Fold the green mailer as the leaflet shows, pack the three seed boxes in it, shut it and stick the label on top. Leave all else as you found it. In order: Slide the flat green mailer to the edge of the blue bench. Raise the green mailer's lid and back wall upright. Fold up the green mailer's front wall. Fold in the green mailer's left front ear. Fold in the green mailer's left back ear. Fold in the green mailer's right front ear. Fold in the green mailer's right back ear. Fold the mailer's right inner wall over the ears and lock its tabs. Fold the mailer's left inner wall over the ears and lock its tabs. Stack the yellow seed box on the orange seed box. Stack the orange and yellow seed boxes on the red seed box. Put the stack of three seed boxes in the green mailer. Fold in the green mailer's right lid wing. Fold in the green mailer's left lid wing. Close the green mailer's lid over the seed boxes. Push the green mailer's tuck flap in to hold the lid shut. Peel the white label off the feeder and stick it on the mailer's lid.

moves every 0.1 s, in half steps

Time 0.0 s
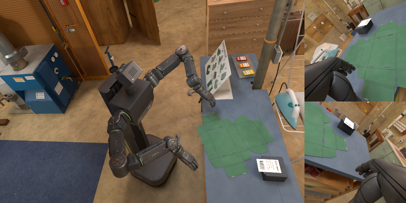C548 R500795384500600500586500448080t513490603i518589604m503590605r489590602l476588586e411743364 L542783481500600500414500552081t513510603i518411604m503410605r489410602l476412586e514737569

R498498500 L498498500
R498494500 L498494500
R498482500e502484500 L498484500e501484498
R498466500e502468500 L498468500e501468498
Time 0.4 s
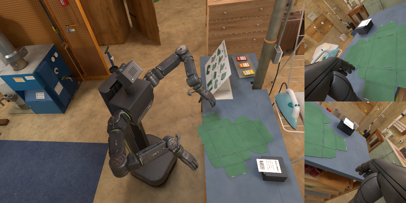C548 R500793384500600500586500448080t513490603i518589604m503590605r489590602l476588586e411743364 L543782481500600500414500552081t513510603i518411604m503410605r489410602l476412586e514736569

R498450500e502454500 L498450500e501452498
R496438501e502446500 L496438501e500446498
R498438500e502446501 L496436501e500444498
R498446500e502450501 L498444500e500450498
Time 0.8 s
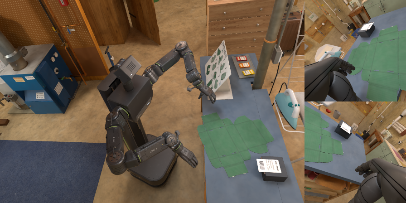C548 R500783384500600500586500448080t513490603i518589604m503590605r489590602l476588586e411734364 L542771481500600500414500552081t513510603i518411604m503410605r489410602l476412586e514727569

R499456502e502456501 L498454500e501456498
R499456502e502458500 L498458500e501458498
R498456500e502458500 L498456500e502456500
R498452500e502454500 L499452502e502452500
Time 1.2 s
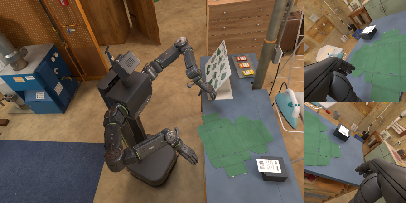C548 R500775384500600500586500448080t513490603i518589604m503590605r489590602l476588586e411726364 L542764481500600500414500552081t513510603i518411604m503410605r489410602l476412586e514719569

R498448500e502450500 L499448502e502448500
R498452500e502448500 L498452500e501448498
R498464500e502456500 L498464500e503456497
hold
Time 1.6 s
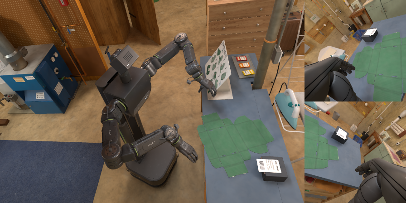C548 R500768384500600500586500448080t513490603i518589604m503590605r489590602l476588586e411717364 L542757481500600500414500552081t513510603i518411604m503410605r489410602l476412586e514710569

hold
hold
hold
hold
B501499501
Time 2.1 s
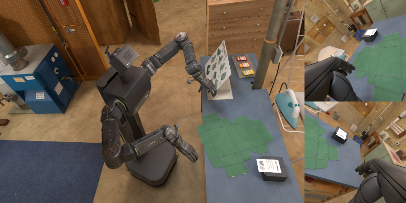C548 R501767384500600500586500448080t513490603i518589604m503590605r489590602l476588586e411716364 L543756481500600500414500552081t513510603i518411604m503410605r489410602l476412586e514709570

B505496510
B513490525
B522483540
B529478552
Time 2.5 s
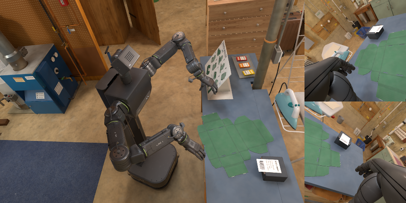C548 R513767385500600500590500456080t513490603i518589604m503590605r489590602l476588586e423716358 L546756486500600500410500544081t513510603i518411604m503410605r489410602l476412586e511709570

B534474562
B537472567
B538472568
B536474565
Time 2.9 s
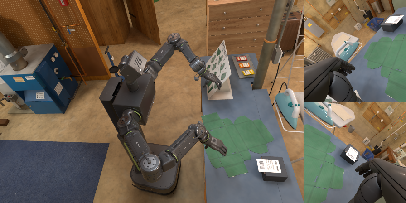C548 R542767389500600500597500475080t513490603i518589604m503590605r489590602l476588586e457716346 L554756494500600500403500525081t513510603i518411604m503410605r489410602l476412586e502709571

B531477558
B524481546
B517487531
B508493515
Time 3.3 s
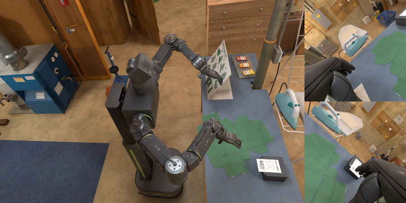C548 R558768395500600500599500488080t513490603i518589604m503590605r489590602l476588586e483716341 L557756501500600500401500513081t513510603i518411604m503410605r489410602l476412586e495709571

R493496504
hold
hold
hold
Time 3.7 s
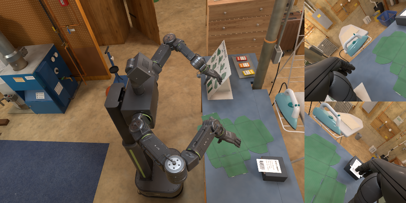C548 R557767396500600500599500488080t513490603i518589604m503590605r489590602l476588586e484716341 L556756502500600500401500512081t513510603i518411604m503410605r489410602l476412586e495709571

hold
hold
hold
hold
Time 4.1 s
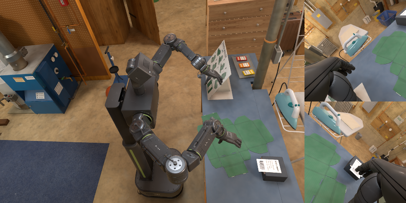C548 R558767396500600500599500488080t513490603i518589604m503590605r489590602l476588586e484716341 L557756501500600500401500512081t513510603i518411604m503410605r489410602l476412586e495709571

hold
hold
hold
R502506491501492504500 L493516489501504506500
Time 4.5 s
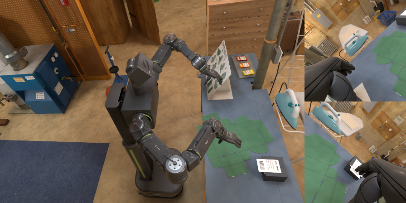C548 R558767396500600500599500488080t513490603i518589604m503590605r489590602l476588586e484716341 L557756501500600500401500513081t513510603i518411604m503410605r489410602l476412586e495709570

R506512482500484508500 L486534477501508514500
R512522471501474512500 L480558466503512522500
R516530463499468515500 L480576458504516526500
R519536459500464516500 L480590458504516524500
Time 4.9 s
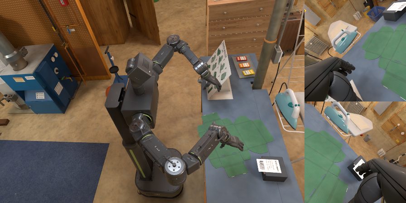C548 R560772390491600499600509504080t513490603i518589604m503590605r489590602l476588586e483717340 L553767495487599503403486520081t513510603i518411604m503410605r489410602l476412586e500710567

R521538458498464517500 L483598463505514521500e549516464
R523544460497464515500 L484604469504512518500e547522464
R524552461497464515500 L488610474504510516500e547528462
R526568461495464515500 L489614480503508512500e543540465
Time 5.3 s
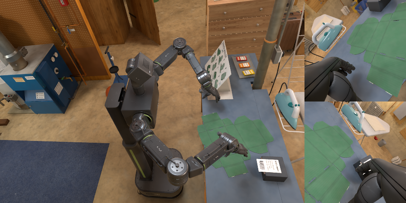C548 R564780383482598495595519526080t513490603i518589604m503590605r489590602l476588586e485721341 L551786490476597507407475526081t513510603i518411604m503410605r489410602l476412586e509713560

R528582463495464515500 L492614483502506510500e539544466
R527594467495468512500 L493602489e530544472
R522600472494472510500 L494584493501502504500e524536478
R514590480493480506500 L495552497
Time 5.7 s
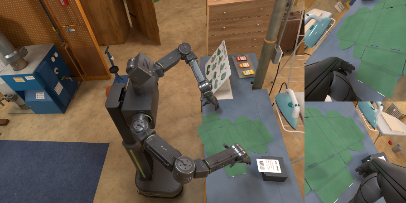C548 R568795377475596489587527541080t513490603i518589604m503590605r489590602l476588586e491728345 L550802488472596509409471528081t513510603i518411604m503410605r489410602l476412586e515721555

R507574488495488503500
R501548496
hold
hold
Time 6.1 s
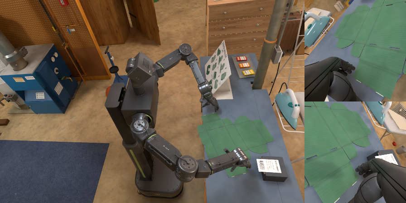C548 R570805376474596486584529545080t513490603i518589604m503590605r489590602l476588586e494733348 L550805488472595509409470528081t513510603i518411604m503410605r489410602l476412586e515722554

hold
R498498500500498500500
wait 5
L496498501
R496496501
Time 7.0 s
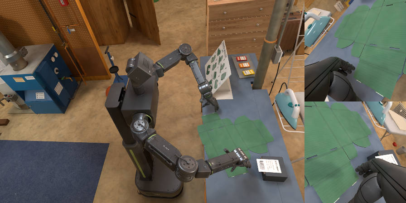C548 R570805376474596486584529546080t513490603i518589604m503590605r489590602l476588586e494733349 L549805488472596509409470528081t513510603i518411604m503410605r489410602l476412586e515722554

hold
hold
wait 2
Re498518500
Re491534498
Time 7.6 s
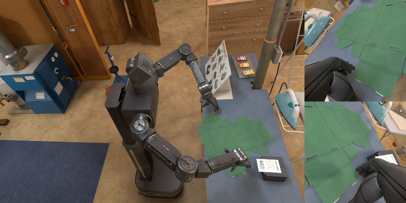C548 R569805376474596486584529546080t513490603i518589604m503590605r489590602l476588586e494733348 L549805488472596509409470528081t513510603i518411604m503410605r489410602l476412586e515722554

Re492546500
Re488550501
Re491550504
Re491546506
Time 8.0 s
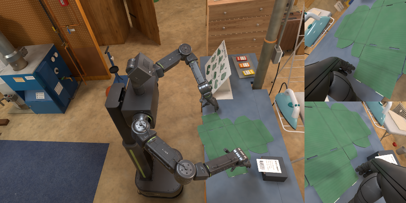C548 R569805376474596486584529546080t513490603i518589604m503590605r489590602l476588586e492742348 L549805488472596509409470528081t513510603i518411604m503410605r489410602l476412586e515722554

hold
hold
hold
hold
hold
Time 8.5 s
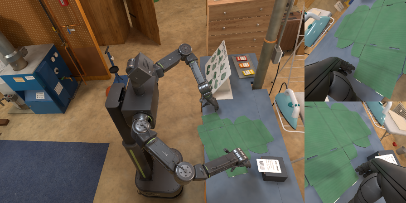C548 R569805376474596486584529546080t513490603i518589604m503590605r489590602l476588586e491745348 L549805488472596509409470528081t513510603i518411604m503410605r489410602l476412586e515722554

Le496524507
Re501504504 Le488550517
Le482566521
Le480570519
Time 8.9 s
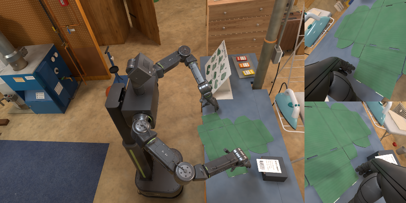C548 R569805376474596486584529546080t513490603i518589604m503590605r489590602l476588586e491746348 L549805488472596509409470528081t513510603i518411604m503410605r489410602l476412586e513729557

Le477576516
Le478576509
Le477574506
Le477574499
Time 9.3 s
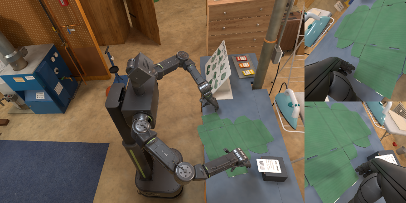C548 R569805376474596486584529546080t513490603i518589604m503590605r489590602l476588586e491746348 L549805488472596509409470528081t513510603i518411604m503410605r489410602l476412586e509742559

Le479566497
hold
hold
hold
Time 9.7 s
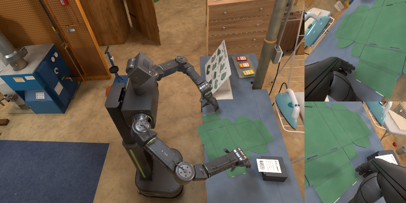C548 R569805376474596486584529546080t513490603i518589604m503590605r489590602l476588586e491746348 L549805488472595509409470528081t513510603i518411604m503410605r489410602l476412586e506750559

hold
Rt511504501i501507497m500508499r499507497l498504498
Rt516511501i501506498m500514496r498513495l497504497
Rt516522502i502505498m500514496r497513494l496503498
Rt511530501i502505497m500513494r498513493l497503498
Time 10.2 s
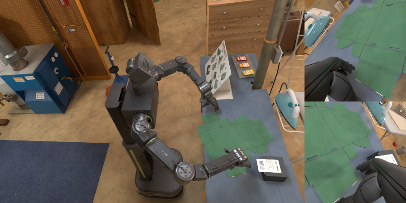C548 R569805376474596486584529546080t525496605i519594602m503600603r488599599l475590585e491746348 L549805488472596509409470528081t513510603i518411604m503410605r489410602l476412586e506750559

Rt506533497i502505497m500513493r498512492l497504497
Rt504533492i501505497m500513492r499512491
Rt503532488m500510494r499511491l499504497
Rt501528484i500506497m501507495r499509492l499504497
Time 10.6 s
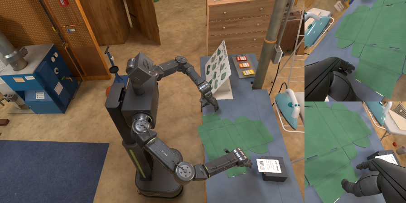C548 R569805376474596486584529546054t534540599i520597601m503617594r486616588l472592583e491746348 L549805488472596509409470528081t513510603i518411604m503410605r489410602l476412586e506750559

Rt499525482m501505497r499506494l499504497
Rt497519483i500505497m500504498l499503497
Rt498512485i501505497m500503498r500501499l499503497
Rt504507487i501505497m500504498l498504497
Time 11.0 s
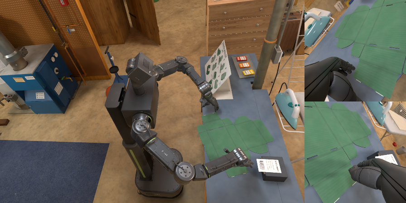C548 R569805376474596486584529546033t533566579i520602598m504623591r485622582l471596580e491746348 L549805488472596509409470528081t513510603i518411604m503410605r489410602l476412586e506750559

Rt506505489i501505496m500504497
Rt507504492i500505497m500504497l499504496 Lt511496501i501493497m500492499r499492497l498496498
Rt506503492i500505496m500503497l499504496 Lt516489501i501494498m500486496r498487495l497496497
Rt505503492l499504496 Lt516478502i502495498m500486496r497487494l496497498
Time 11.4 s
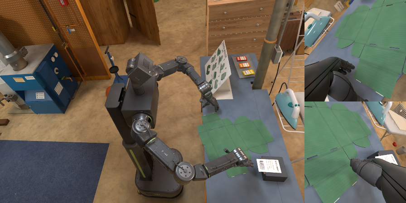C548 R569805376474596486584529546033t540571568i521607595m504628587r485622582l469600576e491746348 L549805488472596509409470528081t518509604i518408603m503406605r489406601l476411585e506750559

Rt504503493i501505496l499503496 Lt511470501i502495497m500487494r498488493l497497498
Rt502502495i501506495l498503496 Lt506467497i502495497m500487493r498488492l497496497
Rt501502497i501505495 Lt504467492i501495497m500487492r499488491
Rt501501498i500504496l499503496 Lt503468488m500490494r499489491l499496497
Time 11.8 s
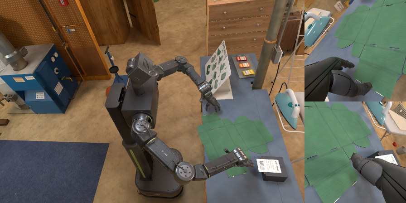C548 R569805376474596486584529546034t545575560i522614589m504629586r485622582l468603572e491746348 L549805488472596509409470528066t532475604i520404601m503388597r486389592l472408583e506750559

Rt501501498i500504496 Lt501472485i500494497m500493496r499491492l499496497
Rl500501498 Lt499475482m501495497l499496497
Ri500504496 Lt497481483i500495497m501496497r500498497l499497497
Ri501504495 Lt499488485i501495497m500496497r500499499l499497497
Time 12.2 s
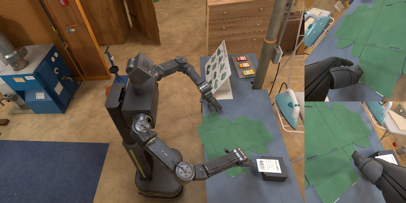C548 R569805376474596486584529546035t546576557i522618585m504629586r485622582l468604571e491746348 L549805488472596509409470528036t535437583i520399598m504378591r485379583l471404580e506750559

Ri501504495 Lt505493487i501495497m500496498r500500499l498496497
Rl499502497 Lt506495489i501495496m500497498
Ri500503496 Lt506496491i500495496m500497497l499496496
R498502500 L498502500t505496491i500495496m500497497l499496496
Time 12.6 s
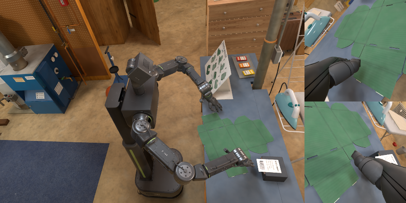C548 R569805376474596486584529546036t546576557i523621581m504629586r485622582l467604571e491746348 L549805488472596509409470528032t540429569i521395596m504374588r485379582l469401577e506750559

R497520503t499500500 L497520503t505497492l499496496
R497542503 L497542503t504497493i501495496l499497496e501502498
R497562505 L495564503i501495496l499497496e501508496
R497574505 L497574503t501499497l499497497
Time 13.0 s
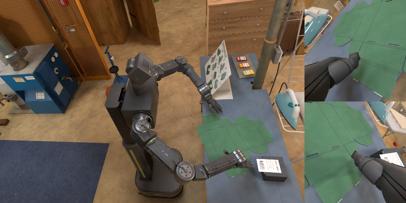C548 R569811376474596486584530546036t545576557i522621581m504629586r485622582l467604571e492748350 L549811488472595509409470528032t545425560i521391593m504371586r485379582l469397573e506751558

R497566503 L495566503t501499498i500495496
R494552501t499500499 L494552501t501499498i500496496
R494536501 L494536499i500496496l500501501
R492526500 L492526502i501496496
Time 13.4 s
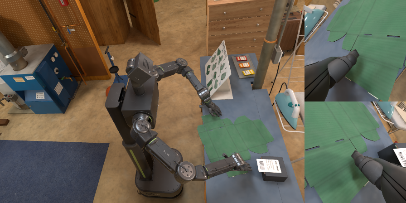C548 R569821377475596486584529546037t545576557i522621581m503630584r485622582l467604570e492753352 L549820488473596509408472528034t546424558i521385588m503371585r485379582l468395570e506754557

R478520503500504500500t499499499m500498502 L487524515500508502500i502496495
R465516506499508502500t500499500m502496504l500501499 L485520532501520504500i504496496m501503503
R441512512499512504500t502500501i501503495m504494508 L481516550501532506500i504496495m501506506
R421506515499516506500t502501501i502503495m506490512r500500499e454490455 L478512563504540507500i504496495m500509510
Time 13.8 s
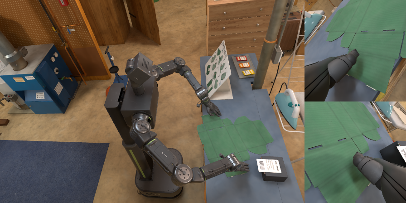C548 R564823378476596488587527542040t545576557i521623579m502635577r485623580l467605570e487754348 L547823492477597510411474538039t546424557i524377579m505367579r485378581l468396571e502753561

R406504520499516506500i504503495m508490512r501501498e451488456 L480508562504538507500i501497495m498510512
R403504523497518507500i504503495m507490512r501500499e452490462 L486506553504532507500i498497495m496509511r500502503
R404506527497518507500t501500500i502503495m506490512r501499502l500500501e456494469 L494506534t499500499i495496494m495510511r500504505
R408506528500518508500i500503495m502490511r500498503 L496506517504508507500i493496494m494510511r499504505
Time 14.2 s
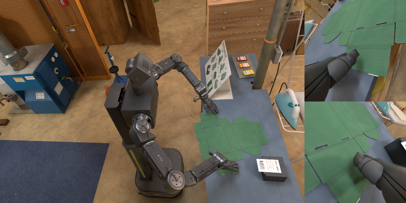C548 R549822382476597490591526532040t546577557i525625576m507634579r485624579l467605569e478752341 L545823501479597515421474555041t546424557i523375575m504366579r486378581l468396571e497749567

R409506532500520508500i498500501m498490512r500497504 Li497500500m494510511r499504505
R411506533500520508500t499500500i498498503m494490512r500495505l501499501 Lt499500500i501504506m494508510
R421508531500518508500i498497504m492490512r500495505 L496508507t499500500i503505508m495507509
R434506526500514508500i499496505m493490512r500495505 Lt499500500i502505507m497507509
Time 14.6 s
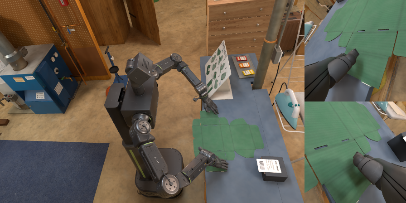C548 R535822387475597494594526522039t546576557i523623578m501633580r485621582l468604571e470751337 L545822501479597516422474557040t545424557i522376577m502366579r485378582l468396571e497749567

R457508516498510509500i499496505m498490512 Lt499500500i501504505m498508511r499500500
Rt501500500i500494506m504490512r502498503 Li501502503m499510512r499497496
R488508503t502500500i500493507m511491511r503499501 Lt501500500i502502502m500510512r499497495
Ri500493508r504501500 L497508505t502500500m501510512r500497495
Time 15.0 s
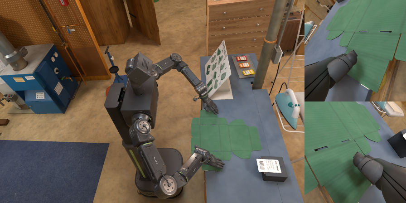C548 R530822389475597495595526517037t547576557i522621581m498632581r485620583l468604571e468752336 L545822502479597515422474557039t544424557i523377579m503367580r484376579l468396571e497749567

Rt499500500i500493508m511491511r503502498 Lm501510512
R494506501500498508500m511491510r501503497 L497504503i500504504r500498498
R506490499t499500500i499493507m511492509r499501498 L503488493503500505500i499506507m499510512r500499499
R517474494499494506500i499495505m510496505r498502498 L504470483501502504500i498508509m498510512
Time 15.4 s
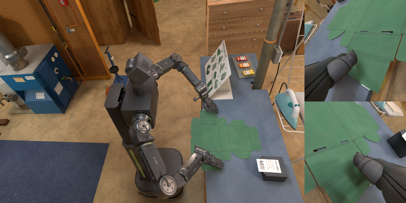C548 R531821389475597496595526517034t546577557i523618584m506630585r487623581l468604571e468751336 L546822501479597515421474556037t546423557i524379581m504368582r485375578l468396571e497749567

R528474479500484500500t501500500i498498501m507502497r498500500 L492464473497512497500t502500501i497507508m498510511r501502502
R534482463504474489500t502500500i499503496m498504495r498499501 L470466468491522488500t501500501i499500500m499505505
R534494453506468482500i500505495m493504496r499498502 L442478464486526483500t499500500i500496496m500498498r500502502
R531502449508466480500t499500500m492500500 L422490457483524479500i501495494m501495494r500501501
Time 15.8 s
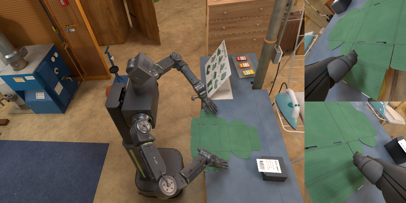C548 R536819385478597494594523527034t547576557i522617585m510631584r485622582l468604571e467749334 L544817497485598514425479563030t547424558i522384586m502377592r485377580l468396571e496748569

R532508451509464479500i501502498m495498502 L408500448481518482500m501495494r500501501
R534510453509466477500 L400508443481512482500
R537512456511466477500 L397514440482506484500t501500500i500499499
R539512458513466478500t501500500 L393518437482502484500t502500500
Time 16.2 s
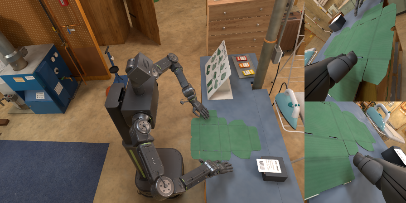C548 R542820377492600496587509548035t546577557i523620582m504629585r485621582l468604571e465747333 L528817488498600504431495572035t545423557i522380582m503372586r485378582l468396571e489751572

R542514461515468478500t502500500 L392520435482500486500
R547514466515468478500 L395522437482498486500t499500500
R552518475517470477500t499500500 L405534438485498487500t499500500
R556520485519470477500 L421548443489498490500
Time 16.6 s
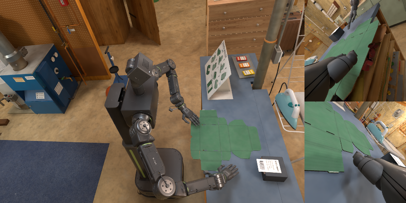C548 R552823370506600507574491566035t547577557i523620582m504629585r485621582l468604571e467752336 L508822475507599492431511572035t546423557i522380581m503371586r485378582l468396571e483763569

R560526494521472476500 L447558459
R562530502523472476500 L475560479t501500500
R557530507522478478500t501500500 L490550494t502500500
R545526510519482483500t502500500 L496538501
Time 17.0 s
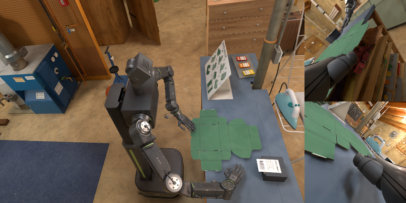C548 R563828369517596523560472575035t546577557i523620582m504629585r485621582l468604571e476764346 L501832470510599490431514571036t547424557i522380581m503371585r485378582l468396571e479772564

R527516508510490489500 L498522500t499500500m501501502
R512508505t499500500 Lm502502503
Lm503503504
Lm502504505
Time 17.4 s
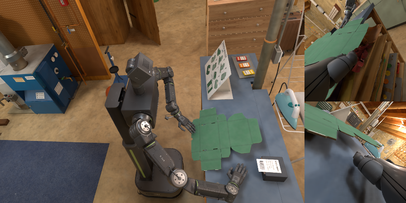C548 R567830370520594528555466576035t546577557i523620582m504629585r485621582l468604571e482767352 L501835470510599490431514571036t546423557i522380581m504371586r485378581l468396571e479773563

R498498500 Lt501500500
R498498500500500500500t501500500 Lt502500500m500501500
Rt502500500 Lm498496494
L499500502t499500500m496496495
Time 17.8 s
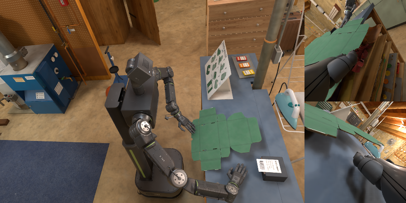C548 R567830370520594528555466576035t547577557i523620582m504629585r485621582l468604571e482767352 L501835470510599490431514571035t548423557i522380581m505372588r485378581l468396571e479773563

Rt499500500 L500502502m495496495
Lm495496494
Lm496496494r500500501
Lt501500500m500496494
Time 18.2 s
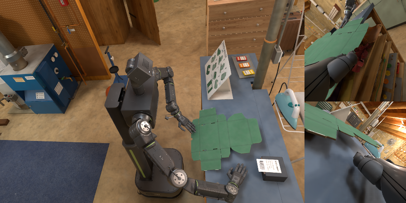C548 R567830370520594528555466576035t546577557i523620582m504629585r485621582l468604571e482767352 L501835470510599490431514571037t546423557i522380581m501368582r486378581l468396571e479773564

Rt501500500 Lt502500500m503498497r499501502
Rt502500500 Lm504502503r498502502
R503498514 Lt499500500m503504506r497498497
R515500536498502500500t499500500e512496505 Lm501505506r497497495
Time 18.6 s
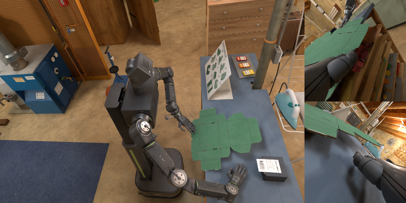C548 R567830370520594528555466576035t547577557i523620582m504629585r485621582l468604571e482767352 L501835470510599490431514571038t548423557i522380581m503367580r485378582l468396571e479773564

R528502559496504501500 Lr498497495
R541502577 L499500502r499498496
R545502578 Lt501500500m500505505r501502502
R542502566t501500500 Lt502500500m500506507r502503504
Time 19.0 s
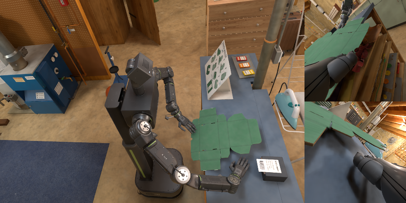C548 R574831382520595526556467576035t546577557i523620582m504629585r485621582l468604571e487767357 L501835470510599490431514571036t546423557i522380581m504370584r483375577l468396571e479774564

R529500546500500500500t502500500 L498496500m500507508
L498488500t499500500r501501503
R504498507t499500500 L498478500m499501501e511490504
L500466500m499497497e515484505
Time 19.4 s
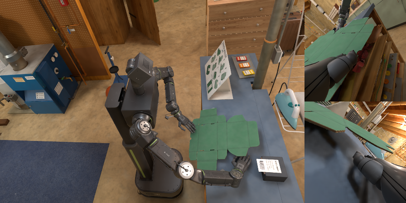C548 R578831388519595526557468576035t547577557i523620582m504629585r485621582l468604571e491768362 L501834470510599490431514571033t547423557i522380581m504376591r485377581l468396571e479773564

L516460498500496500500m499494493
Rt500499500i500501500 L540458497498492499500t501500500m499493491r500499499
Rt501500500 L567468496494486493500t502500500m500497496
Rt502500500 L589484493491480488500m500500501
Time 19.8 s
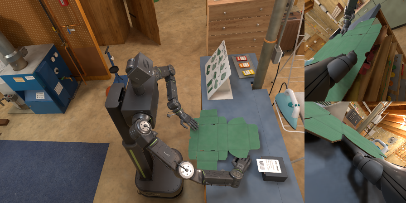C548 R578831388519595526557467576036t546576557i523621581m504629585r485621582l468604571e491768362 L508826469511599489428516568036t547423557i522380581m503369582r485377581l468396571e483771564

Ri500500499 L595504494489478486500t499500500m501502503
Rt499500499i500501498 L587522496491480488500
Ri500500499 L565536497494486491500
Rt499500500 L537546499496492493500e504520481
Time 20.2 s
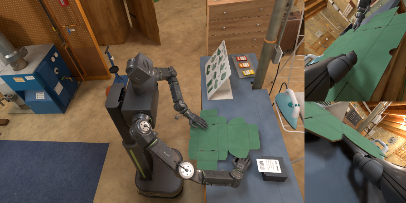C548 R578831388519595526557468576035t546577557i523621580m504629585r485621582l468604571e491768362 L524829468519597486422524558035t546423557i522380581m504371586r485377581l468396571e484774561

Ri500499501 L515546501t501500500e498518484
Ri500500501 L502544501t502500500m499502502r500499499
R499498502t502500500i499498503 L500536502i500502503m497506506r500498496
Lt499500500i500506507m496510511r500497495
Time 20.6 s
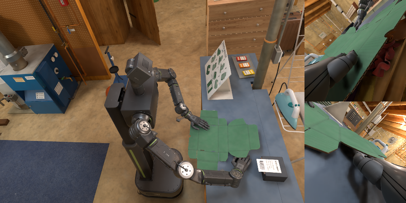C548 R578831388520595526557467576035t547577557i522620582m504629585r485621582l468604571e491768362 L526835468524596483423529556040t547423557i522376576m505366579r485374577l468396570e483776559

Rt499500500 Li501507509m496509511r500497496l499502502
Ri501501499 Li501509511m495508510r500497495l498504504
Ri502503496 L499518502i502509511r500498496l497505505
Ri503504494 Lt501500500i503509511m495509511r500504505l498506506
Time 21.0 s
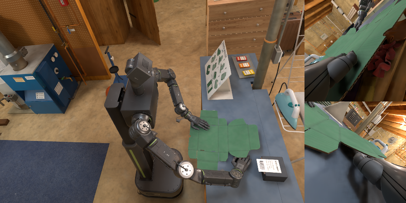C548 R578831388519595526557467576034t546577557i522619583m504629585r485621582l468604571e491768362 L526835467526595482423531556040t546423557i522375576m503366579r485371572l466396570e482777559

R491492496501502498500t501500500 Lt502500501i504509511m496510512r501507509l498507507
R473480488505508495500t502500500i501503495 Lm497510512r501506509l499507507
R457456483507506494500i500501498 Lt499500500i505508510r500505507l500507507
R449426485507496496500t499500500i498500501 Li506506507m498510511
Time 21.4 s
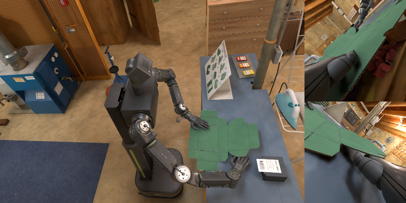C548 R574828386522594527558465573036t547577557i524622578m504629585r485621582l468604571e485767355 L526835467526595482424532556038t547423558i522377578m503368581r485375578l466398572e482777559

R451406491506482499500t499500500i498497505e459454432 Li506504505m498510512r500507508l501505506
R456398496502470500500i498497505e475446446 Li507502502r500508509l501504505
R451400501497462505500i499496505e486442456 Lt501500500i507500500m499510512r500509510l501503504
R437404505491462512500t501500500i502499501e484438457 Lt502500500i506499498m498507509r500510511l499500499
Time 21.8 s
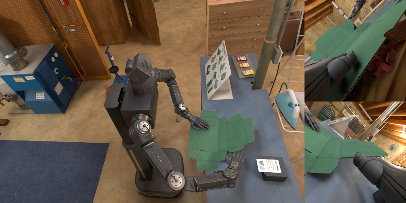C548 R566811385519593531547464581033t546577557i520617586m504629585r485621582l468604571e479759345 L526835467527595482424532556038t546423557i526376577m504368582r485376579l467397573e482777559

R422422508484464520500t502500500i505503496 Li501499497m498505506l498497496
R408444511481468525500i508503495 Lt499500499i496499499m498504504
R403468515483472531500t499500500i509503495 Li490499499m498502502r500510511l498497496
R401488517486478536500i509505493 Li490499499m499500501r501510511l499497496
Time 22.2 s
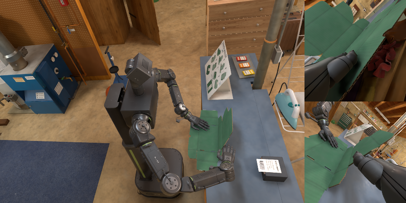C548 R550801387501597523534478591034t548577557i523618584m504629585r485621582l468604571e474749338 L526835467527595483424532556040t546423557i524375575m503367580r484375578l465395569e482777559

R408508518487482542500i507507491 Li490500500m500500499r501510511l501499499
R420524517490486545500i503505494 Lt501500500i494502502r501510511l502501502
R434536518492490545500t501500500i498502498 Lt503500502i500503505m500505507r501509511
R449544518494492545500t502500500i492498504e527510518 Lt501499503i507506509m501509512
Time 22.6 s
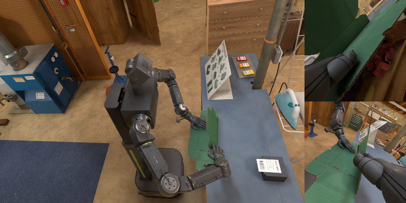C548 R534804390474595516530492595037t546577557i527625575m504629585r485621582l468604571e473749337 L526835467526595483423531556041t546423557i517374574m503365577r485374576l466394568e482777559

R461552528491494541500i489496505 Lt500500503i509509511m501509511l501500500
R473560543490496535500t499500500i489494507 Lt501500503i509509511m500510512l500499499
R484560545488496526500i493491510 Lt502501503i509510511m499510512r499510511l500499499
R491550533487494515500i500493508m500499502 Lt504500501i509510511m497510511r498510511l500500499
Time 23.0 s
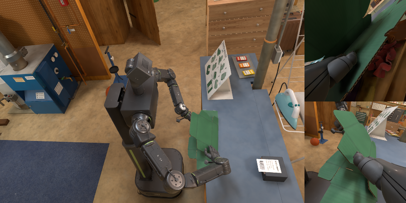C548 R528813396453587511528503596035t547577557i515619582m504630583r485621582l468604571e480752342 L526835468526595482423531556038t548423560i522376577m505367580r486375578l467394568e482777559

R498534517487494507500i508498502m499497504
R500526508t501500500i510501499m498495506
R502520508t502500501i510503496m494492510 Lt504501497i499503503m498506508r498504504l500502503
R504516507i511504494m490490511 Lt507501495i499502502m498505506r498504505
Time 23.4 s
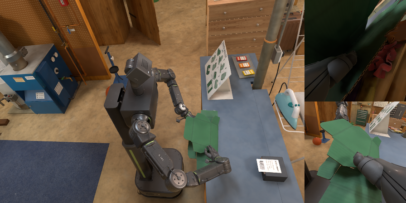C548 R528816397451587510527505596036t547577557i524620582m509632581r486622581l468604571e482754344 L526835467526595482423532555038t551423559i522376578m504368581r485376578l467395569e482777559

Rt499499500i508503495 Lt510502494i500503503m498505507r498506506
R501514504i502501497m489490511r499499501 Lt507501497i502508509m498508510r499510511l499502503
Ri495499501m489490511 Lt498500502i504509511r499510511l499504504
Ri492498504r499499501 Lt493499503i505509510m499510512l499503503
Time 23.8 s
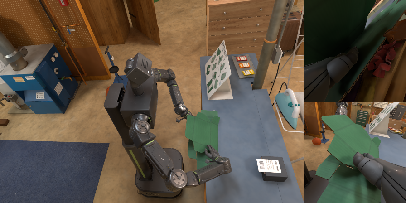C548 R529816397452587510527504596038t546576557i530623577m509632581r485622582l468604571e482755345 L526835467526595483423531556040t559424555i521376576m503366579r484375577l466396570e482777559

Rt501501500 Lt491499503i507509510r500510511l499501500
Rt502501500i495498503r498499502 Lt491500500i508510511m500510512l500502502
Ri494496504 L497520505505500513500i508510510r501510511
Rt499500500i493495506 Lt496501499i508510510l501502503
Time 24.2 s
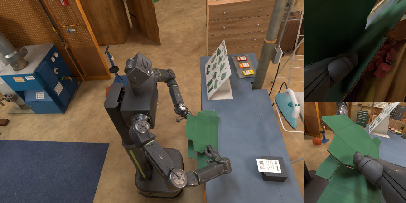C548 R529816397452587510527504596037t547577557i524622580m508632581r484622582l468604571e482755345 L526835467526595483423531556038t549423558i523377578m504367581r485376579l466397571e482777559

Ri493494507r500499500 L497522505i507510511
Ri495495506r501504495 Li506510510r499510511
Ri497494507m489489512r502504495 Li505510510m498509510r498510511
Rt501500500i499495505r503504495 Li504508509m497509510r497510511
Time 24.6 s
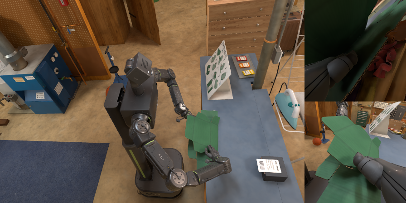C548 R529816397452587510526503596037t546577557i521621581m507632582r485624580l468604571e482755345 L526834467526595482423531555039t546424557i524377579m505368582r486376579l467397572e482777559

Rt502500500i501498502r501502497 Li502510510m496509510l500501501
Ri503504495m489491510r499499501 Li501510510m496510511r496509510l499501500
Rt499500500i504504495m489492508 Lt501499501i501508509r496508508
Ri504503495m489494506r499500500 Li501510510m496510511r496505506l499500500
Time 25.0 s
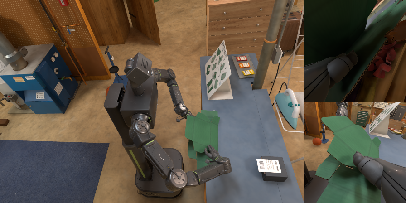C548 R529816397452587510526504596038t547577557i523623579m507632582r485623581l468604571e482755345 L526834467526595482423532556039t547424557i522377579m503368582r484376580l466397572e482777559

Ri503503495m489497504 Lt499500500r497501501
R499512504i500501498m489499501r499504495 Lm498510511r498498497
Rt501500500i497503496m490501497r499503495 Li503510510m499510511r499497495l501500500
Rt502500500i495504494m491501497r499503495 Li504510510m500510512r500497495l502500501
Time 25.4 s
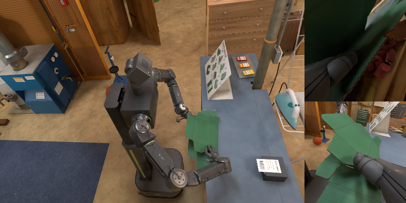C548 R529817397451587509527505596039t546577557i525624577m501634579r485625578l468604571e482755345 L526835467526595482423531556039t546424557i522377578m503367581r484375578l466396571e482777559

Ri493503494m496499500r500498502 Lt501500500i504510510m500510511r501497495l503501502
Rt499500500i493500499m501498503r501496505 Lt502500501i505509510m500510512r502497494l502502503
Ri496498504m507496507r501495507 Li504508509m500508510l501501502
Ri501497505m511494509r501494508 Lt499500500i503507508m498506508r501500500l498498497
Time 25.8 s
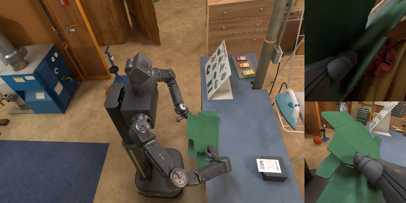C548 R529817397451587508526506596041t546577557i518626574m500635576r485625577l468604571e483755345 L526835468525595482423531556039t547424558i524376577m505367580r486373575l468396571e482777559

Ri507496506m511493510r500494508 Lt499500499i501507508m497504506r499502503l496498496
Rt501500500i509494508m511490512r500492510 Li500507508m495504505r499502503l495498496
Rt502500500i509494508m509490512r498490510 Li499506508m494504506r498502503l495498496
Ri508495505m505490512r496495505 Lt501500500i498506508m493505506
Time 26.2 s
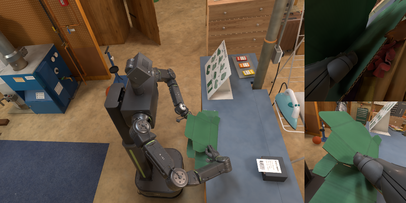C548 R529817397451587508527507596037t547577557i526622580m509632581r487620584l468604571e483754345 L526835468525595482423531556040t546424557i524375576m505366579r485374576l464394568e482777559

Rt499500500i503499501m499490512r494501498 Lt502500501i498506508m492505506r498502503l500498498
Ri498504495m494492510r493502496 Lt502499502i498509511m492508510r498503504l503501502
Ri492504495m489495506r495503495 Lt501499502m493510512r498504506l504503505
Ri490504495m489498503r501502497 Lr499506507l503504505
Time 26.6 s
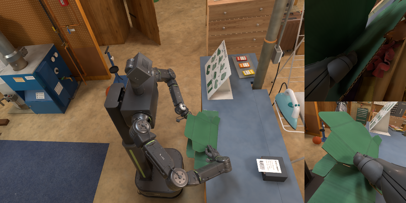C548 R529817397451587508527507596038t546577557i526624577m507632582r480621582l468604571e483754345 L525835467525595482424531557040t547423558i522375576m502366578r484373575l465394568e482776559

Rt501500500i495500500m489499500r504501500 Lt502500501i500509511m496510512r501508510
Rt502500500i500497504m489501498r505500501 Lt504500501i502509511m497510512r502509511l502504504
Ri503496505m489501497 Lt505500500i503509511m499510512r503509511l503504506
Rt499500499i503496505m493501497r502499501
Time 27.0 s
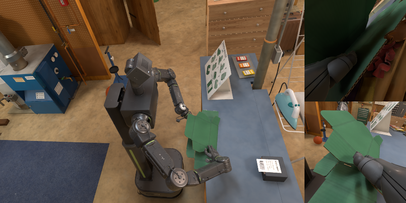C548 R529817397450587507526507596039t547577557i521624577m497634578r484623581l468604571e483755345 L526835467525595482424531557038t550422559i523376577m503367580r484375578l467396571e482776559

Ri504494507m501500500r502498503 Lt500501499i500503504m501506507r501504505l500500501
Rt499499500i504491510m510500501r502497504 Li499501501m501507508l498499498
Ri504490510m511500500r502496505 Li499500500m500509511r500505505l497498496
Ri502490510m511500500 Lm499510512r500507508l497498496
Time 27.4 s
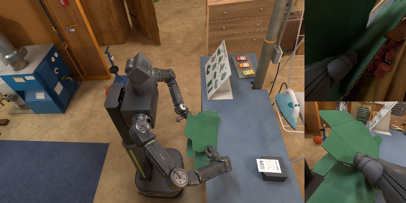C548 R529817397450586507527508596039t546576557i525622579m502634579r487621582l468604571e483754345 L526835467525595482423531556040t550423558i523375575m505366579r485374576l467395570e482777559

Rt502500500i500490510m511499500r499497503 Lt499500500i499504506m498510512r500510511l497498496
Ri498492508m508500498r496499501 Lt498500500i498506508m497510512r499510511l497498496
Rt499500500i496493508m504501498r494501498 Lt499500500i498507509m496510512
Ri494494507m496503496r493502496 Lt500499501m495510512r498510511l500497496
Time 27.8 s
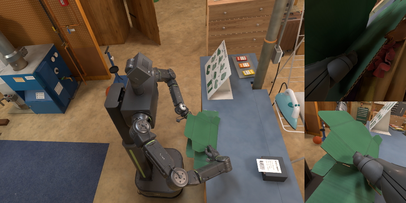C548 R529817398450586507527508596038t548576557i524621581m510633580r486621583l468604571e483754345 L526835467525595482423531556040t549423558i523375576m504366579r485375577l464395569e482777559

Ri493495506m490503495r495503495 Lt502499501i499507509r498509510l502499499
Ri493493508m489502497r500502497 Lt499500500i500508510r499509510l502500501
Rt501500500i494491509m492498502r504500501 Lt497501499i501508510r500508510l502502504
Rt502501500i496493508m500497504 Li502507509m497510512r501508509
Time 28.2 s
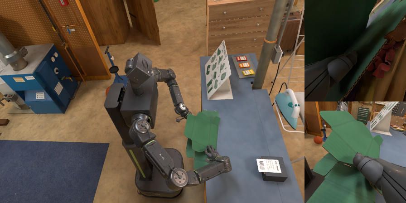C548 R529817397450586507526507596040t546576557i521622579m499635578r482623579l468604571e483755345 L526835467525595482424531557039t548423558i522376577m503367580r484375578l466394568e482777559

Ri498496505m504495507 Lt498501499i503506507m498510512r502508510
Rt499500500i500496505m506493509r501499501 Li504505506r503510511l500502502
Ri501498502m509491511r501499501 Li504503504m498510512
R498506500496498501500i502501499m510490512 Lt501500500i504501501
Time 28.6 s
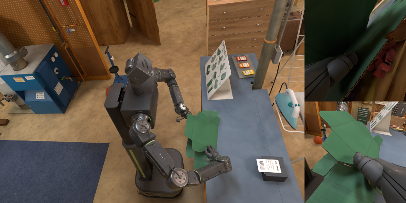C548 R529817398450586507526507596038t546576557i523622580m502632581r485622582l468604571e483755345 L526835467526595482424531556039t546424557i524376578m504367581r486375578l467396571e482777559

Ri502503495m511489511 Li503499498m497509510r501510511l500502502
Rt501500500i500504495m510489511 Lt499500500i502499498m496508510r500510511l500503503
Rt502500500i499503495m506490510 Lt499500500i500498496m495508510r499510511l500503504
Ri499501499m500489511 Li498497495m494510512r498510511l500504504
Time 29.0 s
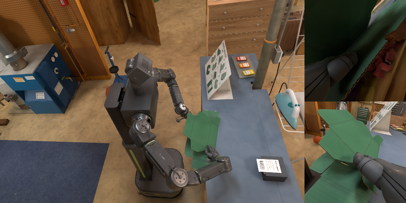C548 R529818398450586507527508596038t546576557i524625576m510630583r485621582l468604571e483755345 L526835467526595482424531557040t546424557i525375576m505367580r486375578l466396571e482777559

R493492497500500500500t499500500i499496505m494489511 Li497497495m493509511r497510511l500504505
R486472493505504497500t499500500m490489511 Lt501500500i496497495m492508510r497510511l500505505
R489454480507504488500m490489510 Lt502500500i499500500m492508509r497510511l501505505
R507438459507502476500m491492508 Li501502503m492507508l502504504
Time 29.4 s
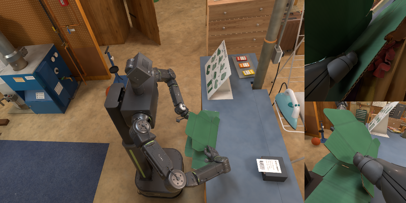C548 R527814396452587511529504596033t546576557i523621581m499623591r485621582l468604571e479753342 L526835467526595483424531557041t547424557i521374574m503367580r484375578l466397572e482777559

R534436451502500465500t501500500m497499501 Lt499500500i502503505m493505507r499510511l503504504
R558444458497498460500m505507494 Lm494503504r500510511l504504504
R578458465492496457500t501500500m508508492e507478496 Li502502502m496502503r501510511l504503504
R595474465488494458500t499500500e525482509 Li502502502m498504505r502510511l504503504
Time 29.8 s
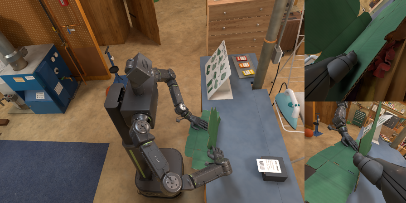C548 R536804388474596510528498596035t547576557i522621581m500627588r485621582l468604571e476748338 L526835467526595483424531557040t546423557i523375576m501366579r485375578l467397571e483777559

R585486451483492461500 Lt501500500i502503504m501504505r502510511
R558492431476490467500m501501499 Lt502500500i500509510m502504505r501510511l503504505
R522496421473492473500 Li499509511m503502504r499510511l501505505
R494498421472492486500t501500500 Lt499500499i497509510m502501502r498510511l500505506
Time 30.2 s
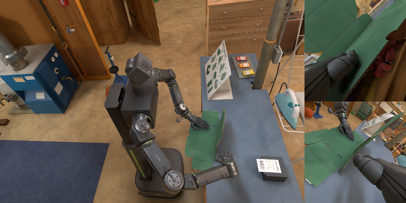C548 R548802379493600498524503597036t546576557i523621581m503629586r485621582l468604571e478745338 L526835467526595483423531556039t547424557i525376577m504367580r487375578l468397572e482777559

R482500441478494495500t502500500 Lt498500500i496509510r496510511l498505505
R486500468 Li495509510m500503504r495510511l497505505
R495500489t499500500 Li495509510r494511511l496499498
Lt501500500i495509510m500504505l496497496
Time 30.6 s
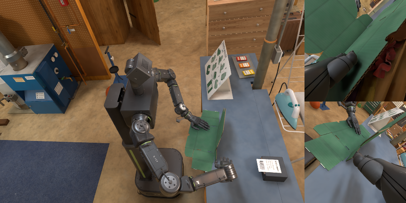C548 R546802369497599487521513597036t547576557i523621581m503629586r485621582l468604571e475743336 L526835467526595483423531556039t546423557i522377578m503367580r484376579l465397572e483777559

Lt502500500m500506507r496510511l498497496
Li498509510m501508510r498510511l501497496
Rt501500500 Lt499500500i500509511m502510512r500510511l503499498
Rt502500500 Li501509511m503510512r501507509l503500501
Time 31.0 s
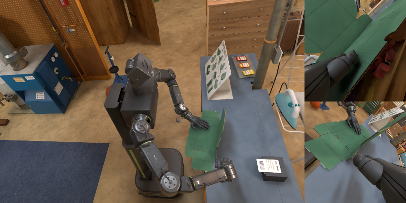C548 R546802368497599487521514597036t546576557i523621581m503629586r485621582l468604571e475743336 L526835467526595483424531557039t547423557i522376577m503367580r484375578l465394568e482777559

R503502503 Li502510511m504510512r502508509
Rt499500500 Li502509510
R503500503 Lt501500500r501507508
Lt502500501i500509511m501510512r499509510l500501501
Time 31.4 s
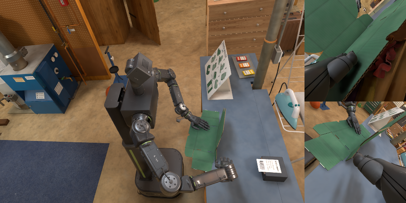C548 R546803369497599487521514597035t546576557i523621581m503629586r485621582l468604571e475744336 L526835467526595482423531556039t546423557i525376577m505367580r486375578l466395569e482777559

Li498509511m499510512r498510511
Rt501500500 Lt499500500i496509511m497509512r496510511l500501501
R497500503500502498500t508495504i498485513m500479515r502479516l503490510 Li495506507m496508510r495510511l500501501
R474500510500506498500t514481518i495458524m500449520r504460520l509475520 Li495504505m496507509r495511511l500501501
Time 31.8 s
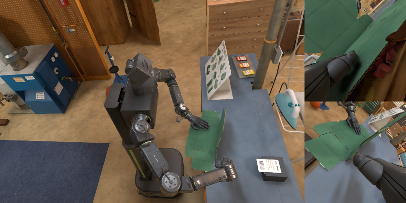C548 R546802369497599487521514597033t548576558i522618584m503625590r486618586l469602573e475743336 L526835467526595482424531556039t546423558i522377578m503368581r485376579l466396571e482777559

R447500519502510500500t509461534i496466521m500458516r504465516l507482515 Lt500500499i496502502m497505506
R415500530506516499500t485441542i497483510m500478504r502484506l505490507 Lt501500500i498499499m498504505r498510510
R395500541510520498500t456440532i499497503m500498500l501500500 Lt502500501i501497496m500502503r499510511l500501501
R397502559514520497500t456456515 Lt502500501i503497495m502500501r501510511l501502502
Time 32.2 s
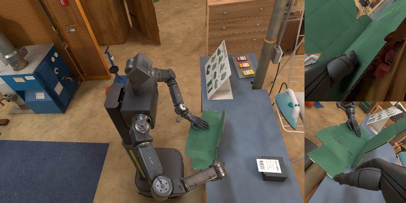C548 R534803373498599489530511595054t543520603i518588605m503585605r489586602l476584587e463741331 L526835467526595482424531557040t547423557i521375576m502367580r483375578l466396570e482777559

R416508579518518496500t471473501 Lt499500499i504498496m503500500r502510511l501502503
R454516601518514496500t491487498l501500500e487500497 Lt500500499i504500499m504502503r503510511l501504505
R491522617516508496500t495494499 Lt502500500r502510511
R517524625512504499500t498498499 Lt502499501i502500500m502503505l499507507
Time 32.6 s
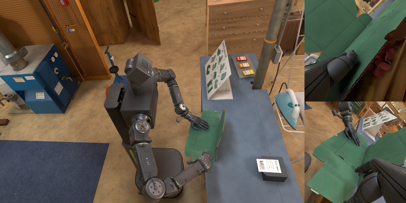C548 R524804387500600497538503592079t515494605i518586605m503585605r489586602l476585587e458741330 L526835467525595483423530556041t547423557i524374574m505365578r486374576l467395570e483777559

R532522626 Lt500499503i500500501m501505507r499510511l498508508
R536520627504500499500 Lt498498503i498501501m499506508r498510511l497508508
R538522627503500497500 Lt498498503i496503504m497508510r496510511l496509508
R540530624
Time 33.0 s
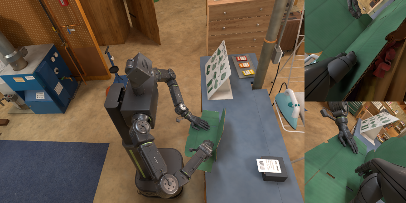C548 R530809412500600502539498592079t513493604i518586605m503585605r489586602l477585587e473749337 L526835467525595483423530557038t547421559i523375575m504366579r485375578l466397572e483777559

R539540620
R533558603
R525570580e548548565
R514564550e527534543 L498516511503506512500
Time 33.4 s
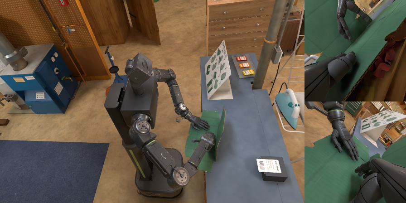C548 R536818430500600502539498592079t513493604i518586605m503585605r489586602l477585587e485759349 L526835467526595483424531557036t547420560i522376576m503367580r484376578l465398572e483777559

R507546523 L499508513503516512500
R502526508 L497490513503524512500
R498524500 L491470514505528511500t506503497i502507508m503507508r504504505l503497497
Rm500503501 L464458523505526511500t505503497i502504506m506508509r508504505l506494495
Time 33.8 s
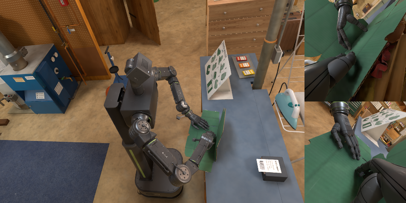C548 R537821433502600503539497592080t513490603i518586605m503583604r489586602l477585587e487761352 L526833468522596482430529565035t547421561i521377578m501370584r482379582l464401576e485771562

Rt500505502m500504501 L433452530507524513500t503502498i501502503m507508508r510501502l505493493
Rt500507502m500505501 L408462530509524512500i500499499m502500500r502499499l500499498
Rm500506502 L397476526511524512500t499500500i500499498m498496496r497498497l498501501
Rt500508502m500507502 L392490519511526510500i500496495m496494494r495497496l497502502e480466527
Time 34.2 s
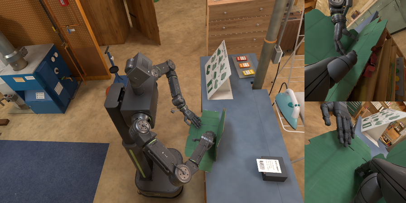C548 R537821433502600503539497592080t513490603i518586605m503583604r489586602l477585587e487761352 L511825474513598484440521577032t551423558i523382584m507375589r489381585l468396570e483762570

Rt500508502 L393500515508526508500i500496495
Rt500509502m500508501 L398516510503526503500r498496495
Rt500509502 L408534503498524500500r499496495
Rt500509502m500508501 L437558492494516499500r499496495
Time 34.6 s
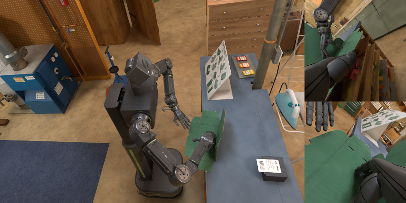C548 R537821433502600503540496592080t512491603i518586605m503584605r489586602l477585587e486761352 L493827476509599485452517586035t550423558i523379581m504371586r486379583l466397571e478760573

Rt500510502m500508501 L472572484493508497500
Rt500509502m500509501 L508568482r500499498
R500524500t500508501 L531550482
Rt500506501 L542528486498500500500
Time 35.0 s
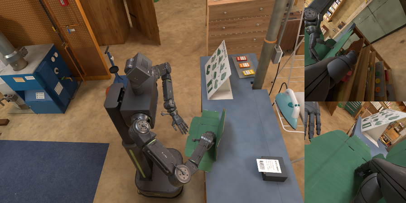C548 R537821433502600503540496592080t512491604i518586605m503584605r489586602l477585587e486761352 L491839473510598482456520587035t550423558i523379581m504371586r485378581l466397571e477767569

Rm500509500 L542510488r500498497
Rm500510500 L531488493
L518468498
Rm499510500 L514446499502500501500e525470511
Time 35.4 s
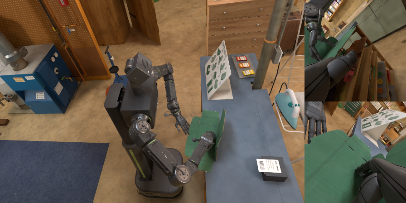C548 R537821433502600503540496592080t513491603i518586605m504584606r489586602l477585587e486761352 L497838472510598482456521587035t550423558i523378581m504371586r486378582l467397572e480767568

Rm499511500 L518430496e533462511
L529422493507500504500l499498498e542460504
Rm500511499 L538422489510500506500l499496495e549462499
Rm500511499 L552432486512500505500l498494492
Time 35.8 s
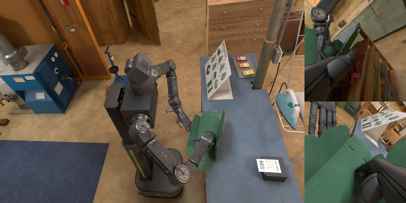C548 R537821433503600503540496592080t512491603i518586605m503585606r489586602l477585587e486761352 L500827471508598484455517588035t550423558i523378580m504371586r486378582l467399574e487761568

Rm500511499 L563444481512502505500r499497496l498495493
Rm501503500 L573460479516502507500r498496495l497494492
Rm501500500 L575474476521500509500r497496495l497494492
Rm501498501 L567492478525500511500r496497495
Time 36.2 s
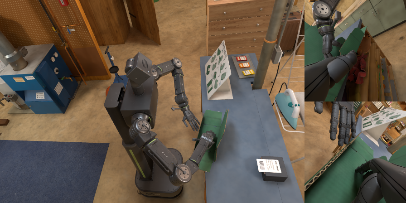C548 R537821433502600502540498592080t511491603i517586605m502594605r489586602l477585587e487761352 L510819468503600493455508589036t550423558i523378580m504371586r487379583l466394568e498757563

Rt502506501m501497501 L554506483526500512500r493497495l500501501
Rm501495501 L532516488521500511500r490497495l501502504
Ri501499500m502493502 L517518494514498509500r489498495
Rm502491502 L508516498509498504500r489499497l501501501
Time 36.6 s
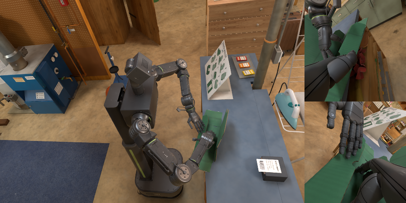C548 R537821433502600501540498592080t511491603i517586605m502594604r489586602l477585587e487761352 L517819466497600506456493589036t550423558i523378580m504371586r486377580l465394569e506755557

Rm503490502 Lr490501500l501502502
Rt503506501m503489502 Lm500502502r490504504l501502502
Rt504506501i500499500m503487502 Lm500502502r491505505
Rm502486502 Lr491505505
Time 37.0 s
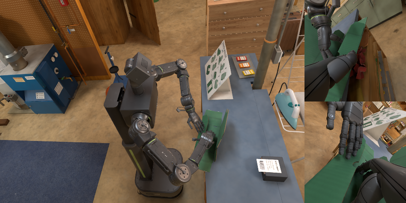C548 R537821433502600502540498592080t510491603i518586605m503593604r489586602l477585587e487761352 L517820466498600506456493589036t550423558i523378580m504370585r485376579l466397571e506756557

Rt505506501m502485502 Lm500503502r491505505
Rm502485501 Lm500503503r491505505
Rm502484501 Lr491505505
Rt506506502m501485502 Lr491506506
Rt506506501i500499501m500486502 Lm499502503r492507507
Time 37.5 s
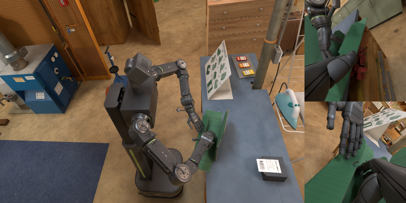C548 R537821434502600502539497592080t511490603i518585605m505586604r489586602l477585587e487761352 L517819466499600506456494590035t550423558i523378580m504372586r485377581l466397571e506756557

Lm499503504r492509508
Rt507507501 Lr492506505
Rm500487502 L508514498m499501501r492503502
Ri500501500 Lm499498498r492504502
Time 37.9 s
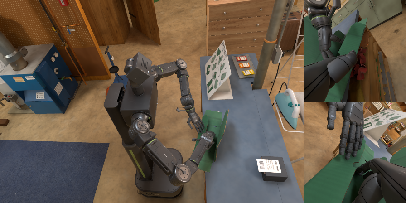C548 R537821433502600502539497592080t511491603i518585606m504586605r489586602l477585587e487761352 L517819466499600506456494590035t550423558i523378580m504373588r485378581l466397571e506756557

Rt508506501m499487502 Lm499497496r493504503
Lm499496495r494505505
Lm498496494r494507507
Lm499498496r495506507
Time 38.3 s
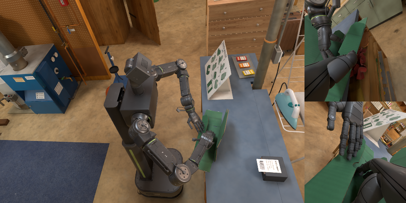C548 R537821434502600503539497592080t511491603i518585606m504586605r489586602l477585587e487761352 L517820466499600506456494590037t550423558i523378580m503369583r485377580l466397571e506756557

Rt508506502 Lm500501501
Lm501502503
Rt509506502 Lr494508508
Lm501502502
Rt509507501 Lr493507507
Rm499489502 Lr492506506
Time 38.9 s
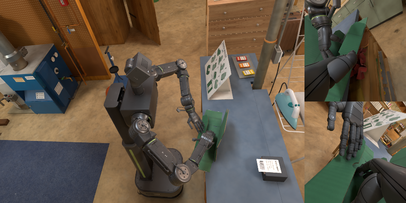C548 R537821434503600503538496592080t512490603i518585606m504585605r489586602l477585587e487761352 L518819466499600506456494589035t550423558i523378580m504371585r486377581l466397571e506756557

Rt509506501 Lm500500501r492505504
Rt509506501 Lr491503502
Lr491501499
Lr491503501
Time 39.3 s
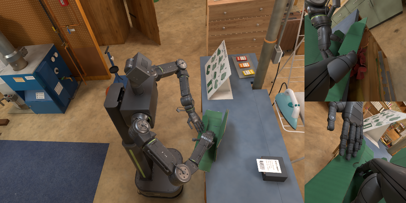C548 R537821434503600503538496592080t512491603i518585606m503585605r489586602l477585587e487761352 L517820466499600506456494589036t550423558i523378580m504371585r485377579l466397571e506756557

Lr492504503
Lm500500499r492506506
Lm500498497
Rm499489502 Lm500498496r492504505
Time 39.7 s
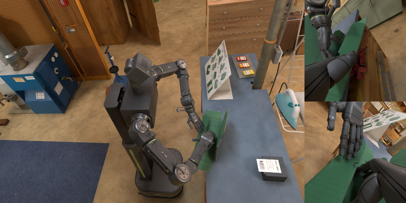C548 R537821434503600503538496592080t512492603i518585606m503585605r489586602l477585587e487761352 L517820466499600506456494589036t550423558i523378580m504370584r485377580l466397571e506756557

Lm500500499
Lm500502502r493506506
Rm499489501 Lm500502503
Lr493503503
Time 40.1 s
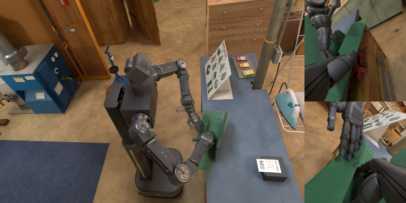C548 R537821434503600503538496592080t512492603i518585606m503585606r489586602l477585587e487761352 L517820466499600506456494589036t550423558i523378580m504371584r485377580l466397571e506756556

Rt508505501
Rt507505501 Lr493502501
Lm500501502r493499497
Lm500502504r493497495
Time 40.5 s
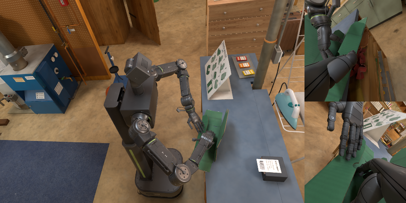C548 R537821434503600503538496592080t512491603i518585606m503585605r489586602l477585587e487761352 L517820466498600506456494589036t550423558i523378580m504370585r485377580l466397571e506756556

Rt506505501 Lm499503505
Rm500490501 Lm499505505r493497495
Lm499501501r493497495
Lm498500499r494497495
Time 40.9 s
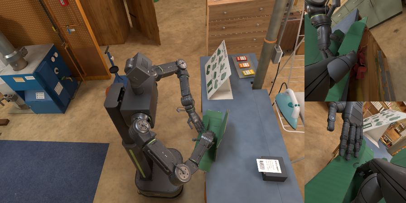C548 R537821434502600503539496592080t512491603i518585606m503585605r489586602l477585587e487761352 L517820466498600506456493589036t550423558i523378580m505370585r482374576l466397571e506756556

Rt505505501 Lm497501500r498498496
Lm496502501r500499498
Rm500491502 Lm495504504r503502504
Lm494506507r506508511
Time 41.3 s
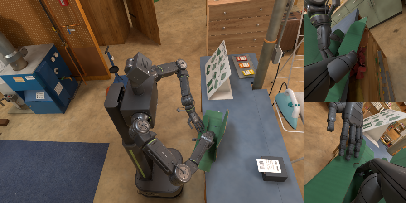C548 R537821434502600503539497592080t512491603i518585606m503585605r489586602l477585587e487761352 L518820466498600506456493589036t550423558i523378580m505370583r483373575l466397571e506756556

Rt504505501 Lm492504505r507509511
Lm491504505r507509511
Lm491504505r502510510
Lm491505505r497509508
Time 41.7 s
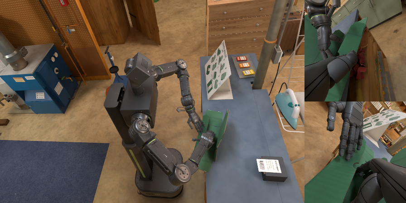C548 R537821434502600503539496592080t512491603i518585606m503585605r489586602l477585587e487761352 L517820466498600506456494590036t550423558i523378580m504371586r491381585l466397571e506756556

Rm501491501 Lm491505505r491504503
Lm491503502r490501500
Rm501491501 Lm492501500r489497496
L508510500m495498496r489494493
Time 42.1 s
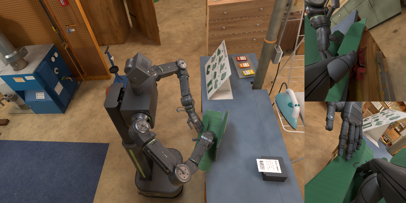C548 R537821434502600503539497592080t512492603i518585606m503585605r489586602l477585587e487761352 L517820466498600506457493590036t550423558i523378580m501370585r488381584l466397571e506756556

L508500498505496505500m497498496
L505490495500496502500m500499498r489495493
L491480490494496499500m503501501r490497494
Rm501492502 L471478482491496498500m505502503r492500498e495504503
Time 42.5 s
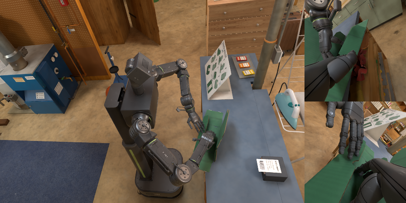C548 R537821434502600503539497592080t514491603i518585606m504585605r489586602l477585587e487761352 L516817465499600504456496590036t550423558i523378580m502370583r478375577l466397571e506756557

L444486472491494498500m503502503r499502502e494522491
L425498462493494497500r508506507
L420510449500492500500r511508510
R497522495497500503500 L428520439505494503500t499500500r511506507
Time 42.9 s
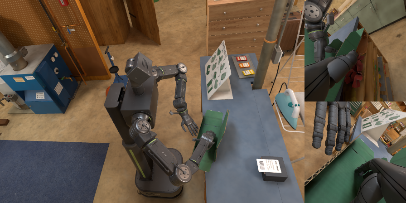C548 R537821433502600503539497592080t514492603i518585606m504585605r489586602l477585587e487761352 L504817458500600501452499588036t550423558i523378580m504371585r486382585l466397571e505762553

R497522495495500505500 L446530435507504504500t497501499r504500501
R497520497491500506500m500492502 L462534437508516506500t496501499r499496497
Rt502505500 L480532443507518504500r497496496
R497518497491500506500 L492524448r497498498
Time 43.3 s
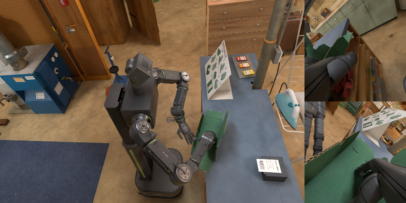C548 R537821433501600501539498592078t515494604i518585606m504586605r489586602l477585587e488760353 L498822448497600506458493590036t546424557i523378580m504371585r487379583l466397571e508771540

R501518496491496506500m499492502 L504514458500500500500t501500500r498498498
R505518495493490504500t501502501 L510506465500490500500r499496495e510512463
R508520492493484504500t499500501 L515502470500484500500r500497496
R512520491493480504500t497498501m499493503 L517500467500480500500t499500500r499498497l499500500
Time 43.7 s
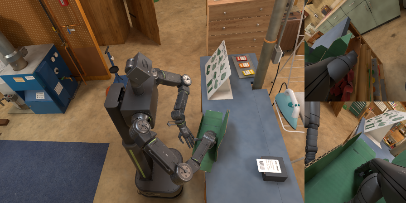C548 R539821433501600501533499594076t516496604i518585606m503584605r489586602l477585587e489760353 L499824441497600507454493588036t547424557i523378580m504371585r487379583l467397571e510774532

R516520490493478504500 L519500467500478500500r497497495l500501502
R517520492493478504500t496498499m500495503 L518500465500478500500r494497495l499502503
R517520492493478504500m501496503 L519500467500478498500r492497494
R513520495493480504500t497499499m501497503 L518500471500480500500t501500500r489496494l500500499
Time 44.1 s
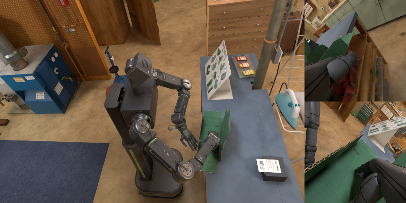C548 R542821432502600501520499598077t512494604i518585606m502582605r489586602l477585587e491759355 L501824435496600506443493582036t546424557i523378580m504371585r487380582l466399574e509777526

R507520496t499499500m502498503 L514500482500486500500t502500500r489496495l500498498
Rt500499501m502499503 Lr490500500
Lt499500500
Rm503500502 Lr493498497
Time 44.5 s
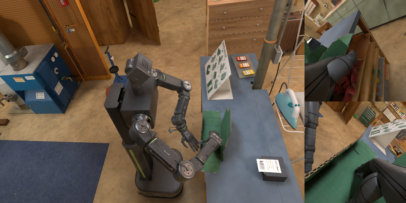C548 R543821432502600501517499599079t512492604i518585606m502583606r489586602l477585587e492759356 L502824433496600506440493580036t547424557i523378580m504371585r483380584l466397572e509778523

Rt501501500 Lr495497496l500499499
Rm504501502 Lr497495494
R494516499 Lt501500500r498494492
R493512497m504502502 Lt502500500r500495493
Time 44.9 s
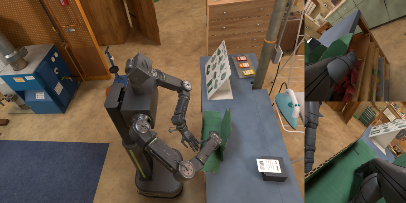C548 R543821432502600501517499599078t513493604i518585606m502583606r489586602l477585587e492759356 L502824433496600506440493580036t546424557i523378580m504371585r485379583l466396571e509778523

R490510500 Lr500496495
R486512501m504503501 L504500501t499500500r500496495
R484512502
R484512502m505503500 Lr497496495
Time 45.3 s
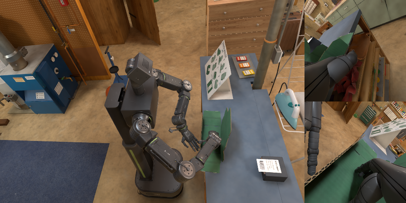C548 R542821432501600500517500598079t513493604i518585606m503585606r489586602l477585587e492759356 L502824433496600506439493579036t546424557i523378580m504371585r487379583l466396571e509778523

Lr496497495
L499498504t501500500r494497495
R494512499497498503500 L491496523498500499500t502500500r493497495
R492512502499500502500 L482494547495500497500r493497495
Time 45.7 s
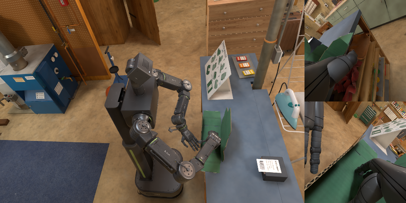C548 R541821432501600500517500598080t513493604i518585606m504587605r489586602l477585587e492759356 L502824434496600506439493579036t547424557i523378580m504371585r484378581l466396571e508778524

R492512502500502502500 L484496580492502494500t499500500e480484589
R492512502500502502500m503499501 L489498603490504492500r501500501e470468616
R492512502500502502500m503499501 L499500617490506492500r504502503e461452632
R492512500500502502500 L504502620490508494500r505503504
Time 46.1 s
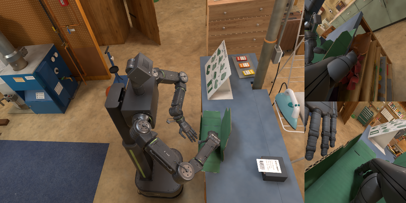C548 R541821432501600503519497598080t512493604i518585606m504587605r489586602l477585587e490760355 L501824450500600500441500581036t546424557i523378580m504371585r482376579l466396571e504774543

R494514499m502499501 L508502619495508497500t501500500
R494516499 L512502619498510499500t502500500
R493518497499500502500t503502501 L514502618500512500500
R495520497m501499501 L515502616500514500500t499500500
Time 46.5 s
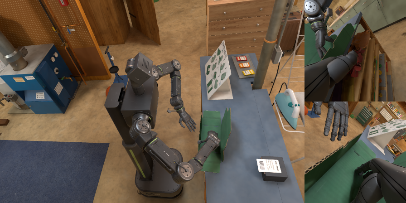C548 R541821433501600503521496598080t510491603i518585606m505586605r489586602l477585587e490760355 L503824473502600497447504585036t547424557i522378580m504371585r485379582l466396571e494760564

Rt504503501 L517502615500516500500
Rt505503501m500499501 L520502612500516500500
Rt505504501 L519504598502514501500
L516504578503510503500t501500500
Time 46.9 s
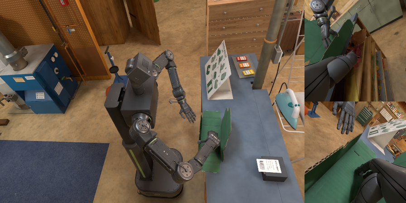C548 R541821433502600503520496598080t510491603i518585606m505586605r489586602l477585587e490760355 L506824491502600497455504589036t546424557i522378580m504371585r485379582l466396571e483745577

Rt506505501m499499500 L511504547t502500500
L507502521502502501500
Rt507506502 Lt499500500
Rt507506501 L500500500
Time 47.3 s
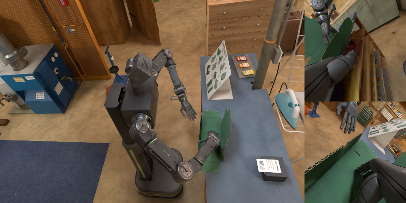C548 R541821433501600503520497598080t511491603i518585606m505586604r489586602l477585587e490760355 L508825497501600498457502590036t547424557i522378580m504371585r485379582l466396571e480741579

hold
Rt508506501m498498501 L502500501
Rt508505501m498498502 L517500512502508501500t501500500
Rm498497502 L540500523504518501500t502500500e527476494
Ri500500499 L576498519509522502500
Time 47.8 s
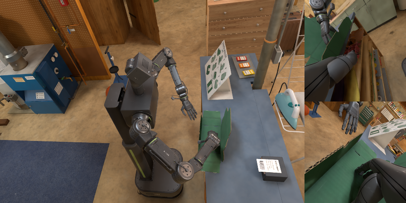C548 R541821433501600502520497598080t511492603i518585605m504587605r489586602l477585587e490760355 L511825499500600499461501592036t547424557i522378580m504371585r485379582l466396571e482740578

Rt509504501 L603492509514524505500t499500500
L615486491520526506500
R495520497m498496502 L614482477520530506500
Rt509505501i500503499 L597482467517534504500r500500501
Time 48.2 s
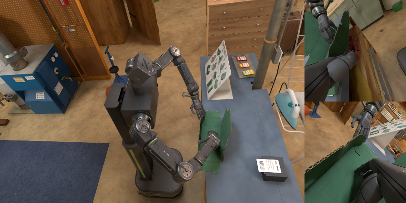C548 R541821433501600503519497598080t511492603i517583606m504586605r489586602l477585587e490760355 L530824499498600510477490597036t546423557i522378580m504371585r486379582l466396571e498735570

L579486461513538503500t501500500r500501502
Rt510505501i500504498 L562490459511540502500t502500500r500501502
Ri501504498m497496502 L551494457506542501500m498499499r499500500
Ri500503499 L538496454504542499500t499500500r500499498
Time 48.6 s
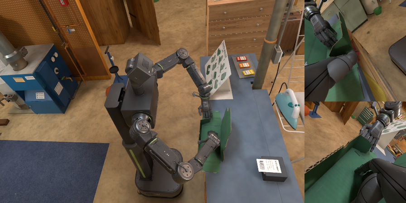C548 R541821433501600503519497598080t512492603i517584606m504586605r489586602l477585587e490760355 L542822492500599517501483599036t547424557i522378580m504372587r485380584l466396571e511735559

Ri500502500 L529496450501542498500t499500500m497498499
L519498442500542498500m498498498
L509498440500540500500m499497497e538510444
L494500448500532500500t501500500i500496495m501499499e529504456
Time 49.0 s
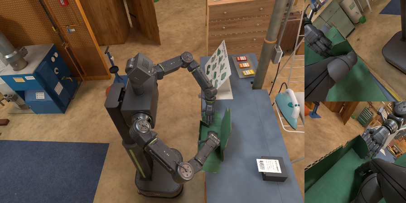C548 R541821433501600503519496598080t512492603i517585605m503586606r489586602l477585587e490760355 L546821484504598517524482596036t546423557i523379581m502371585r485379582l466396571e518737549

Rm498496501 L483500463500522500500t502500500m502501501
L483500479500512500500i501497495m502501501
Rt509504501 Lt499500500i502497495
Li503497495m500501500
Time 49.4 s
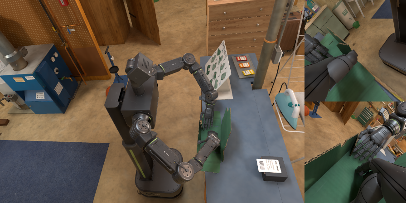C548 R541821433501600503519497598080t512492603i517586605m503586605r489586602l477585587e490760355 L544821478506598517536482592037t548423557i522377579m504371585r485379582l466396571e520737546

Li504497495m500501501
Li505497495
Lt501500500i504497495
Lt502500500i502497495
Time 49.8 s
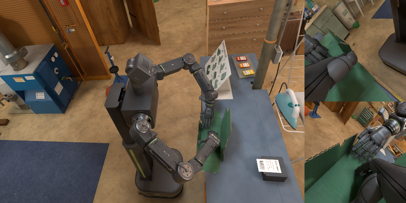C548 R541821433501600503519497598080t513491603i517586605m503586605r489586602l477585587e490760355 L544821478506598516536482592038t546423557i525375575m504371586r485379582l466396571e520737546

Li499498496
Rt508505501m497496501 Lt499500500i496500501
Li495502504
Li495503505
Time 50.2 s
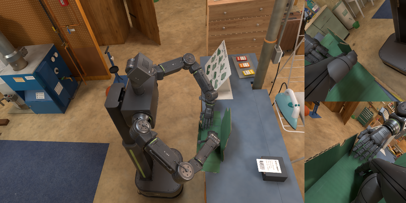C548 R541821433501600503519497598080t512491603i517586605m503586605r489586602l477585587e490760355 L544821478506598516536483592038t547423557i523374574m504372586r485379582l466396571e520737546

Rt507505501 Li497505507
Lt501500500i501504505
L500500498t502500501i505502503
Rt507505501m498496502 Lt502500500i509500499
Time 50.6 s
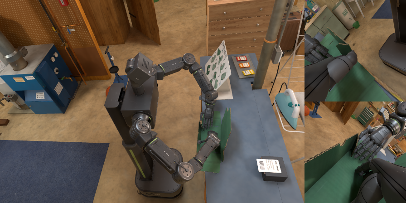C548 R541821433501600503519497598080t512492603i517586605m503586605r489586602l477585587e490760355 L544821478506598516536483592035t547423557i520379581m504372586r485379582l466396571e520738546

Rt506505501 Lt499500499i510500498
Rm498495502 L500500498t498500499i510498495
Li506497495
Li499496495
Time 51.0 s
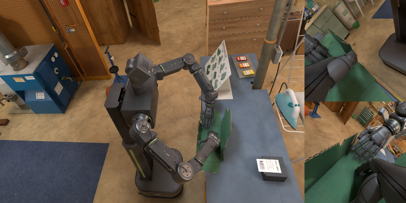C548 R541821433501600503519497598080t512492603i517586605m503586605r489586602l477585587e490760355 L544821477506598517536482592035t546423557i529379581m504372586r485379582l466396571e520738546

Rt505504500 Lt501500501i493496495
Lt502500501i490496495
Rm499495501 Li490496494
Rt506504501m499494501 Lt499500500i492497494
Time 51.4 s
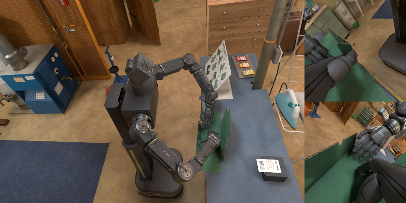C548 R540821433501600503519497598080t512492603i517586605m503587605r489586602l477585587e490760355 L544821477506598516536482592037t548423558i519375575m504372586r485379582l466396571e520738546

Rt505505501 Li498498496
Rt504505501 Li505500499
Li510500500
Lt501500500i510500499
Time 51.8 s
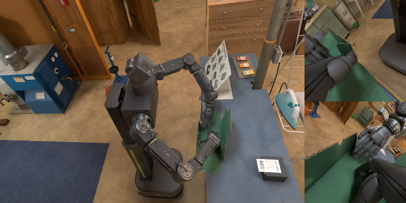C548 R541821433501600503520497598080t512491603i517586605m503586605r489586602l477585587e490760355 L544821477506598516536483592037t546423557i520375576m504372586r485379582l466396571e520738546

Lt502500500i510499498
Rm499494502 Li510498496
Lt499500499i507498495
Li500499498
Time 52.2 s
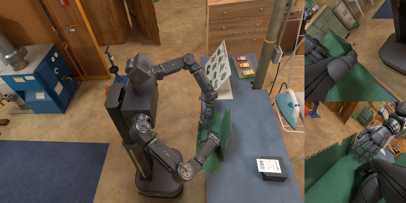C548 R541821433501600503520497598080t512491603i517586605m503586605r489586602l477585587e490760355 L544821477506598516536482592037t547423557i530375574m504372586r485379582l466396571e520738546

Li493499499
L500500500i490499499
L513496513503496497500t501500500i490499498
L528490530509490496500t502500501i491499497
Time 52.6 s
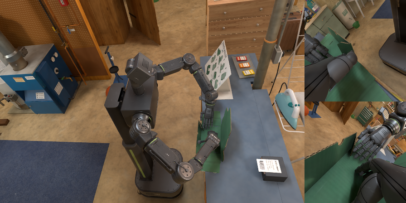C548 R541821433501600503520497598080t512491603i517586605m503586605r489586602l477585587e490760355 L544821478506598517535482592037t546423557i520375576m504372586r485379582l466396571e520737546

L538482557513480495500i496498496
L537478580516472496500t499500500i503499499
Rm499493502 L529478590516464496500i506500501e473468543
L519480588514460497500i506501502e471466544
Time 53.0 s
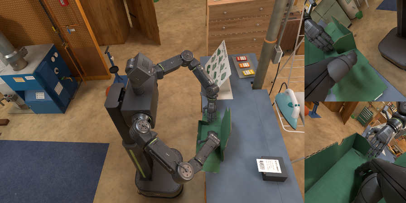C548 R541821433501600503520497598080t512491603i517586605m503586605r489586602l477585587e490760355 L551818490506596526521473594037t546423557i519375576m504372586r485379582l466396571e517733552

L512482575510458500500i503502503
L510488561504456501500t501500501i502502503
Rm499493501 L512492549502456500500t502500501
L516496539500456500500
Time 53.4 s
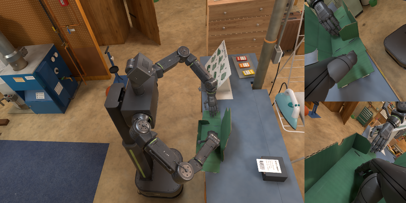C548 R541821433501600503520497598080t512491603i517586605m503586605r489586602l477585587e490760355 L553815502498595530495470595036t547423558i523378579m504372586r485379582l466396571e512730559

L519496526498456500500t499501499
L520498514498456500500
L518498498500456498500
L517500486500458498500
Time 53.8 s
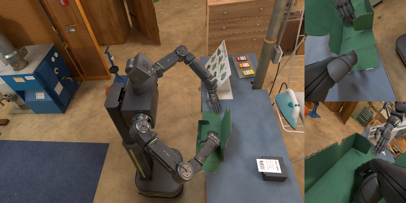C548 R541821433501600503520497598080t512491603i517586605m503586605r489586602l477585587e490760355 L556815506491596528472471591037t546424557i523378580m504372586r485379582l466396571e510729560

L519502475500458500500t501499501e518490481
L522508472500458500500t502499501
L517520475500468500500
L511532485500480500500t499500500
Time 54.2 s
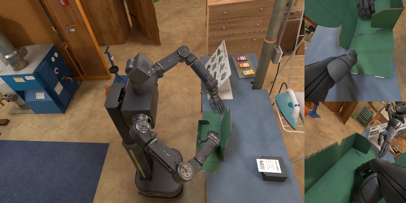C548 R541821433501600503520497598080t512491603i517586605m503586605r489586602l477585587e490760355 L559816501484596524448471580036t547423557i523378580m504372586r485379582l466396571e513728557

L503536493
Rm499493502 L498534499
L488522501500498498500
L476514504t501500500
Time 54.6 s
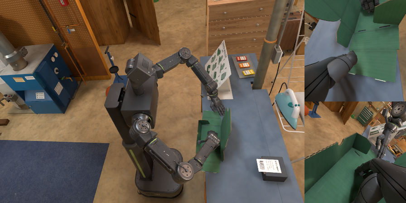C548 R541821433501600503520497598080t512491603i517586605m503586605r489586602l477585587e490760355 L559821501483596523444471578037t546423557i523378580m504370584r485379582l466396571e514731556

L463510507502494501500t502500500m501503503e480512521
L450508508503490503500i500500499m504507508
L445506509503488503500t499500500i500498497m506509511
L450504508503490503500i501497495m507509510
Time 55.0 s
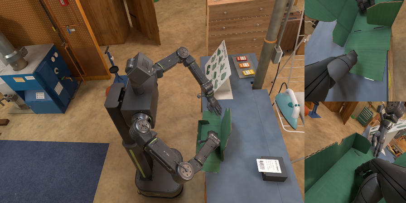C548 R540821433501600503520497598080t512491603i517586605m504586605r489586602l477585587e490760355 L552822502483596521439473575038t547423557i522378579m502367580r485379582l466396571e510732560

L470502505503494503500m509510512
L494500501i501497495m511510512
L517492502503508505500t501500500i500499499m511511511
Rm496493501 L530482503505518505500t502500500i500500501m510510511
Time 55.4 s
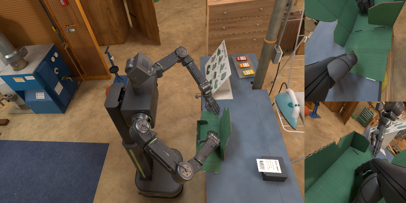C548 R540821433501600503519497598080t512491603i517586605m505586605r489586602l477585587e490760355 L551821503482596521437473573038t546423557i523376577m506369583r485379582l466396571e509732562

L535478508505528505500m507507507
L536478512505536503500t499500500i500502503m501507507
L538480512505540503500i499503503m494501501
Rm496493502 L541484507505542503500m491498498
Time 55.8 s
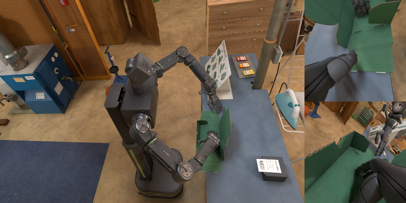C548 R540821433501600503519497598080t512491603i517586605m504585605r489586602l477585587e490760355 L557817505485595527453469583033t546423557i523378580m509377591r485379582l466396571e511731559

L544488502507542503500m494495495
L545490498507540503500t501500500m498496496
L540492495509534502500t502500500
L533492492509528502500e528496463
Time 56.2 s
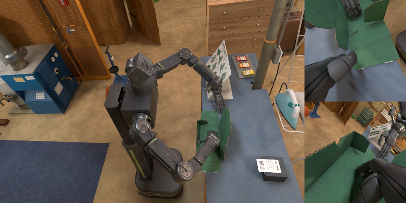C548 R540821433501600503519497598080t512491603i517586605m503585605r489586602l477585587e490760355 L564816505490594533473466590035t546423557i522380581m503371586r485379582l466396571e515732554

L523494493506520501500t499500500e520496473
hold
hold
Rm497494501 L500500500500500500500t500501500
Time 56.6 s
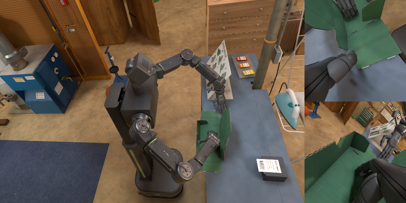C548 R540821433501600503519497598080t512491603i517586605m503585605r489586602l477585587e490760355 L568815504493593537483463591035t546423557i522380581m503371586r485379582l466396571e518731550

Lt501500500
Lt502500500
L508498498502506501500
L516496496506514501500t499500500
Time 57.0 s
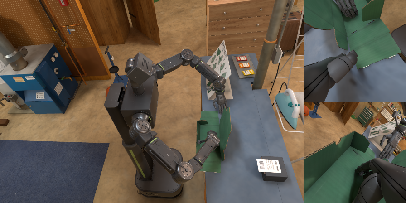C548 R540821433501600503519497598080t512491603i517586605m503585605r489586602l477585587e490760355 L568815504494593537485462591035t547423557i522380581m503371586r485379582l466396571e518731550

Rm497494502 L525494494511524502500
L531492491513532501500
L535490483515538501500
L536492477516538500500t501500500
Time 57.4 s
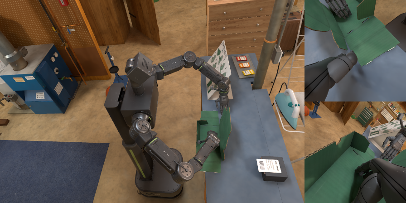C548 R540821433501600503519497598080t512491603i517586605m503585605r489586602l477585587e490760355 L574813503501589545503455589035t546423557i522380581m503371586r485379582l466396571e522732543

L523498460514532499500t502500500
L504504439510524498500
Rm496495502 L463508449504514499500t499500500e507492486
L422508475498506500500e487478532
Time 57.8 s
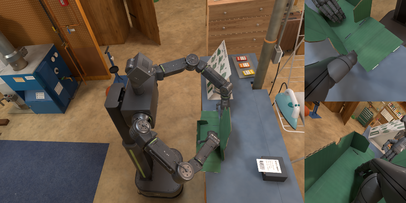C548 R540821433501600503519497598080t512491603i517586605m503585605r489586602l477585587e490760355 L573814495508587549515450585033t547423557i521384586m503371586r485378582l466396571e525732536

L401512489484500502500i501497498
L397520481472498505500i503494494
Rm497495501 L413526463463494507500t501500500i503491490
L432530446461492507500t502500500i502496494
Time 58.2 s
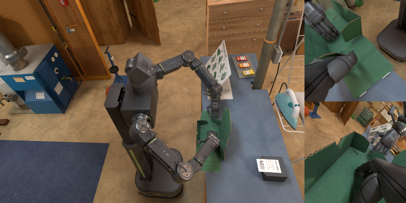C548 R540821433501600503519496598080t512491603i517586605m503585605r489586602l477585587e490760355 L556817490506594535514465593036t546423557i524379581m503371586r485378582l466396571e520732546

Rm497495501 L453528431463488507500i501496495
L474522418468484505500t499500500i500497495e505530486
Rm497496501 L494514430478484503500i499501502m501498497
L508508449488488501500i499502502
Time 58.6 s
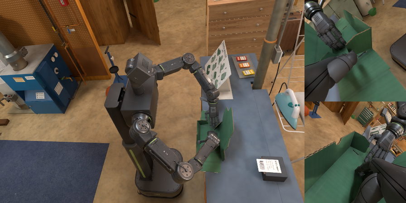C548 R540821433501600503519497598080t512491603i517586605m502585605r489586602l477585587e490760355 L551821478501598519507481598037t546423557i524377579m504371585r486380583l466396571e520737546

L512504473t500501500m500500499r499499499l500499499
Rm499496502 Lt501500500m500501501r499499499l499497496
Lt502500500i500498497r499499500
Ll498498496
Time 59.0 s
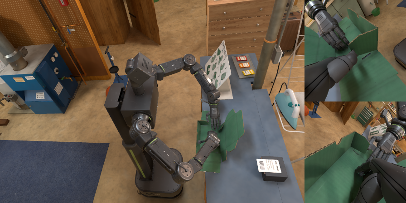C548 R540821433501600503520497598080t512492603i517586605m502585605r489586602l477585587e490760355 L553821475501599517505483598035t547424557i523380582m504371586r485378581l467394568e521738544

Lt499500499l498498496
Rm499496501 Lt499500500l497498496
Lr500499499
Lr500499498
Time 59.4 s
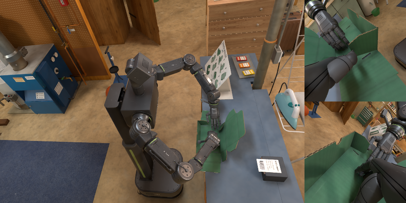C548 R540821433501600503520497598080t512492603i517586605m502585605r489586602l477585587e490760355 L553821475501599517505483598035t546423557i523379581m504372586r485378581l465393567e521738544

Rm500497501 Lt501500500l498498496
Lt502500500r500499498l499498496
Lr500497496l500498496
L500498500t499500500l501497496
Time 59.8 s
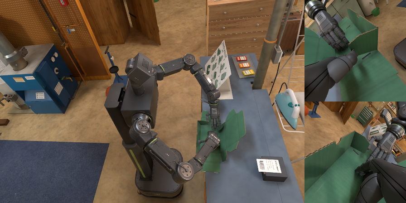C548 R541821433501600503520497598080t513492603i517586605m503585605r489586602l477585587e490760355 L553821475501599517505483598036t548423557i523379581m504372586r485378582l465393566e521738544

Rm500497502 L495490512498502500500
L488478526492504500500r499496495l501500500
L483468531482508502500i500498497l501504506
L484464526474510502500t501500500r498497495l501505508
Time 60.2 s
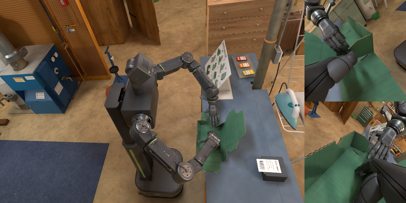C548 R541821433501600503520497598080t513492603i517586605m503586605r489586602l477585587e490760355 L551817479501599510508490599035t546423557i523379581m504372586r485375577l466393567e518738550

L489468515468512503500t502500500l500504506
L495476505464510504500r500503503
L499484496463510507500t499500500r501504505l500501501
L500486492463508507500r501504506l500500499
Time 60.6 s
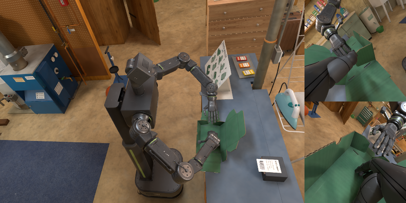C548 R541821433501600503520497598080t513492603i517586605m503586605r489586602l477585587e490760355 L549813479498599489515511598035t547423557i523379581m504372586r485377580l467397572e512742556

L493478487467506508500r501502503l500499498
L484466483472504513500l499497496e489512507
L479460482477504514500t501500500e493502506
L482464484482504512500t502500500
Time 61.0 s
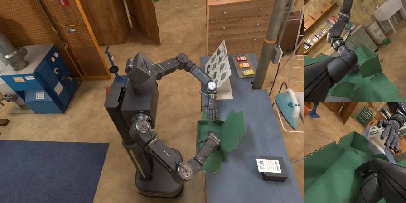C548 R541821433501600503520497598080t513492603i517586605m503586605r489586602l477585587e490760355 L547807476491596472516529594035t546423557i523379581m504372586r485378582l466395570e509745558

L488476491488502509500l500500499
Lt499500500
hold
Ll500498498
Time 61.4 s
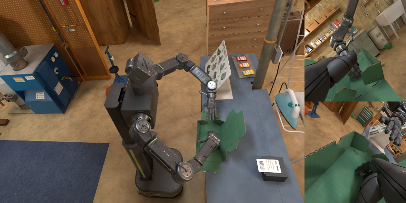C548 R541821433501600503520497598080t513492603i517586605m503586605r489586602l477585587e490760355 L545804475488594469516533593035t546423557i523379581m504372586r485378582l466397572e509745559

hold
Rm499497501 Lt511503500i499500501m500504504r500502503l501500500
Lt521508499i498510510m499511510r502511510l503507508
Lt528513497i497508508m499511510r503511510l504505506
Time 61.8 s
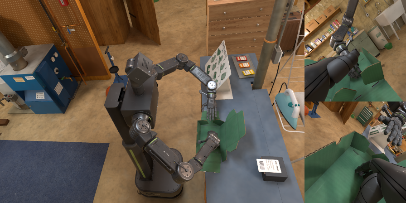C548 R541821433501600503520497598080t513492603i517586605m503586605r489586602l477585587e490760355 L545805475488594469516533593035t555426558i522381584m504376590r486381586l468397572e509745559

Lt525515495i497510509m499512509r502511509l502504505
Rm500497501 Lt522518493i498511508m500513508r501512508l500504504
Lt522523492i499512508m500513508r501512507l500504504
Lt520526490i499512507m500514506r501513507l500506505
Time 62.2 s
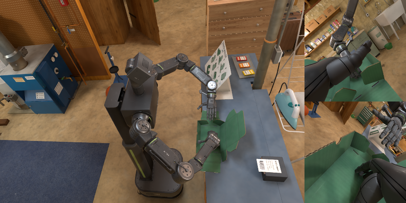C548 R541821433501600503520497598080t513492603i517586605m503586605r489586602l477585587e490760355 L545805475488594469516533593042t589450549i519397597m503394603r488399598l470404580e509745559

Lt516528489i499513506m500514506r501513506l501507505
Lt511529486i499513505m500514504r501512504l501506505
Lt506528487i500513505m500512503
Lt502525487i500512503m500508501r500505500l501504503
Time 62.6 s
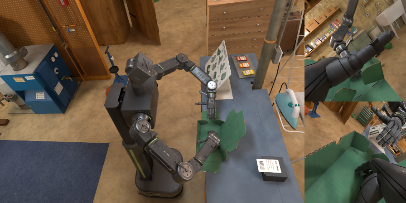C548 R541821433501600503520497598080t513492603i517586605m503586605r489586602l477585587e490760355 L545805475488594469516533593060t603484534i518413603m503411608r489413603l471411585e509745559

Lt499519490i500512502m500506500r500504500l501505503
Li500508501m500505499r500504500l501506503
Lm500505499r500505500l501507503
L500500498m500505499r500505500
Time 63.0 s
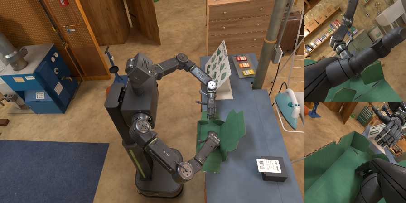C548 R541821433501600503520497598080t513492603i517586605m503586605r489586602l477585587e490760355 L545805475488594469516533593066t602499526i518423605m503417607r489417603l472417588e509745559

L508506482498500500500m500505499r500504499l500504502
L519512460494500499500m500504498r500504499l500504502
L534520436490500500500m500504498l501504502
Rm500497502 L545526420485502499500m500502499
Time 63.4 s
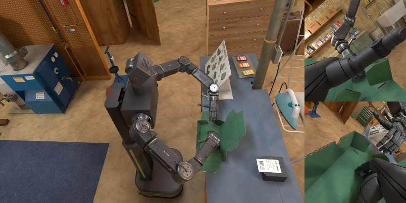C548 R541821433501600503520497598080t513492603i517586605m503586605r489586602l477585587e490760355 L548806469487593466516536592064t602499526i518423605m503423605r489423602l472422591e512748554

L544540424484500500500l500501500
L536556442484500500500
L523562466486498501500
L512560483488500501500l500501501e493560454
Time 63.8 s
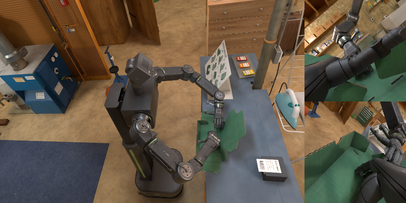C548 R541821433501600503520497598080t513492603i517586605m504586605r489586602l477585587e490760355 L555816458486589456516545588063t602499526i518423605m503423605r489423602l472423591e516759541

L506546492492500500500l501502501e488550468
Rm499497501 L501534496494500499500l500501501e489538478
L489520498l500499500e487522497
L478512501e486510511
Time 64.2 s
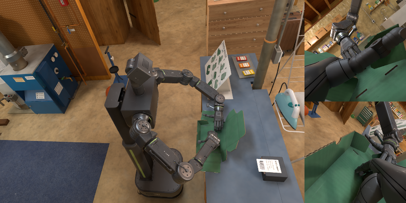C548 R541821433501600503520497598080t513492603i517586605m503586605r489586602l477585587e490760355 L555822457486587453516549586063t602499526i518423605m503423605r489423602l473424591e514766537

L469510501502498500500
L466512502
L469514501504500499500
L476514502506500499500
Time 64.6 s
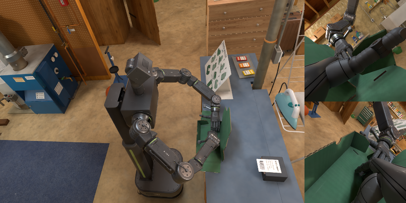C548 R541821433501600503520497598080t513492603i517586605m503586605r489586602l477585587e490760355 L550823457487588454516547587063t602499526i518423605m503423605r489423602l473423591e511766541

L484514504514500499500
L494516508522500499500
L500518510524500498500
L502518508522500499500
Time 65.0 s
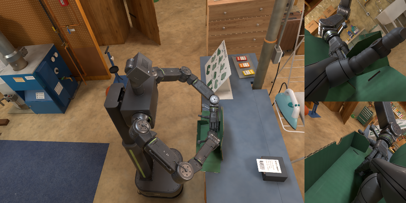C548 R540821433501600503520497598080t512492603i517586605m503586605r489586602l477585587e490760355 L548825459490593465517536592064t602499526i518423605m504421604r489423602l473423591e512764543

R497500497 L501518506516500500500
R497474497m501497502 Li499501501m500506502
R499436496e504466483 Li499503501
R498402492t499499501m501500500e504450474 Li498506501m498506503
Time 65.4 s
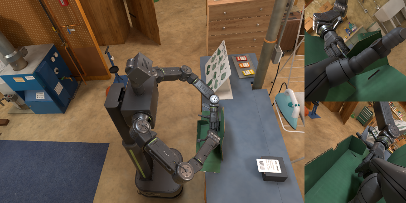C548 R540817432501600503520497598075t515496604i517586605m503583607r489586602l477585587e490758353 L548825460491594468518533593067t602499526i518421605m504418604r489423602l473423591e512762543

R491398471t498497501m500502499 Li498508501
R484412442500502500500t497498500 Li498510501m497507503
R475438413502508500500t498499500m500502499 L500518500i499511500
R469464394502514501500t499500500
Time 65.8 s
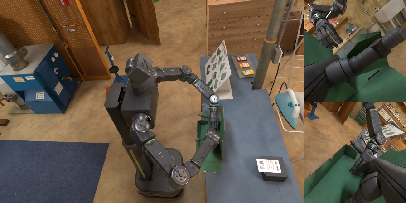C548 R537800422502600503523497597079t513493604i517586605m503585606r489586602l477585587e485749345 L548824460490594468518534592065t602499526i516424606m503419605r489423602l473423591e512762543

R465482387502522501500
R464492383502526501500
R469496394502526501500
R473498412502522500500
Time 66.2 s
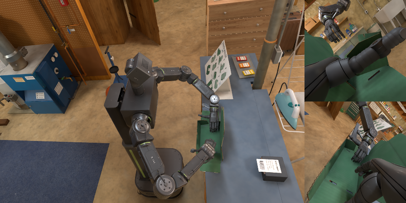C548 R531798404502600504536495593080t512493604i517586605m503586605r489586602l477585587e468744334 L548824459490594467518534592064t602499526i516425605m503420606r489423602l473423591e512762543

R482500443
R493502471500506500500
R500502492500502502500
hold
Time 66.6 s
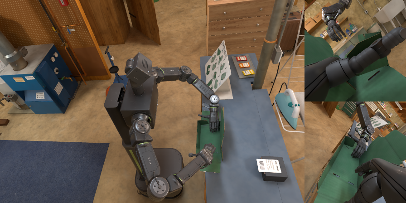C548 R529798397503600505541494591080t512493604i517586605m503586605r489586602l477585587e461742331 L548824459490594467518534592064t602499526i516425605m503420606r489423602l473423591e512762543

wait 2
R500500500
Rt515505500i501511496m500511499r500510497l498506497
Rt516511501i502509497m500514497r499513495l496508495
Rt515525501i502506497m500514496r498513495l496505497
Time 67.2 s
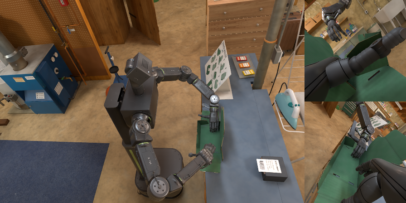C548 R528798397502600505542494591080t524498605i518593603m503595605r489594600l475590584e461742331 L548824459490594467518534592064t602499526i516425605m503420606r489423602l473423591e512762543

Rt509531499i502505497m500514495r498513494l496504497
Rt506534494i501506497m500513494r498512493l497504496
Rt504533490i501510495m500513493r499512492l498504496
Rt502530485i501509494m500512492r499511491l498506495
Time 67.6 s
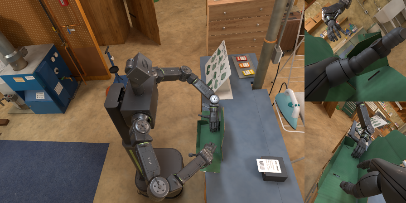C548 R528798397502600505542494591060t533531603i520599600m503609599r487608593l471594581e461742331 L548824459490594467518534592064t602499526i516425605m503420606r489423602l473423591e512762543

Rt500527481i501506496r499509493l498507493
Rt497524479i501505497m500506497r499506495l498506493
Rt498516481i501505496m500504498r499504496l499503496
Rt503509485i500505496m501503498r500503497l499503496
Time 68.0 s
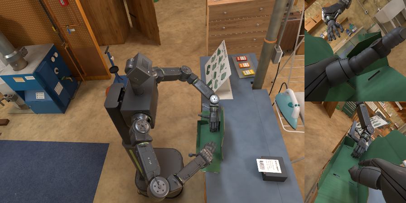C548 R528798397502600505542494591036t534564581i521606595m503620592r486619585l469601575e461742331 L548824459490594467518534592064t602499526i516425605m503420606r489423602l473423591e512762543

Rt506505490i500505496m501504497l499503496
Rt507503493i500507494
Rt507503493i501506494m500503498l499503496
Rt505503492i501505495m500503498l499503496
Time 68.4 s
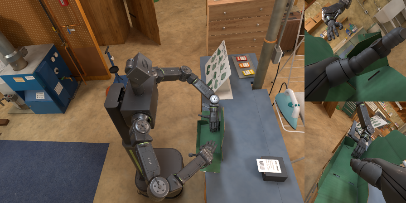C548 R528798397502600505542494591035t541572567i521614589m504625589r486621582l468602574e461742331 L548824459490594467518534592064t602499526i516425605m503420606r489423602l473423591e512762543

Rt504503493i501506494m500503498l499503496
R502502500t502503494i501505494m500503497l499503496
R501502498i500503496l499503496
Rt501502497i500502497m500501499
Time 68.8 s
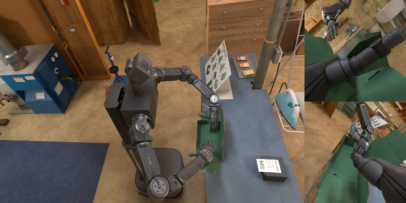C548 R529798397502600505541494591035t545575558i522619584m504629586r486621582l468604571e461742331 L548824459490594467518534592064t602499526i516425605m503420606r489423602l473423591e512762543

Ri500504495
hold
Rl500501499
Ri500501498
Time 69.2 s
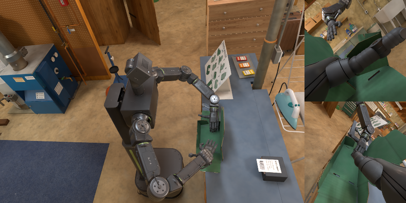C548 R528798397502600505542494591036t546577557i522622580m504629585r486621582l467605570e461742331 L548824459490594467518534592064t602499526i516425605m503420606r489423602l473423591e512762543

R484502493500504500500
R463504482502510500500
R435510470502516500500l500500501 L500520502509500502500
R415516463502520500500
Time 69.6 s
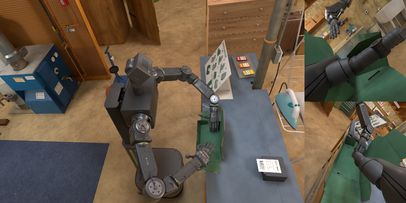C548 R523799394503600506546494588035t546577557i522620582m504629585r486621582l467605569e454739329 L548824459490594467518534592064t602499526i516425605m503420606r489423602l473423591e512762543

R403526463502522500500i501503496l500499501
R400534468500522500500l500499501
R402542476499522502500
R404548484497522505500i500501498
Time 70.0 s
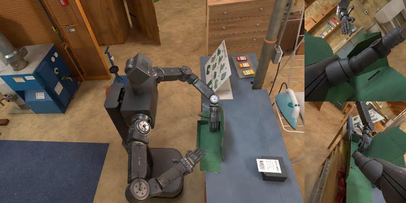C548 R505805388505600505558493581036t546577557i523622580m504629585r486621582l468604571e438731327 L548824459490594468518534592064t602499526i516425605m503419606r489423602l473423591e512762543

R410558493494522508500
R421568498492518508500t499499500
R453580511494512508500
R489586521495506505500
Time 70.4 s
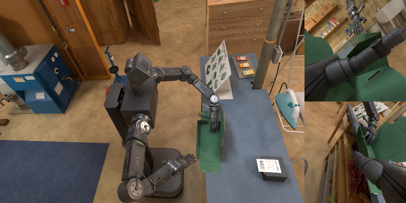C548 R492814387501600501567498574036t546576557i523621581m504629585r486621582l468604571e434730327 L548824460490594468518534592064t602499526i516425605m503419606r489423602l473423591e512762543

R538564512491498506500t499500500
R581528493488490509500e567544505
R605500483484480512500t499500499e578530508
R610486488484472512500t501500500
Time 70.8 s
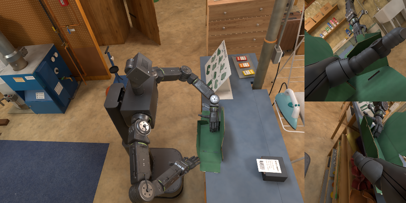C548 R501824387496600495564507577035t544576557i522621582m504629585r486621583l468604571e445739327 L548824460490594468518534592064t602499526i516426605m503419606r489423602l473423591e512762543

R598484499486464510500r499502499
R586486508489460507500
R574490515493460504500m497501499
R564494520494460501500m496502497
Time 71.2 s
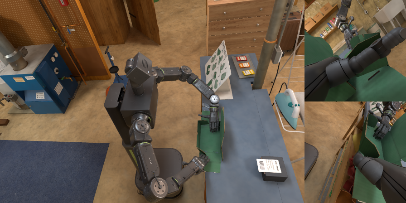C548 R517822387493599486544516589035t546576557i522621581m504628587r485622581l468604571e460743331 L548824460490594468518534592064t602499526i516425605m503419606r489423602l473423591e512762543

R554496526496460501500t501500500m496503496r500499501
R545498533498460500500t502500501m497504495
R539498542500460498500m500503495
R533500552500460498500t499500500m503503495
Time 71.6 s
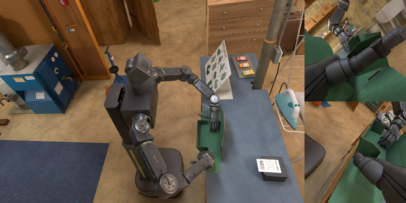C548 R525821392495598483523517596036t547576557i522621581m501631584r485621582l468604571e471746335 L548824460490594468518534592064t602499526i516425605m503419606r489423602l473423591e512762543

R516500550500466500500i501504495m504500499
R502500543500476500500i500504495m502498503
R494500526i501504495m500497505
R493500514500494500500t501500500i501503495e509496504 L500520500
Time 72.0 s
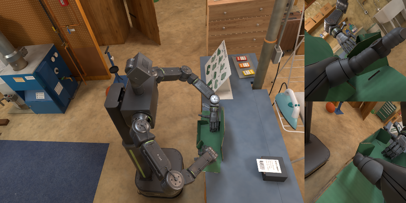C548 R527821400499598483504517598037t545576557i522623578m504630583r485621582l468604571e478748339 L548824460490594468518534592064t602499526i516425605m503419606r489423602l473423591e512762543

Rt502500500i502503495
Ri503503495m500499501
Rt499500500i504503495
Rt499500500i504503495
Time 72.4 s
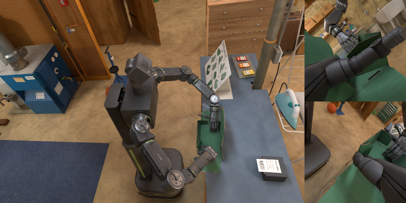C548 R527821401499598483503518598037t547576557i523624576m503629586r485621582l468604571e478748339 L548824460490594468518534592064t602499526i516425605m503419606r489423602l473423591e512762543

Ri503503495
Ri501502497
Rt501500500i499500501
Rt502500500i497497505
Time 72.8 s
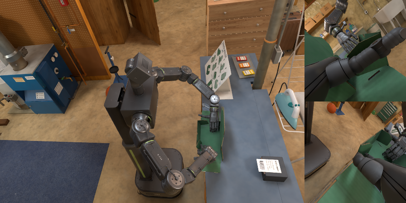C548 R527821401499598483503517598038t546576557i525627572m503629586r485621582l468604571e478747339 L548824460490594468518534592064t602499526i516425605m503419606r489423602l473423591e512762543

Ri495494509
Rt499500500i495492511
Ri497492510
R503500495500502500500i501496505
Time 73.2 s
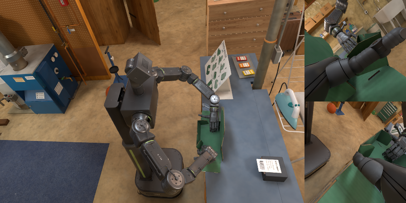C548 R527821401499598483503517598035t547576557i519620582m503629586r485621582l468604571e478747339 L548824460490594468518534592064t602499526i516425605m503419606r489423602l473423591e512762543

R509498477498506500500i506503496
R514494456496512499500t501500500i510503496
R518488428492518500500i510503496
R521484405488520501500i508503495
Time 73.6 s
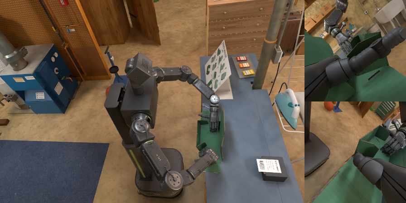C548 R529820394498598481509520598035t547576557i527620583m503629586r485621582l468604571e476746338 L548824460490594468518534592064t602499526i516425605m503419606r489423602l473423591e512762543

R521482390488516501500t499500500i499504495
R527482387486512503500i494502497
R548484398486508503500i493501499
R574488415488504503500i496498502
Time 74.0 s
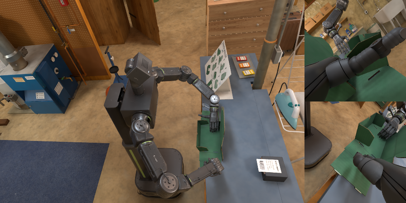C548 R533817374495596474517527595036t546576557i524622579m503629586r485621582l468604571e472743335 L548824459490594468518534592064t602499526i516426605m503420606r489423602l473423591e512762543

R598494444492502502500t501500500e562502535
R607500473494500499500t502500500e579506549
R583508513496500499500
R544514545t499500500
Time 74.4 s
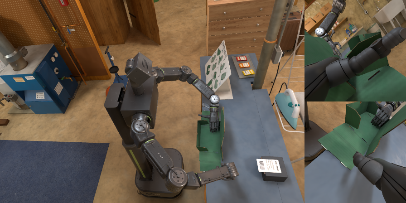C548 R550817367494595470518530594035t547576557i523621581m503629586r485621582l468604571e483744342 L548824459489594468518534592064t602499526i516426605m503420606r489423602l473423591e512762543

R480514554500500498500
R430510552503500497500
R407510559510502498500
R414512578516504498500t501500500
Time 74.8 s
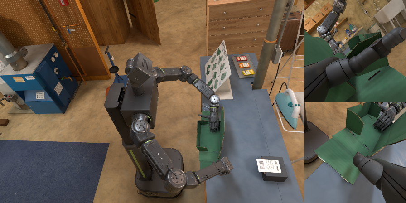C548 R542819376495596472519529594033t546577557i523616586m503629586r485621582l468604571e479745339 L548824459490594468518534592063t602499526i516426605m503420606r489423602l473423591e512762543

R445514599520508497500t502500500i499506494e482510492
R476514608520512497500i498504496m503502498e508512508
R502512596514516499500t499500499i494503497m505504495e525518521 Li503496500
R514506569508516500500t499500500i498500500m506505494e525514521 Li504494500
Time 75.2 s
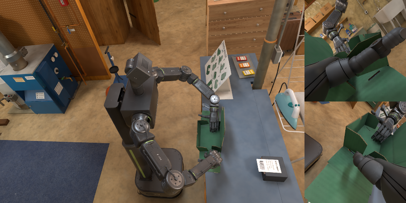C548 R536821394495598482526519595036t547577557i522623579m504629586r485621583l468604571e479747339 L548824459490594468518534592064t602499526i516426605m503420606r489423602l473423591e512762543

R513502538i500498502m502502497r500501498 Li506492499
R508500517i502498502m499499501r500502497
Rt501500500m497498503r500501499l497502498 Li501500500
Rm497498502l494502496 Li497504501
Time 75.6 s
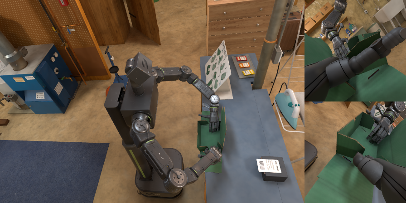C548 R537821399494599484530517594036t546577557i522621581m506630584r485622581l469602573e481748341 L548824460490594468518533593068t602499526i522418605m503418606r489423602l473423591e512762543

Rt501500500l492503495 Li496505501
Rt499500500l492501497
Rl494501497 Li498503500
Rl497502496 Li498504500
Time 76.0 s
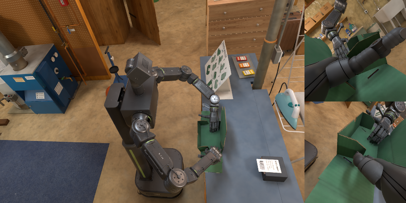C548 R537821399494599484529517594035t546577557i522621581m504629585r485622581l463604571e481748341 L548824460490594468518533593066t602499526i518422605m502418606r489423602l473423591e512762543

Rl500503496 Li498505500
Rt501500500l504504496 Li498505500
Rt502500500l506504495 Li500505500
R500498498l506504495
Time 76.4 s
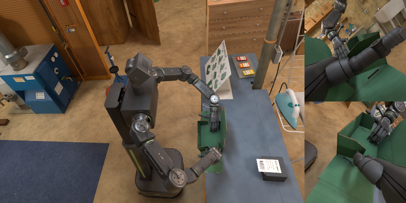C548 R537821399495599484530517594035t547576557i522621581m504629585r485622581l469607567e481748341 L548824460490594468518533593065t602499526i516424605m502418606r489423602l473423591e512762543

R493486487503498497500t499500499l504502497
R484474477509494496500t499500499l500499501
R482466476521490495500t499500500l495496505
R483468481529488493500l494494507
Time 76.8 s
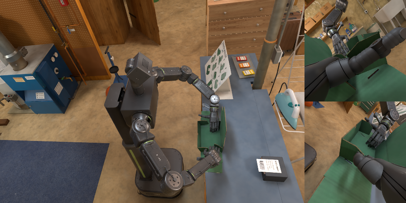C548 R535818396497599489527511596035t546577557i522621581m504629585r485622582l469606567e476746338 L548824460490594468518533593065t602499526i517424605m502418606r489423602l473423591e512762543

R489478490535490494500t501500501l498496505
R494490499539492493500l501499502
R499498506539494493500
R503500512539494493500t499500500
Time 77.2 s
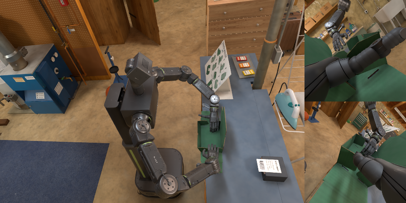C548 R534814396502599512521488597035t547577557i522621581m504629585r485622582l467604571e470748335 L548824460490594468518533593065t602499526i517424605m502418606r489423602l473423591e512762543

R503502514535496494500l500500499
R503502512527496494500l500501499
R502502508518498496500l500502498
Rt501500500l499502497
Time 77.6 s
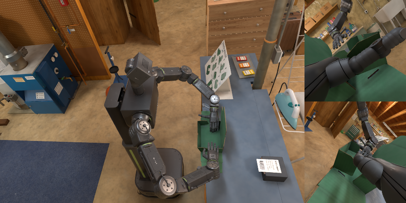C548 R534814399506595530518469594035t546577557i522621581m504629585r485622582l468604571e468753336 L548824460490594468518533593065t602499526i517424605m502418606r489423602l473423591e512762543

Rt502500500
hold
Rt499500499l500502498
R500502502
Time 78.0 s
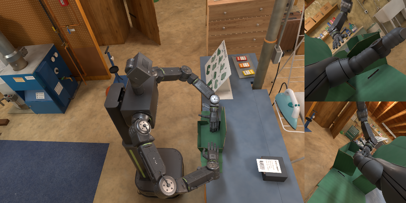C548 R535815399506595531518469593035t547577557i522621581m504629585r485622582l467605570e468753336 L548824460490594468518533593065t602499526i517424605m502418606r489423602l473423591e512762543

R493504506505498495500t499500500
R486506511510496489500l500499501
R479508517517496484500
R474512522522494480500t501500500
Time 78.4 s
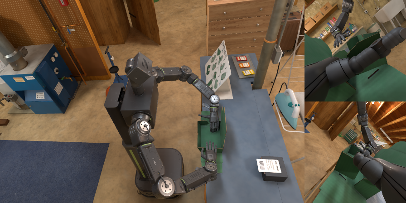C548 R532815402512592537514462591035t546577557i522621581m504629585r485622582l467604571e466755336 L548824460490594468518533593065t602499526i517424605m502418606r489423602l473423591e512762543

R471518525526494479500
R473524525524494482500t499500500e479532507
R481534517516496488500
R496540509
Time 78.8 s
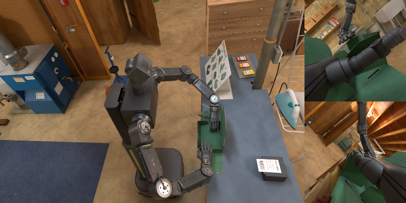C548 R528820406519585549506449586035t546577557i522621581m504629585r485622582l467604571e462760337 L548824460490594468518533593065t602499526i517424605m502418606r489423602l473423591e512762543

R519536502503500493500
R539526501499500488500t501500500
R543520500497500486500t502500500i500499501
R537516499497500488500i501498503
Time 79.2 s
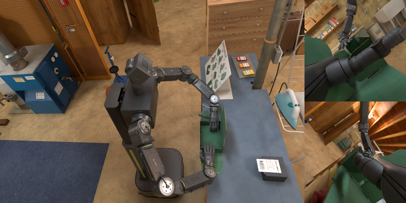C548 R534824406525584549503449586036t547577557i521622579m504629585r485622582l467604571e464765341 L548824460490594468518533593065t602499526i517424605m502418606r489423602l473423591e512762543

R521506501497502497500t499500500i502496505
R506494501499502502500i504496505
R498480500498500511500i504496506
R496474501501500512500i502496505
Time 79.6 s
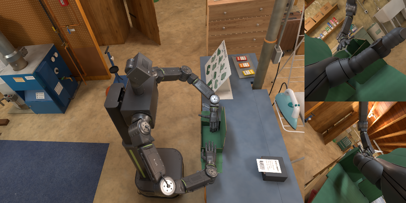C548 R536822406523584549504449586034t546577557i525619583m504629585r485622582l467604571e466765342 L548824460490594468518533593065t602499526i517424605m502418606r489423602l473423591e512762543

R498478500500500510500t501500500i499498502
Rt502500500i497502497
hold
Rt499500500
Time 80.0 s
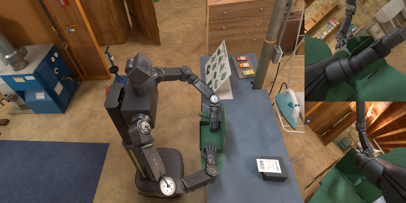C548 R535820406520585549506449586033t547577557i523618585m504629585r485622582l467604571e466764341 L548824460490594468518533593065t602499526i517424605m502418606r489423602l473423591e512762543

Ri500504495
R498498499i500504495
R493492496495502505500t500499500
R488486491490506511500t501500500i500504495e493470481
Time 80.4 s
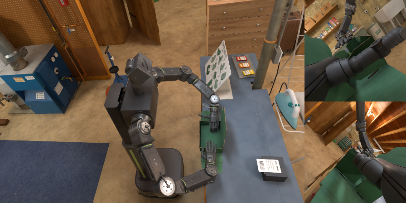C548 R534820406519586547508451587035t546577557i522620583m504629585r485622582l467604571e466763340 L548824460490594468518533593065t602499526i517424605m502418606r489423602l473423591e512762543

R481478488487510513500t502500500e490456474
R474472484484512518500
R472468484482514521500t499500500
R471470482482516521500
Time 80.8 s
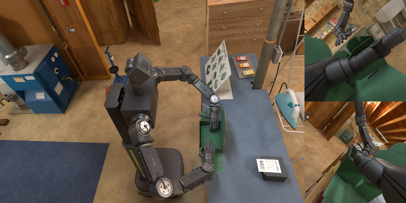C548 R530815403512592537520461590036t547577557i522622580m504629585r485622582l467604571e463754335 L548824460490594468518533593065t602499526i517424605m502418606r489423602l473423591e512762543

R470476476483518516500
R467482467484520512500
R461484456481526508500t501500500
R453486447480532509500t502500500
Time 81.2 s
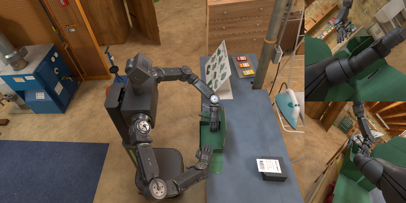C548 R523812396510596525535473590036t546577557i522622580m504629585r485622582l467604571e457746331 L548824460490594468518534593065t602499526i517424605m502418606r489423602l473423591e512762543

R443486450480536509500
R440488457482538510500t499500500
R437494470484538510500
R434502483484540512500
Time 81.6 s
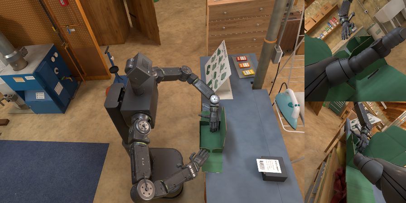C548 R514810389509599513554484583036t546577557i522622580m504629585r485622582l467604571e445736327 L548824460490594468518533593065t602499526i517424605m502418606r489423602l473423591e512762543

R429520494486540511500
R424538501488542511500t501500500
R428562509492540508500t502500500
R438580517495538505500
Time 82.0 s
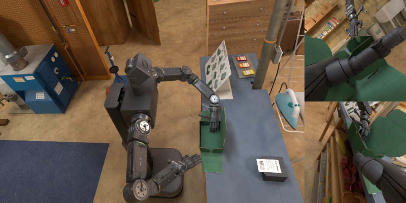C548 R499818388503600503576496565036t547577557i522622580m504629585r485622582l467604571e438733327 L548824460490594468518533593065t602499526i517424605m502418606r489423602l473423591e513762543

R457600527499530502500t499500500
R477608532501522498500
R506584525501514496500
R530550513t500499500
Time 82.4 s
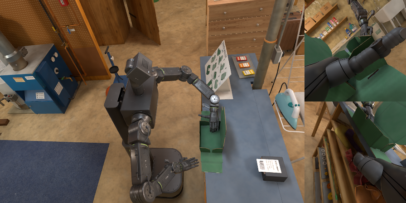C548 R496835393504600503584495555036t546577557i522622580m504629585r485622582l467604571e443745329 L548824460490594468518533593065t602499526i517424605m502418606r489423602l473423591e512762543

R546520502t501500500
R549506497500500500500t502500500
R535496494
R519486492t499500500
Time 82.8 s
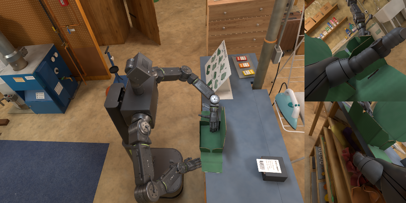C548 R503836392504600503584495554036t547577557i522622580m504629585r485622582l467604571e447748330 L548824460490594468518533593065t602499526i517424605m502418606r489423602l473423591e512762543

R507464486497498503500l500500501
R504442481496494507500l499499501
R510430481494482508500l498499501
R521430483497470505500t501500500m499500500l499502498
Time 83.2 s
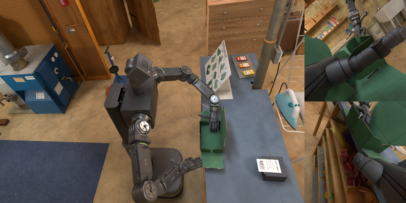C548 R504827389500600500580500560035t546577557i522622580m505626588r485622582l466602573e446742328 L548824459490594468518533593065t602499526i517424605m501418606r489423602l473423591e513762543

R530440489499462502500t502500500m498500501l500503496
R535448494502458500500m497500500
R541456490505458497500t499500500m496502498l501499501e520478499
R543462484511460493500t499500500m496507492
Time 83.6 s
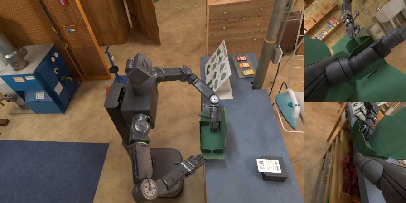C548 R510818387500600501562499578034t547577557i522622580m501624590r485622582l467604571e447736327 L548824459490594468517533593066t602499526i517424605m501418606r489423602l473423591e512762543

R546470479516464490500m499509490
R546476479522468487500m503510488
R549480482525470486500t501500500i499503495m507508489
R551482490527470485500t502500500i497504494m510504494
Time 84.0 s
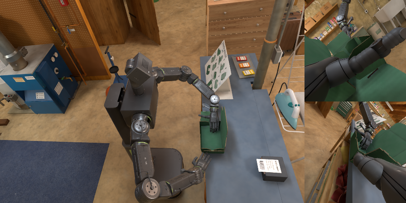C548 R518814383506599514545485588038t547577557i523623579m504633581r485622582l467603572e450735327 L548824459490594468517533593066t602499526i517424605m501417606r489423602l473423591e512762543

R549484497524472488500i498503495m508503494
R542486502520476491500t499500500i500501498
R528490504513484493500i501500500m498504494
R514494505i501500500m491504495
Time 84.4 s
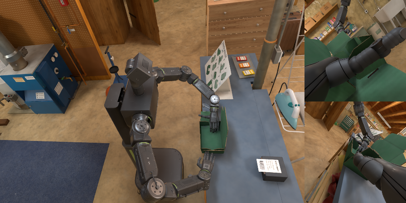C548 R524812383509596525532474591036t547577557i522623579m511628586r485622582l467603572e456739329 L548824459490594468517533593066t602499526i517424605m501418606r489423602l473423591e512762543

Rm489504494
Rt501500500i500500499m489504494
Rt502500500m489503494
Rm493504493
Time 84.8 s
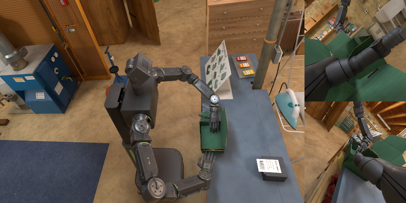C548 R525812383510596526531472591035t547577557i522621581m499628586r485622582l467603572e456739329 L548824459490594468517533593066t602499526i517424605m501417606r489423602l473423591e512762543

Rt499500500m498506493
R499500502500500502500m507506494
R499498504t505495504i499488511m509476517r502478516l504491509
R505494513504496499500t512481517i496455524m506433516r504449521l509472519
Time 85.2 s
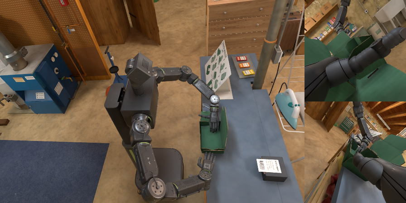C548 R525811383509596527531472591028t549574559i521613589m502616596r486611592l470599577e456739329 L548824459490594468517533593066t602499526i517424605m501417606r489423602l473423591e512762543

R514488523508492498500t507465532i496459521m504430512
R526482533514488497500t485451539i497468510m501464502
R534478541519484495500t456452532i499484501m501491499
R540476546521482495500t461465517i500492500m500502501l501496502
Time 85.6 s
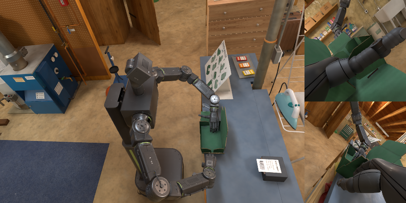C548 R529809388509594534524465590027t541528600i518574606m504563604r489572603l476576590e461741331 L548824459490594468517533593066t602499526i517424605m501417606r489423602l473423591e513762543

R540474548521482495500t475479505m500503500
R540472548521482495500t491490500m499505500
R539474552520482497500t495496500m499508501e544538529
R531484562514488499500t497499500m498510501e536544529
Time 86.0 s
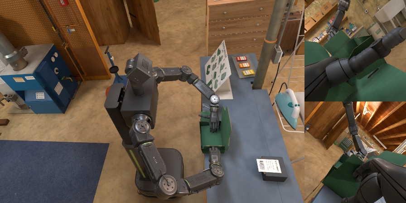C548 R536804397507588547513452587046t515508605i518570605m504565604r489571603l476573592e469746335 L548824459490594468517533593065t602499526i517425605m500418606r489423602l473423591e513762543

R518498566508494500500m499507501e521548526 Li502497500
R509512566m499506501e514544523
R506522562m500505500e516536523 Li504498501
R506532552i499503500m500502500
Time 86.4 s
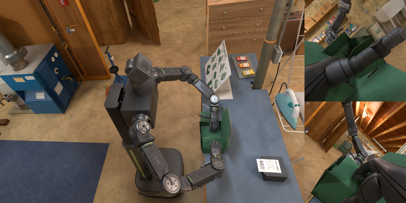C548 R539805408506586551510449585048t513508605i518567605m503571605r489571603l477573592e473754339 L548824459491594468518533593067t602499526i519422605m500417606r489423602l473423591e513762543

R504534542498502499500 Li501501501
R502526524i499504500m500499500 Li498503500
Ri500503500
R500506502498500500500m501498501
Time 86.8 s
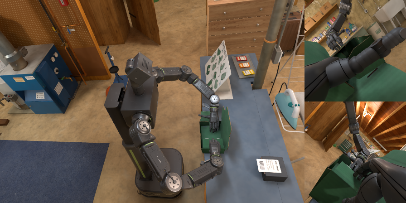C548 R539809413507586550510449585051t513508605i517571605m503572605r489571603l477573592e475757341 L548824459491594468518533593067t602499526i519422606m500417606r489423602l473423591e513762543

R500504502
Ri500499500
hold
Ri500498500
R500504500496500501500t500502499i500497500r500497499l500498500
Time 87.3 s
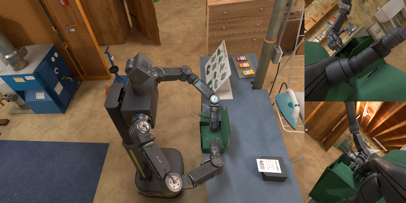C548 R539809413506586550510449586050t513508605i517571605m503571605r489571603l477573592e475757341 L548824459491594468518533593067t602499526i518423606m500417606r489423602l473423591e513762543

R501510504490500502500t500503500i500495500r500495499l500496500
R504514507484500502500t500504500i500495500m500500501r500495500
R503520505478500503500t499505500i501500500m499500500r500495500l500497500
R502522501476500504500i500501500m499500500r500495500l500497500
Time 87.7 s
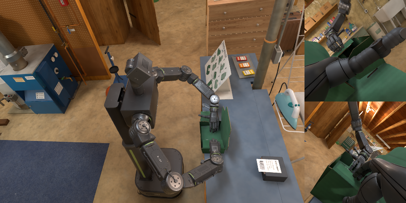C548 R540811414505590544511456589044t513512605i518568605m503571606r489566602l477569592e477756342 L548824459491594468518533593067t602499526i518423606m500417606r489423602l473423591e513762543

R502522500478500503500t500504500m500500499r501500500l500497500
R501520498480500503500t500504500l500497500
R499520496478500503500t500499500l500499500
R499516496478500503500t500506499i500495500m500498500r500499500
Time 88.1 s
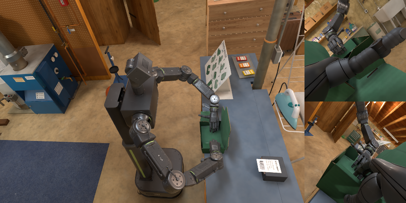C548 R540814413504594534512466593042t513516605i518570605m503571605r490567602l477565592e479754342 L548824459491594468518533593067t602499526i518423606m500417606r489423602l473423591e513762543

R499514496476500502500e521474503
R499512496476500502500t501506499i500495500m500497500r500499500
R501508496478500503500t500505499i500495500m500497500l500499500
R499506496484500504500m500497500l500498500
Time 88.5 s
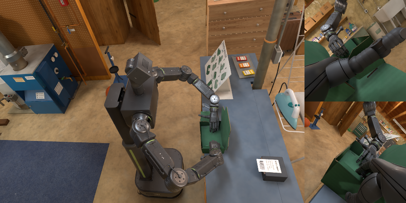C548 R540816412503598519512481597033t513521604i517567605m503568605r490567602l477565592e482749343 L548824460491594468518533593067t602499526i518423605m500417606r489423602l473423591e513762543

Rt500503500i500495500
hold
hold
R500500500500500500500 L500500500500500500500
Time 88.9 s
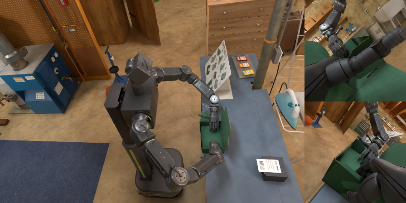C548 R540816412502599516512484598031t513523604i517566605m503567605r490566602l477564592e483748343 L548824460491594468518533593067t602499526i518422605m500417606r489423602l473423591e513762543

hold
Li499501500
Rt500505499i500494500m500497500r500499500l500498500 Lm499507501
Rt500507499m500496500
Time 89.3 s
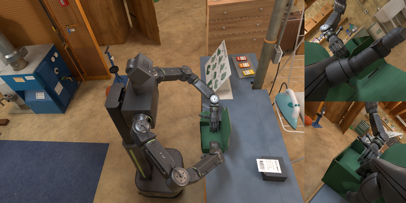C548 R540816412502599516512484598030t513523604i518565605m503567605r490566602l477563592e483748343 L549824459491594467518534592065t602499526i518424606m501419607r489423602l473423591e512762544

Rt500508498i500493499 Lm498507501
R500502498t501510498i500492499m500496500r500499500l500498500 Lm498507502
Rt501511497i500491498m500496499l500498500
R500504498496500499500t501512497m500495499r500498500 L499514502505500503500
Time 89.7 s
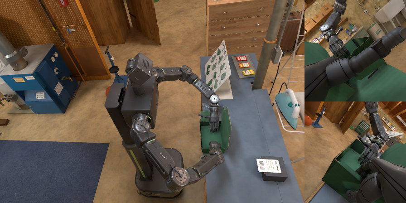C548 R540816412502599516512484598026t513524604i518563605m503564605r490565602l477561592e483748343 L548824459491594467518534592065t602499526i517424606m499419608r489423602l473423591e512762544

R499504496490500500500t501513496i499490498l500498500 L497522505509500504500m498507501
R499506496486500501500t501514496m500495499
R500504498488500501500t501514495i500490498r500498500
R502500500504500499500t502514495i500489498m500495499 L501500498500500500500
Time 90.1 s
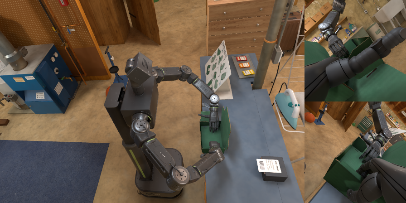C548 R540816412502600509512490599023t513527603i517562605m503563605r490563602l477559592e484747343 L548824460490594468518533593067t602499526i517423605m498415608r489423602l473423591e512762543

Rt502515495i500488498m500494499r500498500
Rt502516494r500498500 Lm499510502
R498500500t502518493i499487497m500494498r500497500l500499500
Lm498507501
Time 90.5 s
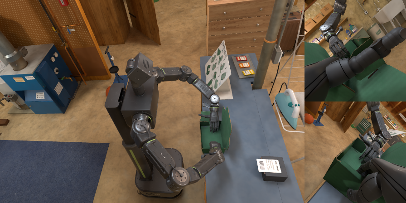C548 R540816411502599513512487598021t513527603i518561605m503562605r490562602l477559592e483748343 L548824460490594467518534592065t602499526i517423605m498419609r489424602l473423591e512762544

Rt502520492i500486497m501493498r500497499 Lm498507501
Rt503521491i500485496r500497499
R498500500496500501500t503522491i500485496m501493498l500499500 L499508502504500501500
R496502501486500503500t503524490i499484496m500492498l500498500 L497518505507498503500m498507501
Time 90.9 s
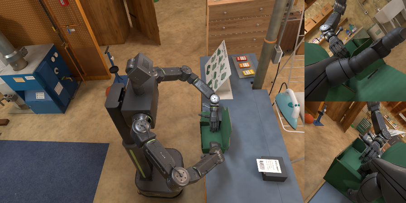C548 R540816411502599512512487598020t513528603i518560605m504561605r490561602l477559592e483747343 L548824460490594467518534592065t602499526i517423605m498419610r489424602l473423591e512762544

R496504501480500503500 L497522505509498502500
R496504501480500503500t504525488i500483495m500492498r500497500 L497522503m498509502
R498504500484500502500t504527487i500483495m500492498
L498520499
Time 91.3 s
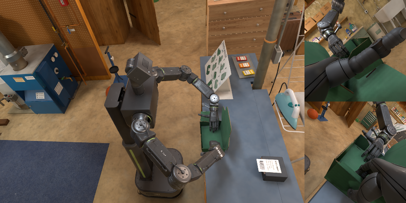C548 R540816412501600502512498599018t512528603i517559605m503560605r490560602l477557592e486745344 L548824461490594468517534593067t602499526i517423605m497415610r488423602l473423591e512762544

hold
hold
Rr500497499
hold
hold
R497502497
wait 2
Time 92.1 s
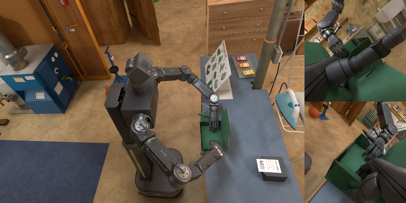C548 R540816411500600500512500599018t512528603i517559605m503560605r490559602l477557592e487744344 L548824461490594467518534592068t602499526i517423605m497414610r488423602l473423591e512762544

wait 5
R500500498
hold
hold
hold
R497498497
hold
hold
R500496498
hold
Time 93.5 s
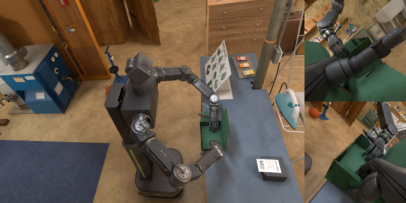C548 R539816411500600500512500599018t513528603i517559605m503560605r490559602l477557592e487744344 L548824461490594467518534592068t602499526i517423605m497414610r488423602l473423591e512762544

hold
R503504497498498500500
R505512495
R505516495
R505520495
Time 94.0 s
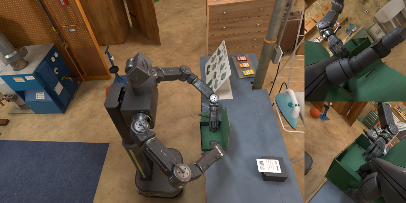C548 R540816411500600500511500599017t513529603i517558605m503559604r490559601l477557592e487745345 L548824461490594467518534592068t602499526i517423605m496414610r488423602l473423591e512762544

R503522495
R503524495
hold
hold
R503522495499500502500
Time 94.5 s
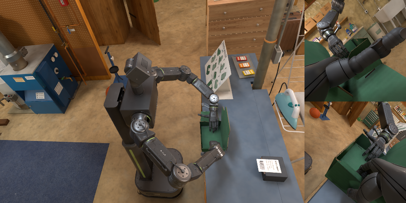C548 R540817411501600500511500599017t514529603i517558604m503559604r490558601l477557592e487745345 L548824461491594467517534593068t602499526i517423605m495414610r488423602l473423591e512763544

hold
hold
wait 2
R503516497 L499520496509498504500
R501512498 L497520497507496504500
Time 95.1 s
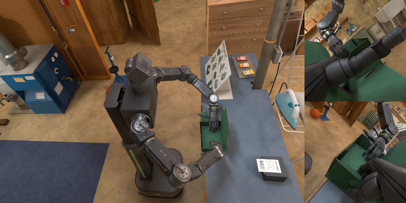C548 R540817411500600501511499599017t514529603i517558604m503559604r490558601l477557592e487745345 L548824461491594467517534593068t602499526i517423605m495414610r488423602l473423591e512763544

R501506498 L495520497507494503500
R501502498 L495520495507492503500
R501500498 L493520496507492503500
R501500498 L493520497507492503500
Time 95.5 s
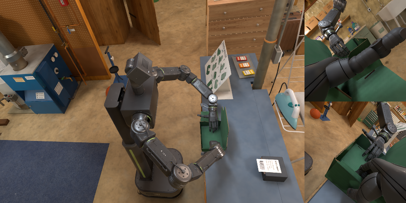C548 R540816411500600500511500599017t514529603i517558605m503559604r490559601l477557592e487745345 L547824461492594466513535593068t602499526i517423605m496414610r488423602l473423591e510763546

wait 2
Li501500500
hold
L497518497
Lt501499501i501501499
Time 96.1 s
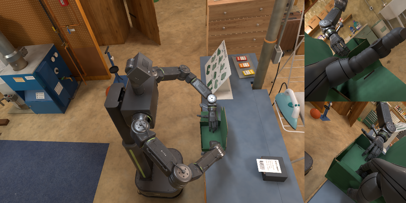C548 R540816411500600500511500599017t514529603i517558605m503559605r490559601l477557592e487745345 L547824461493594465511535593068t602499526i518423605m496414610r488423602l473423591e510763547

Lt501493504
Lt501486508i500501500
Lt499484508
Lt497479510i499500501
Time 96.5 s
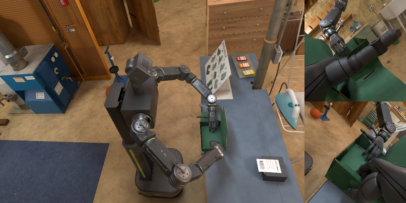C548 R540816411500600500511500599017t514529603i517558605m503559605r490559601l477557592e487745344 L547824461493594465510535593055t604486534i518424605m496414610r488423602l473423591e510763547

Lt494476511
Lt493479509i499499500
Lt493484507i499499500
Lt494490505i498498500
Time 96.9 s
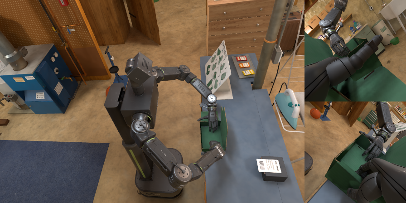C548 R540816411500600500511500599017t513529603i517558605m503559605r490559601l477557592e487745344 L547824461493594466510535593029t597461545i517424605m496414610r488423602l473423591e510763547

Lt496494503
Li500500499
Lt499498499
Li501501500
hold
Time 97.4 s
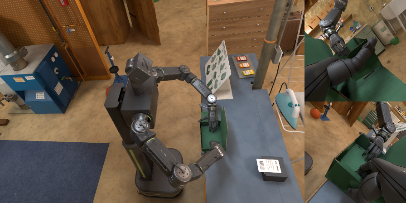C548 R540816411500600500511500599017t513529603i517558605m503559605r490559601l477557592e487745344 L547824461493594465510535593023t593454546i517423605m496414610r488423602l473423591e510763547

Lt500499499
L497514497
L497510497t500499499
L497506495
L498506492t500500499
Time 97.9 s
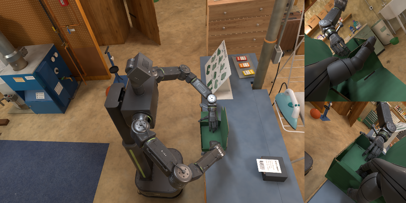C548 R540816411500600500511500599017t514529603i517558605m503559605r490559601l477557592e487745344 L547824460493594466510535593022t593453545i517423605m495415610r488424602l473423591e510762547

L500506492t500500499m500511501
Rt503525488m501492498r500497500 L502508491t500501498m499510501
Lt504507495
Lt505509494m498508502
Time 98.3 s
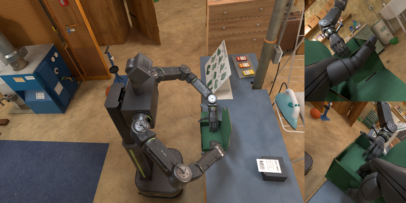C548 R540816411500600500511500599017t513529603i517558605m504559605r490558602l477557592e487745344 L547824459492594467511534593024t595457542i517423605m496418610r488425602l473423591e510762546

L499510496505500503500t504507495
Lt500498499
Lt497493502
R500500498500500500500 L500500500500500500500t496492504
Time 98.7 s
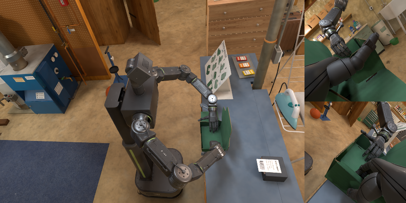C548 R540816411500600500511500599017t513529603i517558605m504559605r490558602l477557592e487745344 L547823459492594466511534593024t596457540i517423605m496419611r488425602l473423591e511762546

hold
Lt498497503
Rr500496499 Lm498507501
R498500500 Lt502503497
L500504498t503506495
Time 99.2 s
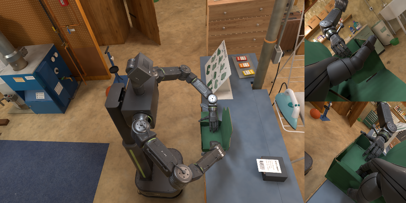C548 R540816411500600500511500599016t513529603i517558605m504559605r490558602l477557592e487745344 L547823459492594466511535593020t594455543i517423605m495420612r488425602l473423591e510762546

L503510495506500501500m498507501
L504514493507500503500t502503496m498507501
L507516494t501502500
R500500500 L500500500500500500500m498508501
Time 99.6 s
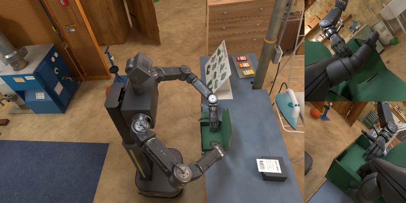C548 R540816411500600500511500599016t513528603i517557605m504558605r490558602l477557592e487745344 L548823459492594467511534593026t597460538i517423605m496420613r488424602l473423591e511762545

Lt500501502
hold
hold
hold
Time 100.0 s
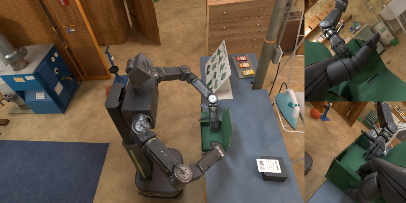C548 R540816411500600500511500599016t513529603i517557605m504558605r490558602l477557592e487745344 L548823458492594466511535593026t597461540i517423605m496422613r488424602l473423591e510762546

L502510500504498501500m498507500
L505516497507498503500m498507501
L506518499m498508501
R500500500
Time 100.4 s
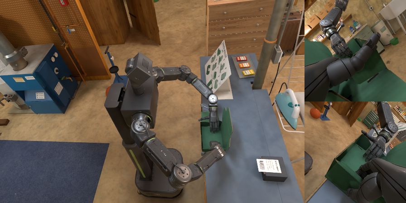C548 R540816411500600500511500599016t513528603i517557605m504558605r490557602l477557592e487745344 L548823459492594466511534593026t597461540i517423605m496421614r488424602l473423591e511762545

R500500500500500500500 L503518497
hold
Rt504526487m499494498
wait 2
Lt507523489i501496500m499494499r501495500l500496498
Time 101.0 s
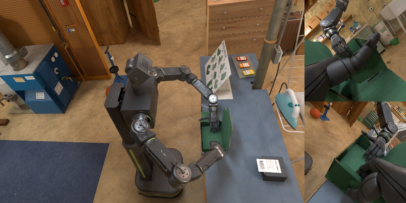C548 R540816411500600500511500599016t513528603i517557605m503558605r489557602l477557592e487745344 L548823459492594466511535593026t597461540i517423605m496421614r488424602l473423591e511763545

Lt507527487m503493498
Lt505525490m507493498
Lt500514499i500499500m507493498r501498500
Lm507494497
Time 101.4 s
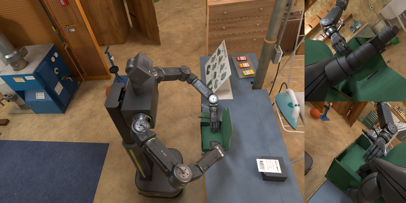C548 R540816411500600500511500599016t514528603i517557605m503558604r490557602l477557592e487745344 L549824459492594466510534593059t604488529i518419605m502413612r489419602l473422591e511763545

Lm506494497
Lm502494497
Lm496494497
Lm492498498
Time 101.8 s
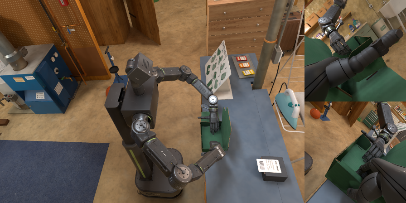C548 R540816411500600500511500599016t514529603i517557605m503558604r490557602l477557592e487745344 L548824458493594468510533594066t603491531i518419605m505405608r489419602l473422590e511763544

Lm495505500
Lm498507502
Lm501506502
Li499500500m501505502
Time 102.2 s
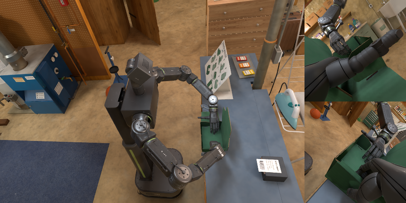C548 R540816411500600500511500599016t514529603i517557605m503558604r490557602l477557592e487745344 L548824458493595468510532594064t603491531i518419605m500409609r489419602l473422590e511763544

Rt503520491i500489497m501495498 L500504500499500502500m501507502
R502498501t501507498i500496500m500498500r500499500 L502502500494498499500m501509502
R504498501t500499500i500501500m500501500r500501500l500501500 L506500499485498495500m501510501
Rt500499500i500501500r500502500l500502500 L509500496480496492500i501500500
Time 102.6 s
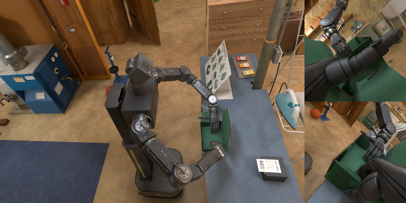C548 R541816411500600500511500599020t514526604i517559605m503559605r489558602l477557592e487745344 L549824458495593463510537592061t603491531i517419605m501416610r489419602l473421590e510764545

R500500502t500499500i500502500m500502500r500502500l500503500 L511500493477496491500m500505500
Rm500502500r500502500l500503500 Lm499498499
Rt500500499i500501500 L499502496491498498500m500494498
Rt500501499 L495504497m501493497
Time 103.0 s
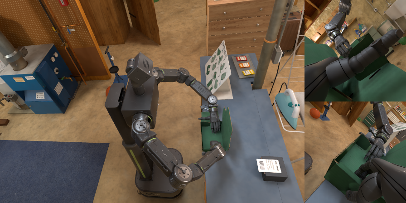C548 R541816411500600500511500599024t513524604i518561605m503561605r489560602l477560592e487745345 L550824457499589455510545589061t603491531i518419605m501415609r489419602l473421590e507768545

Rr500499500 L496504499m502494497
Rt500502499 Lm502496497
L498498500500500500500
Ri499500499
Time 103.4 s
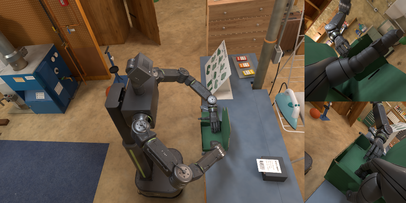C548 R541816411500600500511500599024t513524603i517561605m503561605r489560602l477560592e487745345 L550824457500589455510545589064t603491531i518419605m503411606r489419602l473421590e507768545

Rt501503499r500499500
R498498500
hold
Rt499498501i501501501m500501500l500501500
Rt499497501i501502501r500500501l500500499 L498502499
Rt499502500i501499500m501499500r500499500l500499500 L498504499499500502500
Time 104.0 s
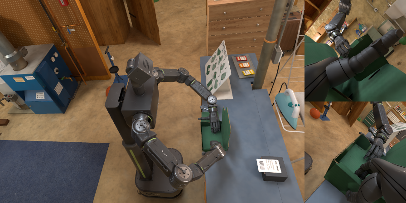C548 R541816411500600500511500599027t513523604i517563605m503562605r489560602l477561592e487745345 L550824457499589455510545589064t603491531i518419605m503410605r489419602l473420590e507768545

Rt500508499i500495500m501497500l500501500 L495506497
Rt501509498 L494506499
Rm500497499r500498500l500498500 L492506500
Rt500505499m500497500r500499500l500496500
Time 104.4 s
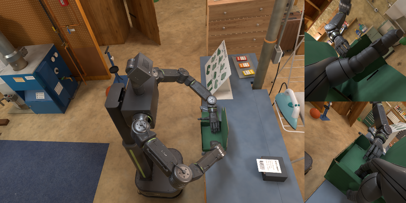C548 R541816411500600500511500599021t513526603i517560605m504560605r489559602l477561592e487745345 L549825456499589455510545589064t603491531i518419605m503410605r489419602l473420590e506769545

Rt500502500i500498500m500498500
Rt499500500i500499499m500499500r500499500
Ri500500499
Rt500499500i500501500
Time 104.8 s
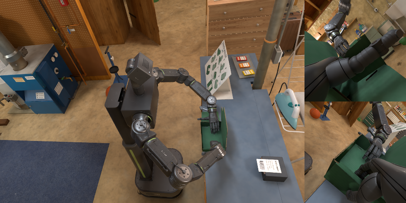C548 R541816411500600500511500599022t513525604i518559605m504560605r489559602l477557592e487745345 L549825456499589455510545589064t603491531i518419605m503410605r489419602l473420590e506769545

Rm500501500
Rt500499500
hold
R498498500m500499500
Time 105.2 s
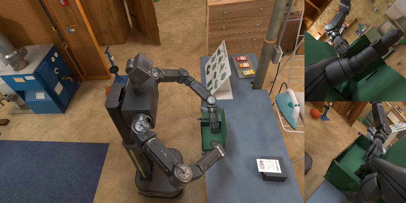C548 R541816411500600500511500599025t513523604i518561605m504561605r489559602l477557592e487745345 L549825456499589455510545589064t603491531i518419605m503410605r489419602l473420590e506769546

Rt500497500r500501500l500504500
hold
Rt500497500i500499500r500501500l500502500
Rl500502500
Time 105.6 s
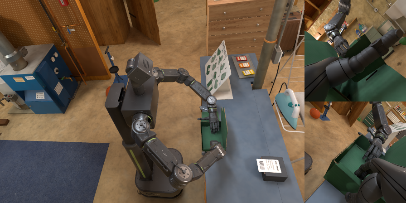C548 R541816411500600500511500599027t513520604i518561605m504560605r489560602l477561592e487745345 L549825456499589455510545589064t603491531i518419605m503410605r489419602l473420590e506769546

hold
Ri500498500
Lt500493503
Lt498485506
Rm500498500 Lt497480509
Lt495482508
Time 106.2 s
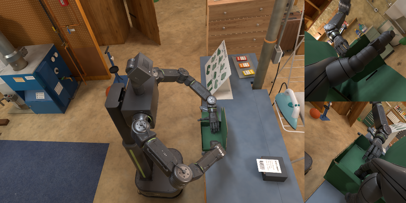C548 R541816411500600500511500599027t513520604i518560605m504560605r489560602l477562592e487745345 L549825457499589455510545589051t602478537i518419605m503410605r489419602l473420590e506769546

Lt495486507
Ri500498500 Lt495490504
hold
Rm499499500 Lt498495500
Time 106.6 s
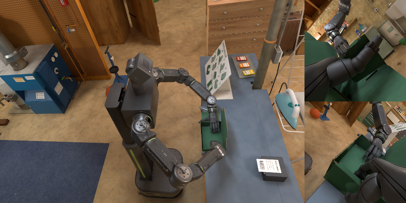C548 R541816411500600500511500599027t513520604i518560606m504560605r489560602l477562592e487745345 L549825457499589455510545589036t596463543i518419605m503410605r489419602l473420590e506769546

Lt499497499
hold
Lt500499498
hold
Rm501499500 Lt500500499
hold
Ri500499499 L498502499
L499502496
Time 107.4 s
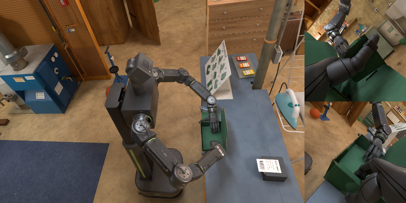C548 R541816411500600500511500599027t513520604i518559605m504560606r489560602l477562592e487745345 L549825456499589455510545589033t596460541i518419605m503410605r489419602l473420590e506769545

L503502495
L505502495
hold
Rm500499499 L501502498t500499499
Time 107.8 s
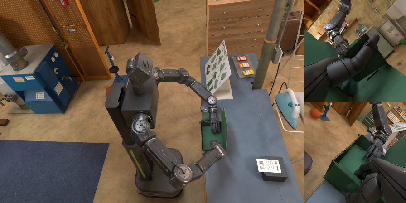C548 R541816411500600500511500599027t513520604i518559605m504559606r489560602l477562592e487745345 L550825456499589455510545589034t596461541i518419605m503410605r489419602l473420590e507769545

Lt502503496
Lt503507494
hold
Ri501499501 Lt500500499
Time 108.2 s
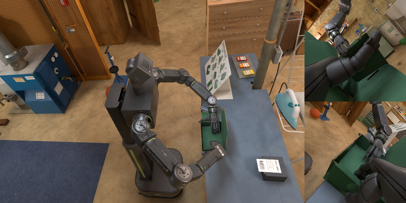C548 R541816411500600500511500599027t513520604i518559605m504559605r489560602l477562592e487745345 L550825456499589455510545589039t598466536i518419605m503410605r489419602l473420590e507769544

L500502498t498495503
L501502494t497494505
Ri500499500 L502502489
L504502489
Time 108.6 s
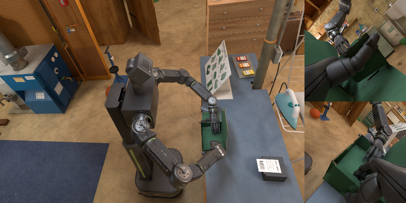C548 R541816411500600500511500599027t513520604i518559606m504559605r489560602l477562592e487745345 L550825455499589455510545589034t596462539i518419605m503410605r489419602l473420590e507769544

Rm500500501 L506502490t501500498
Rt500500501 Lt502502496
R496500501i499500499m500501500
Lt501500497
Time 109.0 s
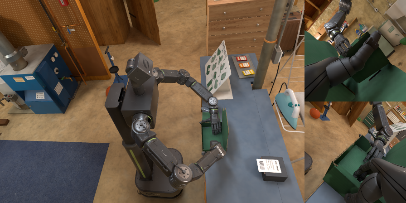C548 R541816411500600500511500599028t512518605i518559605m504560605r489560602l477562592e487745344 L551825454499589454510545589037t598464536i518419605m503410605r489419602l473420590e508769542

R498500500t500501500 Lt500500497
Lt500500499
L500504500t500502502
L500504500500496502500t500502504
L500504498499490502500
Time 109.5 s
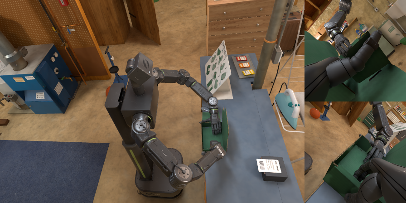C548 R541816411500600500511500599029t512518605i517560605m504560605r489560602l477562592e487745344 L551825453500589455509545589038t599466536i518419605m503410605r489419602l473420590e508769543

Rt500502499 L500504498499486502500
L500504498499486502500t500499498
Lt500499498
Ri500500501 L500504498
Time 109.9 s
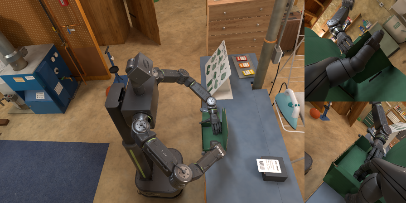C548 R541816411500600500511500599029t512518604i517560605m504560605r489560602l477562592e487745344 L551825453503589454503546589041t600468535i518419605m503410605r489419602l473420590e506770544

Lt500497499
Rt501502500
Ri501499500 Lt499496499
Rt501501500i501498500m500497501r500495500l500497500
R498504499500502500500t501500500m500496500r500494500l500495500 Lt499496499
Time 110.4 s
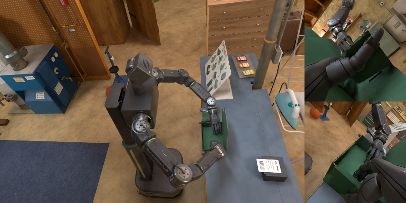C548 R541816411500600500511500599028t512518604i518559606m504559605r489558602l477560592e487745344 L551825453503589454503546589041t600468533i518419605m503410605r489419602l473420590e506770544

R497506497t500502500i500498499m499500500 Lt499496499
R497508495t501515497i499492498m500498499l500496500
R499508494t502526492i499486496m500495498r500496499 Lt499496499
R499506494t504531487i499484494m501493497r501494498 L501504498t499497498
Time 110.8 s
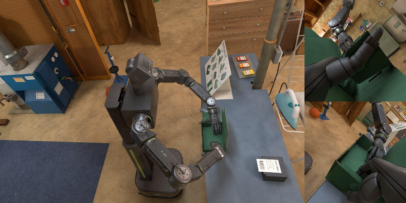C548 R540817410500600500512500599013t512527603i517552604m503555604r489553602l477556592e486745344 L552825453503589454503546589041t600468532i518419605m503410605r489419602l473420590e506770544

R500504498t503527489 L504504499
R498500500t503522490i500488496m500494499l500496500 L506504499t499495499
Rt503519492r500498500 L506504499t499494499
R499498502i500486496m500496500l500496500 L508504498
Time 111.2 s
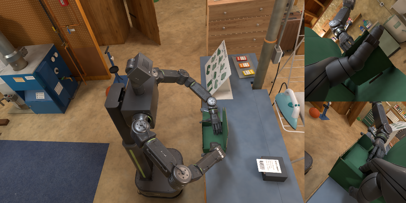C548 R540817409500600500512500599004t513533602i518549604m503550603r490550601l476552592e486745344 L552825453503589454503546589043t601470529i518419605m503410605r489419602l473420590e507770543

R498498500t503521491i499485495m500495499r500497499l500497500 Lt498493500
Rt503522490i498484494r500497499l500497500
Rt503523489m500494498l500497500
R500500498i499483493l500497500 L501504496t498493500
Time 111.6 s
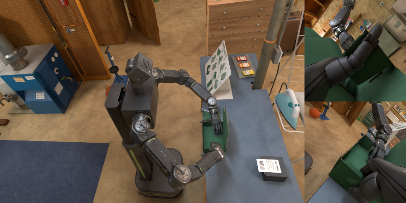C548 R540817409500600500512500599003t512532602i515549604m503549604r490549601l476549592e486745344 L553825453504589454503546589042t601469528i518419605m503410605r489419602l473420590e507770543

hold
R500498500t505524489i503483493l501497499 Lt498494499
hold
hold
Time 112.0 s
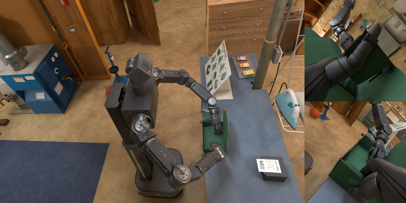C548 R540817409500600500512500599003t511532603i514548604m503549604r490549601l476548592e486745344 L553825453504589454503546589040t600468527i518419605m503410605r489419602l473420590e507770543

Rt505525488m501494497l500499500 Lt499494499
hold
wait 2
R500506498500504498500
R500512498500506498500
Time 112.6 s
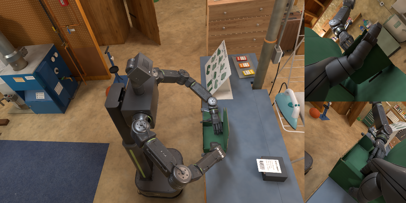C548 R540817409500600500512500599003t511532603i514548604m504549604r490549601l476548592e486745344 L553825453504589454503546589040t601468526i518419605m503410605r489419602l473420590e507770543

R500520498
R500524498
R500528498
R500530498t505526487i503486494m500495499l501499499
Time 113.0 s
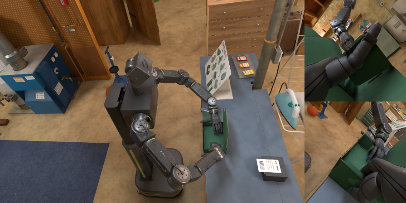C548 R540818409501600500514500599003t511532603i514547604m504548603r490549601l476548592e486746344 L553825453503589454503546589040t601467526i518419605m503410605r489419602l473420590e507770542

R500530498
R498530499
hold
R496526499
hold
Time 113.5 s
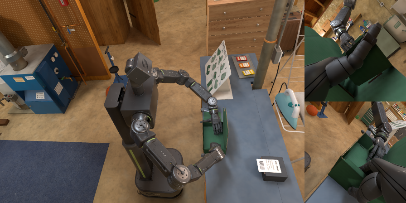C548 R541819409501600500514500599003t512531603i519547604m504548604r490548601l477548592e486746344 L553825453503589454503546589040t601467526i518419605m503410605r489419602l473420590e507770542

hold
R496518499
R496510499
R496504499 L504504499
R496498499 L506504499
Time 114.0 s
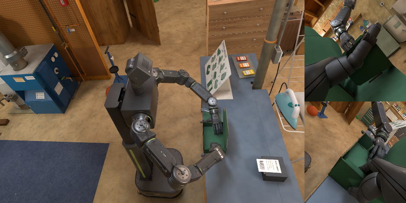C548 R541818409501600500514500599003t512531603i520547604m504548604r490549601l477548592e486746344 L553825453503589454503546589039t601467526i518419605m503410605r489419602l473420590e507770542

R496498499 L506502499
R496498499 L505502497
Lt498495500
R496502501 L501504498
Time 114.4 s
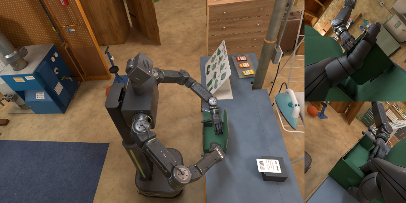C548 R541818409500600500514500599003t513532603i520547605m504548604r490549601l477548592e485746344 L554825453503589454503546589039t601467525i518419605m503410605r489419602l473420590e507770542

R498508500
R498516500
R498520500 Lt499495501
R498526500 Lt499496502
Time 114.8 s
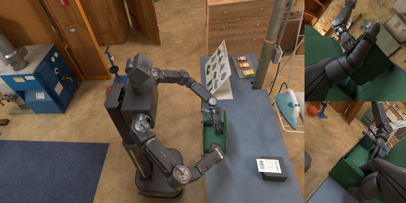C548 R541819409501600500515500599003t513531603i520547604m504548604r490548601l477548591e485746344 L554825453503589454503546589039t601466526i518419605m503410605r489419602l473420590e507770542

R498528500
R498530499
R498532499 Lt498495500
hold
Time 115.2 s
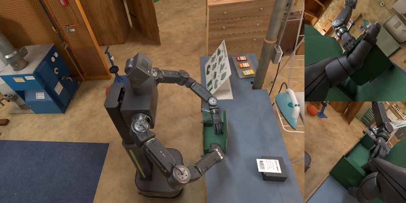C548 R541820409501600500515500599003t513531603i520547604m504548604r490548601l477548591e486747344 L554825453503589454503546589039t600466526i518419605m503410605r489419602l473420590e508770541

hold
hold
L499496502503506505500
L493484506504512507500t499497501
L489462513510514508500t499498502e518460516
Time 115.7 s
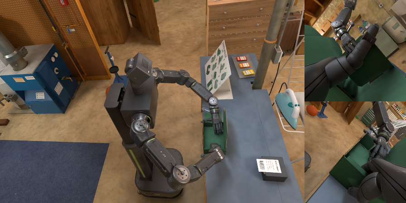C548 R541820409501600500515500599003t513531603i520547604m504548604r490548601l477548591e486747344 L554824453500589455505545589036t599464526i518419605m503410605r489419602l473420590e508769542

L484440518515510505500t500501502e522440532
L481430523521502503500t501504507e519424545
L483442523521496501500t500505508
L489466515515496501500t500504507
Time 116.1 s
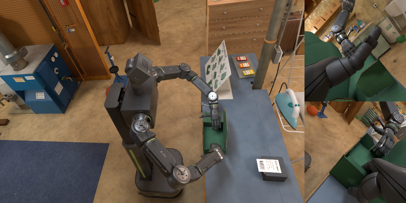C548 R541820409501600500515500599003t513531603i520547604m504548604r490548601l477548591e486747344 L550814457498594465507535593039t600467533i518419605m503410605r489419602l473420590e511758548

hold
Lt500501502
hold
R500500500500500500500
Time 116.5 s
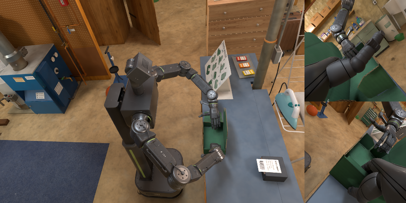C548 R541820409501600500515500599003t513531603i520547604m504548604r490548601l477548591e486747344 L550812458498595468506532594041t599469537i518419605m503410605r489419602l473420590e512756549

hold
hold
hold
hold
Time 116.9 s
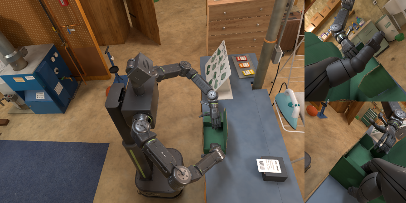C548 R541820409501600500515499599003t513532603i520547605m504548604r490548601l477548592e485747344 L550812458498595468506532594041t599469537i518419605m503410605r489419602l473420590e512756550

R498516499 L488484511512490499500
R498528499498500500500 L480470521522480499500
R498528499 L479468524525478500500
R498528499499500502500 L484476520521480501500
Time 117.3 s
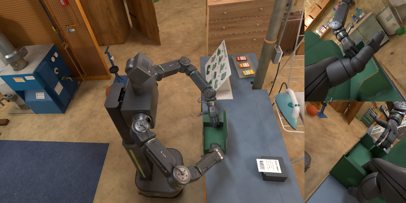C548 R541820409501600500515500599003t513532603i520547604m504548604r490548601l477548592e486748344 L548809461501597476499524597041t599469537i518419605m503410605r489419602l473420590e512747553

hold
hold
hold
L500498500
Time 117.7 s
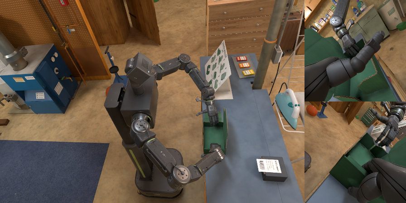C548 R541820409501600500515500599003t513532603i520547604m504548604r490548601l477548591e486748345 L547807463502598483492518598041t599469537i518419605m503410605r489419602l473420590e513744554

hold
hold
Lt499501503i499501501m500491498r500494500l500494497
Lt496491504i501487496m500486496r499487497l499495497
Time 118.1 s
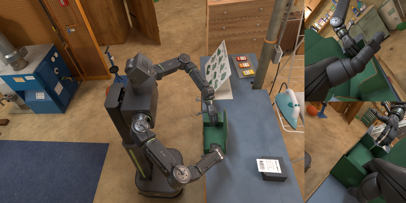C548 R541820409501600500515500599003t513532603i520547604m504548604r490548601l477548591e486748345 L547806463501598482492518598044t599469538i517419606m503406605r489415602l473418589e513744554

Lt491479509i502487496m500486496r498487496l498496498
Lt488476509i503487496m500487494r498487495l497496498
Lt482475509i502488494m500487493r498487494
Lt477477508i501490495m500487492r499487494l498496498
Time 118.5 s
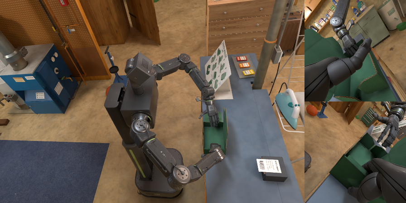C548 R541820409501600500515500599003t513532603i520547604m504548604r490548601l477548591e486748345 L547806463501598482492518598034t584441549i520401600m503388597r487398596l470414587e513744554

Lt474480507i500495497m501490494r499488493l499496497
Lt475485505i500495497m501493496r499488492l499496497
Lt480492503i501495497m500495497r499490492l499496497
Lt485496502m500495497r499493494
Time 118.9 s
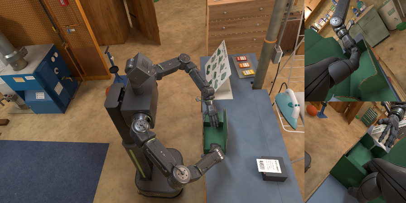C548 R541820409501600500515500599003t513532603i520547604m504548604r490548601l477548591e486748345 L547806463501598482492518598025t555424556i521395596m504378591r486384587l469412586e513744554

Lt488499501i501495496m500496496r499495495l499496497
Lt492500501i500495496m500496496r500496497
Lt496501502i500495496m500496497r500497498l500496497
L497500497m500498499r500498499
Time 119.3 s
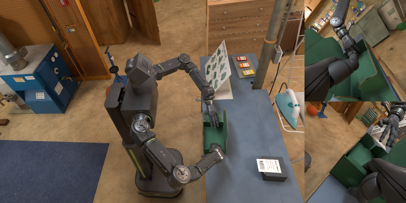C548 R541820409501600500515500599003t513532603i520547604m504548604r490548601l477548591e486748345 L547806463501598482492518598029t546424558i521391593m504372587r485378582l469411585e513744554

L482498486504498501500t499501502i501495496m500498498l500496497
L464494471511496502500t500501500i501495496m500499499l499496497
L452486462523492503500t500500499i501495496r500499498e532454472
L450478461532488505500i500496496l499496497e540446460
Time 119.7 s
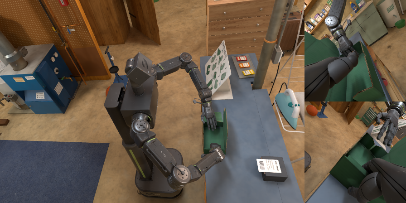C548 R541820409501600500515500599003t513532603i520547604m504548604r490548601l477548591e486748345 L540805459501600491489509599033t546424558i522386589m504371585r485378582l469409583e515740552

L454472464538486505500i500496496r500498497l499496497
L457470467541484507500i500496495l499496497
L461470466541482507500r499497496l499496497
L463472464539480509500i501496495l499496497
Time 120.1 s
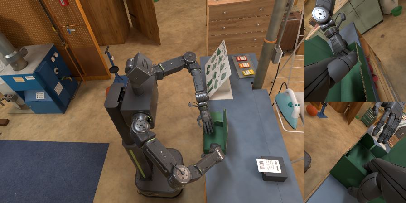C548 R541820409501600500515500599003t513532603i520547604m504548604r490548601l477548591e486748345 L532800454497599516479484597034t546424557i522384587m504371586r485378582l468404580e523732542

L464474459537478510500l499496497
L462476453535476510500r500498497l500497496
L460482446529472510500i500496495l500497496
L461488437523466509500i500496495
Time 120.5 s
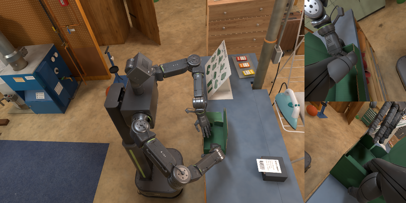C548 R541820409501600500515500599003t513532603i520547604m504548604r490548601l477548591e486748345 L525796446487593534466464587035t546424557i522382585m504371586r485378582l468402577e529728526

L460496435509462504500t501499500i500496495
L462504435498460499500t502499500i500496495l499497496e510502428
L463510439490460494500e505508443
L466512442488458493500t499500499i501496495
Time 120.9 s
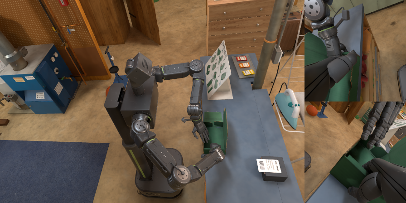C548 R541820409501600500515500599003t513532603i520547604m504548604r490548601l477548591e486748345 L518796434480593530446464576035t548423557i522380582m504371586r485378582l467401576e531728512

L468514442486458491500l499497496
L470518443487460489500i500498498e500510440
L477528454489468490500e498500441
L486536466492478494500t501500501i500501501l499497496e497504453
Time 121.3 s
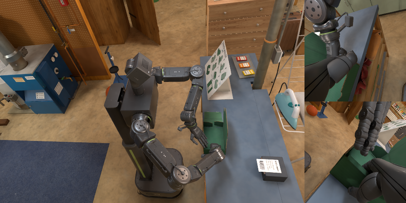C548 R541821409501600500515500599003t513532603i520547604m504548604r490548601l477548591e486748345 L513800425480596518428473564036t546423557i522378579m504371586r485378582l467400575e531730501

L493538481495488497500t502500501i500502502e495518470
L498534492498494499500
L500528500t499500500l500497496
L500522502
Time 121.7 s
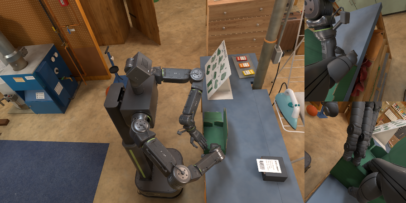C548 R541821409501600500515500599003t513532603i520548604m504548604r490548601l477548592e486747345 L512805423481597516425475561036t547423557i522379581m504369583r485378582l467399574e530733498

L500518502m499503504l500497496
Lm498507507
Lt501500500m497509510l499497496
L503508503t502500500m497510511
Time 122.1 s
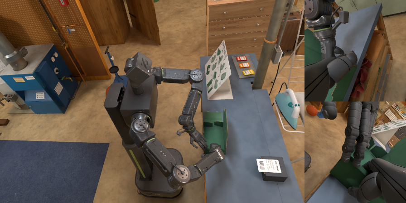C548 R541821409501600500515500599003t513532603i520548604m504548604r490548601l477548592e486747345 L512806423483597514425477562037t546423557i522379581m504368581r485378582l467397572e530734498

hold
Lt499500500m497509510
hold
L503506503
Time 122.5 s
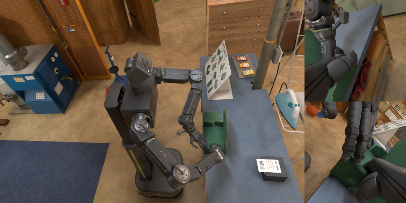C548 R541821409501600500515500599003t513532603i520548604m504548604r490549601l477548592e486747345 L512806423483597514425478562037t546423557i522379581m503368582r485378582l466396571e530734498

L503496505
L502486508t501500500m498508509
L502480510t502500500
L502480510m499507508
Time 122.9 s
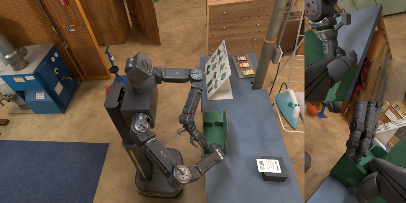C548 R541821409501600500515500599003t513532603i520548604m504548604r490549601l477548592e486747345 L512804424481597516425476561034t547423557i522379581m502374589r485378581l466396570e530732499

Lt499500500m500505506
L501496504m501498499
L500506502m501496495
L500514502t500501500m501495495
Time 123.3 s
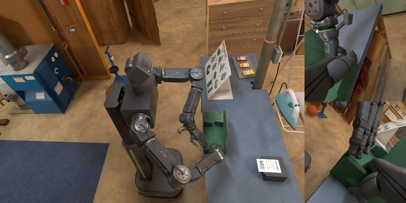C548 R541821409501600500515500599003t513532603i520548604m504548604r490549601l477548592e486747345 L512803424480597516425474561034t546423557i522379581m503374589r485378581l466396570e530732499

L500518502t501500500m501496495
L500518502t502500500
L500518502m501496494
L502518501t499500499m501496494
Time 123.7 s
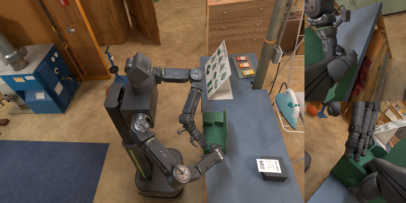C548 R541821409501600500515500599003t513532603i520548604m504548604r490549601l477548592e486747345 L512805425481597516425475561036t547423557i522379581m503370585r485377581l466396570e530734499

R498522499 L502518501t499500500m502496494
L504518501m501496494
L504516501m500496494
L504514501t501500500m498496494
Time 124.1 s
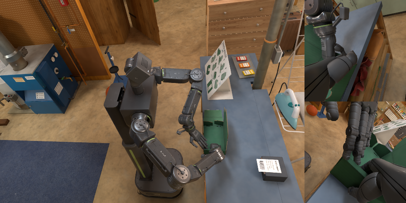C548 R541821409501600500515500599003t513532603i520548604m504548604r490548601l477548591e486748345 L512807425482597515425477561038t546423557i523379581m505366579r485377581l466396570e530735499

L504512501t502500500i499501501m497497494
Li498501502m497498497
Lt499500500i496502502m499501501
Li494502503m501503504
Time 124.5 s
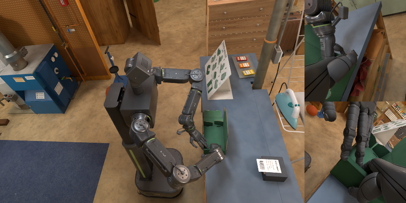C548 R541821409501600500515500599003t513532603i520548604m504548604r490549601l477548591e486748345 L512808425482597514425477562039t547423557i524380581m501364576r485377581l466396570e530735500

Li493502502m504507510
Li492502502m507509512
L504510501t501500500i493498496m510510512
L502508501i493496495m511510512
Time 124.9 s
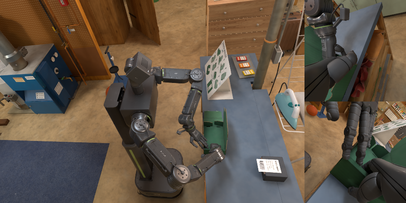C548 R541821409501600500515500599003t513532603i520548604m504548604r490549601l477548591e486748345 L512807424483598514425478562037t546423557i522381583m501366579r485377581l466396570e530735500

R498516500 L497488505505500505500i494496495m511510512r500499499
R498510500 L490466511503502503500t499500500i494496495e503470505
R498504500 L480454538500510498500i499497495m510511511
R494498501 L473454570494522491500i504499499m505507507
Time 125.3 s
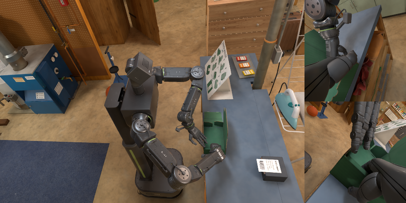C548 R541820409500600500515500599003t513532603i520548605m504549604r490549601l477548592e486747345 L511802428485598514426479564034t546423557i519377578m510377591r485376580l466396570e530731502

R486498501500498500500 L476468598489530488500i504500500m498499499
R474500504500496500500 L486482614487536487500t501500500m494495495
R468500505500494500500 L500492621485536487500t502500501i501501502m494494494r500501501e471480657
R466500506 L508498621485536487500i500502503m496496496e455478667
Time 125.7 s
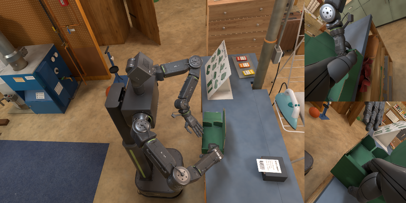C548 R538820409500600500513500599003t513533603i520549605m504549605r490549601l477548592e484747343 L510799445494599508438490578036t547423557i522377579m506373588r485376580l466396570e529727524

R476500504 L513502608485530489500t499500500m498498498r500501501
L512504587488524493500i500500499r500501501
Ri497483492m500494496 L509504553493516496500m500500499
hold
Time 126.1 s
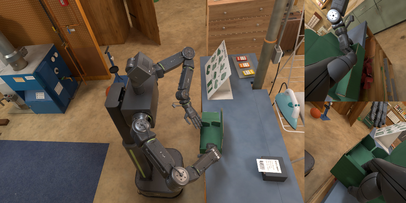C548 R535820410500600500512500599003t514533603i521549605m504549604r490549601l477548591e483746342 L513799461500600500451500587035t546423557i522379582m504371586r485378581l466396570e520725548

Lt501500500i501498497
Ri492486494m500495498 Lt502500500i501497496
hold
Lt499500500
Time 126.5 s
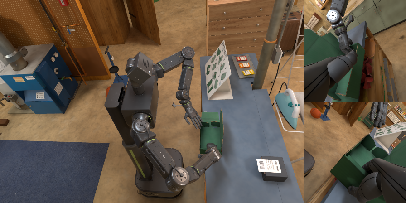C548 R535820409500600500512500599003t513533603i517549605m503549604r490549601l476548592e483746342 L513799461500600500452500588036t548423558i523378580m504371585r485378582l466396570e519725549

Ri498483492l501498500 Li500499498
L499500502
hold
L497500503t501500500i500498497
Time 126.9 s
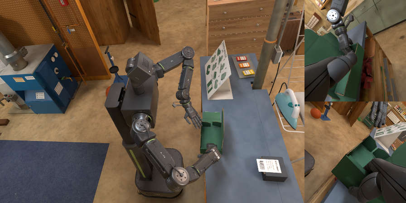C548 R535820409500600500512500599003t512533603i513549605m503549604r490549601l477547592e483747342 L513799461500600500452500588035t546423557i522379582m504371585r485378582l466396570e519725549

Lt502500500
hold
Rt503524487i503482492m501494497l499499500 Lt499501500
hold
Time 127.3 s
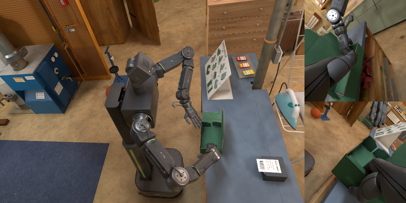C548 R535820409500600500512500599003t512533603i515549605m503549604r490549601l477547592e483747342 L513799461500600500452500588035t547423558i522379581m504371585r485378582l466396570e519725549

Le494518508
Ri499483492l499501500 L498500500e484544520
Lt501499500e472570531
Lt502499500e467580533
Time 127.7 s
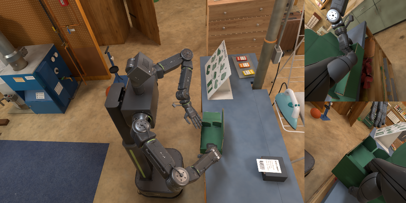C548 R535820409500600500512500599003t512533603i513549605m504549604r490548601l475548592e483747342 L513799461500600500452500588036t546424558i522379581m504371585r485378582l466396570e517731552

Ri503481491r500499500l502499500 Le462582532
Lt499500499e460582524
Ri502482492 Le459580518
Ri498484493 Le456582513
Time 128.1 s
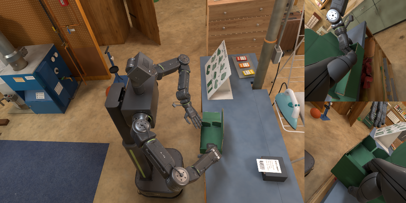C548 R535820409500600500512500599003t513533603i516549605m504549604r490548601l477547592e483747342 L513799461500600500452500588036t546423557i522379581m504371585r485378582l466396570e510746556

Le455580509
Ri502482492r500498500l500499499 Lt501500500e453578503
Rt501515494i502487495m500496499r500499500 L504504507498502499500t502500501e452560507
Rt500503499i501498499m500499499r500499500l501500500 L520508522495508497500e457520527
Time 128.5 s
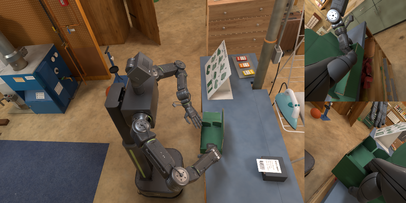C548 R535820409500600500512500599004t512532603i514549605m504549604r490548602l477547591e483747342 L513800462500600500453500588036t547423557i522379581m504371585r485378582l466396570e502759558

R498498500t500499500i500501500m500501500r500501500l500501501 L537512543493518496500t499500500e460478547
Rt500499500i499502500m500502500r500502500l500502501 L556516563488528495500
R498496500t500499500i499502500m500502500r500503500l500503500 L569518576484532493500
Rt500498500i500502500m500503500r500503500l500503500 L575518583482534494500
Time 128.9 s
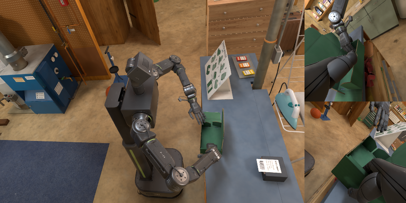C548 R535820409500600500512500599009t512530603i514552605m504552604r489551602l477549592e483746342 L523803472502600493469508595036t546423557i522379581m504371585r485378582l466396570e495753567

R500496500t501491500i501507500m500507500r500508500l500510499 L574516579482532494500t501500500
R504498499498502499500t501484501i500512500m500511501r500509500l500515500 L566512569485526495500t502500501
R507498496496506499500t500481501i500515500m500515501r500513501l500519500 L549508550489520496500
R513498495494510499500t500480501i501518500m500518501r500516501l499520499 L527504528493512497500t499500500
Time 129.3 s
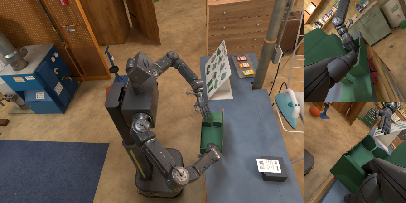C548 R536820409500600499513501599033t513516604i514563605m503562605r489560602l477564593e483746342 L534805483502599484483516597036t547423558i522379581m504371585r485378582l466396570e491746572

R515498494494512501500t500481500i501519500m500520500r500520500l500517497
R514498497494512501500t501485500i503519500m500520500r500522500l501514495
R510498498t500485499m500515500r500518499l501509496
R506498499496504499500i502507499l500507496 Lt501500500
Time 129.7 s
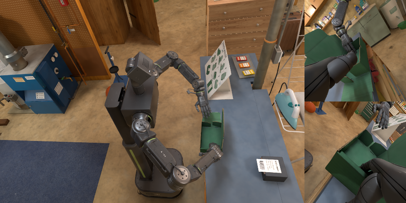C548 R539819408499600495520505598080t513493604i517587605m503588606r489587602l477584588e485745343 L535805484502598483486518597036t546423557i522379580m504371585r485378582l466396570e491746572

Ri501503499 Lt502500500
hold
Lt499500499
Lt499500500
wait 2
L498498499t501500500
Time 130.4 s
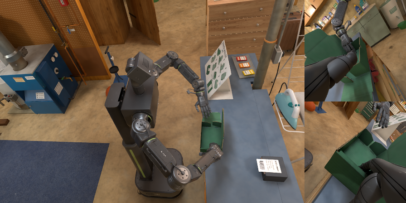C548 R539819408499600494520506598080t512490603i518589604m503589606r489590602l477585587e485745343 L535805484502598483486517597036t546423557i522378580m504371585r485378582l466396570e491746572

Li500499499
hold
L498498499t499500500
hold
hold
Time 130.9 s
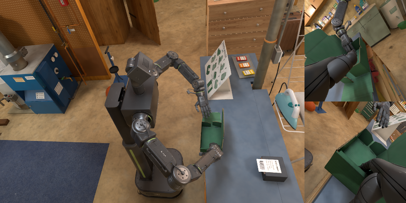C548 R539819408499600494520506598080t512490603i518589604m503589606r489590602l477585587e485745343 L535805484502598483486517597036t546423557i522377579m504371585r485378582l466396570e491746572

L516498517506498501500
L537498536515494503500t501500500
L558502554524486505500t502500500
L568508560530478505500
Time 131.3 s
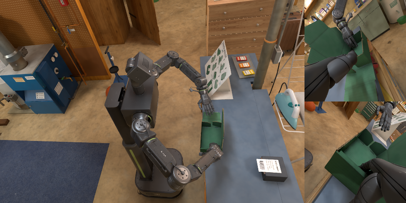C548 R539819408499600494520506598080t512490603i518589604m503589606r489590602l477585587e485745343 L543806491501600492480508598036t547423557i522377579m504371585r485378582l466396570e492745572

L566514554533472509500t499500500
L562520543533470509500i500501501
L554524530533468511500
L549526517531466511500i500501501
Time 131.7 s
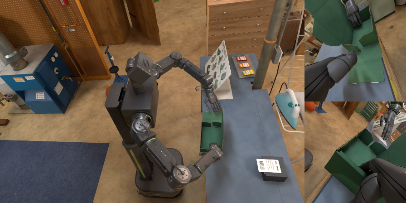C548 R539819408499600494520506598080t512490603i518589604m503589606r489590602l477585587e485745343 L554810499494599512463487592036t546423557i522378580m504371585r485378582l466396570e498746568

L540528505529464512500t501500500i500501501
L532532497525464511500t502500500
L521540493518472506500
L511548493511484504500t499500500
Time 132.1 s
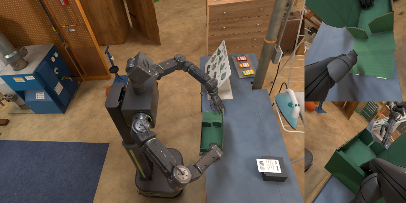C548 R539819408499600494520506598080t512490603i518589604m503589606r489590602l477585587e485745343 L559815499485596523448473581035t547423557i522379581m504371585r485378582l466396570e505748561

L501546496504492501500e514516480
L496538499
L486522501
L472510505500498500500t501500500m499501501
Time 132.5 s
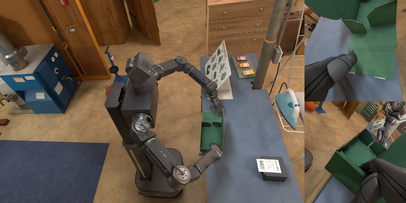C548 R539819408500600494520506598080t512490603i518589604m503589606r489590602l477585587e485745343 L559821499484596523445472579036t546423557i522379581m504370583r485378582l466396570e506750559

L456506506502494501500t502500500m500504505
L447504509502490501500m502504505
L447504509502488501500t499501500i501502503m504504506
L454502507500488502500i501503504m505504506
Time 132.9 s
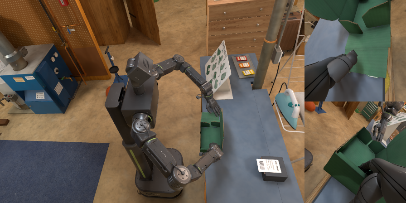C548 R539819408499600494520506598080t512490603i518589604m503589606r489590602l477585587e485745343 L551822500484596522440473575038t547424557i522378580m503367581r485378582l466396570e501750564

L476498504i502504504m506505507
L492490502i502500499m505510511
L483474496498500499500t501500500i501497495m503507508
L457464492490500492500t502499500i499497496m499503504
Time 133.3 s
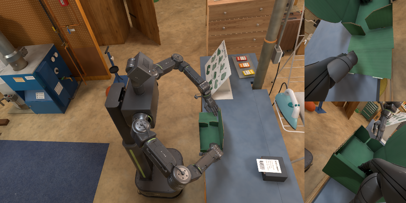C548 R539820408499600494520506598080t512490603i518589604m503589606r489590602l477585587e485745343 L548819500484597520438474574035t546424557i524378579m508375590r485378582l466396570e499749566

L423470489485502487500i498500500m495500499
L400488487482504486500t499500500m496498497
L390504485482504486500i499501502m498498497
L387514482480504486500
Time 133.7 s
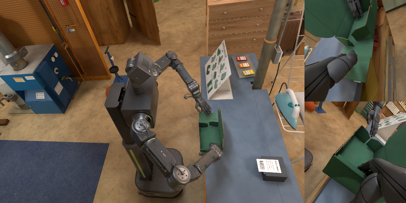C548 R539819408499600494520506598080t512490603i518589604m503589606r489590602l477585587e485745343 L531817497493599510438488577035t546424557i522379580m504372587r485378582l466396570e489746573

L387518482480504486500
L389520483483502488500t501500500i500501501m500499499
L402518484485502489500t502499500
L421516486488502493500
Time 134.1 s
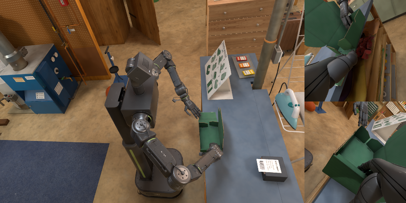C548 R539819408499600494520506598080t512490603i518589604m503589606r489590602l477585587e485745343 L513821494501600500438501579035t547423557i522380582m504371585r485378582l466396570e478746578

L450510489493502496500t499500500
L476504495
hold
L498500500
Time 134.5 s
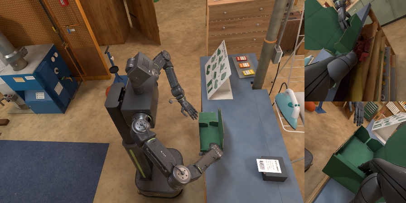C548 R539819408499600494520506598080t512490603i518589604m503589606r489590602l477585587e485745343 L509822493502600497439504579035t546423557i522380582m504371585r485378582l466396570e476746579

Lt501500500
L496502499t502500500
R500502500500498500500 L488518495500498500500
R502508500502494500500 L481538488500494500500t499500500
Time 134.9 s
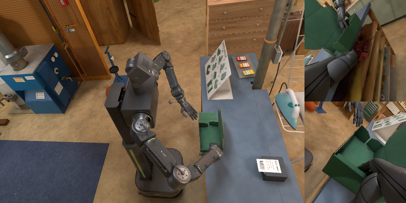C548 R539820408499600494519506598080t512490603i518589604m503589606r489590602l477585587e485745343 L508824493502600498438503578035t547424557i522380582m504371585r485378582l466396570e476747578

R506514501502490500500 L477562481498490499500t499500500e504552481
R509516502500488500500 L482576476497488497500e504564472
R509520502498488500500 L505562476497490497500
R508522500498490500500m499502500 L533538482t501500500
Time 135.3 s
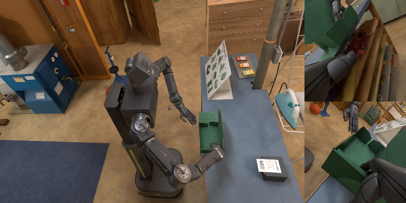C548 R541821409501600496513503599080t512490603i518589604m505587604r489590602l477585587e487747345 L506835489504600496433505574035t546423557i522380582m504371585r485378582l466396570e477757574

Rm498503501 L555516489t502500500
Rm498504501 L558504494
Rm497504502 L543494498t499500500
R500518500493500504500m497505502 L522484505
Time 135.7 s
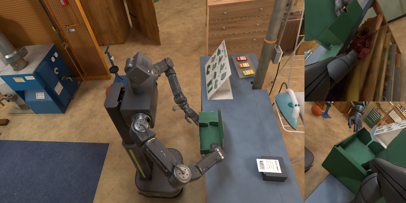C548 R541821408501600498511502599080t512490603i518589604m506587604r489590602l477585587e487748346 L515836488504600496433506574035t547423557i522380582m504371585r485378582l466396570e481759572

Rm496505503 L505462513503502503500l500498497
L498440519506506507500l500497496
Rm495506502 L504430518508518506500t501500500l500499498
Rm496506502 L515430511505530505500
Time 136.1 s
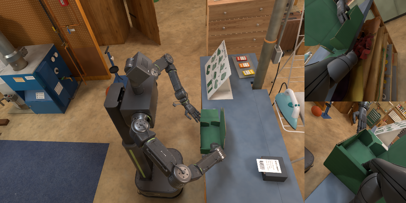C548 R541821409501600498510502599080t512490603i518589604m503589605r489590602l477585587e487748346 L515826491501600500438501578035t547423557i522380582m504372586r485379583l466395569e481752575

L528440504502540501500r499499498l500501500
L535450500500544500500t499500500m499498498r500498497l500503503
L542458502493542497500m499495495r501497496l500502503
L547462507488540495500m498495494r502495494
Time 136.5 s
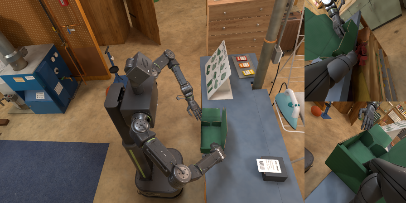C548 R541821409501600499511501599080t512490603i518589604m502591606r489590602l477585587e487748346 L521818492501600499460501592036t546423557i522380582m504370584r485380583l466397571e485744576

Rm499503501 L550468511480536492500m499498497r502495494
L552476512473534492500t501500500m499499498r502496496
Rm500502501 L555480507471530492500t502500500m498496494r502498498
L556482501471530492500m498496494r501499499
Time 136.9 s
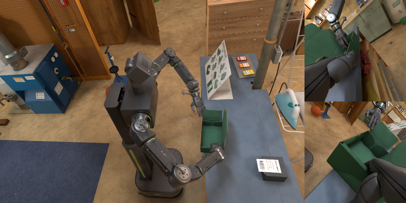C548 R542821409501600499511501599080t512490603i518589604m501595605r489590602l477585587e487748346 L530814493503599485480516597037t547423557i522380582m505368582r486379583l466397572e487741576

Rm501499501 L550482494476528493500t499500500m497496494r500498498
Rm502496502 L539486491478522495500m496496494r499497497
Rm502493502 L522490491485514497500m495496494r498496495
Rm503491503 Lm494497494r499496494
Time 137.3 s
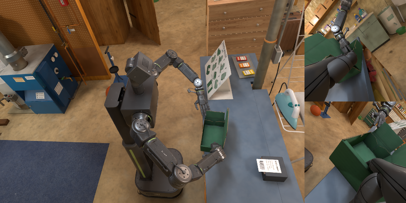C548 R542821409501600499511501599080t512490603i518589604m499598604r489590602l477586587e487748346 L536812492502596473493527596038t546423557i522380582m504366578r485378582l466397572e490744573

Rm504490503 L503496497t501500500m494499498
Rm504488503 Lt502500500m494500500r501496495
Rm504487504 Lm495500500r502496495
Rm505485504 L500498498500500500500t499500500m497501501r502498497
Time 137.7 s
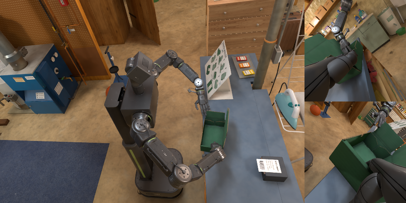C548 R542821409501600498512502599080t512490603i518589604m499597603r489590602l477586587e487748346 L536811491502596472494528596038t547423557i522380582m503366579r484378582l466397572e490744573

Rm505484504 L502492491496506499500t499500500m499500500r501499499
Rm506483504 L505488485492514500500m500500499r500502502
Rm506481504 L507482476486522501500t501501500i500499499r500501501e526512481
Rm506480504 L509476469482528502500r500501501
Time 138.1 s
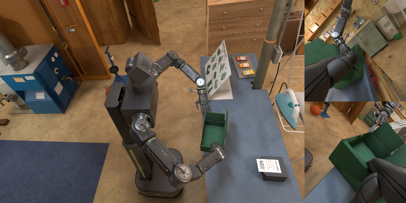C548 R542821409501600498512502599080t512490603i518589604m500596603r489590602l477586587e487748346 L537810489500595468501532595038t547423557i522380581m504367580r484381585l466397572e492745572

Rm506479504 L510474465478532501500i500501500m499499499
Rm506478504 L512472462478534501500t507506505i498512511m499511513r502505505l503505506
Rm507477504 L511472460478534503500t511519518i497522517m499527523r505517513l506511511
Rm507475504 L514474462481532505500t504536533i497526518m500533523r506524515l507513512
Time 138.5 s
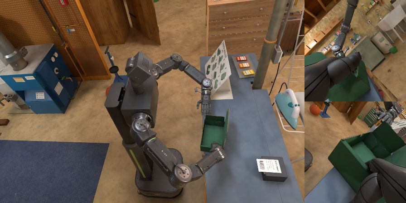C548 R542821409501600498512501599080t512490603i518589604m502594604r489590602l477586587e487748346 L539804482490589455521546586033t556434568i520394594m504383596r487392594l470404579e498750566

Rm507475504 L527482467486520503500t482551539i498525513m500520512r505520511l505509507
Rm505476503 L545490473494506501500t475541529i498519507m499516506r503518507l503508505
Rm505475503 L556496476498490500500t479527514i499512503m497513503r501512504l502506504
L558500478500478500500t491511503i500507501m497512502r499501500l501504502
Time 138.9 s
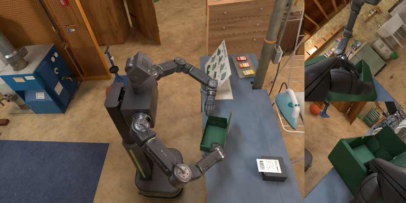C548 R542821410502600498512501599080t512490603i518589604m503587605r489590602l477586587e487748346 L546802477487586451524551583058t534481602i518417604m507404604r491414604l475415587e504753559

L551502482502476501500t497505501i500505501m496508501r498493498l500502501e515500486
L541504484502478501500i500505501m495504501r499493497l500503502
Rm504486502 L526502490502484500500t500501500m495502501r499494497l501503502
Rm503491502 Lt498500500m495500500l501503502
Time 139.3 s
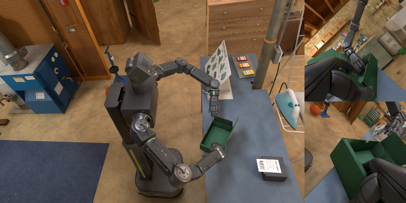C548 R542821409502600498512502599080t512490603i518589604m505577605r489590602l477586587e487748346 L553802475492586450515551585056t533484603i518423605m506409605r489408601l475419589e506753557

Rm503495502 Lt499500500m495499500r500496498l500504502
Rm503497503 Lm494497500r500496499l500502501
Rm502500503 L503502495502498501500m494496500l500504501
Rm502502503 Lm493496500
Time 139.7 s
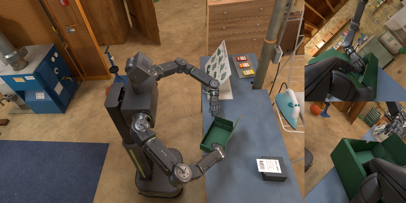C548 R542821409502600498512502599080t513490603i518589604m505578605r489590602l477586587e487748346 L553802475493586450514551585056t532484603i518423605m505407605r488405601l475422591e506753557

Rm502505503 Lm493496499
Rm503507502 Lm493496499
Rm503510502 L501500498m493495498r502499499
R493522496m503512502 Lm493495498
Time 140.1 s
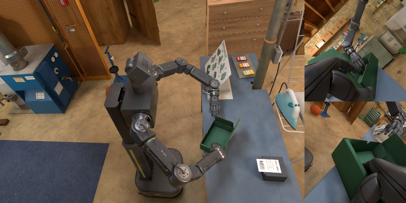C548 R542821409502600498512502599080t513490603i518589604m504579606r489590602l477586587e487748346 L553802475492586450514551585057t532484603i518423605m503405605r488404600l475424591e506753557

Rm503513501 Lm494494498
Rm503515501 Lr502500500
Rm503516500 Lm495494497
Rm503517499 Lm495493497
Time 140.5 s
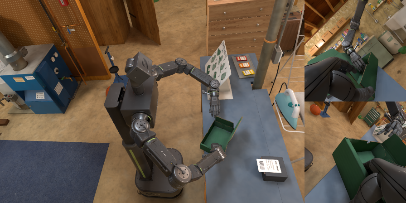C548 R542820408502600498512502599080t513490603i518589604m504582606r489590602l477586587e487748345 L553802475492586450514550585058t532484603i518423605m502404605r489405600l475424591e506753557

Rm502519498 Lr502501501
Rm503520498 Lm496493497
Rm503521497
Rm503522497 Lm497493497r501501500
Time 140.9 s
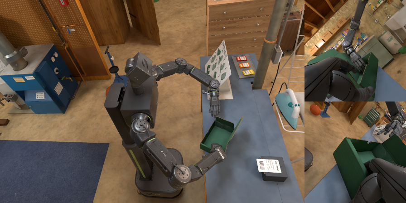C548 R542820408502600498512502599080t513490603i518589604m504584606r489590602l477586587e486748345 L553802475492587450514550585058t532484603i518423605m501403604r490405601l475424591e506753557

Rm503522496
Rm502522496 Lm498493498
Rm502517495 Li499504501m502505501r499500500
Rm501508497 Li499509501m502512503
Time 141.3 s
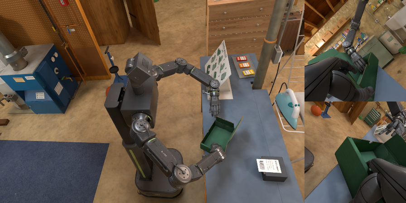C548 R541822408500600498511502599080t513490603i517590604m506606602r489590602l477586587e487748346 L553802475492586450513550585057t532484603i518425605m502403604r490407601l475424591e506753557

Rm500498501
Rm498488504 Li500506500r500499500
Rm498487504
Ri501499500m498485504 Lm500501500
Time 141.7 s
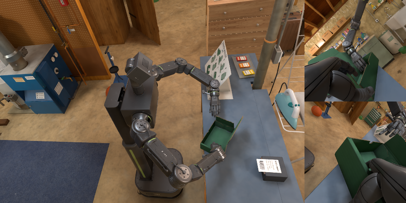C548 R541822409500600498511502599080t512490603i517589604m505603602r489590602l477586587e487748346 L553802475493587450513550586049t532484603i517432606m503413607r489406601l475424591e506753557

Rm498483504
Rm498481504
Rm498479503
Ri502504499m498478503
Rm499477503
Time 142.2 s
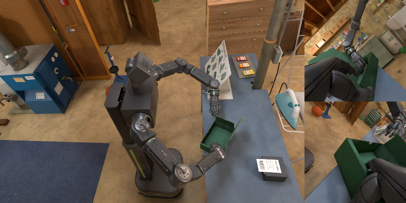C548 R541821409500600498510502599080t512490603i517586605m503596603r489590602l477586587e487748346 L553802475493587450513550586048t532484603i517432605m503414607r489406601l475424591e506753557

Ri502505498m499478503
Ri502505498m500478503
Ri502505498m500478504
Ri502506498m500478504
Rm500477504
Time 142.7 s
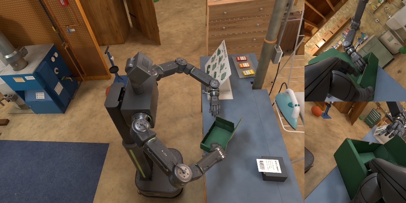C548 R541821410501600498510502599080t512490603i518588605m503593603r489590602l477586587e487748346 L553802475493586450513550585048t532484603i517432605m503414607r489406601l475424591e506753557

Ri501505498 L499500496
Ri499500500m501477504 L501500494
Ri499498501
Rm501477503
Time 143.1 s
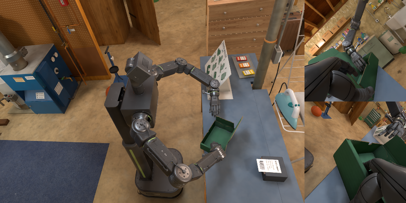C548 R542821410501600498510501599080t512490603i518590604m503591605r489590602l477586587e487748346 L553802475493586450513550585048t532484603i517432605m503414607r489406601l475424591e506753557

Ri499498501m501476503
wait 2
Rm501476503 Lm500508500
Lm500512500
Lm500511500
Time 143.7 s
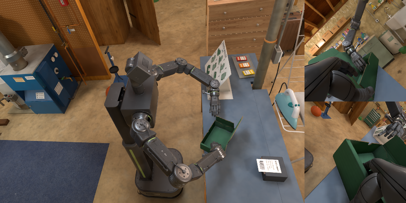C548 R542821410501600499511501599080t512490603i518589604m503591605r489590602l477586587e487748346 L553802475493586450513550585045t532484603i517432605m503420607r489406601l475424591e506753557

Rm501475502 Lm500508499
Lm500505499
Lm500503499
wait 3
Rm501474502 L519496492510500498500
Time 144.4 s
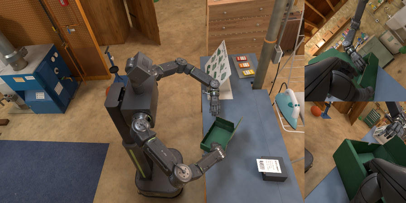C548 R542821410501600499511501599080t512490603i518589604m503591605r489590602l477586587e487748346 L553802475493586450513550585041t531484603i517432605m503429605r489406601l475424591e506753557

L535492483520502497500
L547490472524500496500
L549490464520496497500
L545494456512492497500
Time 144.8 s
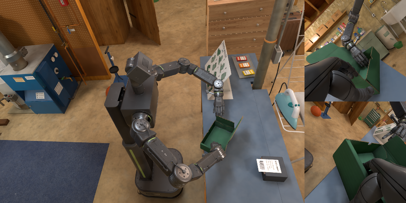C548 R542821410501600499511501599080t512490603i518589604m503591605r489590602l477586587e487748346 L561801472494592460514540591041t531484603i517433605m503429605r489406601l475424591e512751551

L539498458504490499500
Rm501473501 L526500469
L510500483
hold
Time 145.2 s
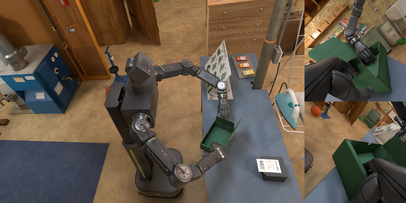C548 R542821410501600499511501599080t512490603i518589604m504588605r489590602l477586587e487748346 L566801466496592462510539592041t531484603i517433605m503429605r489406601l475424591e516751546

hold
hold
Rm500482502
Rm500486502
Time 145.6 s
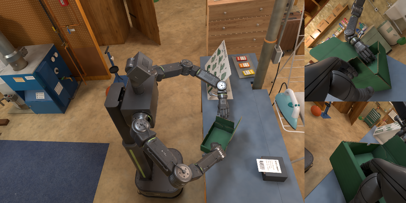C548 R542821410501600498511502599080t512490603i518589604m504579605r489590602l477586587e487748346 L566801466496592462510539592041t531484603i517433605m503429605r489406601l475424591e515751546

Rm500489502
Rm500491503
Rm500493503
Rm500495503
Rm500498503
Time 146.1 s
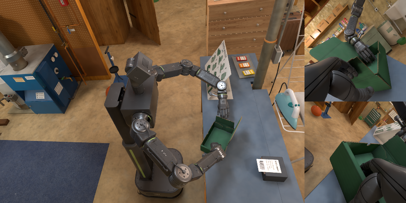C548 R542821410501600498511502599080t513490603i518589604m504579606r489590602l477586587e487748346 L566801466496592462510539592041t531484603i517433605m503429605r489406601l475424591e515751546

Rm500500503
Rm500502503
Rm500504503
Rm500505502 L501500498498500500500
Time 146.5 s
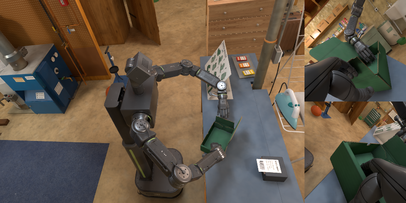C548 R542820409501600498511502599080t513490603i518589604m504581606r489590602l477586587e487748346 L566801466496592462510539592041t531484603i517433605m503429605r489406601l475424591e516751546

Rm500507502
Rm499508502
Rm499509501
Rm499510501 L500500500
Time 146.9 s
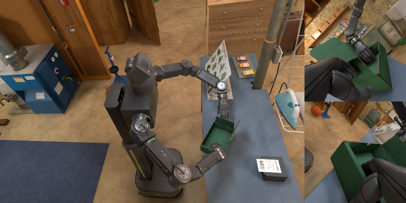C548 R541820409501600498511502599080t513490603i518589604m504582606r489590602l477586587e487748346 L566801466496592461510539591041t531484603i517433605m503429605r489406601l475424591e515751546

Rm499512500
Rm499513500
Rm499514499
Rm499515499
Rm499516499
Rm499517498
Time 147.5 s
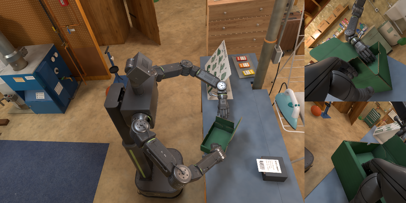C548 R541821408501600498511502599080t513490603i518589604m504585606r489590602l477586587e486748345 L566801466496592461510539591041t531484603i517433605m503429605r489406601l475424591e515751546

Rm498518498
Rm498518497
Rm498519497
Rm498520497
Rm498518497
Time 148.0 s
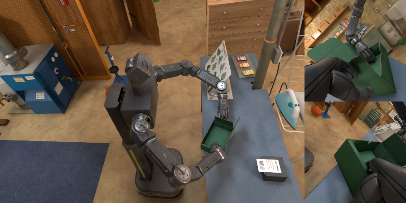C548 R541821408501600498511502599080t513490603i518589604m503599604r489590602l477586587e487748346 L566801466496592461510539591041t531484603i517433605m503429605r489407601l475424591e515751546

Rm499509498
Rm500501500
Rm500495502
Rm501493502 L496502501t481508502i500497500r500521501l502503501
Rm501490503 L490502500494494499500r500525501e494500510
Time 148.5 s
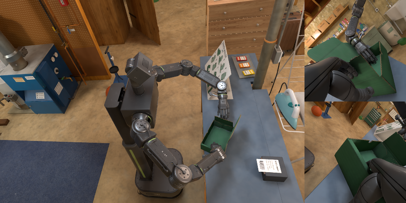C548 R541822408500600498511502599080t512490603i517590604m502605602r489590602l477586587e487748346 L566801466496592461510539591042t528485604i517432605m503429605r489411602l475425591e515751547

R498510500m502488504 L485506497488492501500r500523499
Ri501499500m502486504 L484510485482496500500r500508499
Rm502484504 L483516473480502501500i501498500r501500500
R498510499m502482504 L485524462484506502500i501497500r500497501
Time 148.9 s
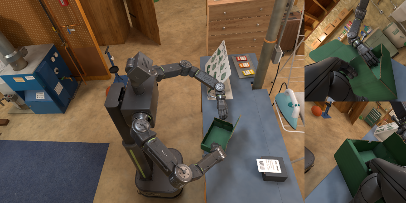C548 R542821409500600497511503599080t512490603i518588604m503601603r489590602l477586587e487748346 L563802464497588452507548588049t513492605i517432605m503429605r489432602l477427592e513754548

Ri501500500m501482504 L484530457492510502500i501496500
Rm501481504 L486536458498514500500i501495500e508536455
Rm501479504 L490534465502514500500i501494500
Ri501502500m501478504 L493524477504510499500
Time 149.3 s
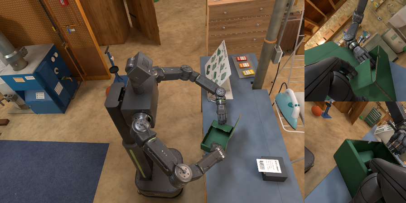C548 R542821409500600497511503599080t512490603i518587604m503598603r489590602l477586587e487748346 L561807457493586449513551585050t513492605i518428605m503429605r489429603l477427592e514760541

Rm501477504 Li500499500
Ri500502499m501476504 Li500502500
Rm501475503 Li499502500
Ri500502499m501474503
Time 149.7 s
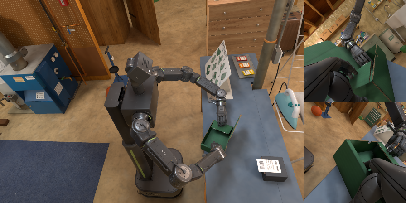C548 R542821409500600498511502599080t512490603i518588604m504596604r489590602l477586587e487748346 L561809456492586450515550585051t513492605i518428605m503429605r489429603l477427592e514761540

Rm500474503 Lm500501500
Ri500500501m500475503 Li500501500
Rm500475503
Rm501475502
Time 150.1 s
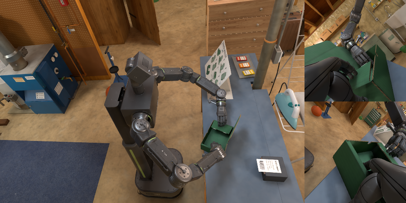C548 R542821410501600498511502599080t512490603i518590604m503592604r489590602l477586587e487748346 L561809456492586450515550585050t513492605i517429605m503429605r489429603l477427592e514761540

Rm501475502
L501504494504504499500t500497499i500505500m500505500r500505500l500504500
Rm500476502 L502510489512512499500
L505516486520518497500t500496500i500505500r500505500
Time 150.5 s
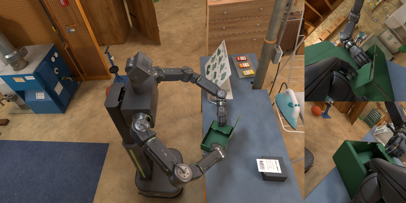C548 R542821410501600498511502599080t512490603i518587605m504589605r489590602l477586587e487748346 L561809456491588452517548586046t513490604i518432605m503431605r489433603l477431592e515760538

L507520488523522494500t500496500i500505500m500499500r500505500l500503500
L508520490521522495500t500496500i500505500r500506500l500503500
L508520492519524493500t500496500i500505500r500501500l500503500
L509518494521524493500t500496500i500505500l500503500
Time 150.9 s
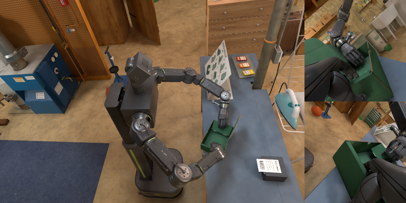C548 R542821410501600498510502599080t512490603i518587605m503589605r489590602l477586587e487748346 L562813455488593465531537588039t513486604i518438605m503430605r489436603l477434592e520758530

L509516494521524493500t500496500i500499500l500503500
Rm501478502 L511514493522522491500t500496500i500499500l500503500
L511512493522522491500t500496500l500504500
L509508496522518489500t500496500
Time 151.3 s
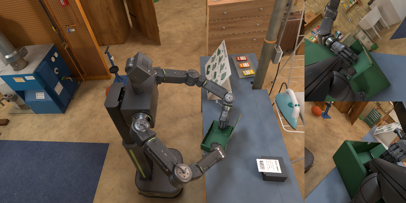C548 R542821410501600498510502599080t512490603i518587605m503589605r489590602l477586587e487748346 L563815454489597476543526586036t513482604i518436605m503430605r489435602l477437592e524755521

Rm500479502 L506506499522512489500t500496500i500501500l500504500
L504506501522504489500t500496500l500505500
L502506501520500489500t500496500i500501500l500499500
L502504501518500490500t500497500
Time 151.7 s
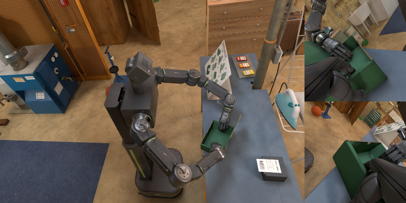C548 R542821410501600498510502599080t512490603i518587605m503589605r489590602l477586587e487748346 L564816455495599491551510586031t513476604i518436605m503430605r489435602l477441592e525753519

L502504501518500490500t500497500
L500504500515500492500t499497500e507482496
Lt499497500
Rm500479502 L500500498t500497500l500499500
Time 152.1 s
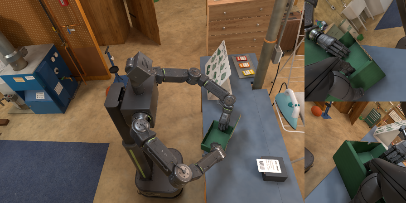C548 R542821410501600498510502599080t512490603i518587605m503589605r489590602l477586587e487748346 L565816455500600500551500586027t513473605i518436605m503430605r489435602l477439592e526750519

Lt500497500
Rm500480502 Lt500496500
Lt501495498i500504499m500502500r500501500l500499500
Lt502484493i499510498m500505499r500503499
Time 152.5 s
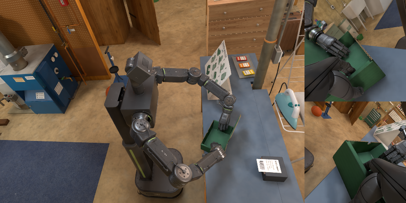C548 R542821410501600498510502599080t512490603i518587605m503589605r489590602l477586587e487748346 L565816455501600500551500586025t513471604i518436605m503431605r489435603l477437592e526749519

Lt503473486i499516496m501508498r500505499l500501500
Rm500480503 L500498498t504472485i499517496m501508498r500505499l500500499
Lt503474487i500518496r501505499
Rm500483503 Lm500504500r501506499l500501500
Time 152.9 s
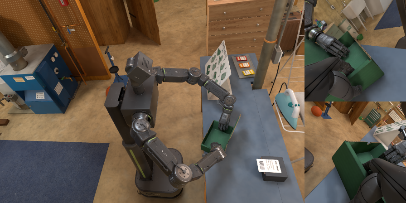C548 R542820409501600498510502599080t512490603i518587605m504587606r489590602l477586587e487748346 L565816456500600500551500586017t513467603i518438605m504437604r490437602l477438592e526749519

Ll500502500
Rm500484502
Rm500485502
hold
Rm500486502 Ll500499500
hold
Rm500487502
hold
Rm500488501
L500496498
Rm500489501
Rm500489502
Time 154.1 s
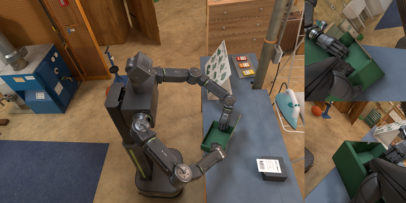C548 R542821409501600498511502599080t512490603i518588605m504588605r489590602l477586587e487748346 L565816455500600500551500586017t513467603i518439605m504437604r490437602l477439591e526749519

hold
L498496499
Rm500489503
Rm500490503
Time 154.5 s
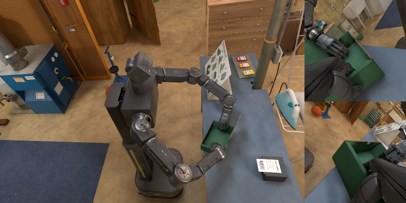C548 R542821409501600498511502599080t512490603i518588605m504588605r489590602l477586587e487748346 L565816455500600500551500586017t513467603i518439605m504437604r490438602l477439591e526749520

L499502496504500499500
Rm499490503 L501508494507502496500
L500514492511502493500
L499520494512500491500
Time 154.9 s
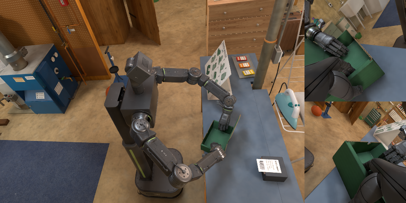C548 R541821409501600498511502599080t512490603i518588605m503588605r489590602l477586587e487748346 L565817455503600503551496586017t513468604i518439605m504438604r490438602l477439591e526749518

Rm500491503 L499526494513500493500
L499528496511500495500
Rm501492502 Lt503472485r500503500l500501500
L500524498
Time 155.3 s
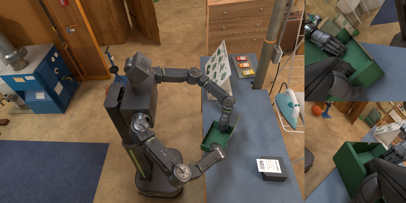C548 R541821409501600498511502599080t512490603i518588605m502588606r489590602l477586587e487748346 L565817455506600507551491585018t514469604i518440604m504438604r490440601l477439591e527748517

Rm502492502 L502520500
L502520500502500501500
Rm502493502 L502518500500500502500
hold
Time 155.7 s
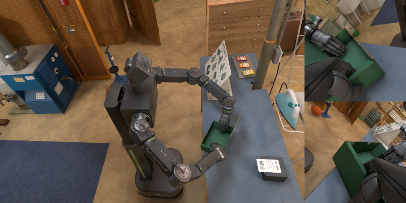C548 R541821409501600498511502599080t512490603i518588605m503588605r489590602l477586587e487748346 L565817455505600507551491585017t514469604i518440604m504438604r490439601l477439591e527748517

L500516500500500502500
Rm502494502 L500516500500500502500
hold
L500516498500500500500
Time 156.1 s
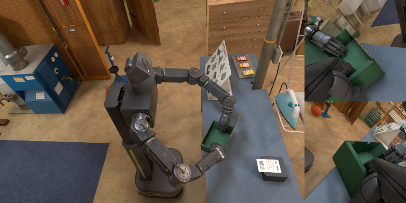C548 R541821409501600498511502599080t512490603i518588605m503589605r489590602l477586587e487748346 L565817455504600506551493585017t514469604i518440604m504438604r490439601l477439591e527749517

L500514498498500500500
L500514498499500502500
L500514498499500502500
Rm501494503
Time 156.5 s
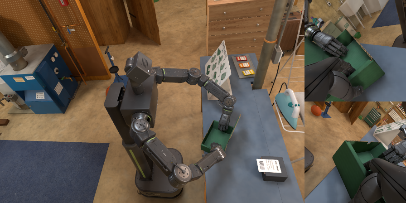C548 R542821409501600498511502599080t512490603i518588605m504589605r489590602l477586587e487748346 L565817455503600504552495586017t514469604i518440604m504438604r490439602l477439591e526749518

L500512498500500500500
L500512498499500502500
Rm501495502
hold
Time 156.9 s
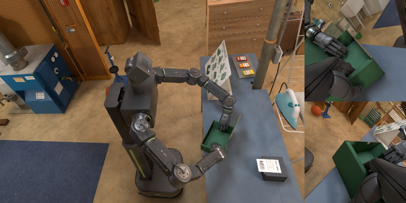C548 R542821409501600498511502599080t512490603i518588605m504589606r489590602l477586587e487748346 L565817455502600502552497586017t514469604i518440605m504438604r490439602l477439591e526750518

hold
L500508498500500500500
Rm500495502 L498502499498498500500
L496500501495496503500
Rm500496502 L491496504493494506500
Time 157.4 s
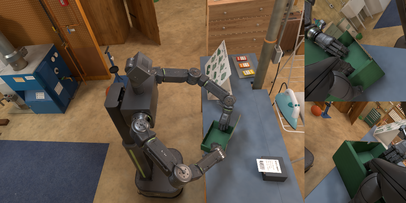C548 R542821409501600498511502599080t512490603i518588605m504589605r489590602l477586587e487748346 L565817455501600501551499586017t513468603i518440605m504438604r490439602l477439591e526750519

L483496508487488507500
R495516497 L474496512483482508500t504473486m500503499r500505499l499499500
L464494515480474509500t504474486
L459494516480470509500t504475487e469510579
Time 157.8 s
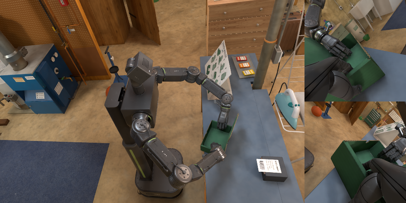C548 R541821409501600498510502599080t512490603i518588605m506589605r489590602l477586587e487748346 L562816457498600493544507590013t513466603i518441605m504439604r490439602l477439591e523752528

L453496517478466509500t505474486i499515495m500504499r500505499l500502500e464510582
Rm497498502 L450496516477466507500t505475487r500505499
Rm494498502 L452496513479466507500r500505499
Rm493499502 L455494509481470505500r500503500l500504500
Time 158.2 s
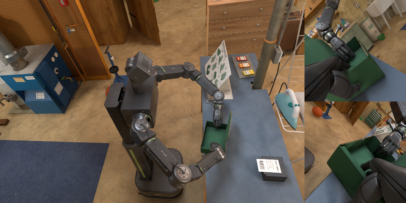C548 R541820409501600498510502600080t512490603i518588605m508587605r489590602l477586587e487748346 L554816460496598479522521595005t512462602i517446604m504443603r489442602l477439591e517754542

Rm493499502 L464494504481476505500m500501500
Rm493500502 L472496503481480505500t505476487i500511497l500504500
L484496502482488502500r500503499
Rm494500502 L494496501484494502500r500503499
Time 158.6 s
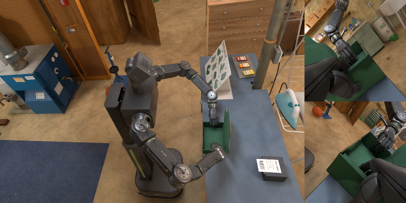C548 R541820409501600498510502600080t512490603i518588605m505588605r489590602l477586587e487748346 L548816461497595469510531594006t513464603i518447604m504443603r489443602l477438591e511756549

Lt505475486
Rm494501502 L500496500
hold
Rm494501502 Lt505474486l499504500
hold
L500494498498498500500
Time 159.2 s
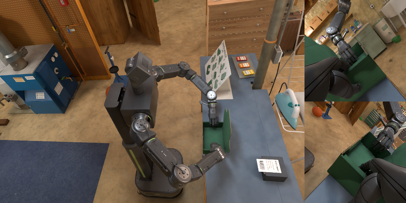C548 R541820409501600498510502600080t512490603i518588605m504589605r489590602l477586587e487748346 L548816461497594466510534593006t513464603i518447604m504443603r489444602l477438591e510757550

L500496492510502498500
R500516498m494502502 L501498487522504497500t506475486
Rm494502501 L501502485532504497500l499504500
R501514496m495504501 L498504484536502498500l499503500e542450469
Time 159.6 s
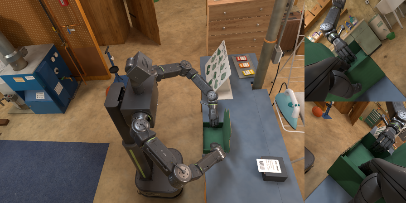C548 R541820409501600498510502600080t512490603i518588605m503587606r489590602l477586587e487748346 L548816461497597474512526596006t513464603i518447604m504443603r489444602l476440591e514753548

L496506484538500497500l501502500
Rm496506500 L497508486538500495500
L498514490532500497500l501500500
Rm497507499 L498520492524500496500t504475486i499511496
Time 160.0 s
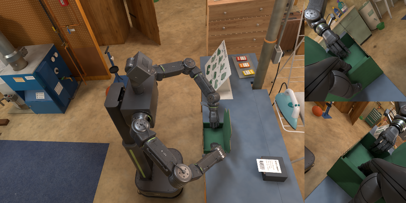C548 R541820409500600497510503599080t512490603i518588605m501587606r489590602l477586587e487747346 L549817460500600496513504599005t514464603i518447604m504444603r489445601l477443591e520745542

Rm498507499 L499526494516500498500
Rm498508499 L497528495512500499500t503474485i499510496r500502500
L497530495
Rm499509499
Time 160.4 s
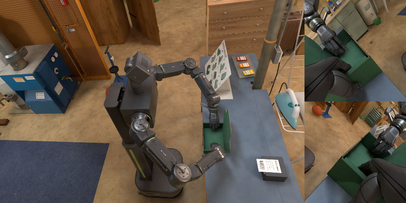C548 R541820409501600497511503599080t512490603i518588605m501587606r489590602l477586587e487747346 L548818460501600506512494599005t513463603i517448603m504444603r489446601l477443591e522744539

L499524496r501500500
Rm500509499 L499522496
Rm500510499
Rm501510499 Lr500501500
hold
Rm502511498 L499520494
R504512489 L503516485
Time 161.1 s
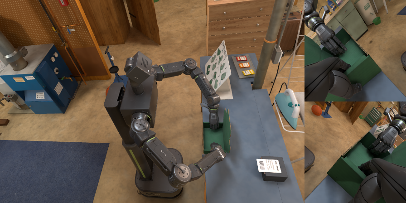C548 R541820408501600497511503599080t512490603i518588605m502588605r489590602l477586587e487747346 L549819460501600506512494599005t514464603i517448603m504444603r490446602l477443591e522744539

R509510477496498501500 L506514474
R514508462498498500500m501508499 L511508458500498500500
R517504451m501504500 L515506449
R517502451500500500500m500500501 L513502452
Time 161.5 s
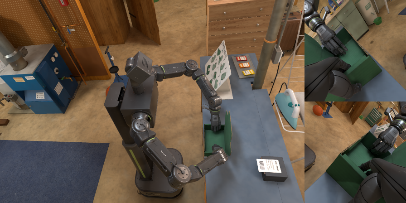C548 R543821403501600497510503599080t512490603i518588605m504598604r489590602l477586587e486748345 L551819454501600506512494599005t514463603i517447603m504444603r490445602l477443591e524745534

R513500460i499502499m500498501 L509502461e514498464
R507500476m499496501e500496498 L505502476500498498500t503476486i500512496r500503499
Ri499503499m499495501e502492500 Lr500504499
Rm499494501 Li499514496m500502500r500505498l500501500
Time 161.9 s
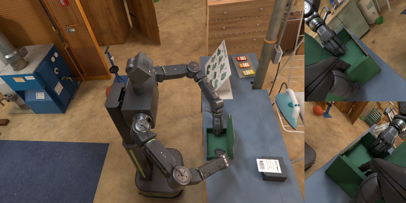C548 R545821398501600498510502599080t512490603i517587605m504596604r489590602l477586587e485747344 L552819449501600506511494599005t513462602i518446604m504443603r490443602l477443591e525744530

Rm500493501
Ri500501500m500493501
R500496498m500493501 Lt503482491i500511497r500504499
R500476498m500493501 L499502502t501494498i500504499m500501500r500501500
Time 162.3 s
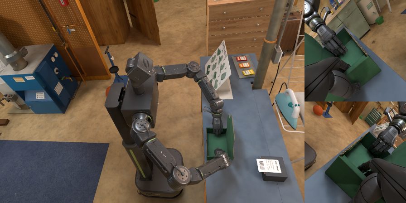C548 R545821398501600497510503599080t512490603i517590604m503591605r489590602l477586587e485747344 L552818449501600505511495599005t513462602i517445604m504443604r489444602l477443592e525744530

R500448500m500494501 L499500502t500501500i500499500m500499500r500499500l500499500
R498416499m500500501 L499498502i500498500m500498500r500498500l500498500
R496398491m500503500 L499494502t500501499i500498500m500497500r500498500l500497500
R488404460500510500500 L499472502t500502500i500498500m500497500r500497500l500497500
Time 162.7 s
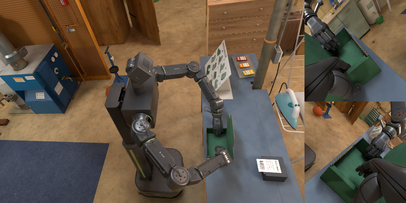C548 R545808397501600497510503599080t512490603i517590604m503588606r489590602l477586587e483741341 L552818449501600506511494599009t513464603i517443604m504441604r489442602l477441591e525744530

R483424430502522501500e447460459 L499444502t500508500i500494500m500494500r500495500l500494500
R476448409504532501500e430466455 L498414511t500521502i500487501m500488501r500490500l500489500
R471466402506538501500 L500398525500498500500t500525502i500483501m500483502r500488500l500488501
R456476410508542500500 L503408557494486501500t500526501i501481500m500481501r500485501l500484498
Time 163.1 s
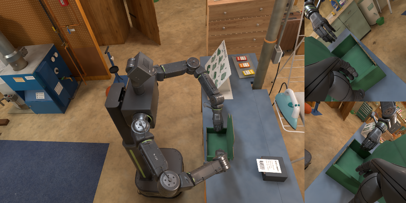C548 R542797383501600499527501596080t512490603i517590604m503590605r489590602l477586587e471735333 L552805450502600505511494599038t513481604i517431605m504429605r489432602l477430592e525737534

R440482422508542498500 L505428589488474503500t500518500i501487500r500487500
R415486438506538499500 L503456616488466503500t500511500i500494500m500494500r500493500l500495498e443476606
R396488453504534499500 L499474628494462501500i500501500m499500500r500498499
R385490464504530499500 L491488627498462500500i500503500m500503500
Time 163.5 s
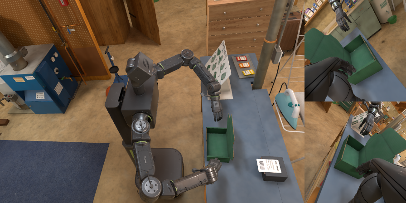C548 R528795370502600502549497587080t512490603i517590604m503590605r489590602l477586587e450731327 L554795468501600500492500600068t513499605i518419605m503417605r489421602l477420590e516731552

R379494473506526499500 L480492626500462502500m500504500
R377496482503520497500 L470494624500464502500
R374496491504516499500e372464516 L461494622500466502500
R374496499504514499500e375466528 L452496618500468500500
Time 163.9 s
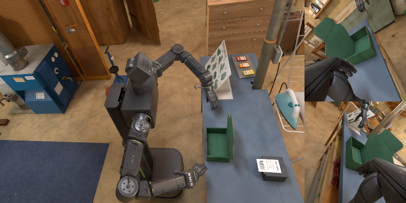C548 R510794367505600504560494580080t512490603i517590604m503590605r489590602l477586587e426724328 L550794487501600500473500596066t513500605i518421605m503421605r489421602l477420590e500730569

R375498503504510499500 L443496616500468500500
R376500507502508500500 L436496612500470502500
R379500508502506500500 L431498609500470502500
R392500511502504500500 L426498604500472502500
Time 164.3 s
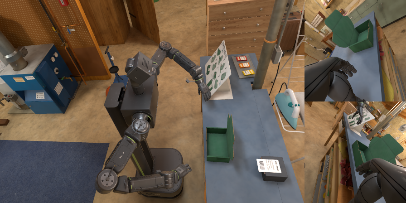C548 R488793367506600505566492575080t512490603i517590604m503590605r489590602l477586587e404717336 L541793508501600499454501589066t513500605i518421605m503421605r489421602l477420590e478728581

R412500511502502501500 L421500601500474502500
R446502507 L416500598500476502500e351494515
L413500594502476501500e351494504
R494502499 L410500589502478501500e350496490
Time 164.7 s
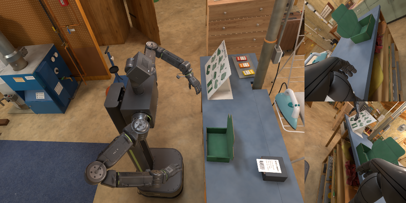C548 R474793369506600506567491574080t512490603i517590604m503590605r489590602l477586587e394714343 L525793528501600499439501579066t513500605i518421605m503421605r489421602l477420590e453727585

L407500586500478502500
R500500500500500500500 L402500583500480502500
L400500581500482502500
L398500580500482502500e371490442
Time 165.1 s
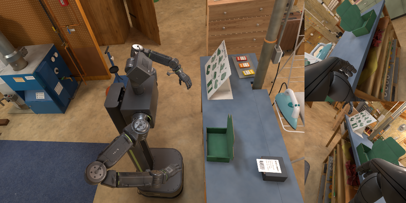C548 R474793369506600506567491574080t512490603i517590604m503590605r489590602l477586587e394714343 L511793541501600500430501572066t513500605i518421605m503421605r489421602l477420590e426725580

L401502577500484502500e376498435
L410502564500486502500e397498436
L428502550500490502500e426484450
L454502531500494502500e462484470
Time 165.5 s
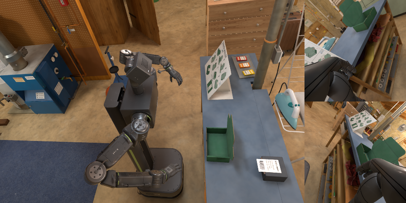C548 R473793369506600506567491574080t512490603i517590604m503590605r489590602l477586587e394714343 L493793555501600500423501564066t513500605i518421605m503421605r489421602l477420590e407724569

Le483486488
R502500500
L500500502
hold
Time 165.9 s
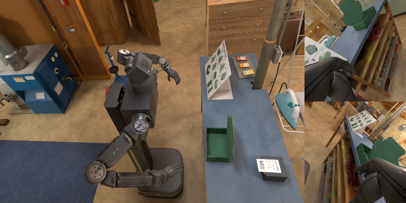C548 R473793369506600506567491574080t512490603i517590604m503590605r489590602l477586587e394714343 L490793557501600500422500563066t513500605i518421605m503421605r489421602l477420590e405723568

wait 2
L502500501
L502502501
L502502501
hold
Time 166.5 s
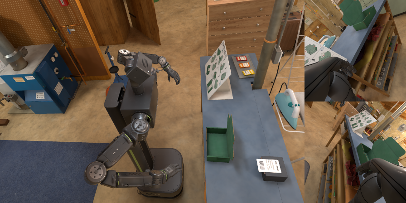C548 R473793369506600506567491574080t512490603i517590604m503590605r489590602l477586587e394714343 L490793557500600500422500563066t513500605i518421605m503421605r489421602l477420590e406723568

hold
hold
B499502498
B497506495
B494511492
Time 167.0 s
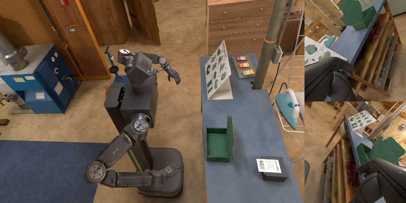C548 R473793369506600506567491574080t512490603i517590604m503590605r489590602l477586587e393714345 L491793557500600500423500564066t513500605i518421605m503421605r489421602l477420590e406723569

B492515488
B489519485
B487523482
B485527478
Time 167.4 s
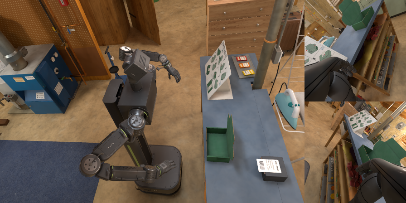C548 R466793375506600506570491571080t512490603i517590604m503590605r489590602l477586587e384714355 L492793563500600500425500566066t513500605i518421605m503421605r489421602l477420590e408723579

B483531475
B481535472
B480539470
B478543467
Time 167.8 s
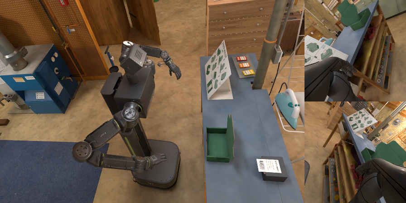C548 R452793390507600505576491564080t512490603i517590604m503590605r489590602l477586587e370714376 L494793574500600500432500573066t513500605i518421605m503421605r489421602l477420590e412723596

B476546464
B475548461
B473551459
B472554458
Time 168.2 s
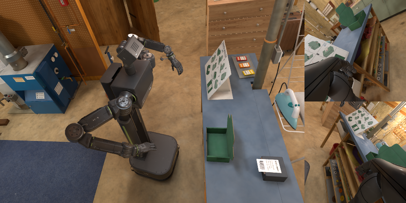C548 R436793411508600504583491555080t512490603i517590604m503590605r489590602l477586587e353714406 L500793589500600500441500581066t513500605i518421605m503421605r489421602l477420590e421723620

B471557456
B470559454
B469561452
B468563451
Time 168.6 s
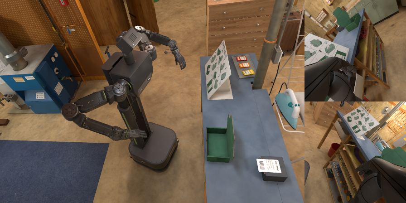C548 R420793438508600503590491542080t512490603i517590604m503590605r489590602l477586587e337714445 L508793605500600500453500588066t513500605i518421605m503421605r489421602l477420590e434723648

B468564450
B467564450
B467565449
B467566448
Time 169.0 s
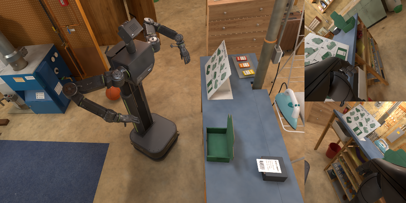C548 R409793466509600502595491530080t512490603i517590604m503590605r489590602l477586587e327714490 L519793620500600500465500594066t513500605i518421605m503421605r489421602l477420590e454723675

B467566448
B467566449
B467565449
B467564450
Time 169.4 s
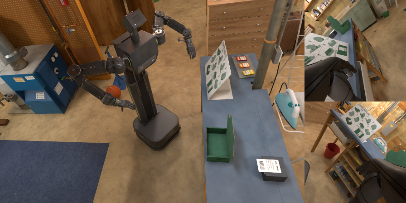C548 R400793505509600500599491512080t512490603i517590604m503590605r489590602l477586587e323714537 L535793637500600500482500598066t513500605i518421605m503421605r489421602l477420590e478723700

B468563451
B469562452
B469560453
B470558454
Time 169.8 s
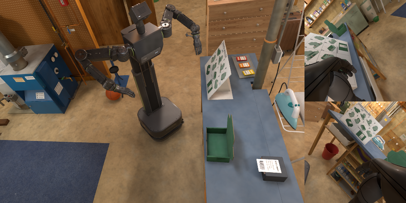C548 R398793538509600499600491498080t512490603i517590604m503590605r489590602l477586587e326714581 L551793648500600500497500600066t513500605i518421605m503421605r489421602l477420590e504723719

L501500498 B471556456
B473554458
B474551460
B475547462
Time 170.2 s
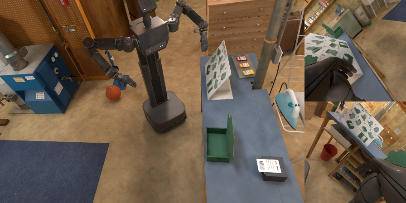C548 R400793567509600498598491485080t512490603i517590604m503590605r489590602l477586587e335714619 L567793656500600499510501599066t513500605i518421605m503421605r489421602l477420590e529723732

B476544465
B478541468
B480538470
B482534473
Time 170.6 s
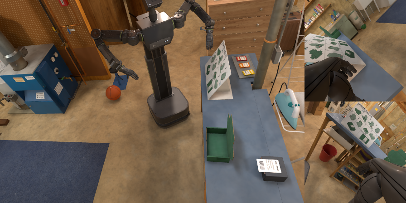C548 R404793590508600497596491475080t512490603i517590604m503590605r489590602l477586587e345714648 L579793661500600499520501598066t513500605i518421605m503421605r489421602l477420590e550723741

B484530476
B486526480
B488522483
B491518486
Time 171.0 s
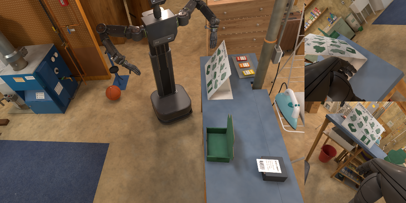C548 R409793603508600497595491468080t512490603i517590604m503590605r489590602l477586587e353714665 L588793663500600499527501596066t513500605i518421605m503421605r489421602l477420590e563723745

B493513489
B495509493
B497505496
hold
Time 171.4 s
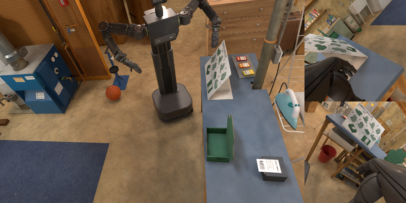C548 R410793608508600496594491466080t512490603i517590604m503590605r489590602l477586587e356714672 L591793664500600499529501596066t513500605i518421605m503421605r489421602l477420590e568723746

hold
hold
hold
hold
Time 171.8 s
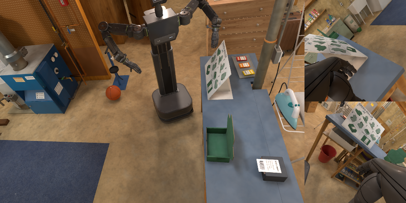C548 R410793608508600497594491466080t512490603i517590604m503590605r489590602l477586587e356714672 L590793664500600500529500596066t513500605i518421605m503421605r489421602l477420590e568723746

L528500504500496500500
L555502506500494500500
L590502506500490500500
L612504502500488500500
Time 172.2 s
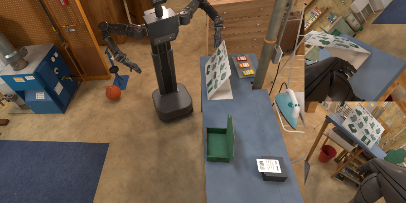C548 R410793608508600497594491466080t512490603i517590604m503590605r489590602l477586587e356714672 L599793664500600500526500597066t513500605i518421605m503421605r489421602l477420590e571725745

L624504495500486500500
L627506490500486500500
L626506485501486498500
L626506476501486498500
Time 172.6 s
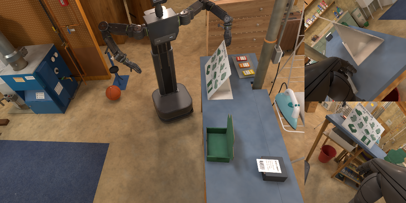C548 R410793608508600497594491466080t512490603i517590604m503590605r489590602l477586587e356714672 L621794663499600499518501598066t513500605i518421605m503421605r489421602l477420590e581728737

L622506467501488498500
L619508455500488498500
L614510444499488496500
L608510437501488496500
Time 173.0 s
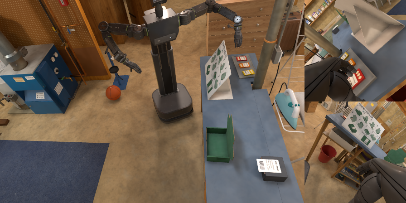C548 R410793608508600497594491466080t512490603i517590604m503590605r489590602l477586587e356714672 L642796656498600499511501599066t513500605i518421605m503421605r489421602l477420590e593731723

L592508439501490496500
L572506448
L544502467
hold
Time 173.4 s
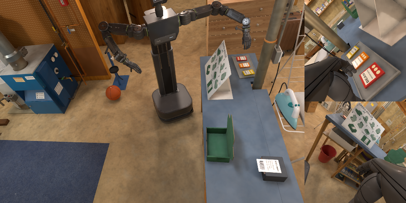C548 R410793608508600497594491466080t512490603i517590604m503590605r489590602l477586587e356714672 L656797646499600499507501600066t513500605i518421605m503421605r489421602l477420590e602731708

hold
L500498500
hold
L499500496
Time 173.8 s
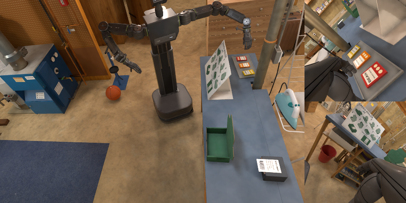C548 R410793608508600497594491466080t512490603i517590604m503590605r489590602l477586587e356714672 L656797646500600499507501600066t513500605i518421605m503421605r489421602l477420590e602731707

L491502478500498500500
L481504455
L473508428
L468510407
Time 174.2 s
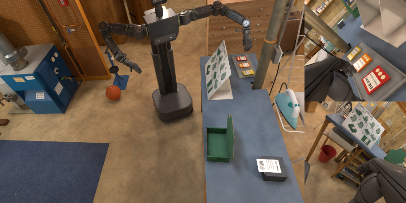C548 R410793608508600497594491466080t512490603i517590604m503590605r489590602l477586587e356714672 L654798639500600499506501600066t513500605i518421605m503421605r489421602l477420590e603730705

L469514394500498500500
L472516391500496500500
L476518391500496500500
L481520392500496500500
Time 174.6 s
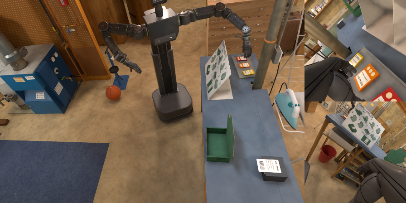C548 R410793608508600497594491466080t512490603i517590604m503590605r489590602l477586587e356714672 L649801620500600500504500600066t513500605i518421605m503421605r489421602l477420590e606729693

L484522391500494498500
L489524392500492498500
L497526392500490498500e499522400
L504528394498488499500
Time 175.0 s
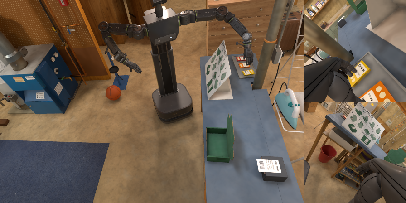C548 R410793608508600497594491466080t512490603i517590604m503590605r489590602l477586587e356714672 L647806600500600500500500600066t513500605i518421605m503421605r489421602l477420590e608730676

L509528407498488499500
L509524426498490499500
L506514455500494498500
hold
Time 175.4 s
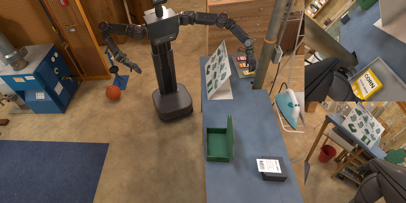C548 R410793608508600497594492466080t512490603i517590604m503590605r489590602l477586587e356714672 L648810586499600500494500600066t513500605i518421605m503421605r489421602l477420590e605736661

L501498498
hold
hold
hold
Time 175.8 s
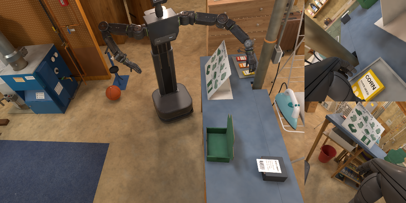C548 R410793608508600497594491466080t512490603i517590604m503590605r489590602l477586587e356714672 L648810586500600500493500600066t513500605i518421605m503421605r489421602l477420590e605736660

hold
hold
L499496504
hold
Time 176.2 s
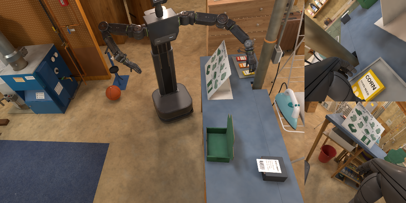C548 R410793608508600497594491466080t512490603i517590604m503590605r489590602l477586587e356714672 L648810586500600500493500600066t513500605i518421605m503421605r489421602l477420590e605736660

hold
hold
L497514497500498500500t500499500i500501500m500501500r500501500
L496528493t500497500i500503500e492530485
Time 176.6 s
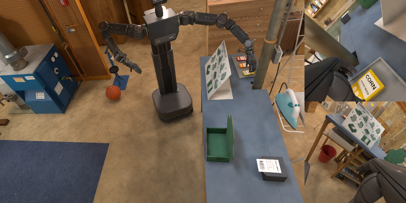C548 R410793608508600497594491466080t512490603i517590604m503590605r489590602l477586587e356714672 L648810586500600500493500600066t513500605i518421605m503421605r489421602l477420590e605736660

L499538494t500499500i500501500e488540482
L500540498t500497500i500502500m500501500e488540484
L500534500t500501500i500499500l500501501e489534486
L499528502
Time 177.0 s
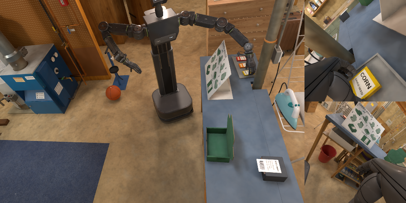C548 R410793608508600497594491466080t512490603i517590604m503590605r489590602l477586587e356714672 L648818584500600500493500600062t513497605i518423605m503422605r489422602l477420590e603743657

L499516502i500499500l500501500
hold
hold
hold
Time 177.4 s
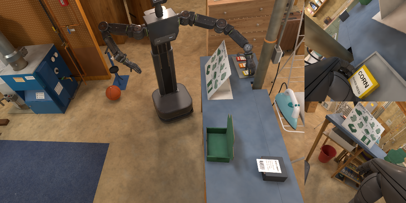C548 R410793608508600497594491466080t512490603i517590604m503590605r489590602l477586587e356714672 L648819584500600499492501600064t513499605i518422605m503422605r489422602l477424591e602745656

L499500502t500499500i500503500m500503500r500503500l499503500
L499498502t500493500i500505500m500505500r500505500l499505500
Lt500491500i500505500r500505500
Lt500497500i500505500m500505500r500505500
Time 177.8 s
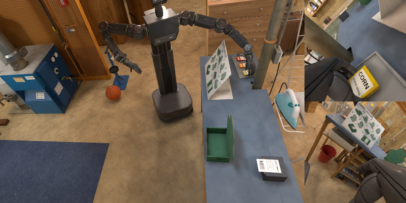C548 R410793608508600497594491466080t512490603i517590604m503590605r489590602l477586587e356714672 L648819585500600500493500600056t513495605i518427605m503426605r489426602l477430592e602744656

Lt500497500i500505500m500505500r500505500
L500496502t500501500i500501500m500500501r500505500l500501500
L500480502t500487499i500505500m500502500
L500466508t501473496i500511499m500504499
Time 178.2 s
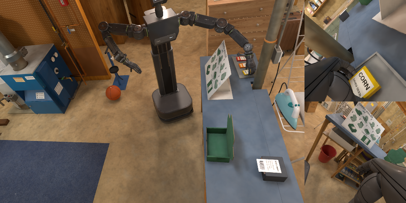C548 R410793608508600497594491466080t512490603i517590604m503590605r489590602l477586587e356714672 L648818585500600500492500600051t513493605i518429605m503428605r489430602l477430591e602744657

L497462538500504500500t502466493i499517498m500508498r500505500
L494468571500506500500t501471494i499516498
L492480594498510500500t501474495i500517498m500509499l500504500
L491490601499510502500t500478496i500514498m501508499r501505500
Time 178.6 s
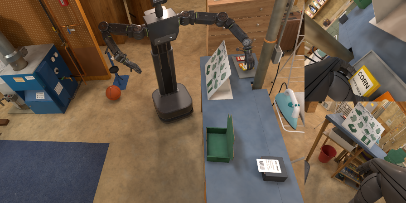C548 R410793608508600497594491466080t512490603i517590604m503590605r489590602l477586587e356714672 L647813596501600499496501600049t514491605i517429605m503429605r489430602l477432592e606738669

L493500594500510502500t499482497i500512499m501506499r501504500
L494508579500508502500t499485498i500509499m500505499
L494516553t499487499i500507500m500503500r500503500
L496518528t499489499i500506500
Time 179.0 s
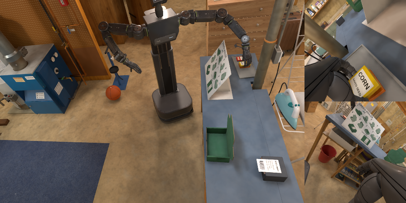C548 R410793608508600497594491466080t512490603i517590604m503590605r489590602l477586587e356714672 L647815609500600499501501600051t513493605i518430605m503429605r489430602l477434591e607735681

Lt499490499m500502500r500502500
L500506502t499488500i500507500m500503500
Lt499486499i500508500
Lm500504500
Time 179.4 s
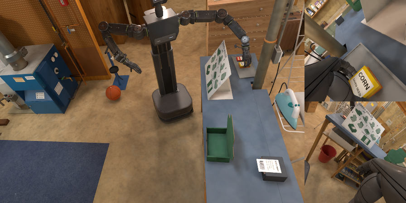C548 R410793608508600497594491466080t512490603i517590604m503590605r489590602l477586587e356714672 L647816609500600500501500600051t513493605i518430606m503429605r489430603l477434591e607736681

Lt500483498i500509499r501503499
Lt500486499i500507499r501502499
Lt500496500i500502500m500501500r500501500
Lt500501500i500499500m500499500r499500501l500499500
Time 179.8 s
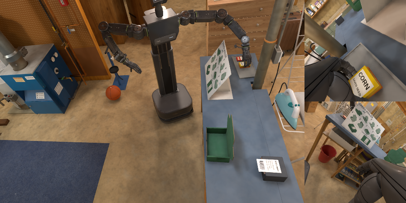C548 R410793608508600497594491466080t512490603i517590604m503590605r489590602l477586587e356714672 L647816609500600500501500600052t513494605i518429605m503429606r489429602l477434591e607736681

Lt500502500i500499500m500498500r499499501l500498500
Lt500502500i500498500m500498500r500498500l500497500
Lt500502500i500497500m500497500r500497500l500497500
Lt500505500i500494500m500494500r500493500l500493500
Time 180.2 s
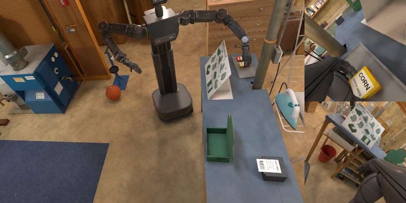C548 R410793608508600497594491466080t512490603i517590604m503590605r489590602l477586587e356714672 L647816609500600500501500600056t513496605i518427605m503427606r489427603l477431592e607736681

Li500494500m500494500l500492499
Lr501495499l501493499
hold
hold
Ll499498499
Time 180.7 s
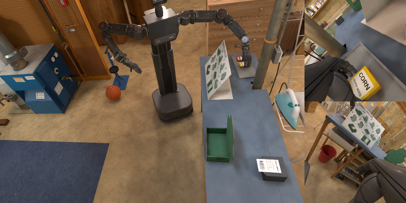C548 R410793608508600497594491466080t512490603i517590604m503590605r489590602l477586587e356714672 L647816609500600500501500600066t513500605i518422605m503421606r490421602l478422591e607736681

L498500500
L498504500
L498510499
L498514499l500501501
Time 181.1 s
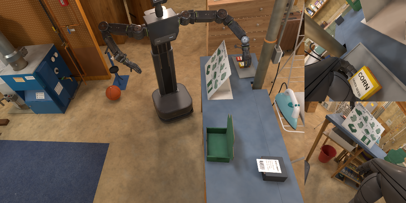C548 R410793608508600497594491466080t512490603i517590604m503590605r489590602l477586587e356714672 L647817609500600500501500600066t513500605i518421605m503421606r490421602l477420590e607736680

L500514498
L500508500l500501500
Ll500499500
hold
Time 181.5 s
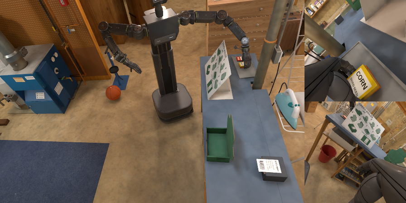C548 R410793608508600497594491466080t512490603i517590604m503590605r489590602l477586587e356714672 L647819609500600499501501600066t513500605i518421605m503421606r490421602l476420590e607738679

Ll501500500
Ll501500500
Lt500497500i500502500m500502500r500503500
L498500500t500492500i500508500m500508500r500509500l500505502
Lt500497500i500501500m500501499r500506500
Lt500487500i500506500m500504499r500505500l500506502
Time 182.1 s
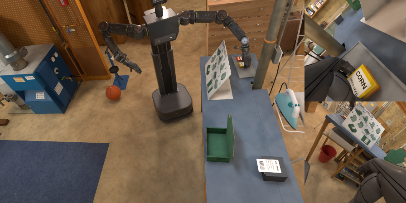C548 R410793608508600497594491466080t512490603i517590604m503590605r489590602l477586587e356714672 L647819609500600499501501600057t513495605i518426605m503425605r490427602l477424591e607738679

Lt501475497i500513499m500507499r500504500l500505500
Lt502466493i499519498m500510499
Lr500505500
Lt502469492i499519497m501510499l499504500
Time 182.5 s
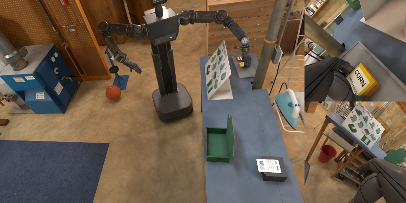C548 R410793608508600497594491466080t512490603i517590604m503590605r489590602l477586587e356714672 L647819609500600500501500600050t513490605i517428605m503428605r490428602l477429592e607738679

Lt501473494i500518498
Lt500477495i500515498m501508499
Lt500480497i500512499m500506500l501501500
Lt499484498i500510500m500505500r500503500
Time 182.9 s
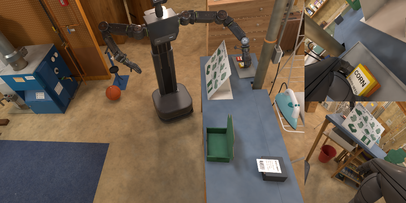C548 R410793608508600497594491466080t512490603i517590604m503590605r489590602l477586587e356714672 L647819609500600500501500600050t513491605i517429605m503428605r489428602l476432592e607738679

L499496502t499487499i500508500m500504500
L499486502t499489499i500507500m500503500r500502500
L499474504
L499468523500502500500t499484498i500508499m500504499
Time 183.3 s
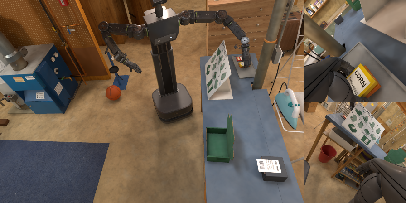C548 R410793608508600497594491466080t512490603i517590604m503590605r489590602l477586587e356714672 L647818609500600500501500600051t513492605i518429606m503428605r489429602l477432591e607737680

L500470543500504500500t500479497i500511499m500505499r500503500
L500478560500506500500t500478497
L500486570500506500500
L499492572500506500500t500480497
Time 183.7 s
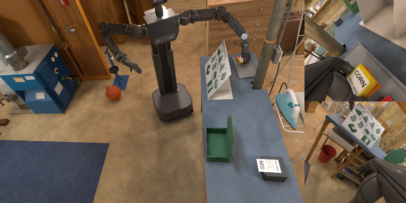C548 R410793608508600497594491466080t512490603i517590604m503590605r489590602l477586587e356714672 L647814618500600500504500600050t513492605i518429605m503429605r489429602l477432591e607733688

L500498570500506500500
L501504564500506500500t499482498i500510500r501503500
L499508556500506500500
L499514537
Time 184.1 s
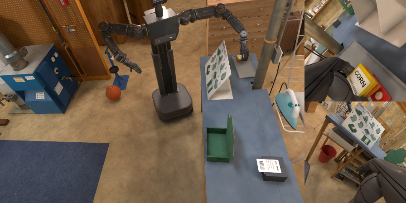C548 R410793608508600497594491466080t512490603i517590604m503590605r489590602l477586587e356714672 L647814628500600499507501600050t513492605i518429606m503429605r490429602l477432591e606730694

L498514519i500510499
L499510506t500478497i500511499l500501500
Lt500476496i500512498m500506499
Lt500477496
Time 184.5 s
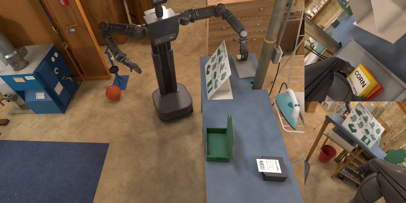C548 R410793608508600497594491466080t512490603i517590604m503590605r489590602l477586587e356714672 L647816632500600499508501600050t513492605i518430606m503429605r490429602l477432591e606730694

Lt500478497i499511499
Lt500480497i499510499m500505499
Lt500485499i500507500m500504500r500502500
Lt500495500i500503500m500501500r500501500
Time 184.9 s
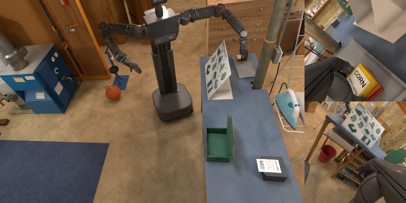C548 R410793608508600497594491466080t512490603i517590604m503590605r489590602l477586587e356714672 L647816632500600500508500600050t513492605i518429605m503429605r490429602l477432591e606730694

Lt500501500i501500500m500499500r500499500l500499500
Lt500501500i500499500m500499500r500498500l500498500
Lt500501500i500498500m500498500r500497500l500497500
Lt500502500i500497500m500497500r500497500l500497500
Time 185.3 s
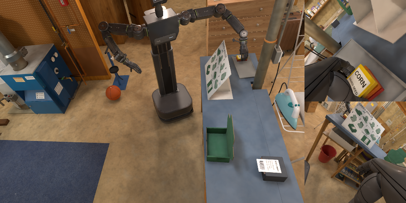C548 R410793608508600497594491466080t512490603i517590604m503590605r489590602l477586587e356714672 L647816632500600500508500600055t513494605i518427605m503427605r490426602l477429591e606730694

Lt500506500i500495500m500494500r500495500l500494500
Li500495500l500493499
L500500500m500497500r500497500
Lt500501500l500497499
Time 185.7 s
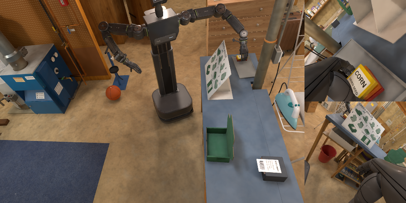C548 R410793608508600497594491466080t512490603i517590604m503590605r489590602l477586587e356714672 L647816632500600500508500600065t513500605i518422605m503422605r490422602l477423591e606730694

Ll500497499
Lm501500500
L498500500
L498504500
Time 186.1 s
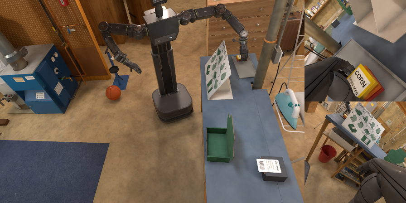C548 R410793608508600497594491466080t512490603i517590604m503590605r489590602l477586587e356714672 L647817632500600500508500600065t513500605i518422605m504422605r490422602l477420590e606730694

L498510500
L498514500
L498514500
hold
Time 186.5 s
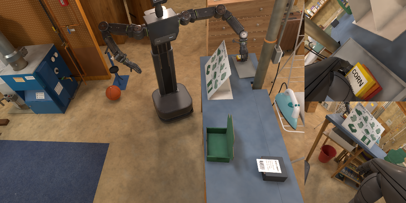C548 R410793608508600497594491466080t512490603i517590604m503590605r489590602l477586587e356714672 L647819632500600500508500600065t513500605i518422605m504422605r490422602l477420590e606731693

hold
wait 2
Lt500496500i500505500m500505500r500505500l500504502
L500500500t500490500r500510500
Li500505500m500505500r500505500l500504501
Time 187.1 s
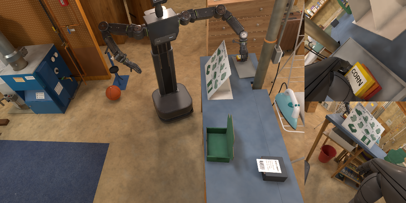C548 R410793608508600497594491466080t512490603i517590604m503590605r489590602l477586587e356714672 L647819632500600500508500600058t513496605i518426605m504425605r490426602l477423591e606731692

L498500500t500502500i500505500m500505500r500505500l500506501
Li500505500m500505500r500499500l500505500
Lt500496500i500503500m500501500r500501500l500505500
Lt501480499i499508500m500503500r500502500
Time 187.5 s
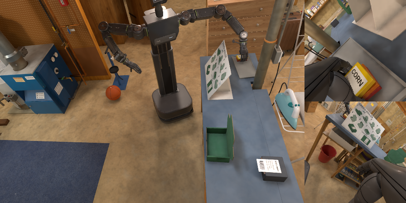C548 R410793608508600497594491466080t512490603i517590604m503590605r489590602l477586587e356714672 L647819632500600500508500600055t513497605i518430605m504429605r490429602l477430592e606731692

Lt502468494i499514498m500506499r500504500
Lt502466493i499517498m500508499r500505499
Lt502467492i500519497m500510498l500503500
Lt501471493
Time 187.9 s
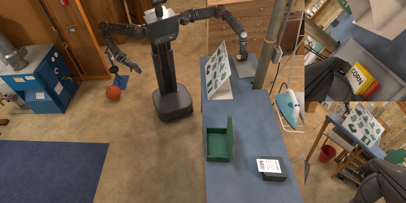C548 R410793608508600497594491466080t512490603i517590604m503590605r489590602l477586587e356714672 L647819632500600500508500600049t513492605i517430605m504430605r489430602l477431592e606731692

Lt500475495i500515498m500509498r500504500
Lt500479497i500512499m500506499
Lt499483498i500509499m500504500r500503500
L500494500t499487499i500507500m500503500r500502500l501501500
L500488500t498489499i500506500m500502500
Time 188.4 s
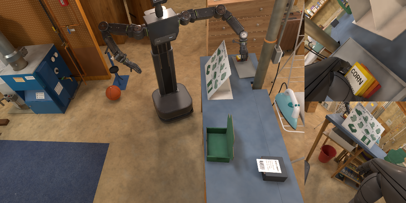C548 R410793608508600497594491466080t512490603i517590604m503590605r489590602l477586587e356714672 L647819632500600500508500600051t513493605i517430605m503430605r489430602l477433592e606731692

L500476500t498490500m500504500
L499466502t499486499i500508499
L499462502t500481498i500511499m500506499
L499464502t500477497i500512499r500503500
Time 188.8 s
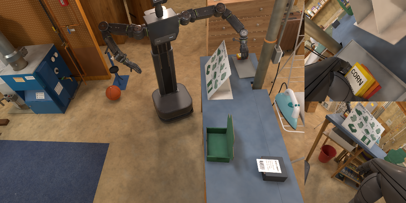C548 R410793608508600497594491466080t512490603i517590604m503590605r489590602l477586587e356714672 L648814632501600500508500600050t512494605i517431605m503431605r489430602l477433592e606729695

L499472504
L499484502i500511499
Lt500479497
Li500510499l500501500
Lt500480498
Lt500481498
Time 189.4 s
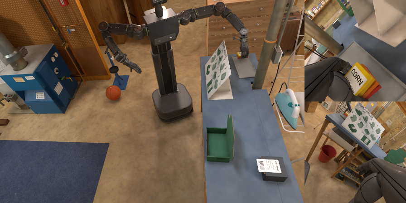C548 R410793608508600497594491466080t512490603i517590604m503590605r489590602l477586587e356714672 L648811632500600500508500600050t513493605i518431605m503431605r489431602l477433592e606728697

L492492508m500505499
L480480521t500482498i500509499
L466468537e484470555
L452458550e475460570
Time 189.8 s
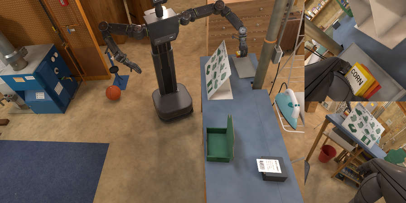C548 R410793608508600497594492466080t512490603i517590604m503590605r489590602l477586587e356714672 L645809635501600500508500600050t513493605i518431605m503431605r489431602l477433592e605725701

L440454559500502502500t499482498e467456578
L431454564500504502500
L424460563500504502500
L418462563499506502500
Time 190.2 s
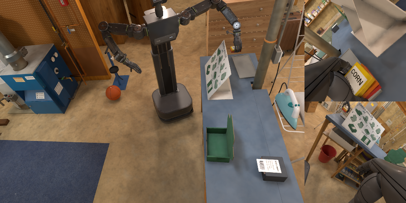C548 R410793608508600497594491466080t512490603i517590604m503590605r489590602l477586587e356714672 L636802645501600500509500600050t512493605i518431605m503431605r489431602l477433592e598716715

L411468560500508502500
L407472559500510502500
L404476556500514502500
L401480552500516502500
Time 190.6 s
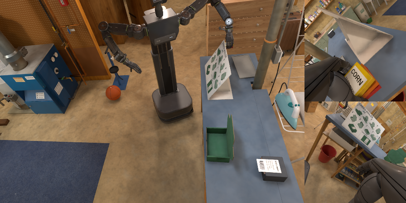C548 R410793608508600497594491466080t512490603i517590604m503590605r489590602l477586587e356714672 L620797655501600500514500599050t512493605i518431605m503431605r489431602l477433592e589708727

L398484547500518502500
L397486543500520502500e446468540
L404488537500520502500e450472532
L415492530500518502500e458478524
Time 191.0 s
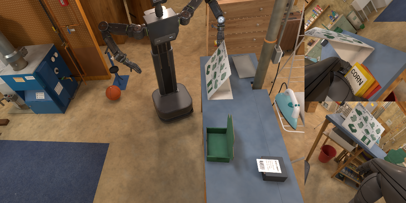C548 R410793608508600497594491466080t512490603i517590604m503590605r489590602l477586587e356714672 L601793665501600500526500597050t512493605i518431605m503431605r489431602l477433592e579703735

L439496521500514502500e471486517
L465498510e485494508
Le496498501
L498500500500502502500
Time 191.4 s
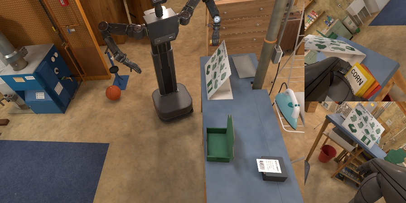C548 R410793608508600497594491466080t512490603i517590604m503590605r489590602l477586587e356714672 L593793668501600500532500595050t512493605i518431605m503431605r489431602l477433592e575701737

hold
hold
hold
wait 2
L501500498
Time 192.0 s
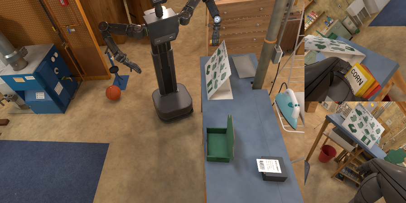C548 R410793608508600497594491466080t512490603i517590604m503590605r489590602l477586587e356714672 L593793668500600500532500595050t512493605i518431605m503431605r489431602l477433592e575701737

hold
hold
hold
hold
hold
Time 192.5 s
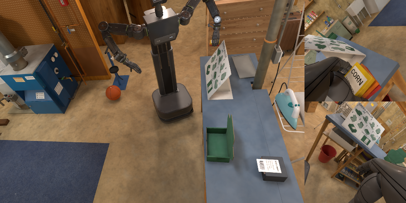C548 R410793608508600497594491466080t512490603i517590604m503590605r489590602l477586587e356714672 L593793668500600500532500595050t512493605i518431605m503431605r489431602l477433592e576701737

B501498501
B503497502
B504496503
B504495503
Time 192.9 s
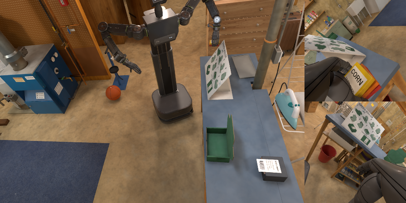C548 R410793606508600497594491467080t512490603i517590604m503590605r489590602l477586587e355714670 L592793667500600500532500595050t512493605i518431605m503431605r489431602l477433592e574701736

B504493504
B505493504
B506493505
B506492505
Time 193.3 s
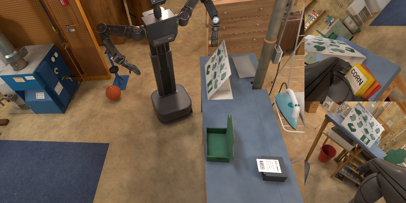C548 R408793602508600497594491468080t512490603i517590604m503590605r489590602l477586587e353714665 L590793665500600500530500595050t512493605i518431605m503431605r489431602l477433592e571701734

B506491505
B506492505
B506493505
B505493504
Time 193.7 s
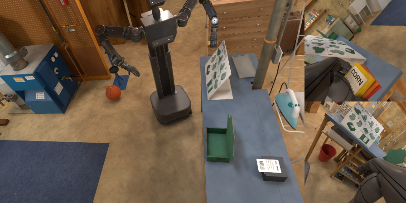C548 R406793598508600497595491469080t512490603i517590604m503590605r489590602l477586587e351714660 L587793664500600500529500596050t512493605i518431605m503431605r489431602l477433592e568701732

B505493504
B505494504
B504495503
B503496502
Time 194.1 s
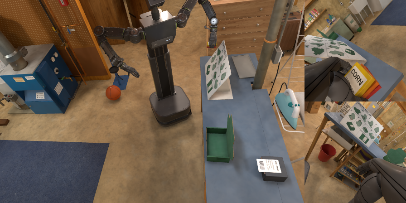C548 R405793594508600497595491470080t512490603i517590604m503590605r489590602l477586587e349714656 L586793662500600500528500596050t512493605i518431605m503431605r489431602l477433592e565701731

Lt499482498m501505499r501502500l499501500 B502497502
hold
hold
B501499501
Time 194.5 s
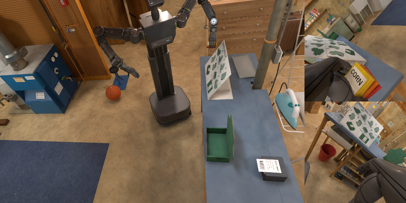C548 R405793594508600497595491471080t512490603i517590604m503590605r489590602l477586587e348714655 L585793662500600500528500596050t512493605i518431605m504430605r490430602l475433592e564701730

B502498502
B503496502
Ll502501500 B503495502
B504494503
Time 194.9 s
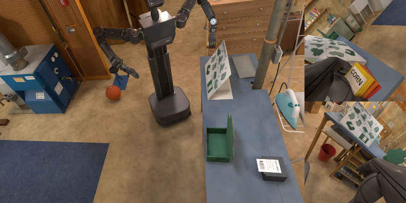C548 R405793592508600497595491471080t512490603i517590604m503590605r489590602l477586587e347714652 L584793661500600500527500596050t512493605i518431605m504430605r490430602l476433591e563701729

B505493504
B506493505
B506493505
B506492505
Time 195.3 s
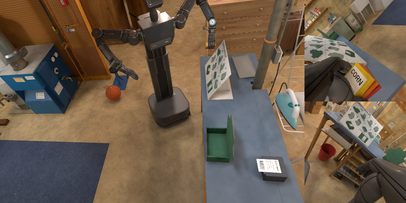C548 R404793587508600497596491473080t512490603i517590604m503590605r489590602l477586587e345714648 L582793659500600500526500597050t512493605i518431605m504430605r490430602l477433591e560701727

B506492505
B506492505
B506492505
B505493504
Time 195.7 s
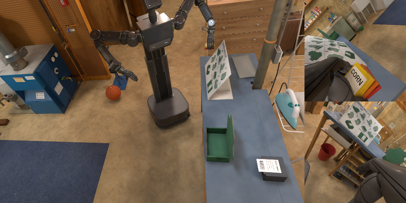C548 R402793583508600497596491474080t512490603i517590604m503590605r489590602l477586587e343714642 L580793658500600500524500597050t512493605i518431605m504430605r490430602l477433591e557701725

B504494504
B504495504
B504495503
Lt501482498 B503496502
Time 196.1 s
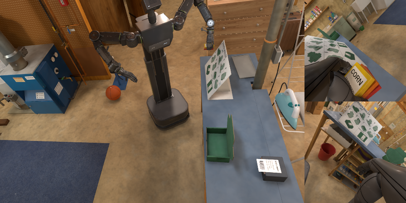C548 R402793580508600497596491475080t512490603i517590604m503590605r489590602l477586587e342714638 L578793656500600500523500597050t512493605i518431605m504430605r490430602l477433591e554701724

hold
hold
B500499500
B501498501
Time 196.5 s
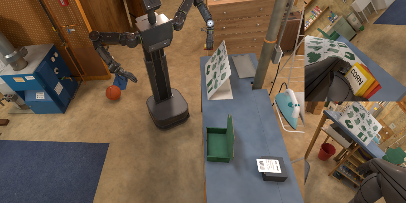C548 R401793579508600497597491475080t512490603i517590604m503590605r489590602l477586587e341714637 L578793656500600500523500597050t513493605i518431605m504431605r490430602l477433591e554701723

B502497502
B503496503
B504495503
B505494504
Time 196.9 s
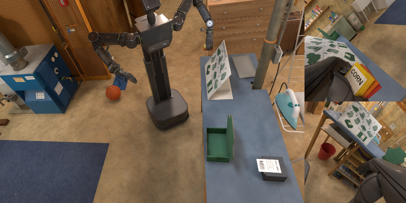C548 R401793577508600497597491476080t512490603i517590604m503590605r489590602l477586587e340714635 L576793655500600500522500598050t513493605i518431605m504431605r490430602l477433591e552701722

B506493504
B506492505
B506492505
B506492505
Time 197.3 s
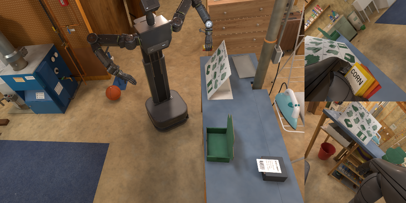C548 R400793572508600498597491478080t512490603i517590604m503590605r489590602l477586587e338714629 L574793653500600500521500598050t513493605i518431605m504431605r490430602l477433591e549701720

B506492505
B506492505
B505493505
B505493504
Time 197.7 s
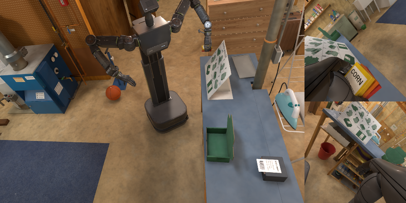C548 R399793568508600498597491479080t512490603i517590604m503590605r489590602l477586587e337714624 L572793651500600500519500598050t513493605i518431605m504431605r490430602l477433591e546701718

B505494503
B504495503
B503496503
hold
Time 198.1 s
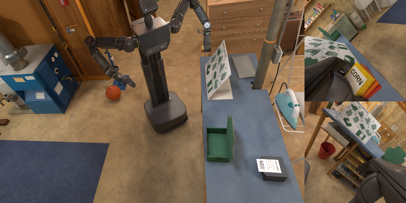C548 R398793565508600498598491480080t512490603i517590604m503590605r489590602l477586587e335714620 L571793650500600500518500598050t513493605i518431605m504431605r490430602l477433591e544701716

B501499501
hold
B501499501
B502498501
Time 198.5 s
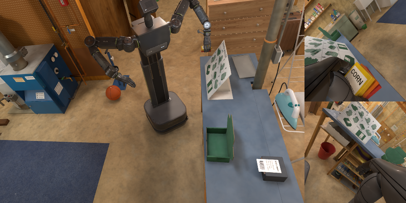C548 R398793565508600498598491480080t512490603i517590604m503590605r489590602l477586587e335714619 L571793650500600500518500598050t513493605i518431605m504431605r490430602l477433591e543701716

B503496502
B503495503
B504494504
B505493504
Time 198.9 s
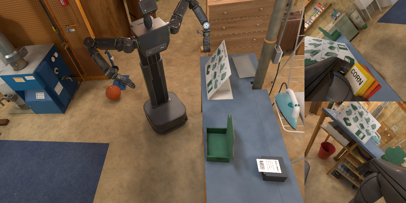C548 R397793561508600498598491481080t512490603i517590604m503590605r489590602l477586587e334714616 L569793649500600500517500599050t513493605i518431605m504431605r490430602l477433591e541701714

B505493504
B506492505
B506492505
B506492505
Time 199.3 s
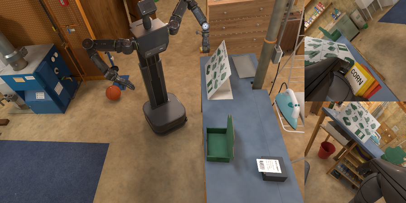C548 R397793557508600498598491483080t512490603i517590604m503590605r489590602l477586587e333714611 L567793647500600500516500599050t513493605i518431605m504431605r490430602l477433591e538701712

B506492505
B506492505
B505493504
B505494504
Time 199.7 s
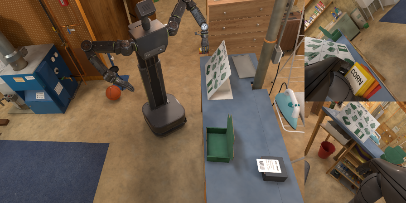C548 R396793553508600498598491484080t512490603i517590604m503590605r489590602l477586587e331714606 L565793645500600500515500599050t513493605i518431605m504431605r490430602l477433591e535701710

B504495503
B503496503
B502497502
B502498501
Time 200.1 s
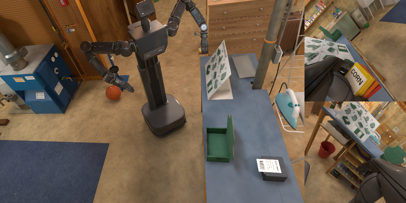C548 R396793550508600498598491485080t512490603i517590604m503590605r489590602l477586587e330714602 L564793644500600500514500599050t513493605i518431605m504431605r490430602l477433591e533701708

hold
B501499501
B501498501
B502497502
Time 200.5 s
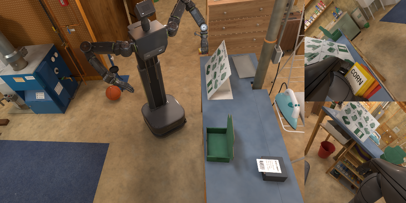C548 R396793550508600498598491485080t512490603i517590604m503590605r489590602l477586587e330714601 L564793643500600500513500599050t513493605i518431605m504431605r490430602l477433591e533701708

B503496503
B504494503
B505493504
B505493504
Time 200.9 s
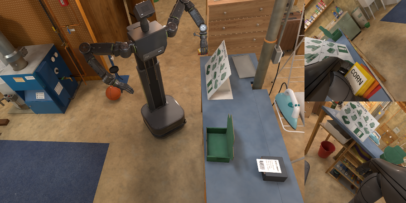C548 R395793546508600498599491486080t512490603i517590604m503590605r489590602l477586587e329714598 L562793642500600500512500599050t513493605i518431605m504431605r490430602l477433591e531701706

B505493505
B506492505
B506492505
Lt500481498i500509499m499505499r499502499l501501500 B506492505
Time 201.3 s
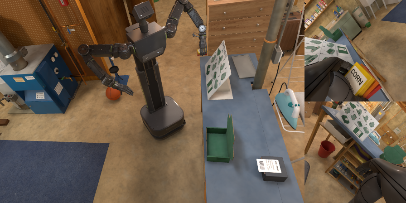C548 R394793542509600498599491488080t512490603i517590604m503590605r489590602l477586587e328714592 L560793640500600500511500599050t513493605i518431605m504431605r490430602l477433591e528701703

B506492505
B506493504
B505494504
B504494504
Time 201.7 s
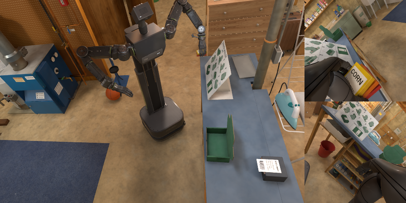C548 R394793537509600499599491489080t512490603i517590604m503590605r489590602l477586587e327714587 L558793638500600500509500600050t513493605i518431605m503431605r489430602l477433591e525701701

B504495503
B503496502
B502497502
hold
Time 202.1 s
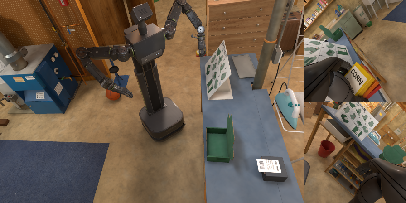C548 R394793535509600499599491490080t512490603i517590604m503590605r489590602l477586587e326714584 L557793637500600500509500600050t513493605i518431605m503431605r489430602l477433591e524701700

hold
B501499501
B502498501
B503496502
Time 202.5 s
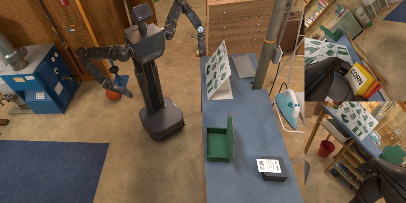C548 R394793535508600498599491490080t512490603i517590604m503590605r489590602l477586587e326714583 L557793637500600500509500600050t513493605i518431605m503431605r489430602l477433591e523701699

B504495503
B504494504
Lt499481498r500502500l499501500 B505494504
B505493504
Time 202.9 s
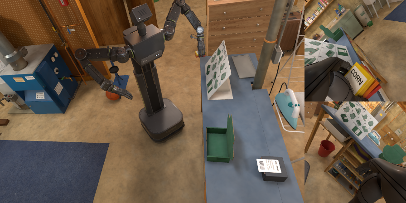C548 R393793531509600499599491491080t512490603i517590604m503590605r489590602l477586587e325714579 L555793635500600500507500600050t513493605i518431605m503431605r489430602l477434591e521701697

B506492505
B506492505
B506492505
B506492505
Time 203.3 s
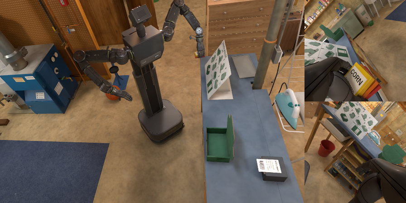C548 R393793526509600499599491493080t512490603i517590604m503590605r489590602l477586587e324714573 L553793632500600500506500600050t512493605i518431605m503430605r489430602l476434591e518701694

B506492505
B505493504
B505494504
B504495504
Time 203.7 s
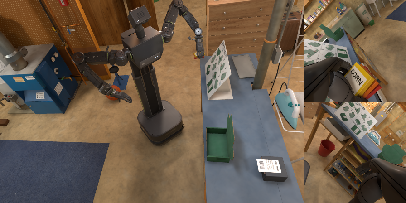C548 R393793522509600499599491494080t512490603i517590604m503590605r489590602l477586587e323714568 L552793630500600500504500600050t512493605i518431605m503430605r489430602l476434591e516701692

B503495503
B502496502
hold
B501500500
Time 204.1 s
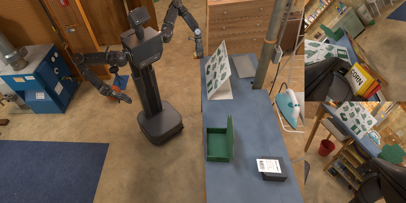C548 R392793520509600499599491494080t512490603i517590604m503590605r489590602l477586587e322714566 L551793629500600500504500600050t512493605i518431605m503430605r489430602l476434591e514701691

B501499500
B502498501
B502497502
B503496503
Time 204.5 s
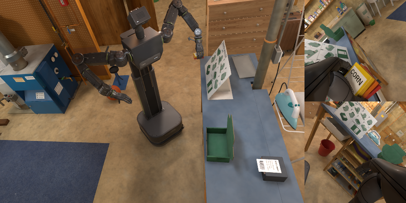C548 R393793519509600499599491495080t512490603i517590604m503590605r489590602l477586587e322714564 L551793629500600500504500600050t512493605i518431605m503430605r489430602l476434591e514701690

B504495503
B505494504
B505493505
B505492505
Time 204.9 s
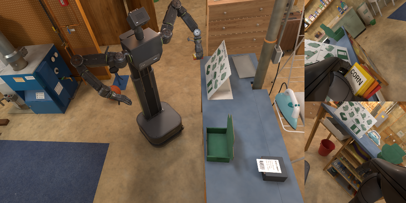C548 R392793515509600499600491496080t512490603i517590604m503590605r489590602l477586587e322714560 L549793627500600500502500600050t512493605i518431605m503430605r489430602l476434591e512701688

B506492504
B506492505
B506492505
B506492505
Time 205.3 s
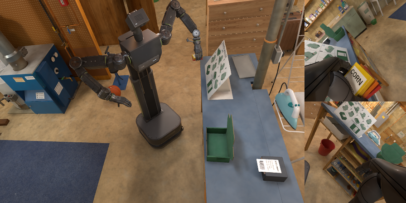C548 R392793510509600499600491497080t512490603i517590604m503590605r489590602l477586587e321714554 L547793625500600500501500600050t512493605i518431605m503430605r489430602l476434591e509701685

B506493505
B505494504
B504494503
Ll501500500 B504495503
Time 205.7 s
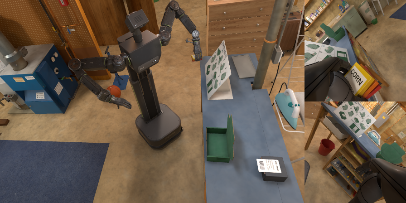C548 R392793507509600499600491499080t512490603i517590604m503590605r489590602l477586587e320714549 L546793623500600500500500600050t512493605i518431605m503430605r489430602l476434591e507701682

B503496503
B502497502
hold
hold
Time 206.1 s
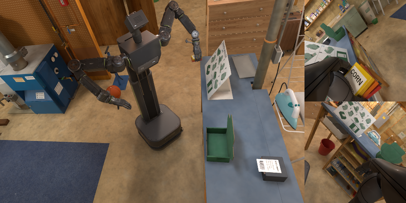C548 R392793505509600499600491499080t512490603i517590604m503590605r489590602l477586587e320714547 L545793622500600500499500600050t512493605i518431605m503430605r489430602l477433591e506701681

B501499501
B502498501
B503496502
B503495503
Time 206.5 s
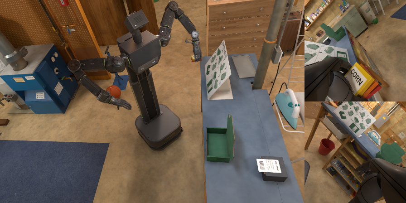C548 R392793504509600499600491500080t512490603i517590604m503590605r489590602l477586587e320714546 L545793622500600500499500600050t512493605i518431605m503430605r489430602l477433591e505701681

B504494504
B505493504
B506493504
B506493505
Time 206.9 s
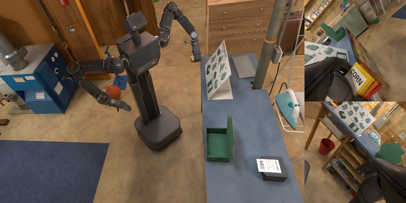C548 R392793500509600500600491501080t512490603i517590604m503590605r489590602l477586587e319714541 L543793619500600500497500600050t512493605i518431605m503430605r489430602l477433591e503701678

B506492505
B506492505
B506492505
B506492505
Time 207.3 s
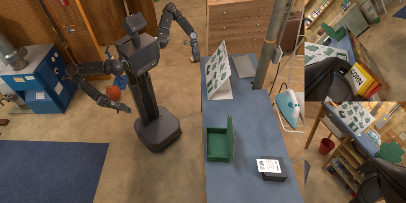C548 R392793495509600500600491503080t512490603i517590604m503590605r489590602l477586587e319714535 L541793617500600500496500600050t512493605i518431605m503430605r489430602l477433591e500701675

Lt500482498r501502500l499501501 B505493504
B505494504
B504495504
Ll501500500 B503495503
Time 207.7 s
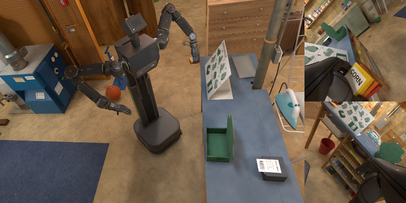C548 R393793491509600500600491504080t512490603i517590604m503590605r489590602l477586587e319714530 L540793615500600500495500600050t512493604i518431605m503430605r490430602l476433592e498701673

B502496502
hold
B501500500
hold
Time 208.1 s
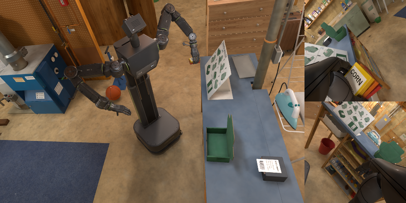C548 R392793490509600500600491504080t512490603i517590604m503590605r489590602l477586587e318714529 L539793614500600500494500600050t512493604i518431605m503430605r490430602l477433592e497701672

B501499500
B501499501
hold
B501498501
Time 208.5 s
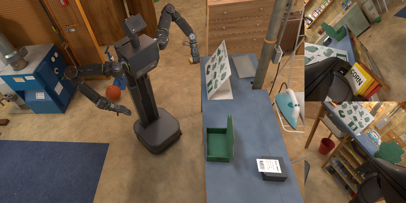C548 R393793490509600500600491504080t512490603i517590604m503590605r489590602l477586587e318714528 L539793614500600500494500600050t512493604i518431605m503430605r490430602l477433592e497701671

hold
B502497502
B502497502
B502497502
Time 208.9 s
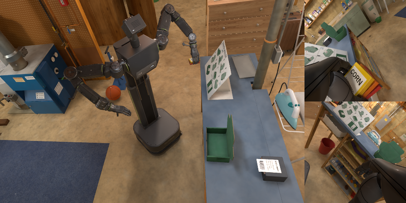C548 R392793488509600500600491505080t512490603i517590604m503590605r489590602l477586587e318714526 L539793613500600500494500600050t512493604i518431605m503430605r490430602l477433592e496701670

B502497502
B503496502
B503496503
Lt501482498m501506498r500502500l500499500 B504496503
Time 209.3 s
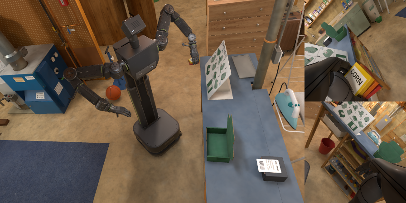C548 R393793486509600500599491505080t512490603i517590604m503590605r489590602l477586587e318714524 L538793612500600500493500600050t512493604i518431605m503430605r490430602l477433592e495701669

B504495503
B504495503
B504494503
B504494504
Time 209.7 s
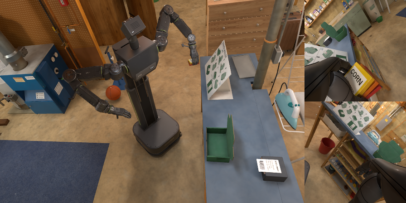C548 R393793483509600500599491506080t512490603i517590604m503590605r489590602l477586587e318714520 L537793610500600500492500600050t512493605i518431605m504430604r490430602l477432592e494701667

Lt501481498i499510499 B504494504
B505494504
B505493504
B505493504
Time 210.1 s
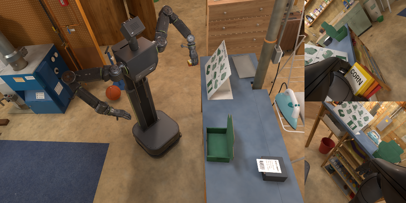C548 R393793480509600500599491507080t512490603i517590604m503590605r489590602l477586587e318714515 L536793609500600500491500600050t513493605i517431605m504430604r490430602l477432592e491701664

B506493505
B506492505
B506492505
B506492505
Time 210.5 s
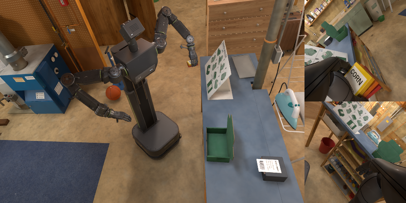C548 R394793474509600500599491509080t512490603i517590604m503590605r489590602l477586587e318714510 L534793606500600500489500599050t513493605i517431605m504430604r490430602l477432592e489701661

B507491505
B507491505
B507491506
B507491506
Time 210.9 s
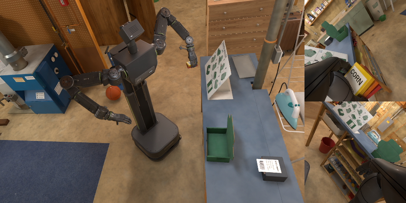C548 R394793469509600500599491511080t512490603i517590604m503590605r489590602l477586587e318714503 L532793603500600500487500599050t513493605i517431605m504430604r490430602l477432592e487701658

B507490506
B507490506
B508490507
B508489507
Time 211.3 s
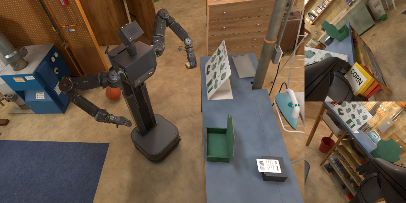C548 R395793463509600501599491513080t512490603i517590604m503590605r489590602l477586587e318714496 L530793600500600500485500599050t513493605i517431605m504430604r490430602l477432592e484701654

B508489507
B508489506
B509489507
B509489507
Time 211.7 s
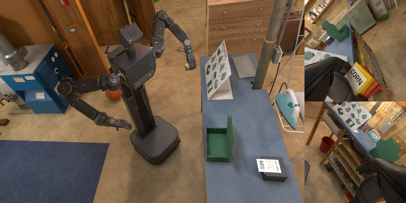C548 R396793457509600501599491515080t512490603i517590604m503590605r489590602l477586587e318714488 L529793596500600500484500599050t513493605i517431605m504430604r490430602l477432592e481701649

B509489507
B509488507
B509488508
B509488508
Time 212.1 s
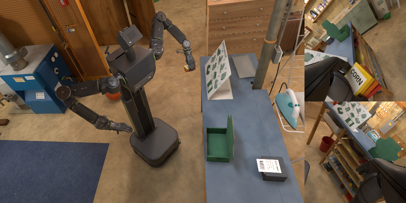C548 R397793449509600501598491517080t512490603i517590604m503590605r489590602l477586587e318714479 L526793592500600500481500598050t513493605i517431605m504430604r490430602l477432592e477701644

B509487508
B509487508
B510487508
B510487508
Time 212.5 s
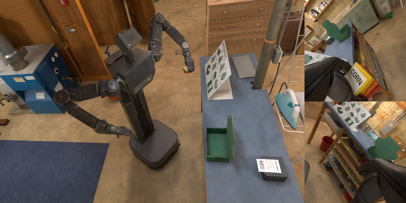C548 R398793442509600501598491520080t512490603i517590604m503590605r489590602l477586587e319714469 L524793588500600500479500598050t513493605i517431605m504430604r490430602l477432592e474701638

B510487508
B510487508
B510487508
B510487508
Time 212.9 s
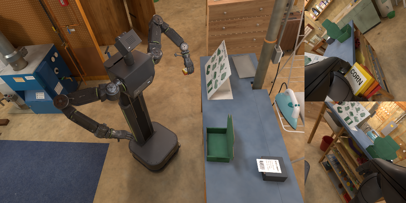C548 R400793434509600501597491522080t512490603i517590604m503590605r489590602l477586587e320714460 L522793583500600500476500597050t513493605i517431605m504430604r490430602l477432592e471701632

B510487508
B510486509
B510486509
B511486508
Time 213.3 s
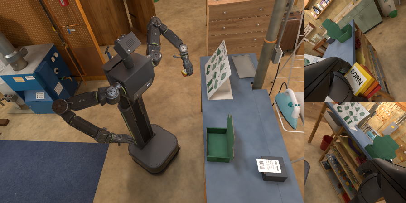C548 R402793426509600502597491525080t512490603i517590604m503590605r489590602l477586587e321714450 L520793578500600500474500596050t513493605i517431605m504430604r490430602l477432592e467701626

B511486508
B511486509
B510486509
Li501510499m500505500r499502500 B510486509
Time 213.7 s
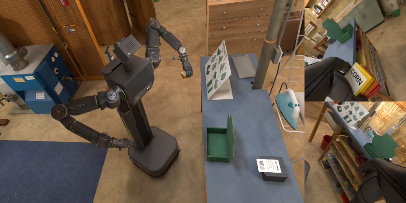C548 R404793418508600502596491527080t512490603i517590604m503590605r489590602l477586587e323714440 L518793573500600500471500596050t513493605i517431605m504430604r490430602l477432592e464701620

B511486509
B511486509
B511486509
B511486509
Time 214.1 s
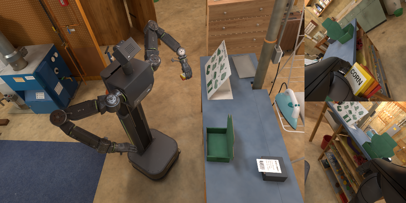C548 R407793410508600502595491530080t512490603i517590604m503590605r489590602l477586587e325714429 L516793568500600500468500595050t513493605i518431605m504430605r489430602l477432592e461701613

B511486509
B510486508
B510486508
B511486509
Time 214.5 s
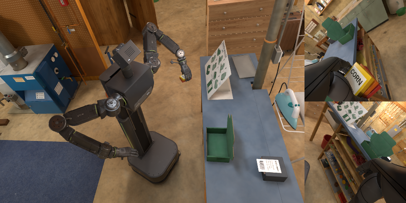C548 R409793402508600502594491532080t512490603i517590604m503590605r489590602l477586587e327714419 L515793563500600500466500594050t513493605i518431605m504430605r489430602l477432592e458701607

B511486509
B511486509
B511486509
B510486509
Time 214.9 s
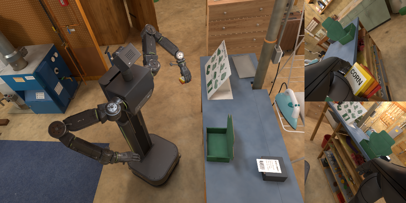C548 R412793394508600503593491535080t512490603i517590604m503590605r489590602l477586587e330714409 L513793558500600500463500593050t513493605i518431605m504430605r489430602l477432592e456701600

B510486508
B510486508
B511486509
B511487509
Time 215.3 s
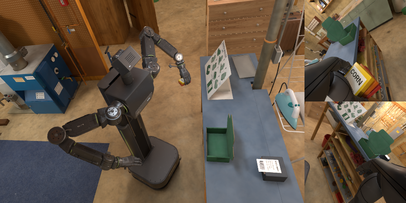C548 R415793387508600503592491537080t512490603i517590604m503590605r489590602l477586587e332714399 L512793553500600500461500592050t513493605i518431605m504430605r489430602l477432592e453701594

B510487508
B510487508
B510487508
B510487508
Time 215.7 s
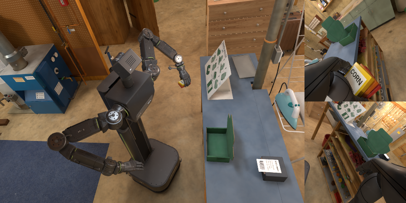C548 R418793380508600503592491539080t512490603i517590604m503590605r489590602l477586587e335714390 L511793549500600500459500591050t513493605i518431605m504430605r489430602l477432592e451701587

B510487508
B510487508
B509487508
B509487508
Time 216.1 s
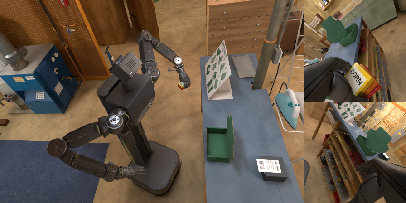C548 R422793372508600503590491542080t512490603i517590604m503590605r489590602l477586587e338714381 L510793543500600500456500590050t513493605i518431605m504430605r489430602l477432592e449701581

B509488508
Li499509499m499505499r501502500 B509488508
B509488508
B509488507
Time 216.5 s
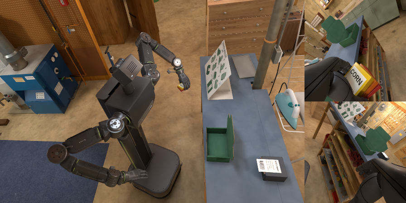C548 R424793367508600503589491544080t512490603i517590604m503590605r489590602l477586587e341714372 L509793540500600500454500589050t513493605i518431605m503430605r489430602l477432592e447701575

B509488507
B509489507
B508489507
B508489507
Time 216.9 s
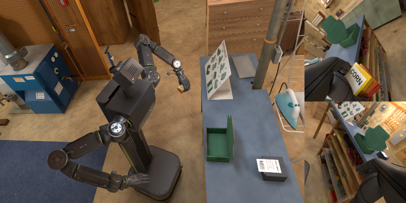C548 R427793361508600504589491546080t512490603i517590604m503590605r489590602l477586587e344714364 L508793535500600500453500588050t513493605i517431605m503430605r490430602l477432592e446701569

B508489507
B508490506
B508490506
B508490506
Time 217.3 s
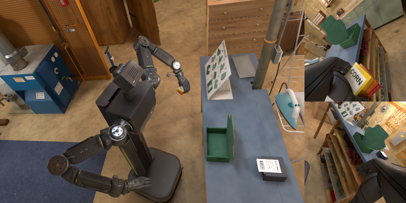C548 R431793354508600504587491548080t512490603i517590604m503590605r489590602l477586587e347714357 L508793531500600500451500587050t513493605i517431605m503430605r490430602l477432592e444701564

B507490506
B507491506
B507491506
B507491505
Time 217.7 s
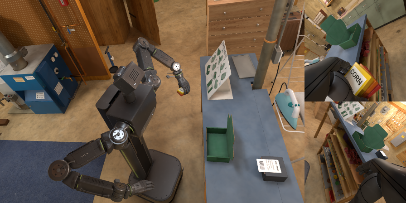C548 R433793350508600504587491549080t512490603i517590604m503590605r489590602l477586587e350714350 L507793527500600500449500586050t513493605i517431605m503430605r490430602l477432592e443701559

B506491505
B506492505
B506492505
B506493505
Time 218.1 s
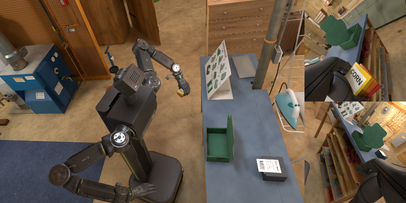C548 R436793346508600504586491550080t512490603i517590604m503590605r489590602l477586587e352714345 L507793525500600500448500585050t513493605i517431605m503430605r490430602l477432592e443701555

B505493505
B505493504
B505493504
B505494504
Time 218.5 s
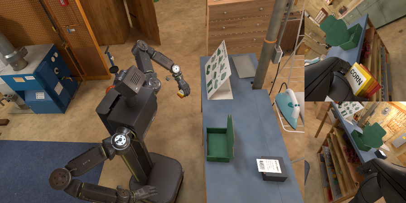C548 R438793342508600504585491552080t512490603i517590604m503590605r489590602l477586587e354714340 L506793522500600500447500585050t513493605i517431605m503430605r490430602l477432592e442701552

B505494504
B504494504
B504494503
B504495503
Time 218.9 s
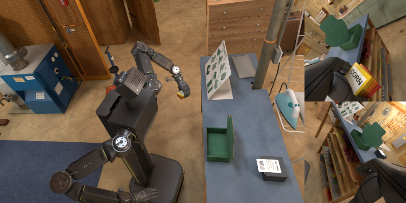C548 R440793339508600504585491553080t512490603i517590604m503590605r489590602l477586587e356714336 L506793520500600500446500584050t513493605i517431605m503430605r490430602l477432592e441701549

B504495503
B503496503
Lt500481498i500510499m501506499 B503496503
B503496502
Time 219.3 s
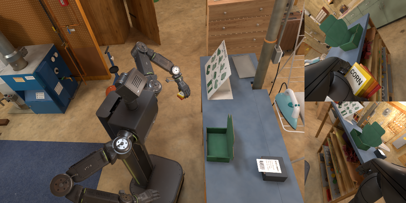C548 R441793337508600504584491553080t512490603i517590604m503590605r489590602l477586587e358714333 L506793518500600500445500583050t512493605i517431605m503430605r490430602l477432592e441701547

B502497502
B502497502
B502497502
hold
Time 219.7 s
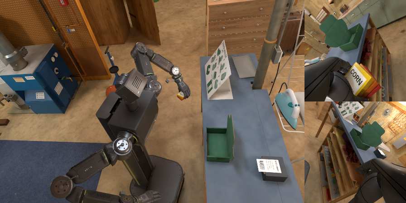C548 R442793335508600504584491554080t512490603i517590604m503590605r489590602l477586587e359714331 L506793517500600500444500583050t512493605i518431605m504430605r490430602l477432592e441701545

B501499501
B502498501
hold
hold
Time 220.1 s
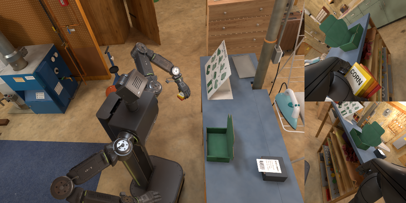C548 R443793335508600504584491554080t512490603i517590604m503590605r489590602l477586587e359714330 L506793516500600500444500583050t512493605i518431605m504430605r490430602l477432592e441701544

hold
hold
hold
hold
hold
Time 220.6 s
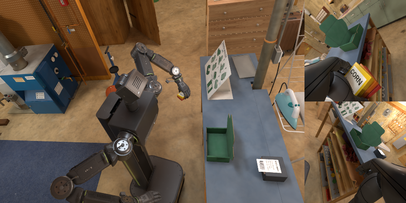C548 R443793335508600504584491554080t512490603i517590604m503590605r489590602l477586587e359714330 L506793517500600500444500583050t512493605i518431605m504430605r490430602l477432592e441701544

R525500511500496500500t500504501i500492501m500495500r500494500l500496502 L523500482500506500500
R553502522500490500500 L545500463500512500500
R586502535502484500500t500504501i501493501m500495500r500494500l500496502 L572502440500520500500
R609502542501480498500t500507500i501494500m500495500r500494500l500495502 L588502422500526500500
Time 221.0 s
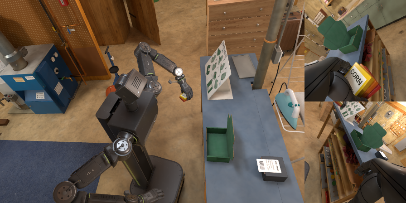C548 R448793337507600504582492557078t513493604i517582605m503585605r489584602l477581589e366715322 L510793513500600500448500585050t512493605i518431605m504430605r490430602l477432592e449702546

R620502546501478498500t500506500i500494500m500495500r500494500l500495502 L593504408500528500500
R622502547503478497500i500495500m500495500r500494500l500495502 L590504403500528500500
R620502548503480495500t500505500i500495500m500495500r500494500l500495501 L585504398500528498500
R620502548504480493500t500506500i500494500m500495500r500494500l500496500 L580504395500528498500
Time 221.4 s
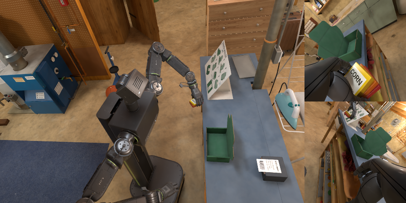C548 R469794345507600507573490567065t513499604i518576605m503580605r489577602l477575592e387724307 L527794497499600500464500593050t512493605i518431605m504430605r490430602l477432592e471708548

R620502546504480493500m500495500r500494500 L574506394500528498500
R622502545504480493500t500505500i500495500m500495500r500495500l499497499 L569506391500528498500
R621500543506480492500t500505500i500495500m500495500r500495500l500496500 L563506393500526498500
R623500541506480492500t500505500i500495500m500495500r500495500l500495500e637538496 L559508392500526498500
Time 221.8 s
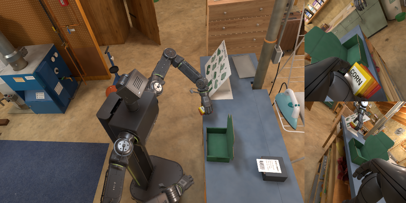C548 R491795353509599511564486576053t513506604i518569605m504573605r490570602l477569592e412734300 L540796477499600500481500598050t512493605i518431605m504430605r490430602l477432592e490723545

R620500539508480492500t500505500i500495500m500495500r500495500l500495500e633534508 L550508391500524498500
R622502539508480492500t500505500i500495500m500495500r500495500l500495500 L544508391500524498500
R622502537508482492500t500505500i500495500m500495500r500495500l500495500 L533508389500522498500
R622502537509482494500t500504500i500495500m500495500r500495500l500495500 L521508388500520498500
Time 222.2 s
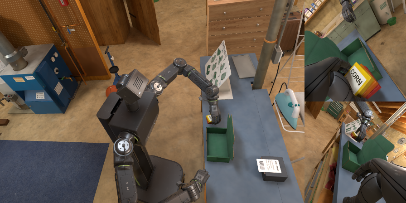C548 R513795360511598517553480582040t513512604i518563605m504567605r490564602l477563592e435741302 L549798458499600500496500600050t512493605i518431605m504430605r490430602l477432592e505739534

R621500535511482493500t500504500i500495500m500495500r500496500l500495500 L508506393500516498500
R621500535512482491500t500504500i500495500m500495500r500496500l500495500 L500504397500512498500
R623502533516482490500t500504500i500495500m500495500r500496500l500495500e612540572 L495504400498512499500
R620502529520484487500t500505500i500495500m500495500r500496500l500495500e610538583 L492508403498512499500
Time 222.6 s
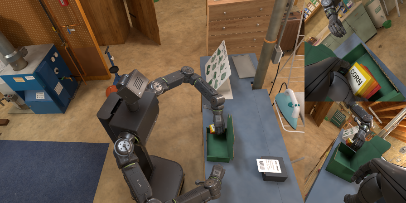C548 R538796367512596527541471586028t513517604i518556605m504560605r490558602l477556592e456748312 L551799437500600500507500600050t512493605i518431605m504430605r490430602l477432592e515748522

R606500524520486489500t500505500i500495500m500495500r500496500l500495500 L491522412500512498500
R585502519518490490500t500505500i500495500m500495500r500496500l500495500 L491540426500512498500
R550500513513494493500t500505500i500495500m500495500r500496500l500495500 L492562448500510498500
R522500505t500505500i500495500m500495500r500496500l500495500 L491578471
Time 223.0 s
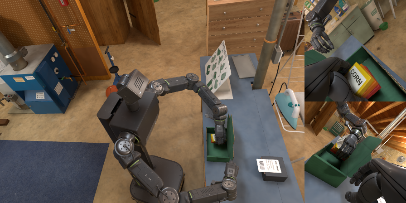C548 R555796371514591539533459585017t513523605i518550605m504554605r490553602l477550592e470753325 L550806423500600500514500599050t512493605i518431605m504430605r490430602l477432592e520755511

Rt500505500i500495500m500495500r500496500l500495500 L493578487
Rt500505500i500495500m500495500r500496500l500495500 L495568495500502500500
Rt500505500i500494500m500495500r500496500 L498550499
R498498499t500505500m500494500r500496500 L498534500
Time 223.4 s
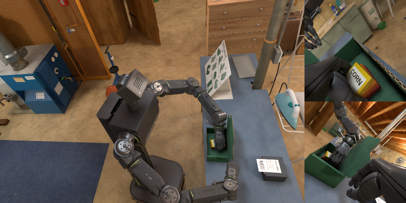C548 R555796371515591539532458585005t513528605i518544606m504548606r490549602l476544592e471753326 L549819421499600500516500599050t512493605i518431605m504430605r490430602l477432592e519761507

Rt500505500m500494500r500496500
Rt500505500m500495500r500495500 L498506500
Rt500505500
Rt500505498i500497499m500498499 Lt501481498
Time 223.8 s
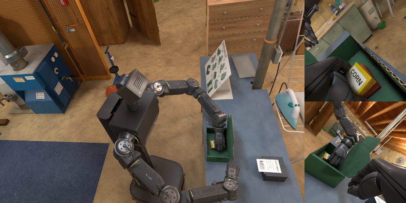C548 R555796371515591539532458585000t513533605i518542606m504542606r489543602l476543592e471753326 L549821421500600500516500599050t512493605i518431605m504430605r490430602l477432592e519762507

Rt501515494i499492497m500496498
Rt501513495i499492497
Rt501505499i499496499m500499500
R498498500t501503499i500497499 L498500500e493514497
Rt501503499 Le484530493
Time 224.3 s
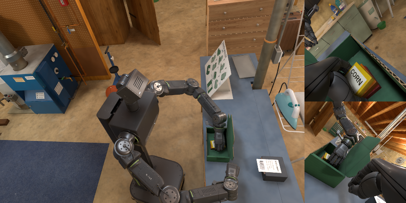C548 R555796371515591539532458585000t512535604i518542605m503541605r490542602l476543592e471753326 L549821421500600500516500599050t512493605i518431605m504430605r490430602l477432592e519762507

Rt501502499i500499500 Le475544489
Rt501503498i500499499 Le470552485
Ri500498499 Le469552483
Rt500504499
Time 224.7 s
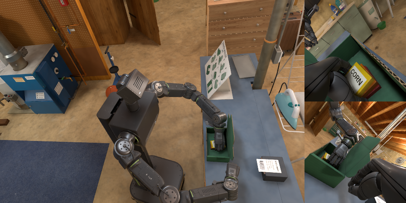C548 R555796371515591539532458585000t512535604i518542605m503541605r490542602l476543592e471753326 L549821421500600500516500599050t513493605i518431605m504430605r490430602l477432592e514770505

hold
Ri499497499
Rt501504499
hold
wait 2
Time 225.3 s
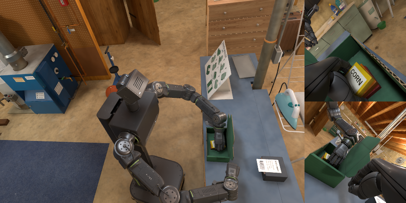C548 R555796371515591539532458585000t512535604i518543605m503541605r490542602l476543592e471753326 L549821421500600500516500599050t513493605i518431605m504430605r490430602l477432592e513772504

Re500516510
Re498530517
Re497536521
Le497508495
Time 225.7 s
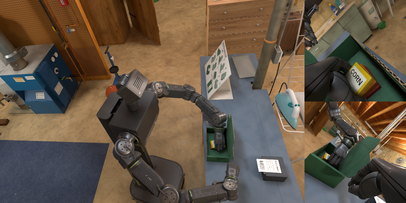C548 R555796371515591539532458585000t512535604i518543605m503541605r490542602l476543592e471757328 L549821421500600500516500599050t513493605i518431605m504430605r490430602l477432592e513772504

hold
hold
hold
R511498502 Lt501483499i500509499m499505499
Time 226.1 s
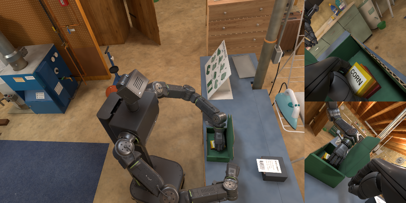C548 R555796371515591539532458585000t512535604i518543605m503541605r490542602l476543592e470759329 L549821421500600500516500599050t513493605i518431605m504430605r490430602l477432592e512773504

R527498502500498500500 Lt501492500i500504500m500502500r500501500
R545498508500496500500 Lt500501500i500499500m500499500r500499500
R553498514500494500500 Ll500499500
R546498528 Lt500501500i500498500m500498500r500498500l500498500
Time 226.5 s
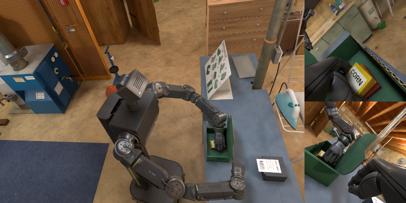C548 R564796372514591540530458585000t512535604i518543605m503541605r490542602l476543592e479756337 L549821421500600500516500599053t513496605i518430605m504430605r490429602l477431592e512773504

R534498539498498499500 Lt500501500i500497500m500497500r500497500l500497500
R521498544 L498506500t500503500i500495500m500495500r500495500l500496500
R513498544 L498510499t500507500i500489500m500490500r500492500l500493499
R505498538 L498516499i500488500m500489501l500494498
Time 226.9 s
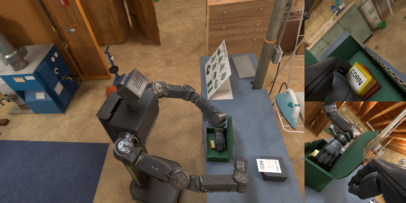C548 R568796379514591539529458586000t512535604i518543605m503541605r490542602l476543592e485753346 L549821421500600500516500599058t513497605i518427605m504425605r490424602l477426592e512773504

R503500530 L498522500t500507499i500488499m500490500l500494498
R503500520 Lt500507499i500493499l500496498
R502500510 L499522502500500500500i500501500m500492501
Lt500507499i500504500
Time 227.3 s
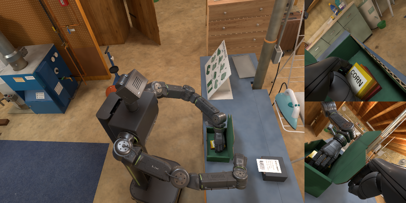C548 R568796383514591539529458586000t512535604i518543605m503541605r490542602l476543592e486753348 L549821421501600500515500599067t513500605i518417605m504423604r490420602l477422590e512773503

hold
Lt500507499i500502500m499491501
Lm499490501
Lt500508499
Lm499489502
R502500501 Li500500501m499489502
Lt500507499m499488502
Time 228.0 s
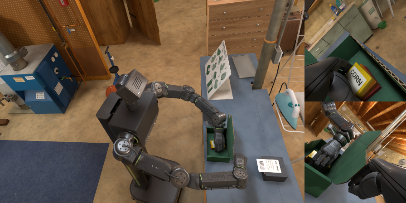C548 R568796383514591539529458586000t512535604i518543605m503541605r490542602l476543592e486754348 L549821421501600499515501599072t513505604i518419605m504421604r490420602l477422590e512773504

Li500501501
Lt500499500i500501500m499493502
Lt500495501m499499501
Lt500489502i500504501m500501501
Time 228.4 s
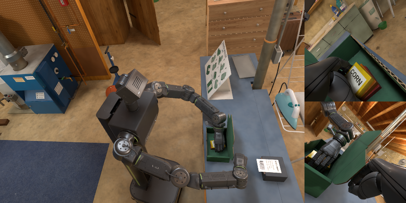C548 R568796383514591539529458586000t512535604i518543605m503541605r490542602l476543592e486753349 L549821421501600498515502599072t513506604i518420606m504421605r490420602l477421590e512773504

R492500502500502500500 Lt500484502i500506501m500503501
R477500507500504500500 Li500505501
R459502510499512496500 Lt500483502i500506501
R445502509495524489500 Lt500482501i500507500
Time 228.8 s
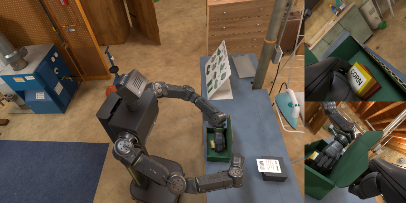C548 R564796385517591537533459585000t512535604i518543605m503541605r490542602l476543592e481757342 L549821421500600498516501599071t513504605i518420606m504421605r490420602l477421590e512773504

R439500510494532483500e406532397
R440500516493536479500
R448500525491538480500 Lt500484501
R456500533491538480500i500497499 Lt500487501i500504501m499502501
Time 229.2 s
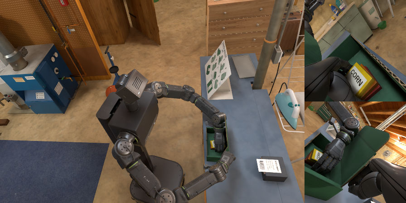C548 R556797386533591527546460579000t512535604i518543605m503541605r490542602l476543592e466761326 L549821421500600499515501599068t512502605i518422605m504422604r490420602l477421590e512773504

R462500540491536480500 Lt500491501i500503501m499501501
R468500547491534480500 Lt500493501i500502501
R479500552489536480500t500503499 Lt500495501i500501500m500500501
R492498553487540480500
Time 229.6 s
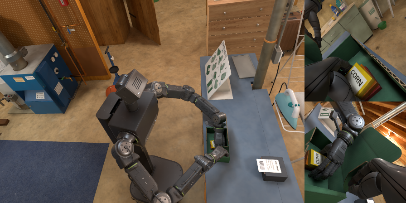C548 R550797394549587510559459570000t512535604i518542605m503540605r490542602l476543592e460765324 L549821421500600499516501599068t512503605i517422606m504422605r490420602l477420590e512773504

R505498554485542481500 Lt501493501i500501500
R517500556481544482500
R531500552481540482500
R545500543484534485500
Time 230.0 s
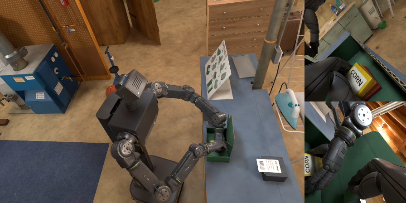C548 R554796403558581490569458558000t512535604i518542605m503540605r490542602l476543592e459781341 L549821421500600499516501599068t512502605i518422606m504422605r490420602l477420590e512773503

R550502529487526489500
R548502513
R538502503t501504499i499497499
hold
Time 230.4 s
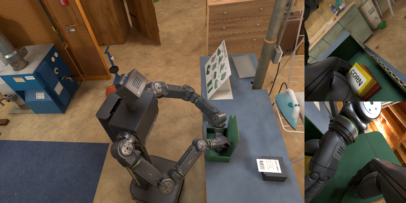C548 R561796406559578481573457554000t512535604i518543606m504541605r490541601l476543592e464784351 L549821421501600499516501599068t512502605i518422606m504422605r490420602l477420590e512773503

hold
hold
R504502499
hold
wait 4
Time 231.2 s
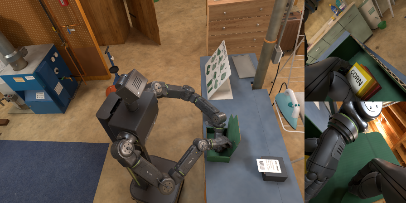C548 R562796405560578481573457554000t512535604i518543606m504541605r490541601l476543592e464783352 L549821421501600499516501599068t512502605i518422606m504422605r490420602l477420590e512773503

R489500498500500502500
R475500500i500497499
R457496500503498505500m500500499
R445490503506494507500
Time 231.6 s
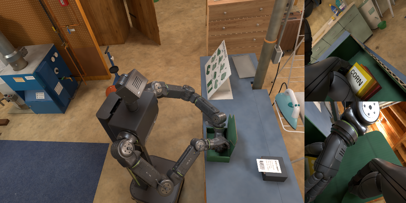C548 R557796406558579482573458554000t512535604i518543606m504541605r490542602l476543592e462784350 L549821421500600499516501599068t512502605i518422606m504422605r490420602l477420590e512773503

R448484506509492510500
R459480508509490512500 L499518502
R477486506 L499502502
R488492503503496505500 L499480502
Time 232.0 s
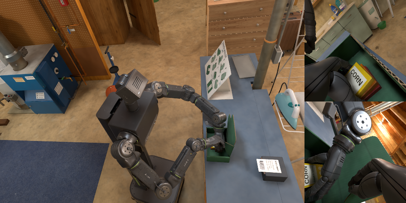C548 R550793407555583488573459555000t512535604i518543606m503541605r490542602l476543592e460784346 L549821421500600499516501599067t512501605i517421606m504421605r490420602l477420590e512773503

R496498501 L498448500
L497418503t500497500
L493406514t500505499i500498500m500499500
L491414525
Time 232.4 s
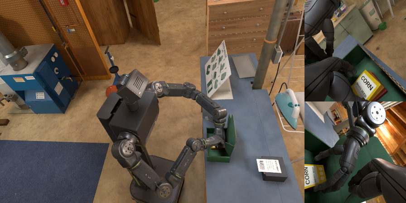C548 R550793407554583489573460555000t512535604i518543606m503541605r490542602l476543592e460784346 L549807423501600500515500599063t513498605i517422606m504421606r490420602l477420590e514769506

L494444520i500498499
hold
L499494502
hold
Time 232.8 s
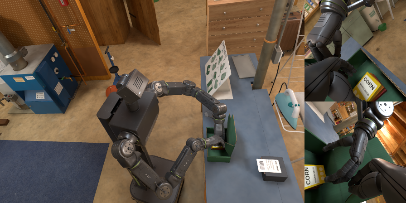C548 R550793407554583489573460555000t512535604i518543606m503541605r490542602l476543592e459784346 L549803425500600500516500599068t513501605i517421605m504421605r490420602l477420590e514766509

L498498499
hold
hold
R495496497 L496498501
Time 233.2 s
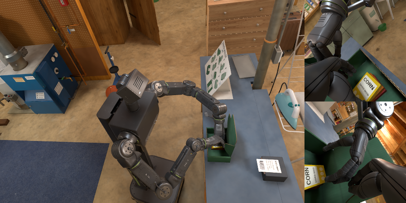C548 R550793407554583489573460555000t512535604i518543606m503541605r490542602l476543592e460784346 L549802425500600500516500599068t513501605i517421605m504421605r490420602l477420590e515766509

R495496495502500500500 L494498501e503492503
Le505490505
L496498501
R498498499
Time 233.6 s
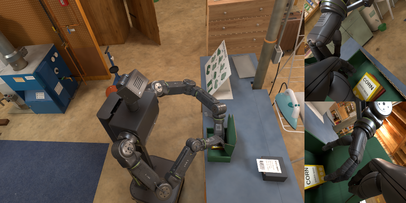C548 R550792407554583490573459555000t512535604i518543606m503541605r490542602l476543592e459784345 L548802425500600500516500599068t513501605i517421605m504421605r490420602l477420590e515765510

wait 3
Rt500503499
R496500499 L496498499
R493500497
L496498499
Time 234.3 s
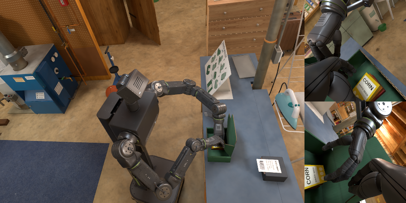C548 R549792407554583490573459555000t512535604i518543606m503541605r490542602l476543592e459784345 L548802425500600500516500599068t513501605i517421605m504421605r490420602l477420590e515765510

hold
hold
R494500501503496505500 L499490541498492500500t500498500i500504500m500502500r500502500l500502501
R489502505505490511500 L502482586496484501500t500495500i500507500m500505500r500505500l500505502
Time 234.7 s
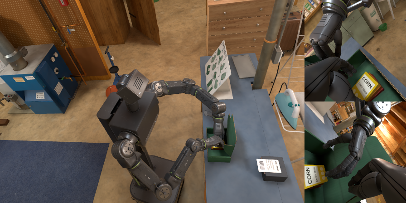C548 R549793406553584491573460555000t512535604i518543606m503541605r490542602l477543592e459784345 L548801429500600499513501599065t513500605i517423605m504422605r490421602l477421590e514764512

R483504508508486519500 L504478620492480500500
R480506511509484522500 L506480628488480501500t500496500i500506500m500505500r500505500l500505501
R484510512510482526500 L512482629484482502500t500495500i500506501m500505500r500505500l500505500
R491514512511482528500 L519484625480486501500i500506500m500505500r500505500l500504500
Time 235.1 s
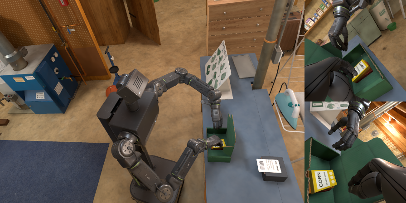C548 R546794409543590499572466560000t512535604i518543606m503542605r490542602l476543592e461781342 L550798448500600492502508600054t513495605i517430605m504427606r490427602l477428592e504754530

R497518515511482528500 L528486619473488500500t500496500i500505500m500505500r500505500l500504500
R501522520511482528500 L538488608467488500500t500496500i500505500m500505500r500505500l500505500
R504526526511484528500 L554492580462488497500t500496500i500505500m500505500r500505500
R507534529511484528500 L571494547460490497500t500496500i500505500m500505500r500505500l500504500
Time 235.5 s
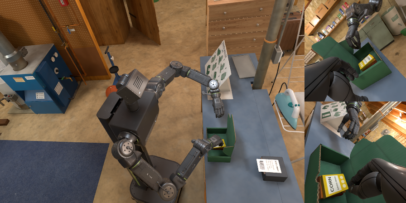C548 R546799414524597511571475566000t512535604i518543606m503542605r490542602l476543592e466777342 L559796468502595470494530595041t513490605i517437605m504434606r490434602l477434592e497745539

R512550532509484522500 L592498513469494497500t500496500i500505500m500505500r500505500l500505500
R513566530506484515500 L604500486477498497500t500496500i500505500m500505500r500505500
R509564520 L591500452489502498500t500495500i500505500m500506500r500505500l500504500e572562413
R502552510500494502500 L565498427496504499500t500495500i500505500m500506500r500505500l500505500e567538420
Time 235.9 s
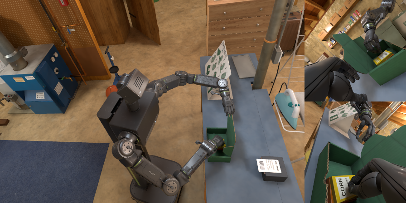C548 R548810419514598515567479571000t512535604i518543606m503542605r490542602l476543592e470777347 L576796465502591458493542590030t513485605i517443605m504441606r490440602l477439592e504758528

R496536501t501504499i499496499 L533496422t500495500i500505500m500506500r500505500l500505500
R494526499 L509496432t500495500i500505500m500506500r500505500l500505500
R494518499t501508497i499493497m500498499 L496496458t500495500i500505500m500506500r500505500l500505500
Rt503517491i499488494m500494497 Lt499495500i500505500m500506500r500505500l500505500
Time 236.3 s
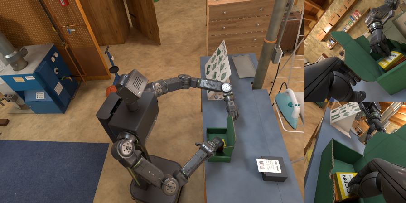C548 R548813418515598516566479572000t511539603i518542605m503543605r490542602l476543592e469778348 L578795454503591458495542591018t513479605i517449605m504448606r490446602l477445592e510761520

Rt505526484i498482491m501491495 Lt499495500i500505500m500506500r500505500l500505500
Rt505524486i498486493m501491496 L501502498t500495500i500506500m500506500r500505500l500505500
Rt505523486i497489494m501492497 Lt500494500i500506500m500506500r500505500l500505500
Rt506523487i498488494 Lt500494500i500505500m500505500r500505500l500506500
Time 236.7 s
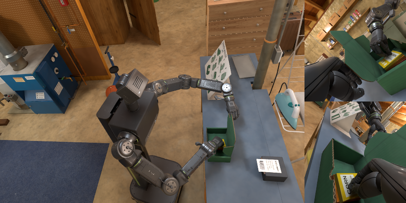C548 R548813419514598516566479572000t510541601i517537604m503541604r490542602l476543592e469778348 L578796454503591458495542590007t513474605i517455606m504455606r490452602l477451592e510761520

Lt500494500r500505500l500505500
L501498498t500494499r500505500
Rt505517491i499491495m502494498 L501498498t500494500
Rt505516492i499492496 Lt500495500i500501500
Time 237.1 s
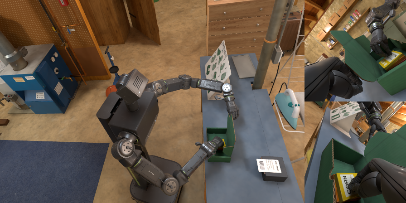C548 R548813419515598516566479572000t511542602i517538604m503541604r490542602l476543592e469778348 L578796454503591458495542590000t512467605i517457606m504458606r490458602l477456592e510761520

Rt504517490i499491495m501494498 Lt500498499i500503499m500501499
Rt503512493i501494497m500495498 Lt501490496i500507498m500503498
Rt502503497i502499499m499498500 Lt501487495i499508497m500504498
Rt500496500i502503501m500500501 Lt501494498i499504498m500502499
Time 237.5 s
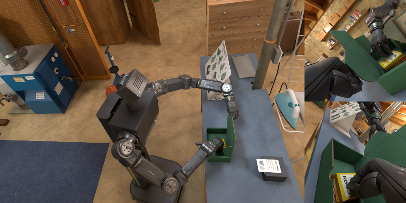C548 R548813419515598516566479572000t511541601i519537603m503541603r490542602l476543592e469778348 L578796454503591458495542590000t512465604i518459605m504459605r490458602l477456592e510761520

Ri501504502m500501502 L489500496t501497499i499502499m500501500
Rm500501502 L474500494500496500500i500502499
Rt499497501 L456500498501488496500
Ri502504502 L444500505502476489500i501500500
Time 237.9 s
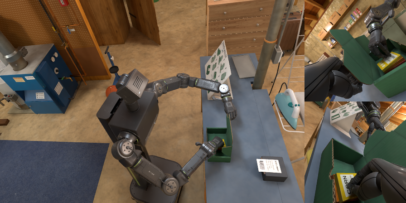C548 R548813419515598516566478572000t511540601i519537604m503541604r490542602l476543592e469778348 L574796454506591458491542590000t512467604i517460605m504459605r490458602l477456592e507761523

Rt499497500 L439498502504468483500
L439498494505464478500
Rt498497500m499502502 L447498486505466478500
Ri502504502 L459498483504472483500t501496499
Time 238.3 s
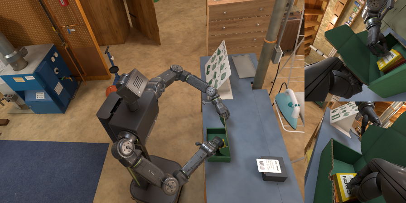C548 R548813419515598516566479572000t511539600i519537604m503540603r490542602l476543592e469778348 L566796454524590464478541589000t512467604i518460605m504459605r490458602l477456592e496751536

Rm499503503 L469498483503476485500
Ri502505502 L474500484503478487500t501497499
L475498481502482489500
L478496478502484489500e492506502
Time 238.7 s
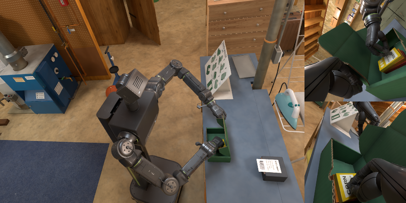C548 R548813419515598516566479572000t511539600i520538604m502540604r490542602l476543592e469778348 L561796451536588470468541585000t512467604i518460605m504459605r490458602l477456592e496743540

L482496477502484489500e481538498
L487498480504482489500e472560494
Rt497497500 L489500480505478488500
L489500470507472486500
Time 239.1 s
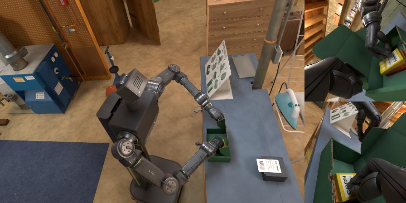C548 R548813419515598516566479572000t511539600i520538604m502540604r490542602l476543592e469778348 L558796448543587475463542583000t512467604i518460605m504460605r490458602l477456592e491751539

Ri502505502m499503503 L490502457510464481500m500499500
L498500447513460478500
L509500440514458480500
L526500445512464483500t500496498
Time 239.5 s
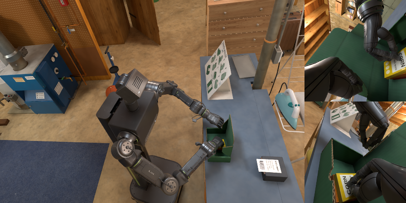C548 R548813419515598516566478572000t511538600i521541605m502540604r490542602l476543592e469778348 L558796440558581493449542575000t512467604i518460605m504460605r490458602l477456592e483777526

Ri501502501 L540500452511472487500
L544500467508482492500
L539500481
L525498492
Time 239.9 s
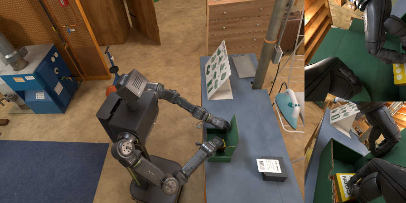C548 R548813419515598516566478572000t511537600i521541605m502540604r490542602l476543592e469778349 L565796435562579502444542571000t512467604i518460605m504460605r490459602l477456592e486787512

Rm499504503
Ri500501500
hold
hold
Ri499499500
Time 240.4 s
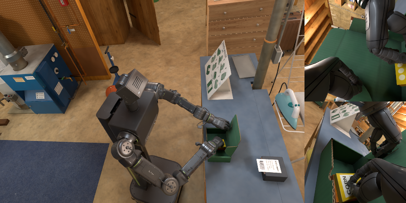C548 R548813419515598516566478572000t511537600i521542605m502540604r490542602l476543592e469778348 L566796434562579502444542571000t512467604i518460605m504460605r490459602l477456592e487787511

Ri498499500
hold
Ri499499499
Ri499498499
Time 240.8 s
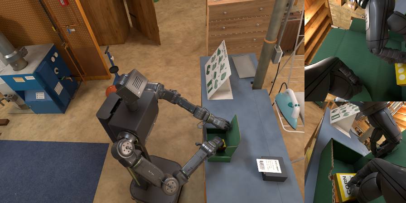C548 R548813419515598516566478572000t511537600i520542605m502540604r490542602l476543592e469778348 L566796434562579502444542571000t512467604i518460605m504460605r490459602l477456592e487787511

hold
hold
hold
L484500502498502500500t501497499i500499500m500499500r500498500
Ri499497499 L466498502499504502500t500505501i501490502m499492501r499490502l498492502
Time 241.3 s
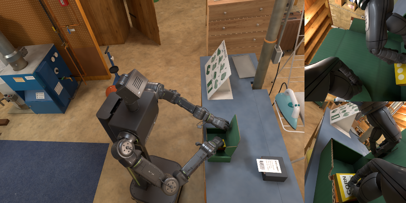C548 R548813419515598516566478572000t511537600i519542605m502540604r490542602l476543592e469778348 L565796435562579502444542571000t512467604i518459605m504459605r490458602l477456592e486787512

L443486503494510510500t500520501i501475503m499477502r498481502l498479502
L430476506492514518500t500528501i501470501m500467502r500475501l500473500
Ri499497499 L435482520489520525500i500474499m500473500r501476499l502481499
R498510499 L448498533488526529500i499485497m501483498l502488498
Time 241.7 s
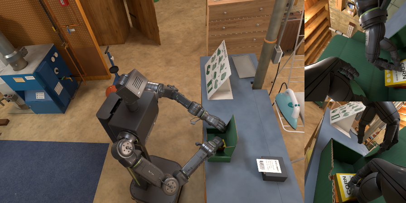C548 R548813419515598516566478572000t511537600i519541605m502540604r490542602l476543592e469778348 L554793437553585493446540574051t512493605i519430607m503428606r489431603l476429593e484783520

R495496497 L463510542489528533500i499493498l501494498
R490478494500502500500 L469512544489530533500t501501500i499498499m500499500r500496499
R482456486 L476512545489530533500
R474438475503502497500t499499500 L478512544491532533500
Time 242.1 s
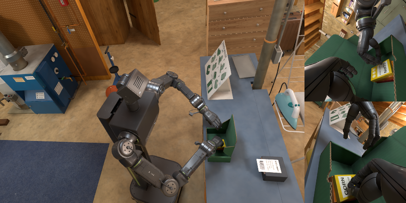C548 R547810418515598516567479571000t508536600i518540605m501543607r490542602l476543592e468777347 L549796443535592481452535581057t512495605i518427605m503425605r490425602l477427592e486764535

R468442462505502495500t501510495i499493497m500497498 L484508545493530530500m500501500
R466456453509500494500t503521489i498487494m501493496 L491508547496528526500m500501500
R469466456508504490500t504524486i498486493m501492495 L502506553496526519500r500501500
R475464473507512486500t503515492i499493496m502493496 L511504557497526513500
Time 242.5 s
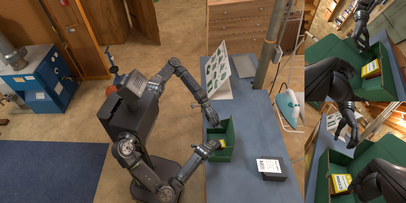C548 R542801411519596519567473570000t508543597i517533602m500545607r489542602l476543592e463777338 L546798451515595473463530588056t513495605i518427605m503426605r490425602l477427592e493739542

R482460492504520483500t501503498i501499499m502494497 L517500556496528509500
R484452504504526481500t501494503i502505502m502496498 L529498555496532507500
R485442508503530479500t500491504i502506502m502497498 L546498557495538505500
R490428509505532478500m502497499 L570496545497540505500
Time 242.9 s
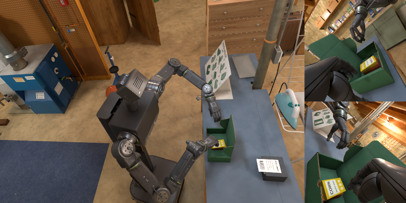C548 R539791411534592517573462557000t508540599i518536603m501545606r490542602l477543592e458781338 L553798462504595469482531593056t513495605i518427605m503426605r490426602l477427592e493740541

R496414511509534479500t500494503 L592496525501542506500
R510402516514532482500i500502501m501497499e520510542 L610496503506538507500
R527396520520526487500 L620494488510532506500e619552379
R543396525520520491500t500498501e564470536 L619488472514522505500e624502380
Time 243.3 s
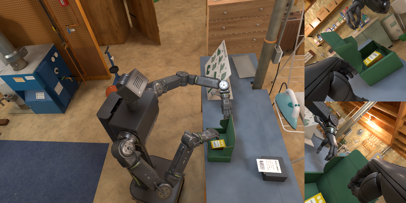C548 R543774414546587518578451539000t508537600i518538603m502543606r490542602l477543592e460783345 L572798464493595471501529596056t513495605i518427605m503426605r490426602l477427592e506758526

R555398526517518492500e579450529 L612480459517514502500e618466384
R566406526511516493500t501499501e587428519 L585476433520508499500e594452402
R577414521506514492500e582428526 L552476406522502497500e570450422
R591434511504510493500e567438531 L518480385527498492500e548456443
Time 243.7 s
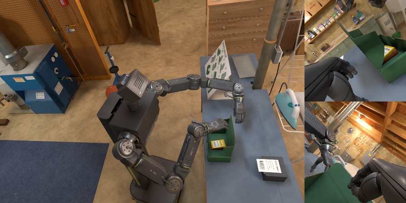C548 R556758418551584518579446528000t508538601i518538604m502543606r490542602l477543592e475773350 L586795451490598482506519598056t513495605i518427605m503426605r490426602l477427592e524752507

R601460503502506491500e549452534 L495486376528498489500e534466453
R598488495502504491500m500497498e534466529 L483490383527498485500
R584508490502502491500 L480494400525498486500
R555514491 L483496430518498488500
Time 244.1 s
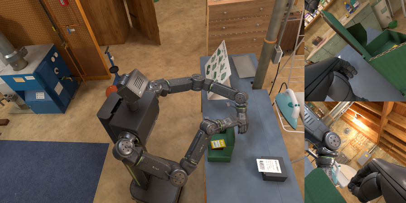C548 R573756418555582518577442526000t508538601i518538604m502543606r490542602l477543592e482766355 L584794432498600498506502600056t513495605i518427605m503426605r490426602l477427592e529747500

R527510494
R507504496501500498500
hold
L496498499
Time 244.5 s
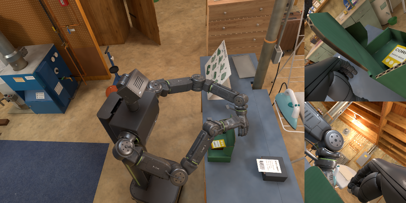C548 R575756417556581519577441526000t508538601i518538604m502543606r490542602l477543592e482765356 L583794430500600500506500600056t513495605i518427605m503426605r490426602l477427592e529746499

hold
hold
hold
hold
L496498501
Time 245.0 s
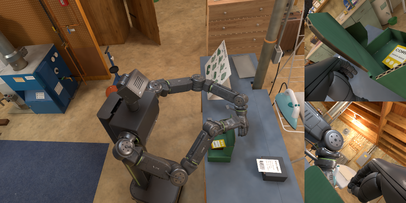C548 R575757417556581519577441525000t508538601i518538604m502543606r490542602l477543592e482765356 L583794429500600500506500600056t513495605i518427605m503426605r490426602l477427592e529746499

hold
Rt500499501
R496498499
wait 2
R498510500
R499522502500498500500
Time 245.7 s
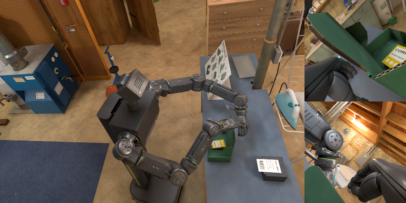C548 R575757417556581519577441526000t508538601i518538604m502543606r490542602l477543592e482766356 L583794430500600500506500600056t513495605i518427605m503426605r490426602l477427592e529746499

R493528504501498498500
R484526504503498493500
R464518504505498486500
R446512507508500480500 L494498499
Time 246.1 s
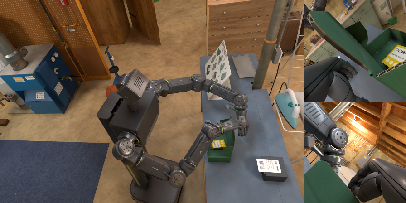C548 R574761418557579520575439526000t508538601i518538604m502543606r490542602l477543592e479770356 L583794430500600500506500600056t513495605i518427605m503426605r490426602l477427592e529746499

R426510509509500475500 L482498502
R416516510510500473500 L468498505500498500500
R408528511509500475500m501496498 L452498507
R404542512508500480500t501498501 L438500508
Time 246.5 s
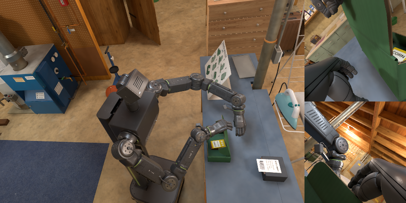C548 R560763420570568524564426522000t508539601i518539604m502544606r490542602l477543592e467783356 L579794430501600500505500600056t513495605i518427605m503426605r490426602l477427592e527747503

R407554514507500484500e399570509 L428502509
R413564512505500486500e394564513 L424506508
R418572511505500486500e386558521 L430512506
R426578509505500485500e380552530 L440516506
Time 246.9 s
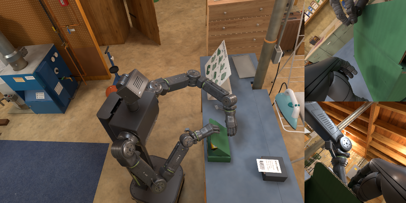C548 R545773423575560526557420520000t508539601i518539604m502544606r490542602l477543592e448795358 L566795432501600500505500600056t513495605i518427605m503426605r490426602l477427592e523747512

R438574508505500486500e391540534 L454520505
R454566507504500491500 L467522502
R472544505503500495500 L482526500
L492528500
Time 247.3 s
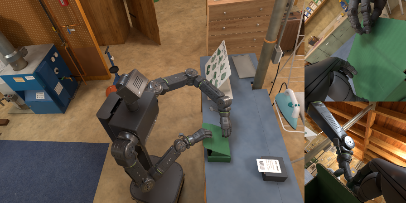C548 R536784424579555527552416518000t508538601i518539604m502543606r490542602l477543592e432800364 L560799433501600500505500600056t513495605i518427605m503426605r490426602l477427592e520748515

L496530499
L498532499
L498532499
L498530500t500498500i500502500m500501500
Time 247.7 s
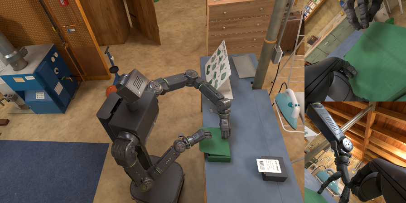C548 R536785424579555527552416518000t508538601i518539604m502543606r490542602l477543592e431801365 L560804433500600500505500600057t514496605i518427605m503426605r490426602l477427592e520749515

L498522500t499493500i500504500m500502500
L498514500t499491500i500505500m500503500
Lt499492500i500504500m500502500
L500514500t499493500i500503500
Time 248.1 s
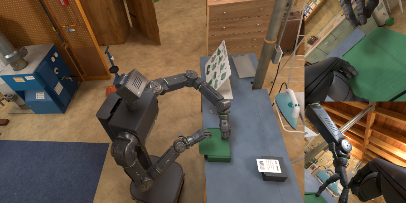C548 R535785424579555528552416518000t508538601i518539604m502543606r490542602l477543592e431801365 L560805433500600500505500600056t513496605i518428605m503427605r490426602l477426592e520750515

Lt500495500i500501500m500501500
Lt499496500
Lt499497500
Li500500501
Lt499498500i500499500
R502500500
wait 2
Lm500500501
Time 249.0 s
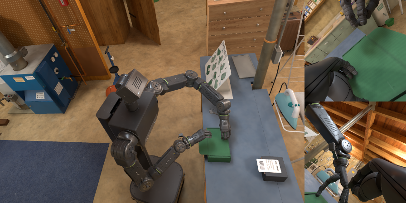C548 R536785424579555528552416518000t508538601i518539604m502543606r490542602l477543592e431801365 L560805433500600499505501600056t514496604i518428605m503427605r490426602l477426592e520750514

Lt499498500
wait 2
R497498503499500504500t500494502i501504502m501501500r499504502l499504501
R494498508496500509500t499476505i502520505m499517503r499519504l497519502
R488498511493500516500t500457503i502540502m500538501r498538502l498536498
R487500513492500520500t501459500i501540499m500541499r499540499l501537494
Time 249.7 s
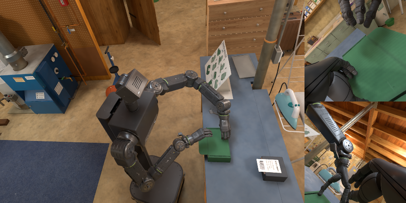C548 R535785425577558527554418519013t508525605i520551608m502552608r488553605l474554594e433800363 L560805433500600499505501600056t514496604i518428605m503427605r490426602l477426592e520750514

R485500516491500523500t502471497i499527497m502529497r502526497
R485504516491500525500t502486497i498518496m502514497r502513497
R489504515491500525500t502495498r501506498l501505497
R493504514491500525500m500502499
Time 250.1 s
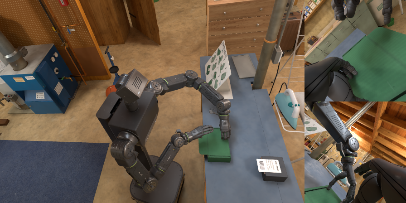C548 R532786428567570523567429523080t510489603i518587605m503589606r489588603l476586587e438799362 L560805433500600499505501600056t514496604i518428605m503427605r490426602l477426592e520750514

R496502511491500523500t502500500
R500504508491498523500
R503508505491498523500
R507510503491500525500
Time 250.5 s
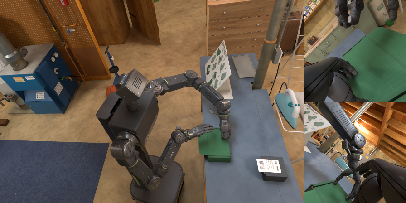C548 R532787430556580519576440526080t512489603i518589604m503590605r489590602l477586587e445797363 L560805433500600499505501600056t514496604i518428605m503427605r490426602l477426592e520750514

R507514503491500525500t501500500
R509518502493500524500
R509522502491500523500
R511524502491500523500e532488507
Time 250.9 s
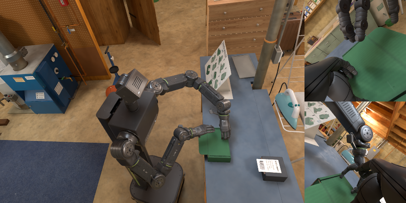C548 R533790430545588516583452529080t513489603i518589604m503590605r489590602l476587586e450795365 L560805433500600499505501600056t514496604i518428605m503427605r490426602l477426592e520750514

R510530500491500523500e530488507
R510532500491500525500e527488508
R511536502491500525500e523490511
R511538502493500522500e521490511
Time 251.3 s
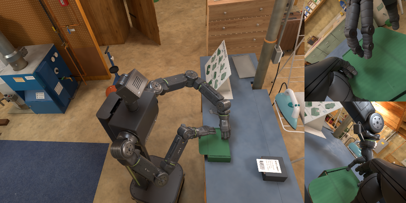C548 R534797430530595510589468531080t513489603i518589604m503590605r489590602l476587586e455793366 L560805433500600499505501600056t514496604i518428605m503427605r490426602l477426592e520750514

R509540502492500520500
R508538500494500518500
R506536499494500518500
R506534499495500514500
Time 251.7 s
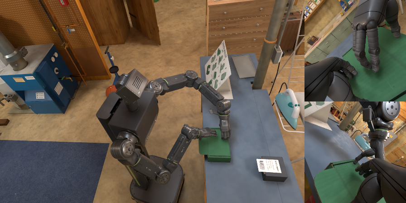C548 R536804431519598507593480532080t513489603i518589604m503590605r489590602l476587586e458792368 L560805433500600499505501600056t514496604i518428605m503427605r490426602l477426592e520750514

R504530499496500511500
R504526499497500507500
R501518498
Rt500501501
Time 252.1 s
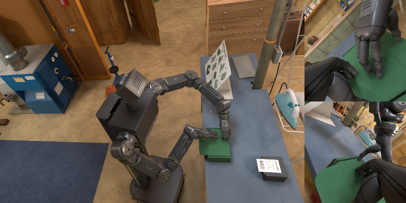C548 R536807431513599505593486533080t513489603i518589604m503590605r489590602l476587586e459791369 L560805433501600499505501600056t513496604i518428605m503427605r490426602l477426592e520750514

hold
hold
Rt500501500m501499501
L500504500
L502490500
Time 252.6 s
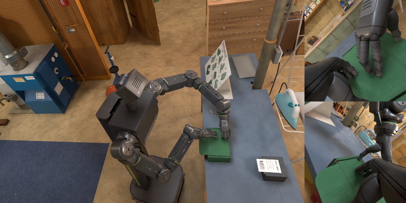C548 R536807431514599505593486533080t513489603i518589604m503590605r489590602l476587586e459791369 L560805433500600500505500600056t513496604i518428605m503427605r490426602l477426592e520750514

Rt500502500m500499502 L521476495497500505500
L556466485492500508500t499500500i500499500m500499500
Rt500503501 L576472476483500514500t500501500e533506441
Rt500504501m500499501 L575490468474502519500e532516429
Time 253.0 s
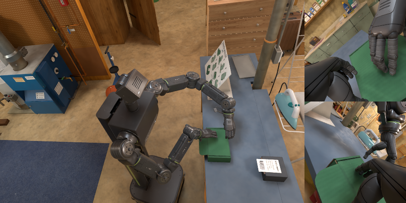C548 R536807431514599505593485532080t513489602i518589604m503590605r489590602l476587586e459791369 L567801430495600495505505600056t512495604i518427605m503426605r490426602l477426592e523751509

Rt500506502 L556518466468502522500
Rt500506501 L533546465466504522500
Rt500505501 L510566471474502519500
L491568480484502510500
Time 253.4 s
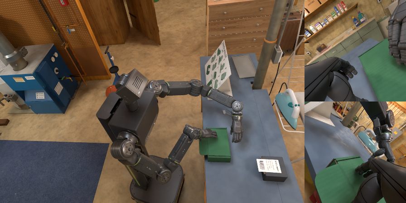C548 R536807431514599505593485532080t513490603i518589604m504590605r489590602l476587586e459791369 L574806424481595477505524597056t513495604i518427605m503426605r490426602l477426592e526757496

Rm500498501 L481552488
L476530495
R500516498503500493500 L479512499
R499522496508500480500
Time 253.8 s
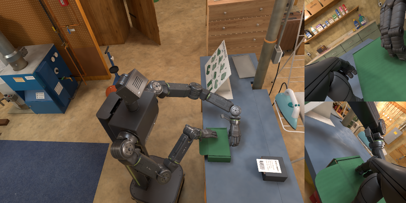C548 R536807431515599505593484532080t513490603i518589604m504590605r489590602l476587586e458792369 L571813423480594474505527596056t513495604i518427605m503426605r490426602l477426592e524761496

R497526495512500471500
R495526495512500471500 L498500500t500499500
R493524496511500475500m499498500
R493522496509500477500
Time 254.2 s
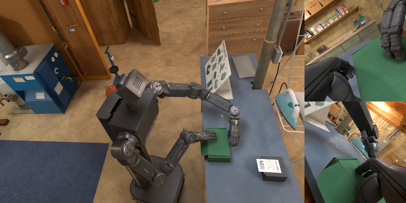C548 R536809430532594511589466531080t512492603i518590604m504591605r489590602l476587586e450795366 L570814423480594474505527596056t512495604i518427605m503426605r490426602l477425592e524762496

R493522496509500475500i499500500m498496500 Lt501500500
R495522495509500475500i499499500
R494522493509500475500m499495501
R496522493511500475500
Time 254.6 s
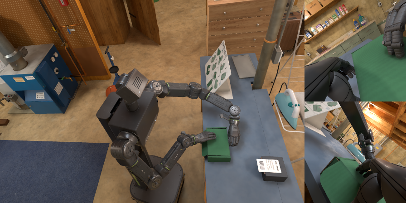C548 R535811430544588516583453529080t513491603i518591603m503592605r489590602l476587586e443798365 L570813423480594474505527596056t512495604i518427605m503426605r490426602l477425592e524762496

R498522492510500473500i500497501m499494501 L500500498
R500524492510500473500
R504524493509500475500m499493501
Rm499493502 Lt501501500
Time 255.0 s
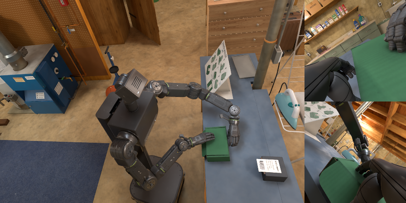C548 R534811430556580521575440527080t514492603i518590604m504591604r489590602l476587586e436800365 L570813423480595474505527596055t511494604i518427605m503426605r490426602l477425592e524761496

R509522496i499498501
Rt498502500m498493502r501499500 Lt502502501
Rm498492501
Rt497502500 Lt503502500
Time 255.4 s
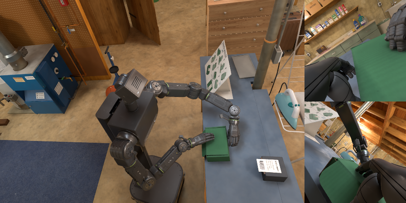C548 R534811429558579521574438526080t515492603i517589604m503592605r490590602l476587586e435800366 L570813423480595474505527596056t511495605i518427605m503426605r490426602l477425592e524761496

Rm499491501
Ri500498500 Lt504501500
R513518495501502496500t496502501i500497501m499491502r499500500 Lt504502500
R515514494503502493500m499490502
R518508496i500499500 Lt504502500
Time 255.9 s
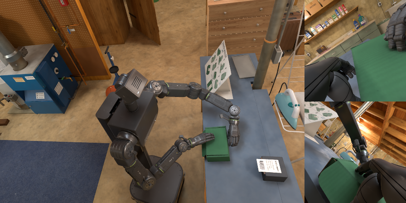C548 R534811430559578521574437526080t515490602i518587605m503589606r489590602l476587586e435800366 L570813423480595474505527596055t512494605i518427605m503426605r490426602l477425592e524761496

R519502495501502496500
R521496495498502500500t495504501
R521488495499500502500i500503499m499495500 Lt506501500
R520480497497500505500t495506501i500505499m499497500
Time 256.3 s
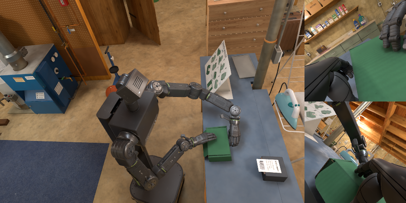C548 R537810429557580520575440526080t514488602i517584606m503584606r489590602l476587586e438799365 L571814423480595474505527596057t510496604i517427605m503426605r490426602l477425592e524762496

R516470498496500509500t494507501m500499500e544486487 Lt508500500
R513464501495500512500t494507501m500503500e553482488
R513462501493500514500m501506499 Lt508499501
R513464501493500516500m501506499 Lt508498501i502499501
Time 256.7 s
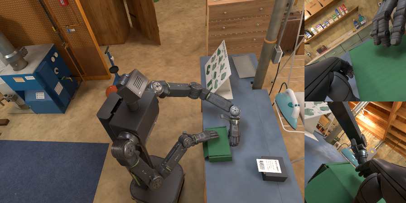C548 R540804429549585517581448528080t512489603i518589604m503587606r489590602l476587586e446797363 L571814423480595474505527596058t512497604i517427605m503426605r490426602l477425592e524762496

R513464501492498518500
R513470501494498518500
R516476500495498512500 Lt506498500
R524488498496500511500
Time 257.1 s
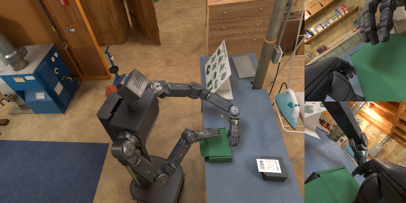C548 R542800429541590514585457530080t509492603i518589604m503589605r489590602l476587586e454793364 L570814423480594474505527596057t517495605i518426606m503426605r490426602l477425592e524762497

R532496497495500514500t500502501 Lt500499500
R533502498495500514500t501502501 Lt499499500i500500499
R524506498495500514500t502502501 Lt498499500
R512508499493500516500t502501500 Lt497500500
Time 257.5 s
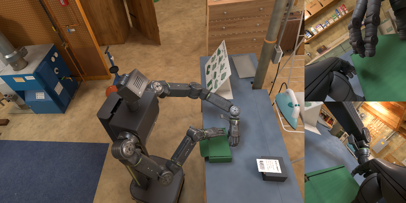C548 R548800429532594511589466531080t510494604i518589604m503589605r489590602l476587586e461790365 L570814423480594474505527596055t516494605i518426605m503426605r490426602l477425592e524762497

R504512501491500525500t503500500e538474505 Lt496500500
R497512503488500529500e549464501
R493514504487500532500t503499500e552458496
R490514502489500531500e550456494
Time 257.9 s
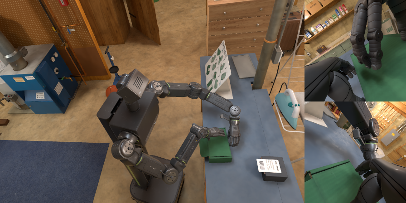C548 R547803429515599505593485533080t511495604i518589604m503589605r489590602l476587586e468784366 L570814423480594474505527596056t513494605i518426605m503426605r490426602l477425592e524762497

R488514503490500529500t503499500e546456493
R486514501491500525500e537464493
R488514501494500518500t504499500e526472496
R490514500496500511500e518482496
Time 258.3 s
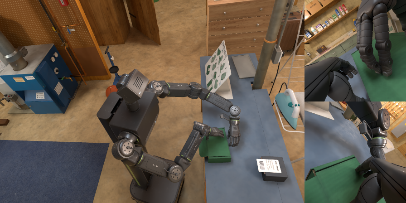C548 R545805430500600500594500533080t512495604i518589604m503590605r489590602l476587586e476777365 L570814423480594474505527596056t513494605i518426605m503426605r490426602l477425592e524762497

R494512499e511486493
R495512497e506492492
hold
Rm501497501
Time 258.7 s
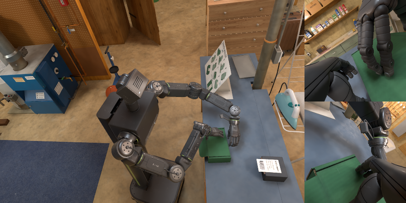C548 R545805430499600500594501533080t514495604i518589604m503592604r489590602l476587586e477775363 L570814423480594474505527596056t513494605i518426605m503426605r490426602l477425592e524762497

hold
hold
Rm501496502
hold
hold
Rm500495502
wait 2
R496512499m501495502
Rt501500500m501494502
hold
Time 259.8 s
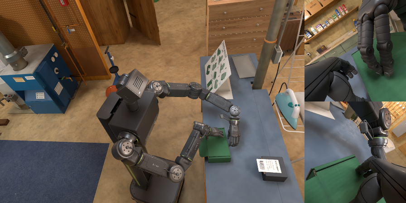C548 R545805430500600500594500533080t514494604i518589604m503591605r489590602l476587586e477775363 L570814423480594474505527596056t513494605i518426605m503426605r490426602l477425592e524762497

hold
Rm501493502
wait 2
R486508495500494502500e499498488 L498500500500496500500
R473502490500484500500t501500500m501492502e500490465 L495502503498492500500
R460498489501482498500t500499500e499486451 L493502506498488500500
R453500493e493492454 L491502504500486500500
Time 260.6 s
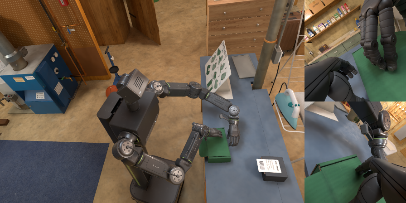C548 R542805429501600500592499539080t514495604i518589604m504590606r489590602l476587586e477774358 L570814423480594473501528596056t513494605i518426605m503426605r490426602l477425592e522762499

R452502495503494497500t499497500e486502468 L491500504500488500500
R452508499504498493500t499496499e478514476
R461514499505500488500t499496499m500496500 L496500501
R473522498508500484500m500497500
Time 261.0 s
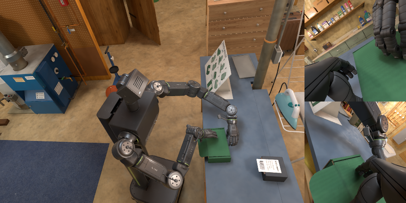C548 R535805428506600502591494541080t513491603i518589604m503588606r489590602l476587586e474775353 L569814424482594472496528596056t513494605i518426605m503426605r490426602l477425592e521762502

R485528497513500476500
R491528496515498470500
R491526496515498468500
R491524496514498472500
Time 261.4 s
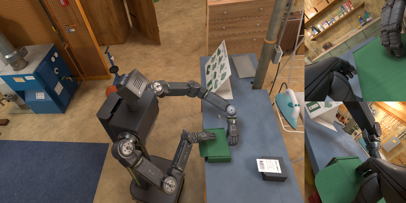C548 R534808428524597510588474539080t513490603i518590604m503592605r489590602l476587586e465781349 L569814424482594472496528596056t513494605i518426605m503426605r490426602l477425592e521762501

R491522496513500476500
R493520496511500479500m501492501
R493520496511500477500m501491501
R493522496511500477500i500498501
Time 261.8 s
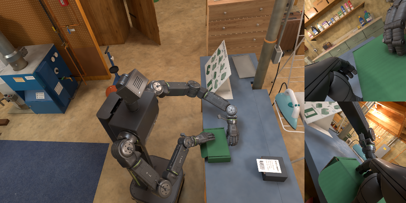C548 R533810428538591517583459537080t513490603i518590604m504592605r489590602l476587586e457786347 L569814424482594472496528596056t513494605i518426605m503426605r490426602l477425592e521762501

R495522495511500477500m500490502
R497524495511500477500
R499524494511500475500t500501500m499489502
R503526493512500474500t500502500i499497501
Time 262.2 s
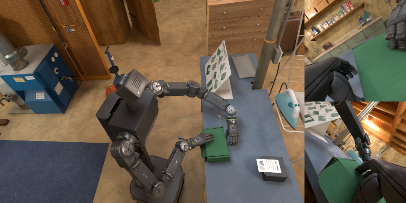C548 R532811428550584523576445534080t513489603i518590604m505592605r489590602l476587586e450790348 L569814424482594472496528596056t513494605i518426605m503426605r490426602l477425592e521762501

R504526493509500479500t500503501m498488502
Rt500504501r501500501
R507522494503502493500t499505501
Rm499487501
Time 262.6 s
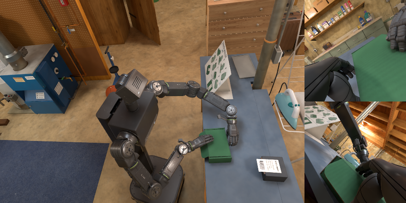C548 R532813427556579526572438533080t515489603i517589604m503589605r489591602l476587586e444794349 L569814424482594472496528596056t512494605i518426605m503426605r490426602l477425592e521762501

Rt498505501m499489501r500499500 Lt500501500
hold
Rt498503501
hold
Lt502501500
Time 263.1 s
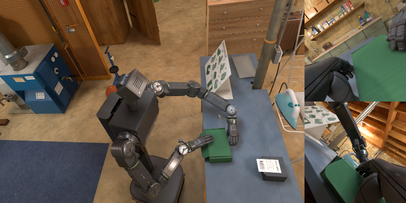C548 R533813427558577526571437532080t513492603i517590604m503589605r490590602l476587586e443794350 L569814424482594472496528596056t512495605i518426605m503426605r490426602l477425592e521762501

R500502498 Li499500501
R503498497501500498500i501497501
R506492499m500490502 Lt502501499
R508486498500500500500t498504501
R510480500499500502500t498504500 Li501500499
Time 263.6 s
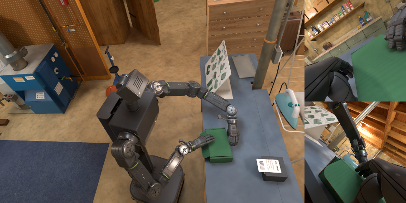C548 R534812427558577526570436531080t513490603i518588605m503587606r490590602l476587586e443794350 L570814424482594472496528596056t511495604i516426606m503426605r490426602l477425592e521762501

R510474500497500507500m500493501
R510470500496500509500e547474483 Lt504500500i502500499
R513466501493500512500t497503501i499501500m500495500
R515464501491500514500t497503501i499502499m500496500 Lt505500501
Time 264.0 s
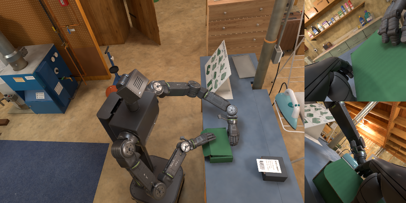C548 R536807427553581524574442533080t514490602i518588605m504584606r490590602l476587586e450790348 L570814424482594472495528596056t511495604i516426605m503426605r490426602l477425592e521762501

R516464500492500518500t496504501m500498500
R515466503492498518500m499500500 Lt506500501i503500501
R513466503491498521500m499501500
R513470503490498519500m499501500 Lt507500500
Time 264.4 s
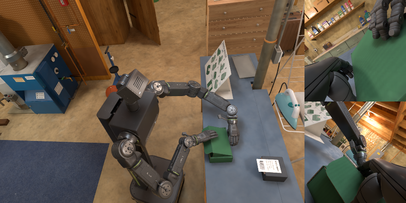C548 R538801428543588520580452536080t514491603i517589604m503586606r490590602l476587586e459785346 L570814424482594472495528596056t511495604i517426605m503426605r490426602l477425592e521762501

R516478500493498514500t496504501m500501500
R525486500495500512500m500502500 Li502501500
R533494500493500512500t496504501i501499501m501502500
R535500502493500514500 Lt506500500
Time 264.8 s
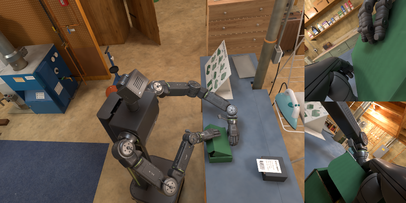C548 R542800428536592516584461537080t512490603i518591603m503589605r490590602l476587586e466780347 L570814424482594472496528596056t513496604i518427606m503426605r490426602l477425592e521762501

R529504501493498514500m501501500
R518506500493498516500i500497501 Li501500500
R507510503489498521500t498504500
R499514502486500528500i500496501e539466517
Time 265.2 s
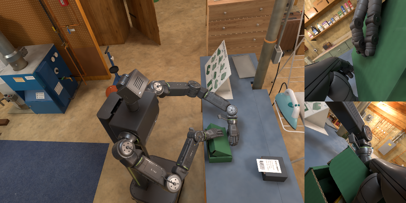C548 R545801428525596512588472539080t511492603i517594602m504591605r490590602l476587586e472776350 L570814424482594472496528596057t513496604i519427605m503426605r490426602l477425592e521762501

R495516503485500532500t499503500i500494502 Lt505499501
R493518504484500535500i501492503 Li500499500
R488522503484498535500i501488505m500495502
R486526503485498532500i501486506m501493503 Li500499500
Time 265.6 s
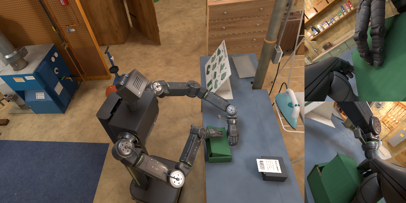C548 R543803428509600504591490540080t513491603i517594602m503595604r490590602l476587586e478771353 L569814424482594472496528596057t513496605i518427606m503426605r490426602l477425592e521762501

R488522503488498526500i501487504m501493502
R492518502492498516500i501489503m501492502 Lt504498500i499500500
R492510500 Lt502498500
R491512498497498507500t500500501m501493502
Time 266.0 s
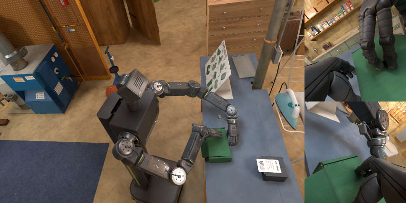C548 R542805428501600500591499541080t511494603i518584605m503592605r490590602l476587586e480769355 L569814424482594472496528596056t515495605i518426605m503426605r490426602l477425592e521762501

Rt501497501 Lt501499500
Rt502496500i500496501m502491502
Rm502490502 Lt501499499
Ri500495501
Rm502489502 Lt500499499
Ri499495501m502488502 Lt500499500
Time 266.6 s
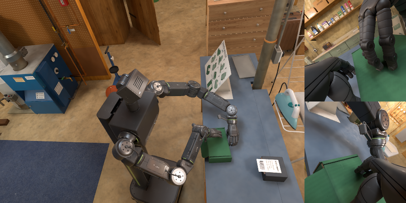C548 R542805428501600500591499541080t512490603i518584605m503593604r490590602l476587586e480769355 L569815424482594472496528596056t514495604i518426605m503426605r490426602l477425592e521762501

Ri499494501
Rm502487502
Lt500499500
Ri499493501
Ri499493502m503486503
Ri499492502 Lt499500501
Rm503486503
Ri499492501m503485503 Lt499501500
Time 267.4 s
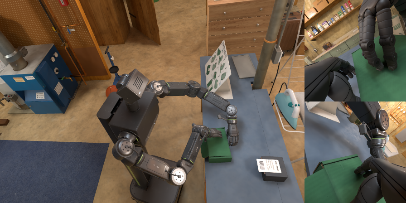C548 R542805428501600500591499541080t513490603i518583606m503592605r490590602l476587586e480769355 L569814424482594472496528596056t513494605i518426605m503426605r490426602l477425592e521762501

hold
Ri499493501
Ri499493501m503484502
Ri499494501
hold
Rm502484502
R494508499499500504500i500494501
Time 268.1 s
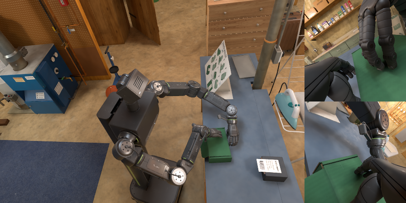C548 R543805428501600500591499541080t513490603i517582606m504591605r490590602l476587586e480769355 L569814424482594472496528596056t512495604i518426605m503426605r490426602l477425592e521762501

R496502499m502484502 L502498500
R487500499500500502500 L504498499
R475500498500500500500e495500489 L506498499
R461504499501500498500i500503500m500492501e494496477 L503500497500502500500
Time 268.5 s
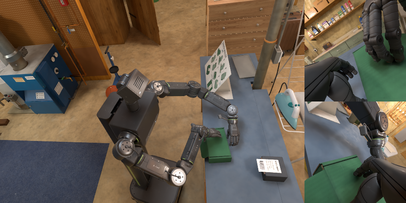C548 R541804429502600501591498541076t513490603i517576607m505581607r490590602l476587586e479769354 L570814424482594472496528596056t512495604i518426605m503426605r490426602l477425592e522762501

R452508499503500495500i500509498m500495500e492498473
R459516499504500491500i501511497m499498500e482510476
R471524499507500484500i501509498m499498500e472522478
R481530498511500477500m500497501
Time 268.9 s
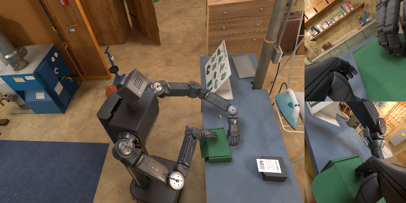C548 R535806428511599504591488540080t513490603i518589604m503587605r490590602l476587586e476770350 L570814424481594472497528596056t512495604i518426605m503426605r490426602l477425592e522762500

R489532496515498470500i500502500m501496501
R491530496515498470500m501495502
R491526496512498474500m501495502e446546490
R493522497511498479500
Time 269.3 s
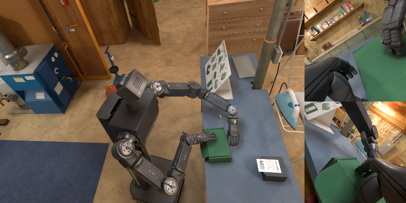C548 R535809428531594513586467538080t513489603i518589604m503590605r490590602l476587586e467778346 L570815424481594472496528596056t512495604i518426605m503426605r490426602l477425592e522762500

R493520497510498481500
R493520497509500479500
R493520497509500479500
R493520496511500479500
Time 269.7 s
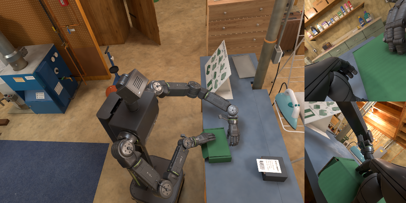C548 R534811428542589519581454536080t513487602i518590604m504591605r490590602l476587586e460784346 L570814424481594472496528596056t512495604i518426605m503426605r490426602l477425592e522762500

R493522496511500477500t500503501m500492501
R497522495511500475500
R501522494511500475500t499505502i500498501m500491502
R504522493509500479500t499506502m500490502
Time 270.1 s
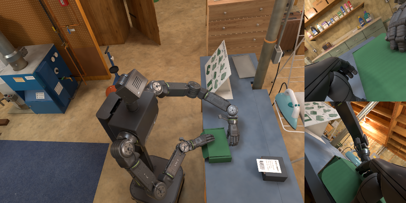C548 R534813427554581524574441533080t513487602i518590604m504591605r490590602l476587586e452789346 L570815424481594472496528596056t512495604i518426605m503426605r490426602l477425592e522762499

R503512497507500486500
R498508499t499505501m499491501
Rt499505501i499497501
Rt499505501m499490501 L498498500
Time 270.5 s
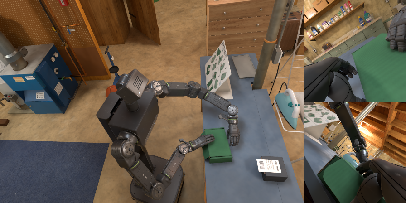C548 R534813427558578526571437531080t513490603i518591604m504591605r490590602l476587586e448791348 L570814424481594472496528596056t512495604i518426605m503426605r490426602l477425592e522762500

R500504498500500500500
Rt499505501
Ri500496501
Rt499505501m499489501
Rt499503500i500495502
R501500498500500500500
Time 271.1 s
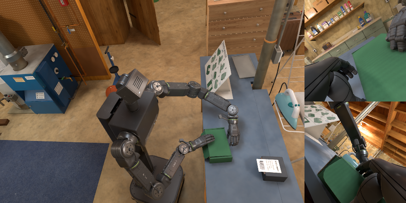C548 R534813427558577526571437531080t513492603i518591603m504591605r490590602l476587586e447792348 L570814424481594472496528596056t512495604i518426605m503426605r490426602l477425592e522762500

R505496497501500498500t498502500
R507488496502500500500i499494502m499489502
R508482498500500502500
R508476500497500505500
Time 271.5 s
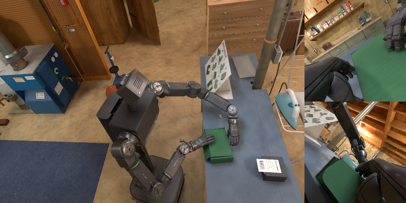C548 R535812427558577526570436531080t512490603i517588605m503587606r490590602l476587586e448791348 L571814424481594472496528596056t512495604i518426605m503426605r490426602l477425592e522762500

R508474500496500509500i500497501
R511470502495500512500m500494501
R511468502493500514500i501499500m500495500
R513466501492500516500t500503501m500496500e559458488
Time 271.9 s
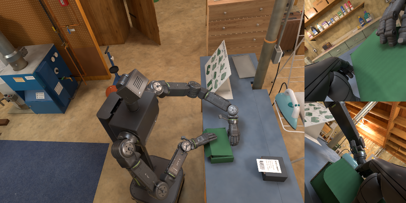C548 R537807427554581524574441533080t512491603i517586605m503585606r490590602l476587586e455787346 L571814424481594472496528596056t512495604i517426605m503426605r490426602l477425592e522762500

R513466501492500518500i501501500m501498500
R511466504491500521500m501499500
R511468504491498521500i500503499m501501500 Lt501500500i501501500
R513474503492498516500i500503499m500502500
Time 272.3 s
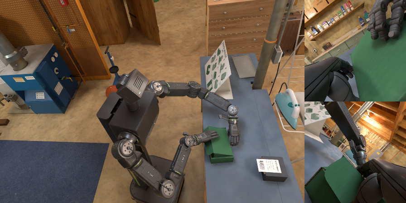C548 R539802427544588519580452535080t513490603i518587605m503584606r490590602l476587586e464780345 L571814424481594472496528596056t512495604i517426605m503426605r490426602l477425592e522762500

R519480502495498512500m500503499 Li502501500
R527490502495500512500i500502499m500503499
R535496502493500516500m500504500
R531502501493500516500t498503500m500503500
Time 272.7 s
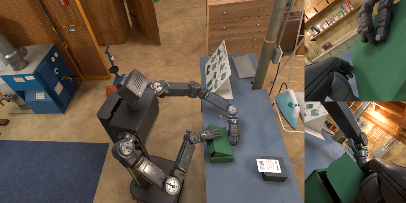C548 R543800428537591517584459537080t513491603i518588605m503587605r490590602l476587586e471775346 L571814424481594472496528596056t512495604i518426605m503426605r490426602l477425592e522762500

R523504501493500514500
R511508502492500516500 Lt502500501
R502512501488500526500
R497516503485500530500i501502499
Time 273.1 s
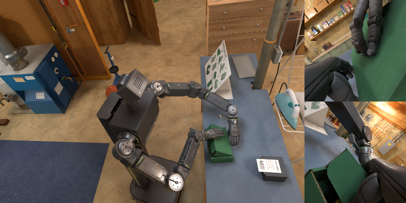C548 R546801428527595512587470538080t514492603i517589604m503590605r490590602l476587586e476770349 L571814424481594472496528596056t512495605i518426605m503426605r490426602l477425592e522762500

R493518504483498533500i501500500
R488522503485498532500e530470524
R486524503485498532500t496503500i502495502 L498500499500500500500
R488520503488500527500i502496502m501497501
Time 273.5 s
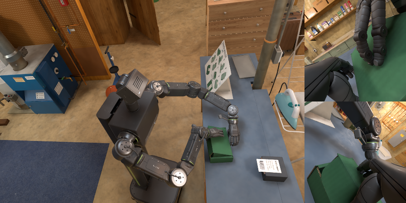C548 R545802428509600504591490540080t513491603i516593602m502594604r490590602l476587586e481765352 L571814424482594472496528596056t512495605i518427605m503426605r490426602l477425592e522762500

R488526501489500523500i502494503m501494502
R490530500i503491504m502492503 Lt502499499
R490532500493498514500i503489505m502489504
R492534500i504487505m503487504
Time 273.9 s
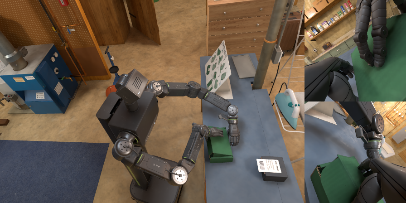C548 R544802428504600502592495540080t512492603i516596601m502597602r490591602l476587586e482764353 L570814424482594472496528596056t512495605i518427605m503426605r490426602l477425592e522762500

Ri504485506m503485505 Li501500500
Rt499501501i504483506m503484505
Ri504482506m503482505r500498501 Li501499500
Ri504481507m503481505 Lt503498500
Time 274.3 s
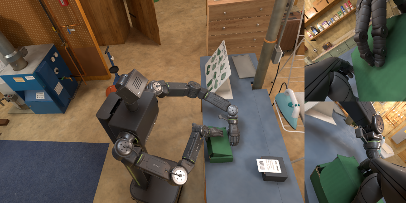C548 R544802428505600502592494539080t512491603i516595601m502597603r490591602l476587586e482764353 L570814424482594472496528596056t512495604i518427605m503426605r490426602l477425592e522762499

Ri504480506m503480504r500498500
Ri504479506m503479504r500498500
Rt499504500i504478506m503478504
Rt499504501i501491502r500501500 Lt499500501i499500500
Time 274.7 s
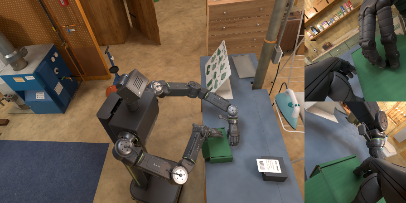C548 R544805429502600501592498540078t512492603i520580607m504586606r490589602l476587586e482765354 L571815424481594472496528596055t515494604i519426605m503426605r490426602l477425592e522762500

Rt500502500i501496501m501488502
Ri501498500m501489502 Lt498501500
Rt501501500i501500500m501489502
Rt501500500i500502500m501490502
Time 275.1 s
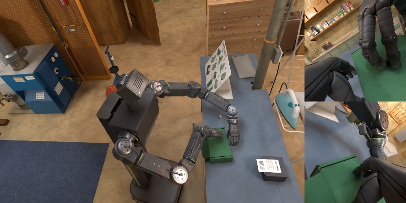C548 R544805428501600500592499540077t512494603i521579607m504587606r490590602l476587586e482764354 L570814424482594472496528596056t513495604i518426605m503426605r490426602l477425592e522762500

Rt501497500i500504499
R494514499t500496500i499505499m500490502
Rt500497500i499506498m500491502
Ri499508498
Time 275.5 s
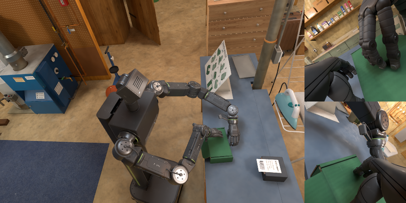C548 R544805428501600500591499540080t513490603i520582606m504588606r490590602l476587586e482764354 L570814424482594472496528596056t513495604i518426605m503426605r490426602l477425592e522762500

Ri498508497
Rm501492502
Ri499504499m501492501
Rm501493501
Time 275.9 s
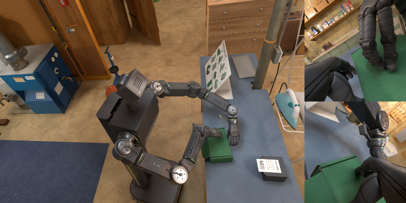C548 R544805428501600500591499540080t513490603i518587605m504588606r490590602l476587586e482764354 L570814424482594472496528596056t513495604i518426605m503426605r490426602l477425592e522762500

hold
Rm500494502
hold
hold
Rm500495502
hold
hold
Rm501495502
Rm501496502
hold
hold
Rm500496502
Rm500497502
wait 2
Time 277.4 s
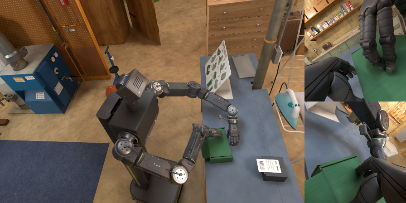C548 R543805428501600500591499541080t513490603i518589604m503588606r490590602l476587586e482764354 L570814424482594472496528596056t513495604i518426605m503426605r490426602l477425592e522762500

hold
Rm501498501
hold
hold
hold
Rm500499501
hold
hold
hold
hold
Rm500499502
hold
Rm500500502
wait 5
Rm501501501
hold
hold
hold
hold
Rm500501500
hold
hold
Rm500501501
hold
hold
Rm500502501
Rm500502502
hold
hold
hold
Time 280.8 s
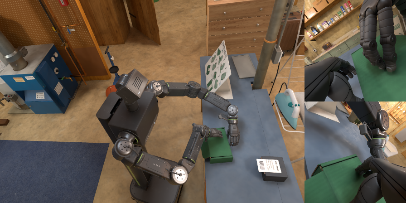C548 R543805428501600500591499541080t513490603i518589604m503589605r490590602l476587586e482764354 L570814424482594472496528596056t513495604i518426605m503426605r490426602l477425592e522762500

hold
hold
Rm500502500
hold
hold
hold
hold
hold
Rm500502501
hold
hold
hold
hold
Rm500503501
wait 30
Rm500504500
R498512500
R498508500
R498506500
R498502500
hold
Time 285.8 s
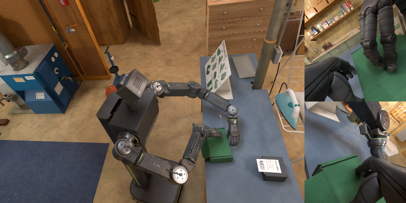C548 R543805428500600500591500540080t513490603i518589604m503591605r490590602l476587586e483764354 L571814424482594472496528596056t513495604i518426605m503426605r490426602l477425592e522762500

R498502500m500503500
hold
R498502499
Rm500501500
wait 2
Rm500500501
hold
Rm500499500
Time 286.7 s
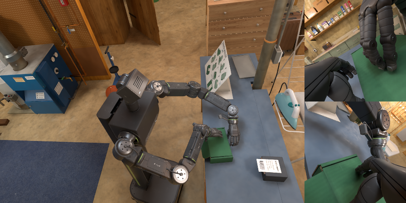C548 R543805428499600499591501541080t513490603i518589604m503591605r490590602l476587586e483764354 L571815424481594472496528596056t513495604i518426605m503426605r490426602l477425592e522762500

hold
hold
Rm500499500
hold
Rm500498500
hold
hold
Rm500497501
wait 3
Rm500496501
R495502497500498500500
R495502495502494500500 L496496501500498500500
R488500493501492498500m500496502 L496496501500494500500
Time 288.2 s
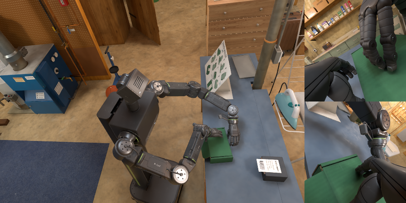C548 R543805428499600499591501541080t513490603i518589604m503591605r490590602l476587586e483764354 L571815424481594472496528596056t513495604i518426605m503426605r490426602l477425592e522762500

R474500494503494495500m500495502 L494494501501494498500
R460502497503496495500 L494494501501494498500
R454506497503498493500 L496496501
R456512498504500491500
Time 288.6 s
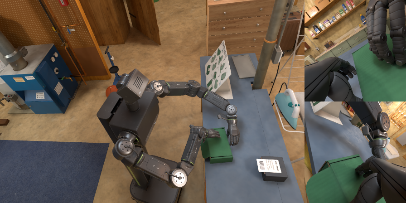C548 R538805428503600501590497544080t513490603i518589604m503589606r490590602l476587586e480766350 L570814424483594472493527596056t513495604i518426605m503426605r490426602l477425592e521762502

R469520497509500486500m500497500
R481526496511500479500m501496500
R488528495516500472500
R491528496517500469500m502493501
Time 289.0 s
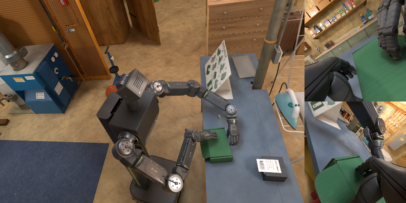C548 R535807427514599506589485544080t513490603i518590604m502593604r490590602l476587586e473772346 L570814424483594472493527596056t513495604i518426605m503426605r490426602l477425592e521762502

R491524496516498472500m501491501
R491520496513498476500i499499501m501491502
R491518496511500479500i499498501m501491502e462528488
R491518496511500479500i499497501m501490502
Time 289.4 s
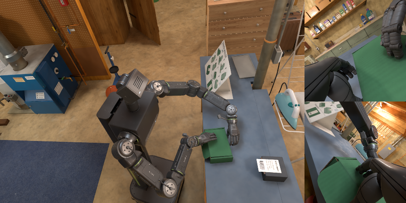C548 R535810427533593516583463541080t513489603i518591604m504592605r490590602l476587586e465778343 L570814424483594472493528596056t513495604i518426605m503426605r490426602l477425592e521762502

R490518494511500479500
R490520494511500479500i500497501m500490502
R492520494511500477500
R494522493511500477500i500497501
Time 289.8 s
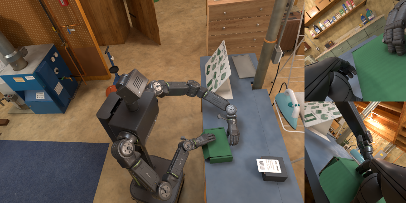C548 R534811427545586523577450538080t513488603i518590604m504591605r490590602l476587586e458784343 L570814424484594472493528596056t513495604i518426605m503426605r490426602l477425592e521762502

R499522494513500476500m499490502
R501522494511500477500t499504501
R499514496508500484500m499491501
hold
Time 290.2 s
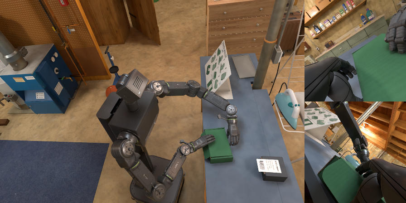C548 R535813426556578528570437535080t514488603i518590604m504590605r490590602l476587586e449790345 L570814424483594472493527596056t513495604i518426605m503426605r490426602l477425592e521762502

Rt498504501i500497501
hold
Rt498505501
Rm498491501
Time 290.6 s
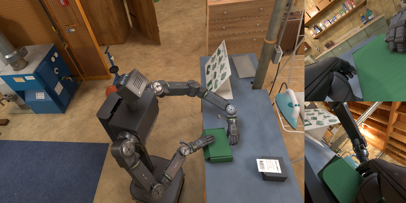C548 R535813427557577529569436535080t513489603i518590604m504590605r490590602l476587586e448790346 L570814424483594472493527596056t513495604i518426605m503426605r490426602l477425592e521762502

Rt499506501
Ri500496501
L500500498
Rt498502500i500495501
Ri500494502
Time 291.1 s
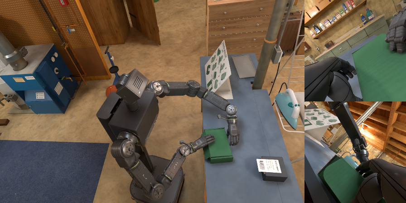C548 R534813426557577529569436534080t513492603i518590603m503590605r490590602l476587586e448790346 L570814424483594472493528596056t513495604i518426605m503426605r490426602l477425592e521762502

Ri500493502m499490501
Ri500491502
Ri500490502
Ri500489503
Ri500488503
Ri500487503
Ri500487503m499491502
hold
Ri499487503
hold
Rm500491501
hold
Rt498503500i500488503
Rm500492501
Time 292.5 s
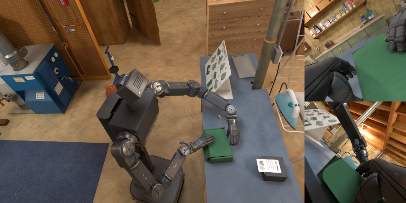C548 R535813427557577529569436534080t513491603i517588604m503589605r490590602l476587586e448791346 L570814424483594472493528596056t513495604i518426605m503426605r490426602l477425592e521762502

hold
R494510493
R473526482t497503501m499492501
R454542470500500500500
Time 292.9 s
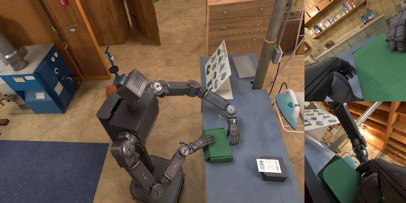C548 R534813426558576529568436534080t512492603i518589604m503591605r490590602l476587586e446791346 L571814424483594472493528596056t513495604i518426605m503426605r490426602l477425592e521762502

R456536471499500502500i500486503 L498498499
R475520483
R496504493496500511500t500501500m500483503r500495502
R505492497493500514500t501500500m500482503r500494502
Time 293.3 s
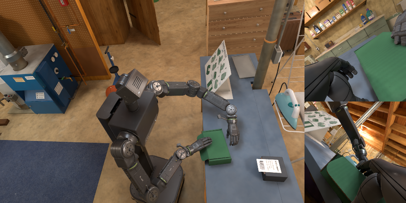C548 R529815423559576529567434534080t511493603i518594602m503596604r489594601l476587586e441792343 L570814424484594472493528596056t513495604i518426605m503426605r490426602l477425592e521762502

R507482496492502516500t501501500m500481503r500494502e556464475
R508474498490502519500t500502500r500495501e564458475
R508466500491500521500m500485502r500498500e567454478
R506462501489498523500m500488501r500501499
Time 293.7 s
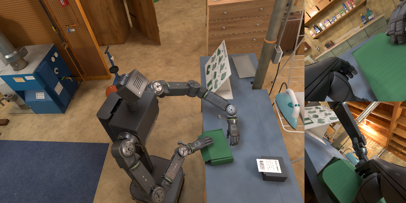C548 R531811422551582525574443536080t513491602i518585605m503586606r490587603l476587586e450786339 L571814424483594472493527596056t513495604i518426605m503426605r490426602l477425592e521762502

R505462503489498523500t499503501i500490502m500490501r500503499
R505464503489500521500i500490502m500492500
R509472502490500517500m500494500r500501500
R517480502493500514500m500496500
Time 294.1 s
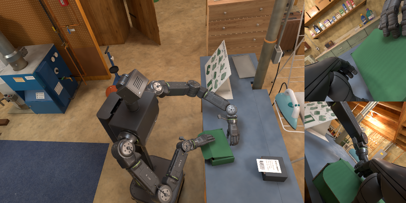C548 R532805422542588521579453539080t513489602i518583606m503583606r490590602l476587586e460779338 L570814424483594472493527596056t513495604i518426605m503426605r490426602l477425592e521762502

R525490502493498514500m501498500
R531496501492498516500i500492501m501500500
R527500502490500517500m500501500
R523504501490500519500t496505501i499491502m500502501
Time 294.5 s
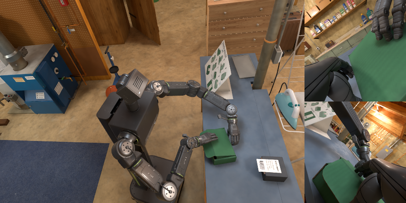C548 R536803423534592518583461541080t516489602i518584605m504584606r490590602l476587586e467774339 L571814424484595472492527596056t513495604i515426605m503426605r490426602l477425592e521762502

R515508501489500521500t494505500i499490502m500502500 Li503501500
R512508499489500521500t493506501m500502500
Rt491507501i499490502m500502500 Li505501500
R507508496t489509502m500502500 Li506501501
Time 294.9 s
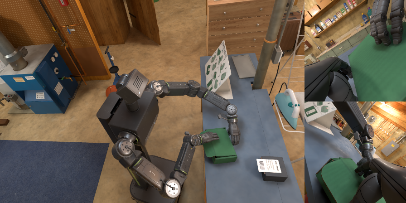C548 R537803423525596513586472543080t518485601i518584605m503587606r490590602l476587586e471770340 L571814425484594472491527596056t513495604i513426605m503426605r490426602l477425592e521762502

R505508497496500507500t488510502i498491502m500502500 Li507501501
Rt487511503
Rt487512503 Li508501500
Rt486513502 Li509501500
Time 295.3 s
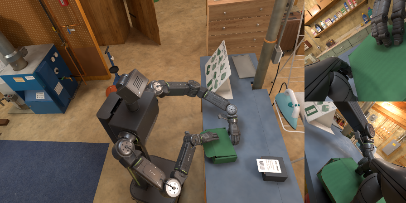C548 R537803424523596512586474543080t516482600i517584606m503589606r490590602l476587586e471770341 L571814425484594472490527596056t513495604i513426605m503426605r490426602l477425592e521762502

Li509502500
Rt494509502i500499500 Li507502501
Rt500503501i500504499
Rt502501500i501507498m500501499 Li504502500
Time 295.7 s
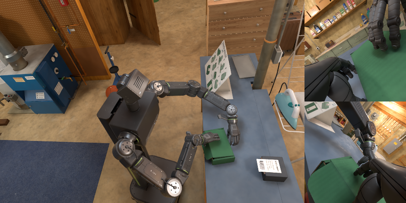C548 R538804423522597511587476543078t506493603i517578607m503589606r490590602l476587586e472769341 L571814424483594472492527596056t513495604i522427606m503426605r490426602l477425592e521762502

Rt502502500i501509498 Li502501500
Rt502501500i501508498 Li501501500
Rt502502500i501506499 Li499499500
Rt503501500i500503499
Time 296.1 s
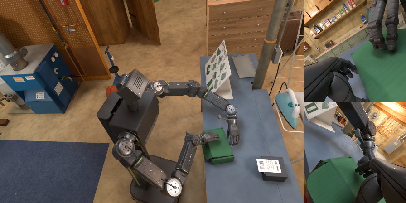C548 R538804423521597511587476543080t508493603i518587605m503590605r490590602l476587586e472769341 L571814424483594472492527596055t513495604i523428606m503426605r490426602l477425592e521762502

Rt504502501 Li498499500
Rt504501500 Li498499500
Rt503501500 Li497499500
Rt503500500 Li497499500
hold
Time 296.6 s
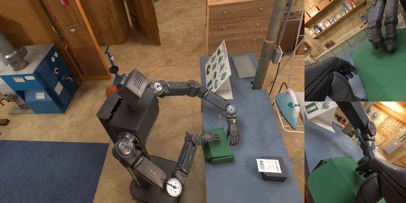C548 R538804423521597511587476543080t513493603i517589604m503590605r490590602l476587586e472769341 L571814424483594472493527596056t513495604i519427606m503426605r490426602l477425592e521762502

hold
Rt501501500
hold
hold
hold
hold
hold
hold
Rt500501500
hold
hold
Rt499500500
hold
hold
hold
hold
hold
hold
hold
hold
hold
hold
hold
hold
hold
hold
hold
hold
hold
hold
Rt499501500
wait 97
R487504507497492505500 L496504499500496500500
R479510515496486507500 L494508499500492500500
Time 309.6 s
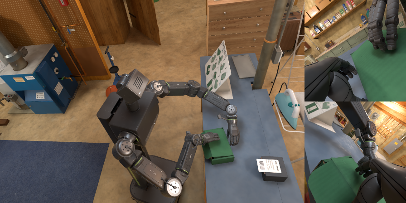C548 R538804423521597511587476543080t513493603i517589604m503590605r490590602l476587586e473769341 L571814424483594472493528596056t513495604i518426606m503426605r490426602l477425592e521762502

R477518514497486505500e508492500 L492512502500488500500
R481522507500492500500t500499501 L492512502500488500500
R486524501504498493500t500497501m500499501
R491524496509500488500t500496501 L496502499
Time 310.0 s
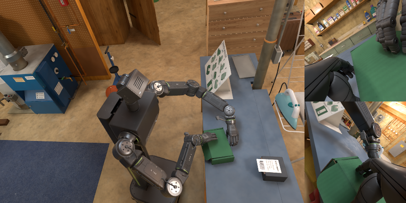C548 R535808425519597511584477549080t512492603i517590604m503592604r490590602l476587586e472769341 L570817425485594470486527595056t513495604i518426606m503426605r490426602l477425592e519763504

R493522496510500483500m501497501 L496500499
R493520496512498481500i501498501
R493518496512498481500m501494502
R493516496512500481500i501496501m501492502
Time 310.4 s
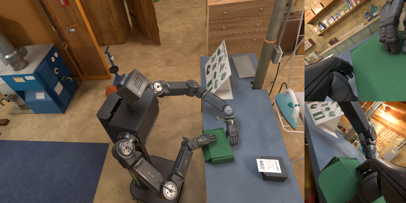C548 R534810425531593519580464548080t512489603i518592603m503594604r490590602l476587586e465775339 L570817425485594470486528595056t513495604i518426606m503426605r490426602l477425592e519763505

R493516496512500481500
R493516496511500479500i500495502m501491502
R492516494513500478500i500494502m500490502 L498498499
R492518494513500478500
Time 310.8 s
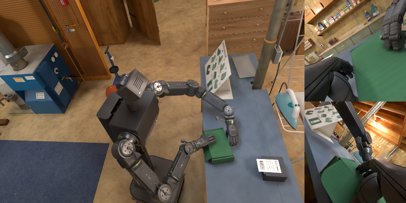C548 R534812425543587526575450544080t513487602i518591603m504593605r490590602l476587586e457782339 L569817425485594470486528595056t513495604i518426606m503426605r490426602l477425592e519763505

R496516493513500478500t500503501i500494502m500490502
R496514493513500478500t499504501
Ri500493502m500490501
R499508494504502493500t499504501i499492502m500489501
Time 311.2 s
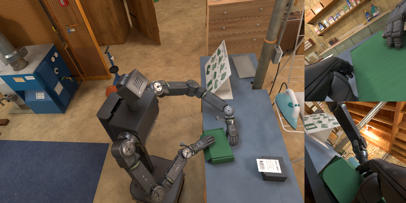C548 R534813424553578532567438540080t514489603i518590604m504591605r490590602l476587586e448789342 L570817425485594470486528595056t513495604i518426606m503426605r490426602l477425592e519763504

R499506496i499491502
Rt498503501i499491502
Rt498504501i499490503
Ri499488503
Rt498505501i499487503m499490501
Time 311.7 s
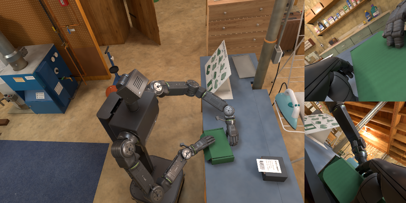C548 R534813424554577532567437539080t513489603i518589604m504590605r490590602l476587586e447790343 L570817425485594470486528595056t513495604i518426606m503426605r490426602l477425592e519763504

Rt498506502
hold
Rt499507502i499487503
Rt499508502
hold
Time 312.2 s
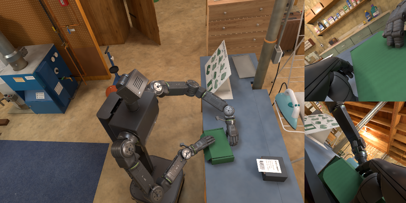C548 R534813424555577533567436539080t513489603i518588604m503590605r490590602l476587586e447790343 L570817425485594470486528595056t513495604i518426606m503426605r490426602l477425592e519763504

R501504496500500500500t498508502i498487503
R505500495
R507494494500500500500t498508502
R509488496
R510482500497500503500t499509502i500489502m500494501
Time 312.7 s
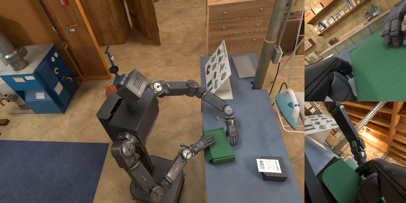C548 R535812424555577533566436539080t512489603i517585605m503586606r490590602l476587586e447789342 L570817424485594470486527595056t513495604i518426606m503426605r490426602l477425592e519763504

R511476502496502507500t499510502
R511472502494502510500m500497501
R513470503493500514500t499511503m500499501e557454482
R515468503490500517500t499509502i500491502m500501500
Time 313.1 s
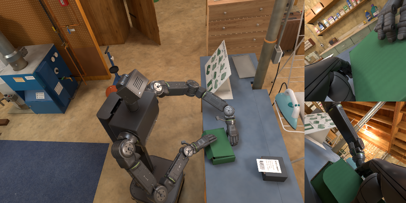C548 R536807424552580531569440540080t513490603i517583606m503584606r490590602l476587586e453785340 L570817424485594470485527595056t512495604i517426605m503426605r490426602l477425592e519763504

R515468503488500519500t499508502
R513468503486500520500t498506501m500502499
R511468504486500520500i500492501m500504499 Lt502501501
R513474503488500519500t497505500m500504499
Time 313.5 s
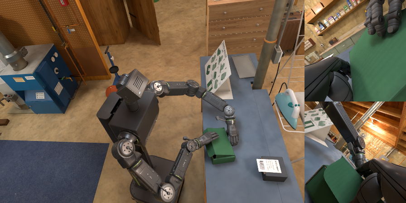C548 R539802425543587526575450544080t514489603i517582606m503586606r490590602l476587586e464776338 L570817425485594470485527595056t511495604i517426605m503426605r490426602l477425592e519763504

R517480504489500515500t497505500i500494501
R525490502491498512500t496504500i500492502m500502500 Lt503500500i502501499
R534498504489498515500t496504500
R536504504488500517500t495504501i500492501
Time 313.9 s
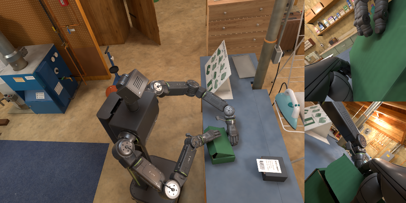C548 R541799425537590522578457546080t515491603i517583606m503589605r490590602l476587586e471770339 L570817425485594471485527595056t511495605i517426605m503426605r490426602l477425592e519763504

R530508503488500517500i500493501 Lt503500500
R521510503488500517500t495504501
R511512502490500517500t495506501i501493502e532466515 Lt503500500i502500501
R504510501491500514500t495506501i501492502
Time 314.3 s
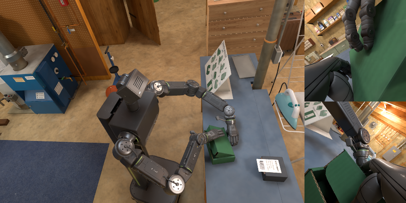C548 R546800426528595517582468548080t514489602i517584605m503590605r490590602l476587586e477764342 L570817425485594471485527595056t512495605i517426604m503426605r490426602l477425592e519763504

Ri501491502 Li502501501
Lt503501500
R500506498
Lt504500500
Ri502490502
Li501501500
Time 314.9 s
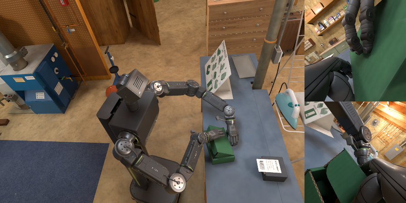C548 R546801426524596515583471548080t513491603i517586605m503590605r490590602l476587586e478763343 L570817425486594470485528595056t513495604i518426606m503426605r490426602l477425592e519763504

hold
hold
Li500501500
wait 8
Rt495504500 Li501500500
hold
Ri502490502
hold
hold
Ri502489503 Li500500499
hold
Rt496503501i501490502
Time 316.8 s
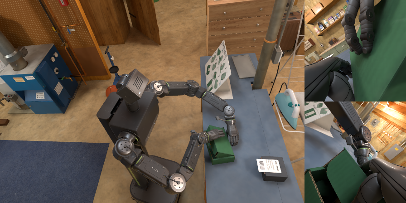C548 R547801426524596515583471548080t513492603i518586605m503590605r490590602l476587586e478763343 L570817425485594470486527595056t513495604i518426605m503426605r490426602l477425592e519763504

hold
Li500500501
hold
Rt496505500i501490502
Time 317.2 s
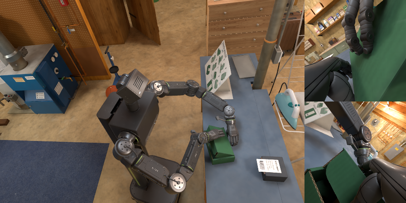C548 R547801426524596515583472548080t512490603i518585605m503590605r490590602l476587586e478763343 L570817425485594471486527595056t513495604i517426605m503426605r490426602l477425592e519763504

Li501501500
Li501501500
Rt496504501
hold
Rt497504501
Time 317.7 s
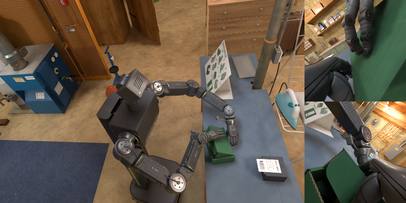C548 R547801426524596515583472548080t512490603i518585605m503590605r490590602l476587586e478763343 L570817425485594470486528595056t513495604i518427605m503426605r490426602l477425592e519763504

hold
Rt497504500i501489502
hold
Rt497504500
hold
Ri501489503
hold
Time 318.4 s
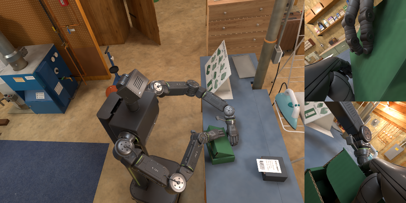C548 R547801426524596515583472548080t512492603i518585605m503590605r490590602l476587586e478763343 L570817425485594470486528595056t513495604i518427605m503426605r490426602l477425592e519763504

Rt498503500i501490502
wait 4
Ri500490502
Li501500500
hold
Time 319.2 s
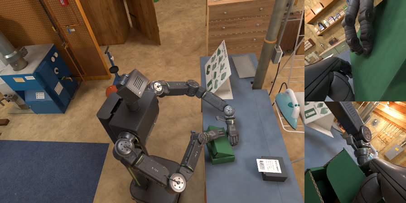C548 R547801426524596515583472548080t513492603i517585605m503590605r490590602l476587586e478763343 L570817425485594470486528595056t513495604i518427605m503426605r490426602l477425592e519763504

R502506500494500510500
R507510503489502515500
R511514502486502520500
R509516502485500522500
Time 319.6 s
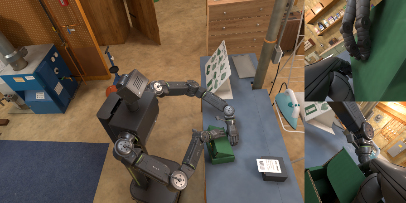C548 R548802426518598511585479549080t513492602i517587604m503590605r490590602l476587586e481760345 L570817425486594470486528595056t513495604i518426605m503426605r490426602l477425592e519763504

R506514501485500522500t498503501i501488503
R502514501487500522500
R502516500488500519500
R500518500490500517500
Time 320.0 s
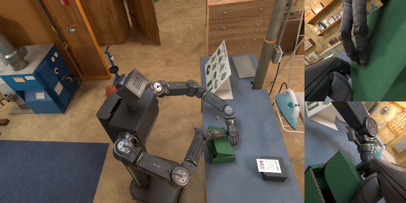C548 R548802426510599506586488549080t513490603i517590604m503590605r490590602l476587586e484757348 L570817425485594470485527595056t512495604i517426605m503426605r490426602l477425592e519763504

R500518500491498514500
Lt505500500i501500501
Ri502485503
Rt497504500m501499500 Li502500500
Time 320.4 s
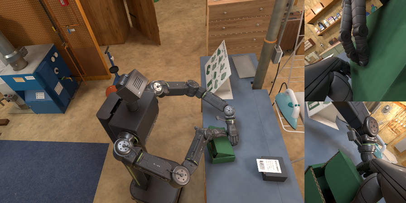C548 R548802426509599506586490549080t514491603i516590603m503591605r490590602l476587586e485756348 L570817425485594470486528595057t512495604i517426606m503426605r490426602l477425592e520763504

Ri503485504m501498500 L496500499500500500500
Ri503484504
hold
Ri503485504
Rt496503501 Lt506500501
Li503500500
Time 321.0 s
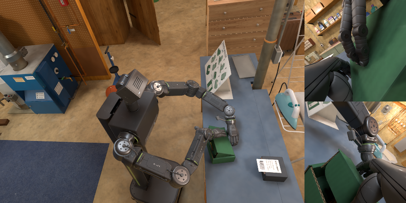C548 R548802426509599505586490549080t514492603i517590603m503590605r490590602l476587586e485756348 L570817425485594470485528595056t512495604i517426605m503426605r490426602l477425592e520763504

Ri503485504m500497501
Rt496505501 Lt506499500
hold
Ri504485504
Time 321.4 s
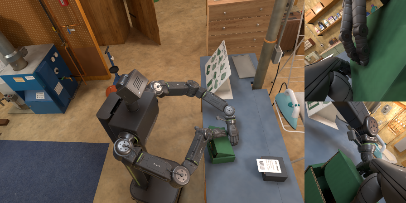C548 R548802426509599505586490549080t513491603i517590603m503590605r490590602l476587586e485756348 L570817425485594470485527595056t513495605i518426605m503426605r490426602l477425592e520763504

Li502501500
Rt497503500
hold
Rt497503500
hold
Rm500497501
hold
Rm500496501
hold
hold
Li502500501
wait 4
Li502501500
hold
hold
R496520501
R494522501 Lt505499499i502501499
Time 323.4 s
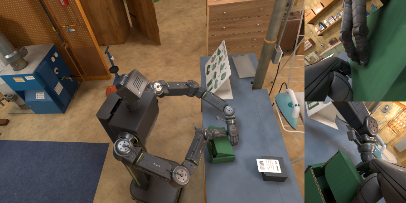C548 R548802426509599505587490549080t514492603i518590603m503590605r490590602l476587586e485756348 L570817425485594470485528595056t513495605i518426606m503426605r490426602l477425592e520763504

R492524500m500496500
R492524500
R492524500493498512500 Li502500500
Rm501494501 Lt505499501
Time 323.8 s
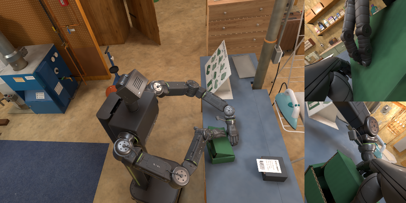C548 R547802426509599506587489549080t514492603i518591603m503591604r490590602l476587586e484757348 L570817424485594470485528595056t513495604i518427605m503426605r490426602l477425592e519763504

R494524501
R492522502
hold
R494522501 Lt505499500
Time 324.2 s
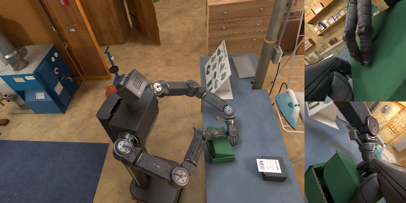C548 R547803426509599506587489549080t514492603i518591603m503592604r490590602l476587586e484757348 L570817425485594470485527595056t513495604i518427605m503426605r490426602l477425592e519763504

Rm501492502 Li501499500
hold
Rm501491502
Li501499501
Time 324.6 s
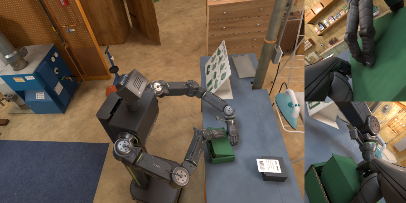C548 R547803426509599505587490549080t514491603i518590604m503591605r490590602l476587586e484757348 L570817425485594470485527595056t513495604i518427605m503426605r490426602l477425592e519763504

Rm501491502
hold
Rm501490502
Lt505499501
hold
Rm501489502
Li501500499
hold
Lt505499500
Rm501488502
hold
hold
Rm501487502 Lt505499500
Li500499500
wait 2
Rm501486502 L496500499
Ri502485503 Lt505499500
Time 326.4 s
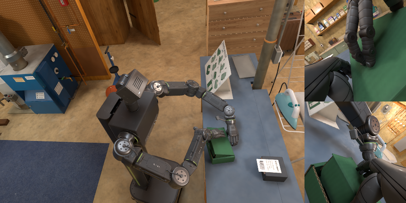C548 R547803426509599505587490549080t515491602i518590604m503591605r490590602l476587586e484757348 L570817425485594471486527595056t512495605i517427605m503426605r490426602l477425592e520763504

hold
Li501499501
Ri502485504m501486502
Ri502484504m501485502
hold
Ri502486503
Li502499500
Ri502486504
Li502499499
Ri502485504m502484502 Lt505499499
Li501499499
Ri502485503
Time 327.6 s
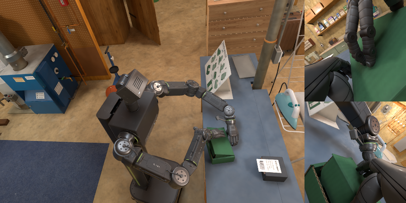C548 R547803426509599505587490549080t515491602i518590604m503591605r490590602l476587586e484757348 L570817425485594470486528595056t513495604i518427605m503426605r490426602l477425592e519763504

R494520499 Lt505499500
R492522500
R492522500
R492522500i502485504m502483502 Lt505499501
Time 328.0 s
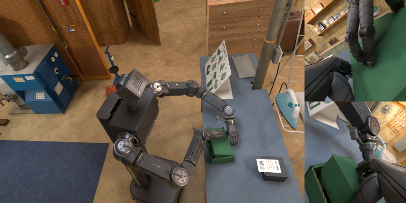C548 R546803426509599505587489549080t515491602i518590604m503591605r490590602l476587586e484758348 L570817425485594470486528595056t513495604i518426605m503426605r490426602l477425592e519763504

R492522500
R492522500 Li501499501
R492522500i502485504
Rm502482502 Li500499501
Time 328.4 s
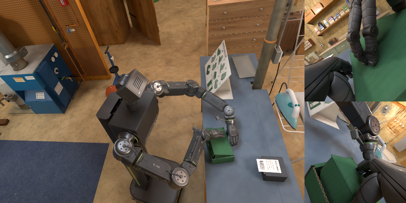C548 R546804426509599505587489549080t515491602i518590604m503591605r490590602l476587586e483758347 L570817425485594470486528595056t513495604i518426606m503426605r490426602l477425592e519763504

hold
Rm502481502
hold
Li500500499
hold
Ri501486503m502480501 Li500500499
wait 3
Rm502479502
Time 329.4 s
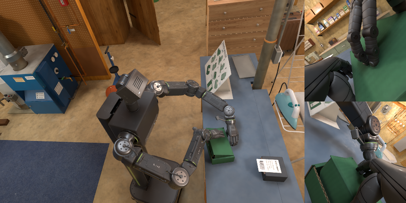C548 R546804426509599505587489549080t515490602i518590604m503591605r490590602l476587586e483758347 L570817425485594470486528595056t513495604i518426605m503426605r490426602l477425592e519763504

hold
Rm503479502
Rm503478502
R492520500491498514500 Li500501501
R488522501490498517500
R485522499488498519500
R487520499489496521500m503477502
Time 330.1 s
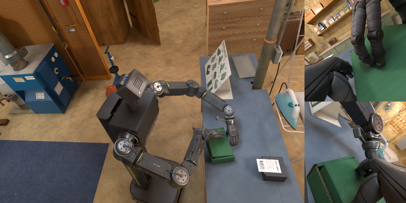C548 R545805426506600503587494548080t516489602i518586605m503590605r490590602l476587586e484758348 L570817425485594470486528595056t514495605i518427606m503426605r490426602l477425592e519763504

Rt494505501i501488503
hold
Ri501491502 Lt502500501
R493508497t500499501i499507499m501489501 Lt498501500i500499499
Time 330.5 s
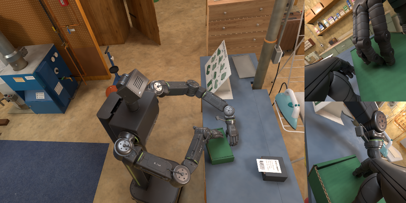C548 R544805426502600501587498550071t510494603i519575608m505580606r490590602l476587586e485756349 L570817425485594470486528595055t517494605i518427606m503426605r490426602l477425592e519763504

Rt502497500i499512497m500491500 Lt496501500
Rt503496500i499512497m500493501
Rm500495501
Rm500497501
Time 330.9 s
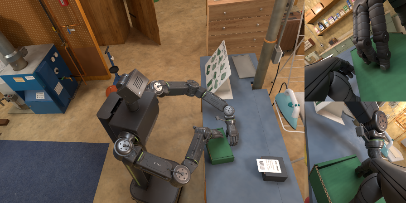C548 R544805426501600500587499550080t513490603i518587605m505580606r490590602l476587586e485756349 L570817425485594470485528595056t513495605i518426605m503426605r490426602l477425592e519763504

Rm500499501
R496506499t500503501i499496501m499494499r500496500l500497502 L502496500t500498500i500505501m500503500r500504500l500502500
R496490499t500508501i499490501m499491499r500491500l500493504 L513484503t500493500i500506501m500509500r500509500l500508500
R497470495499500502500t500511501i500487500m499489499r500488500l500490505 L521466509t500490500i500506500m500505500r500505500l500508500
R499448480503494495500t500512500i500489500m499489500r500488500l500490504e499472471 L516440523t499496500i500504500m500505500r500505500l500503499e510468518
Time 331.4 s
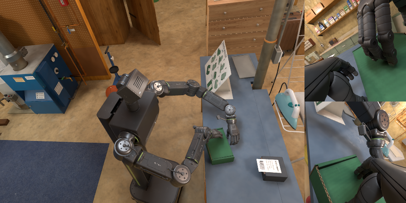C548 R544804426499600499587501550066t513497605i517579606m504573605r490582602l476581590e485755349 L572814425485594470485528595045t513489605i518432606m503432605r490432602l477433593e520762504

R503440460509486488500t500511500i500490500m500488500r500488500l501490502e488472447 L502420536t499497500i500505500m500504500r500504500l500501499e503454540
R507452441514478480500t500512500i500488500m500493500r500488500l501489501e470480425 L486412553505498497500i500502500m500502500e491448560
R511468425517470477500t500513500i500489500m500495500r500488500l500489500 L474418564511496495500t501487498i500507499m500504499r500502500e480446571
R515482414520466479500t500511500i500495500m500497500r500495500l500496500 L461432571519494492500t500497500i500502500m500501500e471442577
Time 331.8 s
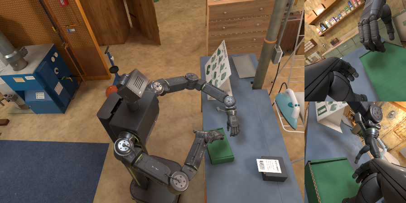C548 R545795418509599507579489560040t513511605i518565605m503563605r490567602l477567592e481751338 L571800434487595473485525596036t512485605i518436605m503435605r490436602l477434592e519753514

R518488411518462481500t500503500i500496500r500495500l500496500 L453446573522494491500t501490498i500506499m500504499
R522490411514460489500t500503500r500497500 L452462567524494490500t500505500i500498500m501500500
R525490416507458494500i500497500m500499500 L458474555521496493500
R529490423501456498500t500509498i500495499m500498499 L473486533m500498501
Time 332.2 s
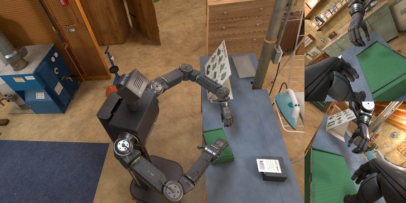C548 R549793402514597518561477576031t513517605i517561605m503560605r490562602l477563592e475747327 L564793446494599486482513598032t513482604i518438605m504437605r490436602l477434592e512743527

R529490433500456500500t500502500i500498500m500499500 L485494514506500499500
R522494447498460500500i500501500m500501500 L495500503
R516496461498468500500t500497501
R507496478498480500500
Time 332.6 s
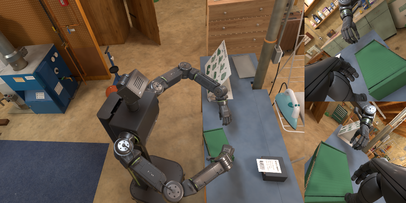C548 R553793393510598520543478587028t513519604i517560605m503560605r490561602l477563592e476748329 L563792448495599488482511598036t513485604i518437605m503436606r490436602l477434592e511742529

Rt500499500
hold
hold
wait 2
L498498499
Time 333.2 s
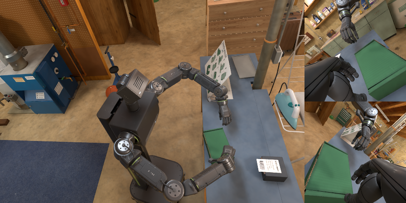C548 R554792391508598520538479590030t513518605i518561605m503561605r490561602l477563592e477748330 L563792448495599488482511598036t513485604i518437605m503436606r490436602l477434592e511742529

R496500499
R494498499
hold
hold
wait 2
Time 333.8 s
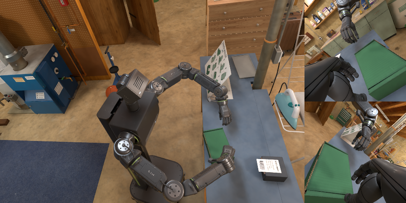C548 R554792391508598520538479590030t513518605i518561605m503561605r490561602l477563592e477748329 L563792448495599488482511598036t513485604i518437605m503436606r490436602l477434592e511742529

R503498505503502497500
R515494519512504489500e502510510
R532486538524510478500e501520514
R549476552535518467500e501532520
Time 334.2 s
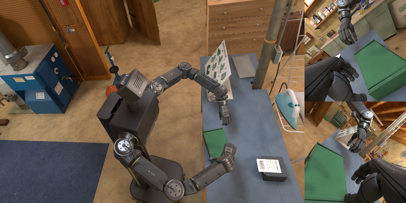C548 R558791396517595528539468586030t513518605i518561605m503561605r490561602l477563592e477750331 L563792448495599488482511598036t513485604i518437605m503436606r490436602l477434592e511742529

R567468556544530459500e500542527
R581462547551546453500e495554532
R590460524550562451500e492562537
R591470493547576454500e487566540
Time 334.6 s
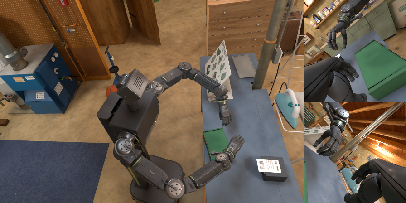C548 R574783403551575542546434560030t513518605i517561605m503561605r490561602l477563592e477758336 L563792448495599488482511598036t513485604i518437605m503436606r490436602l477434592e511742529

R583488460539588464500
R567516429530598479500e482570547
R545542411523600493500e479568548
R520564403514596507500e479562548
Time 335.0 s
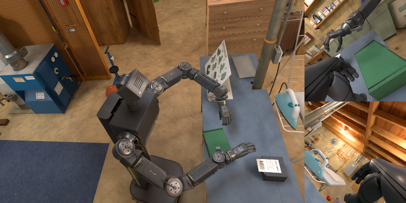C548 R587786391577561517559421516030t513518605i517561605m503561605r490561602l477563592e474769343 L563792448495599488482511598036t513485604i518437605m503436606r490436602l477434592e511742529

R497578408508584517500e480552544
R482578422503570522500e483540539
R476566442501554520500
R479546464500536516500
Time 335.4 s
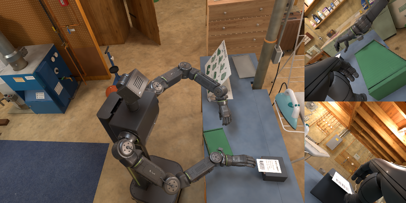C548 R585799377570570489569429488030t513518605i517561605m503561605r490561602l477563592e471776349 L563792448495599488482511598036t513485604i518437605m503436606r490436602l477434592e511742529

R485524481
hold
hold
hold
hold
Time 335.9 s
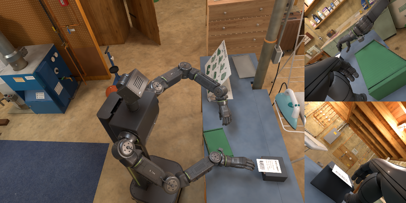C548 R583802375568572485570431484030t513518605i517561605m503561605r490561602l477563592e470777350 L563792448495599488482511598036t513485604i518437605m503436606r490436602l477434592e511742529

R519506502
R540512505
R559516505
R564516503
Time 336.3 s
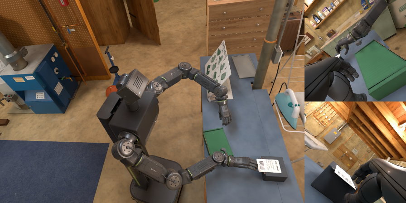C548 R588803376568572485570431484030t513518605i517561605m503561605r490561602l477563592e475775356 L563792448495599488482511598036t513485604i518437605m503436606r490436602l477434592e511742529

R556512501e556452561
R541504499e548450548
R522498497e532464530
R507496496
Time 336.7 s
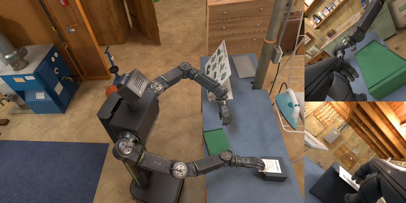C548 R598806376568572485570431484030t513518605i517561605m503561605r490561602l477563592e483768364 L563792449495599488482511598036t513485604i518437605m503436606r490436602l477434592e511742529

hold
hold
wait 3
R495496497
hold
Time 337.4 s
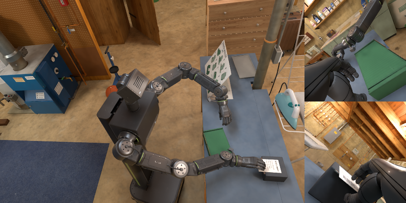C548 R599805376568572485570431484030t513518605i517561605m503561605r490561602l477563592e483767365 L563792448495599488482511598036t513485604i518437605m503436606r490436602l477434592e511742529

hold
hold
hold
Rt500505500i500495500m500495500r500495500l500496500
hold
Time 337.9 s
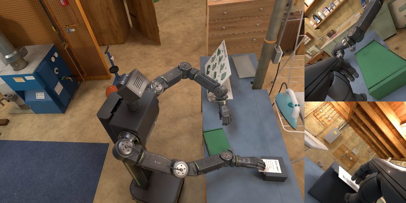C548 R599805376568572485570431484026t513520605i517558605m503559605r490559602l477561592e483767364 L563792448495599488482511598036t513485604i518437605m503436606r490436602l477434592e511742529

R496496499t500505500i500495500r500495500l500496500
Rt500505500i500495500m500495500r500495500l500495500
Ri500495500r500495500l500495500
Rt500504500i500495500m500495500r500495500l500495500
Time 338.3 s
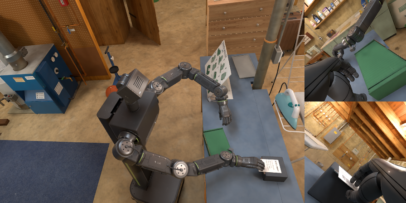C548 R599805376568572485570431484014t513525605i517552605m503553605r490553602l477555592e483767364 L563792448495599488482511598036t513485604i518437605m503436606r490436602l477434592e511742529

Rt500504500i500495500m500495500r500495500l500494500
Rt500505500i500495500m500495500r500495500l500494500
Rt500505500m499500500r500495500l500494500
Rt500505500i500500499m500501500r500495500l500494500
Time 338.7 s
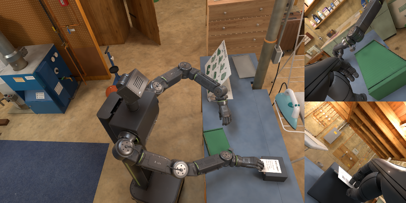C548 R599805376568572485570431484008t513529605i518549606m503551606r490547602l477548592e483767364 L563792448495599488482511598036t513485604i518437605m503436606r490436602l477434592e511742529

Rt500503499i500497499m500498499r500495500
Rt500507497i500494498m501496499r500498499
Rt501508497r500497499
R498500499500500500500
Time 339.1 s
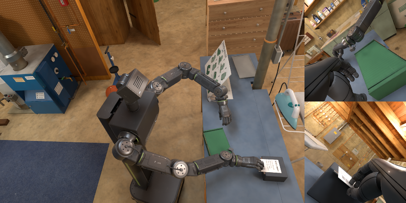C548 R599805376568572485570430485006t513529604i518547605m504549605r489546602l477545592e483767364 L563792449495599488482511598036t513485604i518437605m503436606r490436602l477434592e511742529

Rr500498499
hold
L491500496504500499500
Rt500509497i499495498 L480502492509500496500
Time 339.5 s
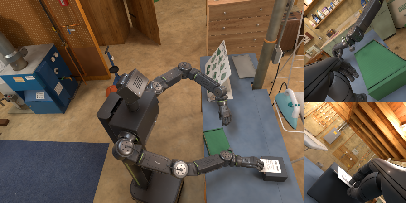C548 R599805376568572485570430485005t513530604i518547605m504549605r489545602l477545592e483767364 L562792448495599490482509598036t513485604i518437605m503436606r490436602l477434592e511742529

R498492499t501510497i499494498m500497499 L469504489515498494500
R498478499t501511496 L464506486519498492500
R496452499e501488469 L469504489515498494500
R496420499i500493498m500498499 L480502492509500496500
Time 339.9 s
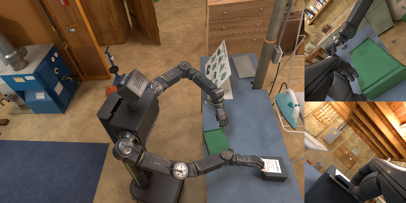C548 R599800376568572485570430485000t513535603i517546605m504547605r489544602l477544592e483767362 L557794447499600499481501598036t513485604i518437605m503436606r490436602l477434592e511741529

R489396507t500505498i500493497
R483382523t500504499m500498499
R464400539500498498500
R434436553500494498500i500495498 L498498499
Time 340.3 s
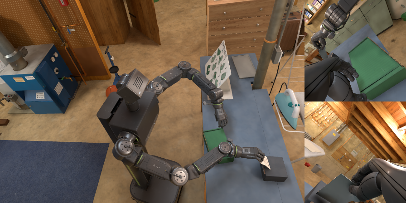C548 R595782380568572485570430485000t513536603i518544604m504547604r489544602l477545592e483763353 L556794447500600500482500598036t513485604i518437605m503436606r490436602l477434592e511741529

R405470549499490496500l500499500e460526446
R381488536499486494500e445534433
R370496523501482494500
R364500518500482492500
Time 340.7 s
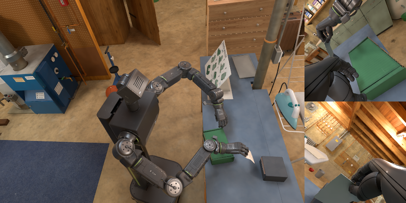C548 R578779387571570490569428490000t513536603i518544604m504547604r489544602l477544592e474768342 L556794447500600500482500598036t513485604i518437605m503436606r490436602l477434592e511741529

R364502516500480492500
R367502519500480490500
R376504531499482486500
R389504553500484482500
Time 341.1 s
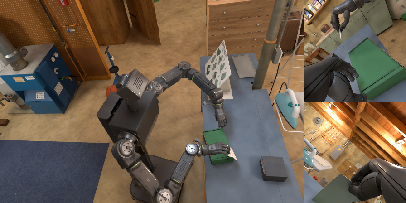C548 R552779392577564498564423500000t513536603i518544604m504547604r489544602l477544592e460774332 L556794447500600500482500598036t513485604i518437605m503436606r490436602l477434592e511741529

R416512579500488475500
R448522603501494471500
R473538611501498471500
R487552600503498477500t500504499m500497499
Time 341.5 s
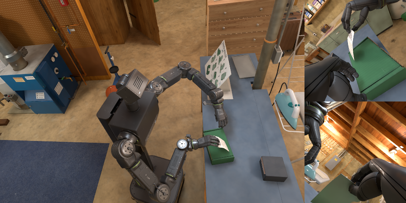C548 R544783410586551501551414502000t513536603i518544604m504547604r489544602l477544592e456784341 L556794447500600500482500598036t513485604i518437605m503436606r490436602l477434592e511741529

R488562571503498485500e501532564
R483568539
R477566514
R469564501
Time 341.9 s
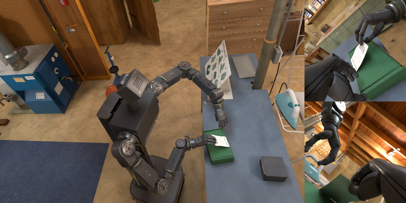C548 R542794417588547502547412501000t513536603i518544604m504546604r489544602l477544592e455789350 L556794447500600500482500598036t513485604i518437605m503436606r490436602l477434592e511741529

R469556497
R474544496
R483530498
hold
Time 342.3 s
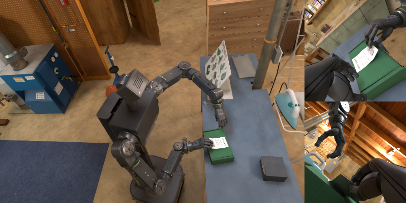C548 R538803417588547502547412501000t513535603i518544604m504546604r489544602l477544592e451791350 L556794447500600500482500598036t513485604i518437605m503436606r490436602l477434592e511741529

hold
hold
hold
Ri499494498m500497498
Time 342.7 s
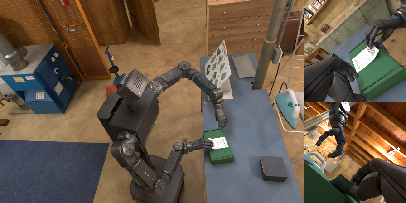C548 R538803417588547502547412501000t513535603i518544604m504546604r489544602l477544592e450791350 L556794447500600500482500598036t513485604i518437605m503436606r490436602l477434592e511741529

hold
R500500498
L496498499
hold
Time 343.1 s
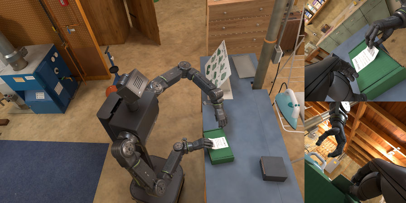C548 R538803417588547502547412501000t513535603i518544605m503546604r489544602l477544592e450791350 L556794447500600500482500598036t513485604i518437605m503436606r490436602l477434592e511741529

hold
hold
R500498500 L496502474
L493504446
R502498500 L490510416
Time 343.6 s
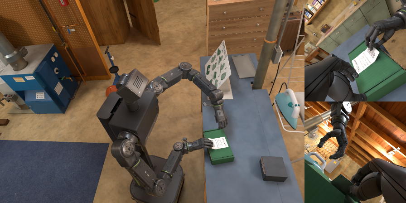C548 R538803417588547502547412501000t513535603i518544605m503546604r489544602l477544592e451791350 L556794443500600500482500598036t513485604i518437605m503436606r490436602l477434592e513742527

L490518398
L490526387
R500500500 L491532391e545538420
L491538418e530530437
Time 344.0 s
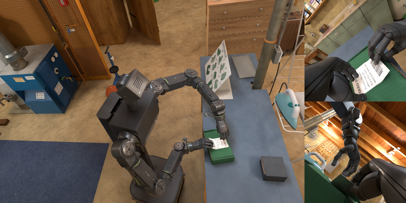C548 R539803417588547502547412501000t513535603i518544605m503546604r489544602l477544592e451791350 L554799424500600500482500598036t513485604i518437605m503436606r490436602l477434592e520749514

L493544452
R498500500 L493540481
R498502500 L494532493
R498506499 L498520499
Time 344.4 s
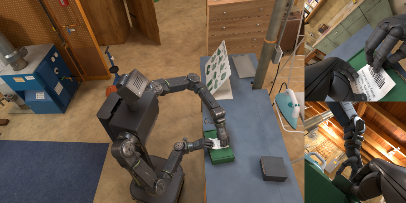C548 R539803417588547502547412501000t513535603i518544605m504545604r489544602l477544592e451791351 L554805418500600500482500598036t513485604i518437605m503436605r490436602l477434592e522753509

R498506499 L498512500
Rt501506498m500498500l500499500
Rm500499500r501498499
Lt500499501
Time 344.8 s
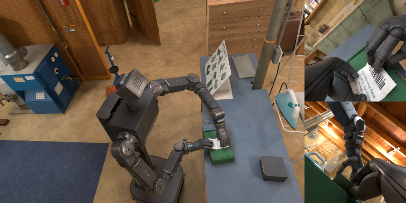C548 R539804417588547502547412501000t513534603i518543604m503545604r489545602l477543592e451791351 L554805418501600499482501598036t513486604i518437605m503437605r490436602l477434592e522753509

Li500499501
hold
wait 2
R500500500 Li500499500
Lm500498501
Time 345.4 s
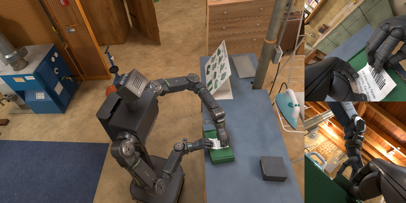C548 R539804417588547502547412501000t513534603i518543604m503545604r490545602l477543592e451791351 L554805418500600500482500598036t513485605i518437606m503437605r490436602l477434592e522753509

hold
hold
Rt501503499i500497499r500499500
Rt501500500i500499500m500499500r500499500 Lt499499499
Rt500499500i500501500m500501500r500501500l500501500 Li500499499
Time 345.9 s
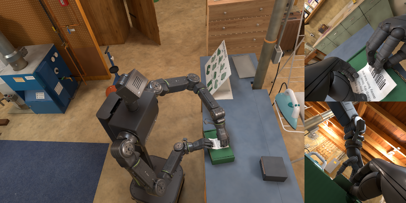C548 R539804417588547502547412501000t513534604i518544605m503545604r490545602l477543592e451791351 L554805418500600500482500598036t513485605i518437606m503437605r490436602l477434592e522753509

Rt500498500i500502500m500502500r500502500l500502500
Rt500498500i500503500m500503500r500503500l500503500 Lt499498500
Rt500496500i500503500m500504500r500504500l500504500 Lm500497502
Rt500489501i500510501m500509501r500510500l500509500 Lt500496500i500501501m500499501
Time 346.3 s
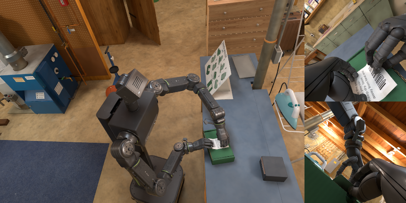C548 R539804417588547502547412501002t513532603i518546605m503548604r490548602l477546592e451791351 L554805418501600500482501598037t513486604i518436605m503437605r490436602l477434592e522753509

Rt500487501r500508500l500510500 Lt500492499i500503500m500501500
Rt500487501i500508500m500506501r500507500 Lt500491499i500504500m500502500
Rt500488501l500506500 Lt500492499
Rt500488501m500502500l500504500 Lt500495500i500502500
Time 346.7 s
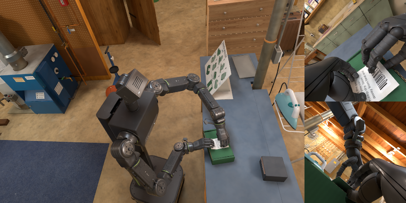C548 R539804417588547502547412501016t513527603i518555605m503555605r490556602l477555592e451791351 L554805418500600500482501598033t513483604i518438605m503437604r490436602l477434592e522753509

Rt500487501 Lt500498500m500501500
Rt500486501 Lt500499500
Rt500486502 Lt500501500i500499500m500500501
R492502500t500485502
R483502498
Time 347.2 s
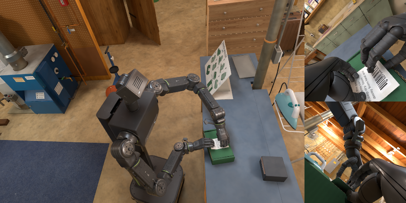C548 R539804417589546502546411501019t513525603i518557605m503557605r490557602l477558592e451791351 L554805418500600500482501598031t513482604i518438605m503438604r490436602l477434592e522753509

R472502496t500484502 L500504502t500502501m500499501
R460502497t499484502e482504486 L505494503
R451504493t499484502e477504483 L517486502
R447508492t499485502e473504482 L534484504
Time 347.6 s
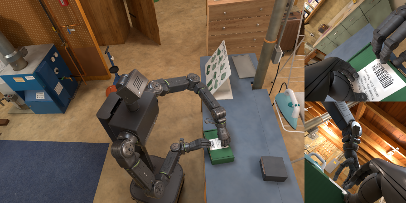C548 R533804416588547502547412501026t513518605i518557605m503557605r490557602l477558592e448792349 L555805418500600500482500598034t513484605i518437605m503437605r490436602l477434592e522753509

R449518492t499495501e472506486 L540490503t499501500i500499500
R458534489t500509500e476506493 L538500503
R475550491t500512499e484506502 L525510502t500501500
R494554493e496506511 L513518501
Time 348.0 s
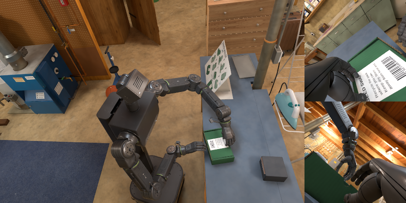C548 R526810415588547502547412501025t512519605i518557605m503557605r490557602l477558592e443793347 L562805419500600500482500598035t513484605i518437605m503437605r490436602l477434592e524753507

R510544498t500505499e506504515 L502518501
R516528500e512502516 L496514501
R516514500 L484514500m500499500
L465514498
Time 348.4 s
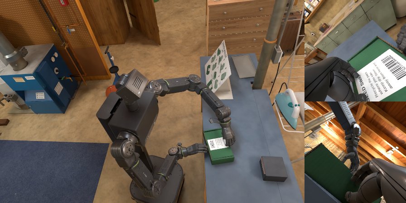C548 R529815415589546502546411501021t513522604i518555605m503557605r490557602l477558592e445793349 L562805419501600500481500598035t511484604i518436605m502436605r490436602l477434592e524753506

L448512496500502502500
Ri500502501m500501501 L433512493m501500500
Ri500505502 L426512491t503503500
Rm500506503 L423512489t502502500m507507500
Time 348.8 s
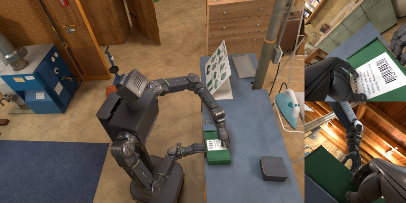C548 R527815415589546502546411501016t513522604i517551604m504550602r490553600l477558592e444793349 L554805418502600500480501598045t513485604i518436605m492418605r489437602l477434592e522753509

Ri500508503m500508504 L423512489m512515500
Ri500509502m500510504r499506503 L422510490
R524506496499500504500i501510502m500513505r499509504l500501500 L420510490t499500500m517512502
R508502500i500503500r499503501 L446510496m503495499
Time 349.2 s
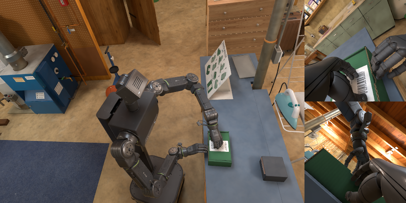C548 R529815415589546502546411501022t513522604i517559606m504556605r489557602l477558592e445793350 L543806417501600499480501598039t513486604i518436605m504432605r490436602l477434592e520755511

L462508497t499499500m500492500
Rm499506502 Lm499501500
Ri500498500 Lm500510500
Lt501493499i500503500m501502501
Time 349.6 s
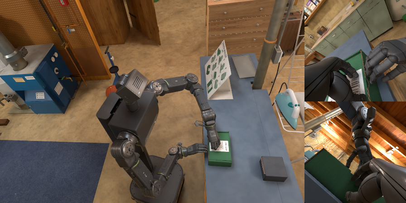C548 R529815415588547502547412501023t513522604i517558606m503557606r489558602l477559592e445793350 L539806416500600499482501598040t512485604i518436605m503428604r490436602l477434592e519755512

Ri500498499r501500500 L494506501t502482496i500509499m501504500
Lt503473492i499514497m501506500
R495496497 L494500501t502481494i499510498
R484494493m500505501r500499500 L496488501t500501500i500498500r500498500l500499500
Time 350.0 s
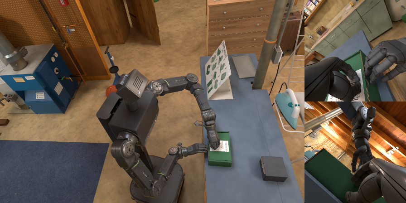C548 R529815415588547502547412501023t513522604i517557605m503558606r490558602l477559592e445793350 L539806417500600500482500598008t515461598i517449603m504432604r490436602l477434592e519755512

R474484484 L498466509t498521506i501487503m500503501r500497500l500498500
R464472471m500501499 L499436521498500500500t498526506i501485502l500497500
R468458450m500496499 L500422543496498499500
R479448429e479468427 L504426567493498497500i500496500
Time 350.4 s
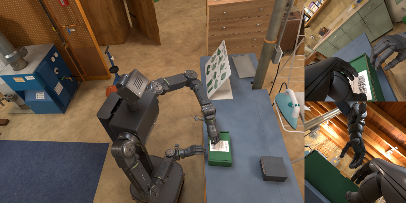C548 R524810409588547502547412501023t513522604i517557605m503559606r490557602l477559592e441792344 L539796422500600498482502598040t513486604i518434605m504434605r490433602l477431592e519751516

R493444411m500496499 L507440589491498498500
R502444403 L510456602489500498500
R505450408 L509468609489500498500
R506456421 L510478613489498498500
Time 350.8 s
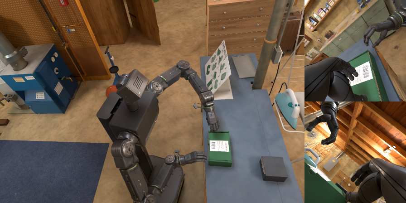C548 R524801393588548502547412502022t513522604i517557605m503557605r490557602l477559592e436784329 L542788439502600492481509598042t512488604i518433605m503434605r490433602l477431592e509740531

R503468442 L509486607489498498500
R500482467 L510492592491498498500
L507496564
L504498534
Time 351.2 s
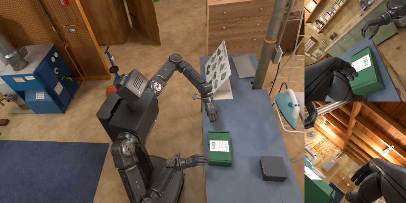C548 R524798387588547502547412502022t513522604i517557605m503557605r490557602l477559592e434780324 L543787453503599487480514597042t512488604i518433605m503434605r490433602l477431592e498730541

L501498512500500500500
hold
hold
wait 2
R498500500
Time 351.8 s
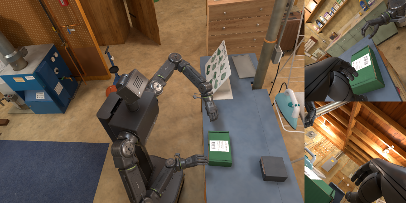C548 R524798387588547502547412501022t513522604i517557605m503557605r490557602l477559592e434780324 L544786455503599487480514597042t512488604i518433605m503434605r490433602l477431592e497729541

R496500501
hold
R496500499
hold
hold
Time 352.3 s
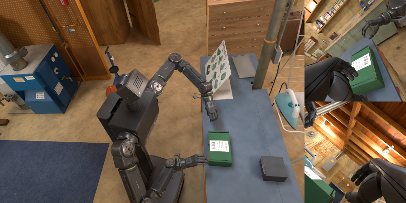C548 R524798387588547502547412501022t513522604i517557605m503557605r490557602l477559592e434780324 L544786455503599487480514597042t512488604i518433605m503434605r490433602l477431592e497729541

hold
hold
hold
hold
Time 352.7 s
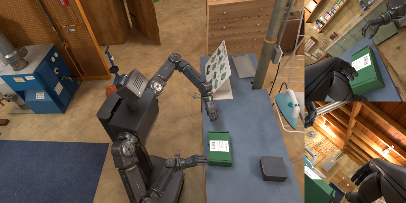C548 R524798387588547502547412501022t513522604i517557605m503557605r490557602l477559592e434780324 L544787455503599487480514597042t512488604i518433605m503434605r490433602l477431592e497729541

done
